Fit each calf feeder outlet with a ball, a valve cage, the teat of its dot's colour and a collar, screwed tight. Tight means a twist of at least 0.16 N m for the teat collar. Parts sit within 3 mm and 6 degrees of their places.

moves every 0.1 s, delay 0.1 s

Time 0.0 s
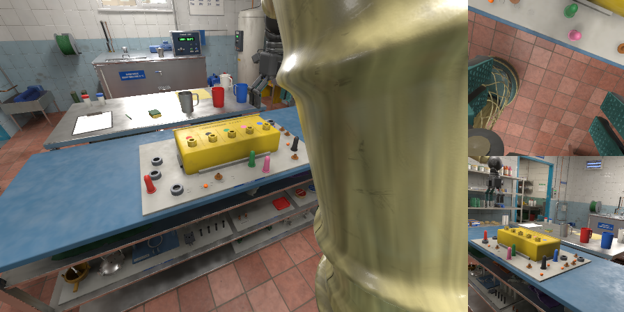C536 R531551400500600501589500545112e502458288 E473536

hold
R500497500
R500491500e500491500
R500483499e500482500
R499476499e500478499
R499474499e501479499
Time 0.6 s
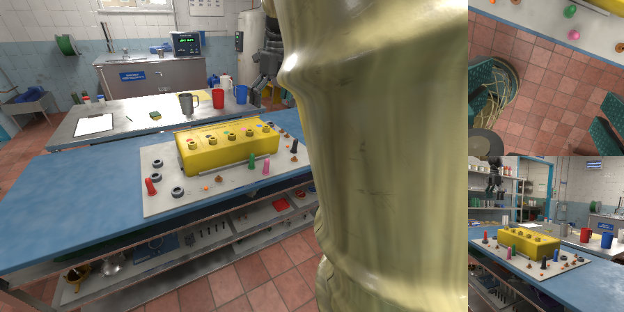C536 R531550400500600501589500545112e502459288 E473536

R500477500e500479499
R500479500e500479500
R500480500e500479501
R500482500e500479501
R500488500e499482502
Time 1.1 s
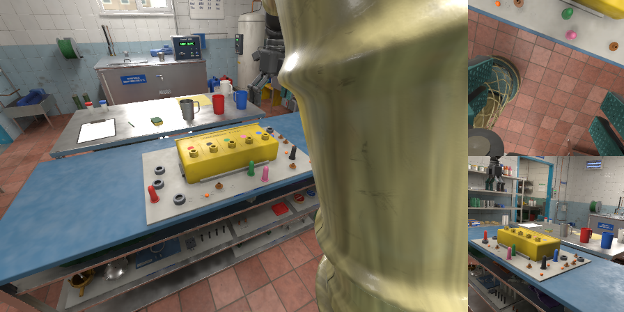C536 R531549400500600501589500545112e503459288 E473536

hold
hold
hold
hold
hold
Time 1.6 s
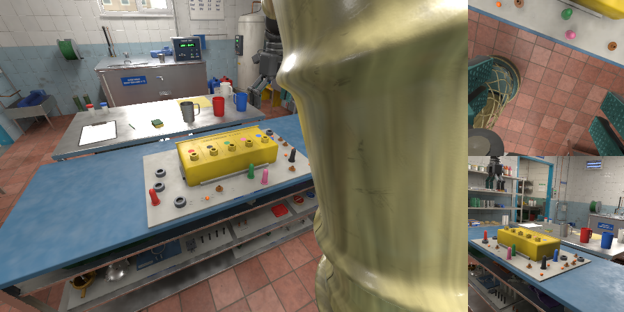C536 R531551400500600501589500545112e502458288 E473536

hold
R500502499
R501508498498501499500e505499503
R501514496497503498500e510498506
R502520495497504498500e514497507
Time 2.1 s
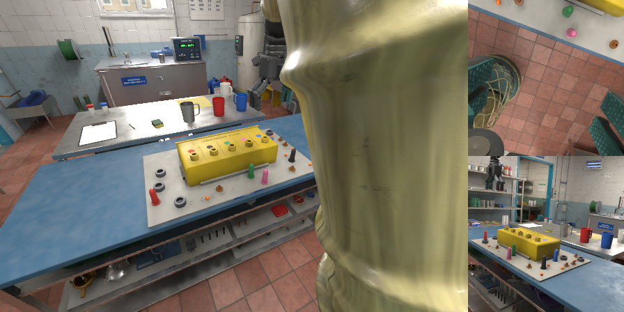C535 R531553399501600499590500544112e503457289 E473536

R503525494496504498500e518497509
R502529492495504497500e522497512
R500533490495505496500e525496514
R499535489496505496500e528496515
R497536487496504496500e532498516
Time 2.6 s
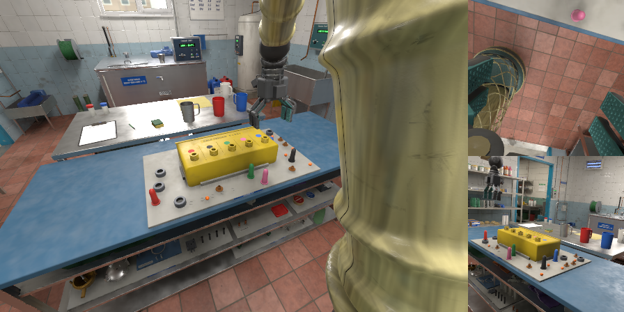C536 R532569395506599490593498537112e513456295 E473536

R494536487497503496500e535499516
R491535486498503496500e536499516
R487533485500502497500e537500516
R484530485e538501516
R482527485502501500500e539503516
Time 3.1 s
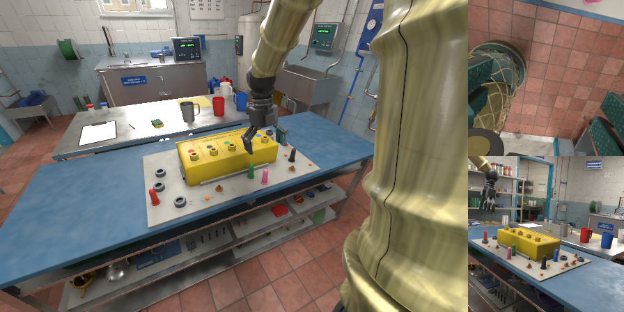C536 R527589388512598486594493532112e532455304 E473536

R480524486503500501500e539504515
R478520487504500502500e538505514
R476516487504500504500e536506513
R476512487504500505500e534507511
R478509488504499505500e531507510
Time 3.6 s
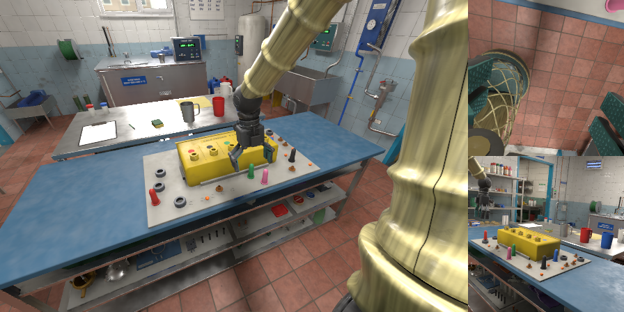C536 R515601381509599492595494531112e551458312 E473536

R479506489504499505500e528507509
R481504491504500505500e524506508
R484502493503500504500e519506506
R488501494502500503500e515505504
R493501496501500503500e510503503
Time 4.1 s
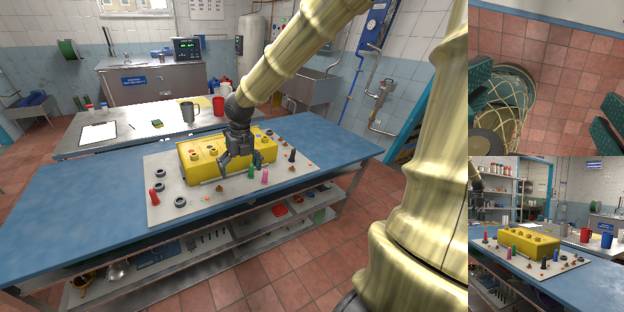C536 R505603376502600499595498532112e563461316 E473536

R497500498e506501502
Re503501501
hold
hold
hold
B500500497
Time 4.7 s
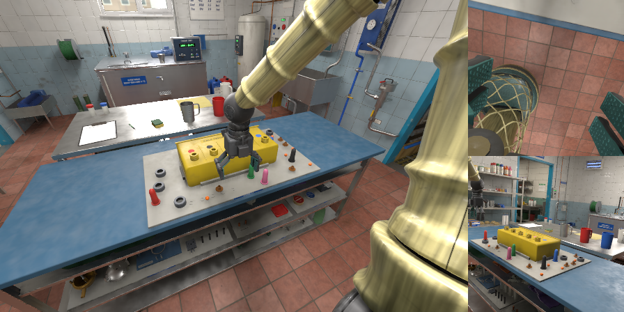C536 R504603375500600500595500532112e566462317 E473536

B500500488
B500500474
B500500461
R502499499 B500500450
B500500440
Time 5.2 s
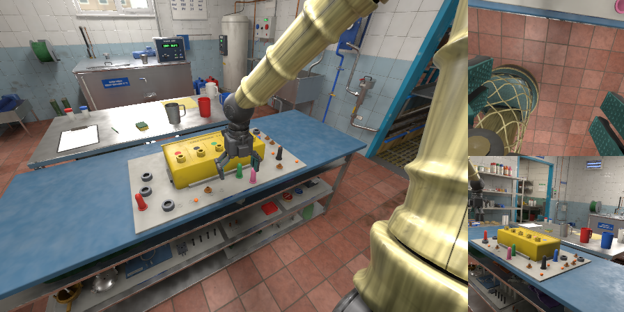C536 R504603375500600500595500532112e564462318 E473536

R501500500 B500500432
B500500428
B500500426
R500499499 B500500426
B500500429
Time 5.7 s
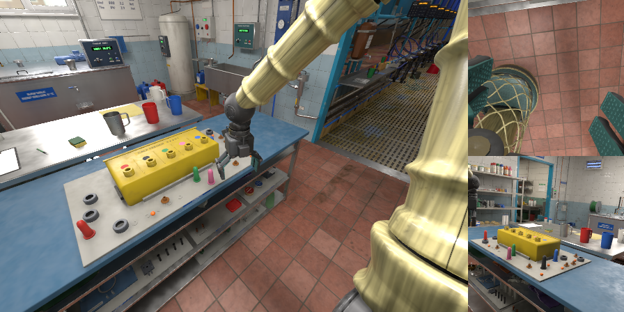C536 R504603375500600500595500532112e564462318 E473536

B500500435
B500500443
R498500500 B500500452
B500500464
B500500477
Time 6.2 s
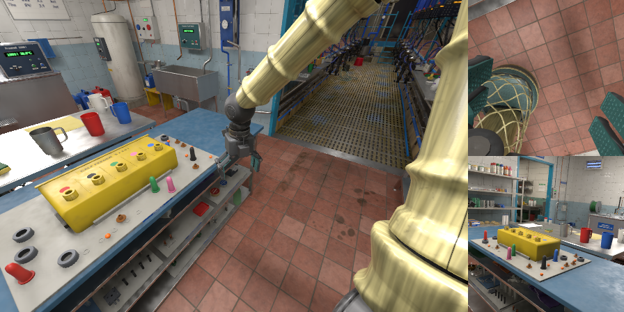C536 R504603375500600500595501532112e565462318 E473536

R498500500
R497500500 B506500499
B518500501
B530500501
B541500501
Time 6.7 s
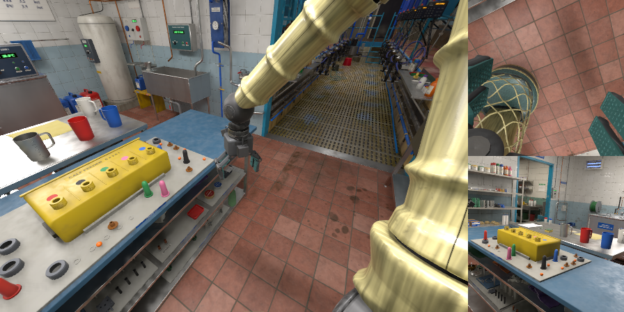C535 R503603375500600500595500532112e567462316 E473536

B550500500
B557500500
B562500501
B564500501
B563500500
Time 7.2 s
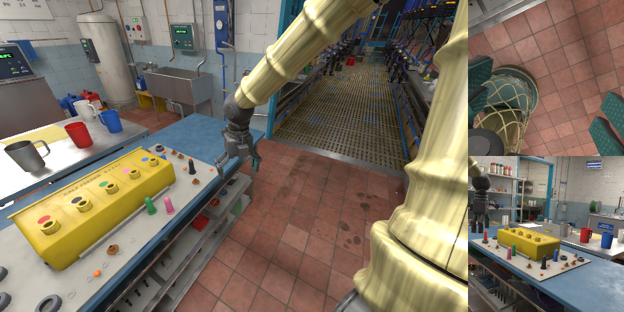C535 R503603375500600500595500532112e568462314 E473536

B559500500
B553500500
B545500500
B534500500
B522500501
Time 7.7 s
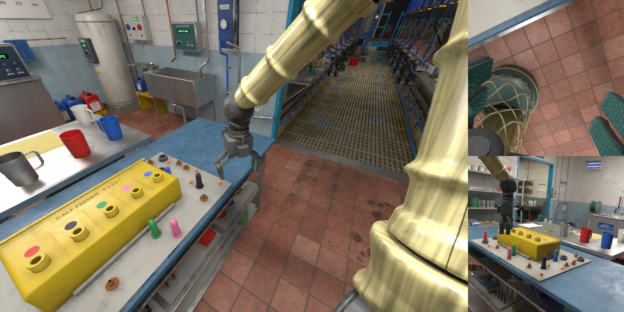C536 R504604375500600499595500532112e567462315 E473536

B510500501
B502500506
B500500518
B500500533
R497501501 B499500545
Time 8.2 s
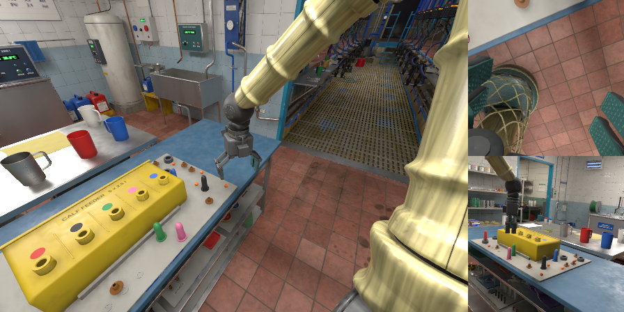C535 R503603375499600500595501532112e567462317 E473536

B499500556
R499499498 B500500564
R498499499 B500500570
B500500574
B500500574
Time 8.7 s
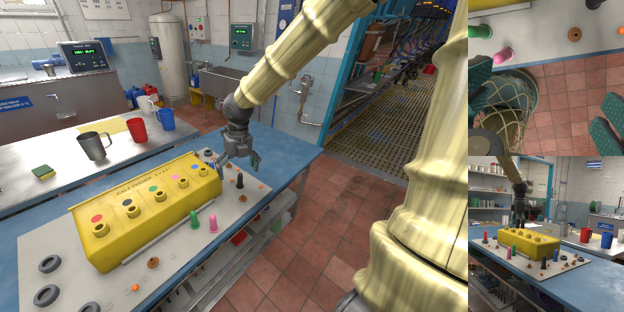C536 R503603375500600500595500532112e569462315 E473536

B500500571
B500500565
B500500557
R501500500 B500500547
B500500534
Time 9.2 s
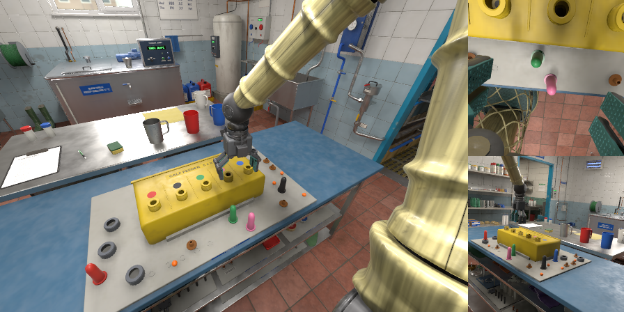C536 R503603375500600500595500532112e567462316 E473536

B500500520
R502500499
R502500500
hold
hold
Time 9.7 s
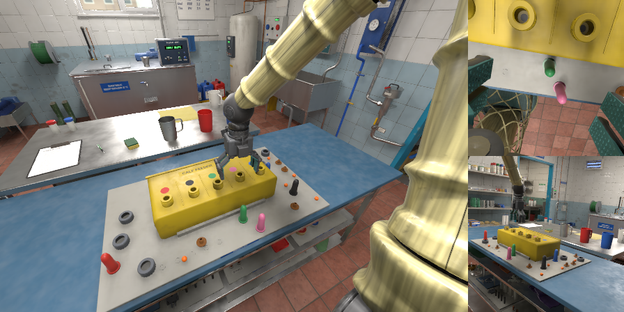C536 R503603375500600500595500532112e566462317 E473536

hold
E502503
E512514
E523527
E525529
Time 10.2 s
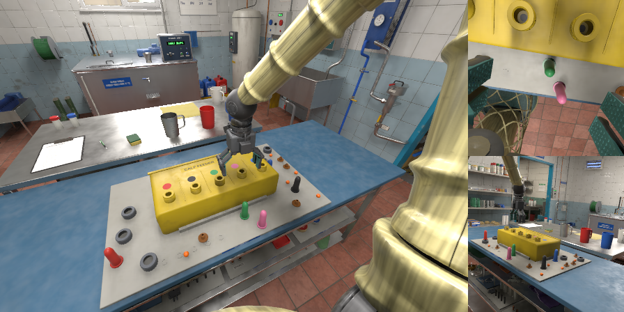C537 R507603375500600500596500529112e568461315 E474538

hold
hold
hold
hold
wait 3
R510500501500501500500
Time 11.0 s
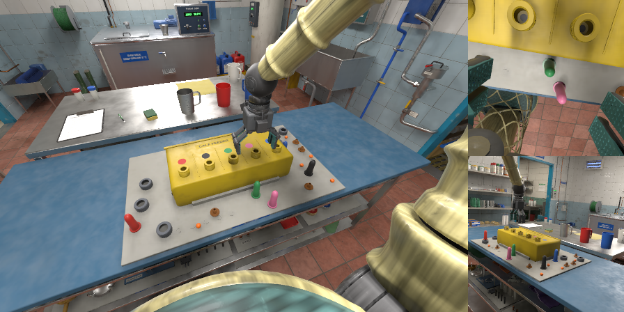C542 R518601375500600500598500522112e574459311 E478543

R522501503500502500500
R535507504500504500500
R545515506500505500490
R549521507500507500500e522508503
R550523507500508499474e521509505
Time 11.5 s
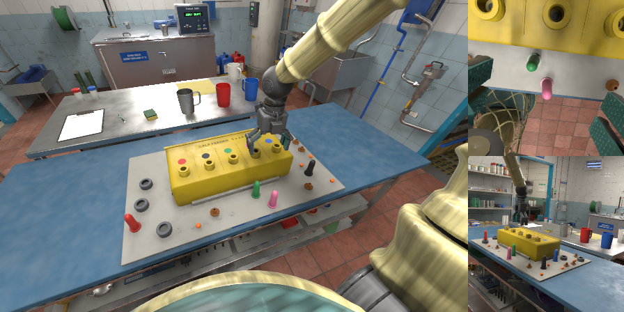C542 R532604377499600500599501517110e582461310 E478543

R549524506500508499500
R549524506500508499475
R549524506501509499500
R549525506501509499476e515511509
R549525506500509499500e518513510
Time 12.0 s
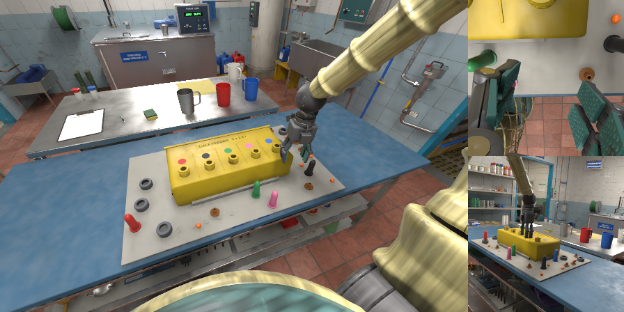C542 R559617381499600500600501501067e593466313 E478543

R549525507500509499481e517514511
R548526507500509499500e516515511
R548526506500509499500e517516511
R548526506501509499500e519517511
R548526507501508499500
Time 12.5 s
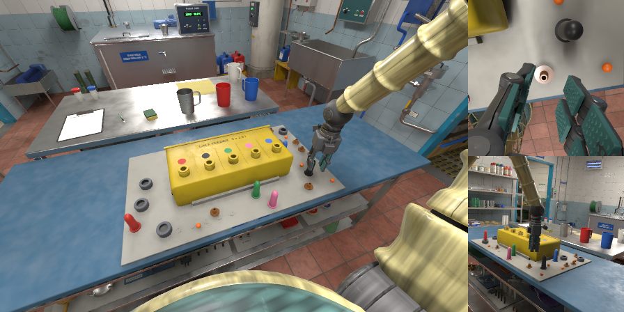C542 R586632384499600499599501485036e605475319 E478543

R547526506500507499500
R543525506500506499500
R533521504501505499500
R522515503
R510507501500501499500
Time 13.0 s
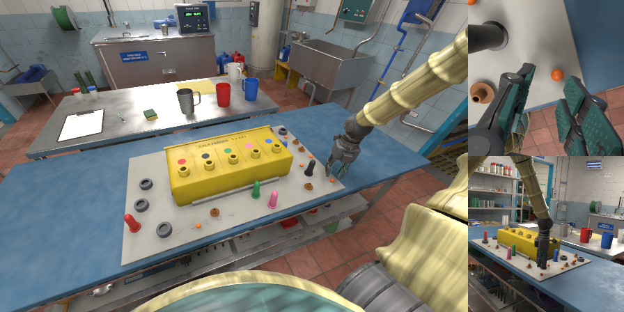C542 R609646387499600500596501472036e615486324 E478543

R502502500
hold
hold
hold
hold
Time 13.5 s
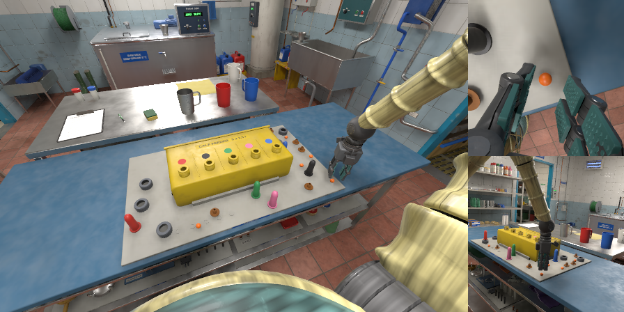C542 R612648387500600500596500472036e616488325 E478543

R499499500
R498498500
hold
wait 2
R499511499e504508505
R498522498e503514513
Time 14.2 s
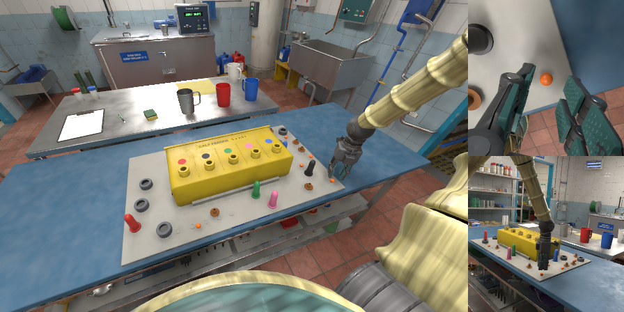C542 R611647388500600500596500471036e616487325 E478543

R499525499e500515516
R500520500e499512514
R499511499e500507508
Re500502503
hold
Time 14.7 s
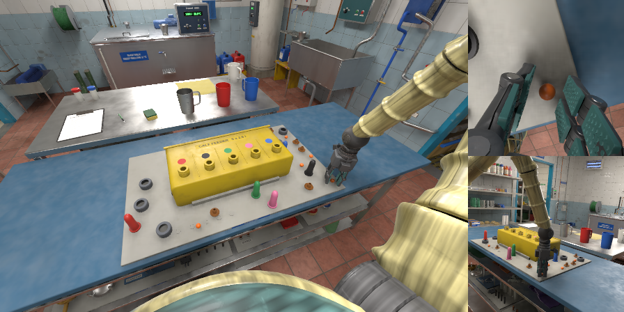C542 R611658387500600499596500472036e617494332 E478543

R500499499500500500476
hold
hold
hold
hold
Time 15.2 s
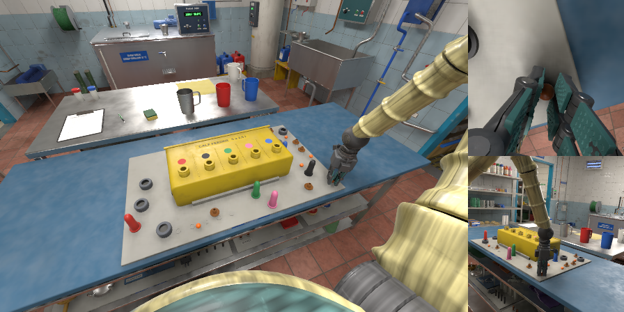C542 R611658387500600499596500472016e617494332 E478543

hold
R499489500
R497478499
R489472496500498500500
R479470494500496500500
R468468494500495500500
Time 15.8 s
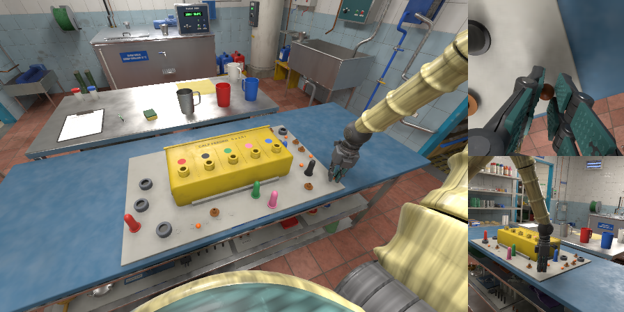C542 R609650387500600500596500473015e615489327 E478543

R462468493500494500500
R459469494500493500500e483478485
R457469497500492500500
R456470500499492501500
R456472502499492501500
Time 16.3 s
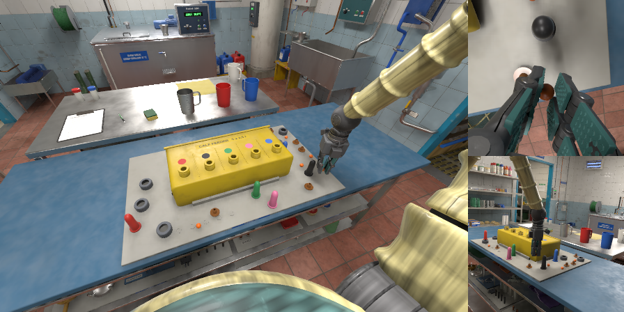C542 R589633384501600501599500484015e605476320 E478543

R455474505500492501500e487489493
R454475506500492501500e487492496
R454477508500492501500e487494499
R453479510500491500500e486496503
R452482512500491500500e484498508
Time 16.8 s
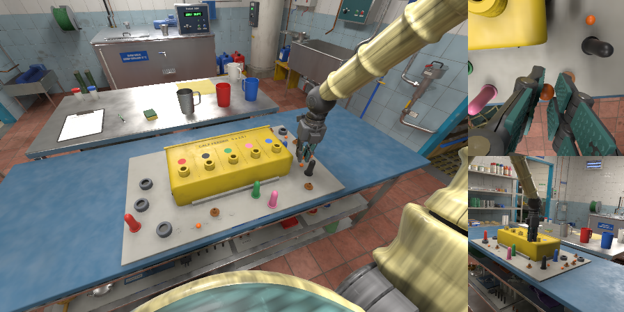C542 R565619387500600500600500500015e595469316 E478543

R452484513500492501500
R451488514500493501500
R451493514500493501500
R451499513500493501500
R454504511500494501500
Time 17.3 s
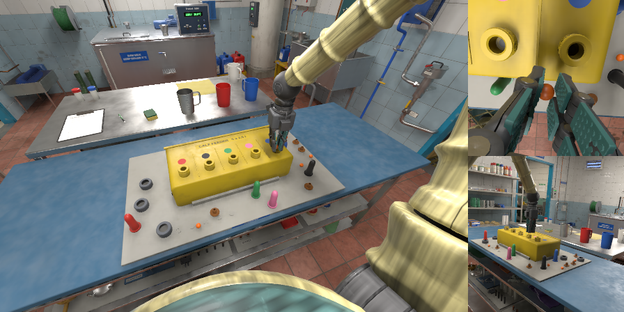C542 R539612394501600500599499515015e583468323 E478543

R464507507500496501500e481507518
R476507504e489506513
R489504502
R496501501
hold
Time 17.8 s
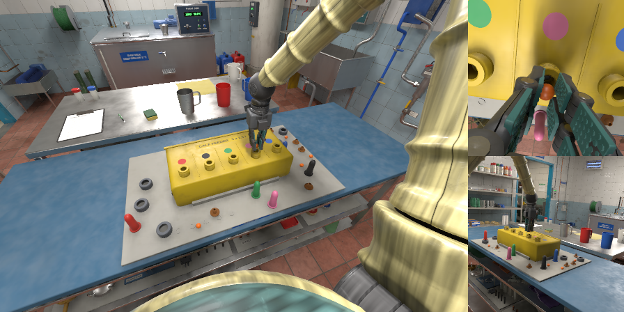C542 R522614397500600499598500521015e573471331 E478543

R500500499
hold
R501500500
R502500500
hold
hold
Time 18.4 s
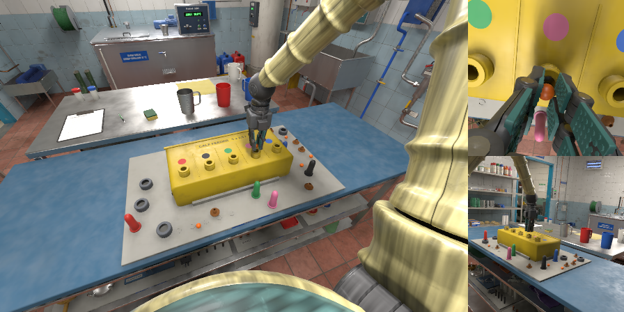C542 R523614398500600500598500521015e573471331 E478543

hold
R501506499
R502511499
R501511500
R500508500
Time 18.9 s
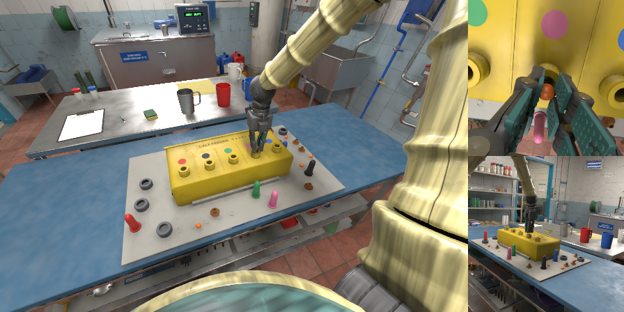C542 R523617397500600500598500521015e573472332 E478543

R500504500
hold
hold
hold
hold
R498499499
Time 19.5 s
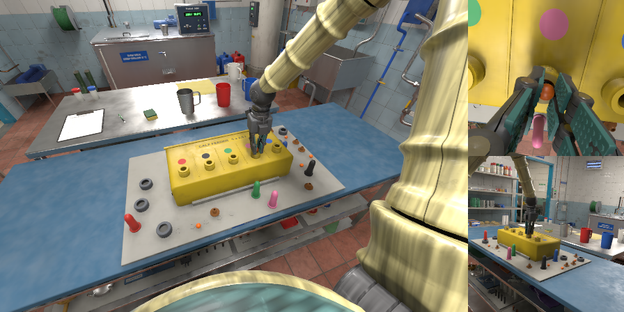C542 R523619397500600500598500521015e572473333 E478543

hold
hold
hold
R500500500500499500520
hold
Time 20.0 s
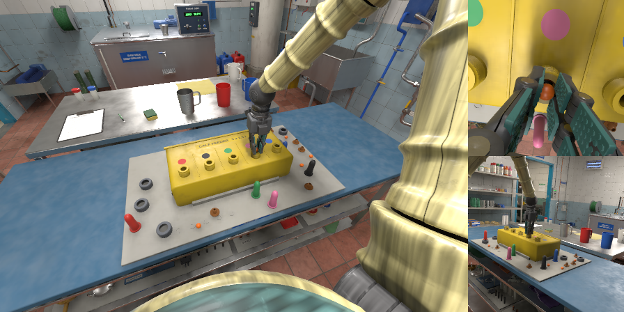C542 R523619397500600500598500521016e572472333 E478543

R499500500500500500500
hold
hold
hold
R504489501
R511479504500501500500
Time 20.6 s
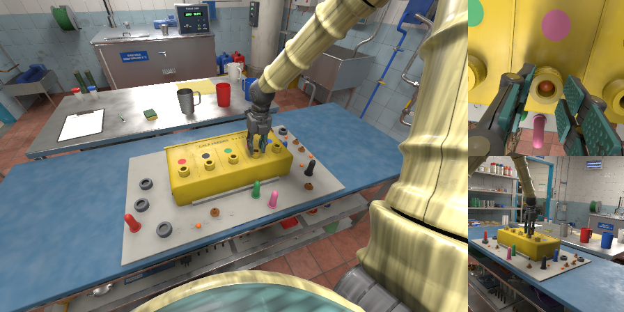C542 R523619397500600500598500521036e572473334 E478543

R525477510500502500500e525497486
R538482515500502500500e532502489
R546491519500502500500e533505493
R547498520500503500500e529508498
R547504519500503499500e526511501
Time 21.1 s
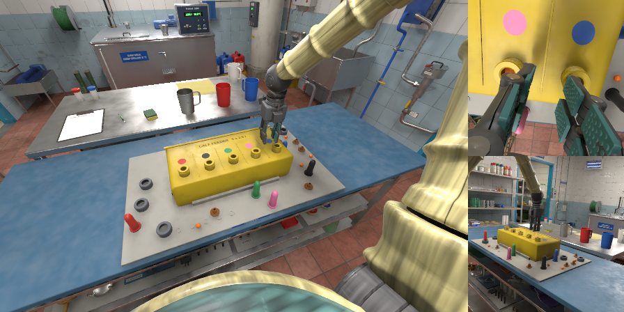C542 R538610404499600500598501519036e585472328 E478543

R546508519500503499500e524513503
R546512519500503499500e522514505
R546516518500503499500e521515507
R544520518501503499500e519517509
R542523517501503499500
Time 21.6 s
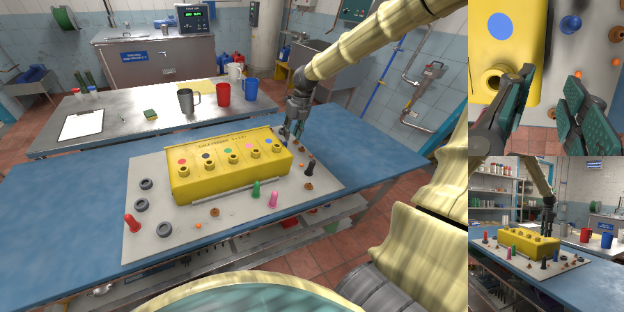C542 R564615414499600499599501513036e600480330 E478543

R540526516500503500500
R538529516500503500500
R536533515501503499500
R534535514501503499500e514526516
R530536512e515528515
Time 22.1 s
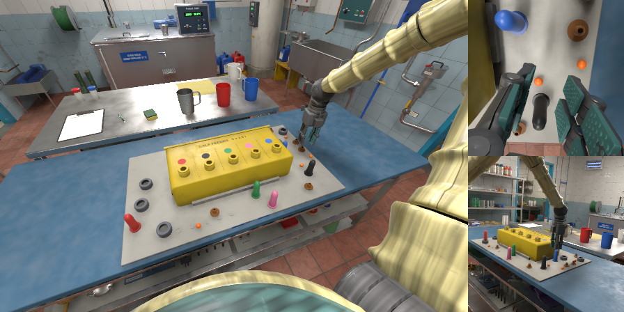C542 R586630423499600499600501507036e608492337 E478543

R527535510501502500500e511527515
R520528508e507521512
R512519505e504514509
R505508502e501507505
R501501500500501499500e500502502
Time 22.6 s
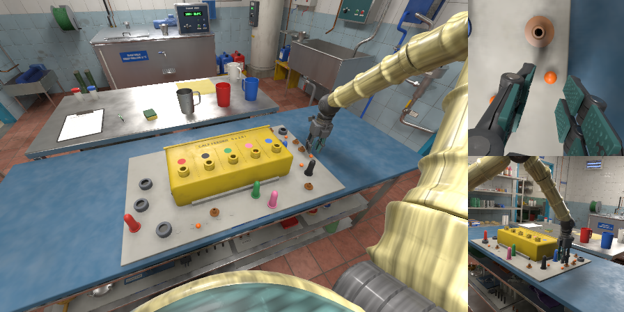C542 R599647428499600500600501504036e615505343 E478543

Re499500500
R498499499
R499502499
R500510499
R501520499
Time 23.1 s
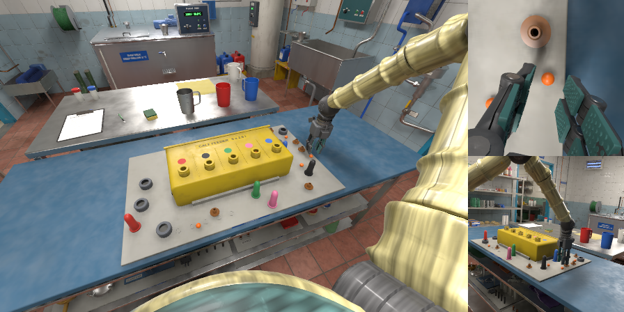C542 R599648428500600499600500504036e615506344 E478543

R500523500
R500520500
R500510500
R499502500
hold
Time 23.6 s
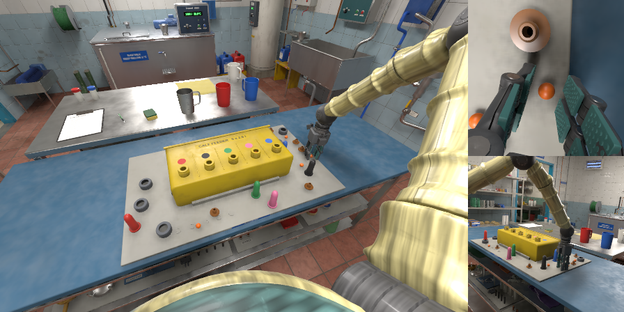C542 R600658428500600499600500504036e614511348 E478543

R499499499500500500477
hold
hold
hold
hold
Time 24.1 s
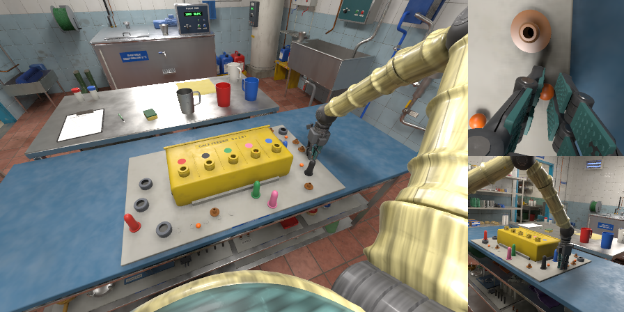C542 R600657428500600499600500504016e614511349 E478543

hold
R500488499
R498476499
R488466495e499479486
R478463490500499500500
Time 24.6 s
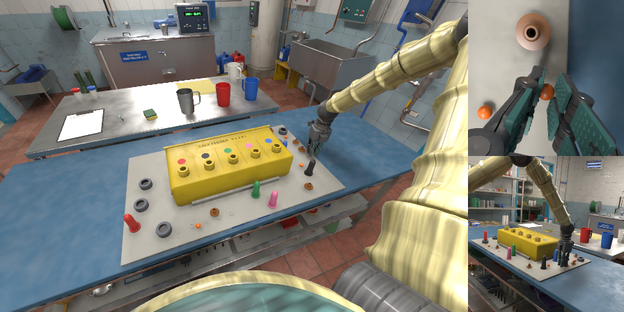C542 R599651428500600500600500503016e614508346 E478543

R470462488
R466463485500499500500
R463465484
R462466484499499500500e484474485
R461468483e484476486
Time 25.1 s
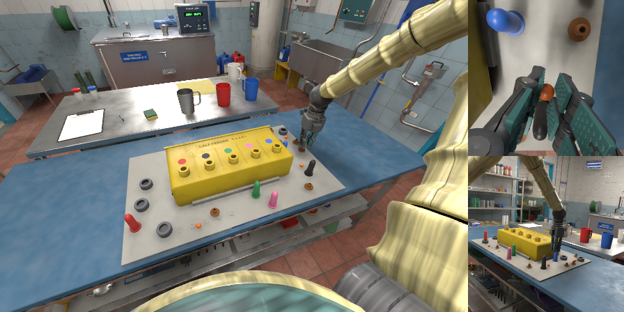C542 R582631421500600501600500505016e607492338 E478543

R460471483499499500500e483477486
R457473483
R456476482500499500500
R456481481
R458487481499499501500e481487494
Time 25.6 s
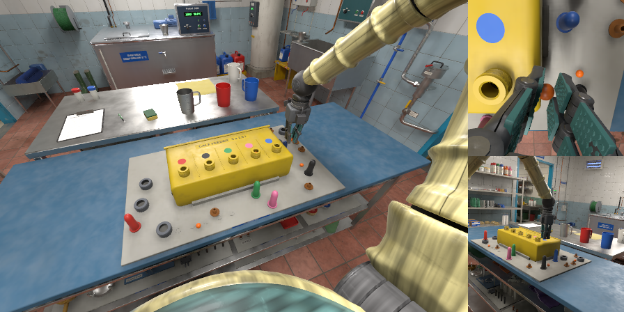C542 R560617411501600500600499507016e595479331 E478543

R466493486e487492498
R477499491e490496500
R488501495e496499501
hold
hold
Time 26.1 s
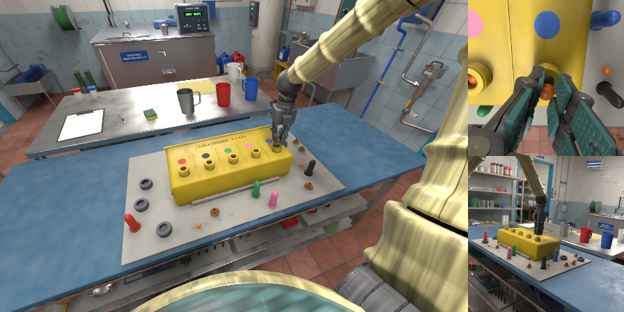C542 R546615406500600499600500507016e587474329 E478543

R500500500500499500500
hold
hold
R500505500
R500510499
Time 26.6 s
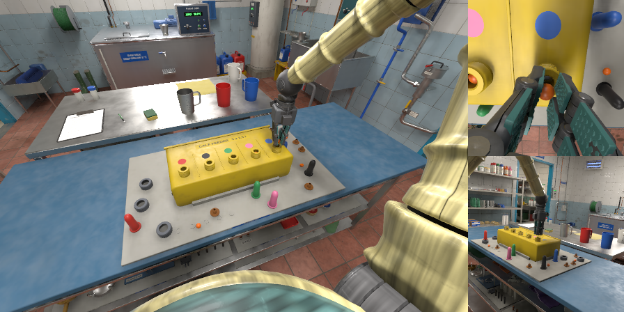C542 R546615406500600499600500508016e587474329 E478543

R499511499
R499508500
R500504500
hold
hold
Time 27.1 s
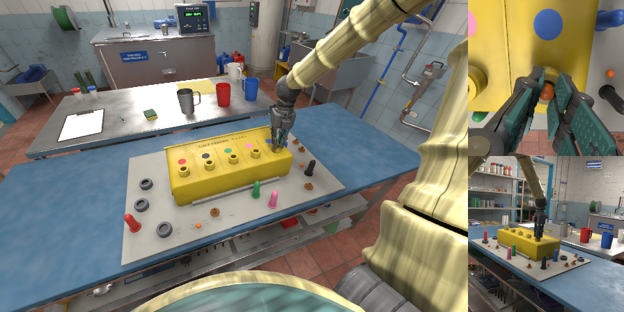C542 R546619406500600499600500508016e586476332 E478543

hold
R499499500500500500520
hold
hold
hold
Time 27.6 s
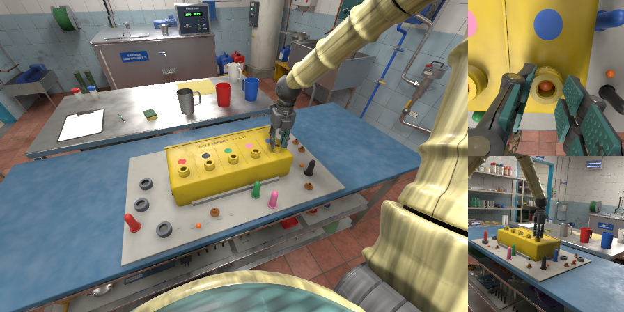C542 R546619406500600499600500508036e586476332 E478543

hold
hold
R508491501500499500500
R519483502500497500500
R534487504501493500500e531504487
R545499507500490500500e539512491
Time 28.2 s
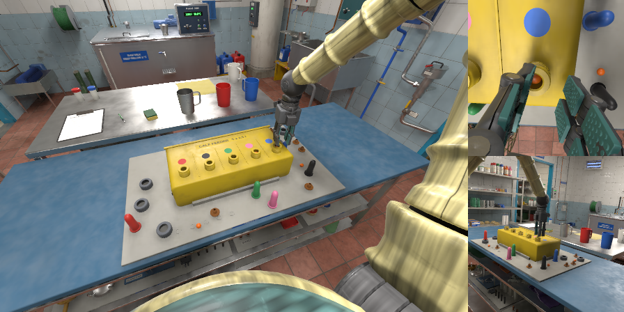C542 R552615407500600500599500512036e590475329 E478543

R548516508500488500500e538520500
R543529508500487499500e532524507
R536539506500487499500
R529543505500487499500
R524546503500488500500
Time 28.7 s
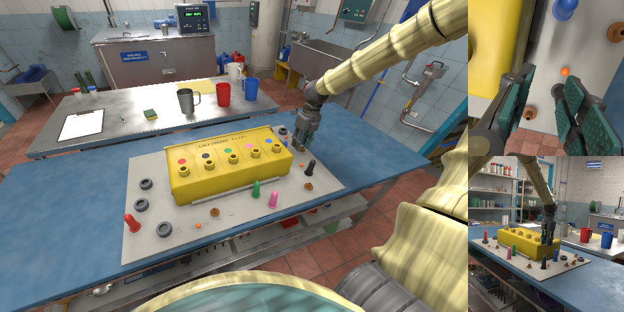C542 R575628410499600499594501535036e609486330 E478543

R519546502501490500500e514529519
R514537502501493499500e509523515
R508525501501496499500e503515511
R502512500e501507506
R499502499e500501502
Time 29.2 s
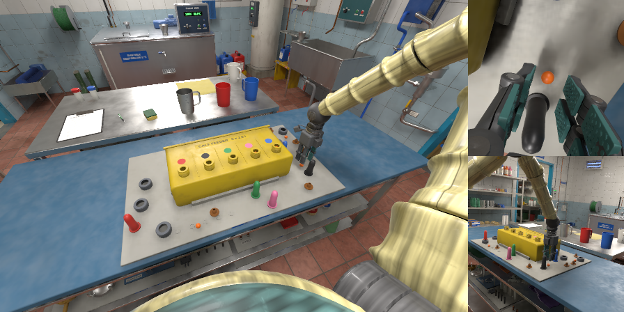C542 R583648411500600499588500547036e615499338 E478543

R499498499500500500500e499499500
Re499499500
hold
R499502500
R499511500
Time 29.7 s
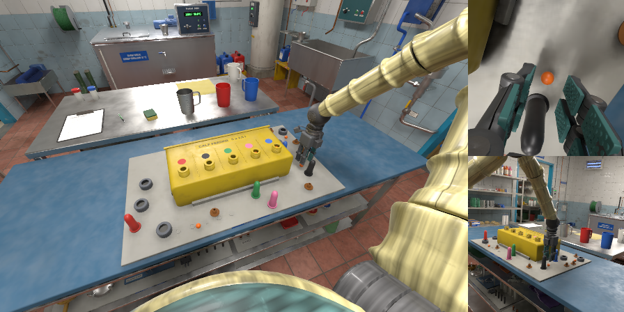C542 R583648412500600500588500547036e615500339 E478543

R500520501
R501523501
R500520500
R499511499
hold
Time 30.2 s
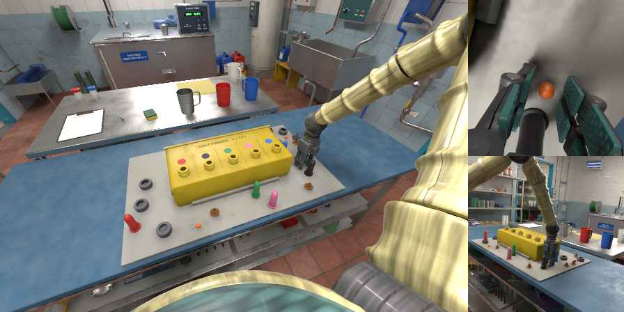C542 R583658412500600499588500547036e613505344 E478543

hold
R500499500500500500477
hold
hold
hold
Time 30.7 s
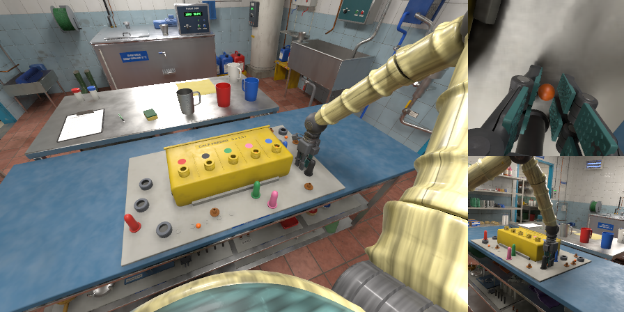C542 R583658412500600499588500547016e613505345 E478543

hold
hold
R500486500
R499472499e507486484
R496457498e507479477
R493450497500501500500e503475474
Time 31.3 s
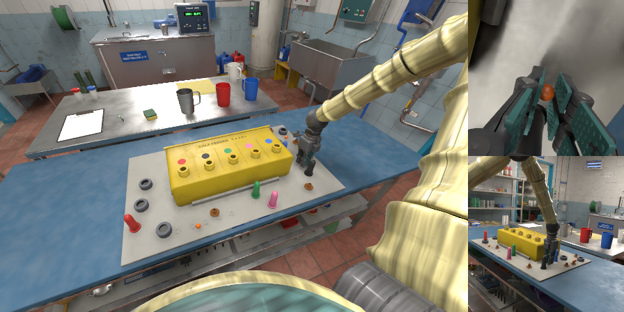C542 R583652412500600500588500547015e614502341 E478543

R487448496500502500500e497472475
R480450494500502500500e493472477
R472453493500502500500e488473481
R465458490499502500500e484476485
R460465489499502499500e479478489
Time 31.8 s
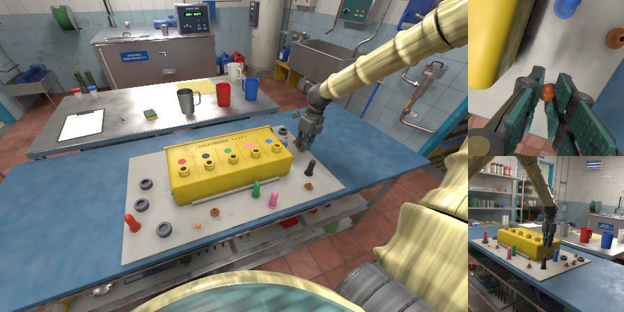C542 R575626410499600500589500545015e612488329 E478543

R455472487499502500500e476479492
R452478486500503500500e473481496
R450482486
R448487486500502501500
R447491485499502501500
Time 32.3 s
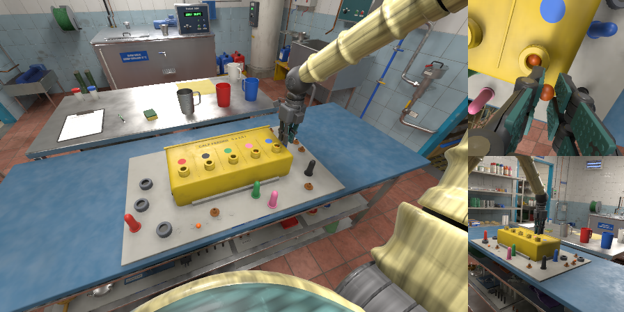C542 R551611403501600500591499541015e598476325 E478543

R447496485499502501500e467490505
R447500485500502501500e466492506
R447503485500502501500e463494507
R447505485500502500500e461496509
R449509485500502500500
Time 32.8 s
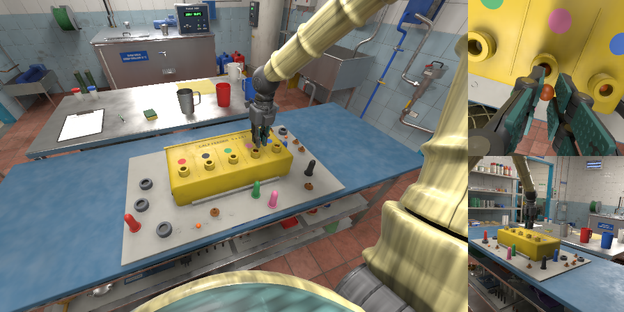C542 R522609395500600500593500537015e577469327 E478543

R453512486500502501500
R464512489
R475509493
R488505497
hold
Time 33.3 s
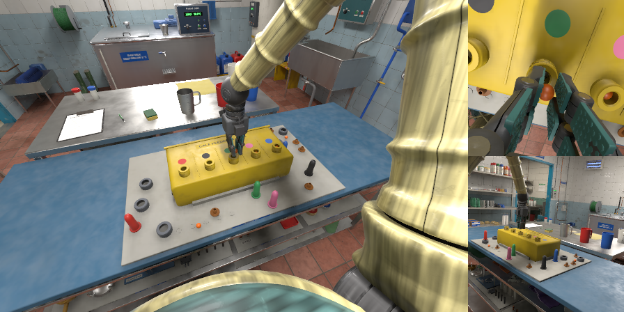C542 R500614389501600500594499535015e558469331 E478543

R499500500
hold
R499501500
R501505501
R501510502
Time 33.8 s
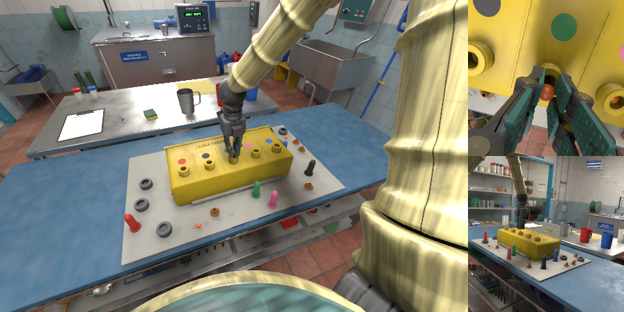C542 R499615389500600500594500535015e558469332 E478543

R500510501
R500507500
R500503500
R500501500
hold
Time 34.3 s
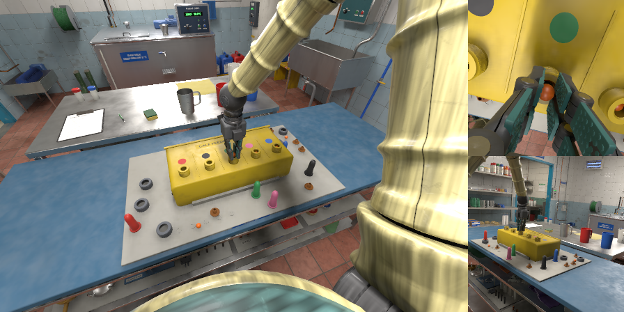C542 R500619389500600500594500535015e556471334 E478543

hold
R500500499500500500521
hold
hold
hold
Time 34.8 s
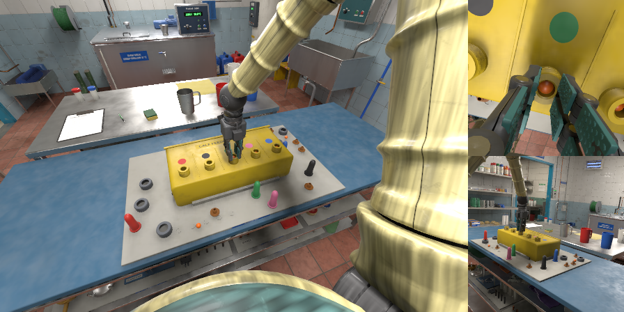C542 R500619389500600500594500535033e556471334 E478543

hold
hold
R506491507
R514483515500501500500
R524480525e529503499
R531481533500502500500e533506502
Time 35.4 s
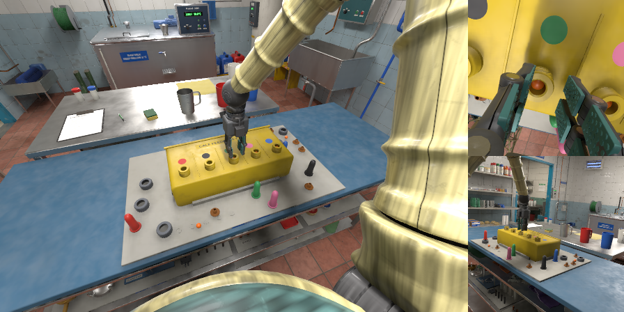C542 R503616392500600500594500534036e560470333 E478543

R535484538500502500500
R536488539500502500500
R536490538500503500500
R536493538500503499500e521513509
R536496539500502499500
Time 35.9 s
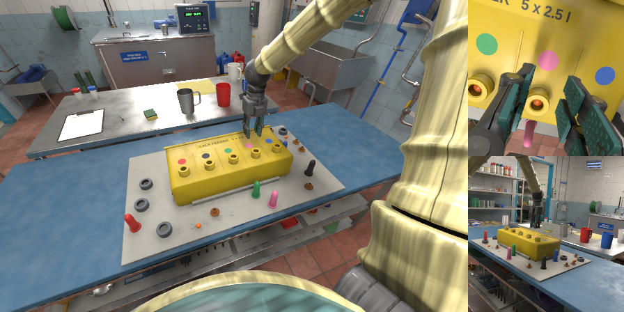C542 R521607412499600499595501530036e576475336 E478543

R537500540501502499500
R537504539501503500500
R536507538500503500500e515521516
R536511538501503499500e513524519
R535517538501503499500
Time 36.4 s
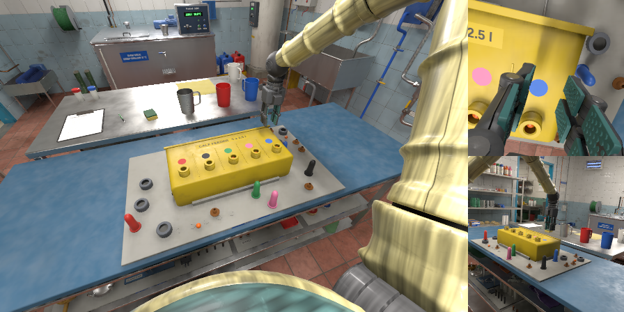C542 R542608433499600499597501526036e586485343 E478543

R533522536501503500500
R532525534
R530529532501502499500
R528533531501503499500
R526537529501503500500e505536523
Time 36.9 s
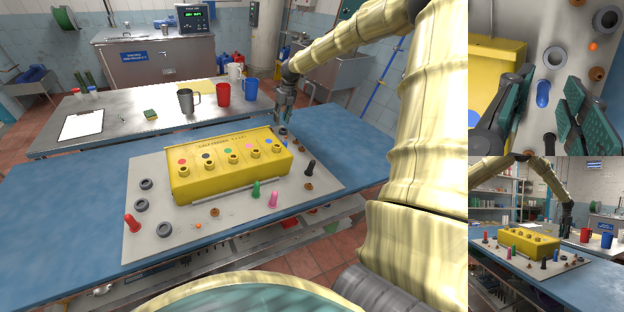C542 R560620453500600499598501521036e590501355 E478543

R525540527501502500500e505538522
R523541524501502500500e502538521
R519540521e499536519
R513532516501501500500e499529514
R508522510e499520509
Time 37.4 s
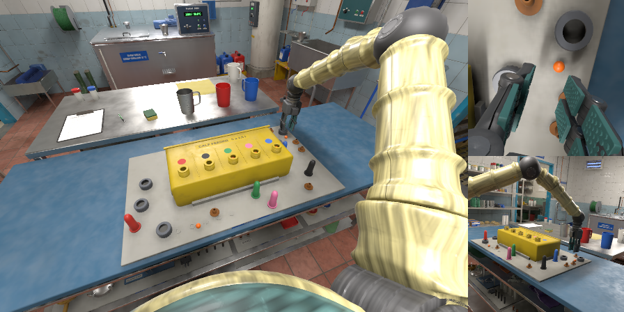C542 R574642467500600499598501517036e591521366 E478543

R503510504e499509504
Re500502501
hold
hold
R499500500
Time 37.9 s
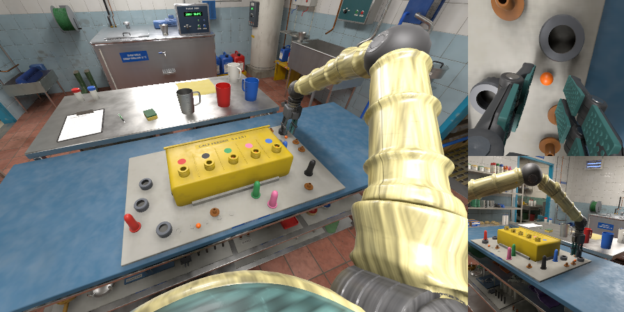C542 R576647470499600499599501517036e591527369 E478543

hold
R499506499
R499516499
R500522500
R500522501
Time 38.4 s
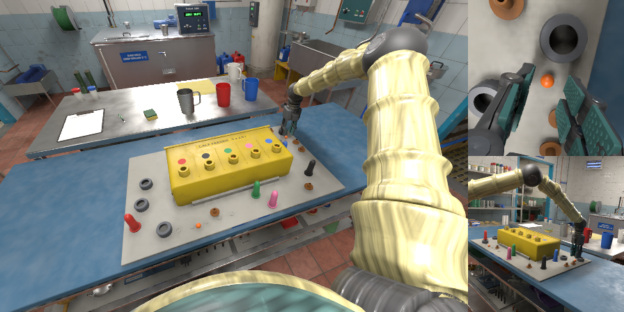C542 R576651470500600500599500517036e591529370 E478543

R500515500
R499506499
hold
hold
R500499500500500500476
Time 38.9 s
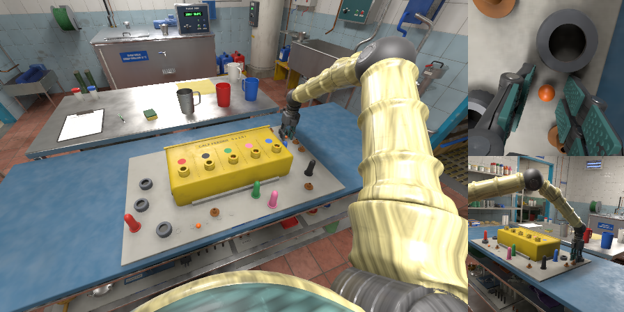C542 R576658470500600500599501517036e590533372 E478543

hold
hold
R499499499
hold
hold
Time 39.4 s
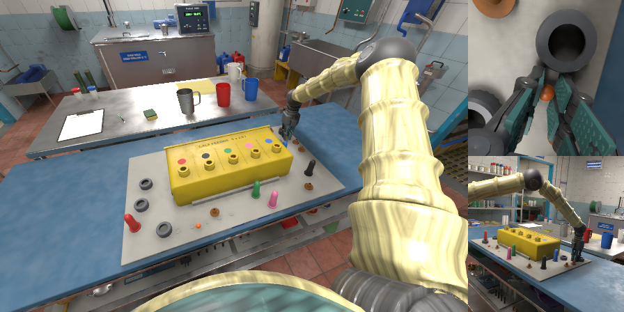C542 R576658470499600499599501517015e590533372 E478543

hold
R499487499
R499473499
R496459497500499500500e505477489
R493452493500498499500e505471486
R487451488500498499500
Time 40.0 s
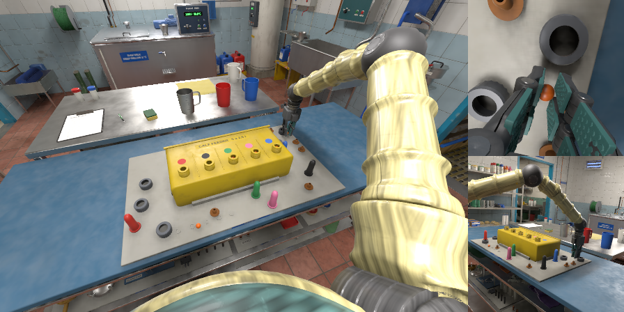C542 R576648469499600500598501517015e591526369 E478543

R481455483500497500500
R474461477499497500500
R469466473499497500500
R466472470499496500500
R464477468499496500500e494472483
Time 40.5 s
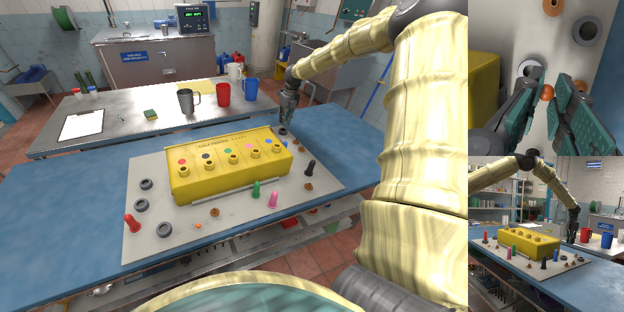C542 R564625459500600500597500522015e590507359 E478543

R462482466500497500500e492474484
R461486465500497500500e489476485
R460489465499496500500e487478487
R460491465499496500500e486480488
R460493465499496500500e485481488
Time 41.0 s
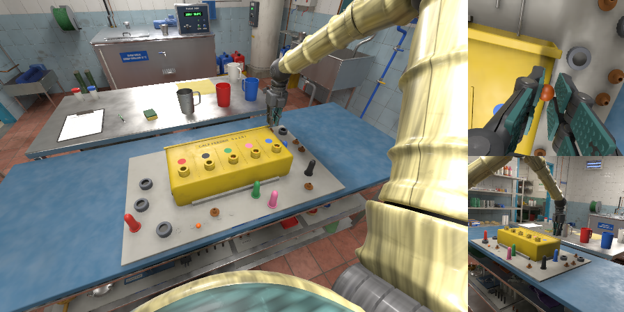C542 R544616441500600500596500529015e585492350 E478543

R461495465499496500500e484483489
R461496465499496500500e483483490
R460497465500497501500e482484490
R460497465500497501500e481485490
R461499464499496500500e479487491
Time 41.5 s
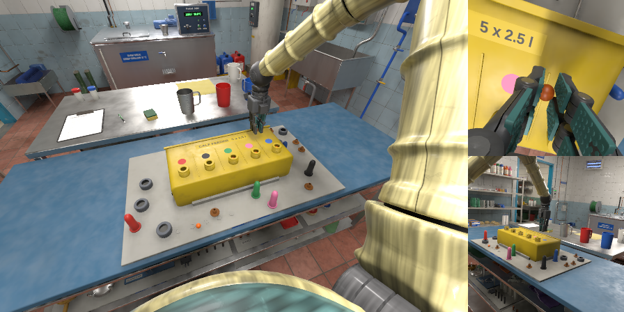C542 R523614423500600500594500535015e575482344 E478543

R461499465499496500500e478488492
R460500465500497500500e478489492
R460500465500497500500e477489492
R461500465499497501500e475490493
R461501465499497501500e474491492
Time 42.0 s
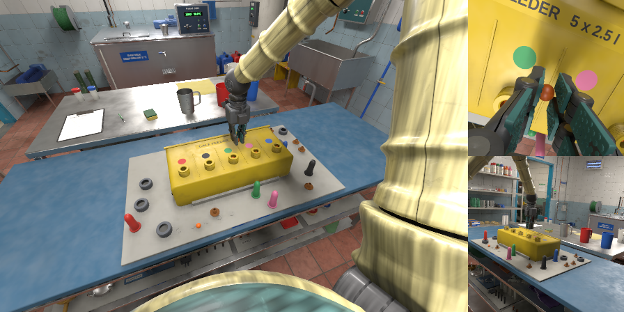C542 R502613403501600501591499541015e562475339 E478543

R461502465499497501500e473492492
R462502466500497500500e473493492
R464501468500497500500
R472501475
R482501483
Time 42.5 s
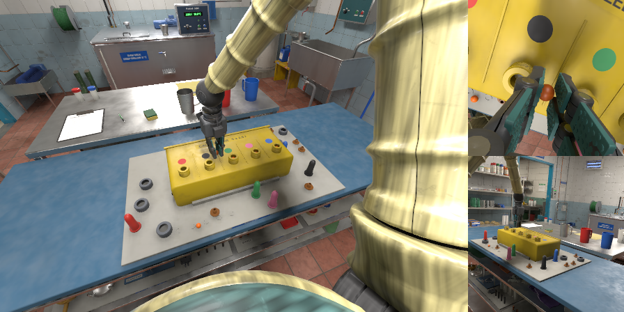C542 R481614385501600500589499546015e546470334 E478543

R491501492
hold
hold
hold
R500505500
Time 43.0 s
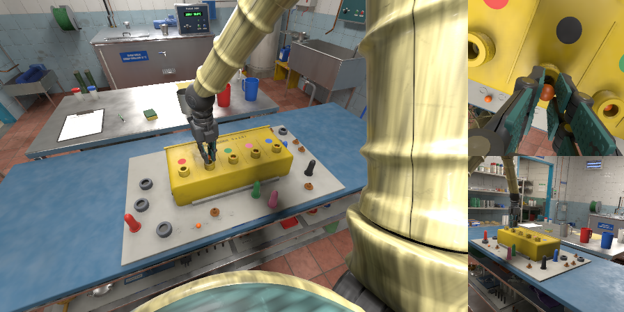C542 R476615381500600500588500547015e542470333 E478543

R500510501
R500511501
R499508500
hold
R500500499
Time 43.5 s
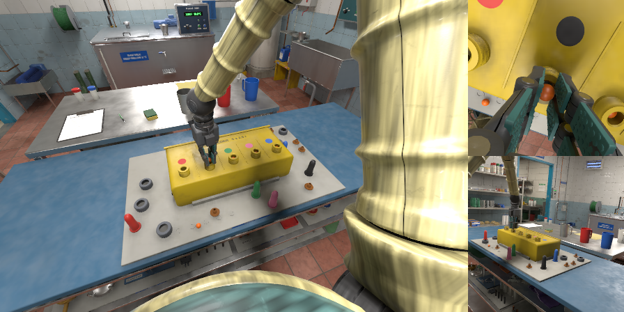C542 R476619381500600500588500547015e540471335 E478543

R500500500
hold
hold
hold
R500499499500499500521
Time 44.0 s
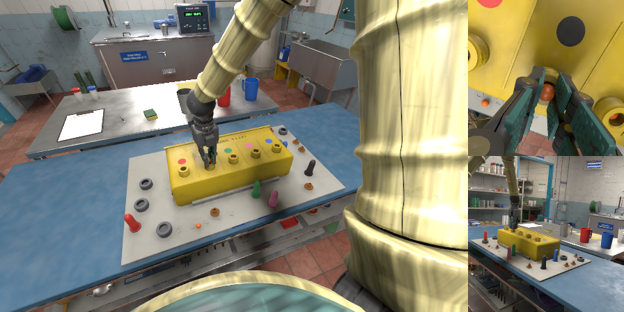C542 R476619381500600500588500547015e540471335 E478543

hold
R500500500500500500500
hold
hold
hold
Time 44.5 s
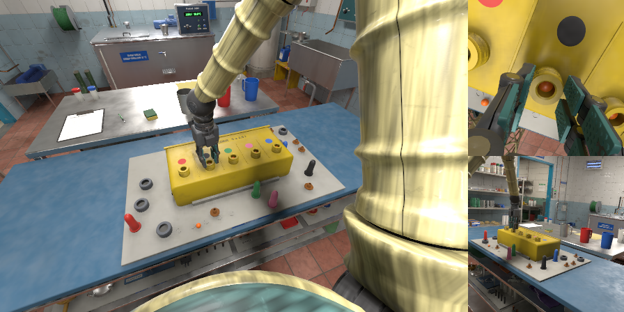C542 R476619381500600500588500547036e540471335 E478543

R498491492
R496484482500499500500
R494486466500497500500
R492493455500495500500e497486480
R490503451500495500500e490489483
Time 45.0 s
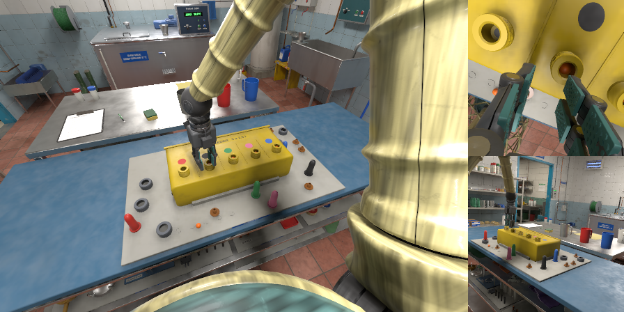C542 R474614371500600500587500550036e540467329 E478543

R490513452499495500500e482493486
R491523454499494500500e473499492
R492530459500494500500e467503496
R493536464500494500500e460508501
R494541468499494500500e455513503
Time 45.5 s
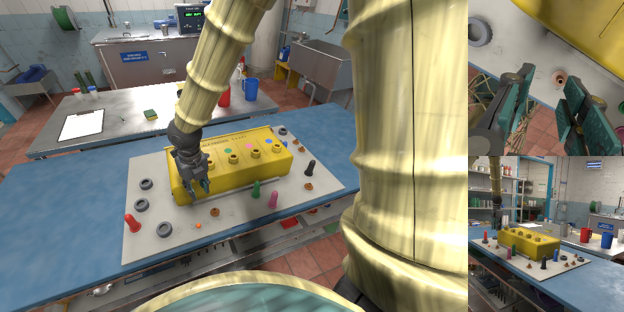C542 R469625346500600501581499559036e528464322 E478543

R495543473499494501500
R496542477499495501500
R497533484
R498522490500499500500
R500511495500499500500
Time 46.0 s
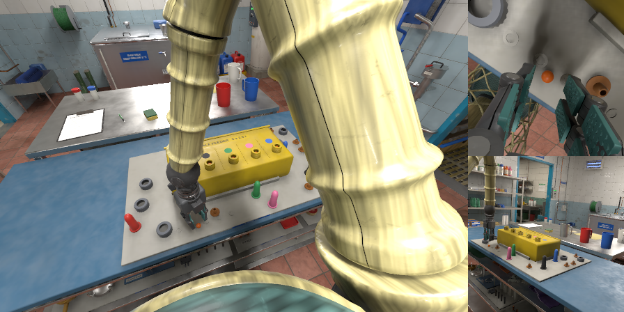C542 R467646334500600499576500565036e503473323 E478543

hold
hold
R499499500
R499501500
R500510503
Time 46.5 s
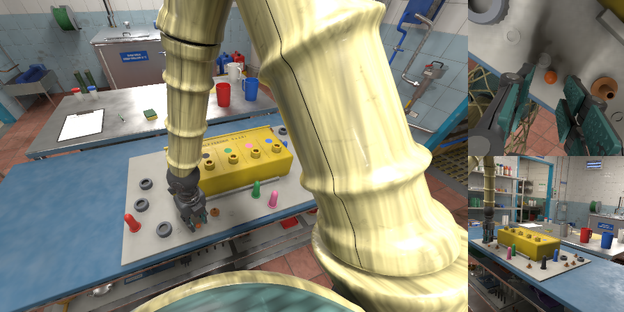C542 R467647333500600500575500566036e499475323 E478543

R501520506
R500524504
R500521501
R500512499
hold
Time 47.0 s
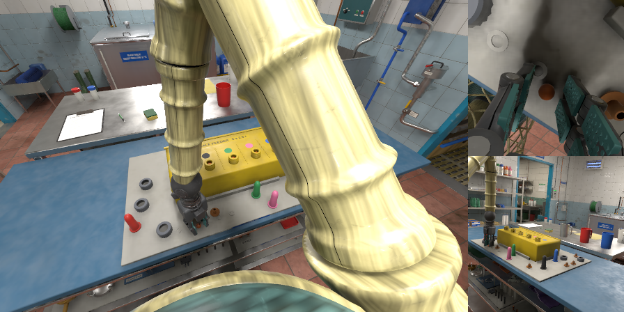C542 R467657335500600499575500566036e491482326 E478543

hold
R500499501500500500476
R500500500
hold
hold
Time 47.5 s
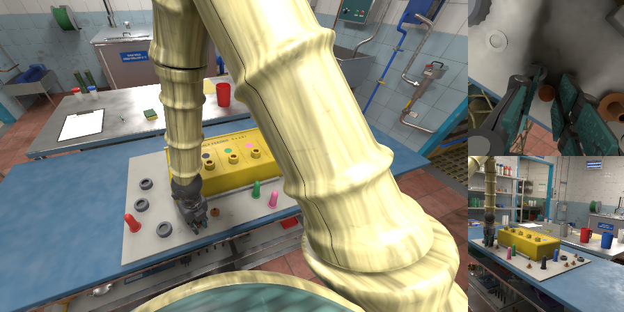C542 R467658335500600499575500566016e490483327 E478543

hold
hold
R500487500
R500473501
R499460503500501500500
R498453506500502500500e550471494
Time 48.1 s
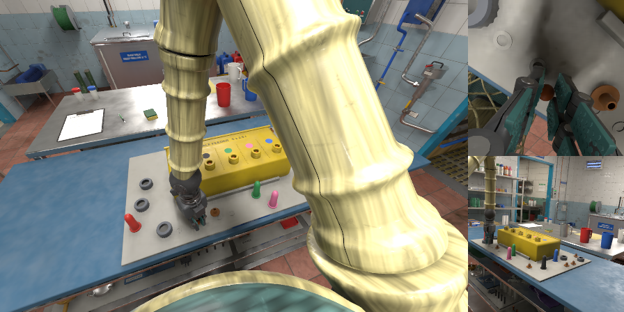C542 R467650335500600500575500566015e495478325 E478543

R495451513500502500500e554475496
R492453520500503500500e551481499
R489457527500503500500e544489503
R487462533500503500500e535495506
R484468539499503500500e524501510
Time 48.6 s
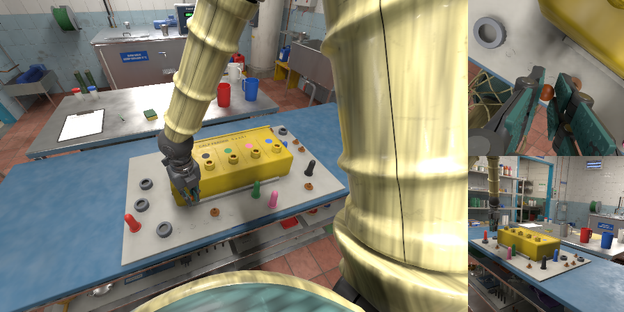C542 R463625345500600500579500562015e521466323 E478543

R482474542500503500500e514505513
R482482544e506510516
R483489543500502500500
R486496535
R490501523501501500500
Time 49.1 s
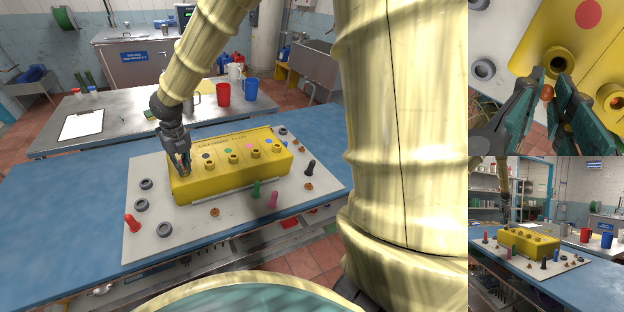C542 R454614368500600499581501558015e529470331 E478543

R495501511
hold
hold
hold
R500506500
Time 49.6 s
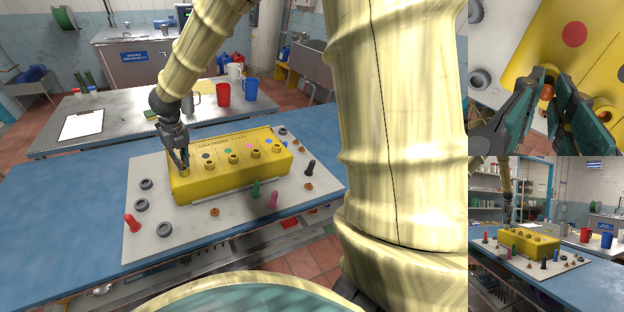C542 R452614372500600500581500558015e527472333 E478543

R499511500
R499511500
R500508500
R501504499
hold
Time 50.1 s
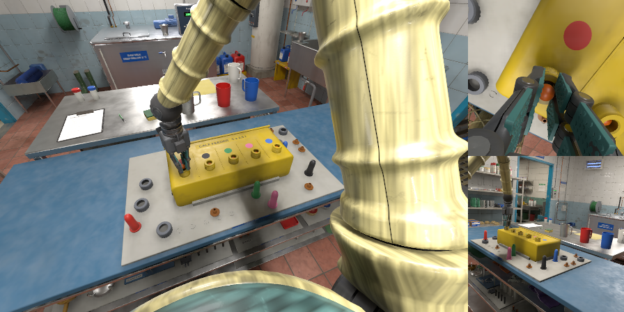C542 R452619372500600500581500558015e525474334 E478543

hold
hold
R500500500500500500521
hold
hold
hold
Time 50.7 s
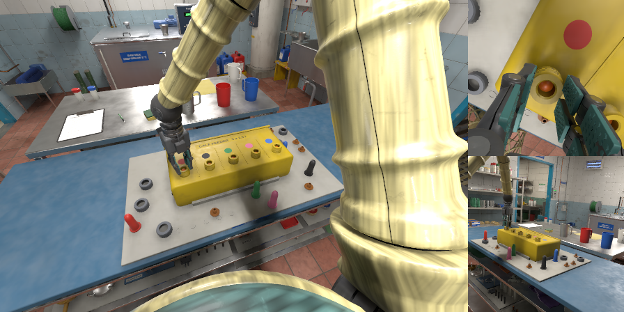C542 R452619372500600500581500558036e525474335 E478543

hold
hold
R505492495
R512485489
R523484481500501500500e523484485
R532489474e526483482
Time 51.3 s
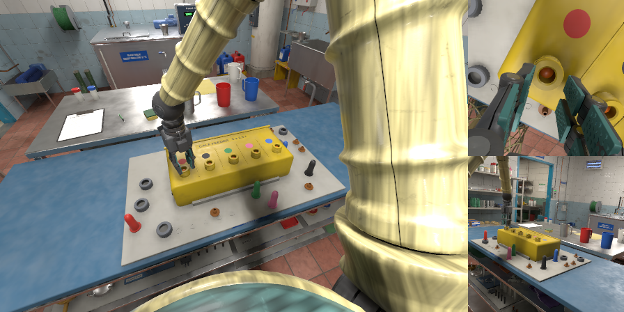C542 R456615369500600500582500558036e528471332 E478543

R535497471500501500500e524484481
R536506470
R533518472500501499500
R528528476499501499500
R521537482499502500500
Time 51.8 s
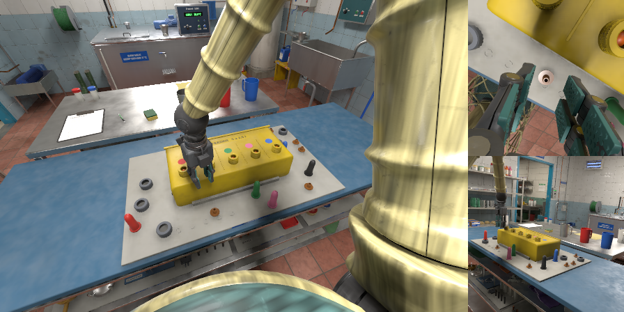C542 R474619354500600500583500556036e537463323 E478543

R515543487
R509545491
R505542495500501499500
R502533497
R501522499
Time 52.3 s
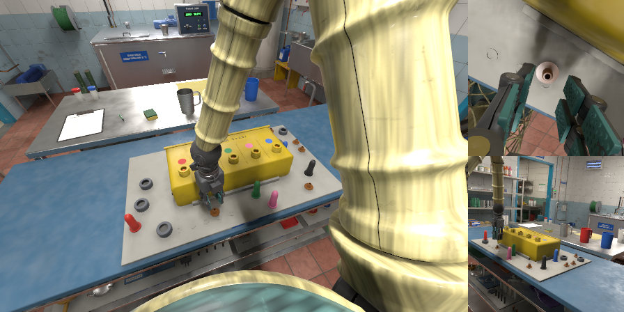C542 R481641348500600499584500554036e521470329 E478543

R501510499
hold
hold
R499500500
R499502500
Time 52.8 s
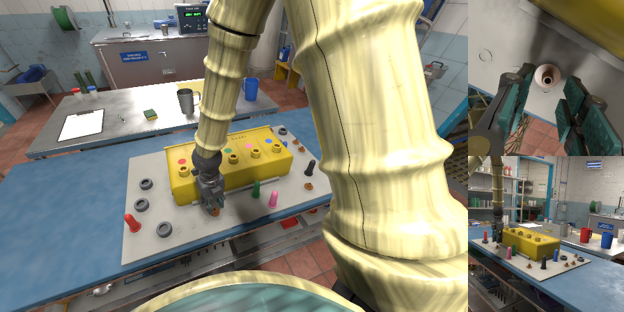C542 R481645348500600500584500554036e514474331 E478543

R500511501
R501520501
R500523501
R499519501
R500510500
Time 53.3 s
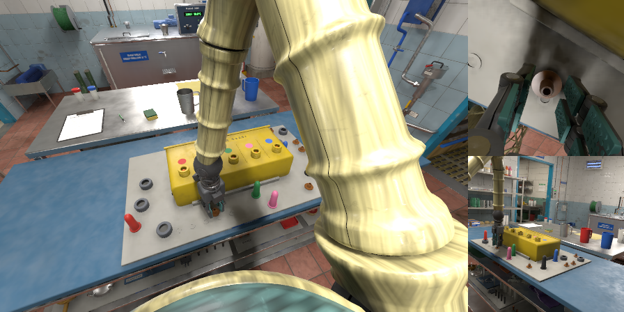C542 R481653349500600499584500554036e508479334 E478543

R500503499
hold
R500500500500500500473
hold
hold
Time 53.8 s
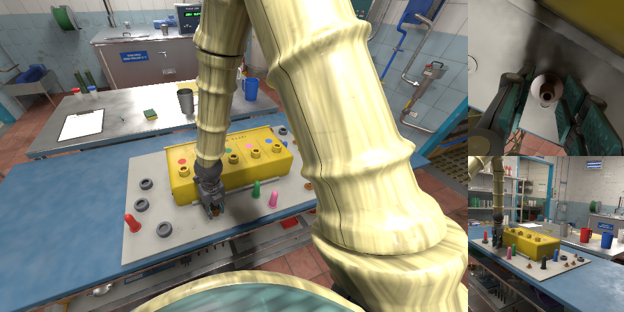C542 R481655349500600500584500554030e505481335 E478543

hold
hold
hold
hold
hold
R500487500
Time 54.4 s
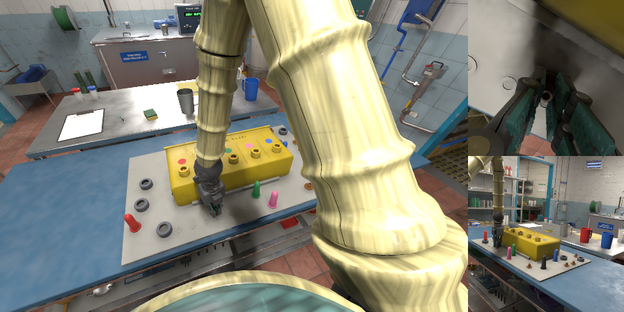C542 R481655349500600500584500554013e505481335 E478543

R500473500e529481492
R500460500
R500452501
R495450504500499500500
R488452508
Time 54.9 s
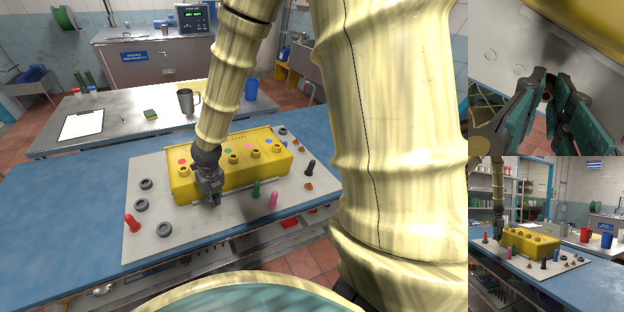C542 R481637349500600500584500554013e521470329 E478543

R479457516499499500500
R472462523499498500500e525498502
R468469527e512503508
R464476529500499500500e500507511
R462483529500498500500
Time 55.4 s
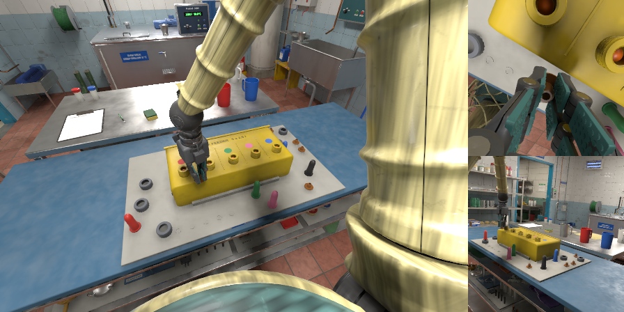C542 R468616360500600499583500556013e536465325 E478543

R463489529
R471496523
R480500516
R490501507
hold
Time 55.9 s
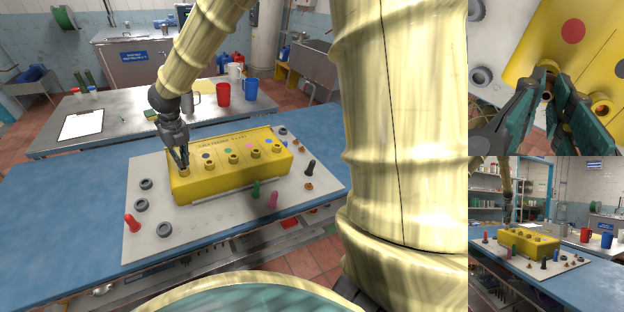C542 R453612372501600499582500558013e529471332 E478543

hold
R500500500
hold
R500500500
R500504500
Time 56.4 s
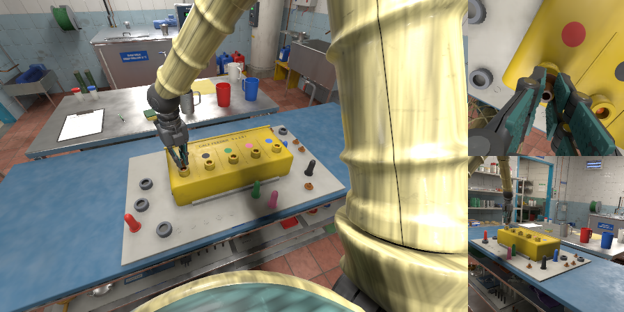C542 R452612372500600499582500558013e529471332 E478543

R500512500
R500516501
R500513501
R500507499
R499505500
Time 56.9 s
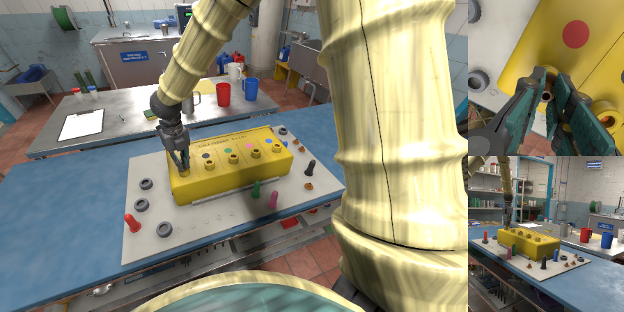C542 R452617373500600499582500558013e526473334 E478543

hold
hold
R500501500500500501523
hold
hold
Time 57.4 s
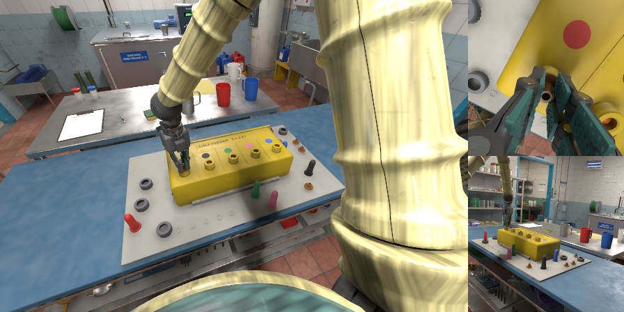C542 R452618373500600499582501558021e526473335 E478543

hold
hold
hold
hold
R500488500
R502477502e514492494
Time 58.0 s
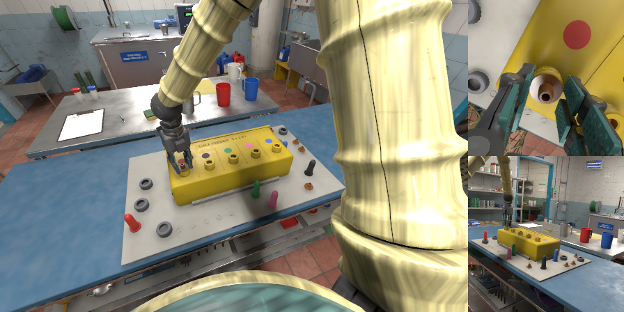C542 R452618373500600499582501558036e526474335 E478543

R511473512501501500500e522493497
R522477524500503500500
R530484534500504500500
R535490539500504499500
R536494540500505499500
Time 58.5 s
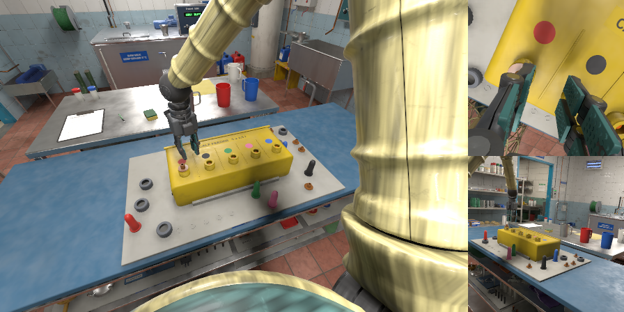C542 R461607382499600500584501555036e538471334 E478543

R536496540500505500500e527509512
R536499540500505500500e527510513
R537500540500506499500e523510512
R537501541501506499500
R536502540501506500500
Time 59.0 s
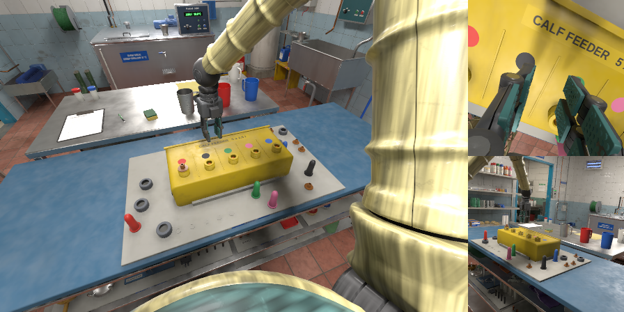C542 R481605404500600499589501546036e553476340 E478543

R535502539501506500500
R536503540500506499500
R536505540500506499500e517516514
R536506540501506500500
R537506539501506500500
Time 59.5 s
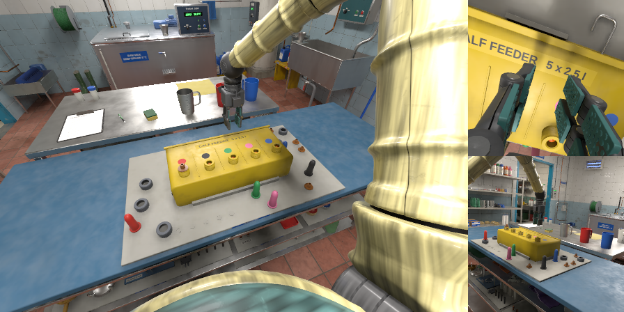C542 R501607426500600499593501536036e563483347 E478543

R536507539501506500500
R535508539501506499500e511520516
R535510539500506499500
R535511539500506500500
R535513539501506500500
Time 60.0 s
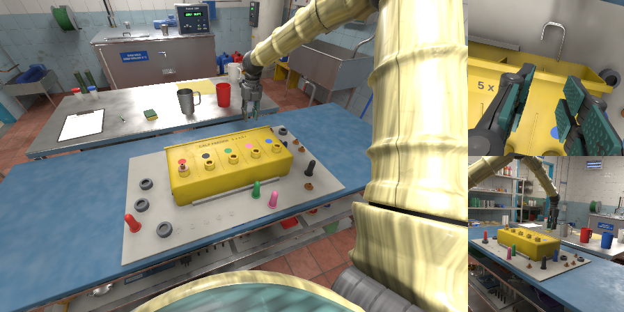C542 R521611447500600499597500525036e570494356 E478543

R534514538501506500500
R534516537501505499500e507530518
R534520537501505499500
R533524536501505500500
R530529534501505500500
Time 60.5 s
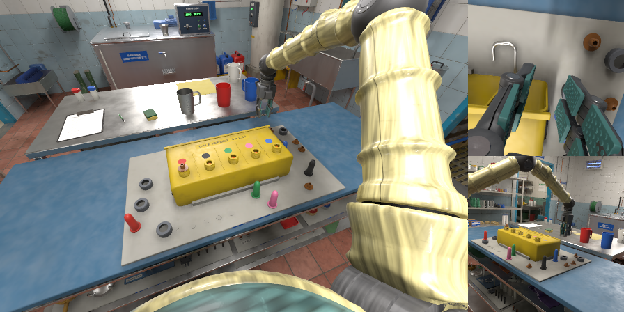C542 R540619468500600499599500515036e574510366 E478543

R527533530501505500500
R521538524501505500500
R516541518501504500500
R508536510501503499500
R502526504
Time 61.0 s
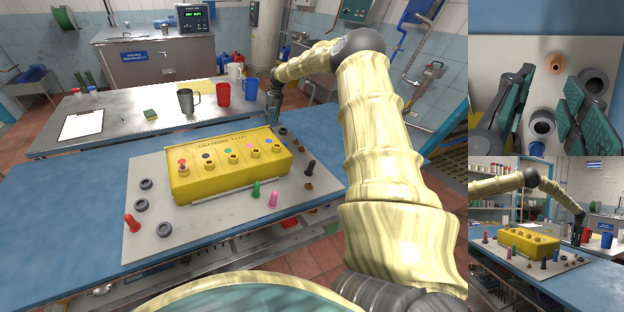C542 R554638483499600499600501506036e573531376 E478543

R499512500
hold
hold
hold
hold
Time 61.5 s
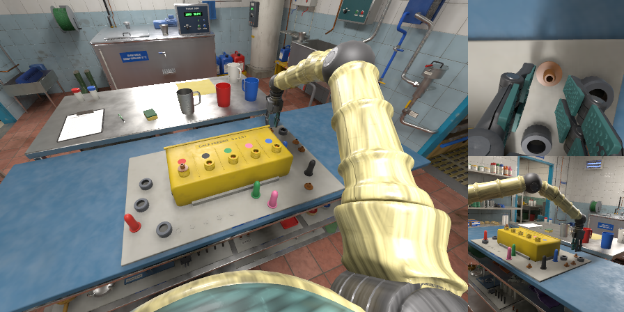C542 R555645485500600500600500505036e572536378 E478543

hold
R499499499
R498499499
hold
hold
hold
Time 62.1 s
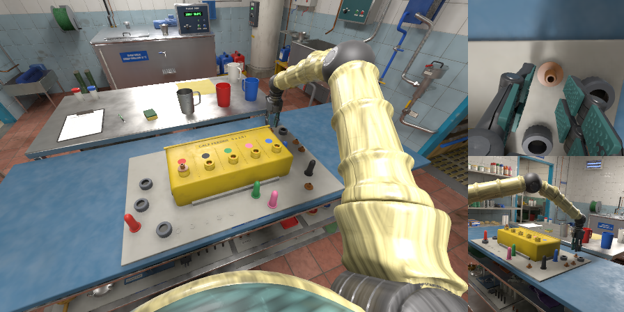C542 R555645484500600500600500505036e572536378 E478543

R501509502
R503519504
R502523504e501519505
R501520501
R500511499
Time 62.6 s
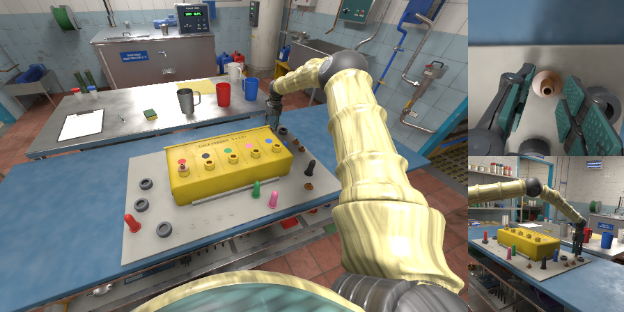C542 R556653486500600499600500505036e571541379 E478543

hold
hold
R499499500500500500474
hold
hold
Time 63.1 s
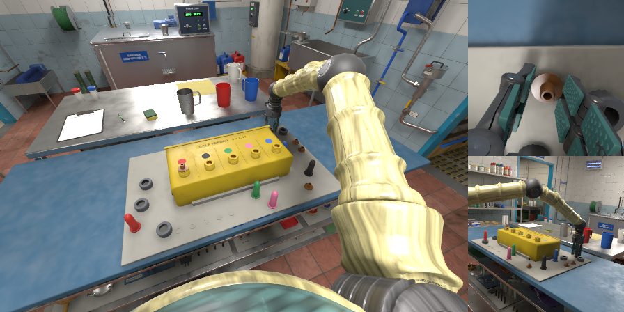C542 R556655486500600500600500505028e571543380 E478543

R500499499
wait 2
R499499499500500500497
R499499499500500500497
R500499500500500500497
R500499500500500500497
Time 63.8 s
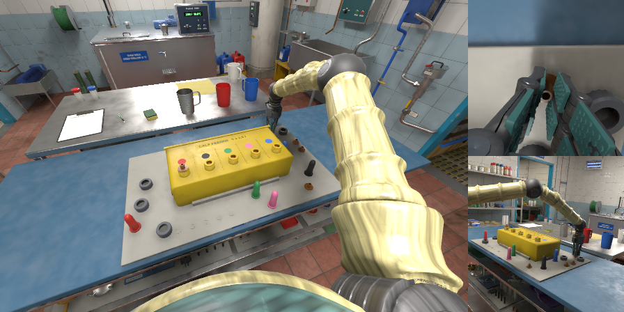C542 R556655486500600500600500505013e571543380 E478543

R499499499500500500497
R499499499500500500497
R500499500500500500497
R500499500500500500497
R499498499500500500497
R499487499500500500497
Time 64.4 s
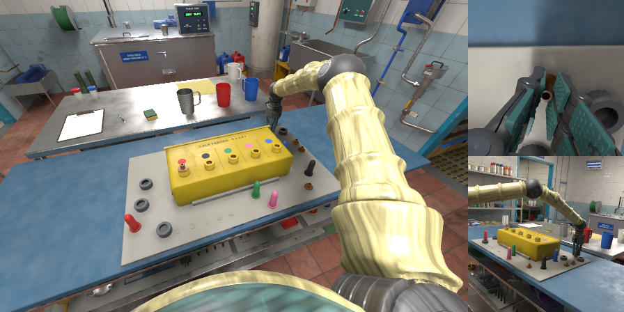C542 R556655486500600499600500505013e571544380 E478543

R499473499501500500497
R498459496501499500497
R495451492500498500497
R491450486499497500497
R487453480499497500497
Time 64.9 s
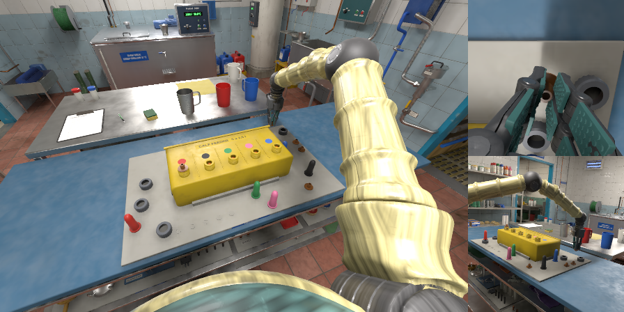C542 R555639484499600500600501506013e573532376 E478543

R483458472500496500506e508458480
R480463466500496499500e509459478
R478471461499496499500e506461477
R475477459499496500500
R473483457499496500500
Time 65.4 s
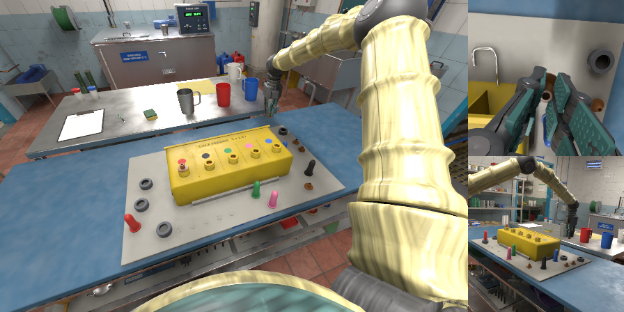C542 R546618469500600501599500513013e577509365 E478543

R473486455499496500500
R473489454499496500500
R472492454499496500500e500475480
R472494454499496500500
R472496454499496501500
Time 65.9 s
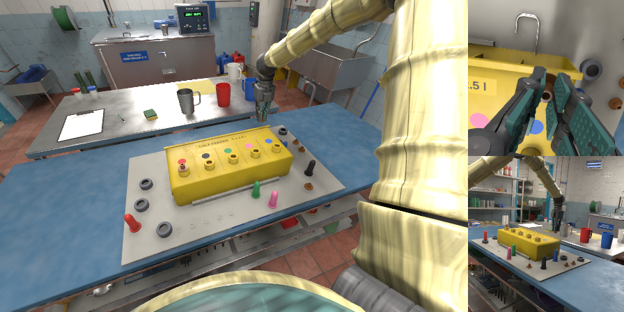C542 R532612445500600501598500520013e577492353 E478543

R472497453499496501500
R472498453499496500500
R472499453499496500500e490482484
R472501454499496500500e491484485
R472502454499496500500e488485485
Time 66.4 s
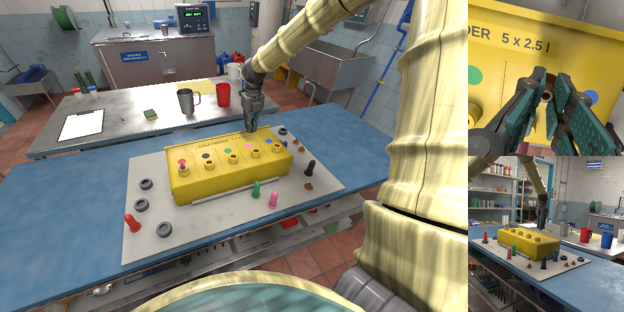C542 R517610420500600500596500528013e572480342 E478543

R473502454500497500500e486485485
R473501455500497500500e486485485
R475501458499497501500e485487487
R481502467e488491490
R487502478499499500500e492495494
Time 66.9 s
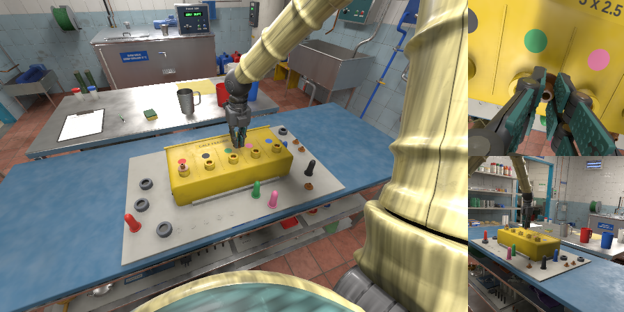C542 R503611396500600500594500533013e564471334 E478543

R493501489
hold
hold
hold
hold
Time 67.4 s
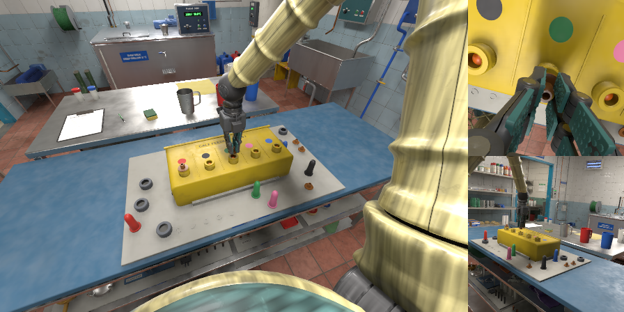C542 R499611390500600499594500534013e561470332 E478543

hold
R500500500
R500501500
hold
R500500500
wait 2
R500508499
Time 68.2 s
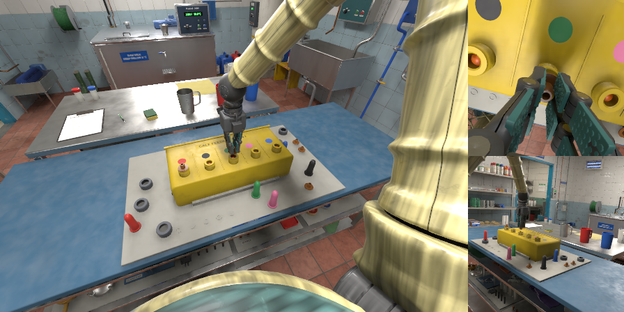C542 R499612390500600499594500534013e561470332 E478543

R500515498
R500515498
R500510499
R500505499
hold
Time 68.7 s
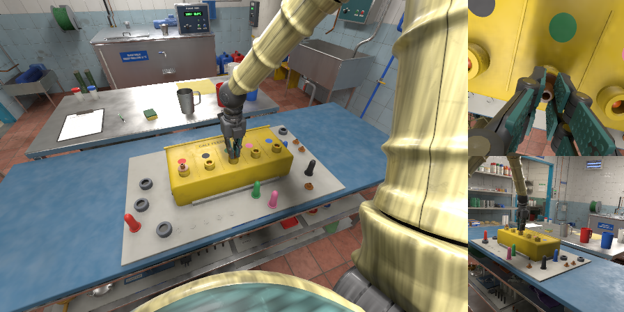C542 R499617389500600499594500534013e559471335 E478543

hold
R500501500500500500523
hold
hold
hold
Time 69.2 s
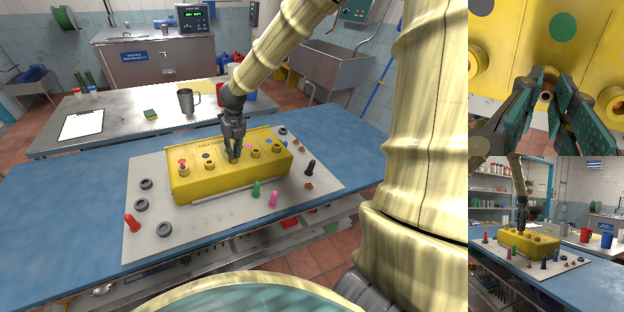C542 R500618389500600500594500534027e559471335 E478543

hold
hold
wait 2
R500487500
R502474502
R513470510500502500500e524493488
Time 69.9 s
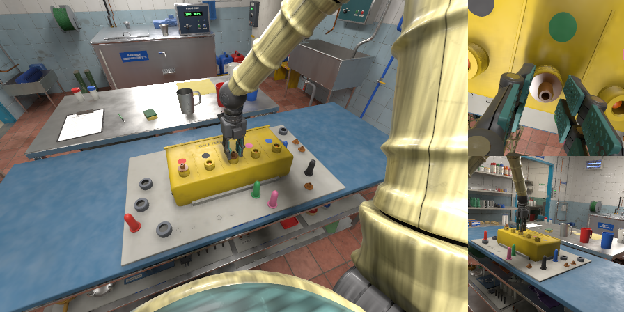C542 R500616389500600499594500534036e560471333 E478543

R527474520500504500500e530499492
R537484530500505500500e531504498
R542493534500505500500
R542499534500505500500
R543502534500505499500
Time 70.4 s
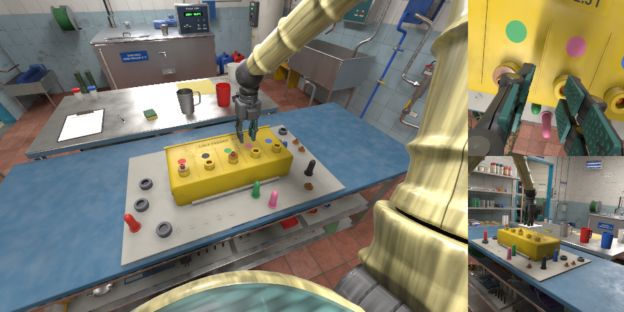C542 R514605401499600500596501528036e574471330 E478543

R543506534500506499500e520514510
R543509534501506500500e520516512
R543512534501506500500e517517513
R542514533501506499500e515518514
R540516532500507499500e514520516
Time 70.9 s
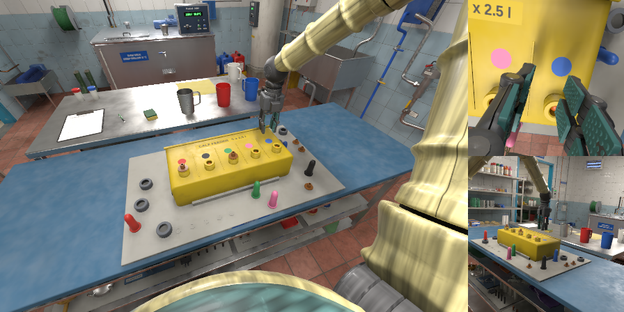C542 R538609420499600499598501518036e586479336 E478543

R540518533500507499500e512521517
R540521532501506499500e511523517
R539524531501506500500
R537526530501506500500
R536527529501506499500
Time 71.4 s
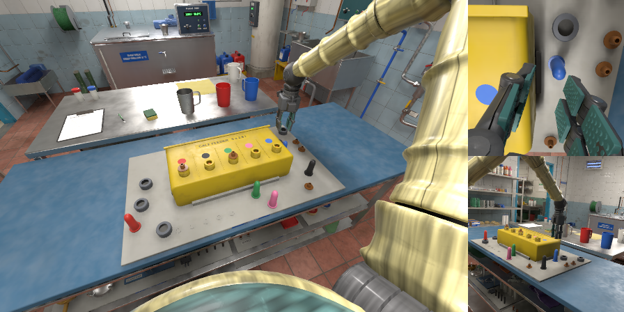C542 R560619437499600499600501505036e594492346 E478543

R535530528501506499500
R534533527501505500500e510533520
R532535525501505500500e510535520
R530535523501505500500e507534519
R521528518e504527515
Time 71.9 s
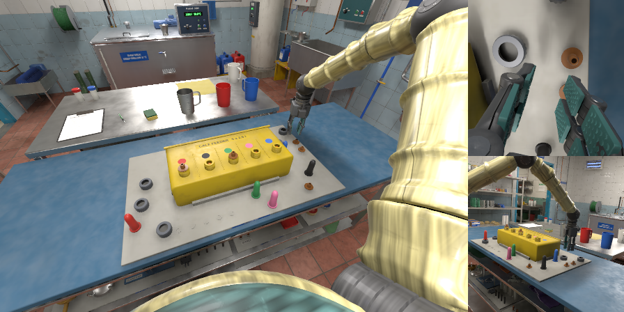C542 R580636452499600499600501495036e599509357 E478543

R513519511501501499500e502519510
R505508505501501499500
R500502500
hold
hold
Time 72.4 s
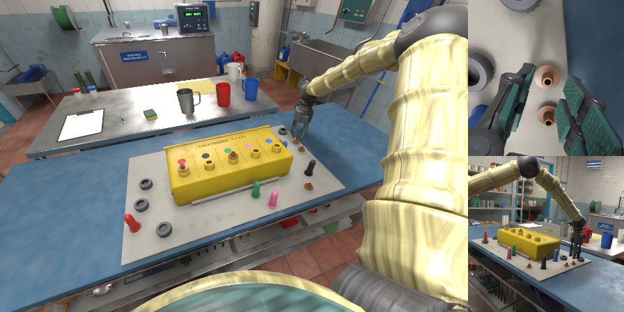C542 R587646458500600500600500492036e600518361 E478543

R499499500
hold
hold
R499498500
hold
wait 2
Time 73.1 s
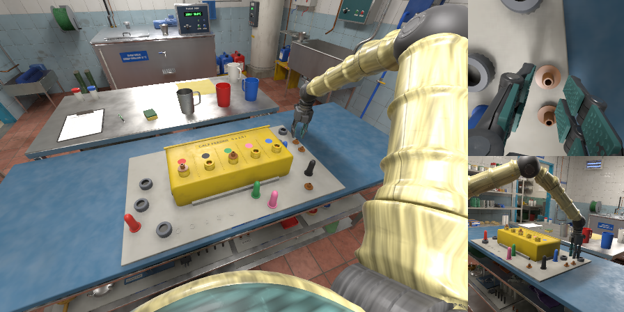C542 R587645458500600500600500492036e600518361 E478543

R500510499
R502520499
R502523500
R501519500
R499510499
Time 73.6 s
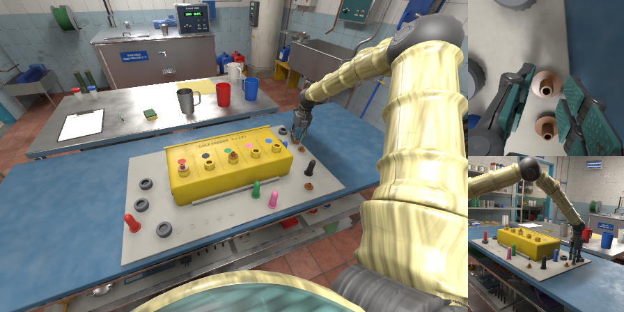C542 R588653458500600500600500492036e599522363 E478543

R499502499
hold
R500499499500500500474
hold
hold
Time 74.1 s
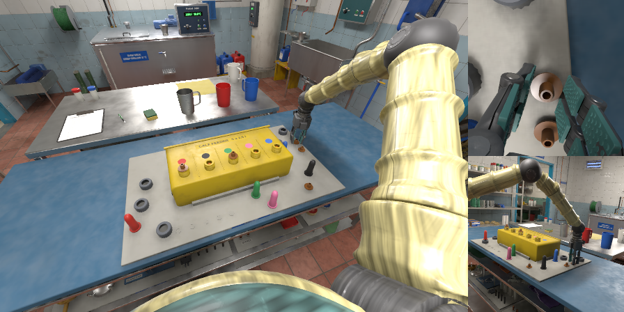C542 R588655458500600500600500492031e599524364 E478543

hold
hold
hold
R499488500500500500497
R498475499500500500497
R493463492500499500497
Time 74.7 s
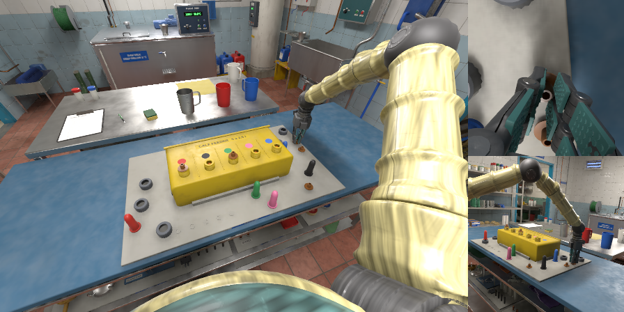C542 R588654458500600500600500492013e599522363 E478543

R488458484500498500506e504470482
R483458478500497500500e503466479
R478463473499497500500e500466478
R475467470499497500500e497467478
R474470468499497500500e496468477
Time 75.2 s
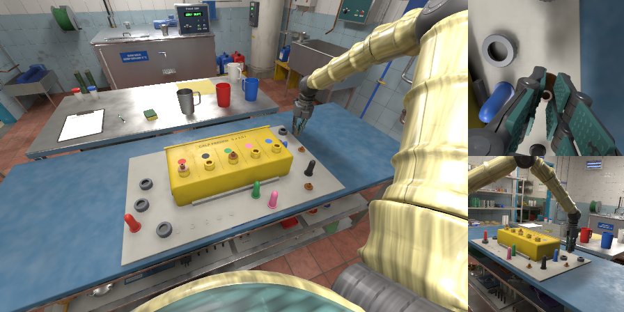C542 R581633450499600501600501495013e600506354 E478543

R472472466499496500500e495469477
R472474464499496500500e494470477
R471477464499497500500e493472477
R470479463499497500500e493474478
R469482462499496500500e492475479
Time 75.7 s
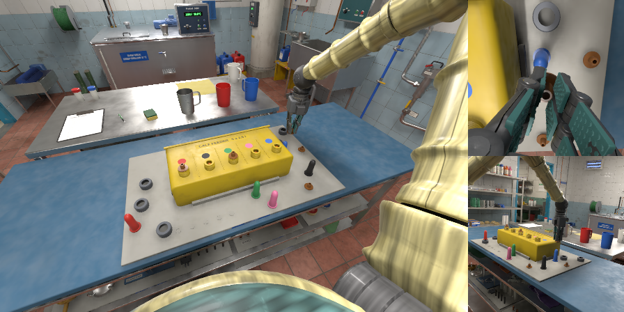C542 R566619431500600500600500502013e597489341 E478543

R469485462499497500500e491477479
R469489462499497500500e490480481
R471493464e490483484
R477497472500498500500e491487489
R485501481
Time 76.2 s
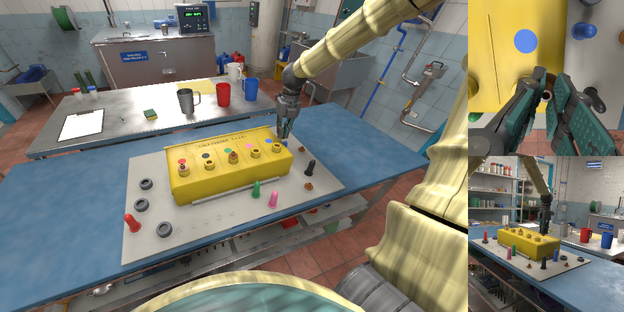C542 R550611412500600500600500507013e592476330 E478543

R492501490
hold
hold
hold
R500500500
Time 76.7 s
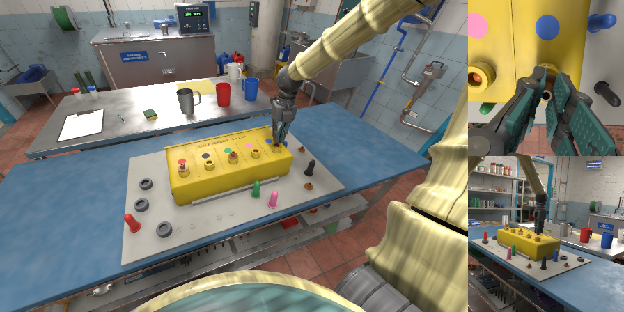C542 R546612406500600500600500508013e590474328 E478543

hold
hold
R500501500
hold
R500500499
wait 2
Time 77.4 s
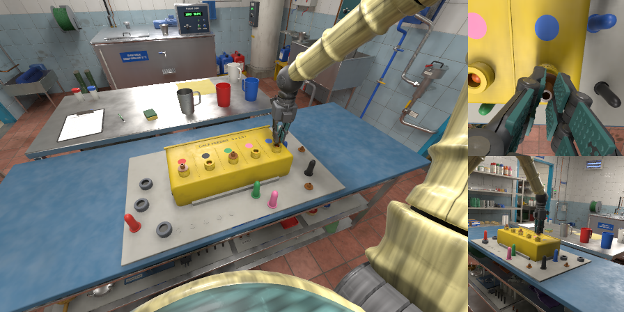C542 R546612406500600500600500508013e590474328 E478543

R500507499
R500514498
R500515498
R499510499
R499505499
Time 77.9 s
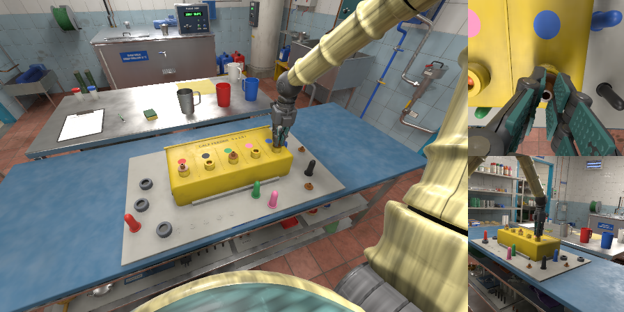C542 R547617406500600500600500508013e589476330 E478543

hold
hold
R500501500499500500523
hold
R499501500500500500500
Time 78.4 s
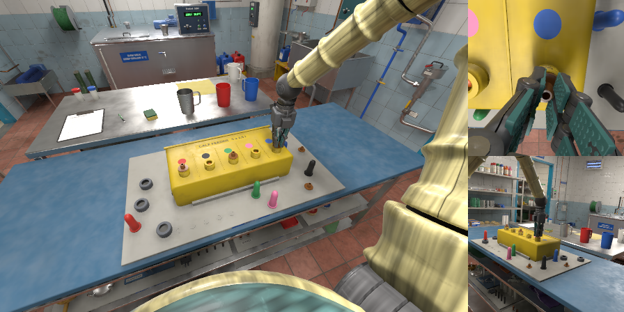C542 R547618406500600500600500508016e588476331 E478543

hold
hold
hold
hold
R500486500
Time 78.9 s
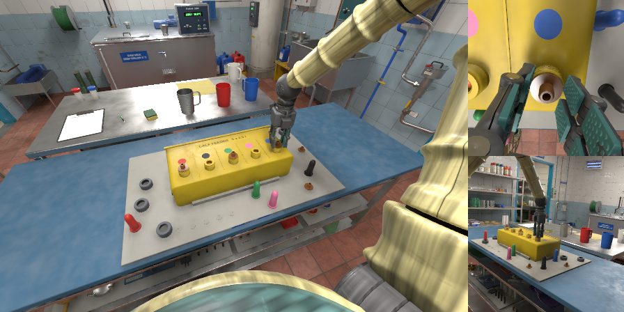C542 R546618406500600500600500508036e588476331 E478543

R502474501
R510473508500501500500e514496488
R520482516500502500500e517504495
R531499526500503500500e516512505
R537514531500504500500e515519515
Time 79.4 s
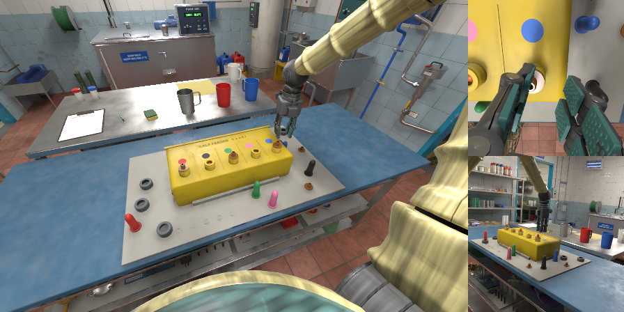C542 R553608411500600500600500506036e593475327 E478543

R538523531500505500500e514523521
R536527529500505500500e512524522
R534530528501505499500e510526523
R534533528501505499500
R533535527501504500500
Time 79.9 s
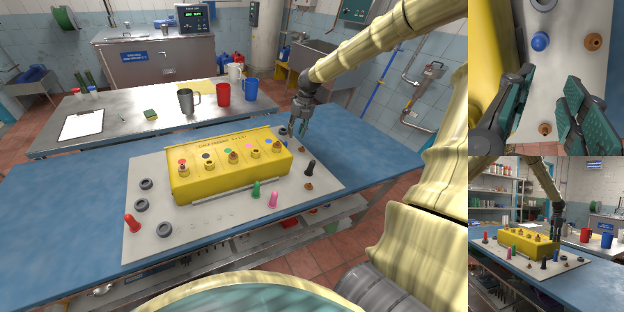C542 R573622427500600499600500497036e601487337 E478543

R531537526501504500500
R529537524501504499500
R526536521501504499500
R519530516e507527516
R513521510501501500500
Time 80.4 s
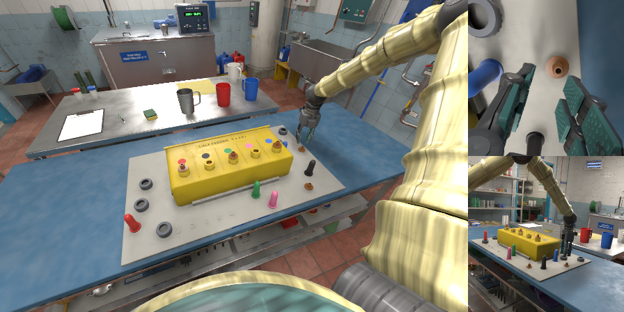C542 R589642440500600499599500490036e605504350 E478543

R506510505
hold
hold
hold
hold
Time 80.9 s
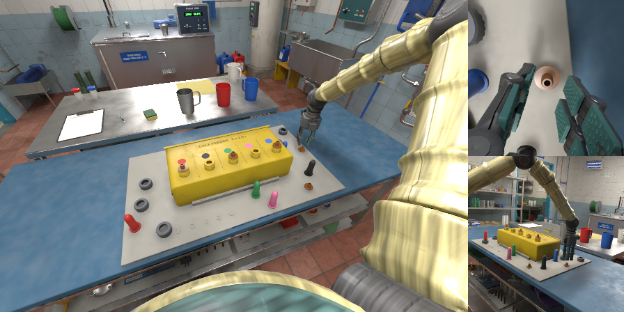C542 R591645442500600500599500489036e607510352 E478543

hold
R500511499
R500520498
R500523498
R500519499
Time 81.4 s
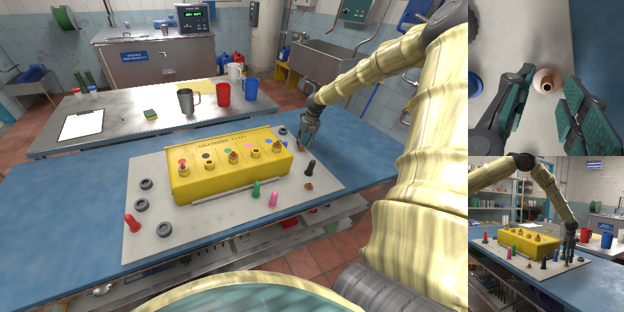C542 R591651442500600500599500489036e606512354 E478543

R500510499
hold
hold
R500499500500500500474
hold
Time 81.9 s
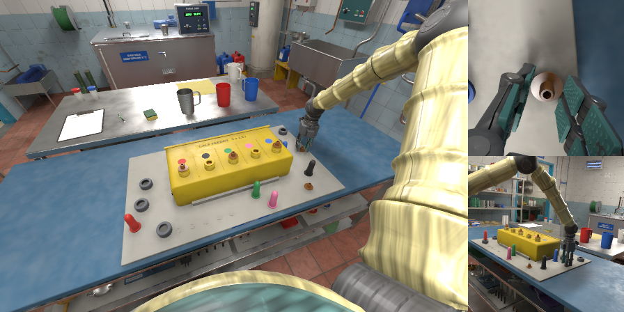C542 R591655442500600500599500489036e606515356 E478543

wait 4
R499499499500500500497
R499499499500500500497
R499499499500500500497
R500499500500500500506
hold
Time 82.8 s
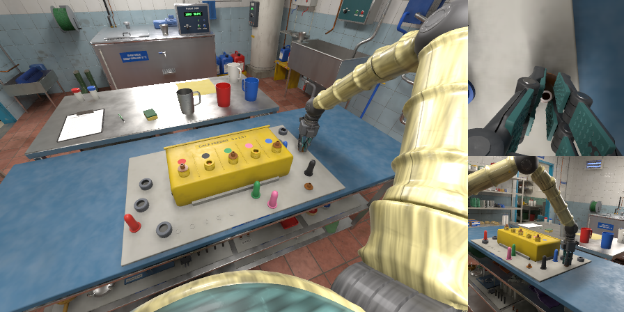C542 R591655442499600500599501489013e606515356 E478543

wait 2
R499499499
hold
R498498499
hold
R499499499
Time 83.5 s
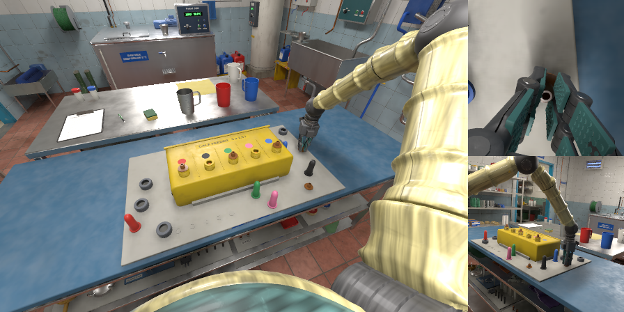C542 R591655442499600500599501489013e606515356 E478543

hold
hold
R499486499
R497471498
R490458493500498499500e500475483
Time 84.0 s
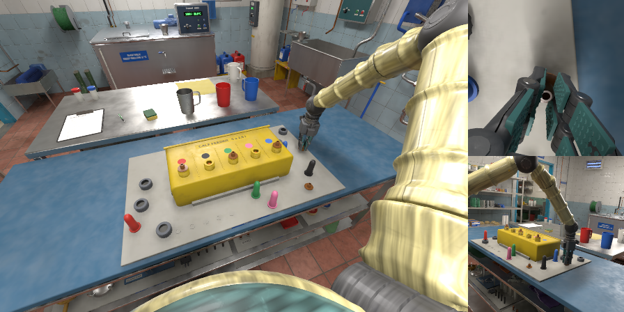C542 R591651441499600500599501489013e606513355 E478543

R481453487500496499500
R474453483500496500500
R469456480499496500500
R467460478499495500500
R465462478499494500500e492472480
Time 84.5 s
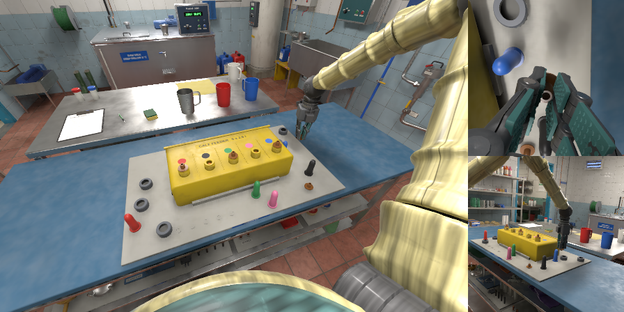C542 R579628434500600501600500496013e603496344 E478543

R463464476499494500500e492475480
R461467475499494500500e489475480
R459470474499494500500e488477481
R458472473499494500500
R457477471500494501500
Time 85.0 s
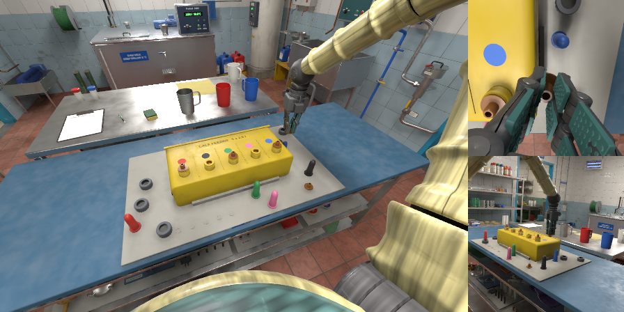C542 R559610420500600500600499507013e597482333 E478543

R455483471500495501500
R454490470499495500500e482486491
R453499470499495500500
R456509472499495501500
R460516474500496501500
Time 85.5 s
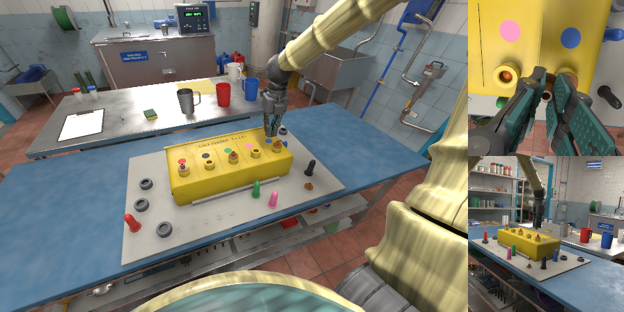C542 R534604404501600500599499517013e586472326 E478543

R469518480500497501500
R480516487e488502509
R490509494500499501500
hold
R499500499
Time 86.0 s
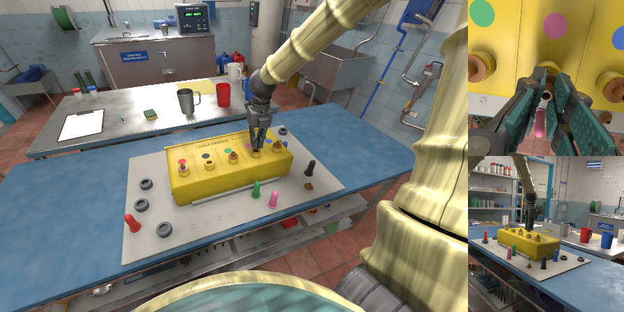C542 R523612397500600500598500521013e576471329 E478543

hold
R499501500
R501508501
R501515501
R500515501
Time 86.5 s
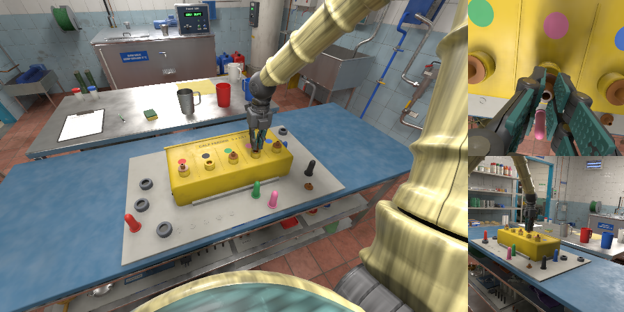C542 R523614397500600500598500521013e576471331 E478543

R500511500
R500505499
R499502499
hold
hold
R499501499499500500523
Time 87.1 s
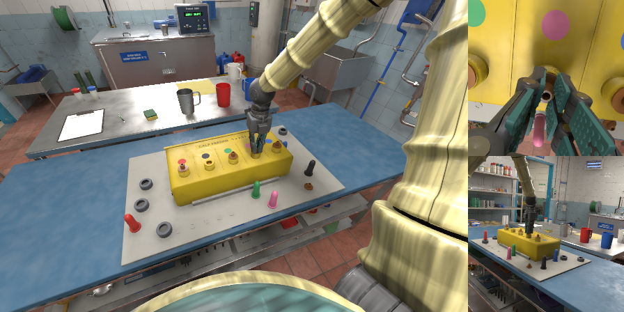C542 R523618397500600500598500521013e574473333 E478543

hold
R499500500500500500500
hold
hold
hold
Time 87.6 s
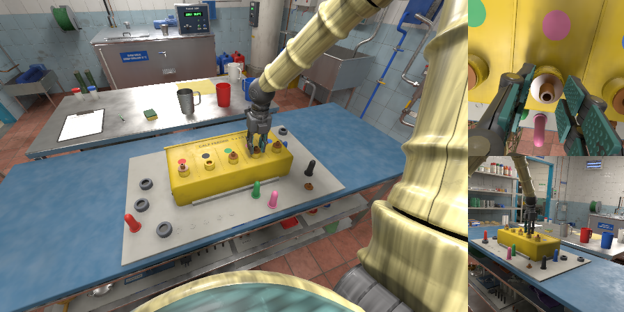C542 R523618397500600500598500521036e574473333 E478543

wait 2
R500500499
hold
R500500500
hold
R500500500
hold
R500498500
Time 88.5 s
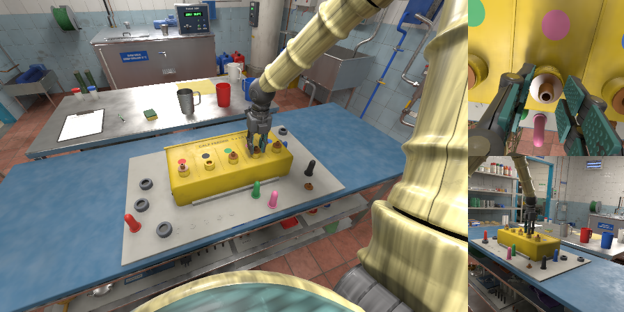C542 R523618397500600500598500521036e574473333 E478543

R501488499
R503477496500501500500e511492484
R510472487500503500500e516487475
R520473480500505500500e520485469
R531487477500506500500e522488471
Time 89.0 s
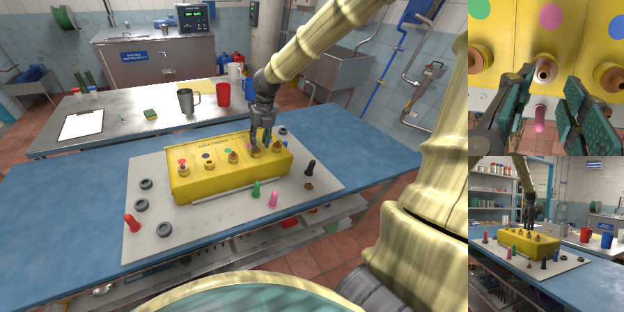C542 R526609394500600500598500518036e578469327 E478543

R539504477500506500500e521493477
R542517480499506499500e518498486
R541522485499507499500e515502494
R541526489500507499500e512505500
R541528492500507499500
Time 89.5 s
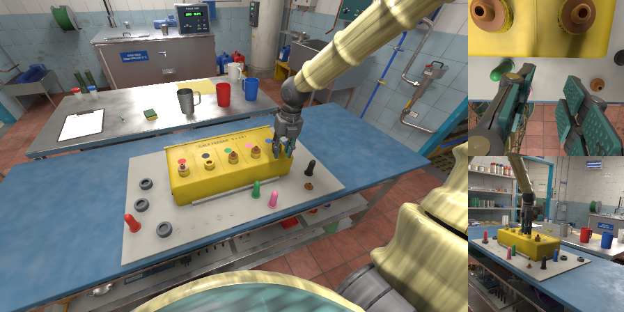C542 R547614383499600500600501506036e589466316 E478543

R540531494500507499500
R539532497500507500500
R538533498500507500500
R537533498500507499500
R534533497500506499500e507515518
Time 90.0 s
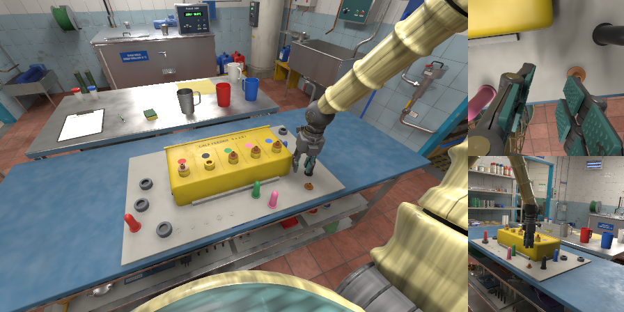C542 R569631381499600499600501492036e596472321 E478543

R531532496500505499500e509516517
R524526496
R515518496501501499500
R506508498
hold
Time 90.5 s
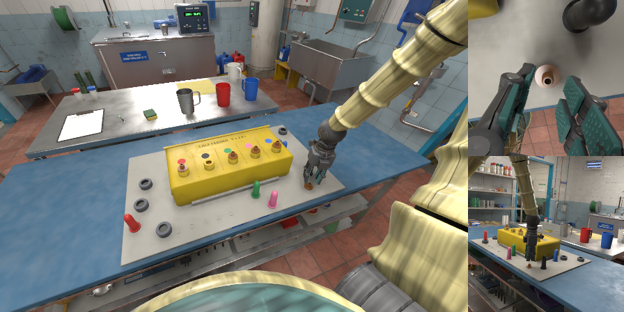C542 R582645379500600500599500486036e599480329 E478543

hold
hold
R500511500
R500521499
R500523500
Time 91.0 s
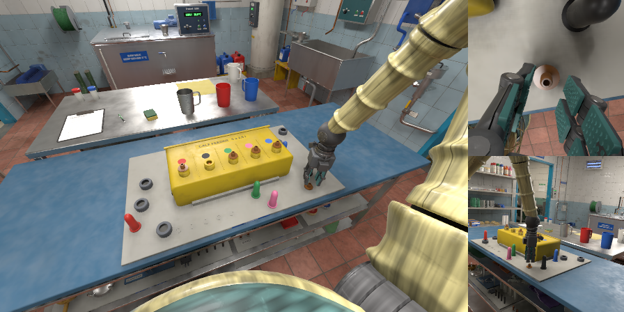C542 R582649379500600500599500486036e598481331 E478543

R500518500
R499509499
R499502499500501500500
hold
R500500500500500500474
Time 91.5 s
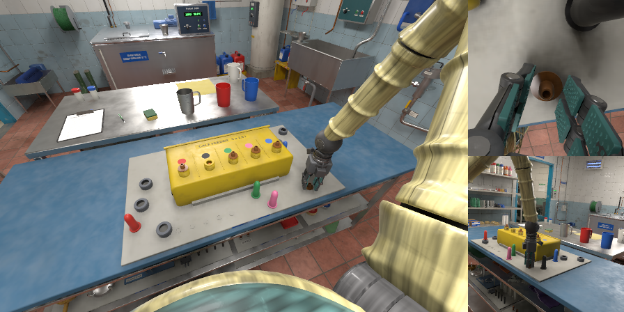C542 R582655379500600500599500485036e595485338 E478543

R500500500
hold
hold
hold
hold
R499499500500500500497
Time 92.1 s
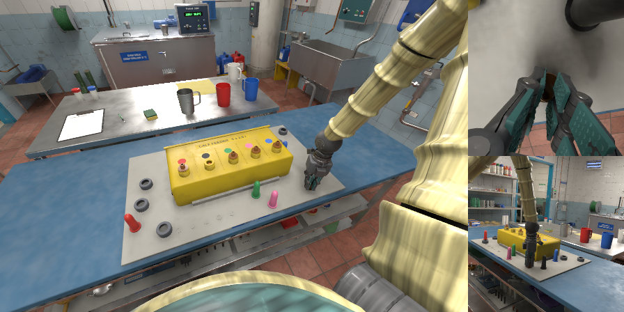C542 R582655379500600500599500486013e595485338 E478543

R499499500500500500497
R500499500500500500497
R500500500500500500497
R500500500500500500497
R499500499500500500497
R499499499500500500497
R499499500500500500497
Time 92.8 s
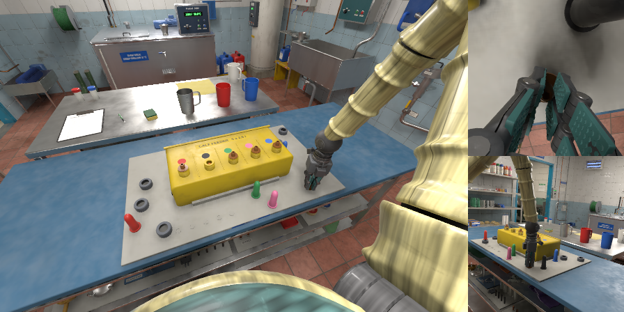C542 R582655379500600500599500486013e596485338 E478543

R500500500500500500497
R500500500500500500497
R499498500500500500497
R493489500500499500497
R485479499500498500497e500487486
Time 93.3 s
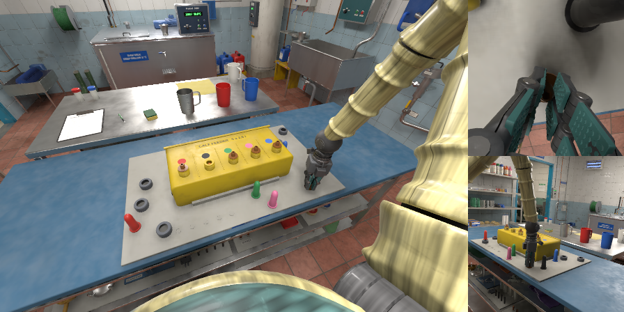C542 R582655379500600500599500486013e596485338 E478543

R475470499500496500497
R467465499500494500497
R461465500500493500497
R459466500500493500497
R459467500500492500497e492485483
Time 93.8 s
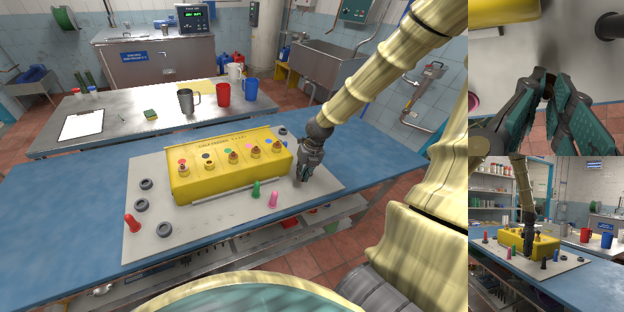C542 R568639379500600500600500494013e591476329 E478543

R459468500500492500497
R458469501500492501497
R456470501499491501497
R455472501499491501497e493493493
R455474500500491501497e491494495
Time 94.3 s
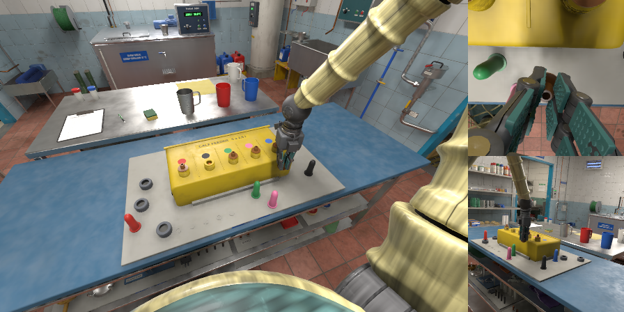C542 R545622379500600500600500510013e585468321 E478543

R454475500500491500497e488495498
R452477500500491500497
R451480500500491501497
R451483501500491501497
R450487500499492501497e480502510
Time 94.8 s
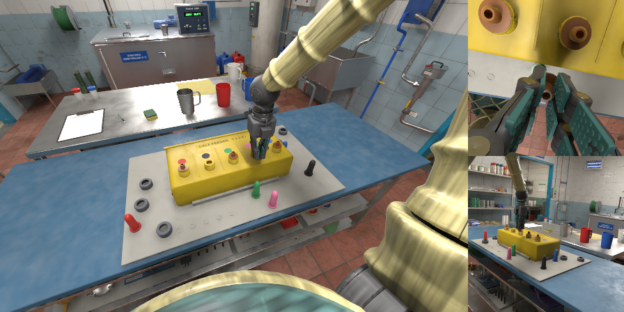C542 R520609380501600500596499527013e576464320 E478543

R448491500499492501497e477504513
R448498501500492501497e471505515
R448503501500493501506e467506517
R450510500500493501500e465509519
R454515500500494501500e465511519
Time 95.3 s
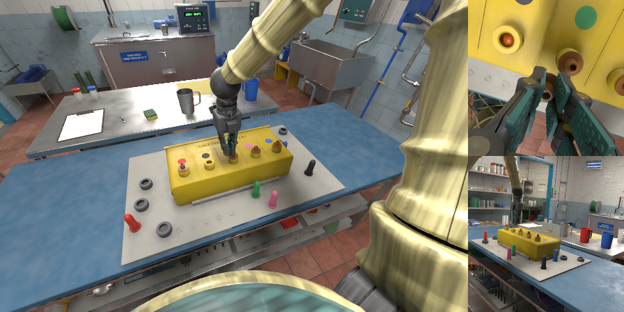C542 R492605380501600499591500541013e560466326 E478543

R466516501500496501500e472510516
R478513501500498501500e481508511
R490507500e492504506
R497502499e498501502
Re501500500
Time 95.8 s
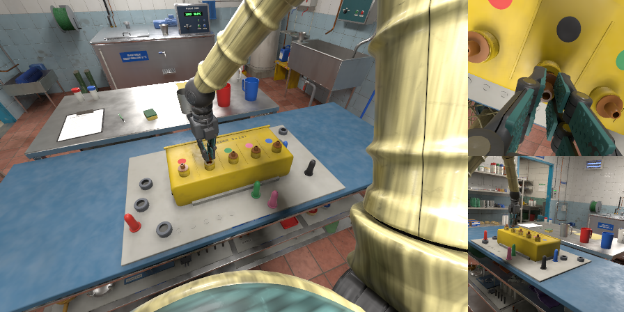C542 R476612380500600499588500547013e547470333 E478543

R500500500
hold
R501500500
R502500500
hold
R501500500
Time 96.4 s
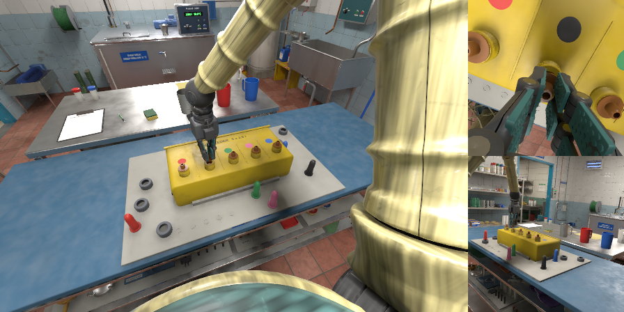C542 R476612380500600499588500547013e547470333 E478543

hold
hold
hold
R499507501
R499515502
R500516502
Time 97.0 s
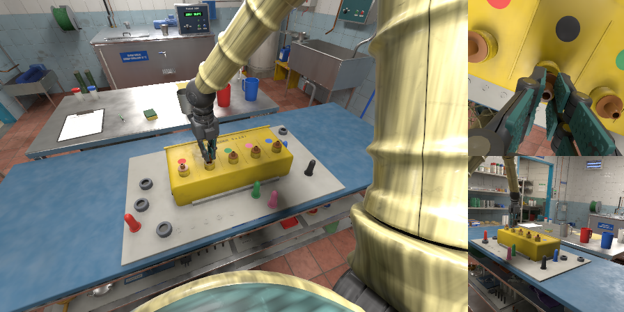C542 R476613381500600499588500547013e547470334 E478543

R500511500
R500505499
hold
hold
R500501500500500500523
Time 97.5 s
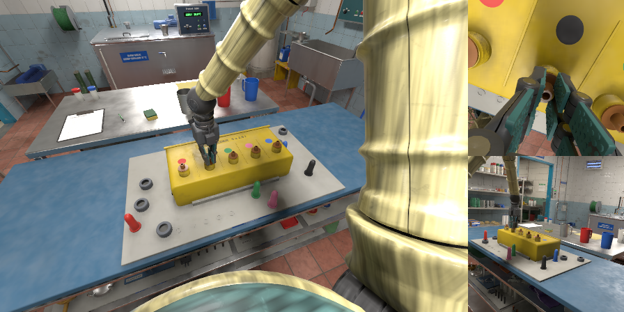C542 R476618381500600500588500547013e544472336 E478543

hold
R500501500
hold
hold
hold
hold
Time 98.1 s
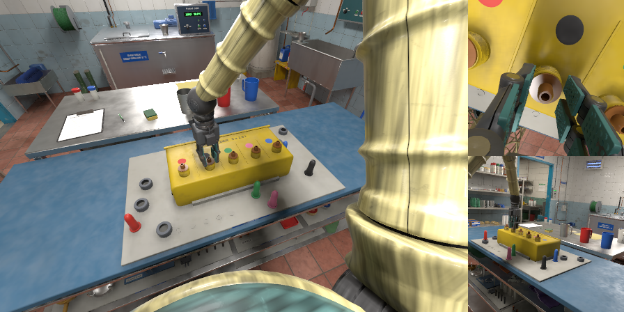C542 R476618381500600500588500547036e544472336 E478543

hold
R499500499
hold
R499499500
R499499500
hold
R500498499
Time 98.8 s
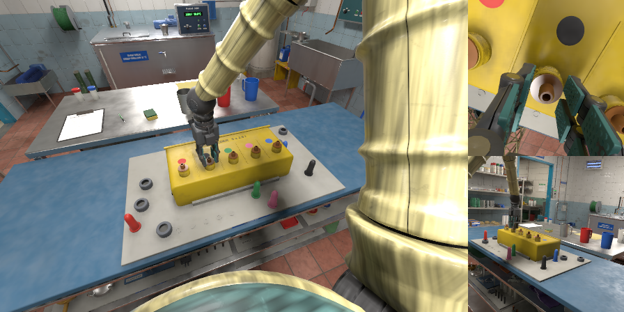C542 R476618381500600500588500547036e544472336 E478543

R501488498
R504477496
R515474488500502500500e523485481
R526479480500503500504e528484477
R536495478500503500500e527487480
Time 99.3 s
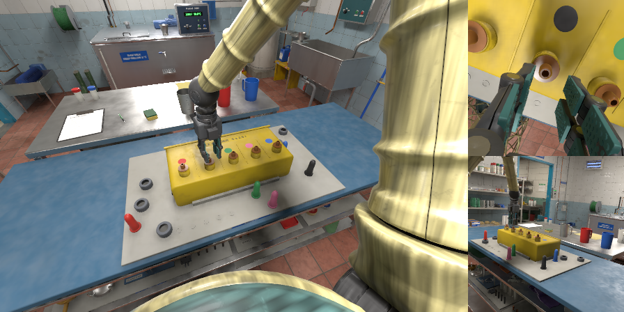C542 R481609377500600500589501545036e550468331 E478543

R542511479500503499506e522492486
R544522484500504499500
R543527488500504500500
R543529492499504500500
R542530497500503499500
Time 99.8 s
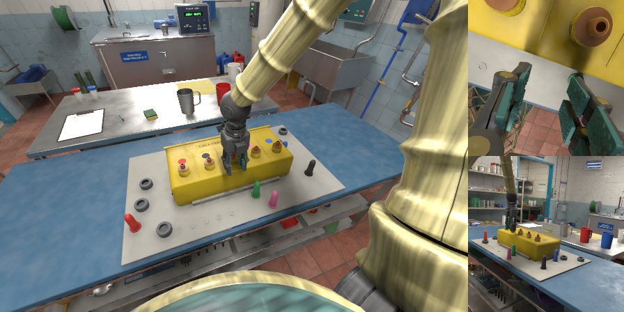C542 R503618368499600500592501539044e561464324 E478543

R540531501500503499500
R537530503500503499500e505511515
R528524505
R518517505
R508509502500501499500
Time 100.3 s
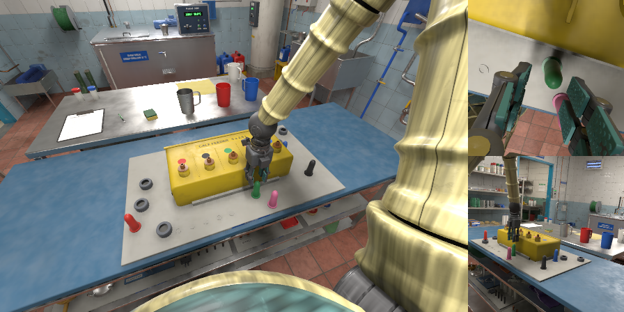C542 R522633369499600499594501535044e565469331 E478543

hold
hold
hold
R500503501503500501500
R499506501506500502500
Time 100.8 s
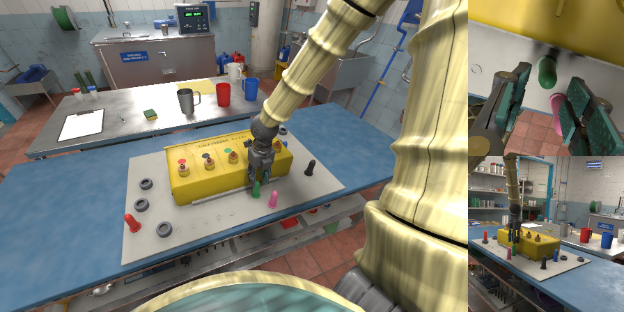C542 R523634369500600500594500534044e564470332 E478543

R499511500507500503500
R499516500506500502500
R500525501
R499531500
R499527500
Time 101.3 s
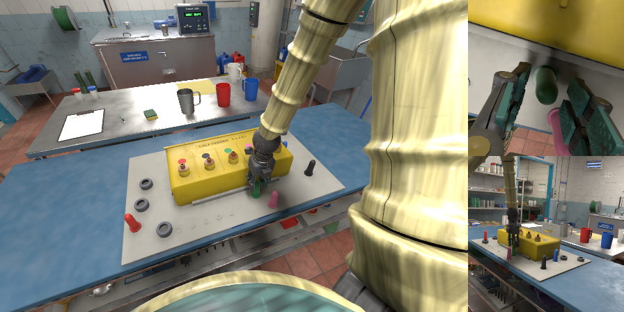C542 R523644370497600509594500534044e548471335 E478543

R500518500
R500508499
hold
R500500500
R499500500500500500476
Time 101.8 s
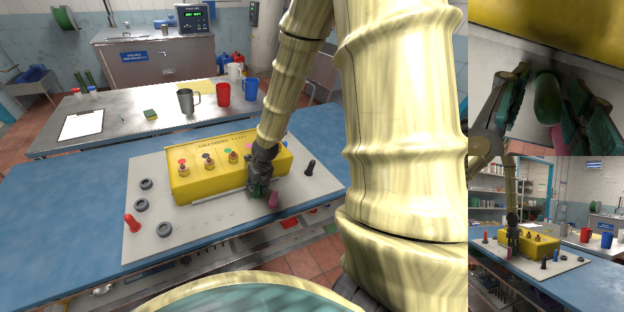C542 R523651370497600509594500534044e537477341 E478543

hold
R500499500
hold
hold
hold
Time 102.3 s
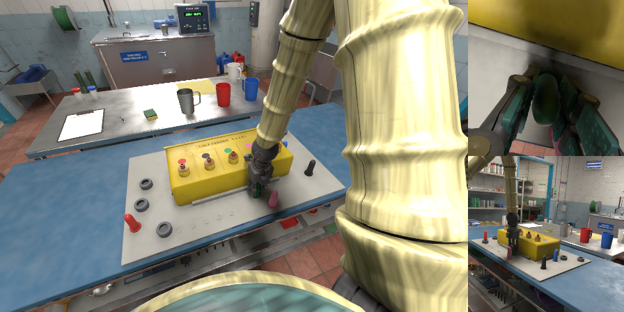C542 R523651370497600509594500534025e538477341 E478543

hold
R500488500
R500474500
R499461500
R497453501499500500500e559478470
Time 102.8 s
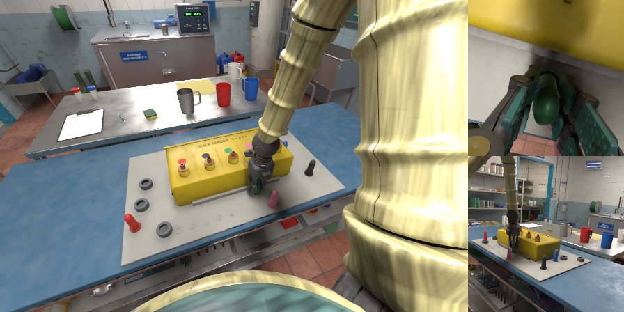C542 R523643370497600509594500534023e543473337 E478543

R495449504497500499500e564483470
R493449507496500499500e554489473
R488451510496500499500e541493478
R483453513497500499500e529496484
R476458518497500499500e514500494
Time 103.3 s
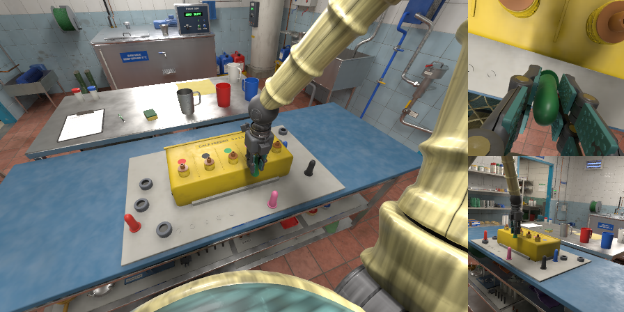C542 R519617374498600504594500534023e571464321 E478543

R471465523496500499500e501503504
R467477527497500499500e488506514
R465486528e481508519
R471495523
R480500515500500500500
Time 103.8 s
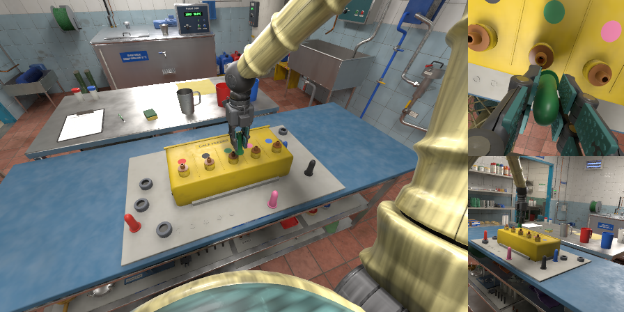C542 R503602386500600500594500534023e570465324 E478543

R491502507
hold
R499500499
hold
R499501500
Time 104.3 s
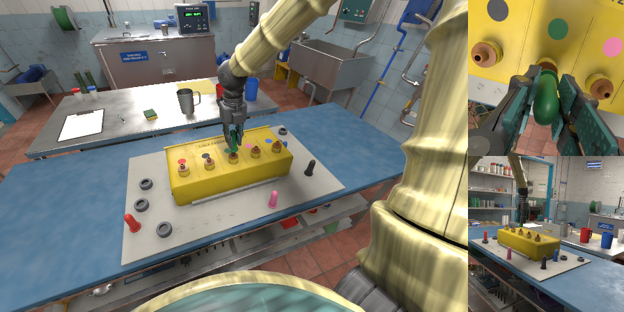C542 R499603389500600500594500534023e565467327 E478543

R500506499
R501511498
R500513499
R499512500
R499512500
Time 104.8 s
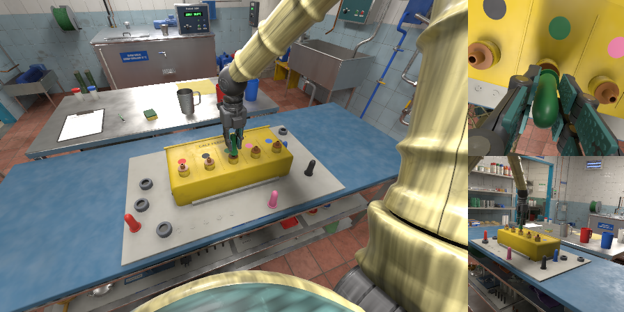C542 R499607389500600500594500534023e564468329 E478543

R499515501
R500510501500500500507
hold
R500504501
hold
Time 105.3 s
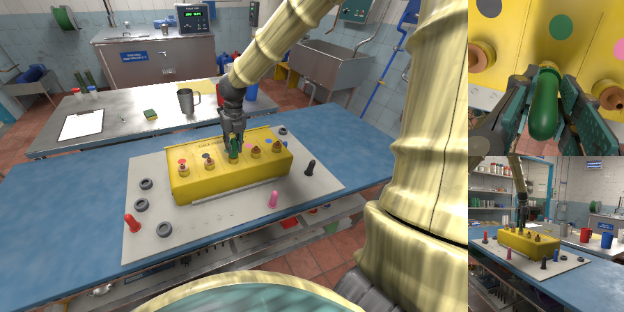C542 R499611389500600500594500534026e562469331 E478543

hold
hold
hold
R500500500500500500519
hold
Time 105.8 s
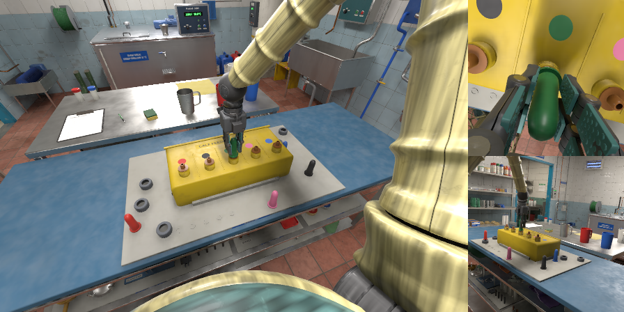C542 R499611389500600500594500534027e562469331 E478543

hold
hold
hold
hold
hold
R499487500
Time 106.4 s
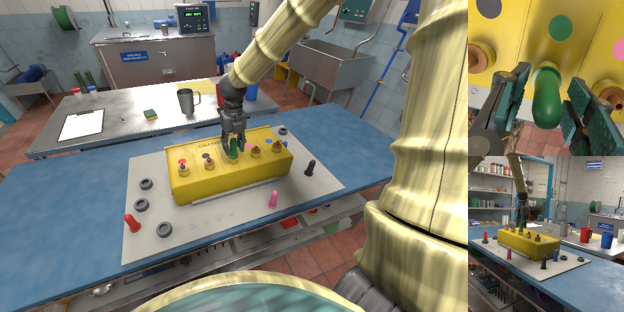C542 R499611389500600500594500534046e562469331 E478543

R500473499e515493488
R502459498500501500500
R505455496
R512465489500502500500
R522482481500503500500
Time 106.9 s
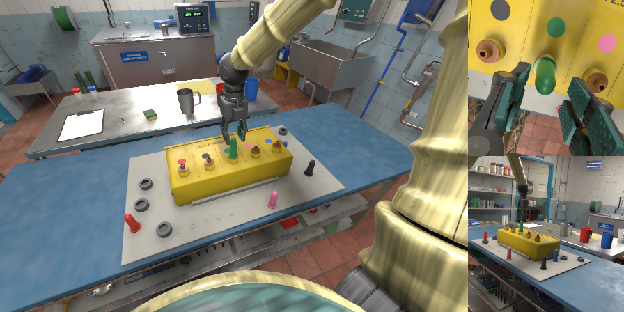C542 R500596389500600500594500533046e569465323 E478543

R531502475499504500500e524494479
R536519473499504500500e520497484
R535529473500504500500e513498489
R532532474500505499500e508499493
R530534475500505499500
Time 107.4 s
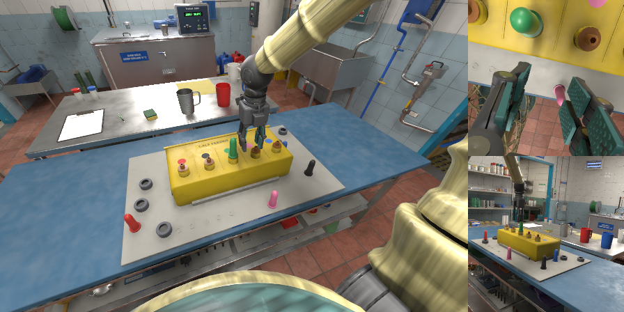C542 R516599376499600500596501527046e580461312 E478543

R529536476500504499500
R529538478500504499500
R527539479499505500500
R524540480500504500500e486506518
R520540483500503499500e479507522
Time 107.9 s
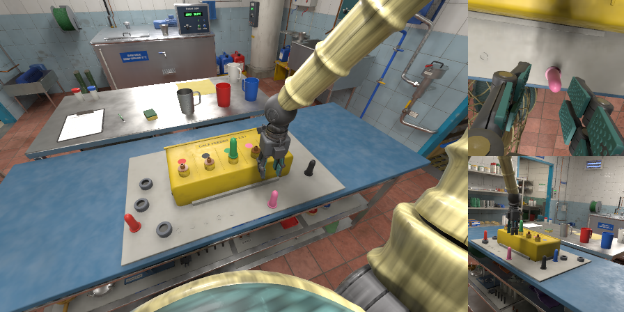C542 R533619363499600500598501518046e578462314 E478543

R513533489500502499500e476508522
R506523494e480507518
R502511498e488503510
R500503499e495501503
Re499500500
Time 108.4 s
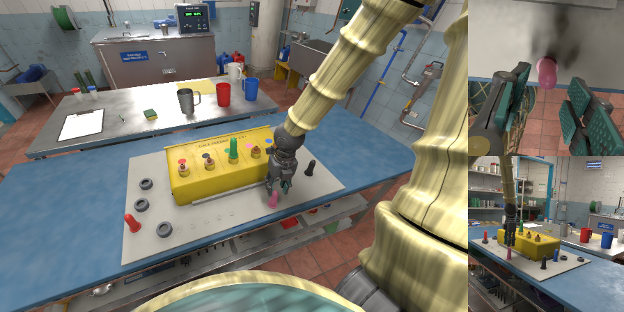C542 R539634358500600500599500515046e569465324 E478543

hold
R500501500
R500510501
R500520501
R499529501
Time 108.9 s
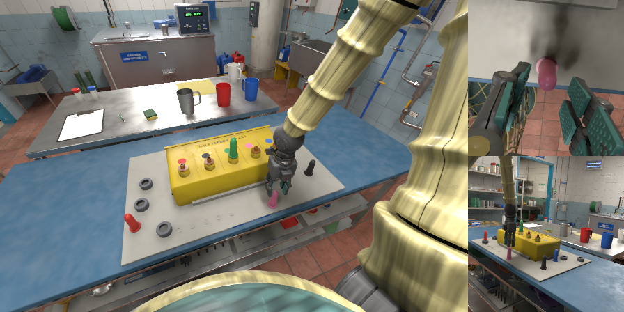C542 R539636358500600500599500515046e567466326 E478543

R499533501
R500528500
R500519499
R500510499
hold
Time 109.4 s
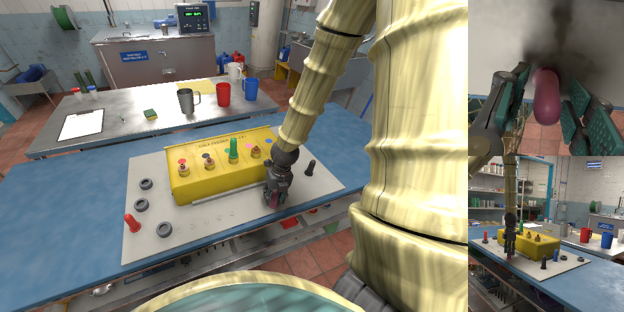C542 R539651358500600500599500515046e552475340 E478543

hold
R499499499500500500475
hold
R500499500
hold
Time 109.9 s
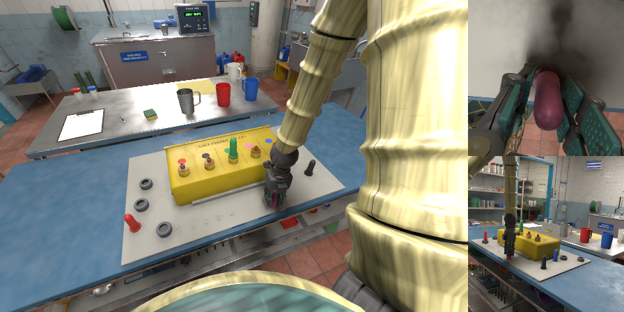C542 R539651358500600500599500515026e550476340 E478543

R500500500
hold
hold
R500486500
R499472502
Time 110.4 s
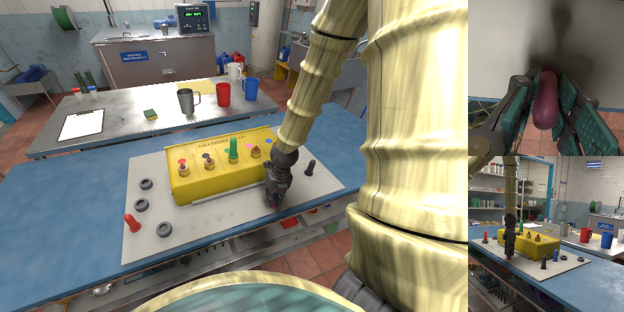C542 R539651358500600500599500515023e551476340 E478543

R498458506
R495451511500499500500e555479460
R492450518500498500500
R490452524500498500500
R488455529
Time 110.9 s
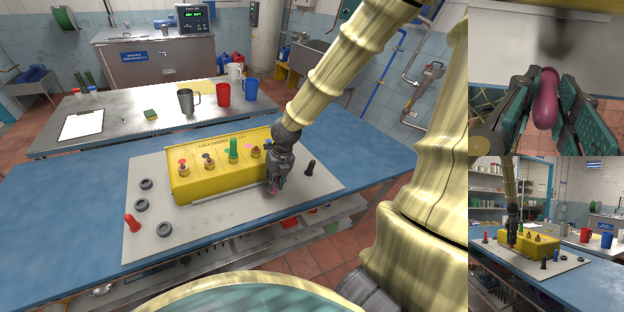C542 R537630363500600500599500516023e573465322 E478543

R486458533500498500500
R484462538e516504499
R482467541500498500500e509507508
R481475544
R481482543500499500500
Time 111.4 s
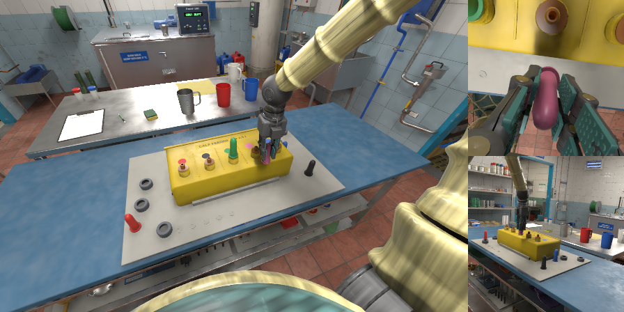C542 R529608381500600500598500520023e584465317 E478543

R484491535500499500500
R490498525
R495501512
R498500503
hold
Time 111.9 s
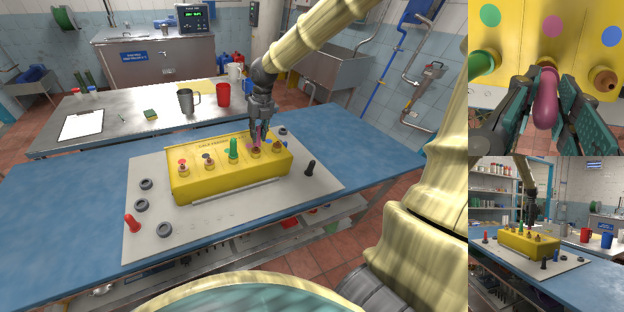C542 R523604397500600499598500521023e580469325 E478543

R499499500
R499501500
R500507500e502504504
R501512499
R500515499
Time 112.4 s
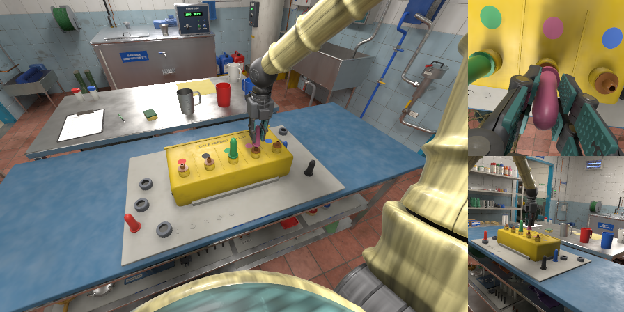C542 R523604398500600500598500521023e580469326 E478543

R500514499
R499512499
R500513499
R500510500
hold
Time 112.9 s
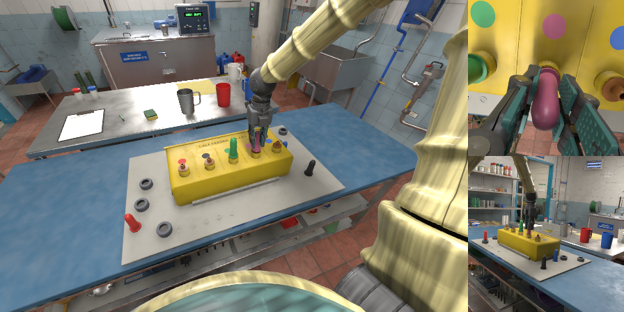C542 R523611398500600500598500521024e578471330 E478543

hold
R499500499500500500521
hold
hold
hold
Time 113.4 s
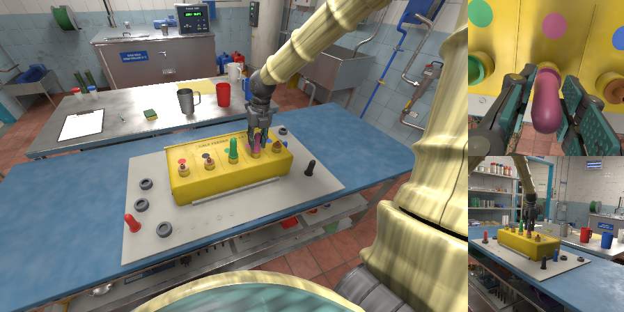C542 R523612397500600500598500521041e577472330 E478543

R500499500
hold
hold
hold
R499487500
R499474500
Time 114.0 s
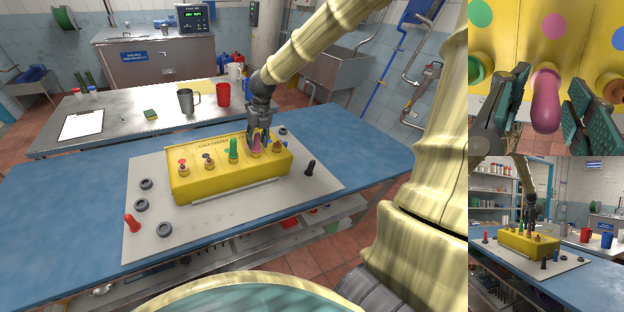C542 R523612397500600500598500521046e577472330 E478543

R500461499e514490480
R501455500
R507461506500499500500
R515474513500498500500
R525492523499498500500
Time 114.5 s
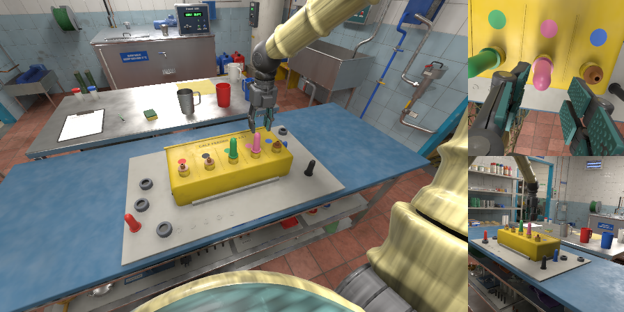C542 R525592399500600500598500522046e584467321 E478543

R533507531499498500500e520517515
R536518533500498500500e520521520
R535523532500497500500e517521520
R533525530501497499500e514522521
R532527529501497499500
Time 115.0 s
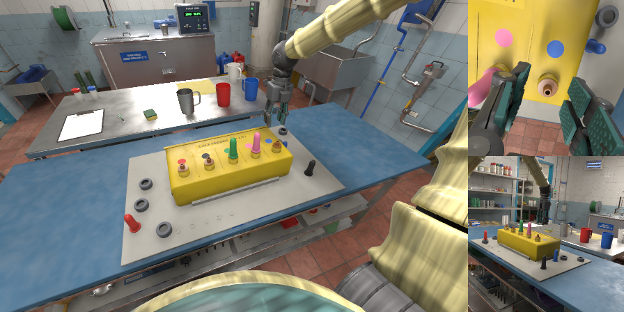C542 R543598415499600499596501527046e594476327 E478543

R531531528501497500500
R530534527500497500500
R528537524
R524539522501498499500e508527522
R519541517501497499500
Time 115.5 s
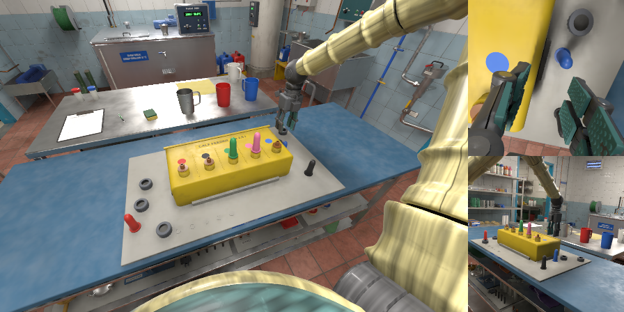C542 R559616430500600499595501531046e600489339 E478543

R514542513501498500500
R507535507
R502524503501499500500
R499511500
hold
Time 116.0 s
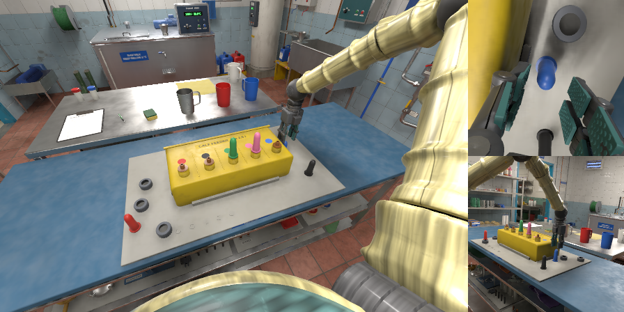C542 R565634435500600499594501534046e602501349 E478543

hold
hold
R500509500
R500520500e500511508
R500530500e499516512
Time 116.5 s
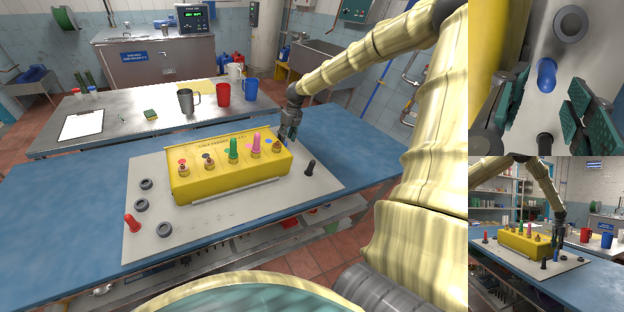C542 R565637435500600499594500534046e601502350 E478543

R500534500e496517514
R500528499e496514512
R499519499e497509508
R499508498e499505504
hold
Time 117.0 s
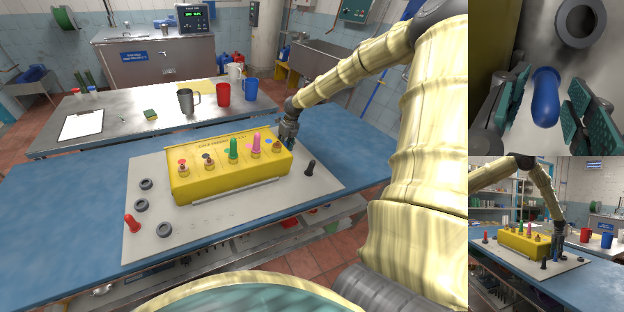C542 R565651435500600499594500534046e600510356 E478543

hold
R500500500500500500474
hold
hold
hold
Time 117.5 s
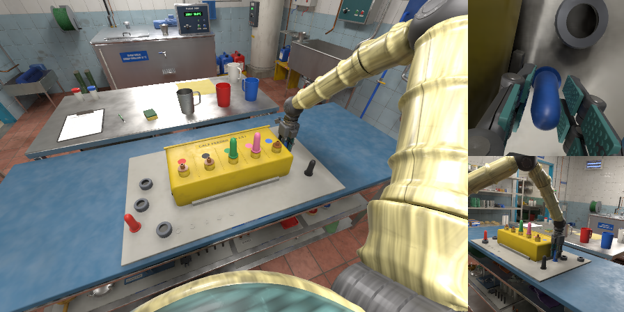C542 R565652435500600499594500534027e600510357 E478543

hold
hold
hold
hold
R499486499
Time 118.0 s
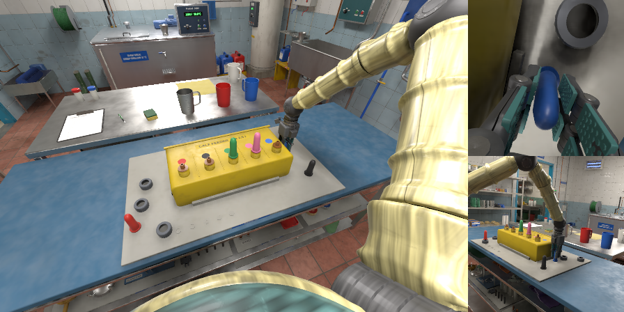C542 R565652435500600499594500534024e600510357 E478543

R499472499
R499458499500502500500
R498451497500504500500e505476479
R496447494500505500500e503473477
R493448490500506499500e500471476
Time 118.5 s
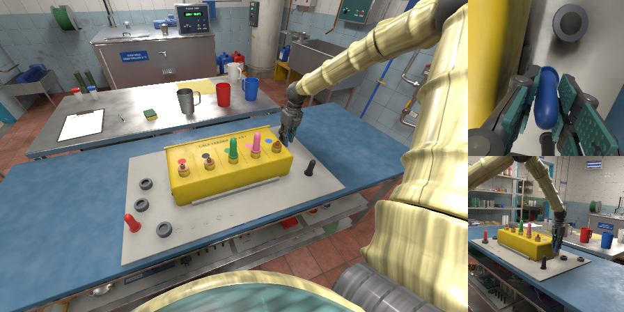C542 R564633434499600500595501530023e602501349 E478543

R488451484500508499500
R484455477499508500500
R481460470499508500500
R478467464499508500500
R475477461499507500500e489472473
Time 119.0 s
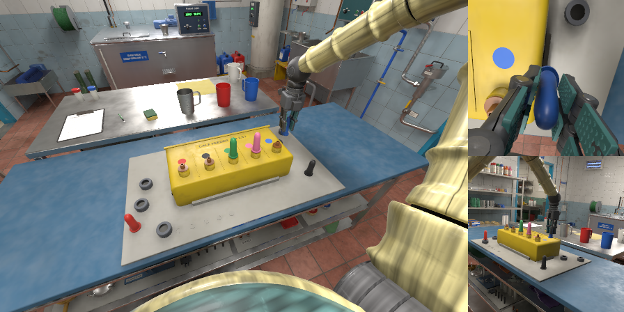C542 R557609422500600500599500516023e600484335 E478543

R474485461500506500500e488477477
R479494469500504500500e490484484
R486499478499502500500e492491492
R493501489e497497497
hold
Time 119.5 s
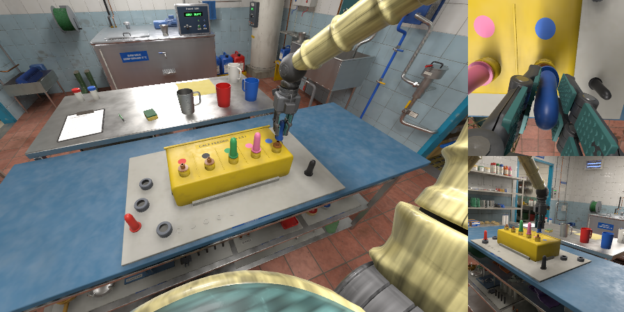C542 R547603406500600500600500508023e594473324 E478543

hold
hold
R499506499
R499512499
R500514499
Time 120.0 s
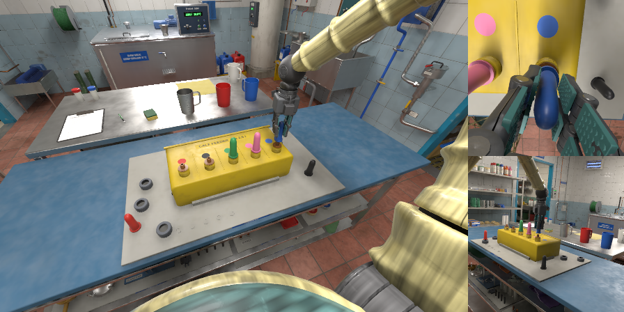C542 R546605406500600500600500508023e594473324 E478543

R500513499
R500512499
R500514499
R500513499
R500507500
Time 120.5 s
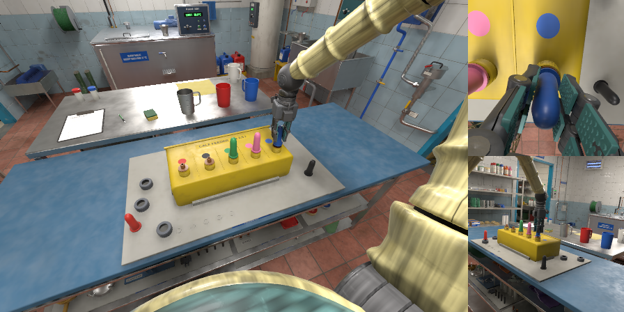C542 R546611406500600500600500508025e592474327 E478543

hold
hold
R499500500500500500520
hold
R500500500
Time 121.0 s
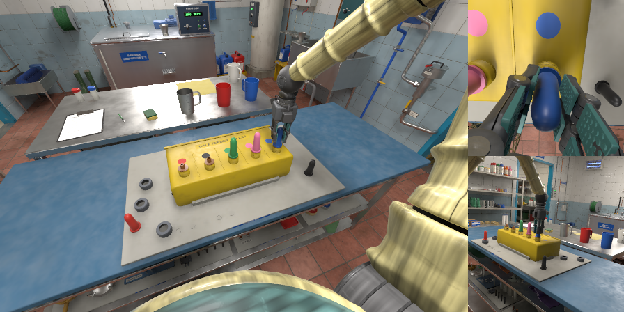C542 R546612406499600500600501508030e592475328 E478543

hold
hold
hold
R500487500e504497493
R500473500e506492486
R499459499500501500500e507488479
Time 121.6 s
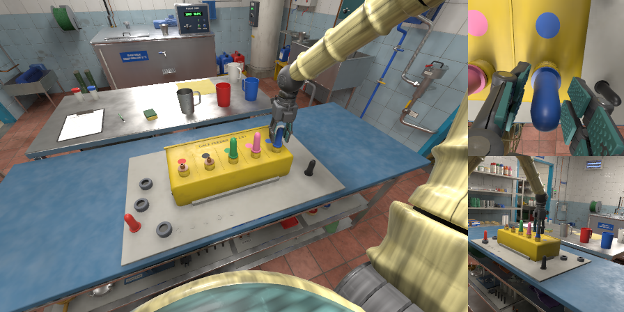C542 R546610406499600500600501508046e593475327 E478543

R500454498e507488476
R508461498500502499500e510491477
R519476498500503499500
R533496497500504500500
R543513496500504500500
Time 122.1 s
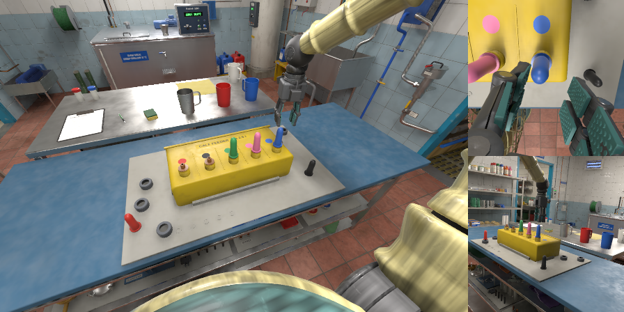C542 R551591405500600500600500505046e598469315 E478543

R545525495499505500500
R543530496500506500500e520511501
R539534496500506499500e518512504
R537537496500505499500
R534541496500505499500
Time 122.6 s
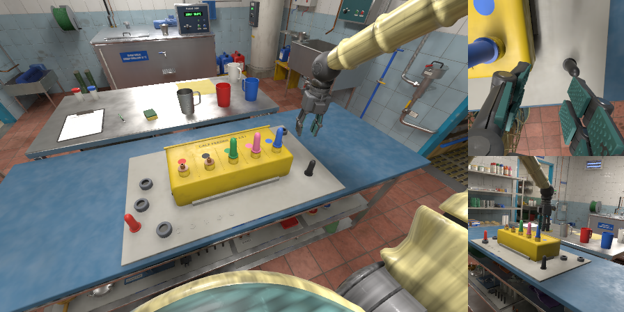C542 R573604403499600500600501496046e609474313 E478543

R529543497500505499500
R522545497500505500500e506517519
R517544498501504500500e505518520
R510536498501503499500e501514519
R503524499e498509515
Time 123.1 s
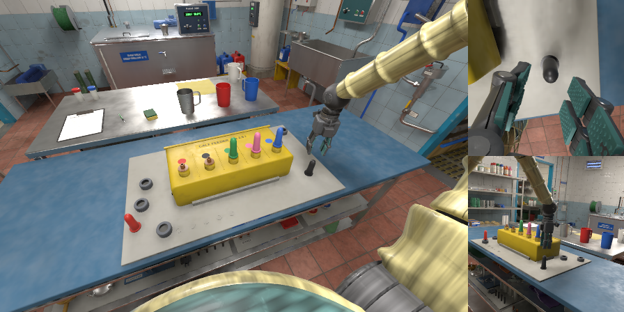C542 R588627401499600500599501487046e614483322 E478543

R499511499e497504508
R499503499500500500500e498501502
hold
hold
hold
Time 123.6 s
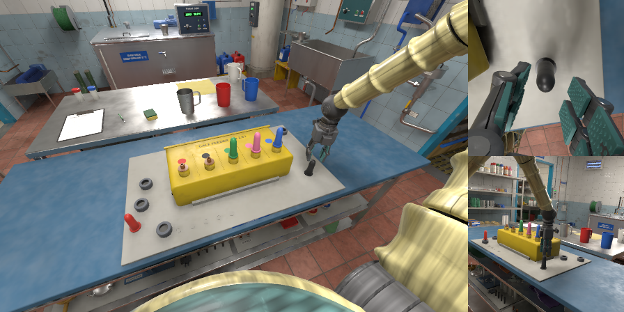C542 R589634401500600500599500485046e613486326 E478543

hold
hold
R499499500
R499499500
R499499500
hold
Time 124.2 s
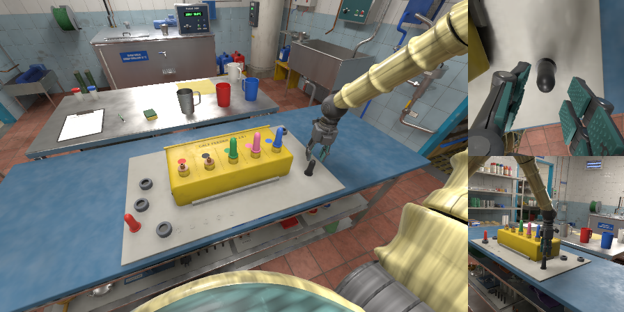C542 R589634401500600500599500485046e613486326 E478543

hold
R499509498
R499521498
R499531499
R499534500e497517522
R500528499
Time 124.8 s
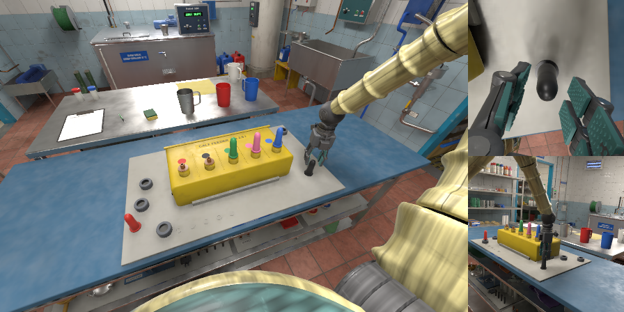C542 R589642401500600500599500485046e611489332 E478543

R500519499
R499509499
hold
hold
R500499499500500500474
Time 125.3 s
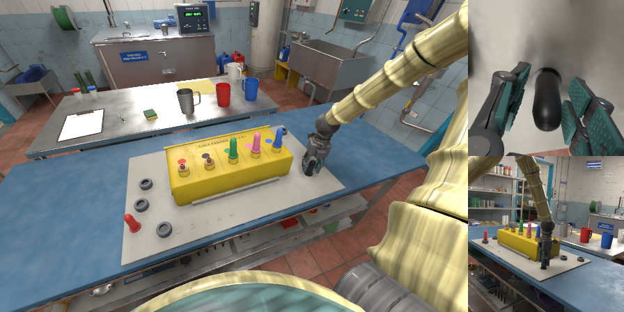C542 R589652401500600500599500485046e610494338 E478543

hold
hold
hold
hold
hold
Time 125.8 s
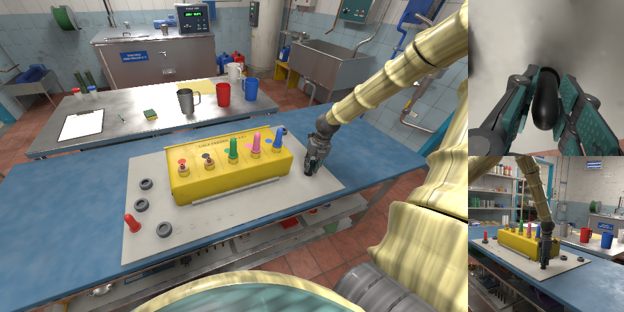C542 R589651401500600500599500485025e610494337 E478543

hold
R499486500
R498472499
R495459495500498500500e506479473
R490452491500495500500e506476467
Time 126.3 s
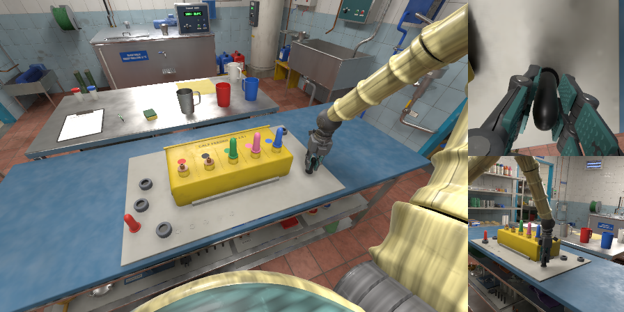C542 R588646400500600500599500485023e610491333 E478543

R484450488500494500500e501474466
R477454484500494500500e496474468
R470459481499494500500e493476472
R466462479499493499500e491479475
R462467479499493500500
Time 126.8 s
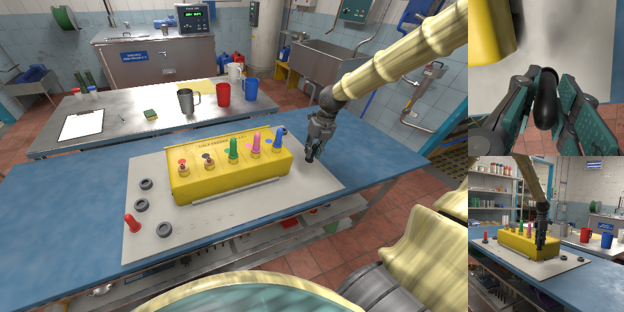C542 R578621393499600500600501496023e610477316 E478543

R459470479499493500500
R456473480500492500500e473478485
R453476481500492501500e460475487
R451478482499492501500e459478489
R450480484499492500500e465483492
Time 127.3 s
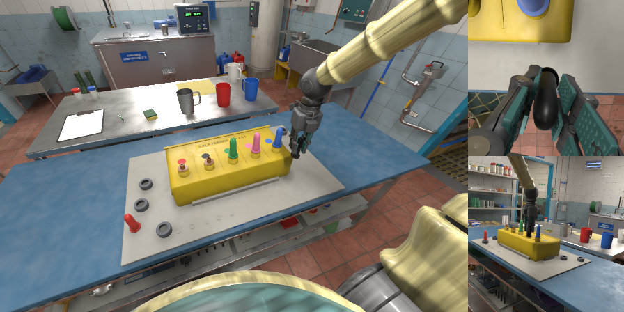C542 R556605383500600500600500510023e597464306 E478543

R450483487499492500500
R449485489500492501500
R447487491500492501500
R446488493499492501500
R445489496499493501500e478499510
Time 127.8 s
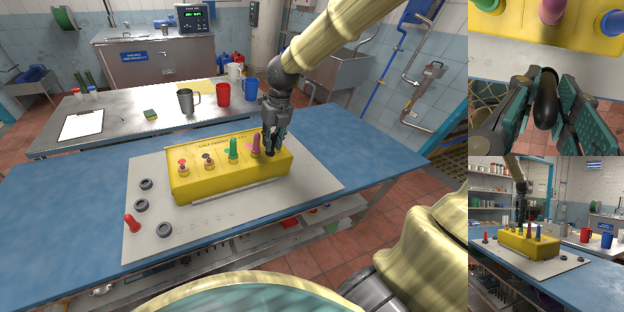C542 R529596376501600500597499524023e580457303 E478543

R445492498500493501500e477501513
R445495500500493501500
R444497503500493501500
R444501505500493501500
R445506508499493501500
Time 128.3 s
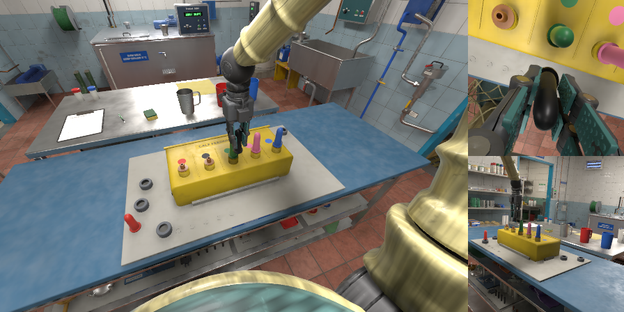C542 R500592375501600500593499537023e564457310 E478543

R450514510499494501500
R457522511500495501500e468515529
R471524508500496502500
R486521504
R496512502501499501500
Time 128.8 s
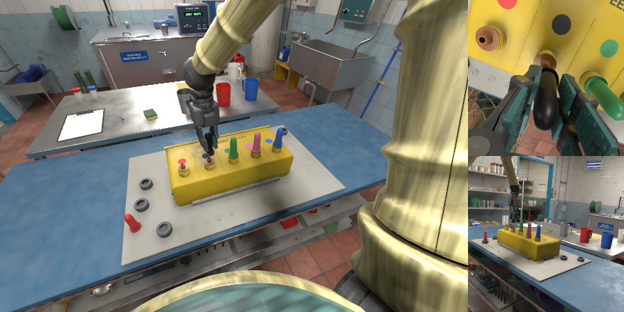C542 R477600380501600499589500547023e547463323 E478543

R498504500
hold
R500500500
hold
hold
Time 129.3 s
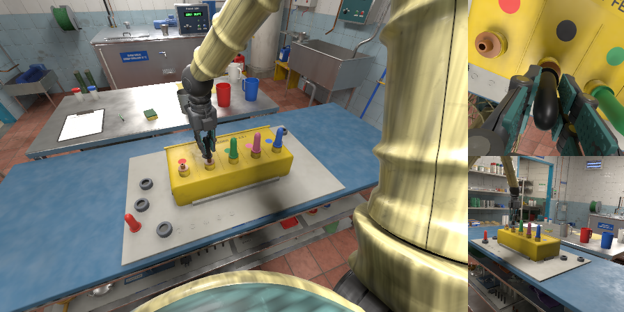C542 R476603380500600500588500547023e544464325 E478543

R500500500
R500501499
R501501500
R501500500
hold
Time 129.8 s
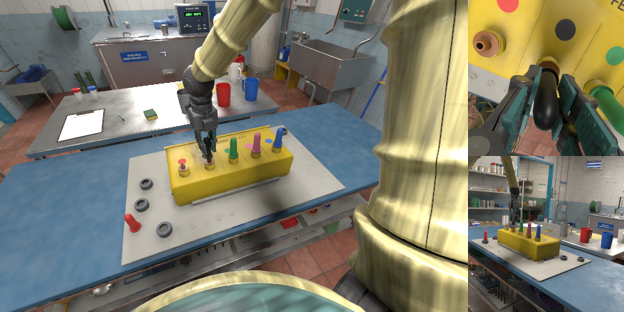C542 R476603380500600500588500547023e544464325 E478543

hold
R499505501
R500511503
R500514502
R500513500
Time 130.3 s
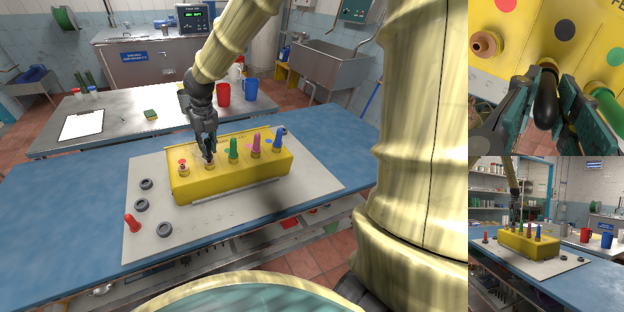C542 R476606381500600500588500547023e543465326 E478543

R500512499
R500512499
R500510500
R500502501
hold
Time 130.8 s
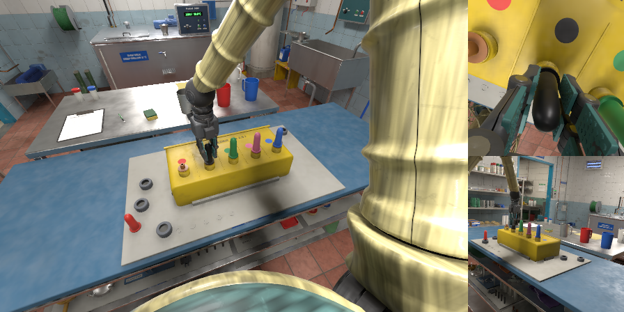C542 R476611381500600500588500547025e540467328 E478543

hold
hold
hold
R499499499
hold
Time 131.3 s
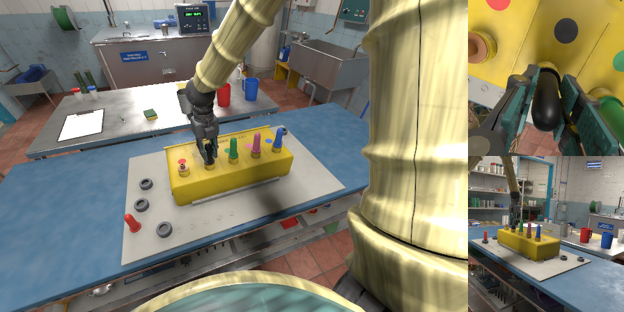C542 R476611381500600500588500547026e540467329 E478543

R499500500
R499500500
hold
hold
R500500500500500500520
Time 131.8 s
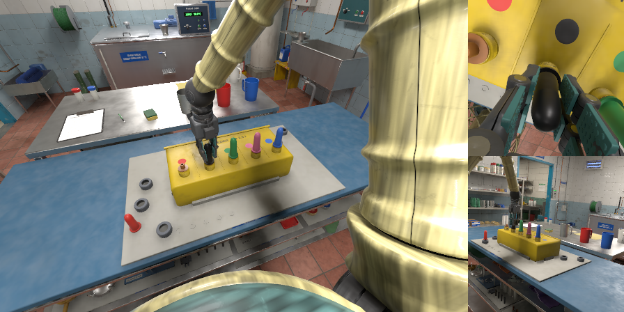C542 R476611381500600500588500547026e540467329 E478543

R500500500
hold
hold
hold
hold
R500486500
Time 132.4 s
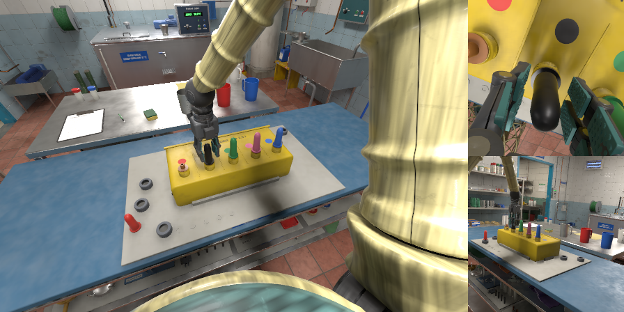C542 R476611381500600500588500547046e540467329 E478543

R500472500
R500459499e521489484
R498455498500499500500e521489483
R490466493499497500500
R480482485499496500500
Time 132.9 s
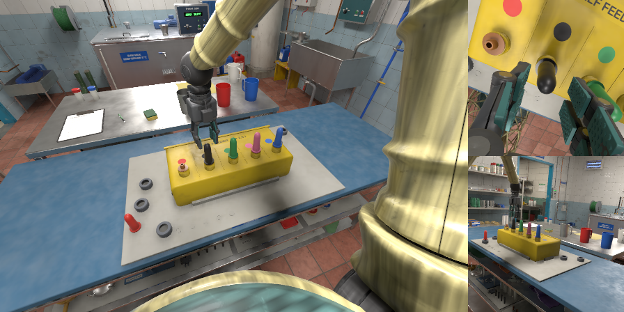C542 R475594381500600500588500548046e547462322 E478543

R468500478500495500500
R460512472500494500500
R458520470500493500500
R458523470500493500500
R460525470500493500500e463509505
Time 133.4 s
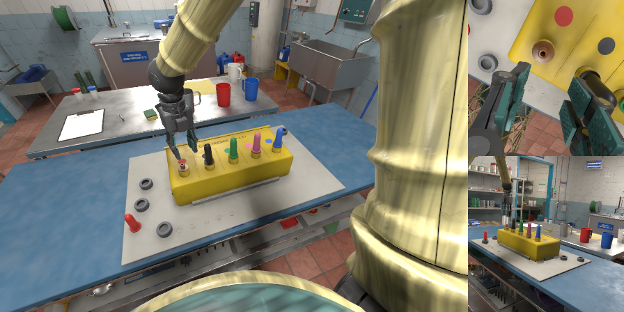C542 R457597367500600500582500558046e536461319 E478543

R460527471499492500500e464511507
R461528471499492501500e462512505
R461528472500492501500e461513503
R461527472500492501500
R461528472500493501500
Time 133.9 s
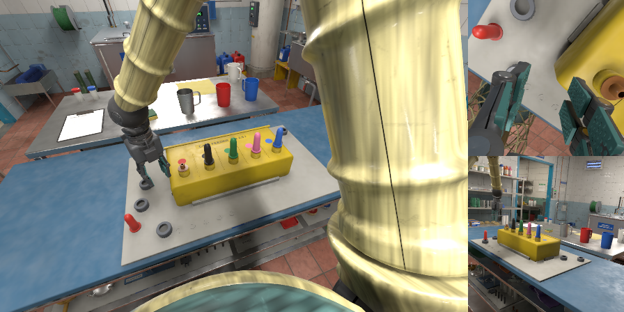C542 R435612352501600500572500569046e514467321 E478543

R462529472500493501500
R462529472500493501500
R463529473500493501500
R466529475500494500500
R474524481500496500500e472519501
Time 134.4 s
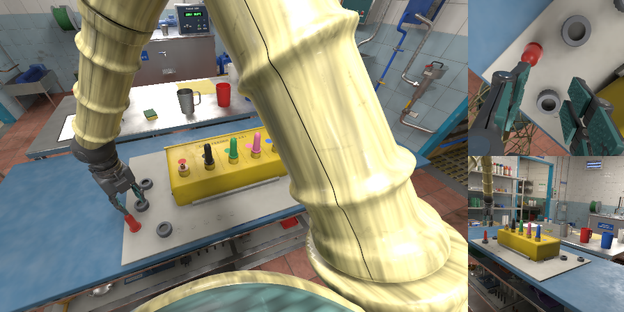C542 R414628337501600500562500578046e491477319 E478543

R483517488e486515507
R492508495e495508507
R498502498499500501500e500502503
Re501499501
hold
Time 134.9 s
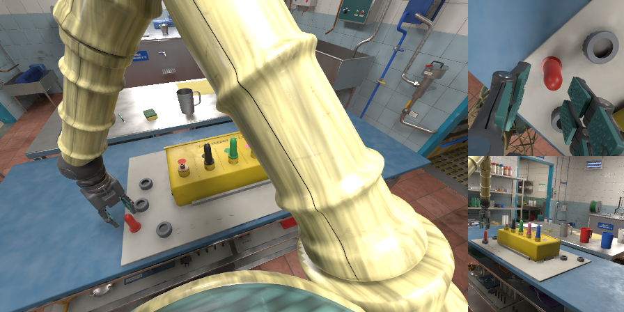C542 R408634333500600499561500580046e482483320 E478543

R501501501
R501509504
R501519507
R500529505e488518511
R500535502e488523517
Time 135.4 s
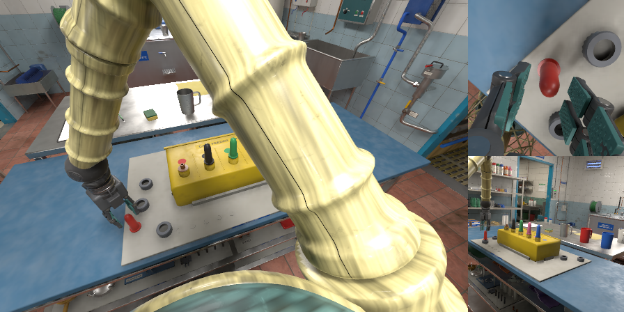C542 R408640335500600499561500580046e480486322 E478543

R500530500e490520513
R500520500e491513506
R500509499e495505501
R500502500e498501499
Re500500499
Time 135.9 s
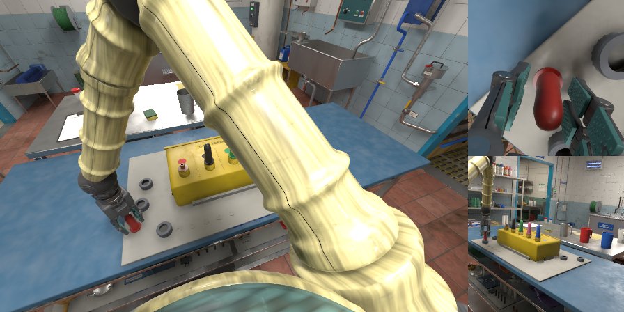C542 R408651335500600499561500580046e475495327 E478543

R500500500500500500474
hold
hold
hold
hold
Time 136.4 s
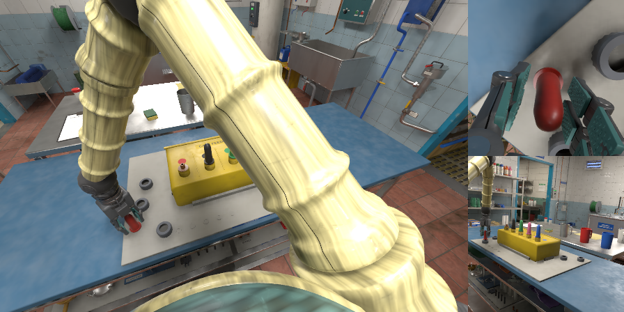C542 R408651335500600499561500580044e475495327 E478543

hold
hold
hold
hold
hold
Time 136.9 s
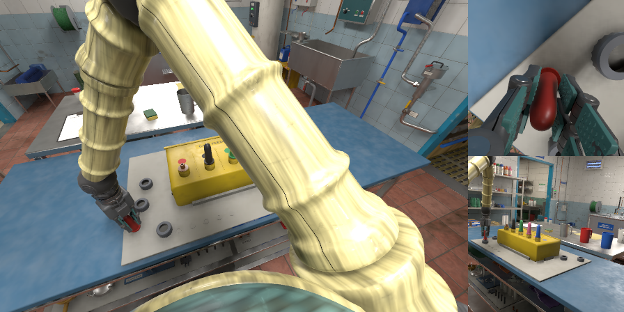C542 R408651335500600499561500580024e475495327 E478543

R502487502
R505474505501501500500
R512463510501503500500
R519458514500505500500e537474504
R523457520499506500500e543474506
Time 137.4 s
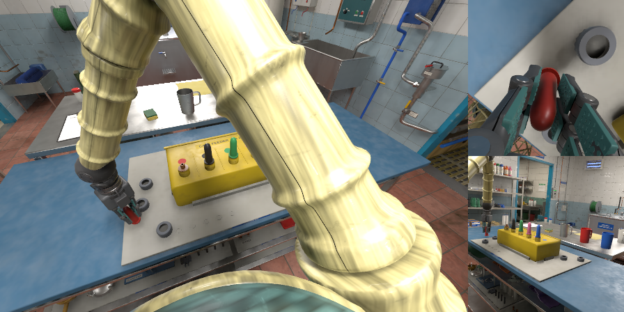C542 R412639338500600500563500578023e481488326 E478543

R526459523499507500500e543476503
R528461524500507500500e542478502
R529463525500507499500e541480502
R531466527500507499500e541483501
R532469528500507499500
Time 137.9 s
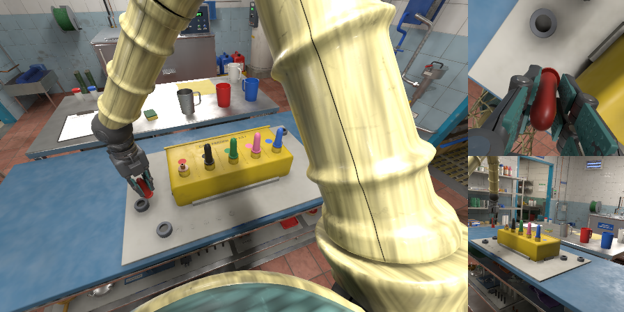C542 R427618350500600500572500569023e504475328 E478543

R533470529500506500500
R535473530500506500500
R536480531500506499500
R535486531500505499500
R527493524500503499500e524500506
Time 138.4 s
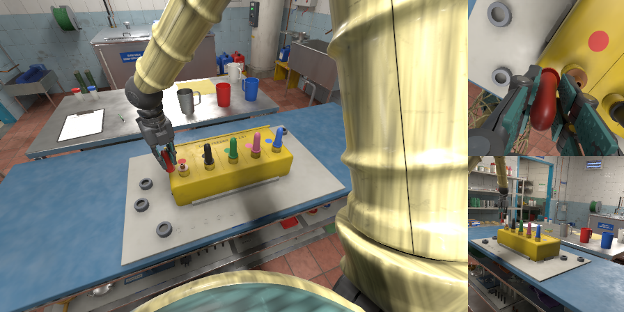C542 R445604366500600499580501560023e526468328 E478543

R518498516500502499500e515501506
R509500508e506500503
R502500502
R499500500501500500500
hold
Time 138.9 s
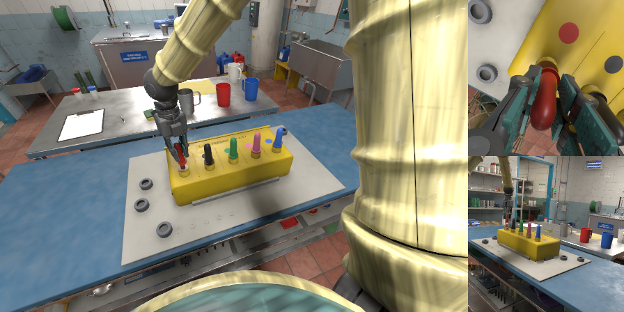C542 R453603373500600499581500558023e534469330 E478543

hold
R499507500
R498513500
R498515500
R499514500
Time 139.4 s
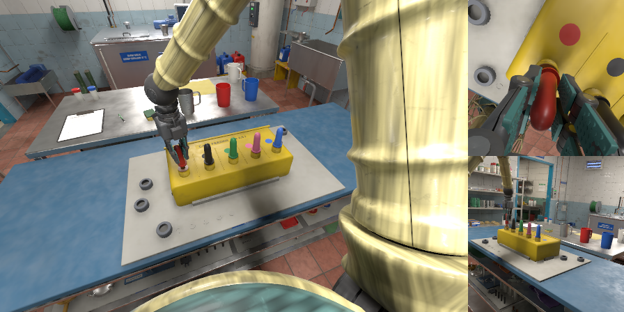C542 R452607373500600500582500558023e532469331 E478543

R500512500
R501512500
R500511500
hold
hold
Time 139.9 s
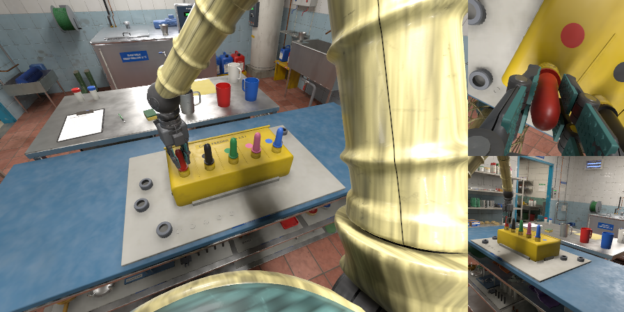C542 R452612373500600500582500558025e529471333 E478543

R500500500500500500521
hold
hold
hold
hold
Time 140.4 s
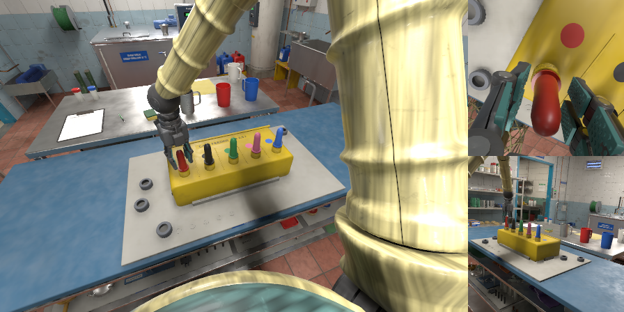C542 R452612373500600500582500558046e529471333 E478543

hold
R499488500
R499474500
R499459499500499500500e520489488
R497453498500498500500e521488487
R488461495500498500500e509491488
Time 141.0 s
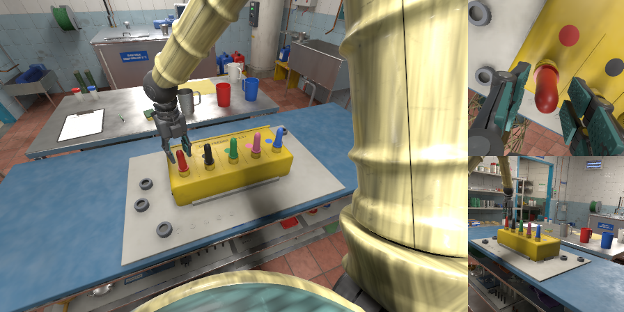C542 R452602373500600500581500558046e534468329 E478543

R477475491500498500505
R466498487500497499500
R461518485499496499510
R462532485499496500500
R465538487500496501506
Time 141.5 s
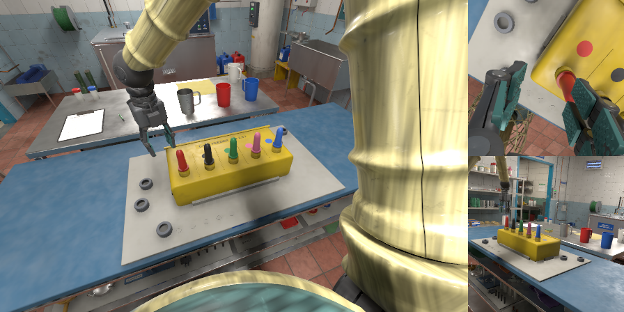C542 R439593368501600500578500563057e527467326 E478543

R468541487500496501500e462520512
R470542487500496501506e463522513
R471544489500496501500e462524511
R472546490500495501500e461525509
R475547490500495500500e462527509
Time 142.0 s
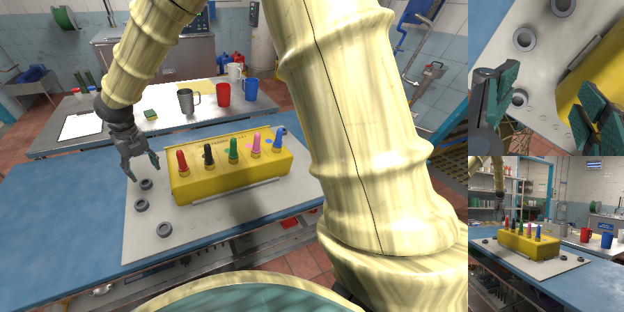C542 R421615361500600499573500568069e506478332 E478543

R477547491501496500500e464528508
R479547491501497501500
R482545492500497501500
R487535494
R491524496
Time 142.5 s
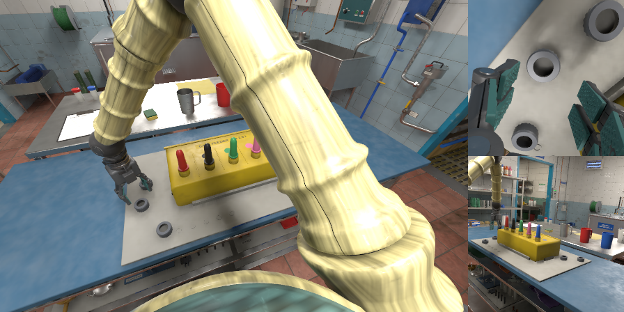C542 R409640357501600499568500573069e486494336 E478543

R495511498
R499503499
R501500500
hold
hold
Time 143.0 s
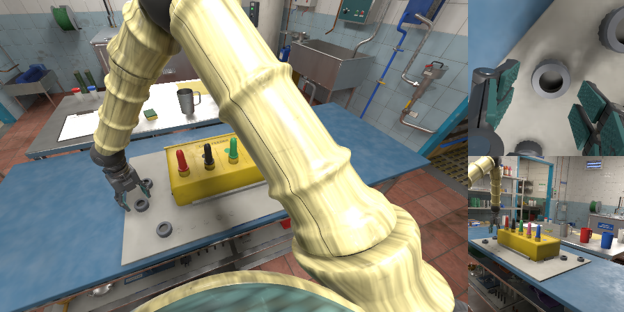C542 R406647356500600500568500574069e481498337 E478543

hold
R501510503
R502520505
R501524504
R500520501
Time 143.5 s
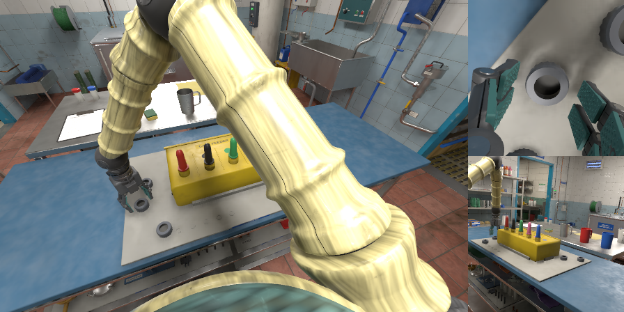C542 R407652357500600499568500574069e480500338 E478543

R500510499
hold
hold
R500500500500499500472
hold
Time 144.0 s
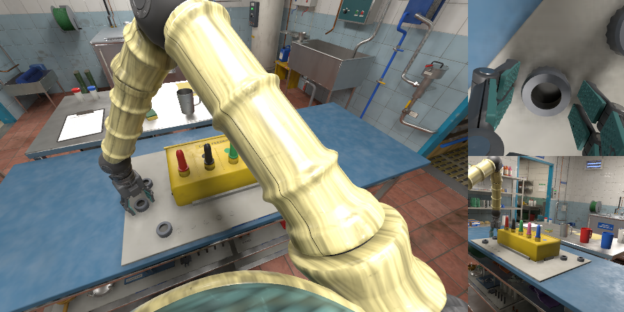C542 R407656357500600500567500574069e477504339 E478543

R500500500
hold
hold
hold
R500487500500498500500
R501473500500493500500e517485501
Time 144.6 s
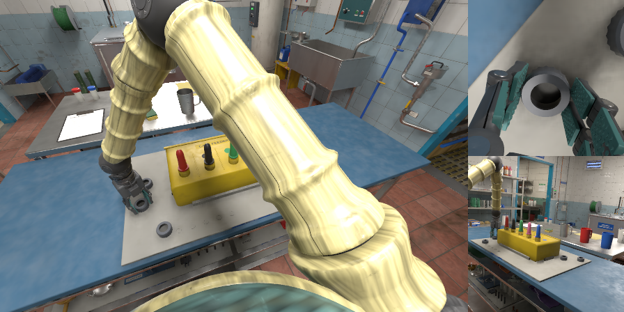C542 R407656357500600499567500575052e478504339 E478543

R506461502500477500500e532482510
R511456503500461500500e544484519
R513456506500453500500e550489524
R514460506500451500500e550495525
R515464506500451500500
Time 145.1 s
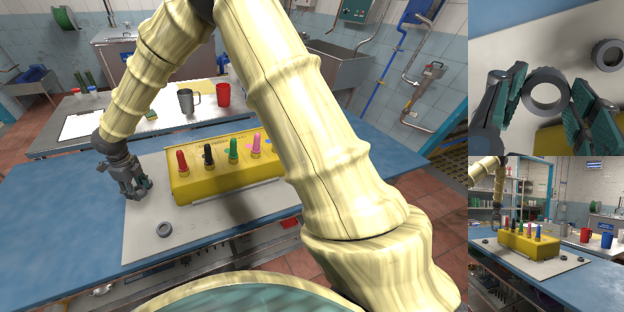C542 R411635359500600500512500599052e496496345 E478543

R516466506500452500500
R516468506499452500500
R516468506499451499500e543509521
R517469507500451499500e542511519
R518470507500451500500e540510516
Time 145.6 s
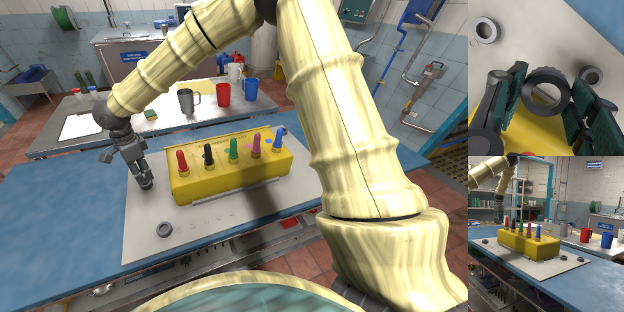C542 R420616362500600500428500569052e521497357 E478543

R518471506500451500500e538511515
R519471506500451500500e537511513
R521472507500452500500e536512511
R522472508500452499500e536512510
R525473509500451499500e536513509
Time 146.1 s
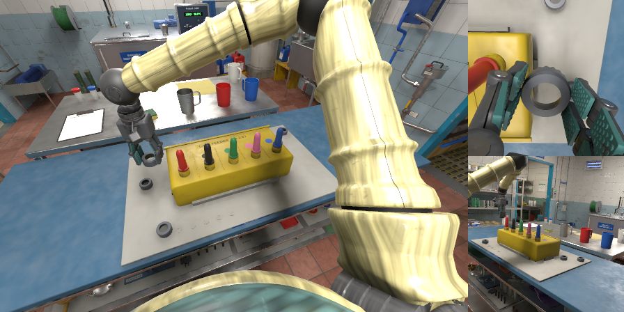C542 R431600365500600500401500484052e543502364 E478543

R528475510500451500500e538514508
R533480512500452500500e541516507
R536487513500455499500e541518506
R531498511500467499500
R521506507500480499500
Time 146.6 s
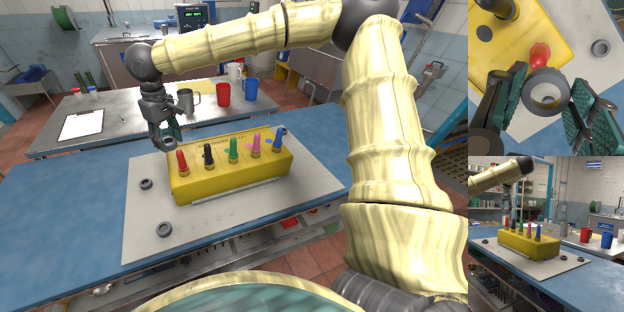C542 R448590371499600501449500414052e564511368 E478543

R509506503500490499500
hold
R500500499500500500500
hold
R500500500
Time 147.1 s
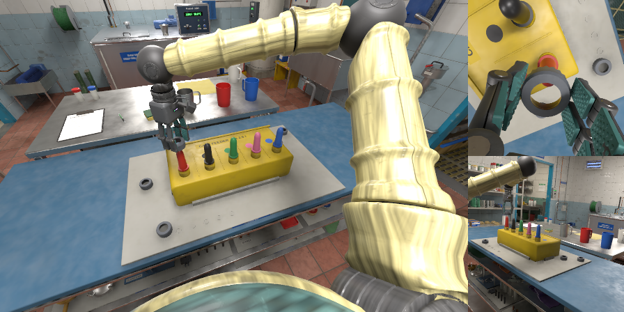C542 R452592373500600500460500408052e571514369 E478543

R499503499500497500500
R499507498500493500500
R500513498500490500500
R500520498500488500500
R500531498500491500500e497517509
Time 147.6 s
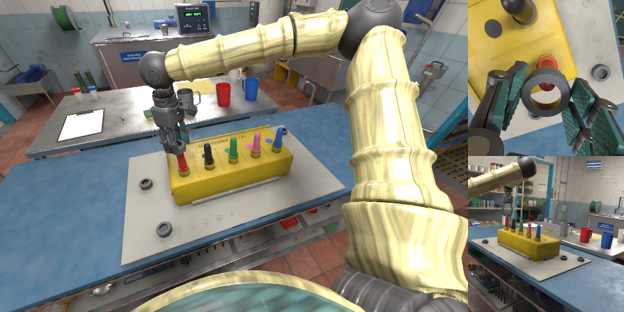C542 R452596372500600500471500404052e570516370 E478543

R499538498500496500500e496519510
R500538499e496518509
R500531500e496514507
R500522499
R499514499
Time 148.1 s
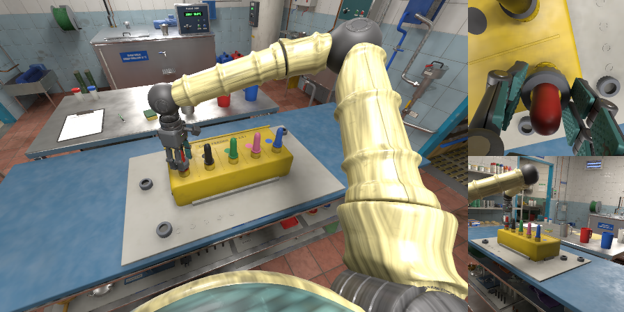C542 R452614372500600500477500403052e568525374 E478543

R500510499
R500508500
hold
hold
R499501500500503500500
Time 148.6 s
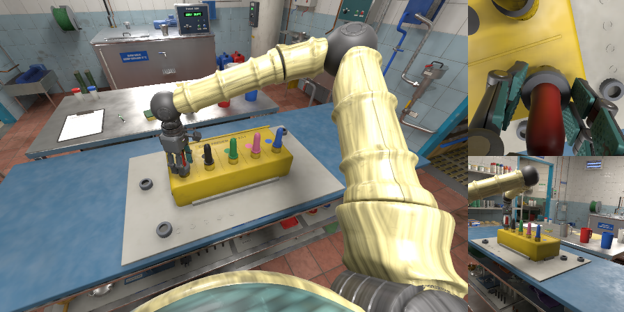C542 R452618372500600500477500403052e567527375 E478543

R499502500500521500500e498495498
R499502500500542500500e496492497
R499502499500551500500
R499502499500553500500e494484494
R499502499500553500500
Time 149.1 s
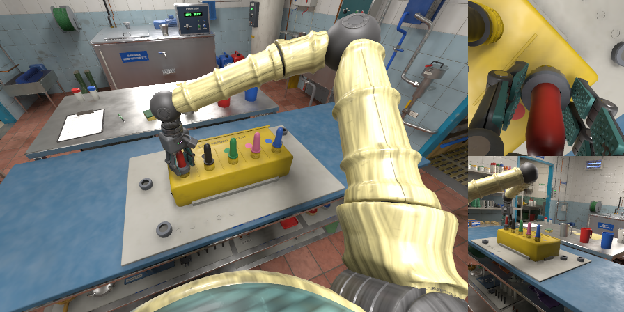C542 R452618372500600500426500433052e566523374 E478543

R499502499500553500500e493484493
R499502499500553500500
R498502499500553500500e491483492
R498502499500553500500
R498502499500553500500e490481491
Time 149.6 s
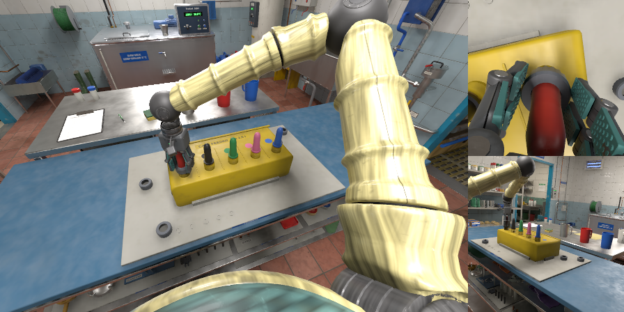C542 R452618372500600500403500526052e562513370 E478543

R498502499500554500500
R498502499500554500500e487479488
R497502499500555500500
R497502499500555500500e483477486
R497502499500556500500
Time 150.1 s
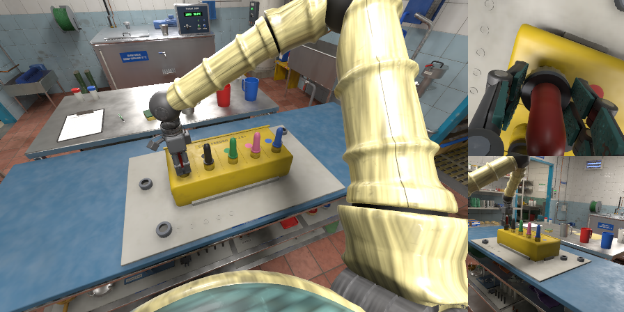C542 R452618372500600500471500596052e555501363 E478543

R497502499500556500500e480476482
R497502499500555500500
R497502499500555500500e477475479
R498502499500556500500
R498502499500556500500e473476475
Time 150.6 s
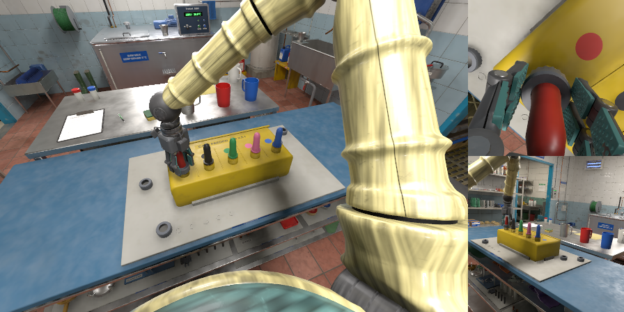C542 R452619372500600500568500574052e545488353 E478543

R498502499500556500500
R498503499500556500500
R498503498500555500500e467480472
R498503498500555500500
R498503498500556500500
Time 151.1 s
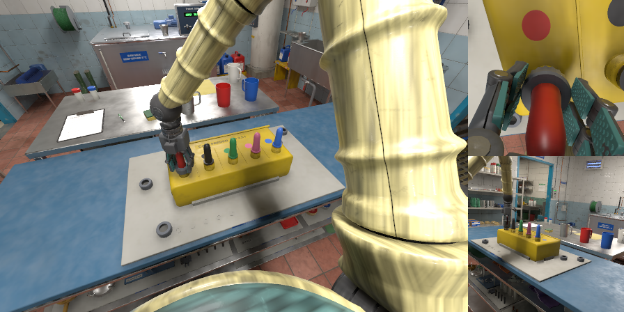C542 R452619372500600500598500479052e529476339 E478543

R498503498500556500500e464488469
R498503497500555500500
R498503497500555500500e463493470
R498503497500556499500
R498503497500556499500e462498471
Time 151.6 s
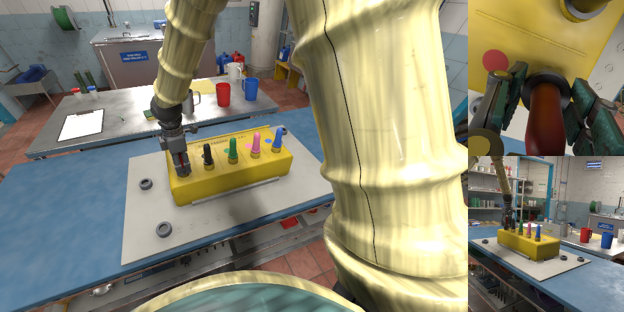C542 R452618372499600500531500405052e510469322 E478543

R498504497500550499500
R498504497500540500500
R498504497500526500500
R498503497499511500500
R498503497499503500500
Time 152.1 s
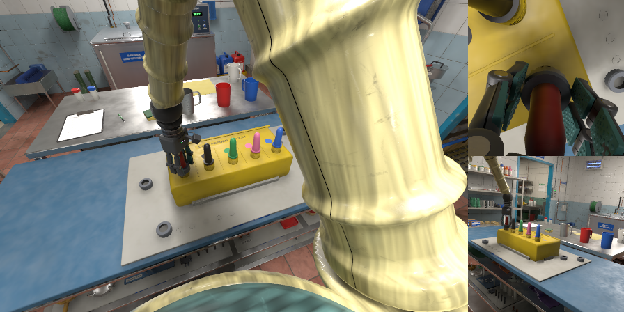C542 R452618372500600501461501408052e495468309 E478543

hold
hold
R498503497499500500512
hold
hold
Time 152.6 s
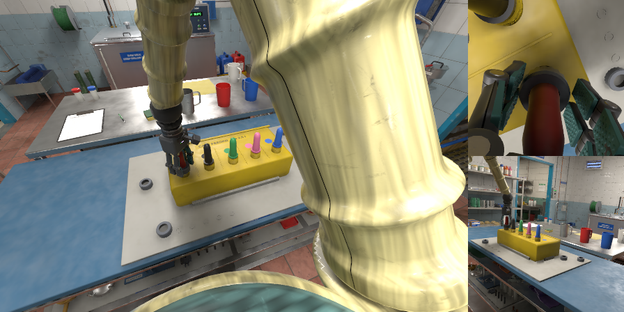C542 R452619372500600500460500408062e495468309 E478543

R500500499500500500500
R500499500500487500500
R500499500500465500500e523499520
R500500501500451500500
R501500501500446501500
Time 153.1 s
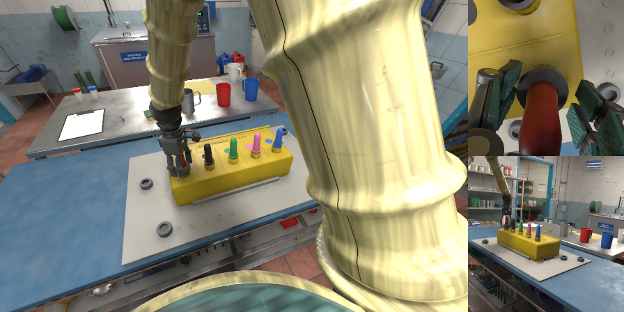C542 R452619372500600500493500400064e499468313 E478543

R500500500500445501500e538505532
R499499499500445500500
R500499500500446500500e536510532
R500500501500446500500
R501500500500446500500
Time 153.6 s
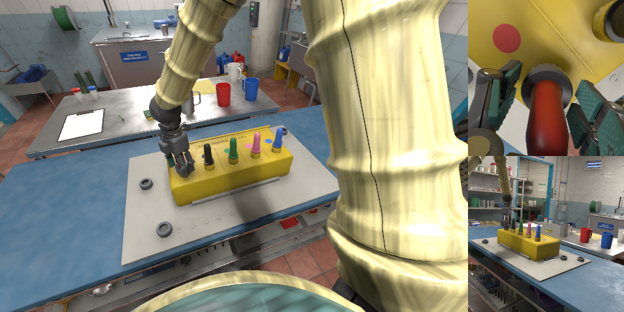C542 R452619372500600500583500444064e518471329 E478543

R500500500500446500500e536518532
R500499500499446500500
R500500501499446500500
R500500500500445501500e530523528
R499500499500445501500
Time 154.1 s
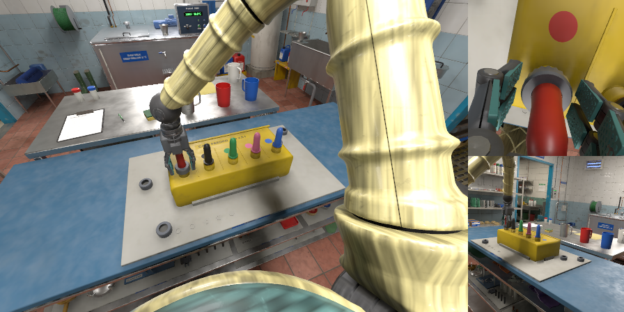C542 R452619372500600500590500543064e536481345 E478543

R500500500500446500500e526526525
R500500500500446500500
R500500500500446500500e524527522
R500500500500445500500
R500500500500445500500e517525518
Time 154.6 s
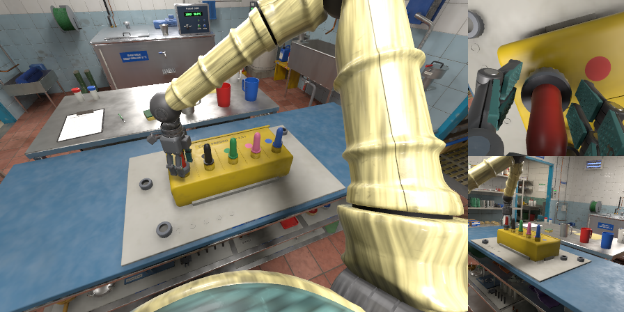C542 R452619372500600500509500600064e551495359 E478543

R500500500500445500500
R500500500500446500500e515524514
R500500499500446500500
R500500499500446500500e511522512
R499500500500447500500
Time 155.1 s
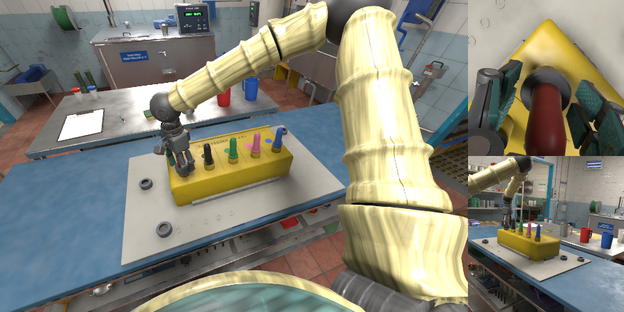C542 R452619372500600500419500558064e559508367 E478543

R500500500500447500500e510521511
R500500500500448500500
R500500500500448500500e508519508
R499500500500448500500
R500500499500448500500e507518507
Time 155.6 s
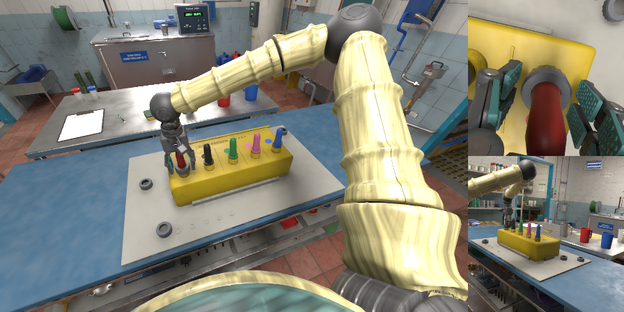C542 R452619372500600500407500464064e564518372 E478543

R500499500500448500500
R500500500500450500500e505516506
R499500500500458500500
R500501500500469500500
R500500500500483500500
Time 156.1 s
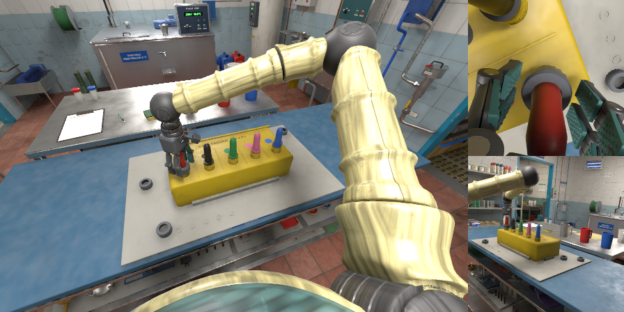C542 R452619372500600500469500405064e567527375 E478543

hold
hold
R499500499500501500477
hold
hold
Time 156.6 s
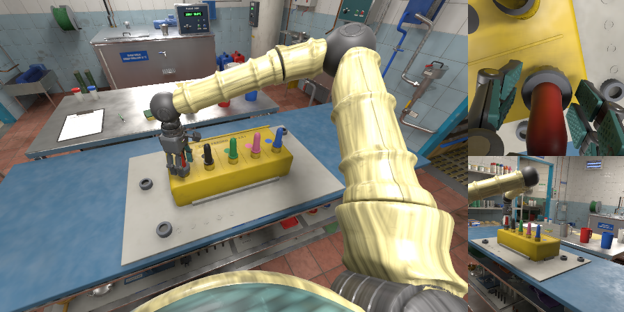C542 R452619372500600500478500403058e567527376 E478543

hold
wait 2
R500499500500522500500e500497499
R500500500500544500500
R500500500500551500500e496486495
R500500500500552500500
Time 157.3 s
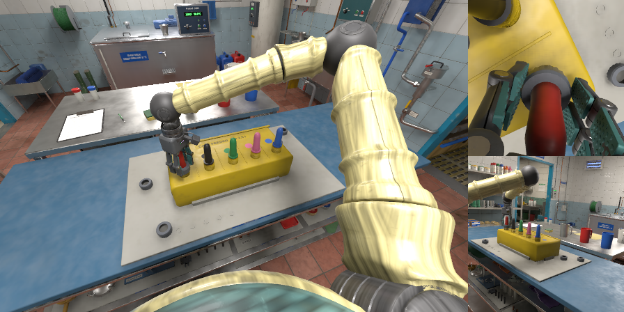C542 R452619372500600500448500415051e566525375 E478543

R500500500500553500500e495484494
R500500500500552500500
R500500500500552500500e494484493
R500499500500552500500
R499499500500552500500e492482491
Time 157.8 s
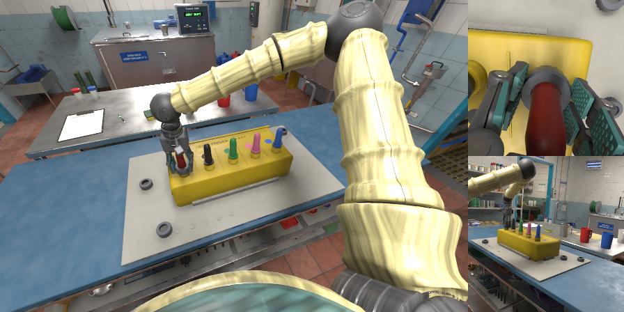C542 R452619372500600500400500497051e563517371 E478543

R499499499500552500500
R499499499500553500500e490480490
R499500499500554500500
R499500500500555500500e488478487
R498499499500555500500
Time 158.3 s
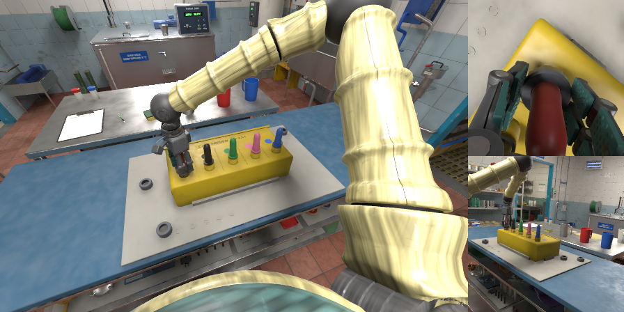C542 R452620372500600500443500582051e558506366 E478543

R498499499500555500500e484477484
R498500499500555500500
R498500500500555500500e480475481
R498500500500555500500
R498500500500554500500e476475478
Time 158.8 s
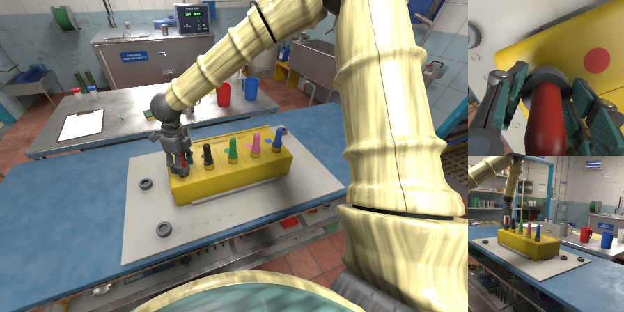C542 R452619372500600500543500590051e548492357 E478543

R499500500500555500500
R499500500500555500500e472477474
R499500500500555499500
R499500500500555499500e468480472
R499500500500555500500
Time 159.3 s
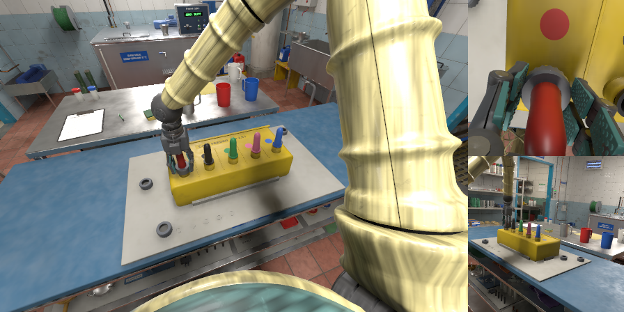C542 R452619372500600500600500509051e534479343 E478543

R499500500500554499500
R499500500500554499500e463485469
R499500499500555499500
R499501499500555499500e463491470
R499501499500554499500
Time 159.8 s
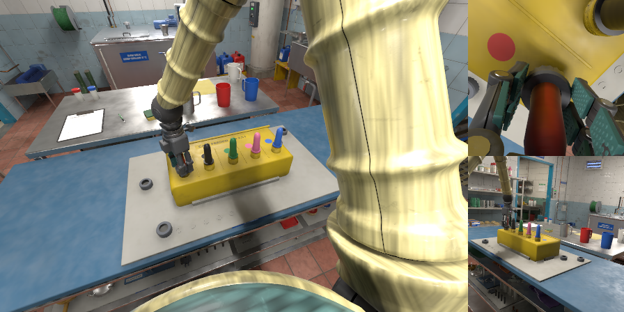C542 R452619372499600500558501419051e516470327 E478543

R499501499499554499500
R499501499499549499500e467499474
R499501499499539499500
R500501499499525499500
R499501499499511499500
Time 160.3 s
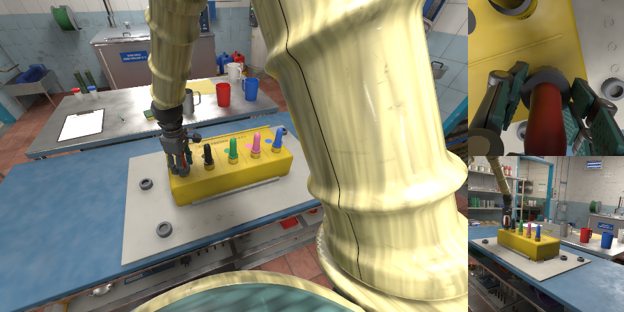C542 R452619373499600501469501405051e498468312 E478543

hold
hold
R500501499499499500513
hold
hold
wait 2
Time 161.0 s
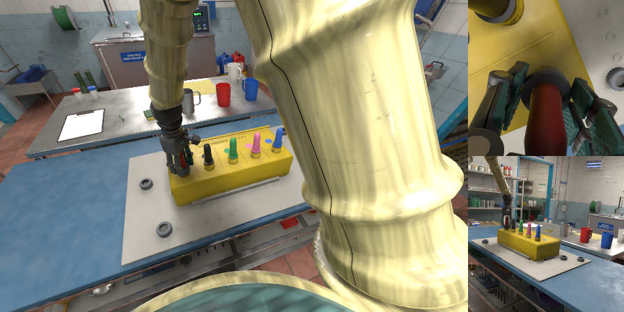C542 R452619373500600501460501408051e496469310 E478543

hold
hold
hold
R500499500500496500500
R500499499500477500500e517499514
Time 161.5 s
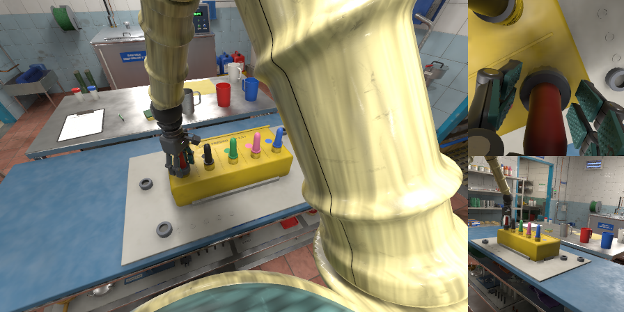C542 R452620372500600500460500408064e496469311 E478543

R500500499500456501500
R500500501500447501500
R500500501500445500500e535505530
R499499500500445500500
R500500499500446500500e537510531
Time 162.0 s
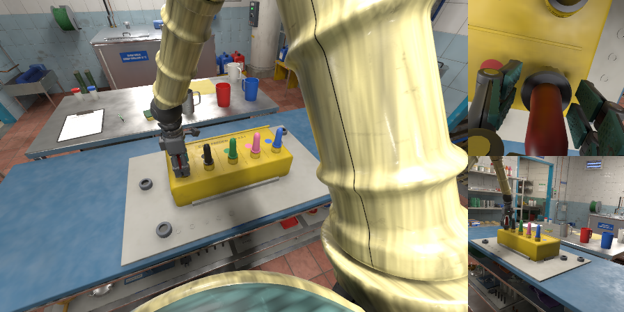C542 R452620372500600500534500406064e510470323 E478543

R500500500500446501500
R501500500500446501500
R500499500500446500500e534517531
R499500499500445500500
R500500501500445500500
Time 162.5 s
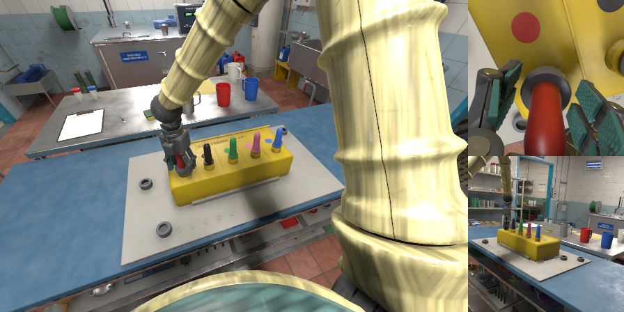C542 R452619372500600500598500482064e530476339 E478543

R501500501500446500500e530524528
R500500499500446500500
R499500499500446500500e527526526
R499500500500446500500
R500500500500445500500e522527522
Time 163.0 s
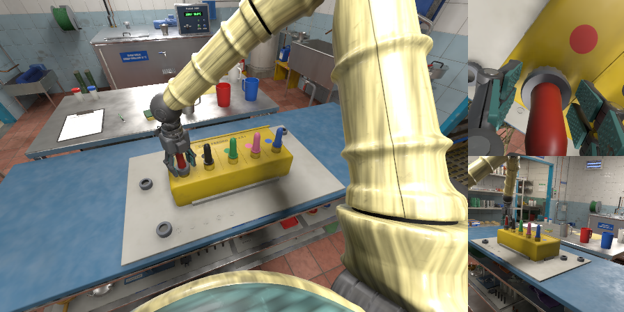C542 R452619372500600500565500576064e546489354 E478543

R500500500500445500500
R500500500500446500500e518526518
R500500499500446500500
R500501499500445500500e515524515
R500500500500445500500
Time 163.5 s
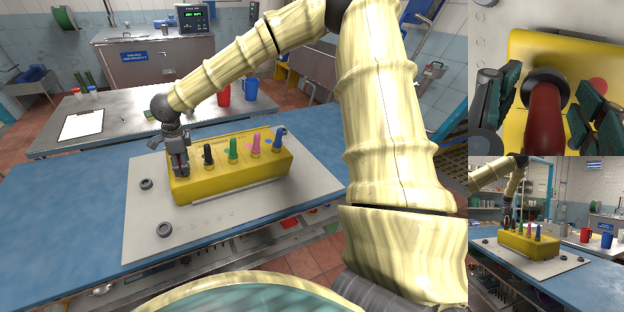C542 R452620372500600500468500595064e556503364 E478543

R500500500500446500500e512523512
R500500499500447500500
R500501500500447500500e509520510
R499500500500447500500
R499500500500448500500e508519508
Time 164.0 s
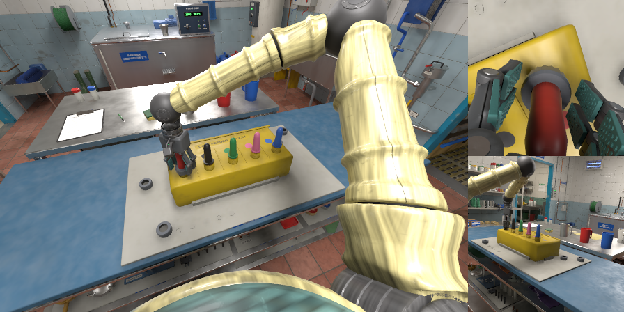C542 R452620372500600500402500522064e562515371 E478543

R500500499500448500500
R500500499500448500500e507518507
R500499500500448500500
R500501500500448500500e505515506
R499501499500454500500e504515506
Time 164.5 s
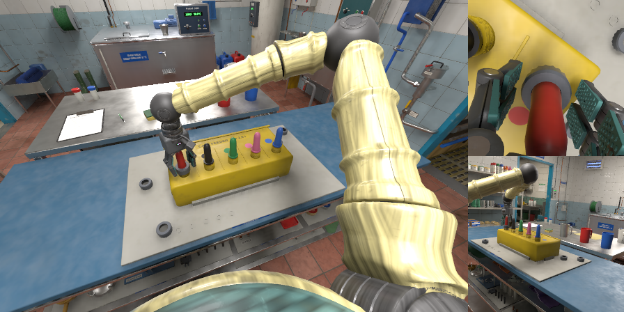C542 R452619372500600500428500431064e566524374 E478543

R499500499500463500500
R500500500500476500500
R500500500500490500500
hold
R500500500500500500477
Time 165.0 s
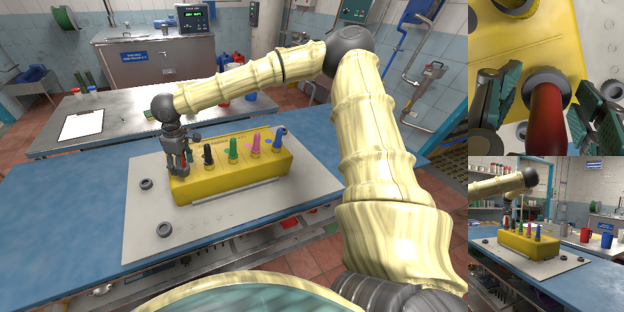C542 R452620372500600500478500402064e567528376 E478543

hold
hold
hold
hold
hold
R500499500500522500500e499497499
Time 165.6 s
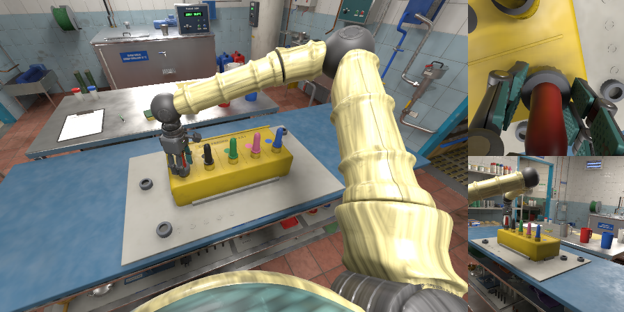C542 R452620372500600500478500402051e567529376 E478543

R500500500500544500500
R500500500500552500500e495484494
R500500500500553500500e495485494
R500499500500553500500
R500499500500552500500e493483493
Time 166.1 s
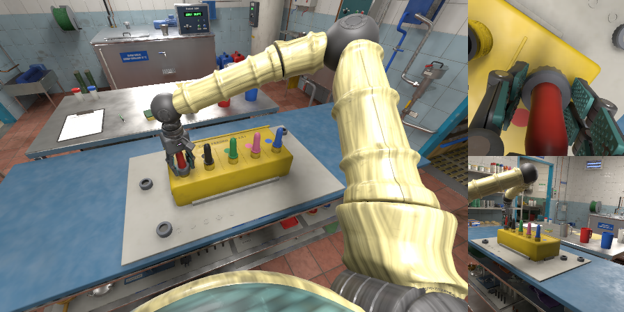C542 R452620372500600500414500450051e566523374 E478543

R499499500500552500500e494485494
R499499500500552500500
R499499500500552500500e492482492
R499499500500553500500
R499499500500553500500e490481490
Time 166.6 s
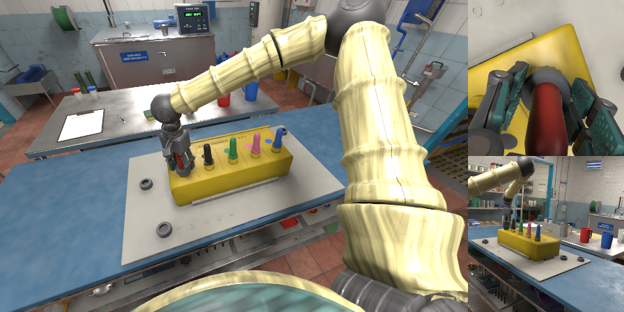C542 R452620372500600500410500545051e562514370 E478543

R499499500500554500500
R499499500500555500500e488479488
R499499500500555500500
R499499500500554500500e485477485
R499499500500554500500
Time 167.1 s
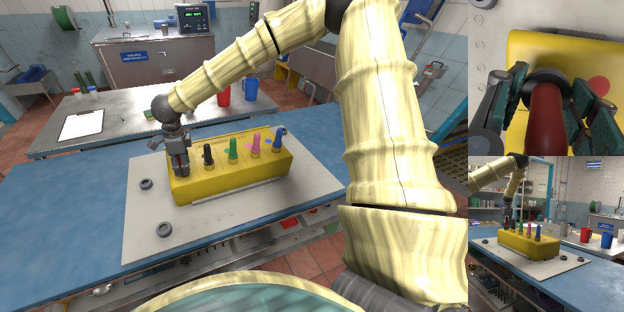C542 R452620372500600500492500600051e555502364 E478543

R499499500500555500500e481475482
R499500500499555500500
R499500500499555500500e477475479
R499500500500555500500e476476477
R499500500500555500500
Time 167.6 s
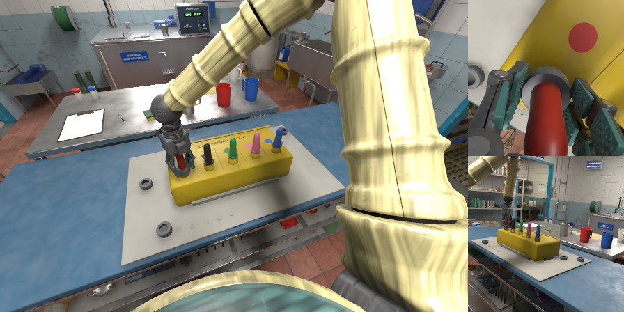C542 R452620372500600500582500558051e544489354 E478543

R499500500500555500500
R499500500500555500500e469478472
R499500500500555500500
R499500500500555500500e467482470
R499500500500555499500
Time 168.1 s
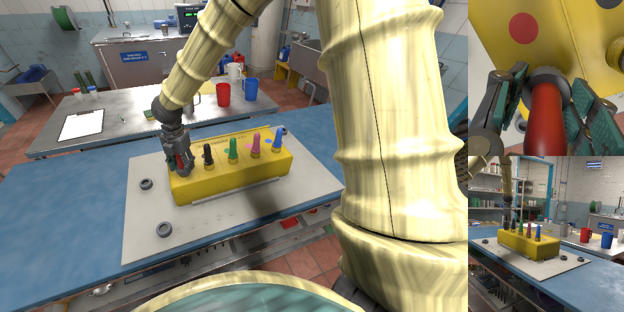C542 R452620372499600500591500458051e528476339 E478543

R499500500500554499500e464487470
R499500499500554499500
R500500499500555499500e464492470
R500500499499555499500
R500500499499550499500
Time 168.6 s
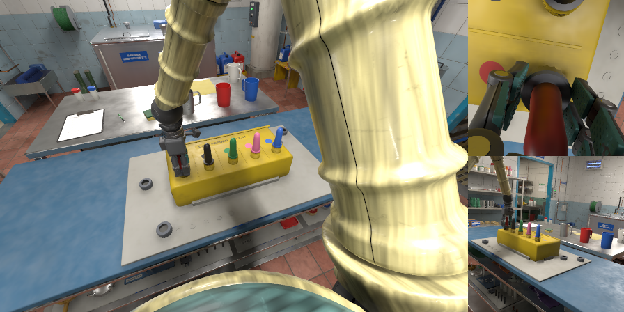C542 R452620373499600500511501401051e510470323 E478543

R499501499500540499500
R500500500501527499500e482500485
R501500499500513500500
hold
hold
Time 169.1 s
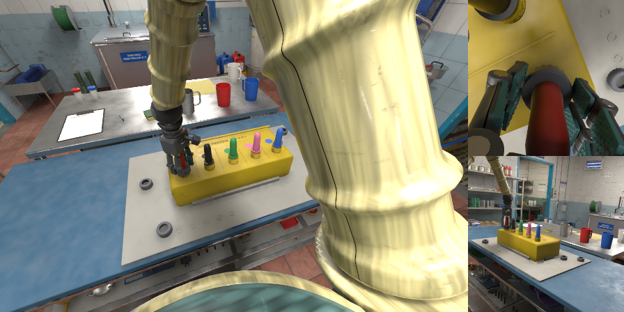C542 R452620373500600501460500408052e499469314 E478543

hold
R500501499500519500500
R500501499500535499500e479502483
R499500500500527499500
R499500500
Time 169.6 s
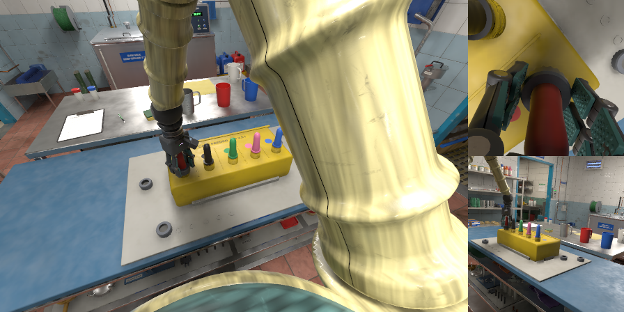C542 R452620373500600500435500424052e495469310 E478543

hold
hold
R500500499500501500512
hold
hold
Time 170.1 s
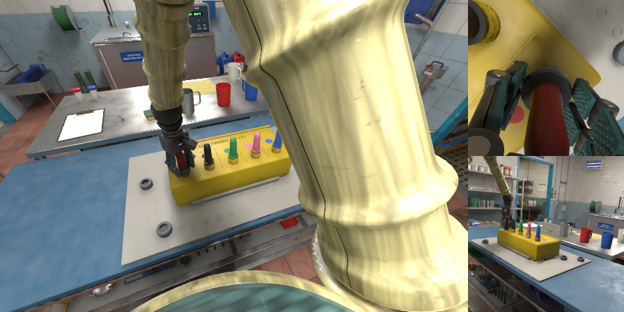C542 R452620373500600500431500427060e493469309 E478543

hold
R500500499500488500500
R500500499500465500500e523498519
R501500500500450500500
R501500501500446501500
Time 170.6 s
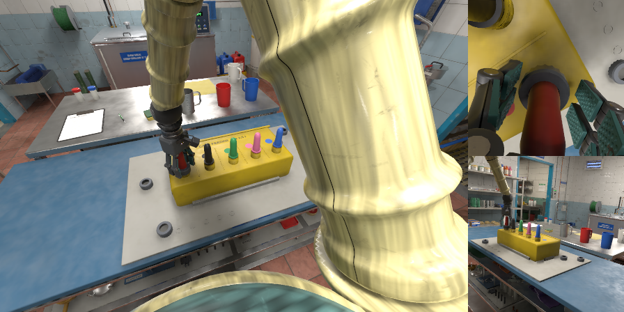C542 R452620372500600500460500408064e498469313 E478543

R500500500500450501500e534503529
R499499500500458500500
R500499500500471500500
R500500500500487500500
hold
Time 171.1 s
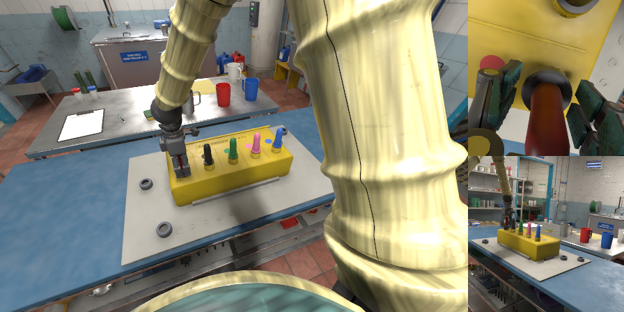C542 R452620372500600500533500406064e513470325 E478543

hold
R500499500500501500477
hold
hold
hold
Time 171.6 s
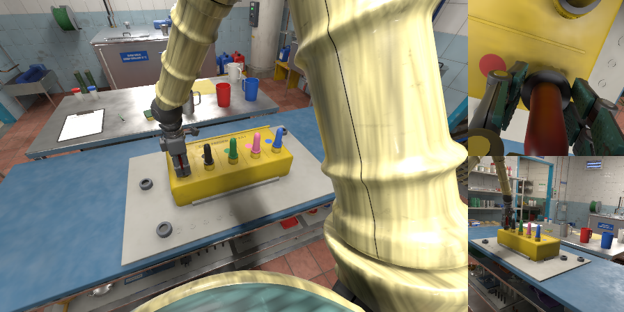C542 R452620372500600500533500406052e513470326 E478543

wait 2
R500500500500523500500e488498490
R500501500500544500500
R501501500500544499500
R499501499500531500500
R499500499500517500500
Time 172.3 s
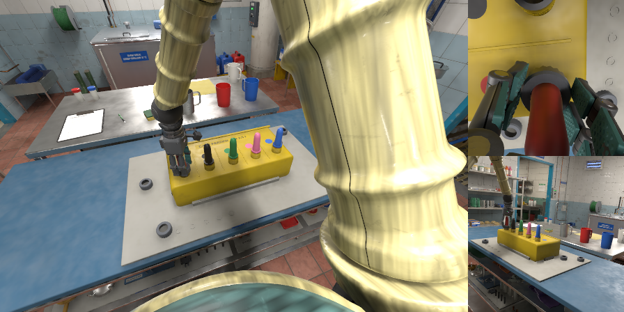C542 R452620373500600500489500401052e505469319 E478543

R500500499500507500500
R501500499
hold
R501500499500502500512
Re501500501
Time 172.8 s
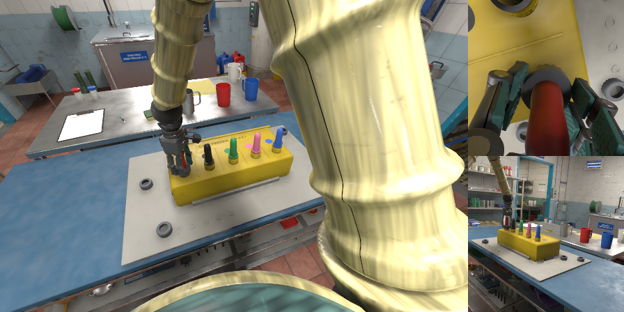C542 R452620373500600500476500403051e502469317 E478543

hold
hold
hold
hold
R500486499
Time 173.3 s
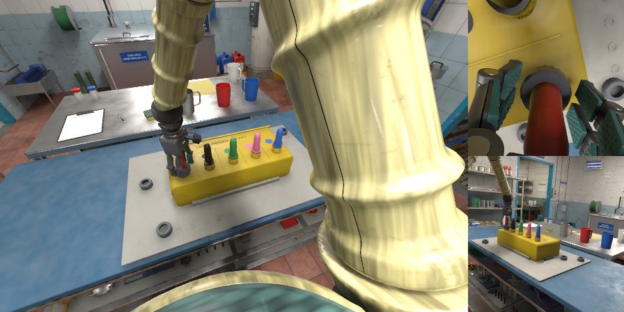C542 R452620373500600500474500403064e503469317 E478543

R500472500500499500500
R500461499500496500500e519485484
R499459499500492500500e523485486
R491469497500485500500e518490493
R480483493500477500500e510498504
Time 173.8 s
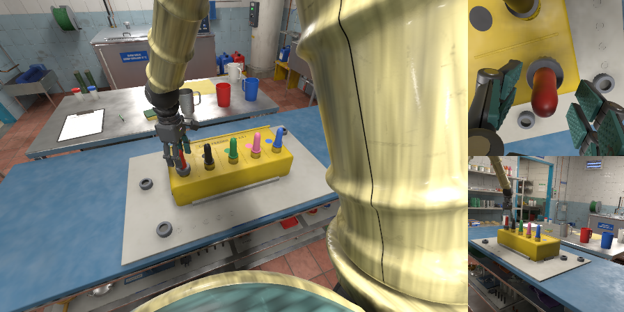C542 R452605372499600500480500402064e510463310 E478543

R465499492500465499500e501509519
R455510494500455500503e495519532
R454519501499451500500e492527542
R458523507500451500500e492533546
R463527511500451501500
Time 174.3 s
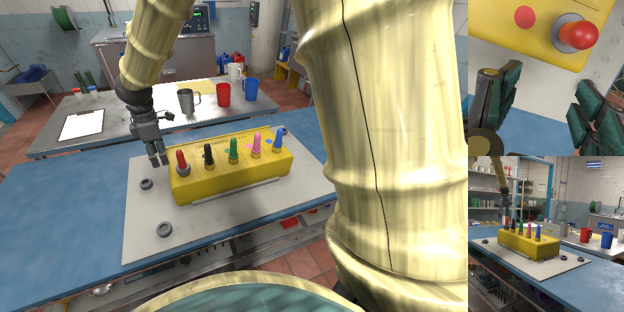C542 R434605370500600500547500412064e510469322 E478543

R467529512500450501503
R469532513500450501500e494543546
R471535514500450501500e494547545
R474539515500450501500e493550541
R475542513500451501500e491552537
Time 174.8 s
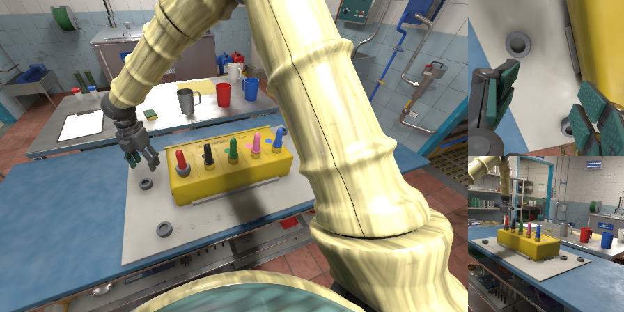C542 R415621376500600500599500487069e506492347 E478543

R476545511500453501500e488552532
R478545509500457501500e487550526
R483537505500468501500e489539517
R489526502501481501500e491526510
R495513500501492501500e495512504
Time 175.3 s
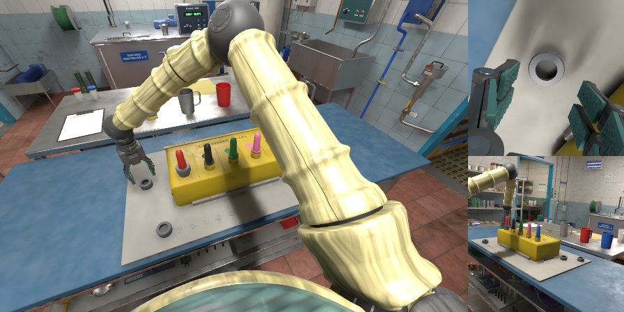C542 R404643382500600499578500563069e500518362 E478543

hold
hold
hold
hold
R500500500
R500506501
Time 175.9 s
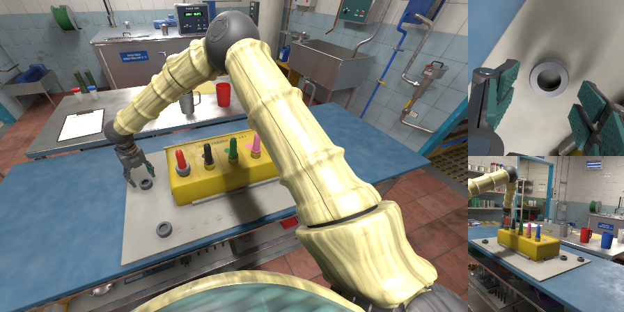C542 R402647382500600500573500568069e499521363 E478543

R500516503
R500522503
R499521502
R500515501
R500507500
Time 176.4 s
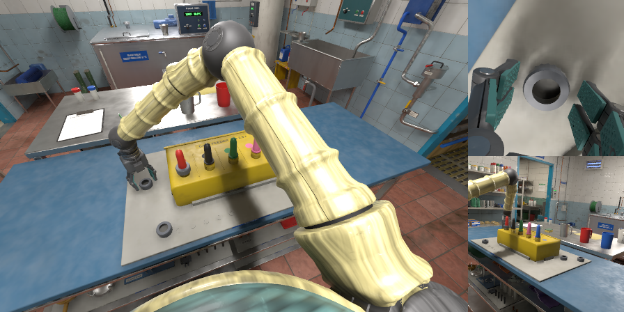C542 R402655383500600499573500568069e496525364 E478543

hold
hold
R500499499500500500472
hold
hold
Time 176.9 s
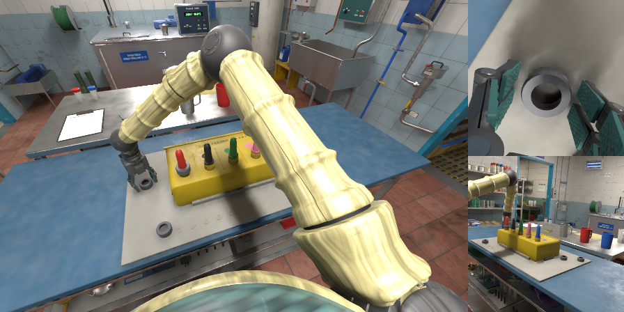C542 R402657384500600500573501568059e496526364 E478543

hold
hold
R500500500
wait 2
R503487502500493500500e509496503
R507473504500485500500e519490505
R514460506500473500500e531486507
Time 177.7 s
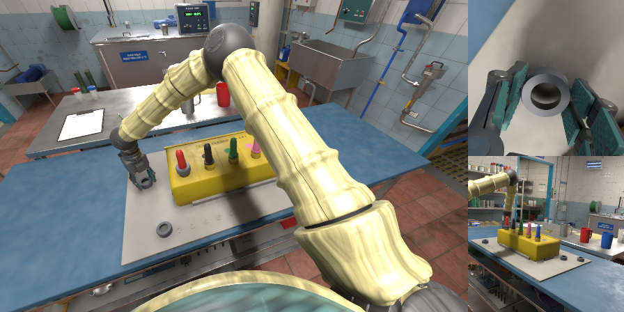C542 R403653384500600500568500574052e498526365 E478543

R521454507500462500500e539486509
R525451509500455500500e545487510
R527452508500452500500e546490510
R528456506500451499500e545494509
R528457505500451499500e544495507
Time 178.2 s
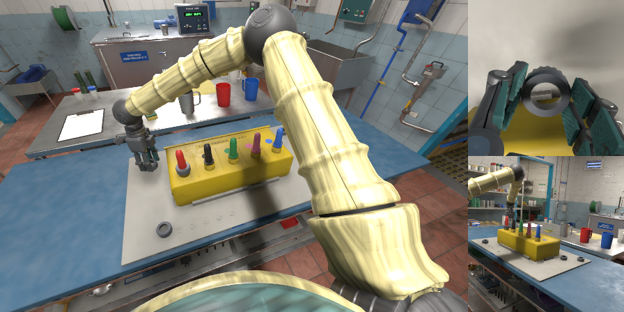C542 R415628388500600500497500600052e519518369 E478543

R528459503500450499500e543496505
R529461501499450500500e542497504
R530463500499450500500e542499503
R531463500500450499500e541500502
R532465497500450499500e541501501
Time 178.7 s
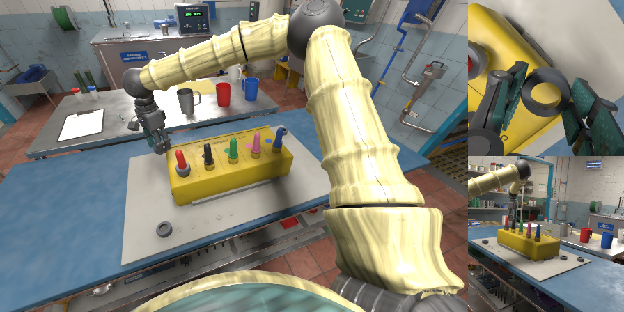C542 R431607389500600500417499556052e543516372 E478543

R533466495500450500500e541502500
R536468494500450500500e543503499
R540470492500451499500e544505497
R544475489499451499500e547508496
R548482488499451499500e550512495
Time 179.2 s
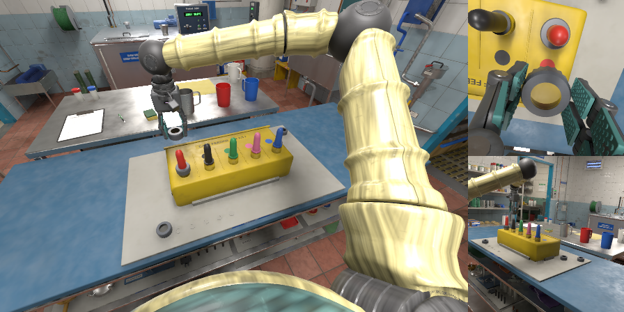C542 R451589385499600501406500466052e567517371 E478543

R550495489500454499500e551517495
R547508490500460499500e547520495
R536515493499471499500e535520497
R522516496499483499500e522514498
R510510498499493499500
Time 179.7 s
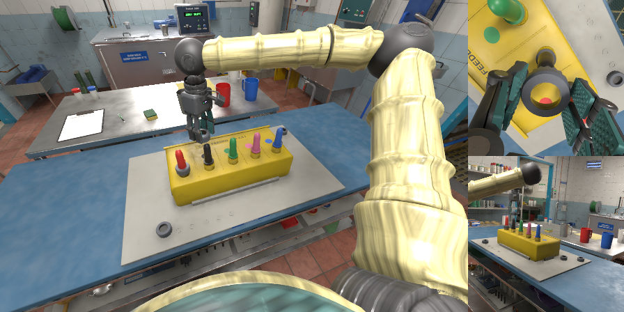C542 R474590381499600501451500413052e592526368 E478543

R502503499
R499500500500500500500
R499500500
R500500500500499500500
R500503499500497500500
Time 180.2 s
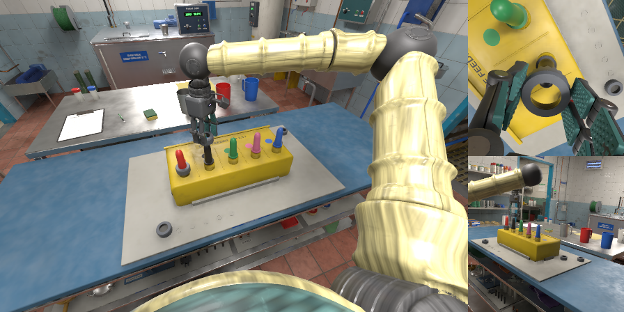C542 R475592380500600500454500411052e595528368 E478543

R500507499500493500500
R500513499500490500500
R499520499500489500500
R499530499500491500500e498516507
R500537499500495500500e499519507
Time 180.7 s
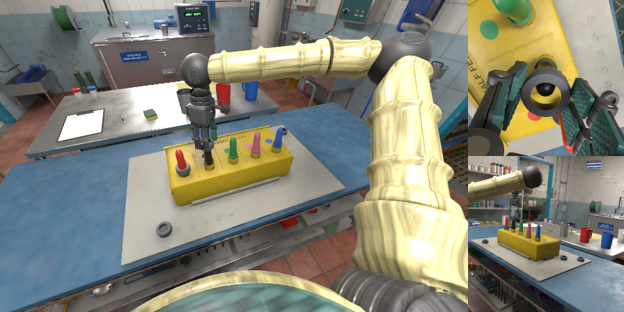C542 R475599380500600500468500405052e595530369 E478543

R500538500e499517506
R500532500e498514505
R500522499e498511504
R500514499
R499510500
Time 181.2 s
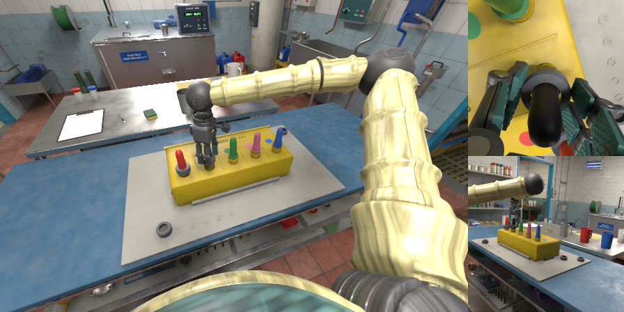C542 R475616380500600500471500404052e594539372 E478543

R499508499
hold
R500502499
hold
hold
R500502499500521500500
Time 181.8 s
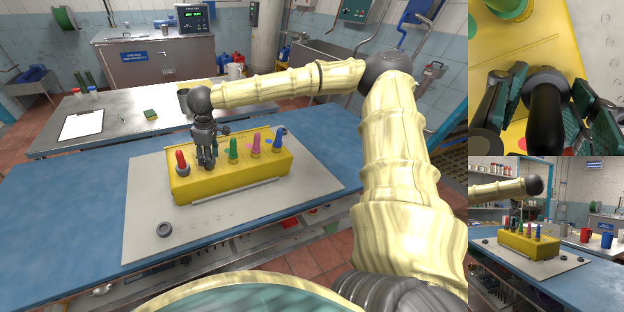C542 R475618380500600500471500404052e594540373 E478543

R499502499500542500500e498494499
R499502499500550500500
R499502499500552500500e497494499
R499502499500553500500
R499502499500553500500e497491498
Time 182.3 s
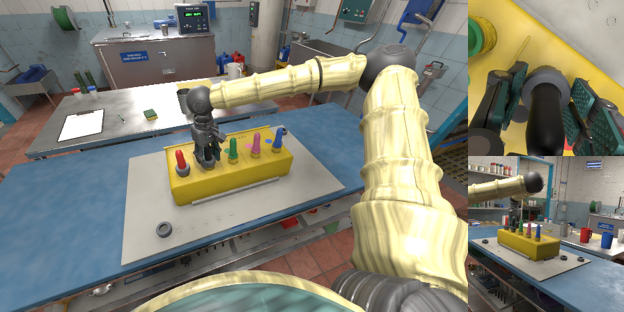C542 R475618380500600500417500445052e593536372 E478543

R499502499500553500500
R499502500500553500500e497491498
R499502500500553500500
R499502500500553500500e496491498
R499502500500553500500
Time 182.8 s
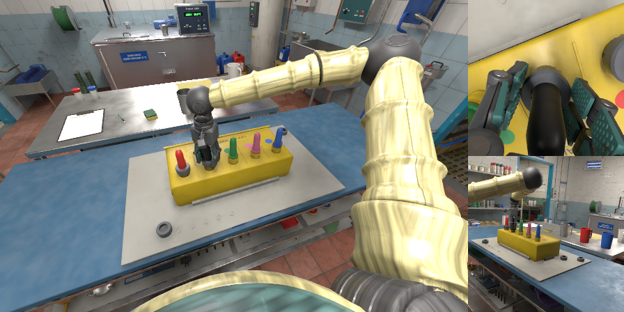C542 R475618380500600500408500540052e591531371 E478543

R499502500500553500500e496490497
R499501500500553500500
R499501500500553500500e496489497
R499501501500553500500
R499501501500552500500e495487496
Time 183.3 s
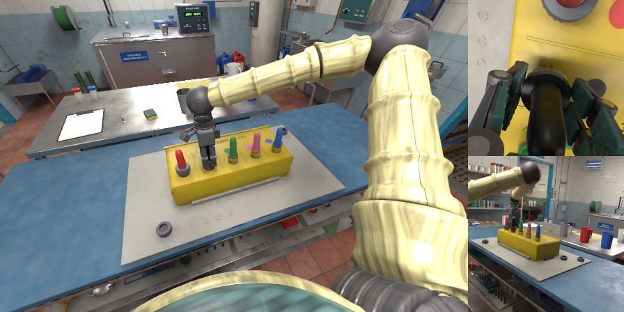C542 R475618380500600500483500599052e589524369 E478543

R499501501500552500500e495488496
R499501501500553500500
R499501501500553500500e494485495
R499501501500553500500
R499501501500553500500e493485494
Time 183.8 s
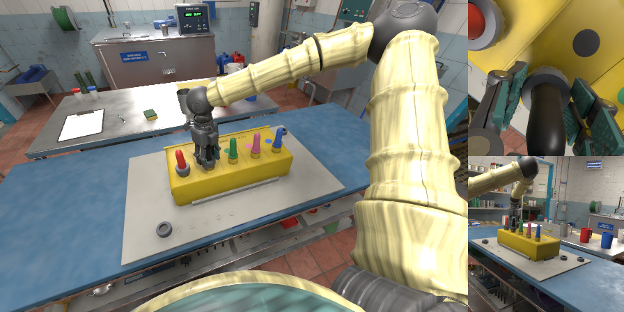C542 R475619381500600500573500569052e586517367 E478543

R499501501500553500500
R499501501500553500500e492483493
R499501501500553500500
R499501501500553500500e489481491
R499500501500553500500e488481491
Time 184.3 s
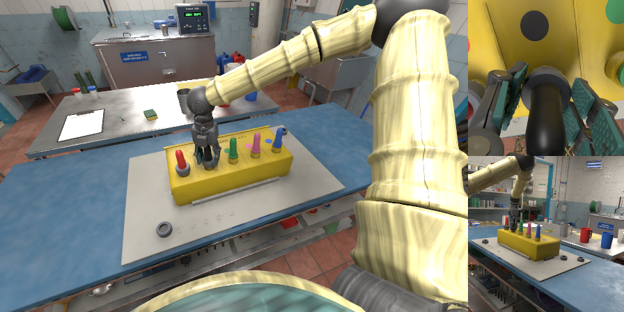C542 R475619381500600500597500476052e581507362 E478543

R499500501500554500500e486479490
R499500501500555500500e483476488
R499500501500555500500e481475486
R499500501500545500500e483480488
R499500501500531500500
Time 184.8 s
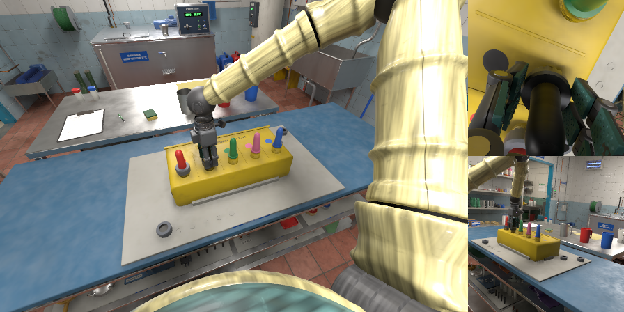C542 R476619381499600500531500405052e573495356 E478543

R499500501500523500500
R499501500500520500500e478479486
R499501500500520499500e458465473
R499501500500521499500e442457463
R498501499500523499500e435460459
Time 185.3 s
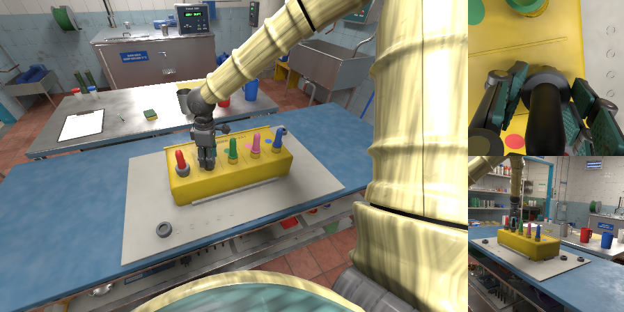C542 R475619380499600500484500401052e561483348 E478543

R499501500500524499500e436468460
R499501500500516499500e457482473
hold
R499501500
hold
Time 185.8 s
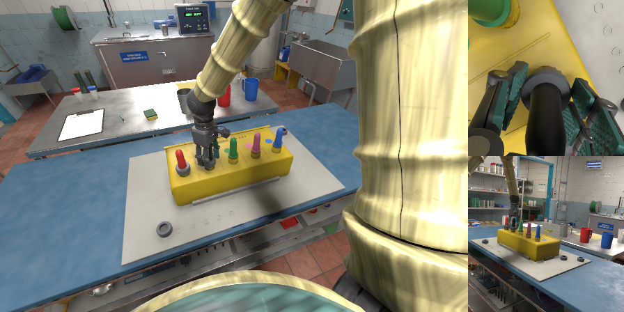C542 R476618381500600500454500411052e538470333 E478543

R499501500500500500512
hold
hold
hold
R500499499501497500500
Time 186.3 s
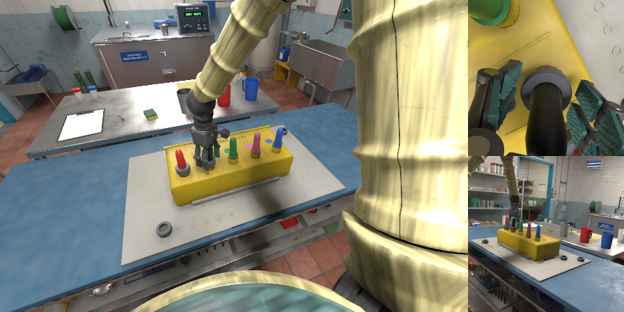C542 R476619381500600500454500411064e537470333 E478543

R500499500501479500500
R500500500500458500500e530512520
R501500500499448500500
R501500501500446500500e540521525
R499500500500445500500
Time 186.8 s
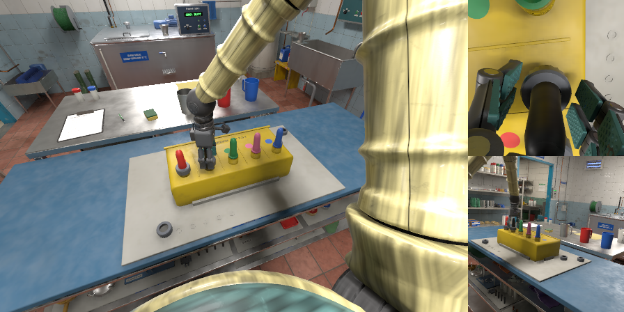C542 R476619381500600500505500400064e547475339 E478543

R499499499500445500500e536526524
R499500500500445500500
R500500500500446501500e530527521
R500500500500446500500e529528520
R500500500500445500500
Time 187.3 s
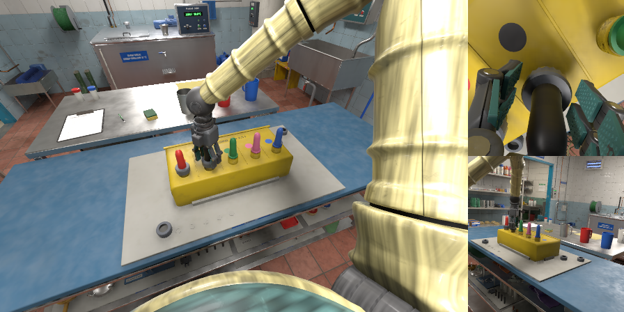C542 R475619381500600500589500454064e566488351 E478543

R500500500500445500500e521526516
R500500499500446500500
R500500499500446500500e517525513
R499500499500445500500
R499500500500446500500e513523511
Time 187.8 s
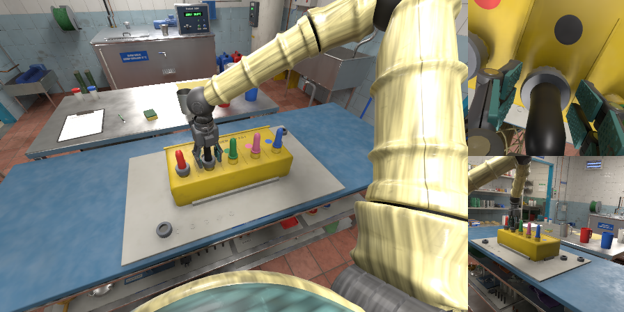C542 R475619380500600500585500553064e578502360 E478543

R500500500500447500500
R500501500500448500500e510520509
R500500499500448500500e510520508
R499500499500448500500
R500500499500448500500e507518507
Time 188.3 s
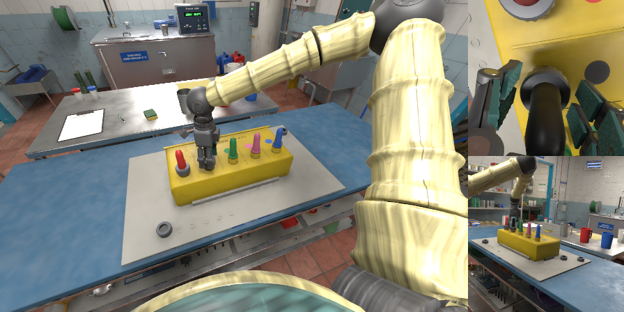C542 R475619380500600500500500600064e584513365 E478543

R499500500500448500500
R500501500500448500500e506516506
R500500500500448500500
R500500499500448500500e506515505
R499499499500448500500
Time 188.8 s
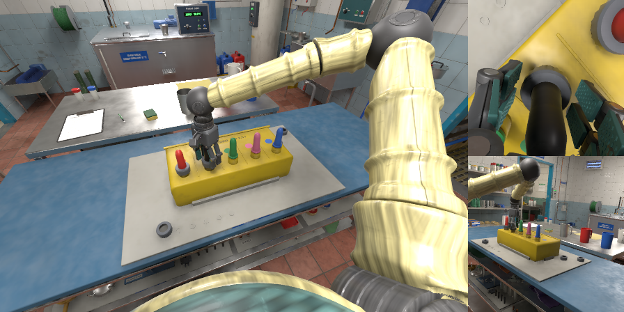C542 R475619380500600500417500555064e588521368 E478543

R499500499500448500500e505514504
R499500500500448500500
R500500500500448500500e505513504
R500499500500447500500
R500500499500447500500e504512503
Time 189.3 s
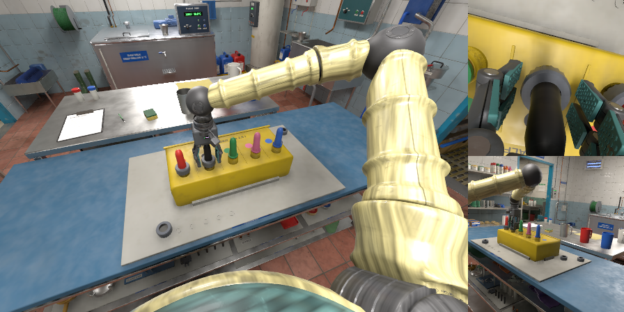C542 R475619380500600500408500461064e590528370 E478543

R499500499500450500500
R500500500500458500500e504509502
R500500500500469500500
R500501499500484500500
R499500499500495500500
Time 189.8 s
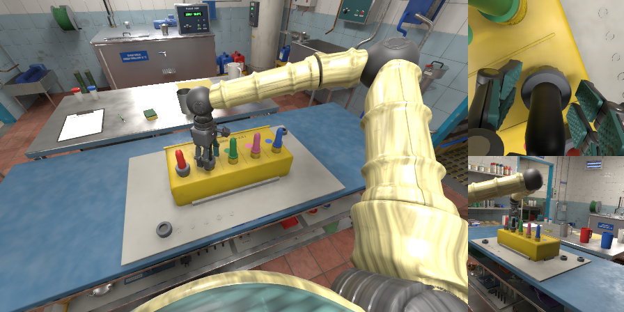C542 R475619380500600500467500406064e592533371 E478543

hold
R499499500500500500477
hold
R500500500
hold
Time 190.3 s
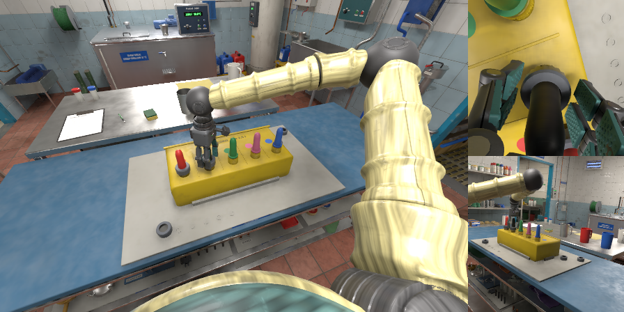C542 R475619380500600500472500404052e591533371 E478543

hold
hold
R500500500500522500500e499499500
R500500500500544500500
R500500500500552500500e497490497
R500500499500553500500
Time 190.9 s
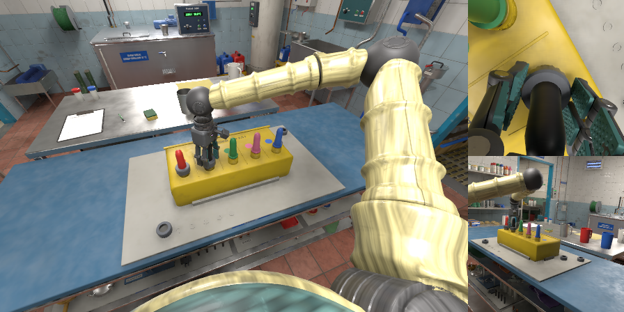C542 R475619380500600500443500418051e591532371 E478543

R500500499500553500500e497489497
R500500499500552500500
R500500499500552500500e496489497
R500500499500552500500
R500500499500552500500e495488496
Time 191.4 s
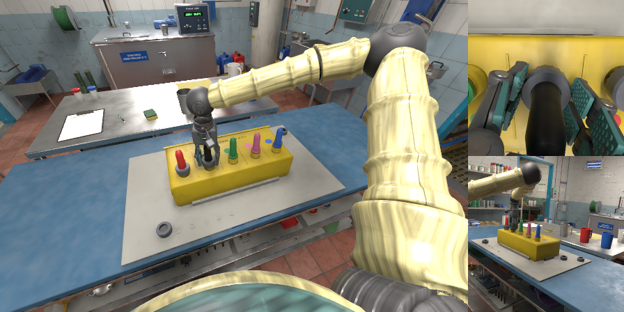C542 R475619380500600500400500503051e589526369 E478543

R499500499500552500500
R499500499500553500500e494487496
R499500499500552500500
R499500500500552500500e494486495
R498500500500552500500
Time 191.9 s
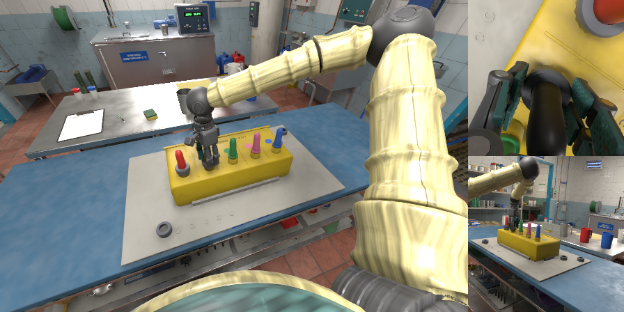C542 R475619380500600500448500585051e586518367 E478543

R498500500500552500500e491483494
R498500500500552500500e491483493
R498500500500553500500e491482492
R498500500501553500500e489482492
R498500500500552500500
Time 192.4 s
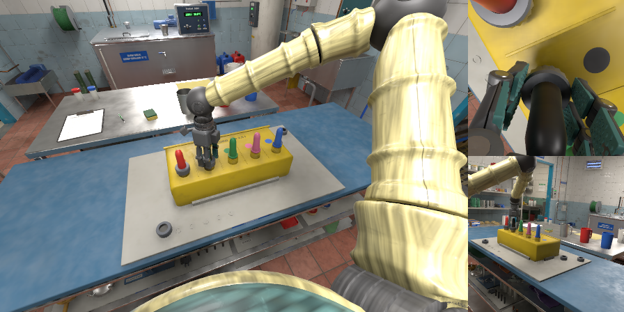C542 R475619380500600499543501590051e581509363 E478543

R499500501500553500500e487479490
R499500501500554500500e485478489
R499500501500555500500e483477488
R499500501500555500500e480475486
R499500501500555500500e478475485
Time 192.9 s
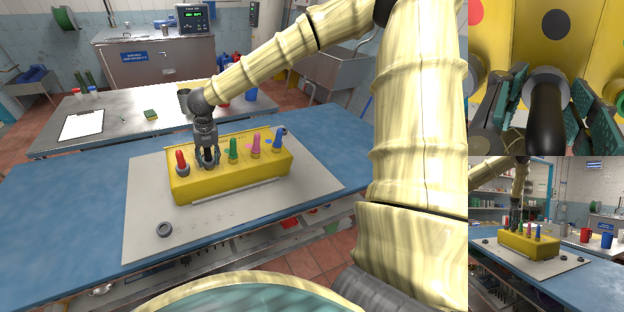C542 R475619380500600499599501511051e574498358 E478543

R499500501500555499500e475475483
R499500501500555499500e472474481
R499500501500555499500e469473480
R499500501500555499500e466474479
R499501501500555499500e463475477
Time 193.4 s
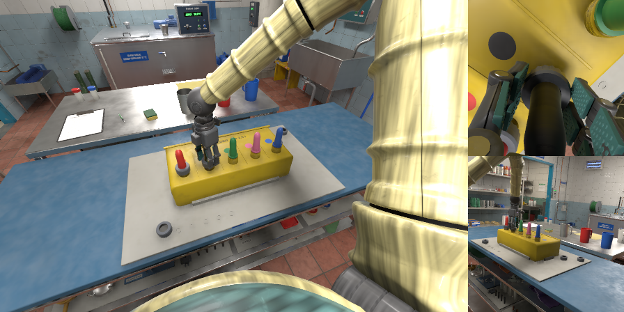C542 R475619381499600499560500420051e561484348 E478543

R499501501500555499500e461477476
R499501500500552499500
R499501500500543499500e451479471
R499501500500532499500e450482471
R499501500500517499500e468491482
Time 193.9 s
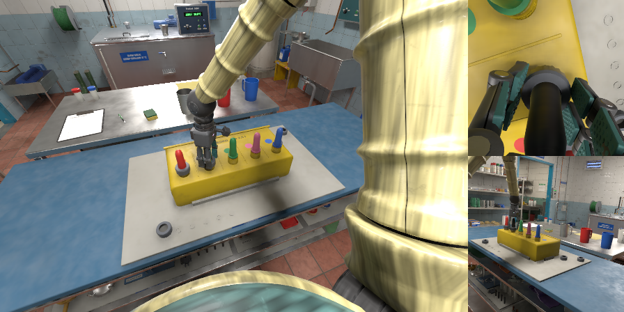C542 R475619381499600500468500405051e540471335 E478543

hold
hold
R499501500500499500513
hold
R500501500
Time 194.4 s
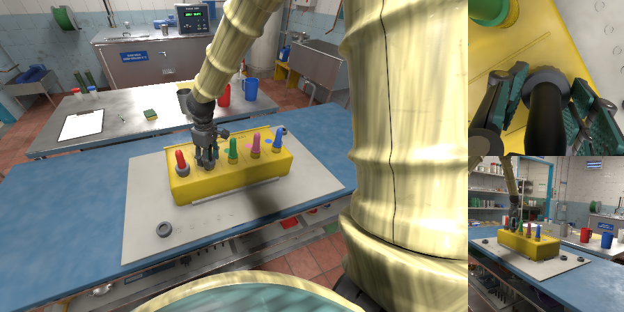C542 R476619381500600501454500411051e532469330 E478543

hold
hold
R499499499500486500500
R499499500500463500500
R500500500500449500500e536514524
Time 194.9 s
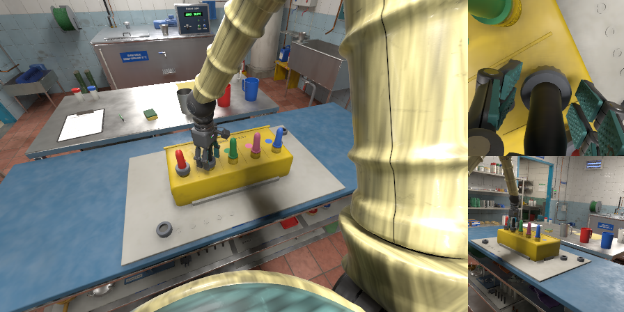C542 R476619381500600501462500408064e534469331 E478543

R501501500500446500500
R501500500500445500500e540521526
R499499500500445500500
R499499500500446500500e537525524
R500500500500446500500
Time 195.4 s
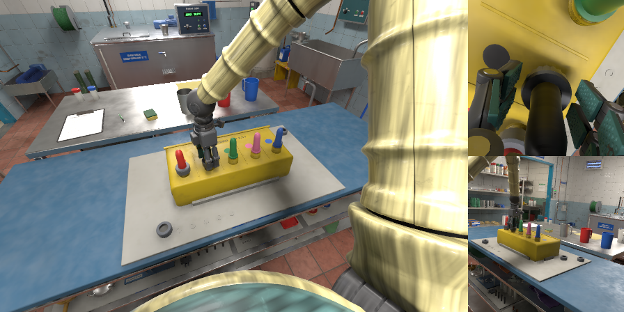C542 R475619381500600500558500418064e554479344 E478543

R500500500500445500500e531527521
R500500500500445500500
R500501500500446500500e526527519
R499500499500446500500
R500500499500445500500e521526515
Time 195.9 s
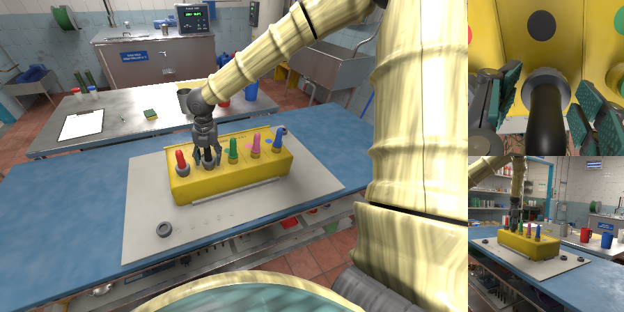C542 R476619381500600500600500508064e570493355 E478543

R500500499500445500500
R500500500500446500500e516525513
R499500500500446500500
R499501500500446500500e512522510
R499500499500447500500
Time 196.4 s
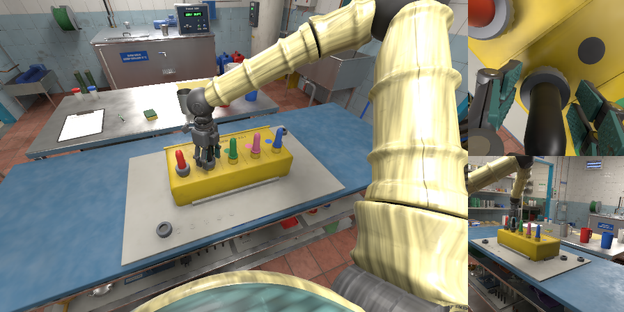C542 R475620380500600500544500590064e580506362 E478543

R500499499500448500500e510519508
R500500499500447500500
R500501500500447500500e508518507
R500500500500448500500e508517506
R500500499500448500500e507517506
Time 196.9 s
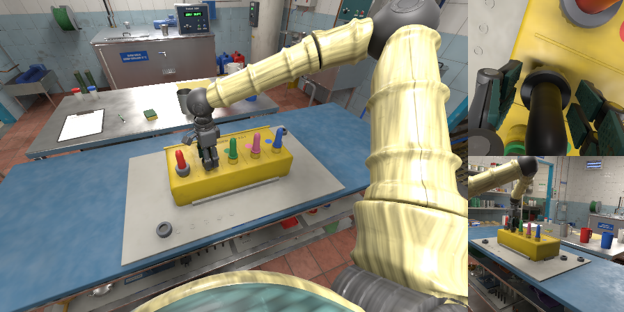C542 R475620380500600500447500585064e585516366 E478543

R499500499500448500500
R500500500500448500500e505515505
R499499500500448500500
R500500499500448500500e505514504
R500500499500448500500
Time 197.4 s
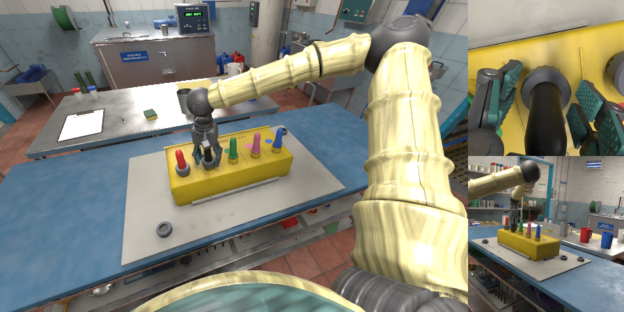C542 R475620380500600500400500503064e588524369 E478543

R500500500500448500500e505514504
R499500500500448500500
R499500499500449500500e503512504
R500501499500456500500
R500500500500466500500
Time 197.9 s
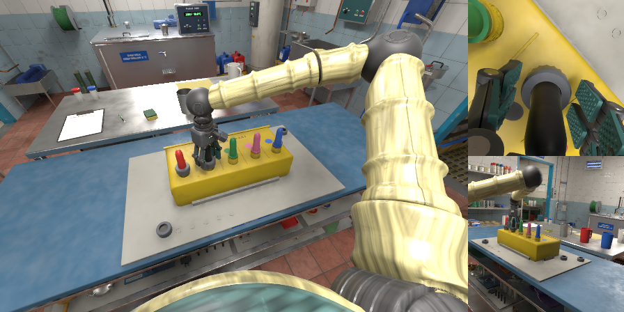C542 R475620380500600500442500419064e591530371 E478543

R500500500500481500500
hold
R499500499500499500500
R499500499500500500477
hold
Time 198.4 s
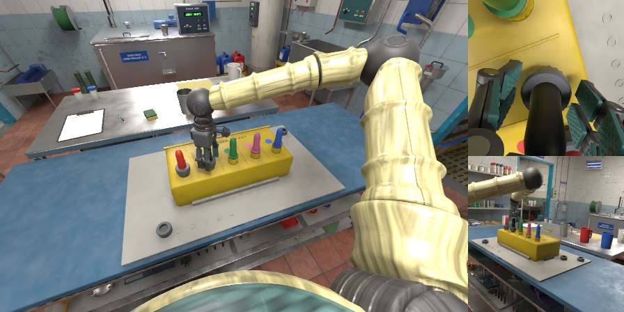C542 R475620380500600500471500404064e591532371 E478543

hold
hold
hold
hold
R500500499500522500500e500498499
R500500499500544500500e499495498
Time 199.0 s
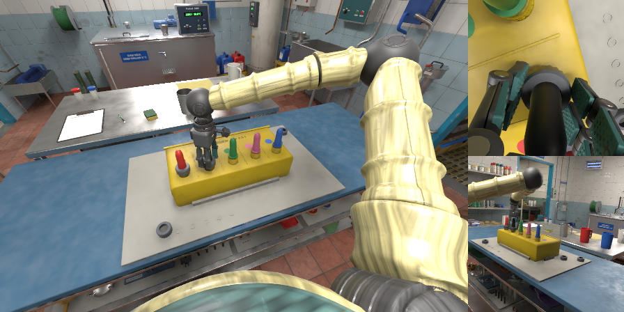C542 R475620380500600500471500404051e591532371 E478543

R500500499500552500500
R500500499500552500500e497489497
R500500499500552500500
R499500499500553500500e496488497
R499500499500553500500
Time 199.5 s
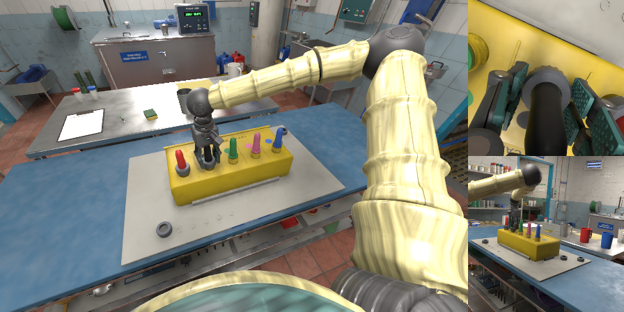C542 R475620380500600500407500464051e589527370 E478543

R499500499500553500500e496488496
R499500500500552500500
R499500500500552500500e495487496
R499499500500552500500
R499499500500552500500e493485495
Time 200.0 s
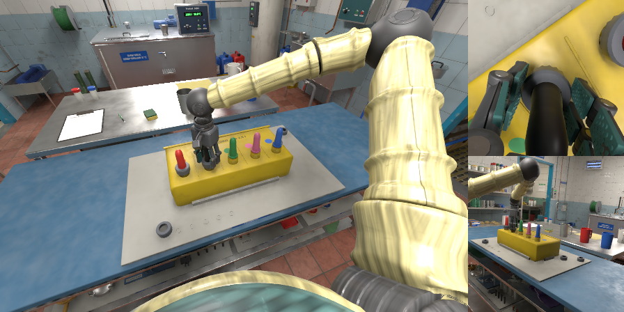C542 R475620380500600500419500559051e587520368 E478543

R499499500500553500500
R499499500500553500500e492484494
R499499500500552500500
R499499500500552500500e490483492
R499499500500553500500
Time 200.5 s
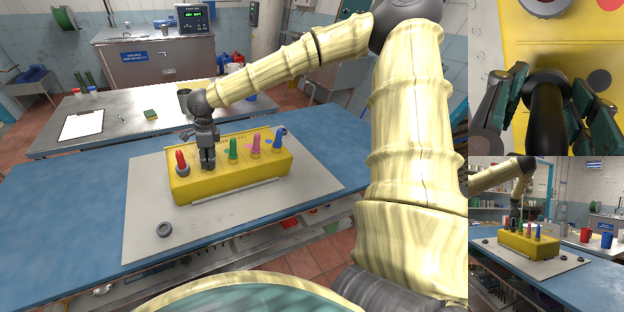C542 R475620380500600500505500600051e582511364 E478543

R499499501500554500500e488481491
R499499501500554500500
R499499501500555500500e485478489
R499499501500555500500
R499500501500555500500e481476486
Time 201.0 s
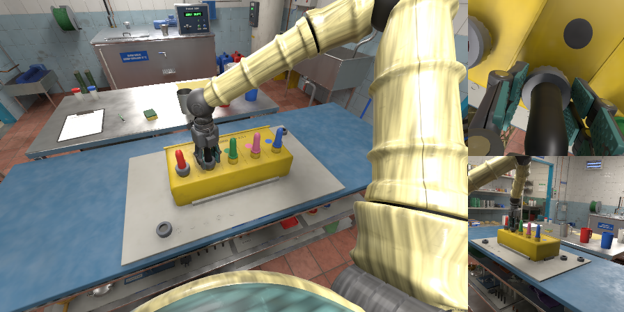C542 R475620380500600500588500548051e575500359 E478543

R499500501500555500500
R499500501500555500500e476475483
R499500501500555500500e474475482
R499500500500555499500e470474480
R499500500500555499500e467475479
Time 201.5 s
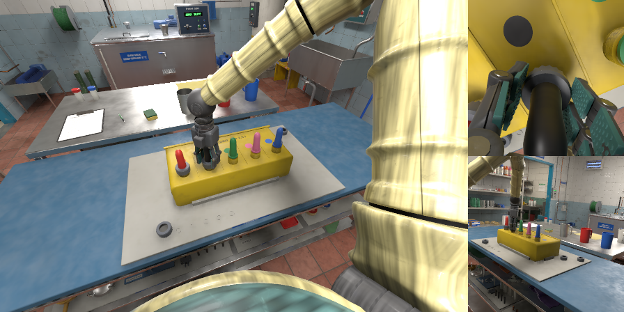C542 R475620381499600499586500449051e563486350 E478543

R499500500500554499500
R499500500500554499500e462477476
R499500500500555499500
R500500500500552499500
R499500500500543499500e453483472
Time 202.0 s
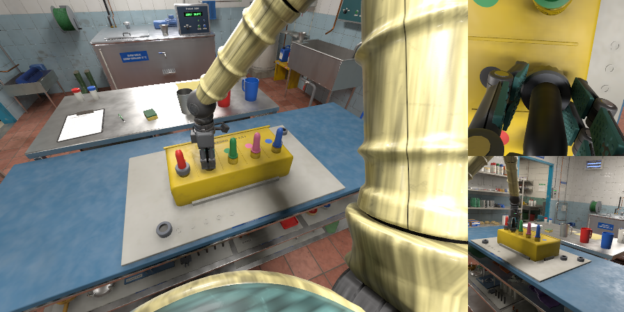C542 R476620381499600500500500400051e543473338 E478543

R499500500500532500500e454486472
R499500500500517500500
hold
hold
R499501499500520500500e468495480
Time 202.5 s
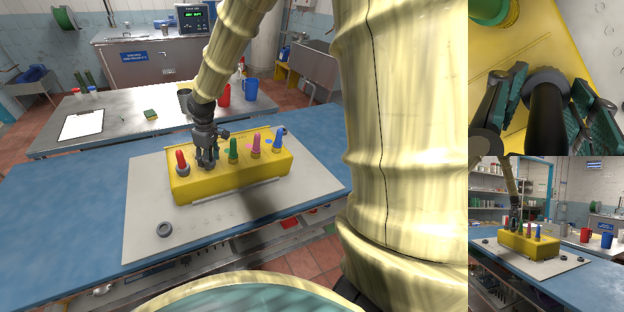C542 R476620381500600500455500411051e527468328 E478543

R499501499500536500500e443494466
R498500499501527499500
R499500499501511499500
hold
R500500498
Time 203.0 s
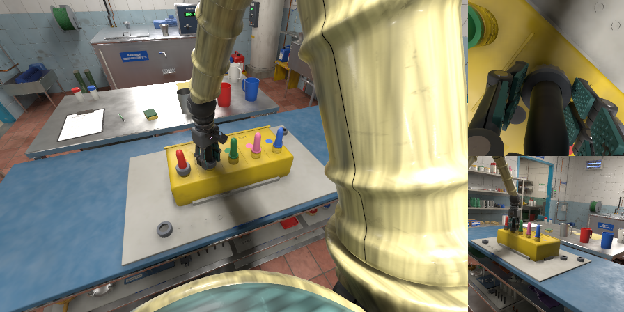C542 R476620381500600501427500431052e513467319 E478543

R500500498500501500512
hold
hold
hold
hold
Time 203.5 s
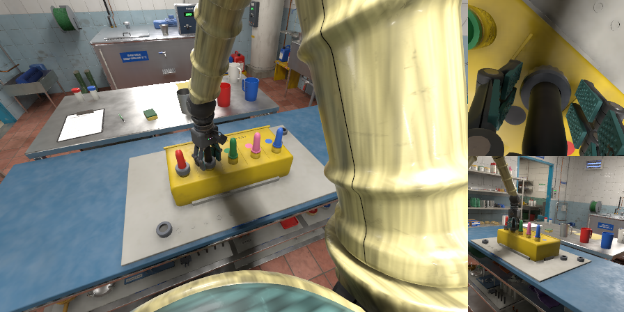C542 R475620381500600501427500432064e512466319 E478543

hold
R500487499e493495486
R500473499e487489472
R499459499500495500500e495484466
R500453498500489499500e511482470
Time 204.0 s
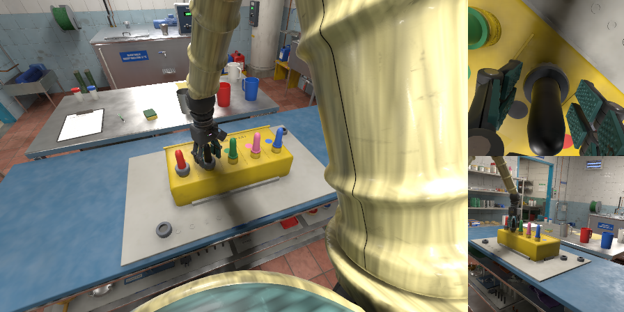C542 R475615381500600501427500432064e509464312 E478543

R502454491500478500500e529480475
R503461480499467500500e541481479
R500477465499459500500e543485485
R496494454500455500503e539489492
R491508453500454500500e531495502
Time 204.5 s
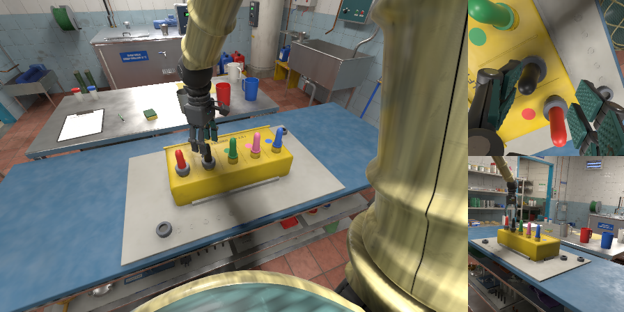C542 R476594372500600500467500406064e524454299 E478543

R487517457499453500500e522501513
R484522461499453500500e514506522
R480525465499453500500e507510527
R478527469499453500500e500514532
R476528473499453501500e493517534
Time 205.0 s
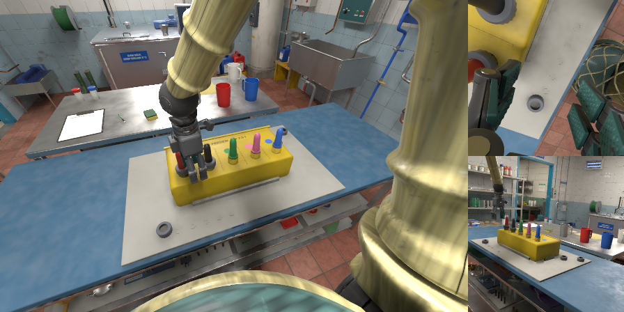C542 R468603349500600501553500415067e534455305 E478543

R474529476499453501500e487519536
R472530478499453501503e482523537
R470532481500453501500e477527538
R469534484500453501500e473530537
R468537486500454500500e469534537
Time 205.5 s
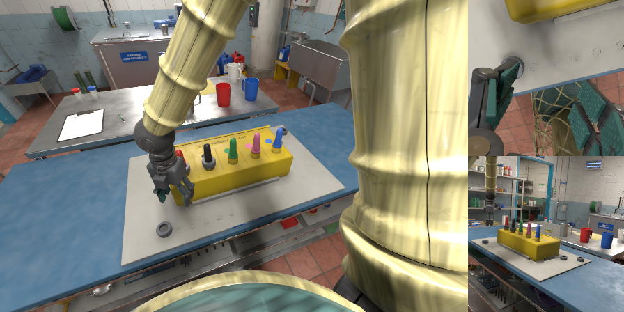C542 R454619336500600500599500489070e526466324 E478543

R469540489500455500500
R472541493499458501500
R477541495499463501500
R486534497500474501500e476529519
R493524499501485501500e484519510
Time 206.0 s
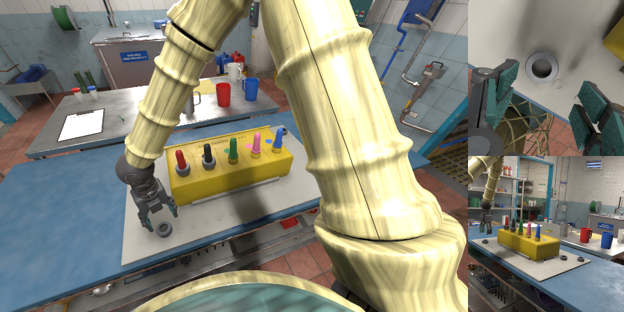C542 R438640331501600499576500565070e508486342 E478543

R498512500501494501500e492508504
Re497502500
R501500500500500500500
hold
hold
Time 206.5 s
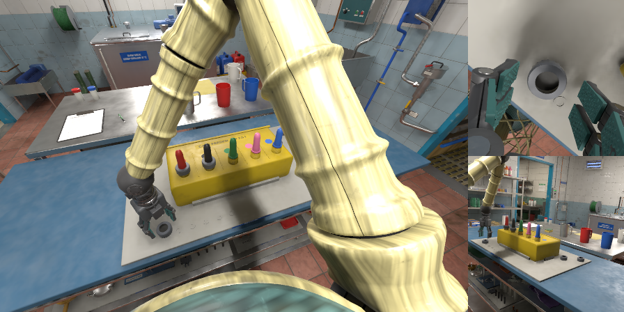C542 R437647331500600500566500575070e504491345 E478543

R500511500
R501521500
R500523500
R499519500
R501511500
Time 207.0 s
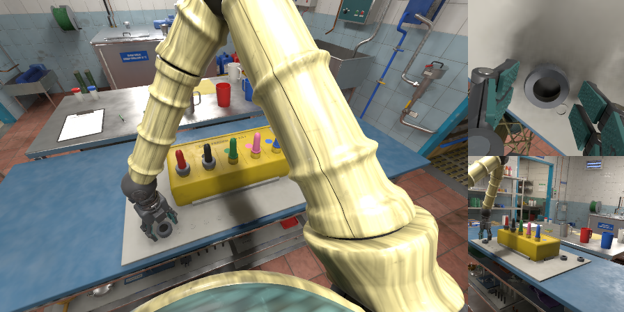C542 R437654331500600500566500575070e498494345 E478543

hold
hold
R500500500500500500471
hold
hold
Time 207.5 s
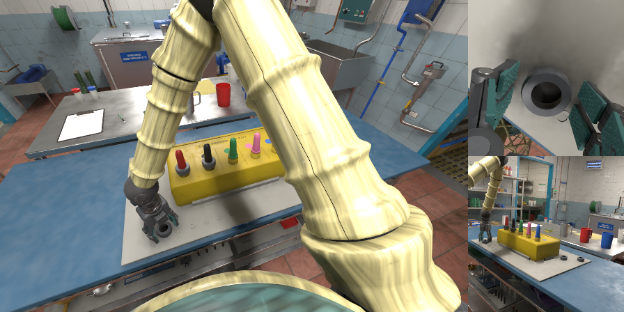C542 R437657331500600500566500575068e496496345 E478543

hold
hold
hold
R507489499500495500500
R515477500500487500500e532488507
R526466501500477500500e553486514
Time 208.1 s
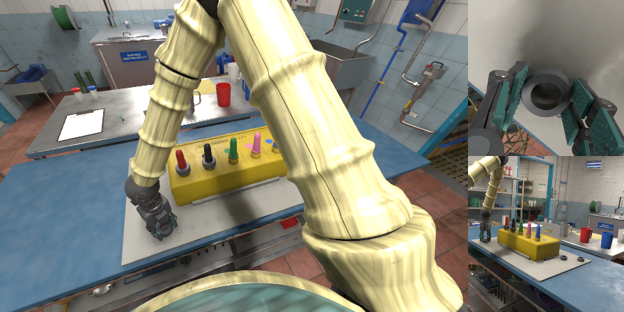C542 R439654331500600500561500579050e498495345 E478543

R534462503500468500500e567489518
R536460507500461500500e576493519
R534460510500457499500e579499518
R533461513500456499500e578505515
R531463515500456499500e575508511
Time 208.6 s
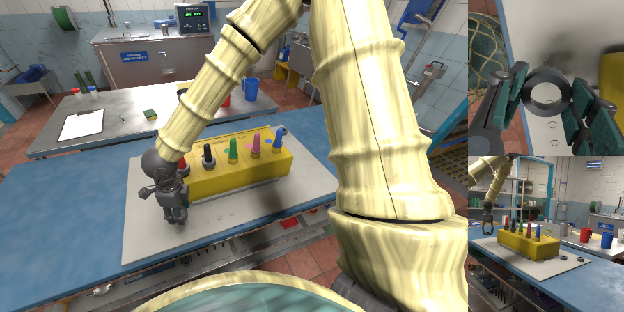C542 R456633334500600500498500600050e534489353 E478543

R529464517500457499500e570511508
R526466519500457499500e564514506
R524467521500457499500e559516504
R523469524500458499500e555518502
R522470526500458499500e550519500
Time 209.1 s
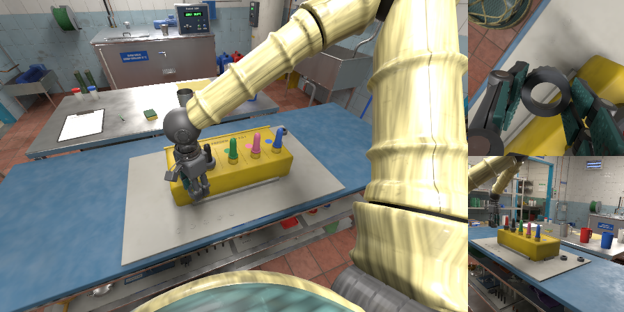C542 R471614344500600500426500567050e571496357 E478543

R521470528500457499500e545520499
R520471530500457499500e540520499
R519473533500458499500e535521499
R518475536500458500500e531521499
R519478538500459500500e527521500
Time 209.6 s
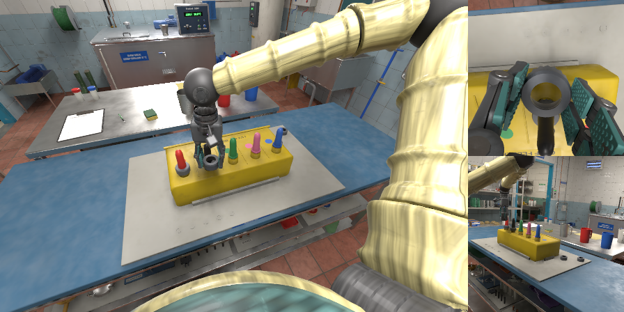C542 R482598360500600500400500493050e596507356 E478543

R520480541501459499500e524520500
R521486543501460499500e521521501
R523493544500463499500e520522501
R523500538500470500500
R519505527501480500500
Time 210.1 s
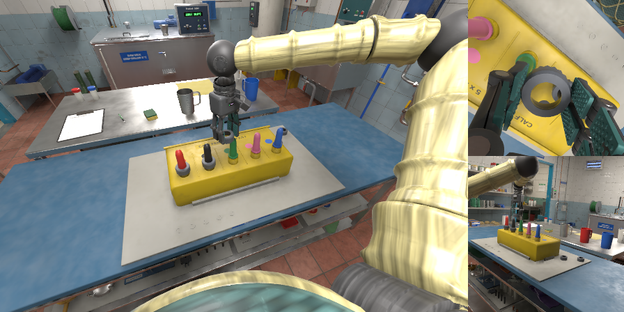C542 R494591383500600500430500428050e610519356 E478543

R512505515501489499500
hold
hold
hold
hold
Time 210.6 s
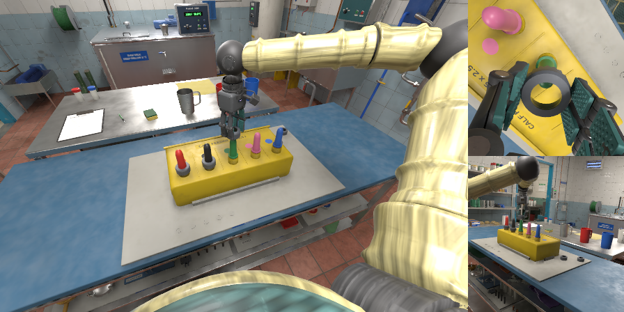C542 R499592389501600500441501419050e614523356 E478543

R500505500500496501500
R499512499500491501500
R499522499500489500500
R499531499500490500500e499513507
R499540499500494500500e498518509
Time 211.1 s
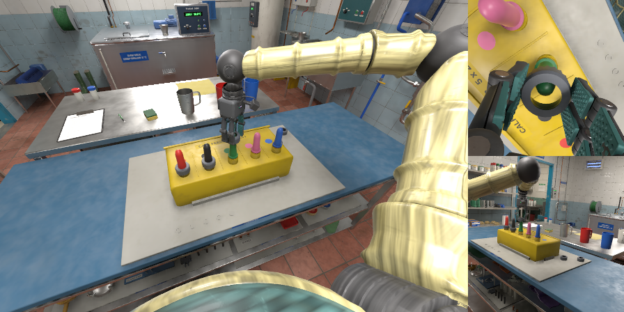C542 R498599389500600500452500412050e614525357 E478543

R499543499e498517509
R500535499e498513507
R500523499e499508504
R499514499e499506503
R499510499
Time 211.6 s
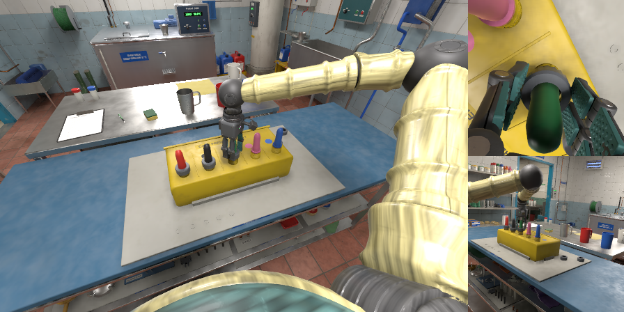C542 R498617388500600500455500411050e612532361 E478543

hold
R499503500
hold
hold
R498503500500522500500
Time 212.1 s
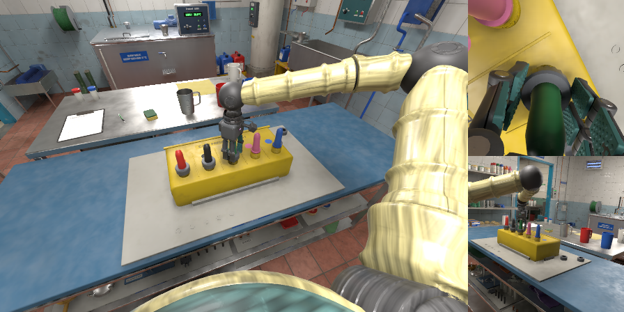C542 R498619389500600500455500411050e612533362 E478543

R498503500500544500500e496492499
R498503500500552500500
R498503500500552500500e497493499
R498503500500553500500
R498503500500553500500e496492499
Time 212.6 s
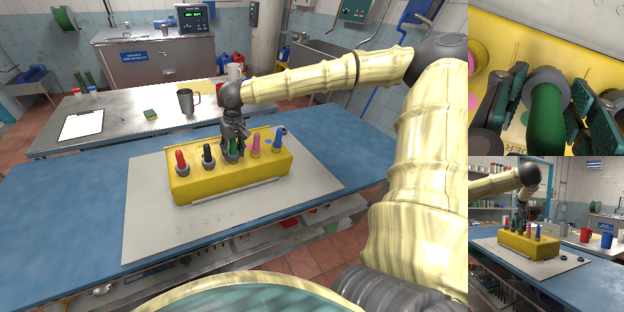C542 R498619389500600500404500471050e611529361 E478543

R498502500500553500500
R498502500500553500500e495492499
R498502500500553500500
R498502500500553500500e495490498
R498502500500553500500
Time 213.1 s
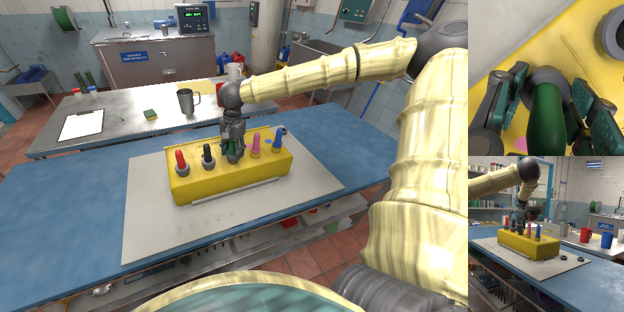C542 R498619389500600500423500564050e608524360 E478543

R498502500500553500500e495487497
R498502500500553500500e494488498
R498502501500554500500
R498502501500554500500e492485496
R498502501500553500500e492487496
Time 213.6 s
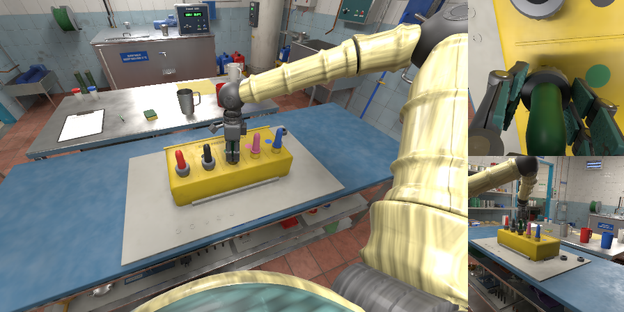C542 R499619389500600499512501599050e605517358 E478543

R498502501500553500500e492486496
R498501501500553500500e490485496
R498501501500553500500
R498501501500553500500e487483495
R498501502500553500500
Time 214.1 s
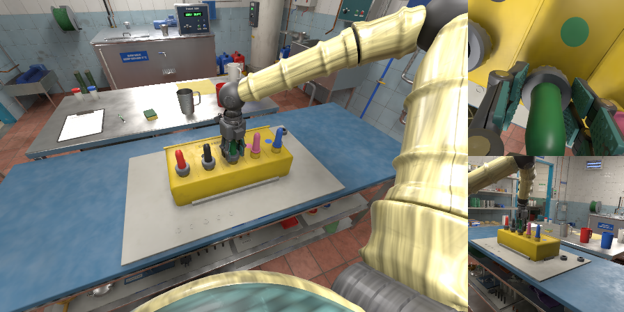C542 R499619389500600499589500545050e601509355 E478543

R498501502501554500500e485480493
R499501502501555500500
R499501502500556500500e481477491
R499501502500556500500e478476491
R499501502500556500500e476475490
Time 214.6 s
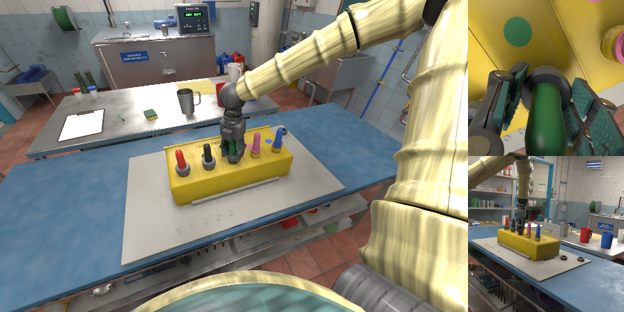C542 R499619389499600500585500447050e593498351 E478543

R499501502500556500500e473474488
R499501501500556499500e470474487
R499501501500555499500
R499501501500550499500e467476486
R499501501500545499500
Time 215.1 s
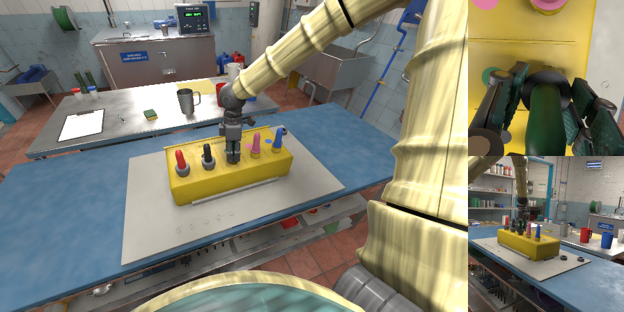C542 R499619389499600500499500400050e578484344 E478543

R499501500500540500500e454474482
R499501500500533500500e439470476
R498501500500526499500e438475476
R498501500500515499500e460487485
R499501500500506500500
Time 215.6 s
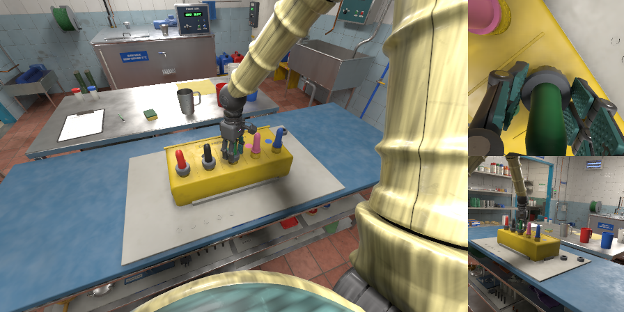C542 R499619389500600500441500419050e554470334 E478543

R498501500
hold
R498501500500500500513
hold
hold
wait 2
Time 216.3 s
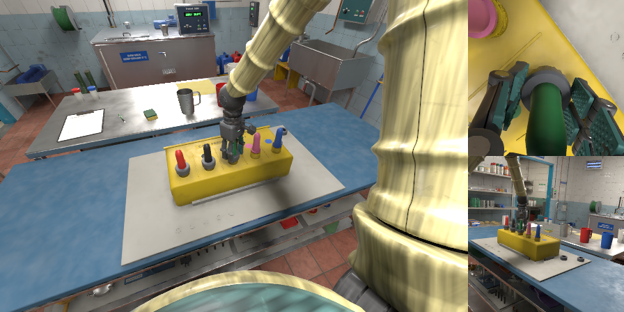C542 R499619389500600500439500421050e550469332 E478543

hold
R500499500500496500500
R501499500500477500500
R501500500500456500500e535512514
R500500500500447500500e544518518
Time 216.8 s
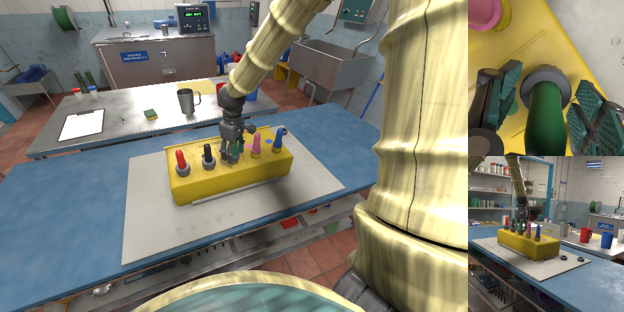C542 R499619389500600500451500413064e553470334 E478543

R500500500500446501500
R500499500500445501500e542523517
R499499500500445500500e540525518
R500500500500446500500e537527517
R500500500500446500500e534527515
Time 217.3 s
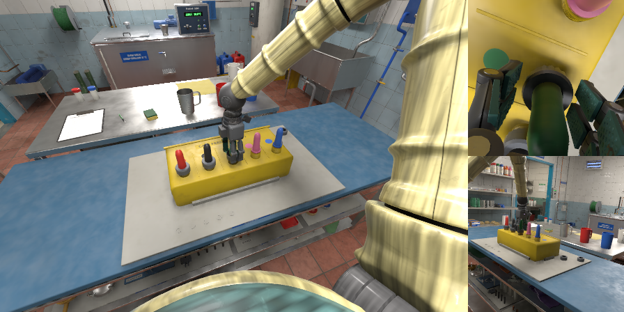C542 R499619389500600500550500413064e575481343 E478543

R500500499500445500500
R499500499500445500500e527526513
R499500499500446500500
R500500500500446500500e523526511
R500500500500445500500
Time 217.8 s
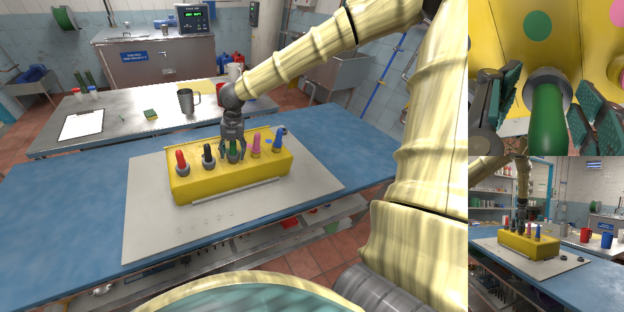C542 R499619389500600500600500499064e591495350 E478543

R500501500500445500500e517524510
R499500500500446500500
R499500499500448500500e513521508
R499500499500448500500
R500500500500448500500e511518506
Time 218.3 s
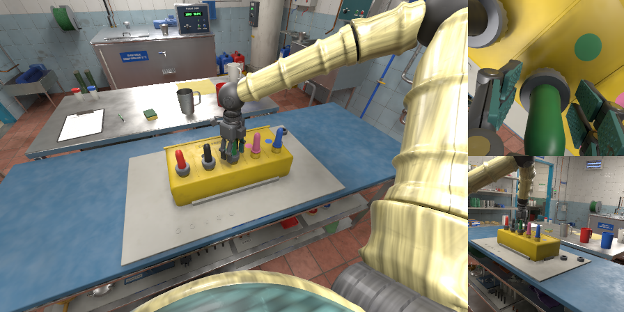C542 R499619389500600500553500585064e600508355 E478543

R500500500500448500500
R500500499500448500500e509517505
R499500499500448500500
R500500499500448500500e507515504
R499500500500448500500
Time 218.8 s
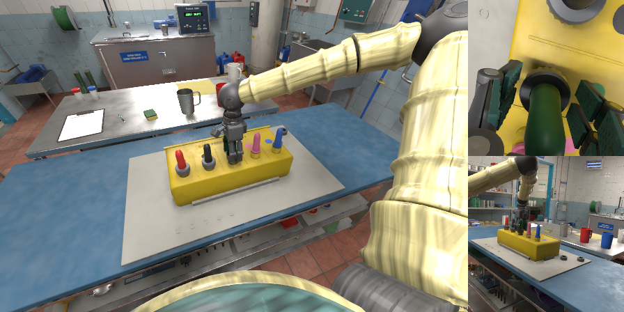C542 R499619389500600500458500591064e605517358 E478543

R500500500500448500500e505515504
R499499499500448500500
R500500499500447500500e506513503
R500500500500447500500
R499500500500448500500e505512503
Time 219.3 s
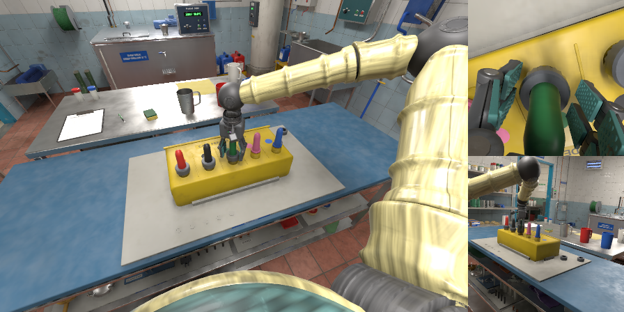C542 R498619388500600500401500515064e609524359 E478543

R499500499500448500500
R500500499500448500500e505511502
R500500499500451500500
R499499500500459500500e503509502
R499500500500470500500
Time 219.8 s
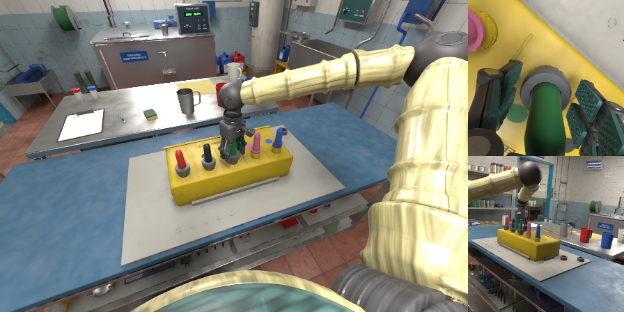C542 R498619388500600500432500427064e611529361 E478543

R499500500500485500500
hold
hold
R500500499500500500477
hold
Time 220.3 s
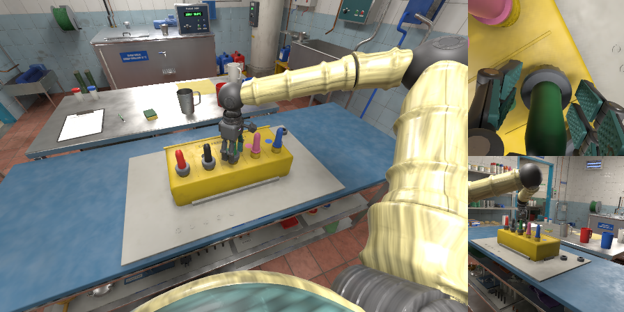C542 R498619389500600500455500411064e611531361 E478543

hold
hold
hold
hold
R499500499500522500500
R499500499500544500500e497493499
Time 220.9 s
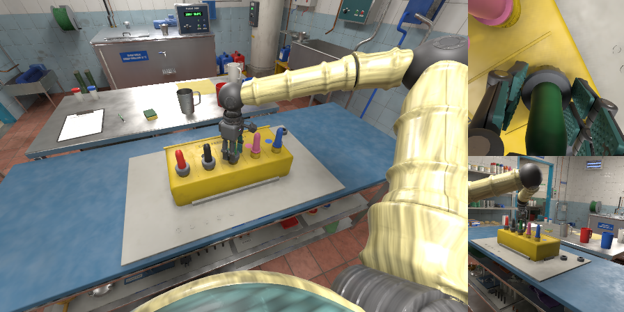C542 R498619388500600500451500413052e611531361 E478543

R499500499500552500500
R499500499500553500500e497491498
R499500499500553500500
R499500499500553500500e496490498
R499500499500553500500
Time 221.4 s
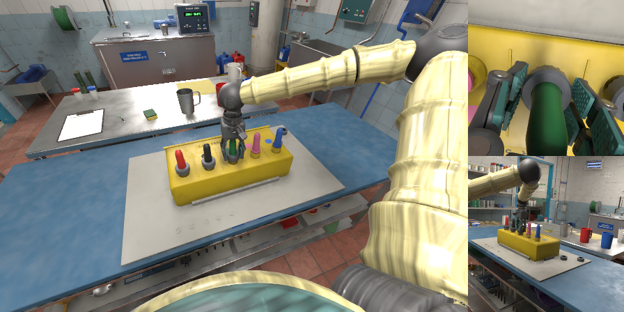C542 R499619389500600500400500491052e609526360 E478543

R498500499500552500500e495490498
R498500499500552500500
R498500499500553500500e494488497
R497500499500553500500
R497500500500552500500e492486497
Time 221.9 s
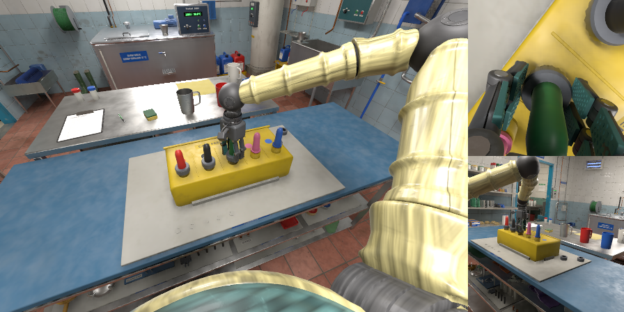C542 R499619389500600500438501579052e606520358 E478543

R497500500501552500500
R497500500501552500500e492485496
R497500500500552500500
R497500501501552500500e490484495
R497500501501553500500
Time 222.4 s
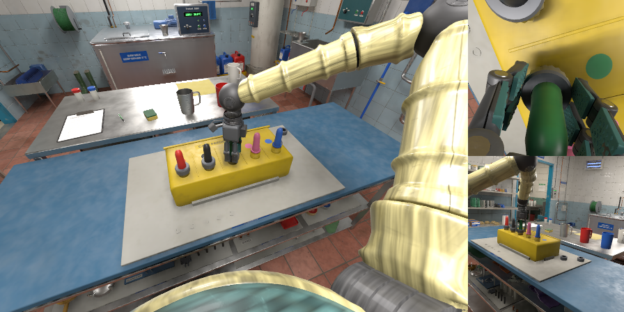C542 R499620388500600499531501595052e602512356 E478543

R498500501501553500500e489482494
R498500501501553500500
R498500502501553500500e484479492
R498500502501554500500
R498500502501555500500e480476491
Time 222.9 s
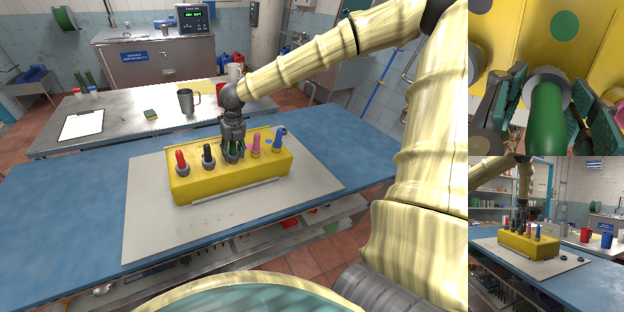C542 R499619388500600499597501525052e596501353 E478543

R499500502500555500500
R499500502500555500500e474474488
R499500501500555499500e471473487
R499500501500555499500e468473486
R499500501500555499500e465473485
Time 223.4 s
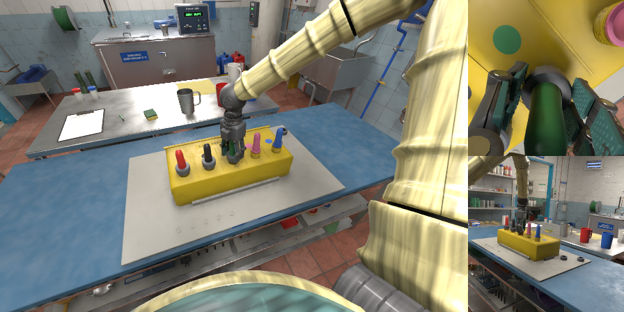C542 R499620389499600500570500429052e584488347 E478543

R499500501500555499500e462474484
R499500500500555499500e459475484
R500500500500555499500
R500500500500552499500
R499501499499543499500e449481480
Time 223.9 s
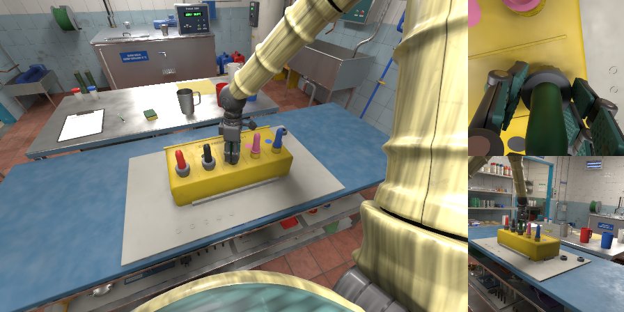C542 R499620389499600500474500403052e563475338 E478543

R499500499499531499500e449484480
R499500499500516499500
R499500499500505499500
R499500499
hold
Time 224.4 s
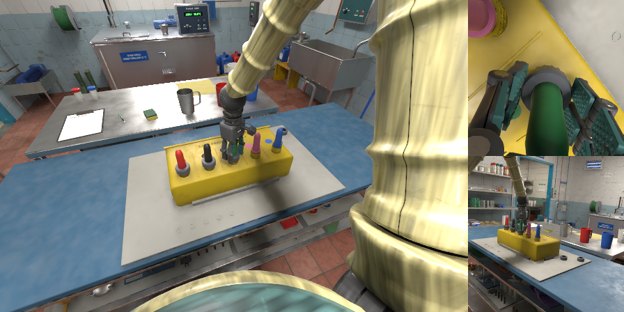C542 R499620389500600500439500421052e545468330 E478543

R499500499500499500512
hold
hold
hold
R500500500500495500500
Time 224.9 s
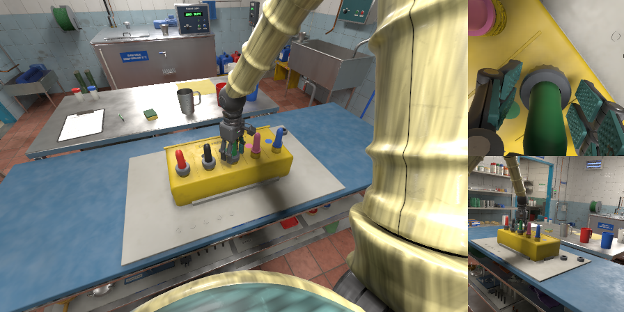C542 R499620389500600500440500420064e545468331 E478543

R500500500500475500500
R500500500500455500500e535511514
R501500500500447500500
R501500500500445500500e544518518
R499499499500445500500
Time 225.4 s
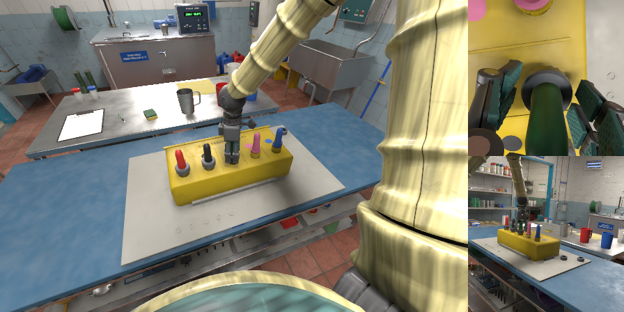C542 R499620389500600500502500400064e556472335 E478543

R499499500500446500500e543524519
R500500500500446500500
R501501500500445500500e538527517
R500500500500445500500
R499500500500446500500e531528515
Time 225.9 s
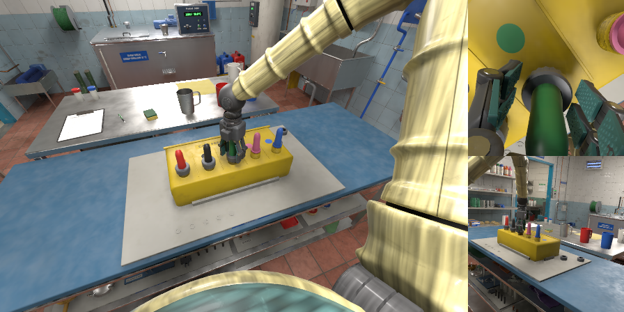C542 R499620389500600500588500452064e579484345 E478543

R499500500500446500500
R500500499499445500500e525527512
R500500499499445500500
R500500500500446500500e520524510
R499500500500446500500
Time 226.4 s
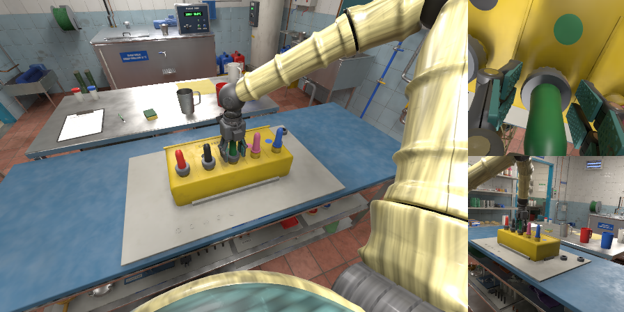C542 R499620389500600499586500551064e593499351 E478543

R499500499500445500500e516522508
R499500499500446500500
R500500500500448500500e512519506
R500500500500448500500
R500500499500448500500e510518506
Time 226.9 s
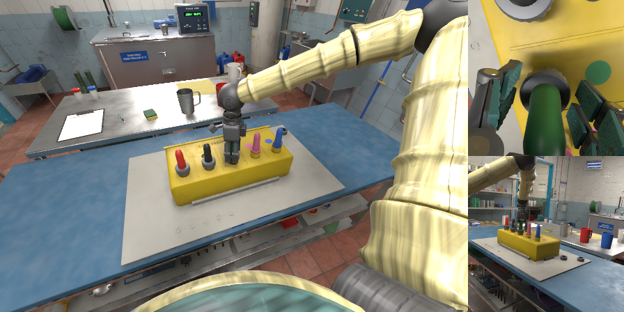C542 R499620389500600500502500600064e601510356 E478543

R499500499500448500500
R499500500500448500500e508516505
R499500500500448500500
R500500500500448500500e507514503
R500500499500448500500
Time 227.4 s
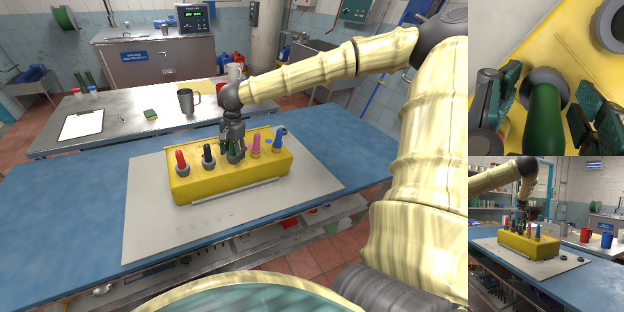C542 R498620389500600500418500557064e606519358 E478543

R500500499500448500500e506513503
R499500499500447500500
R499500500500447500500e506512503
R499500499500448500500
R500500500500448500500e504513503
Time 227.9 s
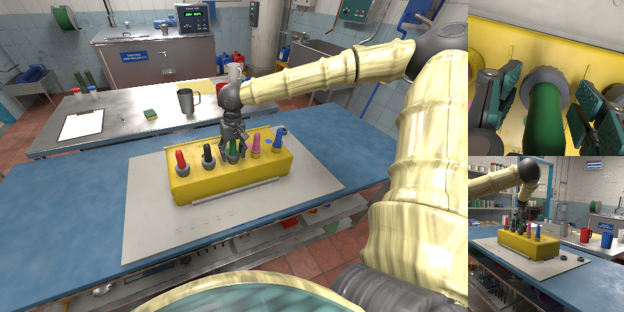C542 R498620388500600500408500462064e609525360 E478543

R500499500500452500500
R500500500500461500500
R499500499500474500500
R499500499500488500500e501504501
hold
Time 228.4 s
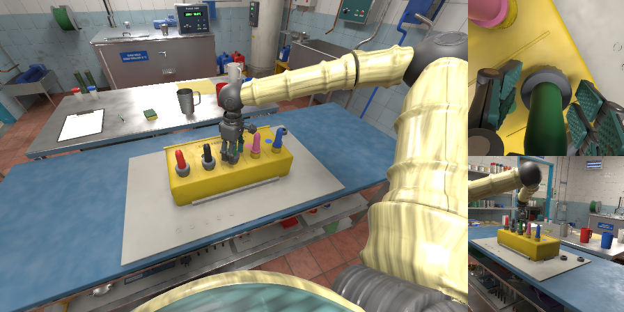C542 R498620388500600500454500411064e611529361 E478543

hold
R500500499500500500477
hold
hold
hold
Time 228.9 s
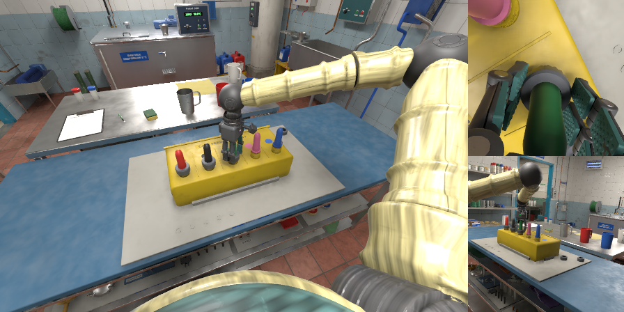C542 R498620388500600501455500411052e611530361 E478543

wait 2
R499499500500522500500
R499499500500544500500e496492499
R499499500500552500500
R499499500500552500500e496491498
R499499499500552500500
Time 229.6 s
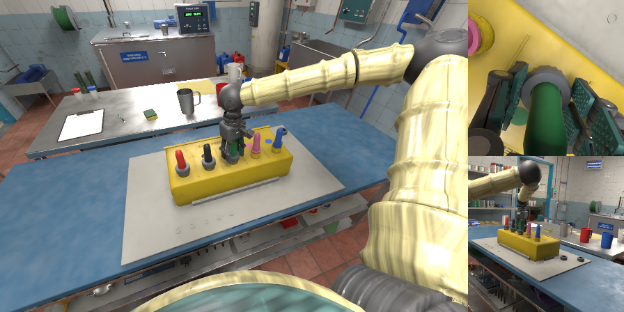C542 R498620389500600501416500445051e610527360 E478543

R499499499500552500500e495490498
R499499499500553500500
R499499499500553500500e495488497
R499499499500552500500
R499499499500552501500e494488496
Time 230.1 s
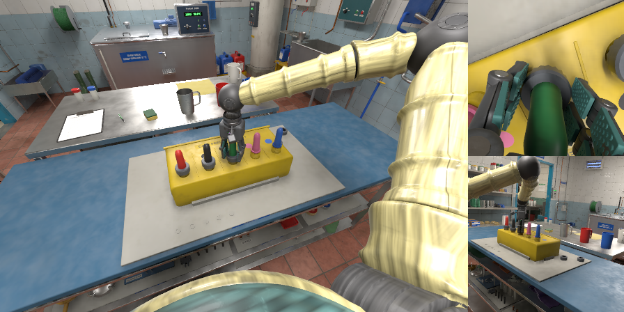C542 R499620389501600500408501540051e607521359 E478543

R498499499500552500500
R498499499500552500500e493486496
R498499500500552500500
R498499500500552500500e492485496
R498499500501553500500
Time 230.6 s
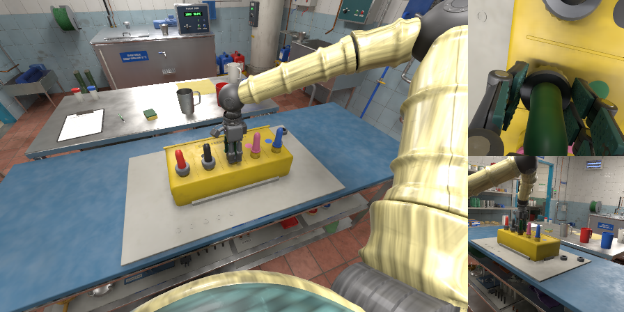C542 R499620389501600499483501598051e603513357 E478543

R498499500501553500500e490483494
R498499500501553500500
R498499500501553500500e487480493
R498499501501554500500
R498499501501555500500e482477491
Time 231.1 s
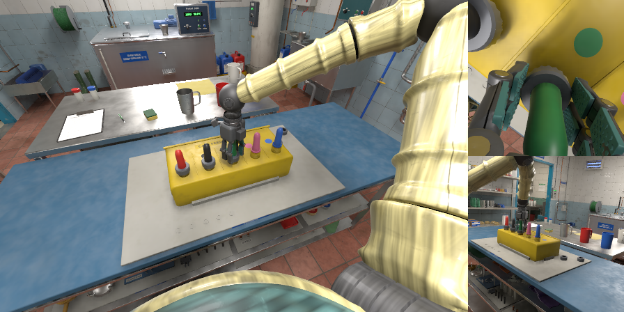C542 R499620389500600499574500568051e597504354 E478543

R498500501501555500500
R498500501501555500500e477475489
R498500501500555500500
R498500501500555500500e471473487
R498500501500555499500e468473486
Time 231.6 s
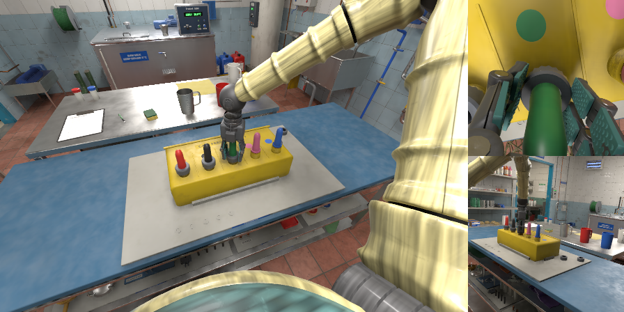C542 R499620389499600499596500471051e586491348 E478543

R498500501500555499500
R498500501500555499500e461474484
R498500501500555499500
R499500501500555499500e457477483
R499500500500555499500e457480483
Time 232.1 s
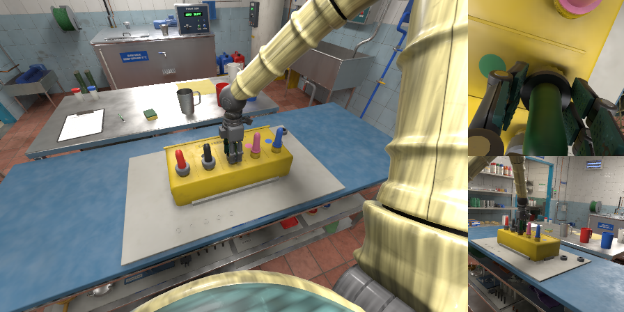C542 R499620389499600500523500403051e567477340 E478543

R499500500500552499500
R499500500500544499500e445483479
R499500499500532500500e447486479
R498500500500517500500
hold
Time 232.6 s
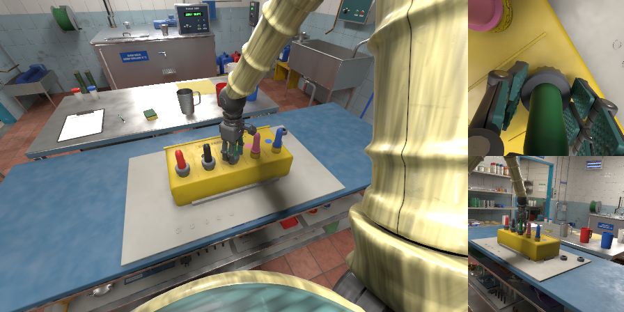C542 R499621389500600500444500417052e542468330 E478543

hold
R499500500500502500512
hold
hold
hold
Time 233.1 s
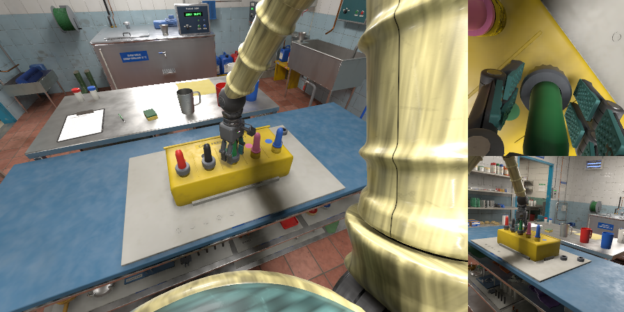C542 R499620389500600500440500420063e540467329 E478543

hold
hold
R500488499e493492487
R500474499500499500500e486485474
R499459499500497500500e486480464
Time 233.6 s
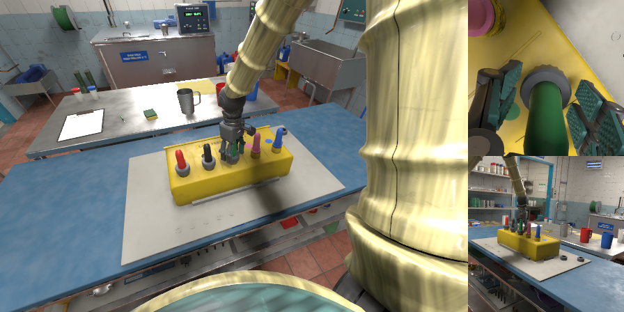C542 R499619389500600500439500421064e538466327 E478543

R500451500500493500500e495479463
R506450507500485500500e517484474
R514455515500478500500e537491489
R525467526500474500500e548500504
R531478534500472500500e551508516
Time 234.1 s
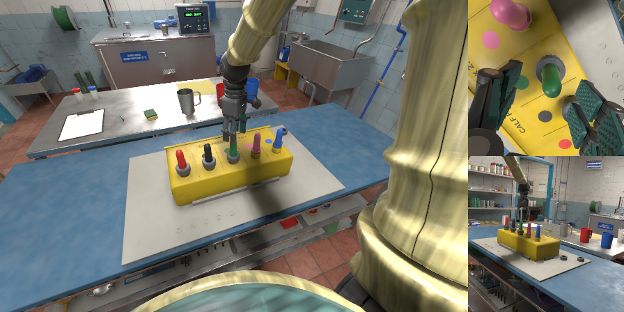C542 R502594392500600500457500410064e543457312 E478543

R534488538500470500500e551515523
R536495539500469499503e550520526
R537501538500467499500
R536505538500466500500
R536508538500466500500e544530527
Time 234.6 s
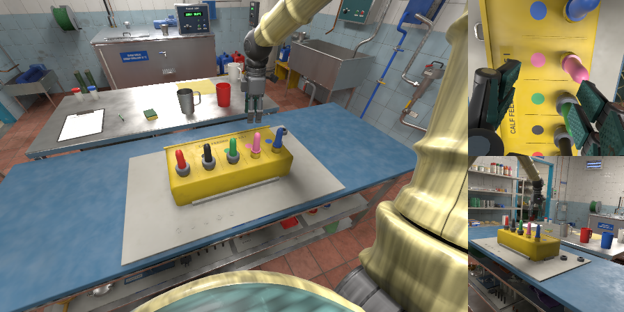C542 R520588411500600500514500401067e571466324 E478543

R535511538501466500500e542533527
R535514537501466500500e538534526
R534517536501466500503e534536524
R533520535501466500500e530537524
R532523534501466499500e526538523
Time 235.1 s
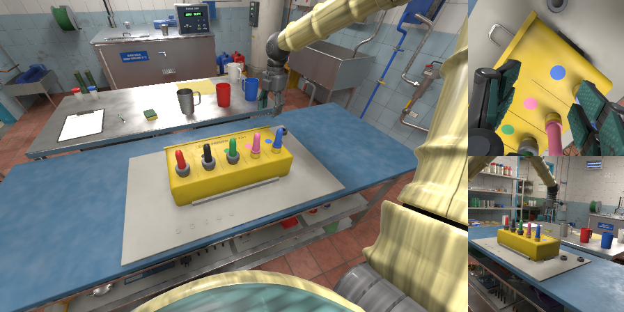C542 R540595432499600500571500430067e593484338 E478543

R530527532501467499500
R528532529500468500500
R524537526500469500500
R521542522501471500500e513537520
R515544517501474500500e511535517
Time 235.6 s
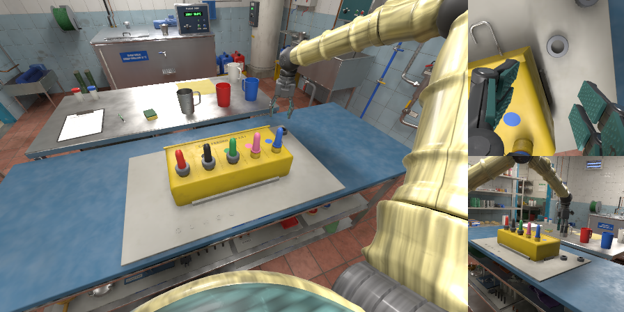C542 R556611449500600499599500484070e604505351 E478543

R509544511501477500500e506531515
R503536505501484500500
R500525501501491500500
R499511499501496500500
hold
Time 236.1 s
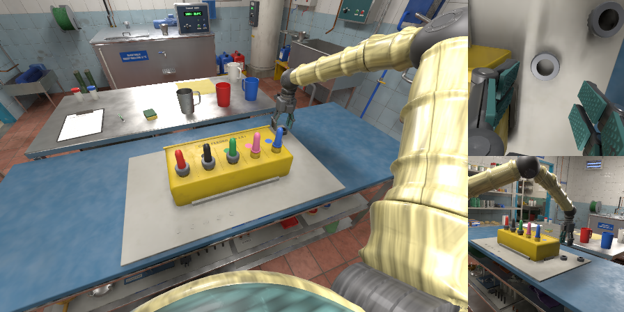C542 R561631455500600499598500520070e607519358 E478543

hold
R498500499500500500500
R499501500
R499508500
R499517499
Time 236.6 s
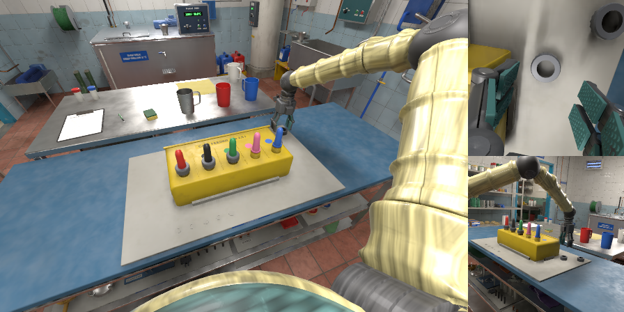C542 R561632455500600500598500522070e607520358 E478543

R499528499e498513508
R499535500e498518510
R500538500
R499534500
R499525499
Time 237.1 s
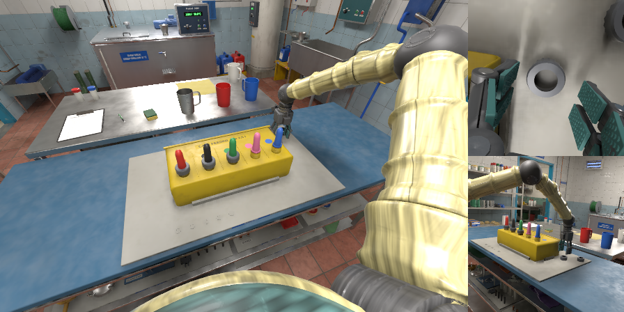C542 R561648455500600499598500522070e605527363 E478543

R499516499
R499508499
hold
R500499499
R500498499500500500471
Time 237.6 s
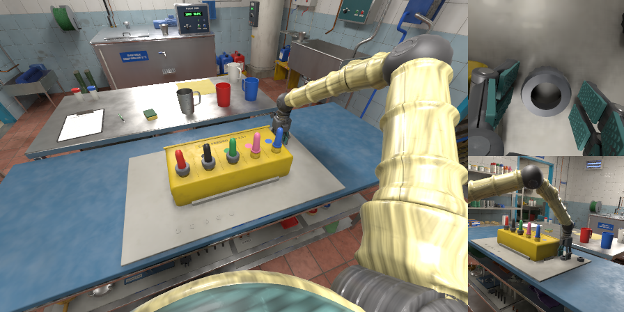C542 R561657455500600500598500522070e603531365 E478543

hold
hold
hold
hold
hold
R503489495500493500500
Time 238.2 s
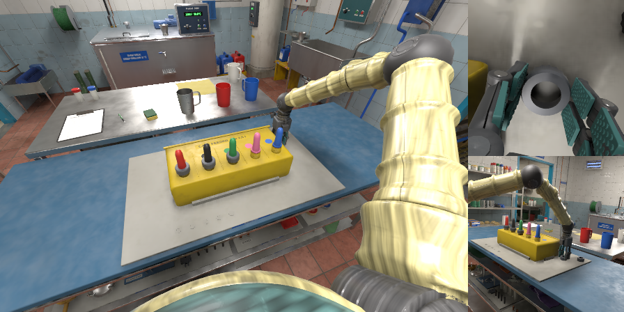C542 R561656455500600499598500522052e603531365 E478543

R508477490500484500500e521491485
R513465483500470500500e533490477
R514461478500459500500e538491473
R512461477500454500500e537493472
R509462478499452500500e533496474
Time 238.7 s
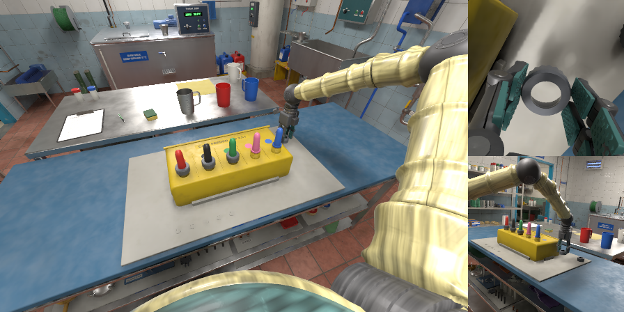C542 R566642447500600500575500566052e616527356 E478543

R506463479499451499500e529499476
R504464479499452499500e527500477
R502465479499452500500e524501479
R499466480499452500500e521502481
R495467480499452499500e517502484
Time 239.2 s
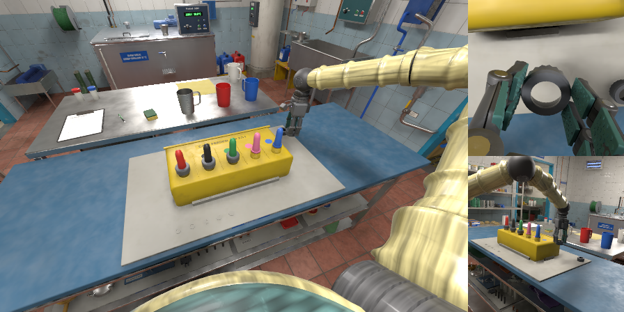C542 R569622436500600500493500600052e632526343 E478543

R492467480499452499500e514502486
R490467481499452500500e511500488
R488468481499452500500e509500490
R484468481500452500500e506499493
R480470480500452500500e504498494
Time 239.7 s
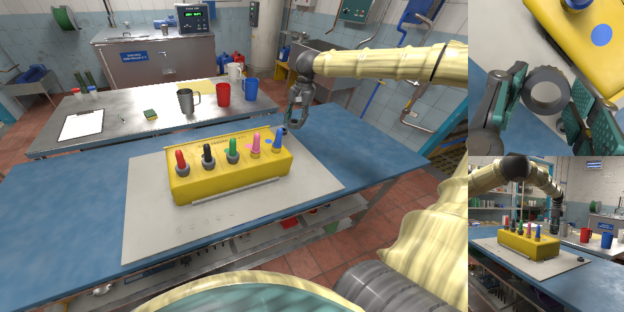C542 R564605425500600501417500556052e640527335 E478543

R477471478499452500500e501497497
R473474476499452500500e498495499
R470479474499453500500e497495501
R469487472499457500500e497497502
R476497475499469500500
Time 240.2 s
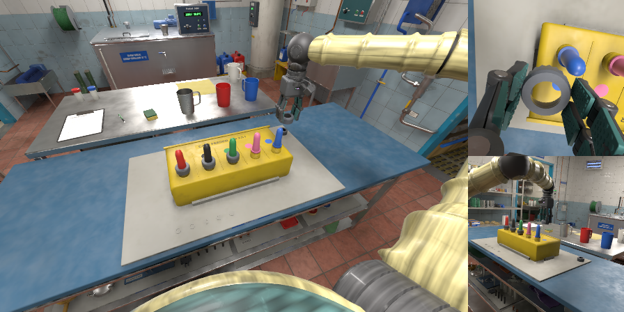C542 R551591412500600501405501470052e641525333 E478543

R485504481500482500500
R493504489500491501500
hold
hold
hold
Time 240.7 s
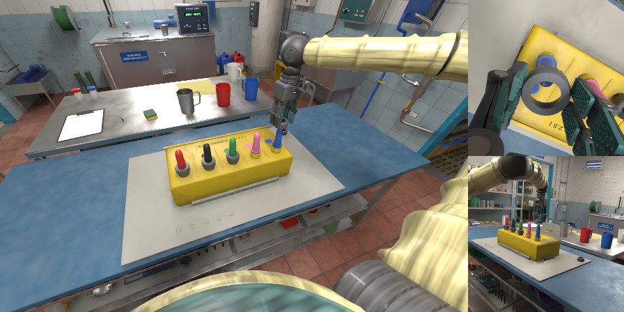C542 R545592406500600501415500447052e641525333 E478543

R500503499500497500500
R500507499500493500500
R500513498500490500500
R500519498500489500500
R500529499500492500500
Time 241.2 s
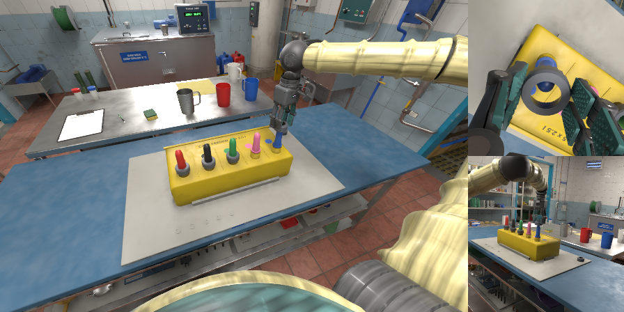C542 R545597405500600500422500438052e641527334 E478543

R499536499500496500500e500512506
R499537499e500513507
R500532499e499510506
R500522500e499506504
R499514499e500505502
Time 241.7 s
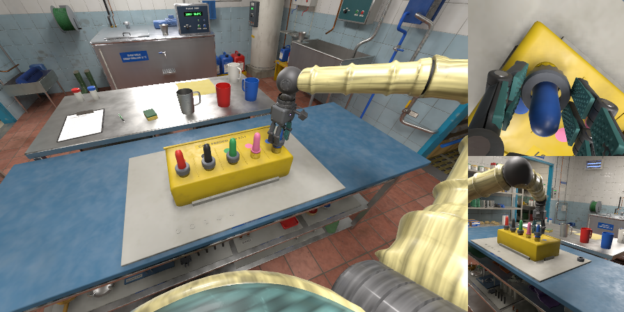C542 R545614405500600500425500433052e641532336 E478543

R499509499e500504502
R500507500
R500504500
hold
hold
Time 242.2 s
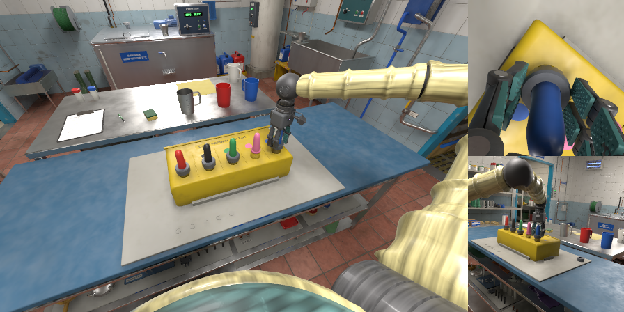C542 R545618405500600500425500434052e641534338 E478543

R499503499500503500500
R499503499500522500500
R499503499500542500500
R499503499500551500500e497494500
R499503499500552500500
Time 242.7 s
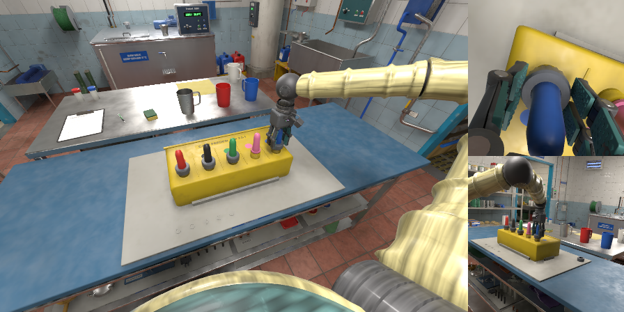C542 R545618405500600500405500469052e641532337 E478543

R499503499500553500500e496492500
R498503500500553500500
R499503499500553500500e488476499
R499502500500553500500
R498502500500553500500
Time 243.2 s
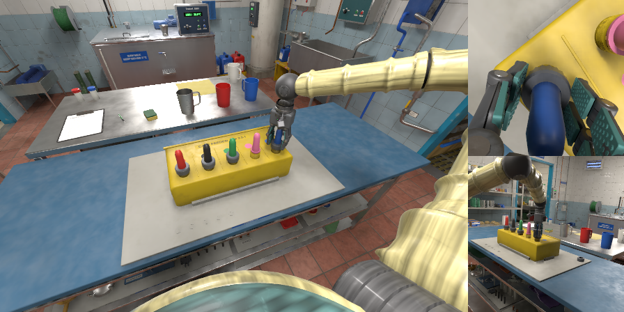C542 R545618405500600500422500562052e637525337 E478543

R499502500500553500500
R498502500500553500500e489483500
R498502500500553500500
R499502500500553500500e488483499
R498502501500553500500
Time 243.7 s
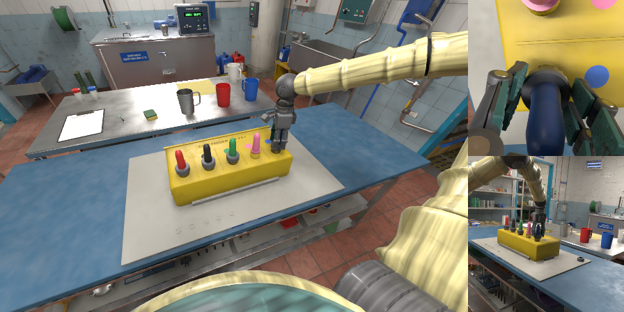C542 R545618405500600500509500600052e631514336 E478543

R499502501500554500500e486481498
R499502501500555500500
R499502501500555500500e481477498
R499502501501555500500
R499502501501556500500e476474498
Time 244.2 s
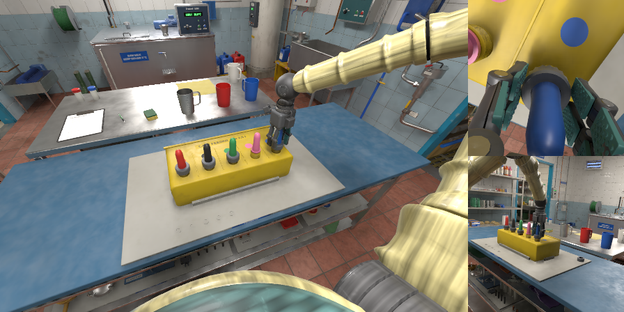C542 R546618405500600499590500545052e623503335 E478543

R499502501500556500500
R499502501500555500500e469473498
R499502501500555500500e466473497
R499502501500556500500e462473497
R499502501500556499500e459473498
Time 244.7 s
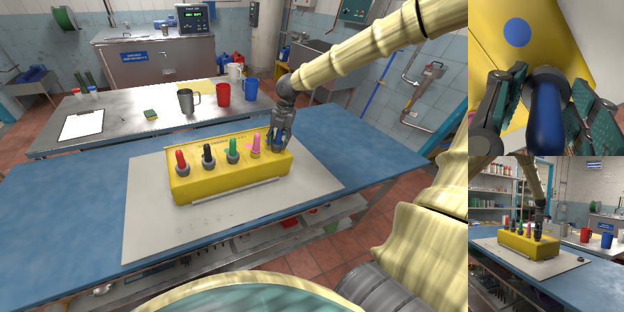C542 R546618405499600500584500446052e608488333 E478543

R499502501500556499500
R499502501500556499500e454476498
R499502501500555499500
R499502501500555499500e450481498
R499502501500556499500
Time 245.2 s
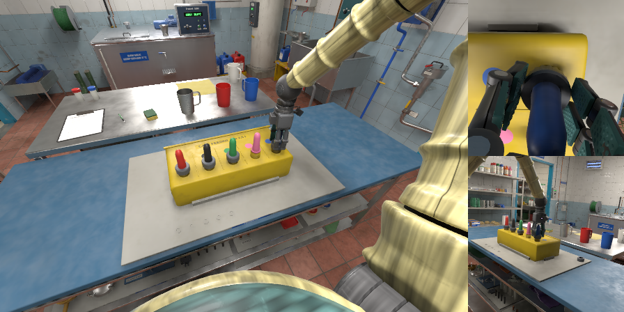C542 R546618405499600500495500400052e586475332 E478543

R499502501500556499500e449486499
R498502500500551499500
R498502500500542499500e442491500
R498502500500529499500e444494500
R498502500500515499500
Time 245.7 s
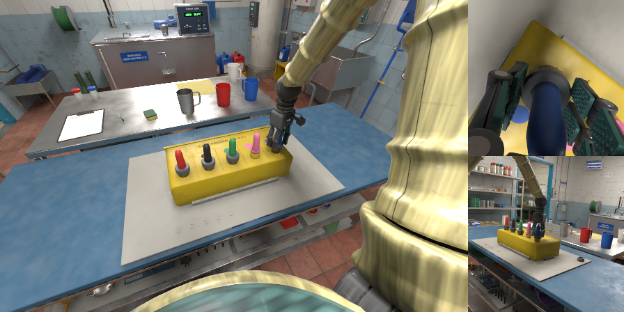C542 R546618406500600500419500442052e559468330 E478543

hold
R498502500
hold
R497502500500500500512
R498502500
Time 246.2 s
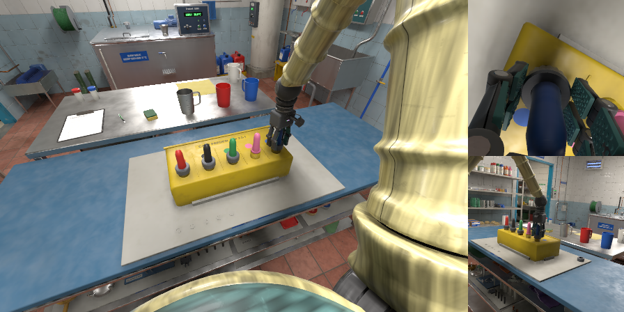C542 R546618406500600500415500448052e552468330 E478543

hold
hold
R500499499501491500500
R500499500500470500500
R500499500500453500500
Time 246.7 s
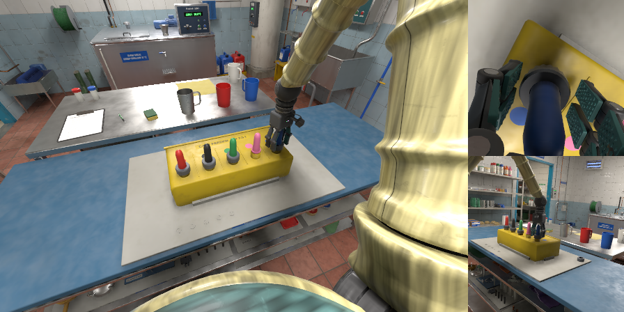C542 R546619405500600500421500439064e553468331 E478543

R501500500500446501500e547507501
R500500500500445501500e551510502
R500499500500445500500e549512502
R499499500500446500500
R499500500500446500500e548518502
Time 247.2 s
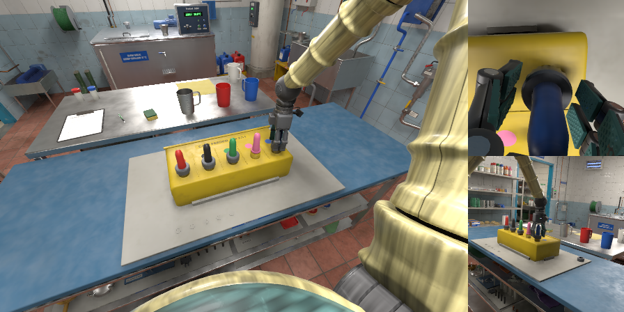C542 R546619405500600500511500401064e576472331 E478543

R500500500500446500500
R501500499500446500500e546523503
R500499499500445500500
R499499499500445500500e542527504
R499500500500446500500
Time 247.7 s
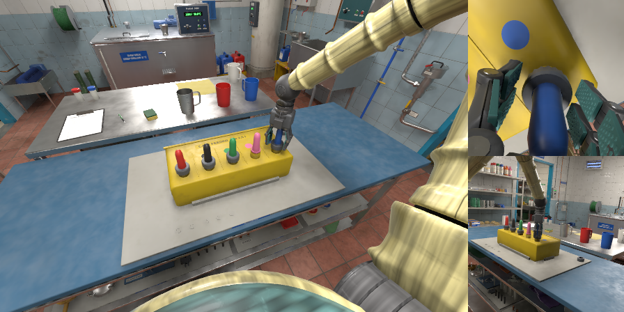C542 R546619405500600500591500460064e600483332 E478543

R500501500500446500500e535529504
R500500500499446500500
R500499499499446500500e529528503
R499499499500445500500
R499500499500445500500e523526503
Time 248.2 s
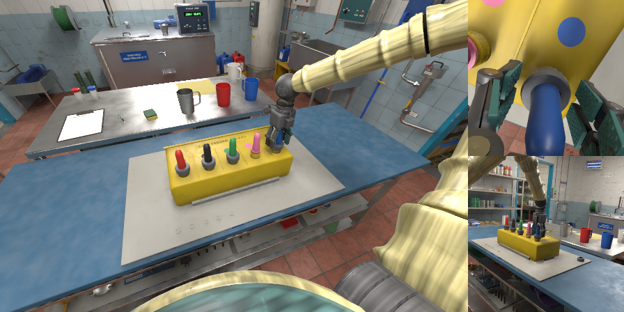C542 R546619405500600499582500558064e619498334 E478543

R499500499500445500500
R500501500500446500500e519524502
R500500500500446500500
R500500499500447500500e514521502
R499499499500447500500
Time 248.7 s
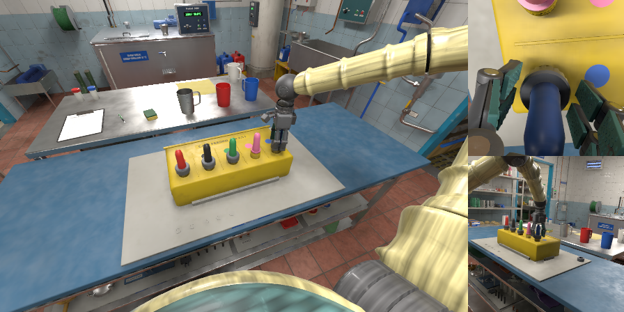C542 R546619405500600500492500600064e629511336 E478543

R499500500500448500500e511518502
R499500500500448500500
R499500499500448500500e508516502
R499499499500448500500
R500500499500448500500e507515501
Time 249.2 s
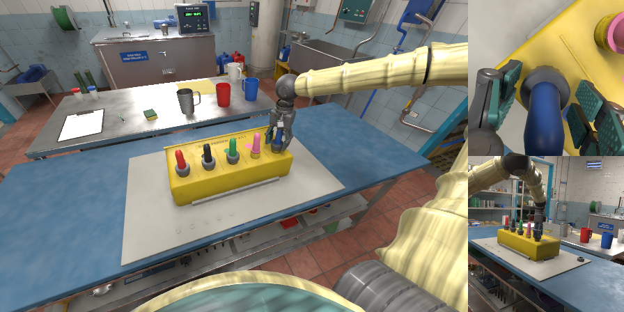C542 R545619405500600500412500548064e635521336 E478543

R500499499500448500500
R499500500500448500500e506514502
R499500500500448500500
R499500499500455500500
R499499499500465500500
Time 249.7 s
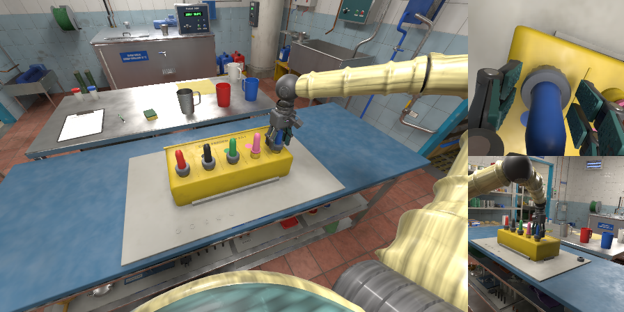C542 R545619405500600500411500454064e639528337 E478543

R499499499500479500500e501505501
hold
hold
R500499500500500500477
hold
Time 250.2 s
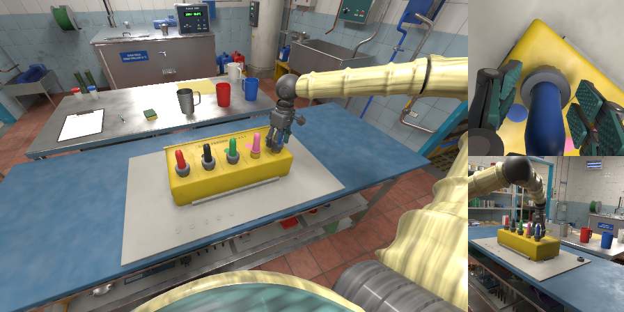C542 R545619405500600500426500433064e639529337 E478543

hold
R499500499
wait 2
R499500499500523500500
R499500499500545500500e496492500
R499500499500552500500
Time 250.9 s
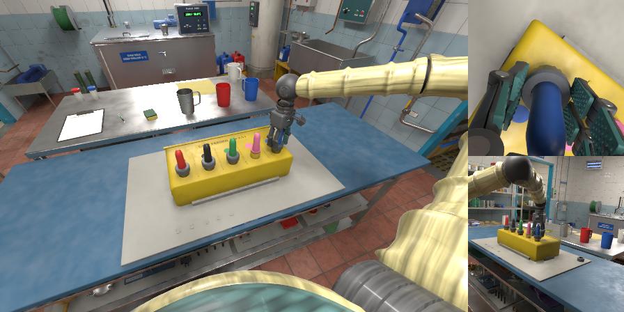C542 R545619405500600500418500443051e639528337 E478543

R499500499500552500500e494490500
R499500499500552500500
R499500499500552500500e494489499
R499500499500552500500
R499500499500553500500e493486499
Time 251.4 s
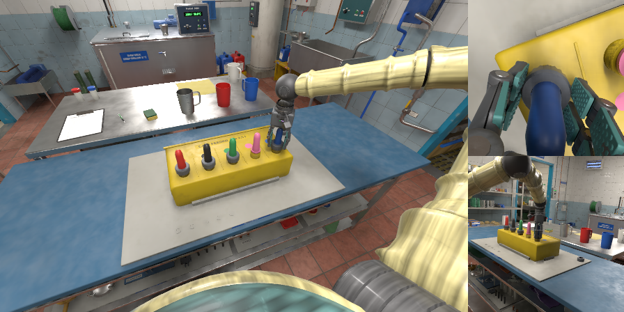C542 R546619405500600500407500537051e636522337 E478543

R499500500500553500500
R499500500500552500500e491485499
R499500500500552500500
R498500500500552500500e489483498
R498500500500553500500
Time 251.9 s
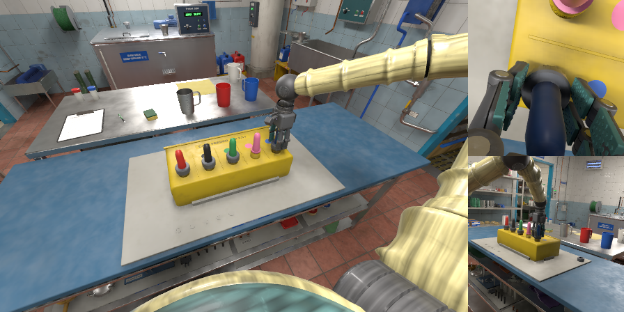C542 R546619405500600500480500598051e631514336 E478543

R498500500500554500500e485479498
R498500500500555500500e483478498
R498500501500555500500e480477499
R498500501500554499500e477475499
R498500501500555500500
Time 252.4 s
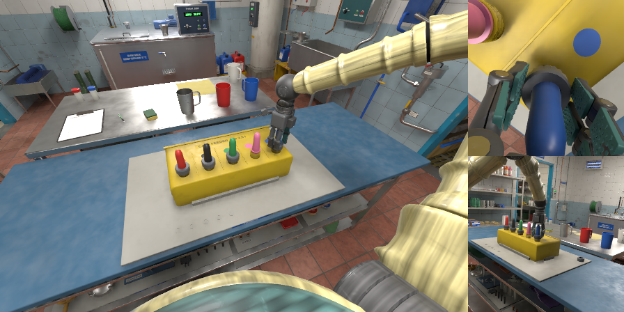C542 R546619405500600499574501568051e623503335 E478543

R499500501500555500500e473473497
R499500501500555500500e470473497
R499500501500555500500e467473497
R498500501500555499500e463473497
R498500501500555499500
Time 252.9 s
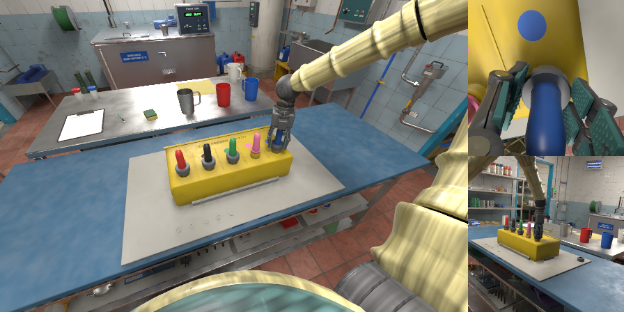C542 R546619405499600499596501471050e607488333 E478543

R499500500500555499500e456474497
R499500500500555499500
R499500500500554499500e453478498
R499501500500554499500
R499501500500555499500e451484498
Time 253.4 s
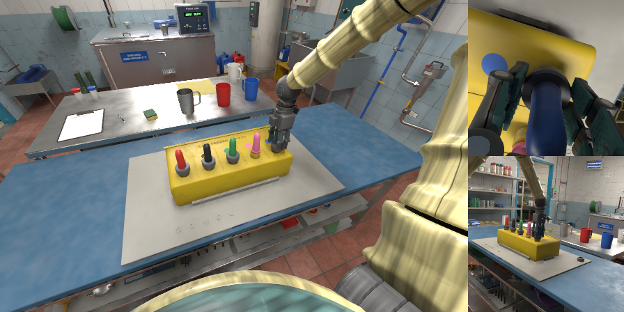C542 R546619405499600500524500403050e585475332 E478543

R498501500500555499500
R498501500499555499500e451490499
R498501500499550499500
R499501499499540500500e451495499
R498501500500526500500e455498499
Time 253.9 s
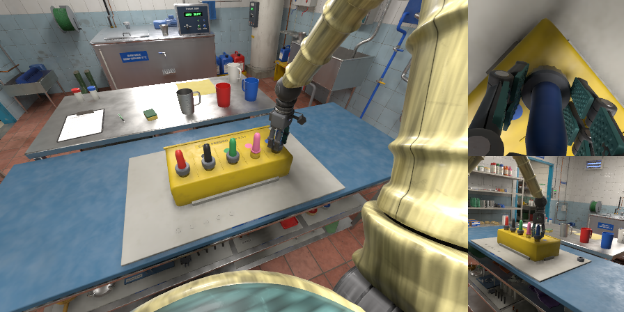C542 R546619406500600500430500429050e559469331 E478543

R497501500500512500500
R498501499
R498501499
hold
R497501500500499500513
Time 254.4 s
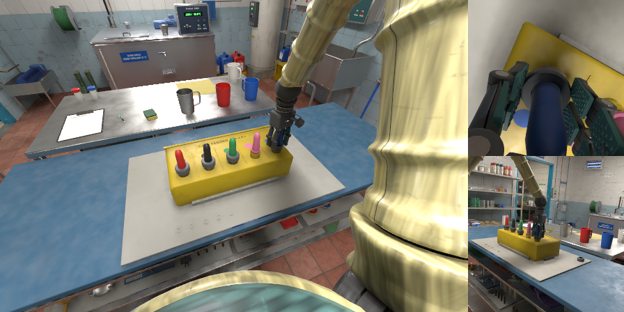C542 R546619406500600501414500449050e547468330 E478543

R498501499
hold
hold
R500499500500489500500
R500499500500467500500
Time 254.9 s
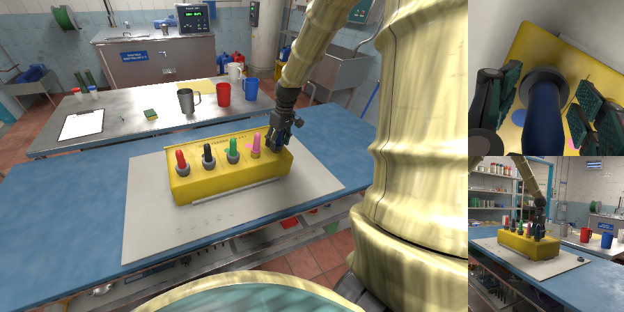C542 R546619405500600501414500448064e548468330 E478543

R500500500500451500500e542503502
R501500500500446500500
R501500500500446500500e548508502
R499499500500445500500
R499499499500445500500e549514503
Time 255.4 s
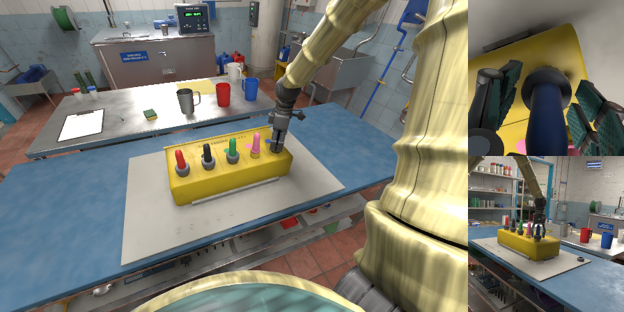C542 R546619405500600500482500402064e567470331 E478543

R500500499500446500500
R500500500500446500500e548519503
R500500500499446500500
R500499500499446500500
R499500500500445500500e543526503
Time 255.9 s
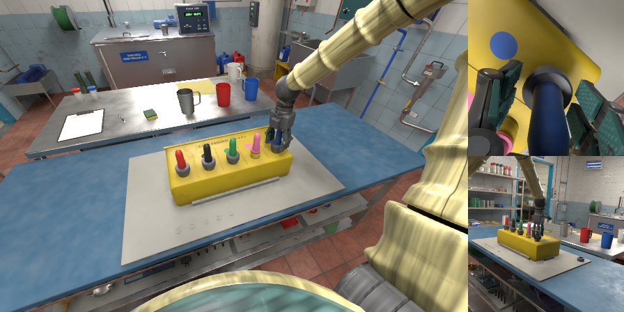C542 R546619405500600500576500435064e593479332 E478543

R499500500500445501500
R500500499500446501500e538529503
R500500500500446500500e533528503
R499500499500446500500
R499499499500445500500e527527503
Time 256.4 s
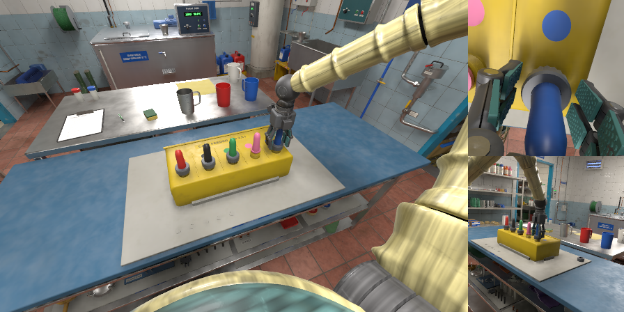C542 R546619405500600500595500532064e614494334 E478543

R499499499500445500500
R500500500500446500500e521526504
R500500500500445500500
R499500500500446500500e517523502
R499500499500447500500
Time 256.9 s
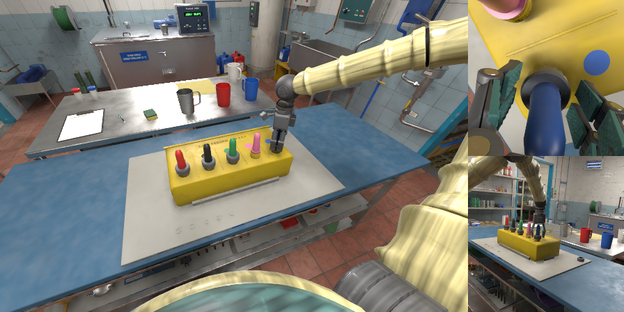C542 R546619405500600500520500598064e627508335 E478543

R499500499500447500500e513520502
R499499499500448500500
R499500499500448500500e511517502
R500500500500448500500
R500500500500448500500e509516501
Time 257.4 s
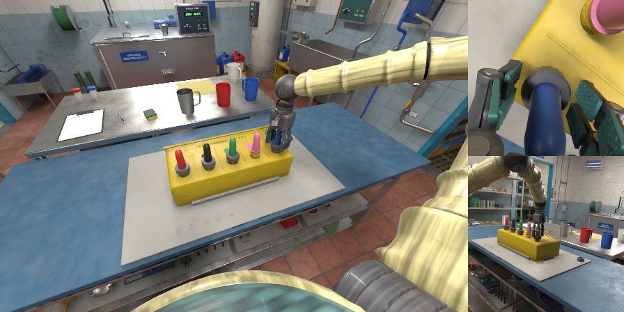C542 R545619405500600500429500570064e634518337 E478543

R499500499500448500500
R499500499500448500500e507514501
R499500499500448500500e510522502
R499500500500449500500e511527503
R500500500500456500500
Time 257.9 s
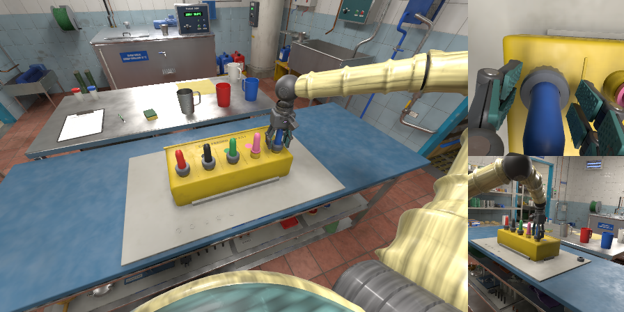C542 R545619405500600500402500479064e638527337 E478543

R500500500500466500500
R499499499500481500500e502505500
hold
R500499499500499500500
R500500500500500500477
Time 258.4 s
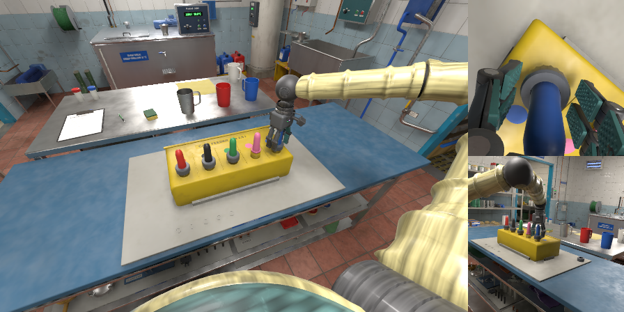C542 R545619405500600500426500433064e641533338 E478543

hold
hold
R499499499
hold
hold
R499499499500522500500
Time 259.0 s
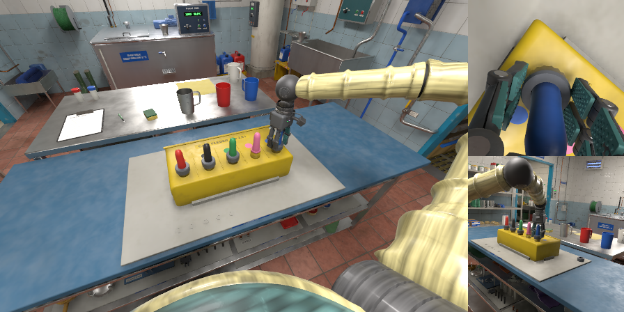C542 R545619405500600500426500433052e641533337 E478543

R499499499500544500500e497493500
R499499499500552500500
R499499499500552500500e496491500
R499499499500552500500e490480499
R499499499500552500500e486472498
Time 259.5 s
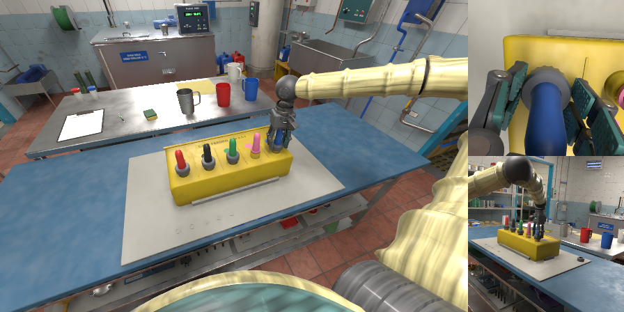C542 R545620405500600500400500499052e639529337 E478543

R499499499500553500500
R499499499500553500500e491483498
R499499499500552500500
R499499500500552500500e490484499
R499499500500552500500
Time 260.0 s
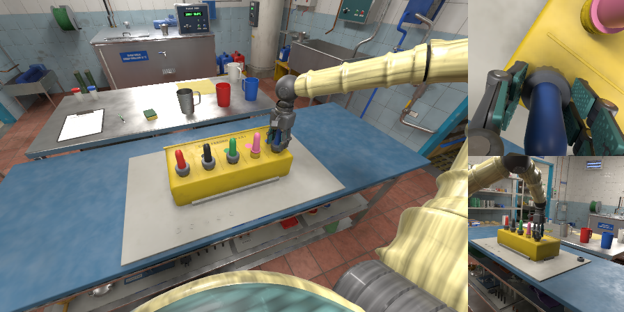C542 R545620405500600500444500583052e633517336 E478543

R499499500500552499500e488482499
R499499500500553499500
R499499500500554500500e485479498
R499499500500555500500e484478497
R499499500500555500500
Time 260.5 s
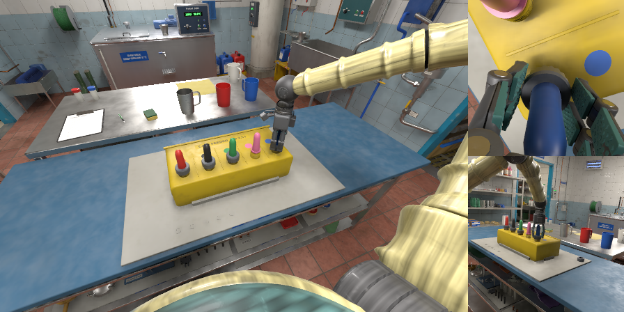C542 R546620405500600499540501592052e626507336 E478543

R499499500500555500500e478475497
R499499500500555499500e476475497
R499499500500555499500
R499499500500555500500e469472497
R499499500500554499500e467472497
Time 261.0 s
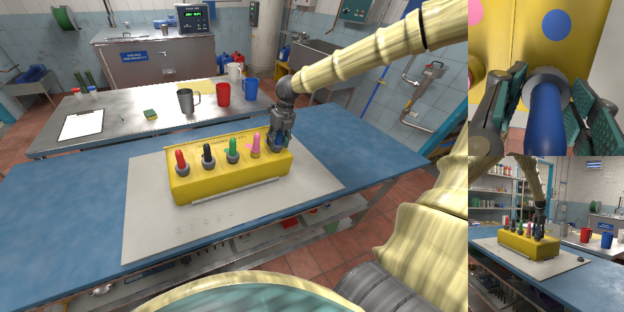C542 R546620405499600499599501512052e613493334 E478543

R499499500500554499500
R499499500500555500500e459473496
R498499500500555499500e458476497
R499499499500555499500
R499499500500555499500e453479497
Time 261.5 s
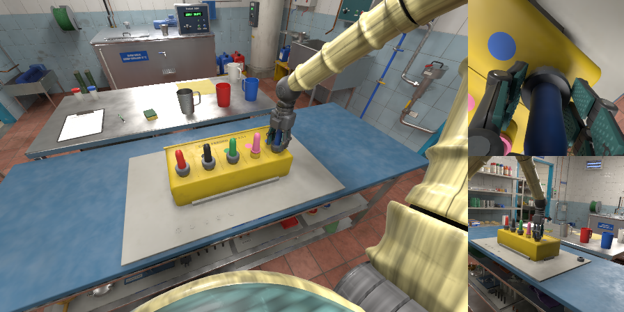C542 R546620405499600500561500421052e593479333 E478543

R499499500500554499500
R499499499500554499500e452485498
R499499499500555499500
R499500499500555500500
R498500499500550499500e455494499
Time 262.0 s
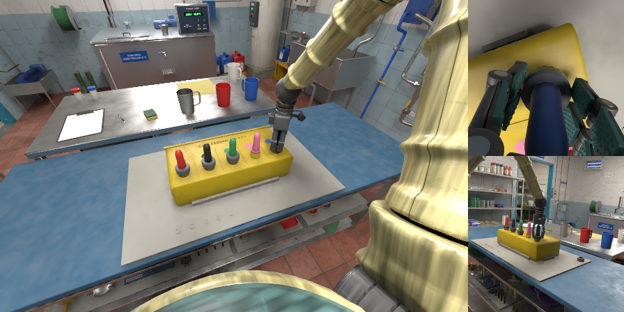C542 R546620405500600500463500407052e568470331 E478543

R499500499500541499500e451496499
R498500500500529500500e455498499
R499500499500515500500
hold
hold
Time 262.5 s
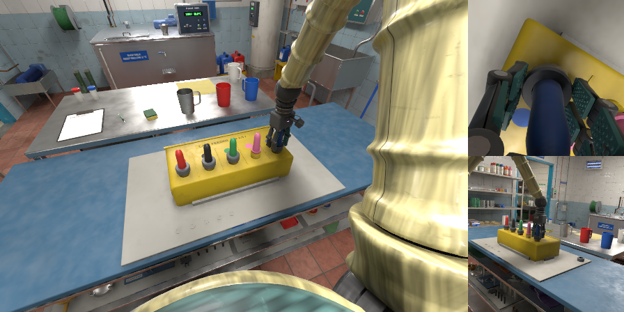C542 R546620406500600501415500447052e548468331 E478543

R499500497499501500512
hold
hold
hold
hold
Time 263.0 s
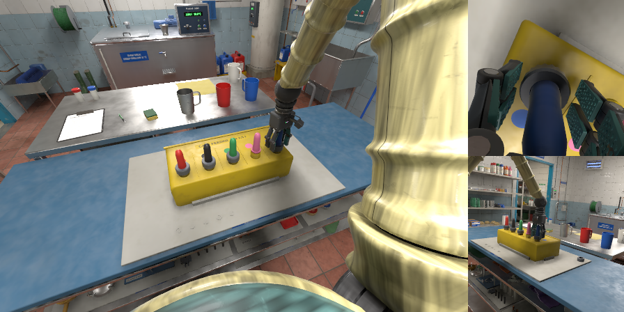C542 R546620406500600501415500448064e547468331 E478543

hold
R500486499
R500471499500499500500
R500457499500496500500
R500451501500491500500
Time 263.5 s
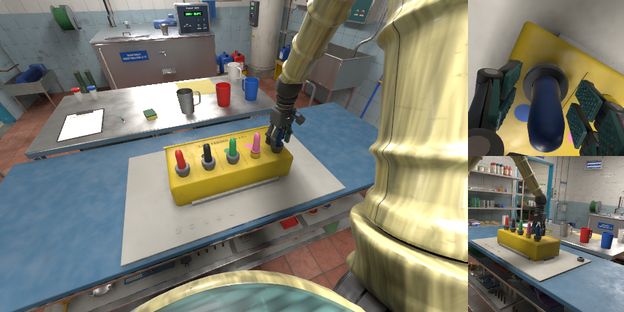C542 R546614405500600500415500448064e547465327 E478543

R504453512500483500500e520488479
R508462523500476500500e531497494
R514481537499470500500e537510514
R517498548500466500500e540522531
R518511551500464500500e542531539
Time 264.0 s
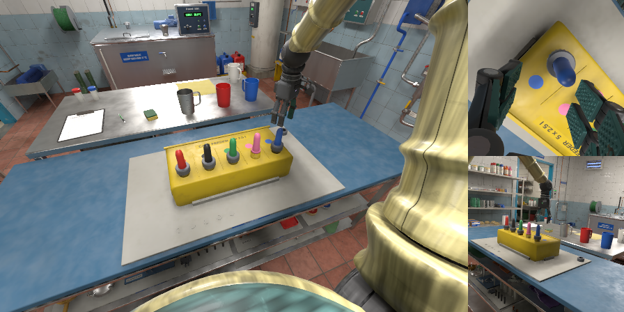C542 R549593415500600500439500421064e559462321 E478543

R518518550500463500503e540536540
R517522548501461500500e538540540
R517524546501460500500e535542538
R517526545501460500500e532545536
R516529545501460500500e528548535
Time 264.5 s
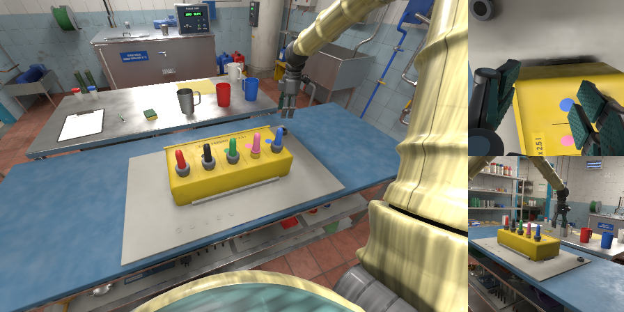C542 R559602441500600499506499400067e580481341 E478543

R515531544501460500500
R515532543501460500500
R515534541501461501500
R514536539501462501500
R513539537501463500500
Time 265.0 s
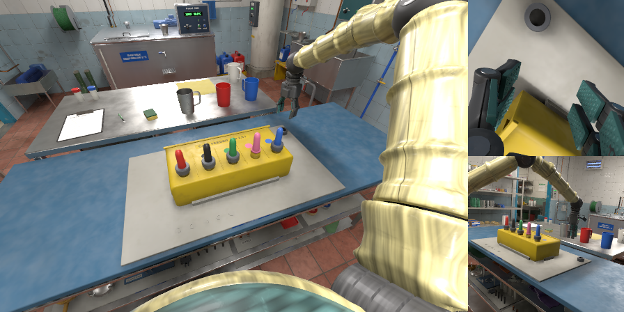C542 R568618465500600499573500431067e590508360 E478543

R512541535501465500500e501554526
R510544530501468500500e499553523
R508545523501472500500e496547518
R504537514502480500500
R501526506502488500500
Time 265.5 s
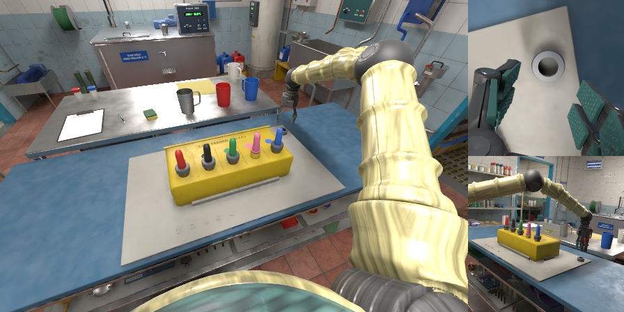C542 R574640482500600498599500487067e589536373 E478543

R499513501501495500500
R498504499
hold
hold
R498510498
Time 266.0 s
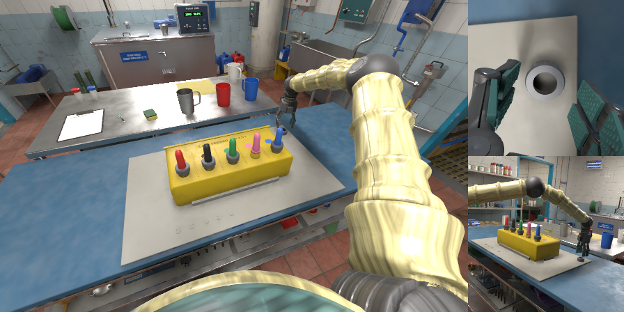C542 R574647484500600500600500498067e589542375 E478543

R497519498
R499522498
R500518499
R500510499
hold
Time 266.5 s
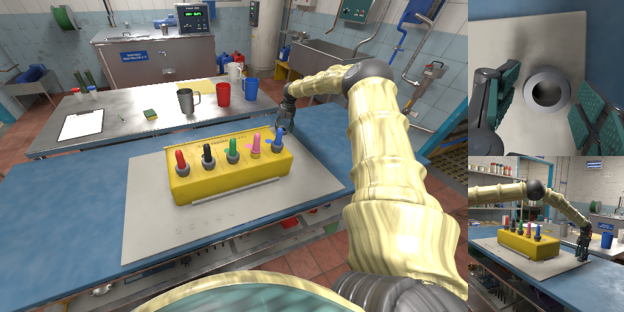C542 R574656484500600499600500497067e588546376 E478543

hold
R500499499500499500474
hold
hold
hold
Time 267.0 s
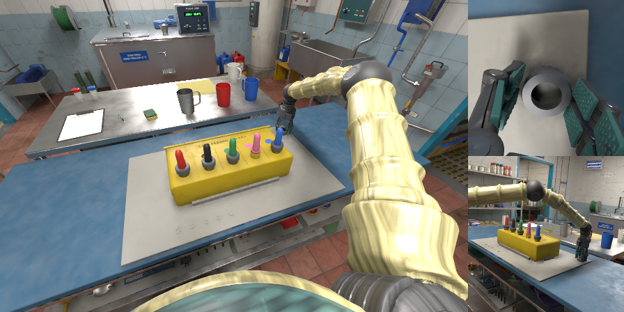C542 R574657484500600500600500498052e588547376 E478543

hold
hold
R496488495500495500500
R492477489500488500500
R488466480500477500500e519471485
R485461473500466500500
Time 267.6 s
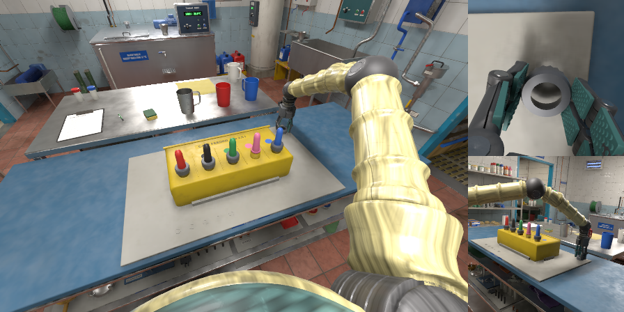C542 R572652481500600500600500507051e589542374 E478543

R482460470500459500500
R481462469499456500500
R481463469499455500500e524477479
R481464469499454500500e525483480
R482466469499453500500e523487481
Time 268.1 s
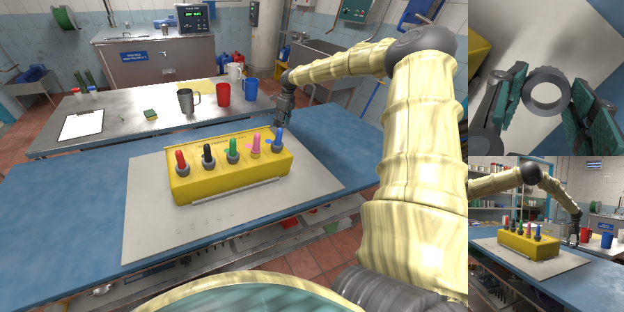C542 R564632466500600501568499573051e603526363 E478543

R482468470499453500500e521489482
R481469470499453500500e520491483
R482470469499453500500e519492484
R482471469499453500500e518495485
R482472469499454500500e517497487
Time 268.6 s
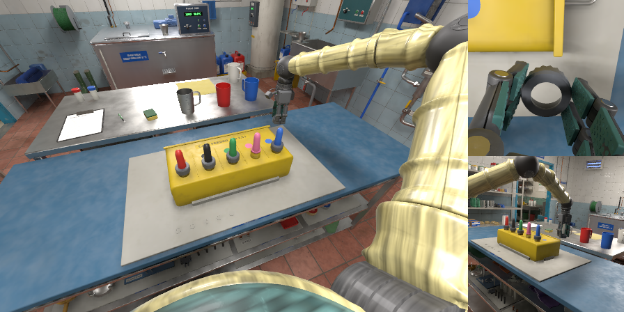C542 R554615450500600501487499599051e615519353 E478543

R481473469499454500500e515498488
R480474468499453500500e514499489
R479475466499453500500e513500489
R479476465499453500500e512500490
R478478463499454500500e510500491
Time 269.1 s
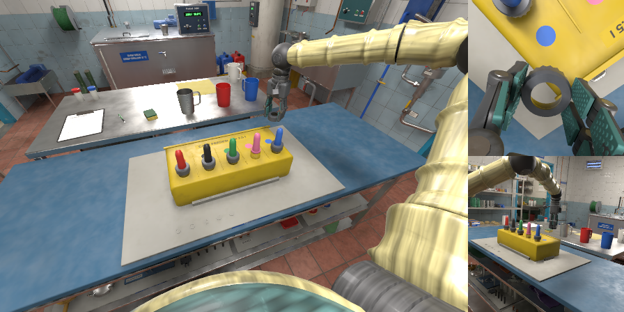C542 R543601432500600501415500553051e623518346 E478543

R477480461499454500500e509500493
R475483458499454500500e507501494
R473487457499456500500e505501496
R474494457499459500500e503502498
R475500459499464500500e501501500
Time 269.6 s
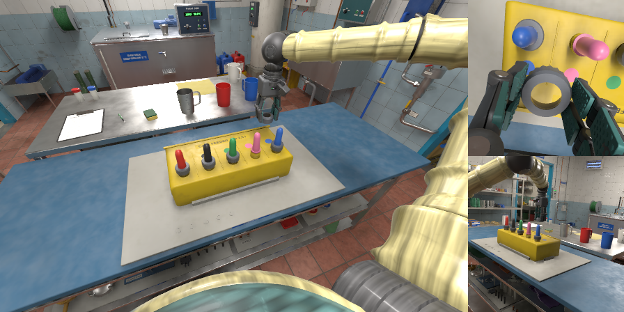C542 R531591411500600501405501470051e628518342 E478543

R481504468499475500500e500502502
R487505479499485500500
R493504489
hold
hold
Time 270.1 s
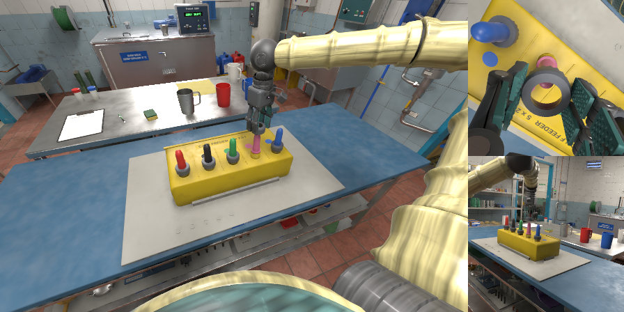C542 R522593396500600501425501434051e628518342 E478543

hold
R499503500500496500500
R499507500500492500500
R500513500500489500500
R500519500500488500500
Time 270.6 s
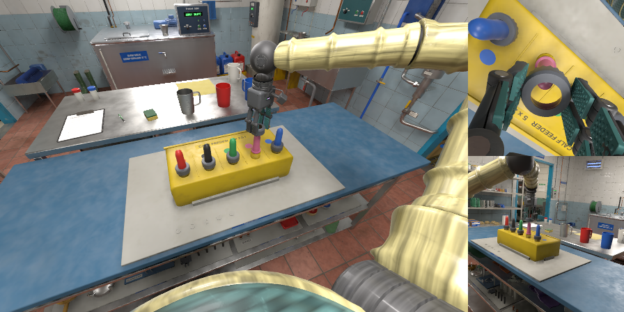C542 R522594396500600500429500430051e628519343 E478543

R500529500500491500500
R499537500500496500500
R499537500e499514508
R499533499500499500500
R500523499
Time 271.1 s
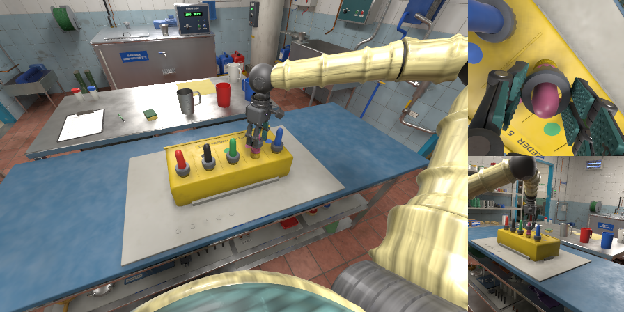C542 R522610396500600500439500421051e627524346 E478543

R500514499
R499509499
R499508500
R499505499
hold
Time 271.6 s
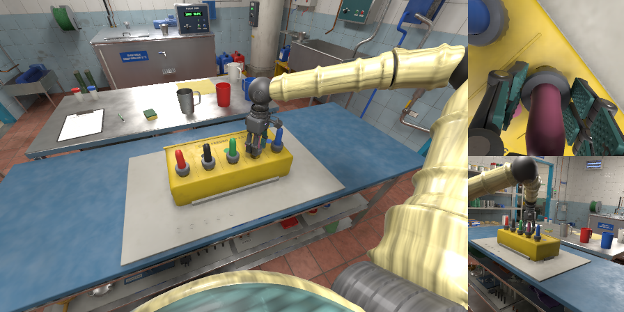C542 R522618397500600500439500421051e626526348 E478543

R498503499
hold
R498503499500504500500
R498503499500522500500
R498503499500542500500e498495500
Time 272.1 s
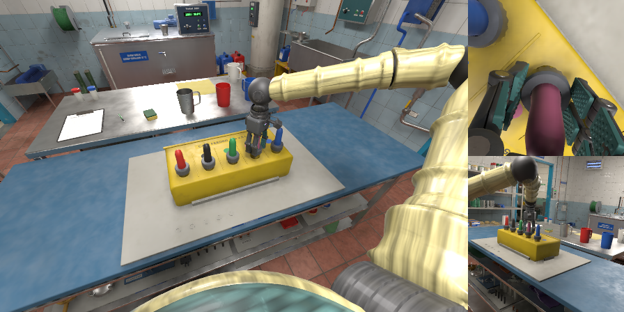C542 R522618397500600500434500425051e626526348 E478543

R498503499500551500500
R498503499500553500500
R498503499500553500500e495489498
R499502499500553500500
R499502499500553500500e495489498
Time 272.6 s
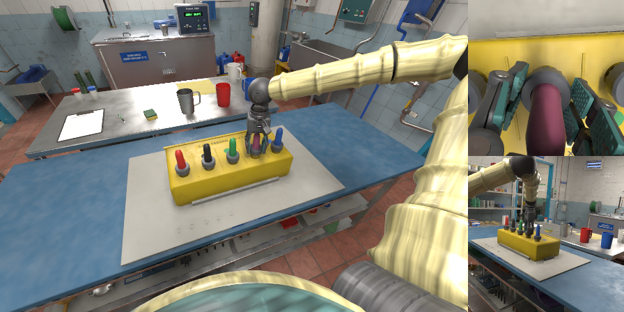C542 R522618397500600500400500510051e624521348 E478543

R499502499500553500500
R499502499500553500500e492487498
R499502499500553500500
R499502499500553500500e491485497
R499502499501553500500
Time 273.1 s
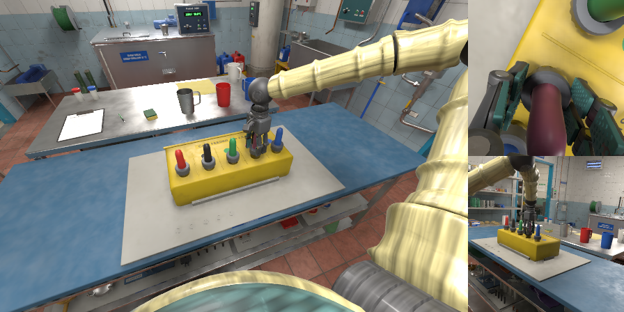C542 R522619397500600500453501588050e620514346 E478543

R499502499500553500500e489483497
R499502499500553500500
R499502499500554500500e486481496
R499501499500555500500
R499501499500555500500e481478495
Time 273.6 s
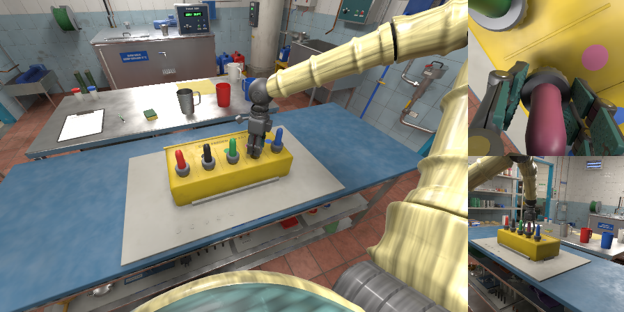C542 R522619397500600500549501587050e614504344 E478543

R499501499500555499500e479477495
R499501499500555500500
R499501499500556500500e472473493
R499501499500556500500
R499501499500555500500e466474492
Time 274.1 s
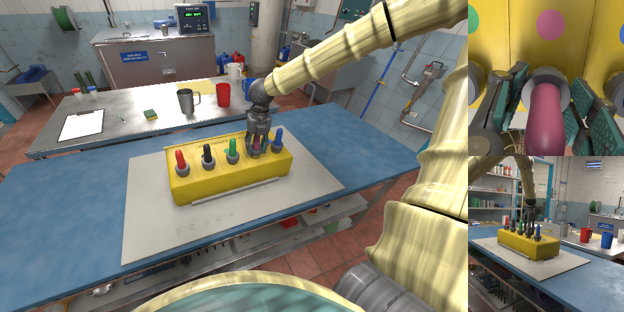C542 R522619397499600500600501502050e602491341 E478543

R499501499500555500500
R499501499500556500500e461475491
R499501499499556500500
R499501499500555500500e456478491
R499501499500555499500
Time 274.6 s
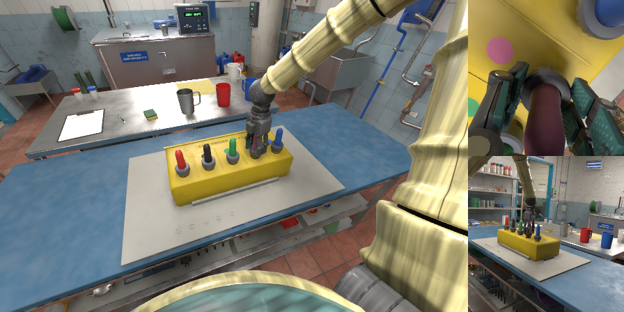C542 R522619397499600500552501415051e582477336 E478543

R499501499499555499500e452482490
R498501499500556499500
R499501499499556499500e452488491
R499501499499551500500e453491492
R499501499499541500500e446493490
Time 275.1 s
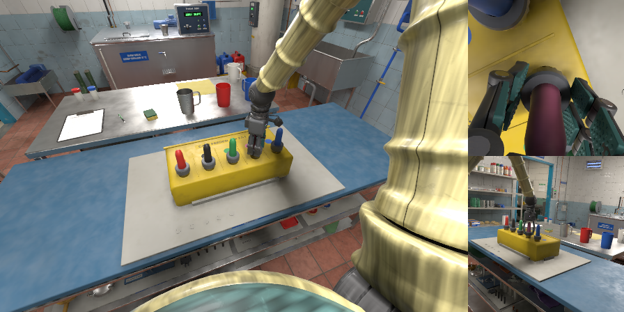C542 R523619397500600501453500412050e557468330 E478543

R498501499499529500500e451496491
R498501499499514499500
hold
R499501499500500500500
R498501499
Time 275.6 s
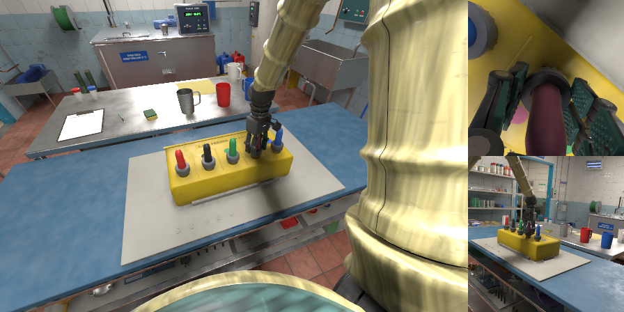C542 R523619397500600500426500433050e539466326 E478543

hold
R498501499500500500513
hold
hold
hold
R500500500500491500500
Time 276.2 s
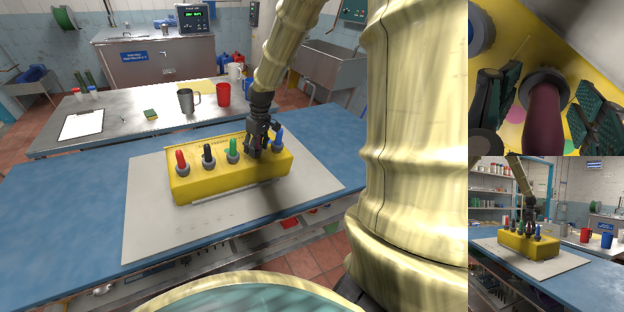C542 R523619397500600500425500433064e538466326 E478543

R500500500500470500500
R500499500500452501500e542503508
R501499500500446501500e550506510
R502500500500446500500
R500500500500446500500e547512510
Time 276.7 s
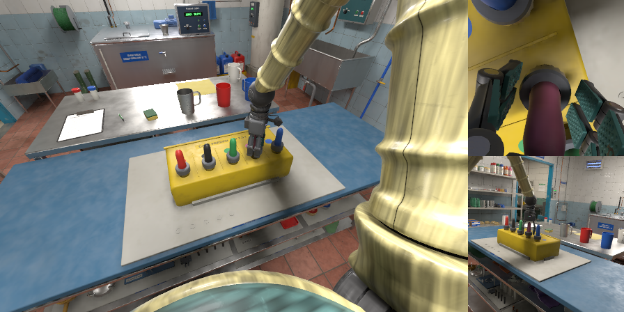C542 R522619397500600500478500403064e553467329 E478543

R498499500500445500500
R500499500500445500500e548517510
R500500500500446500500
R500500500500446500500e546522511
R499499499500446500500
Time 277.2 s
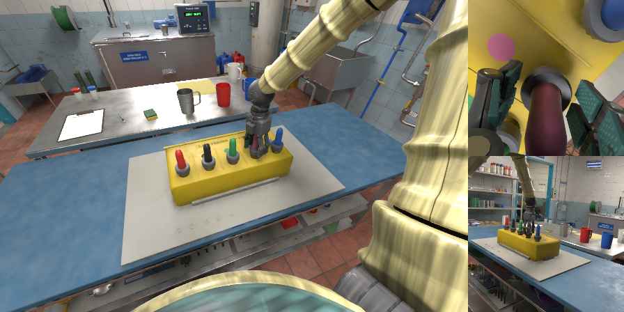C542 R522619397500600500573500431064e577475335 E478543

R500500499500446500500e541526510
R500500499499446500500
R500500500499446500500e535529510
R499500500500445500500
R499500500500445500500e529527508
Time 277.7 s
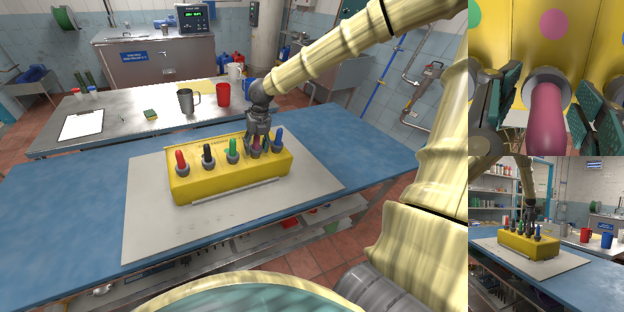C542 R522619397500600500596500527064e599489340 E478543

R499500500500445500500
R500500500500446500500e523526507
R500500499500446500500
R499500499500445500500e518523505
R499500499500446500500
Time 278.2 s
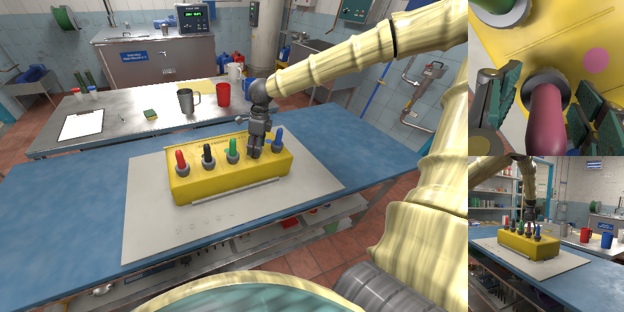C542 R522619397500600500525500597064e612503344 E478543

R500500500500447500500e514520505
R499500499499447500500
R499500500500448500500e511518504
R499500500500448500500
R500500499500448500500e509517503
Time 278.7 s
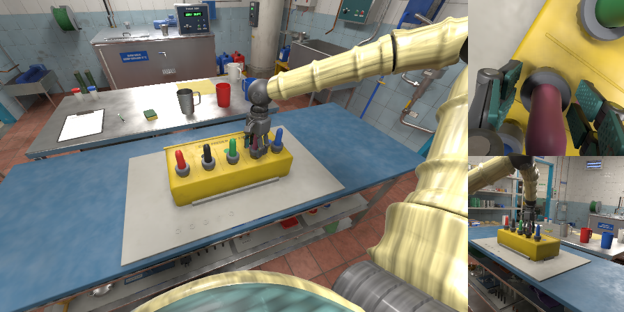C542 R522619397500600500431500572064e620514346 E478543

R500500499500448500500
R499500500500448500500e508514502
R499499500500448500500
R499500499500448500500e507513502
R500499499500448500500
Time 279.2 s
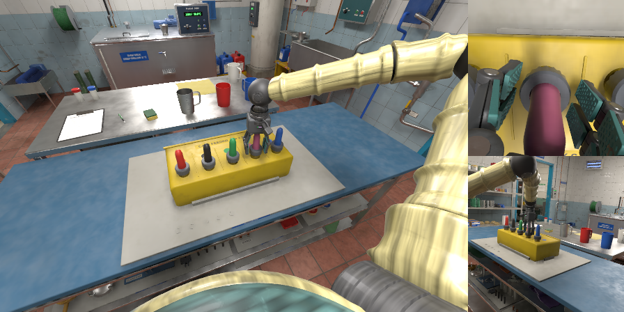C542 R522619396500600500402500482064e624521348 E478543

R500500499500455500500
R499500500500465500500e503508502
R499500500500479500500
hold
hold
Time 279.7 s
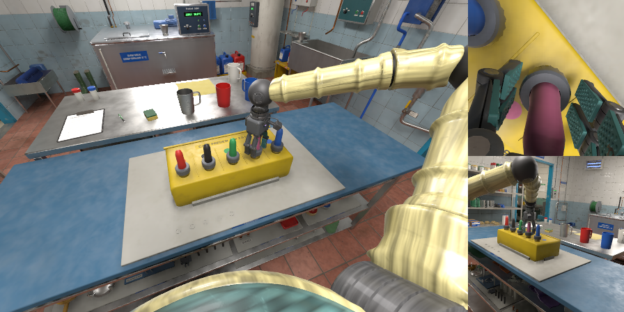C542 R522620396500600500438500421064e626526348 E478543

R499499499500500500477
hold
hold
hold
hold
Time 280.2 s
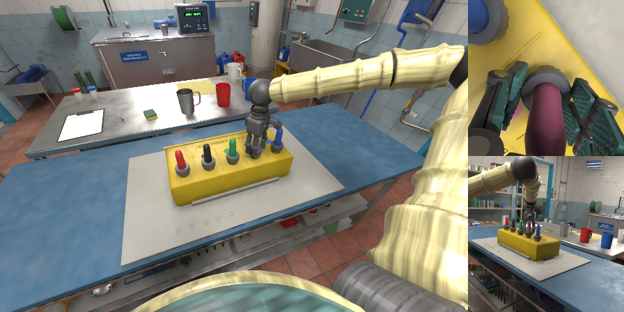C542 R522619397500600501439500420052e626526348 E478543

hold
R499500499500523500500
R499500499500545500500e496492499
R499500499500552500500
R499500499500552500500
R499500499500552500500e494489498
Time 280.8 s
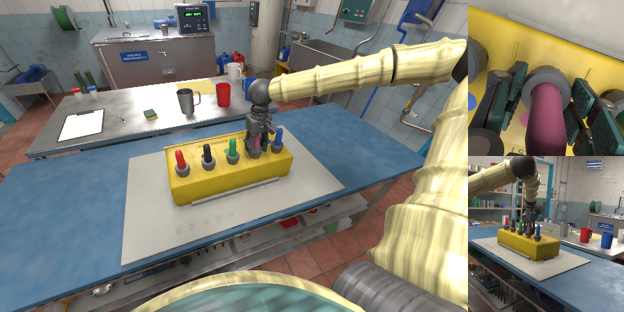C542 R522619397500600500404500471052e624523348 E478543

R499500499500553500500
R499500499500553500500
R499500499500552500500e493487498
R499500499500552500500
R499500499500553500500e491485497
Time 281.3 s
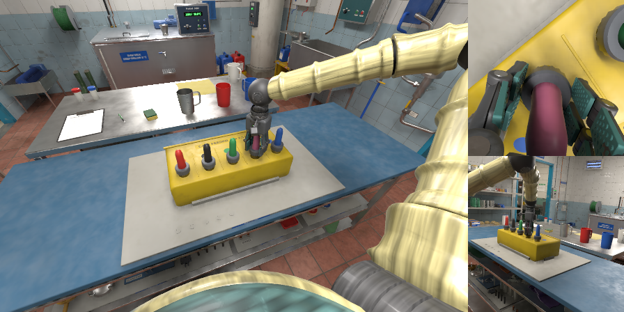C542 R522619397501600500423500564052e621516347 E478543

R499500499500553500500
R498500499500552500500e488483497
R498500499501552500500
R498500499501554500500e486480495
R498500499500555500500
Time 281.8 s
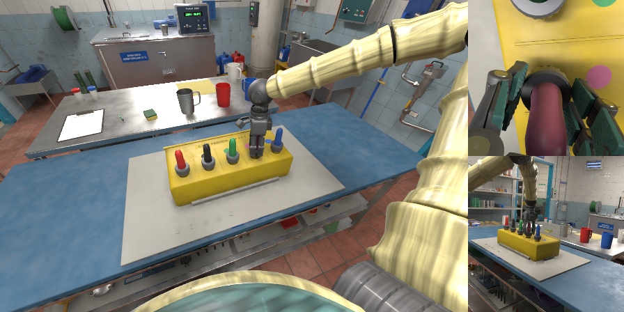C542 R522619397500600499512501599052e614506345 E478543

R498500500501555500500e481477494
R498500500501555500500
R498500500500555500500e476474493
R498500500500555500500e473474493
R498500500500555500500
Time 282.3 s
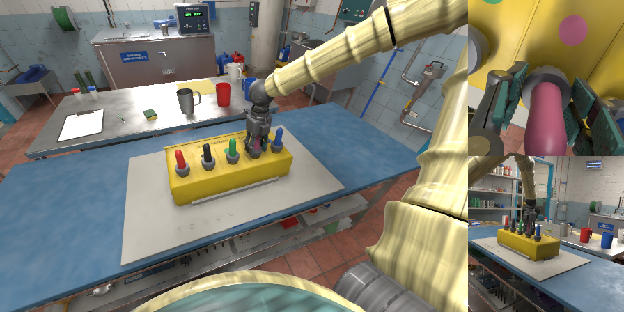C542 R522620397500600499592501540052e604494342 E478543

R498500500500555499500e466473492
R498500500500554499500
R499500500500554500500e461475491
R499500500500555500500e458476490
R499500500500555499500e456478490
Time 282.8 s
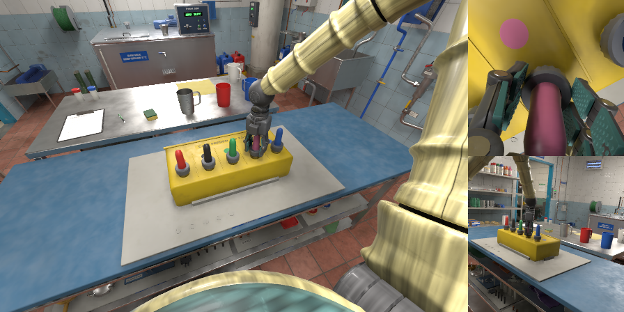C542 R522620397499600500587500450052e585480337 E478543

R499500500500555499500
R499501500500555500500e453482490
R499501500500555499500e453485491
R499501499500554499500
R499501499500554499500
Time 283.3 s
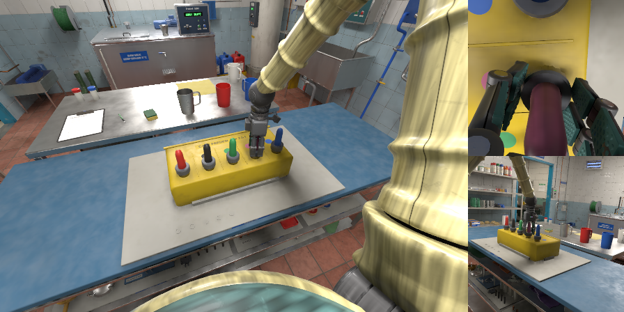C542 R522620397499600500500500400052e561469332 E478543

R499501499499550499500e457494492
R499501499499540499500e462497493
R499501499500527500500e464498493
R499501499500512500500
hold
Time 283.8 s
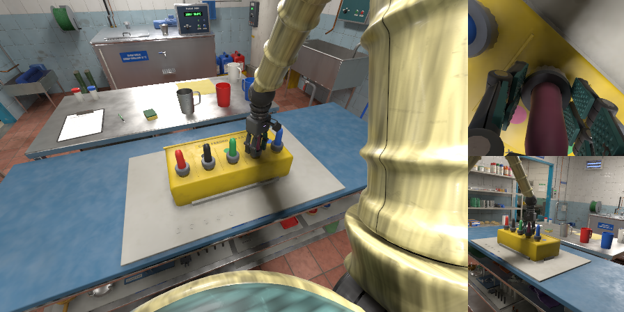C542 R523619397500600501426500433052e539466327 E478543

hold
R498501499500499500512
R499501499
hold
R500500499
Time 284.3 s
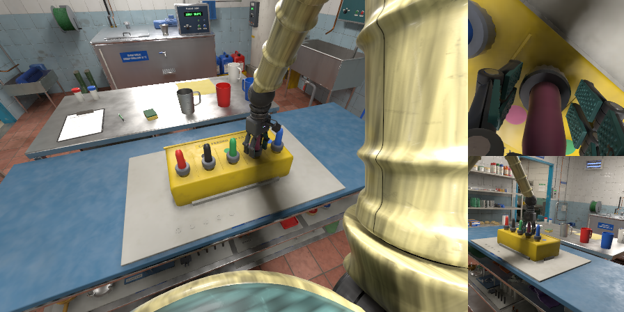C542 R523620397500600501425500433064e538466327 E478543

R500499499499489500500
R499499499500468500500
R500500500500452500500e540503508
R501500500500446500500
R501500501500445501500
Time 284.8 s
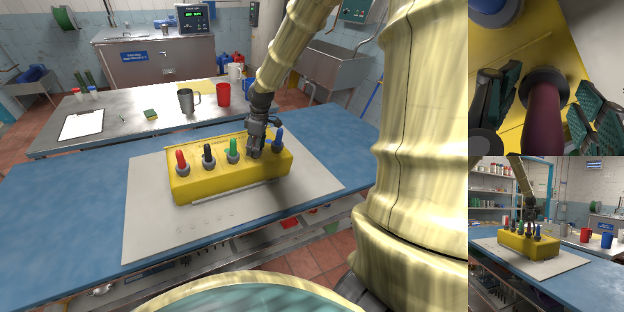C542 R523620397500600500469500405064e547467329 E478543

R499500500500445500500e548511511
R499499500500445500500
R500499500500446500500
R500500500500446500500e546519510
R499500499500446500500
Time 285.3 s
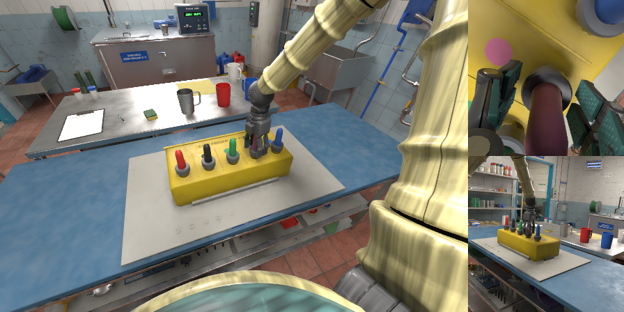C542 R522620397500600500567500425064e571473334 E478543

R500500500500446500500e545525511
R500500500500445500500
R500500500499445500500e539527510
R499500499499446500500
R499500500500446500500e532528509
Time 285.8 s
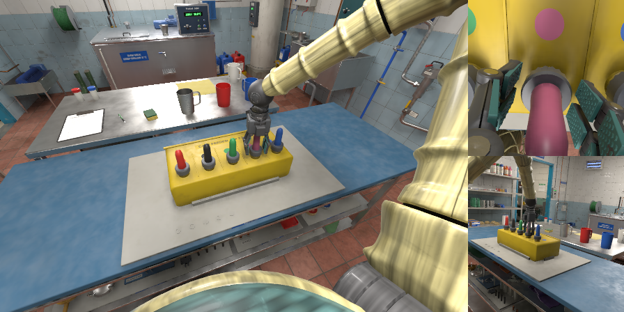C542 R522620397500600500598500520064e595486339 E478543

R499500499500445500500
R500500499500446500500e527526507
R500500500500446500500
R500500500500445500500e521525506
R499500499499445500500
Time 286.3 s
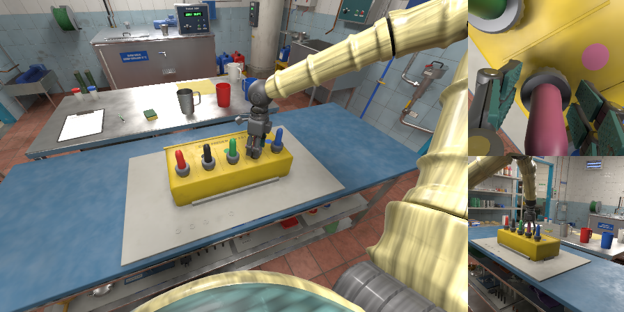C542 R522620397500600500533500594064e610500344 E478543

R500500499499446500500e516522505
R500500500500447500500
R499500499500448500500e512519504
R499499499500448500500
R499500500500448500500
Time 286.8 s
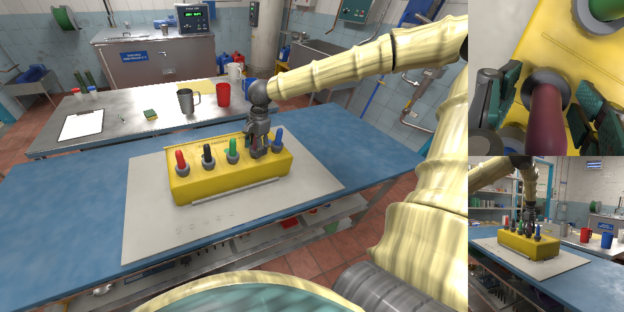C542 R522620396501600500437501578064e618512346 E478543

R499500500500448500500e510516503
R499500499500448500500
R500500499500448500500
R500500500500448500500e508514502
R499500499500447500500
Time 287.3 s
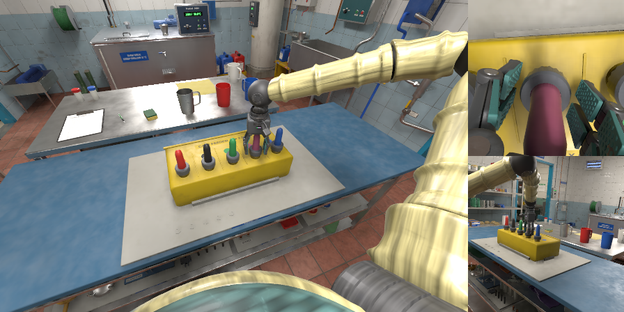C542 R522620396500600501400500490064e622519347 E478543

R500500500500448500500e506513502
R500500500500456500500
R499500499499467500500
R499499499500481500500
hold
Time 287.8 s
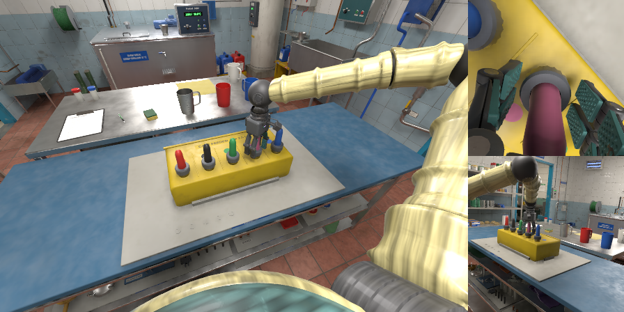C542 R522620396500600500437500422064e625525348 E478543

R500500499500499500500
R500500500500500500477
R499500500
hold
hold
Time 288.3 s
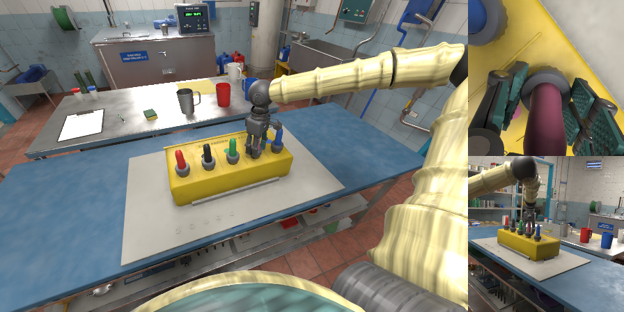C542 R522620397500600501439500421051e626525348 E478543

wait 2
R499500499500522500500e499499500
R499500499500544500500
R499500499500552500500
R499500499500553500500e496489498
R499500499500553500500
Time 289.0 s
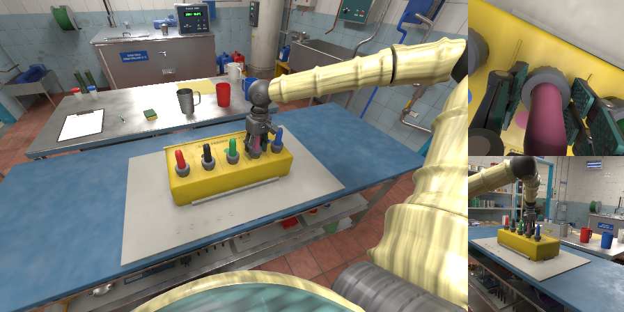C542 R522620397500600501408500461051e624522348 E478543

R499500499500552500500
R499500499500552500500e494488498
R499500499500552501500
R499500499500553501500
R499500499500553500500e491485497
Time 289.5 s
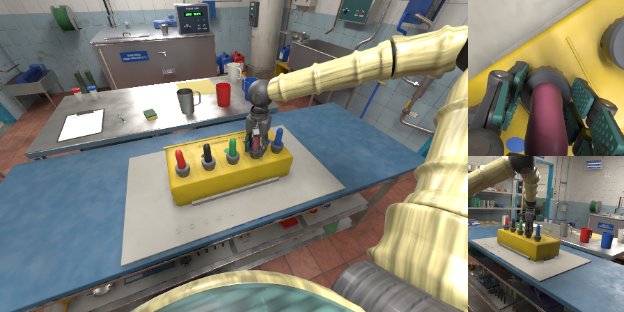C542 R522620397500600500417500556051e620516347 E478543

R499500499500552500500
R499500499500552500500e489483496
R498500499500553500500
R498499500501554500500e485480495
R498499500500554500500
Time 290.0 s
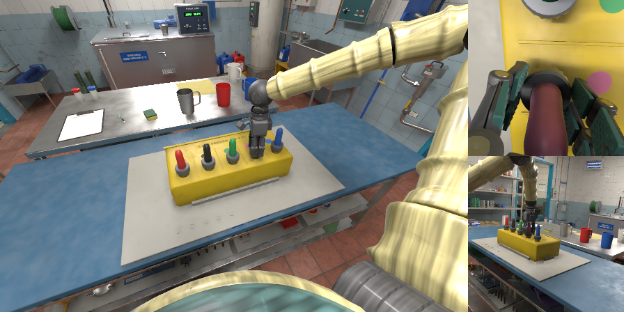C542 R522620397500600499502501600051e614506345 E478543

R498499500500555500500e481477494
R498499500501555500500
R498499500500555500500e475474493
R498500500500555500500e473475494
R498500500500555499500
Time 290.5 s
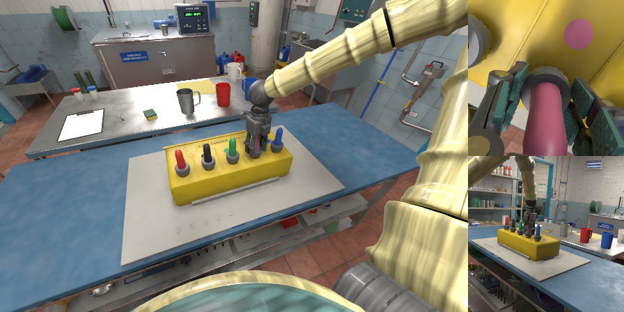C542 R522620397499600499587501549051e603493342 E478543

R498500500500555499500e466474492
R498500500500554500500
R498500500500554500500
R498500500500555499500e455475490
R498500500500555499500
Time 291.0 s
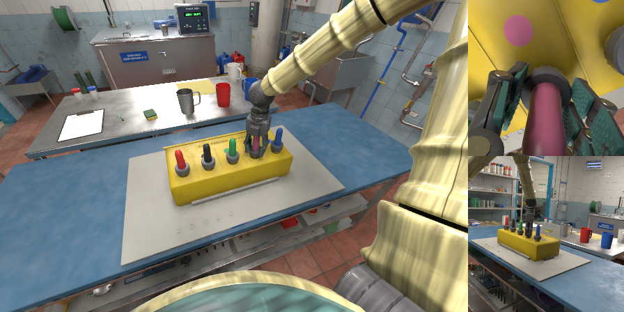C542 R522620397499600500587501450051e584479337 E478543

R498500500500555499500e454481490
R498500500500555499500
R498500500500554499500
R498500500500554499500e453488492
R498500500499555499500
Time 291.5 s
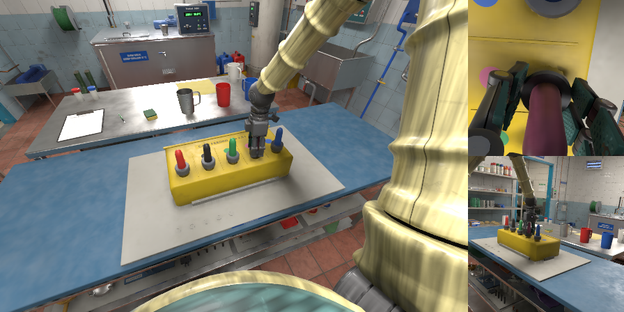C542 R522620397499600501500501400051e559469331 E478543

R499500500499551500500
R499500499500542500500
R499500498500529500500e464498492
R498500499500514500500
hold
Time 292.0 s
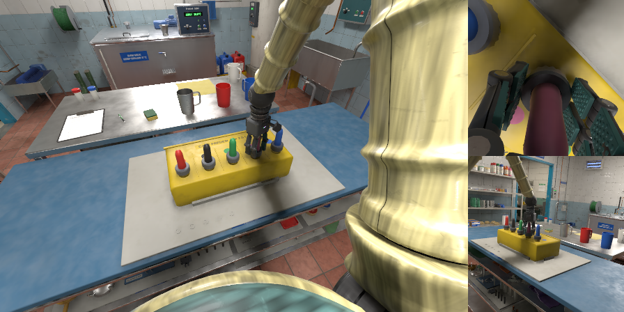C542 R522620397500600501428500430051e538466328 E478543

hold
R498500499500501500513
hold
hold
R500500500
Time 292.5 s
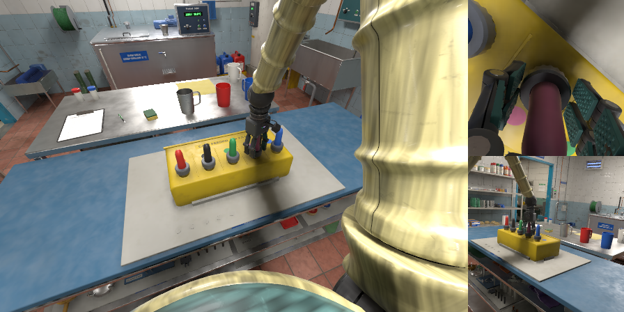C542 R522620397500600501426501433063e536466327 E478543

R501500500
hold
hold
R500486499
R500471500
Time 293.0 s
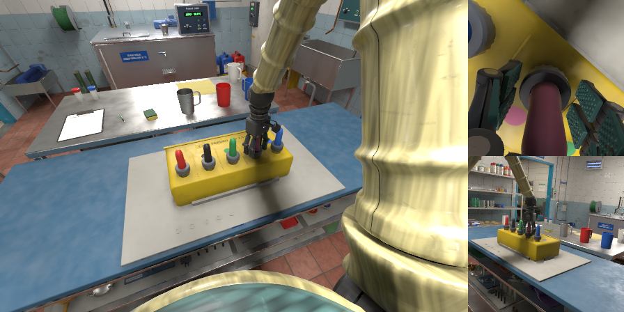C542 R522620397500600501426501433064e536466327 E478543

R500457499500497500500
R501449498500492500503e517481469
R509447496500484500500e531481467
R519450492499478500504e542483467
R527455488499475500500e548487468
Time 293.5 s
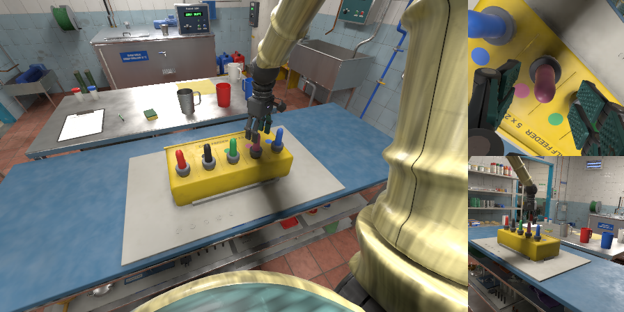C542 R524598396500600501435501424067e544457312 E478543

R530462486500476500500e549490469
R526477487500482500500e538495477
R521491490499490499500e525498487
R512499495499496499500e511500495
hold
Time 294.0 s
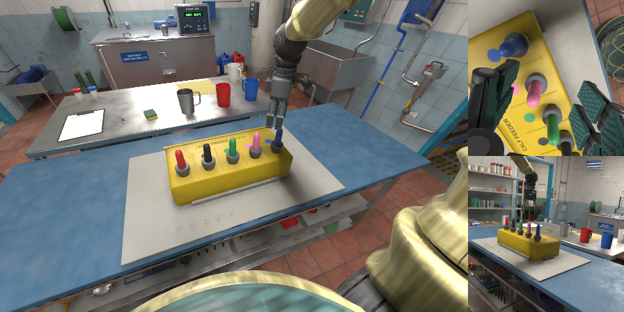C542 R538581390500600501466500406069e565452298 E478543

hold
hold
hold
hold
hold
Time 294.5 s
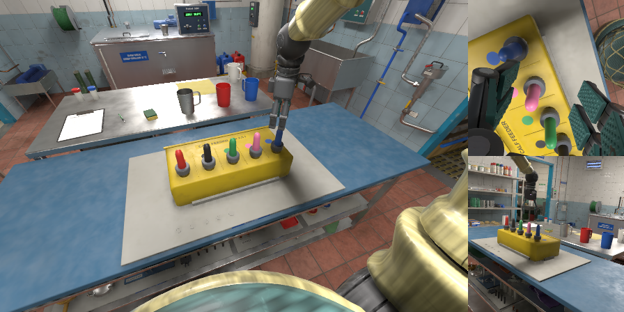C542 R539581389500600500467500406069e566452297 E478543

hold
hold
hold
hold
hold
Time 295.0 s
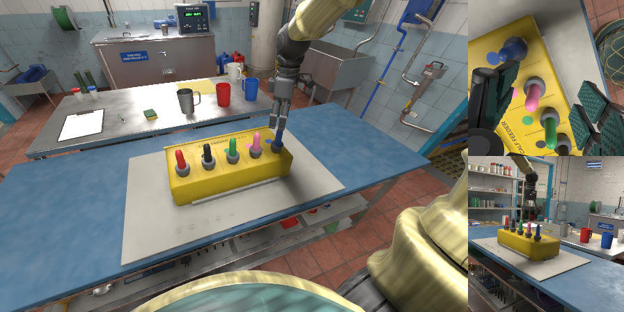C542 R539581389500600500467500406069e566452297 E478543

hold
hold
hold
hold
hold
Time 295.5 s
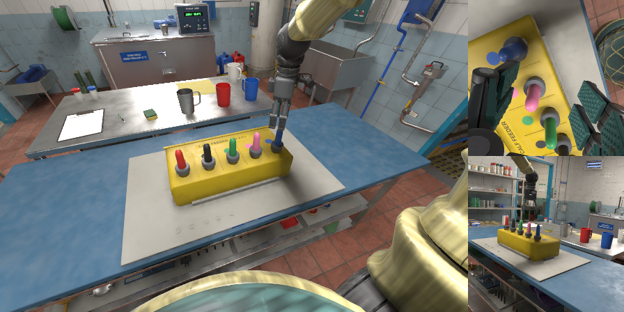C542 R539581389500600500467500406069e566452297 E478543

done
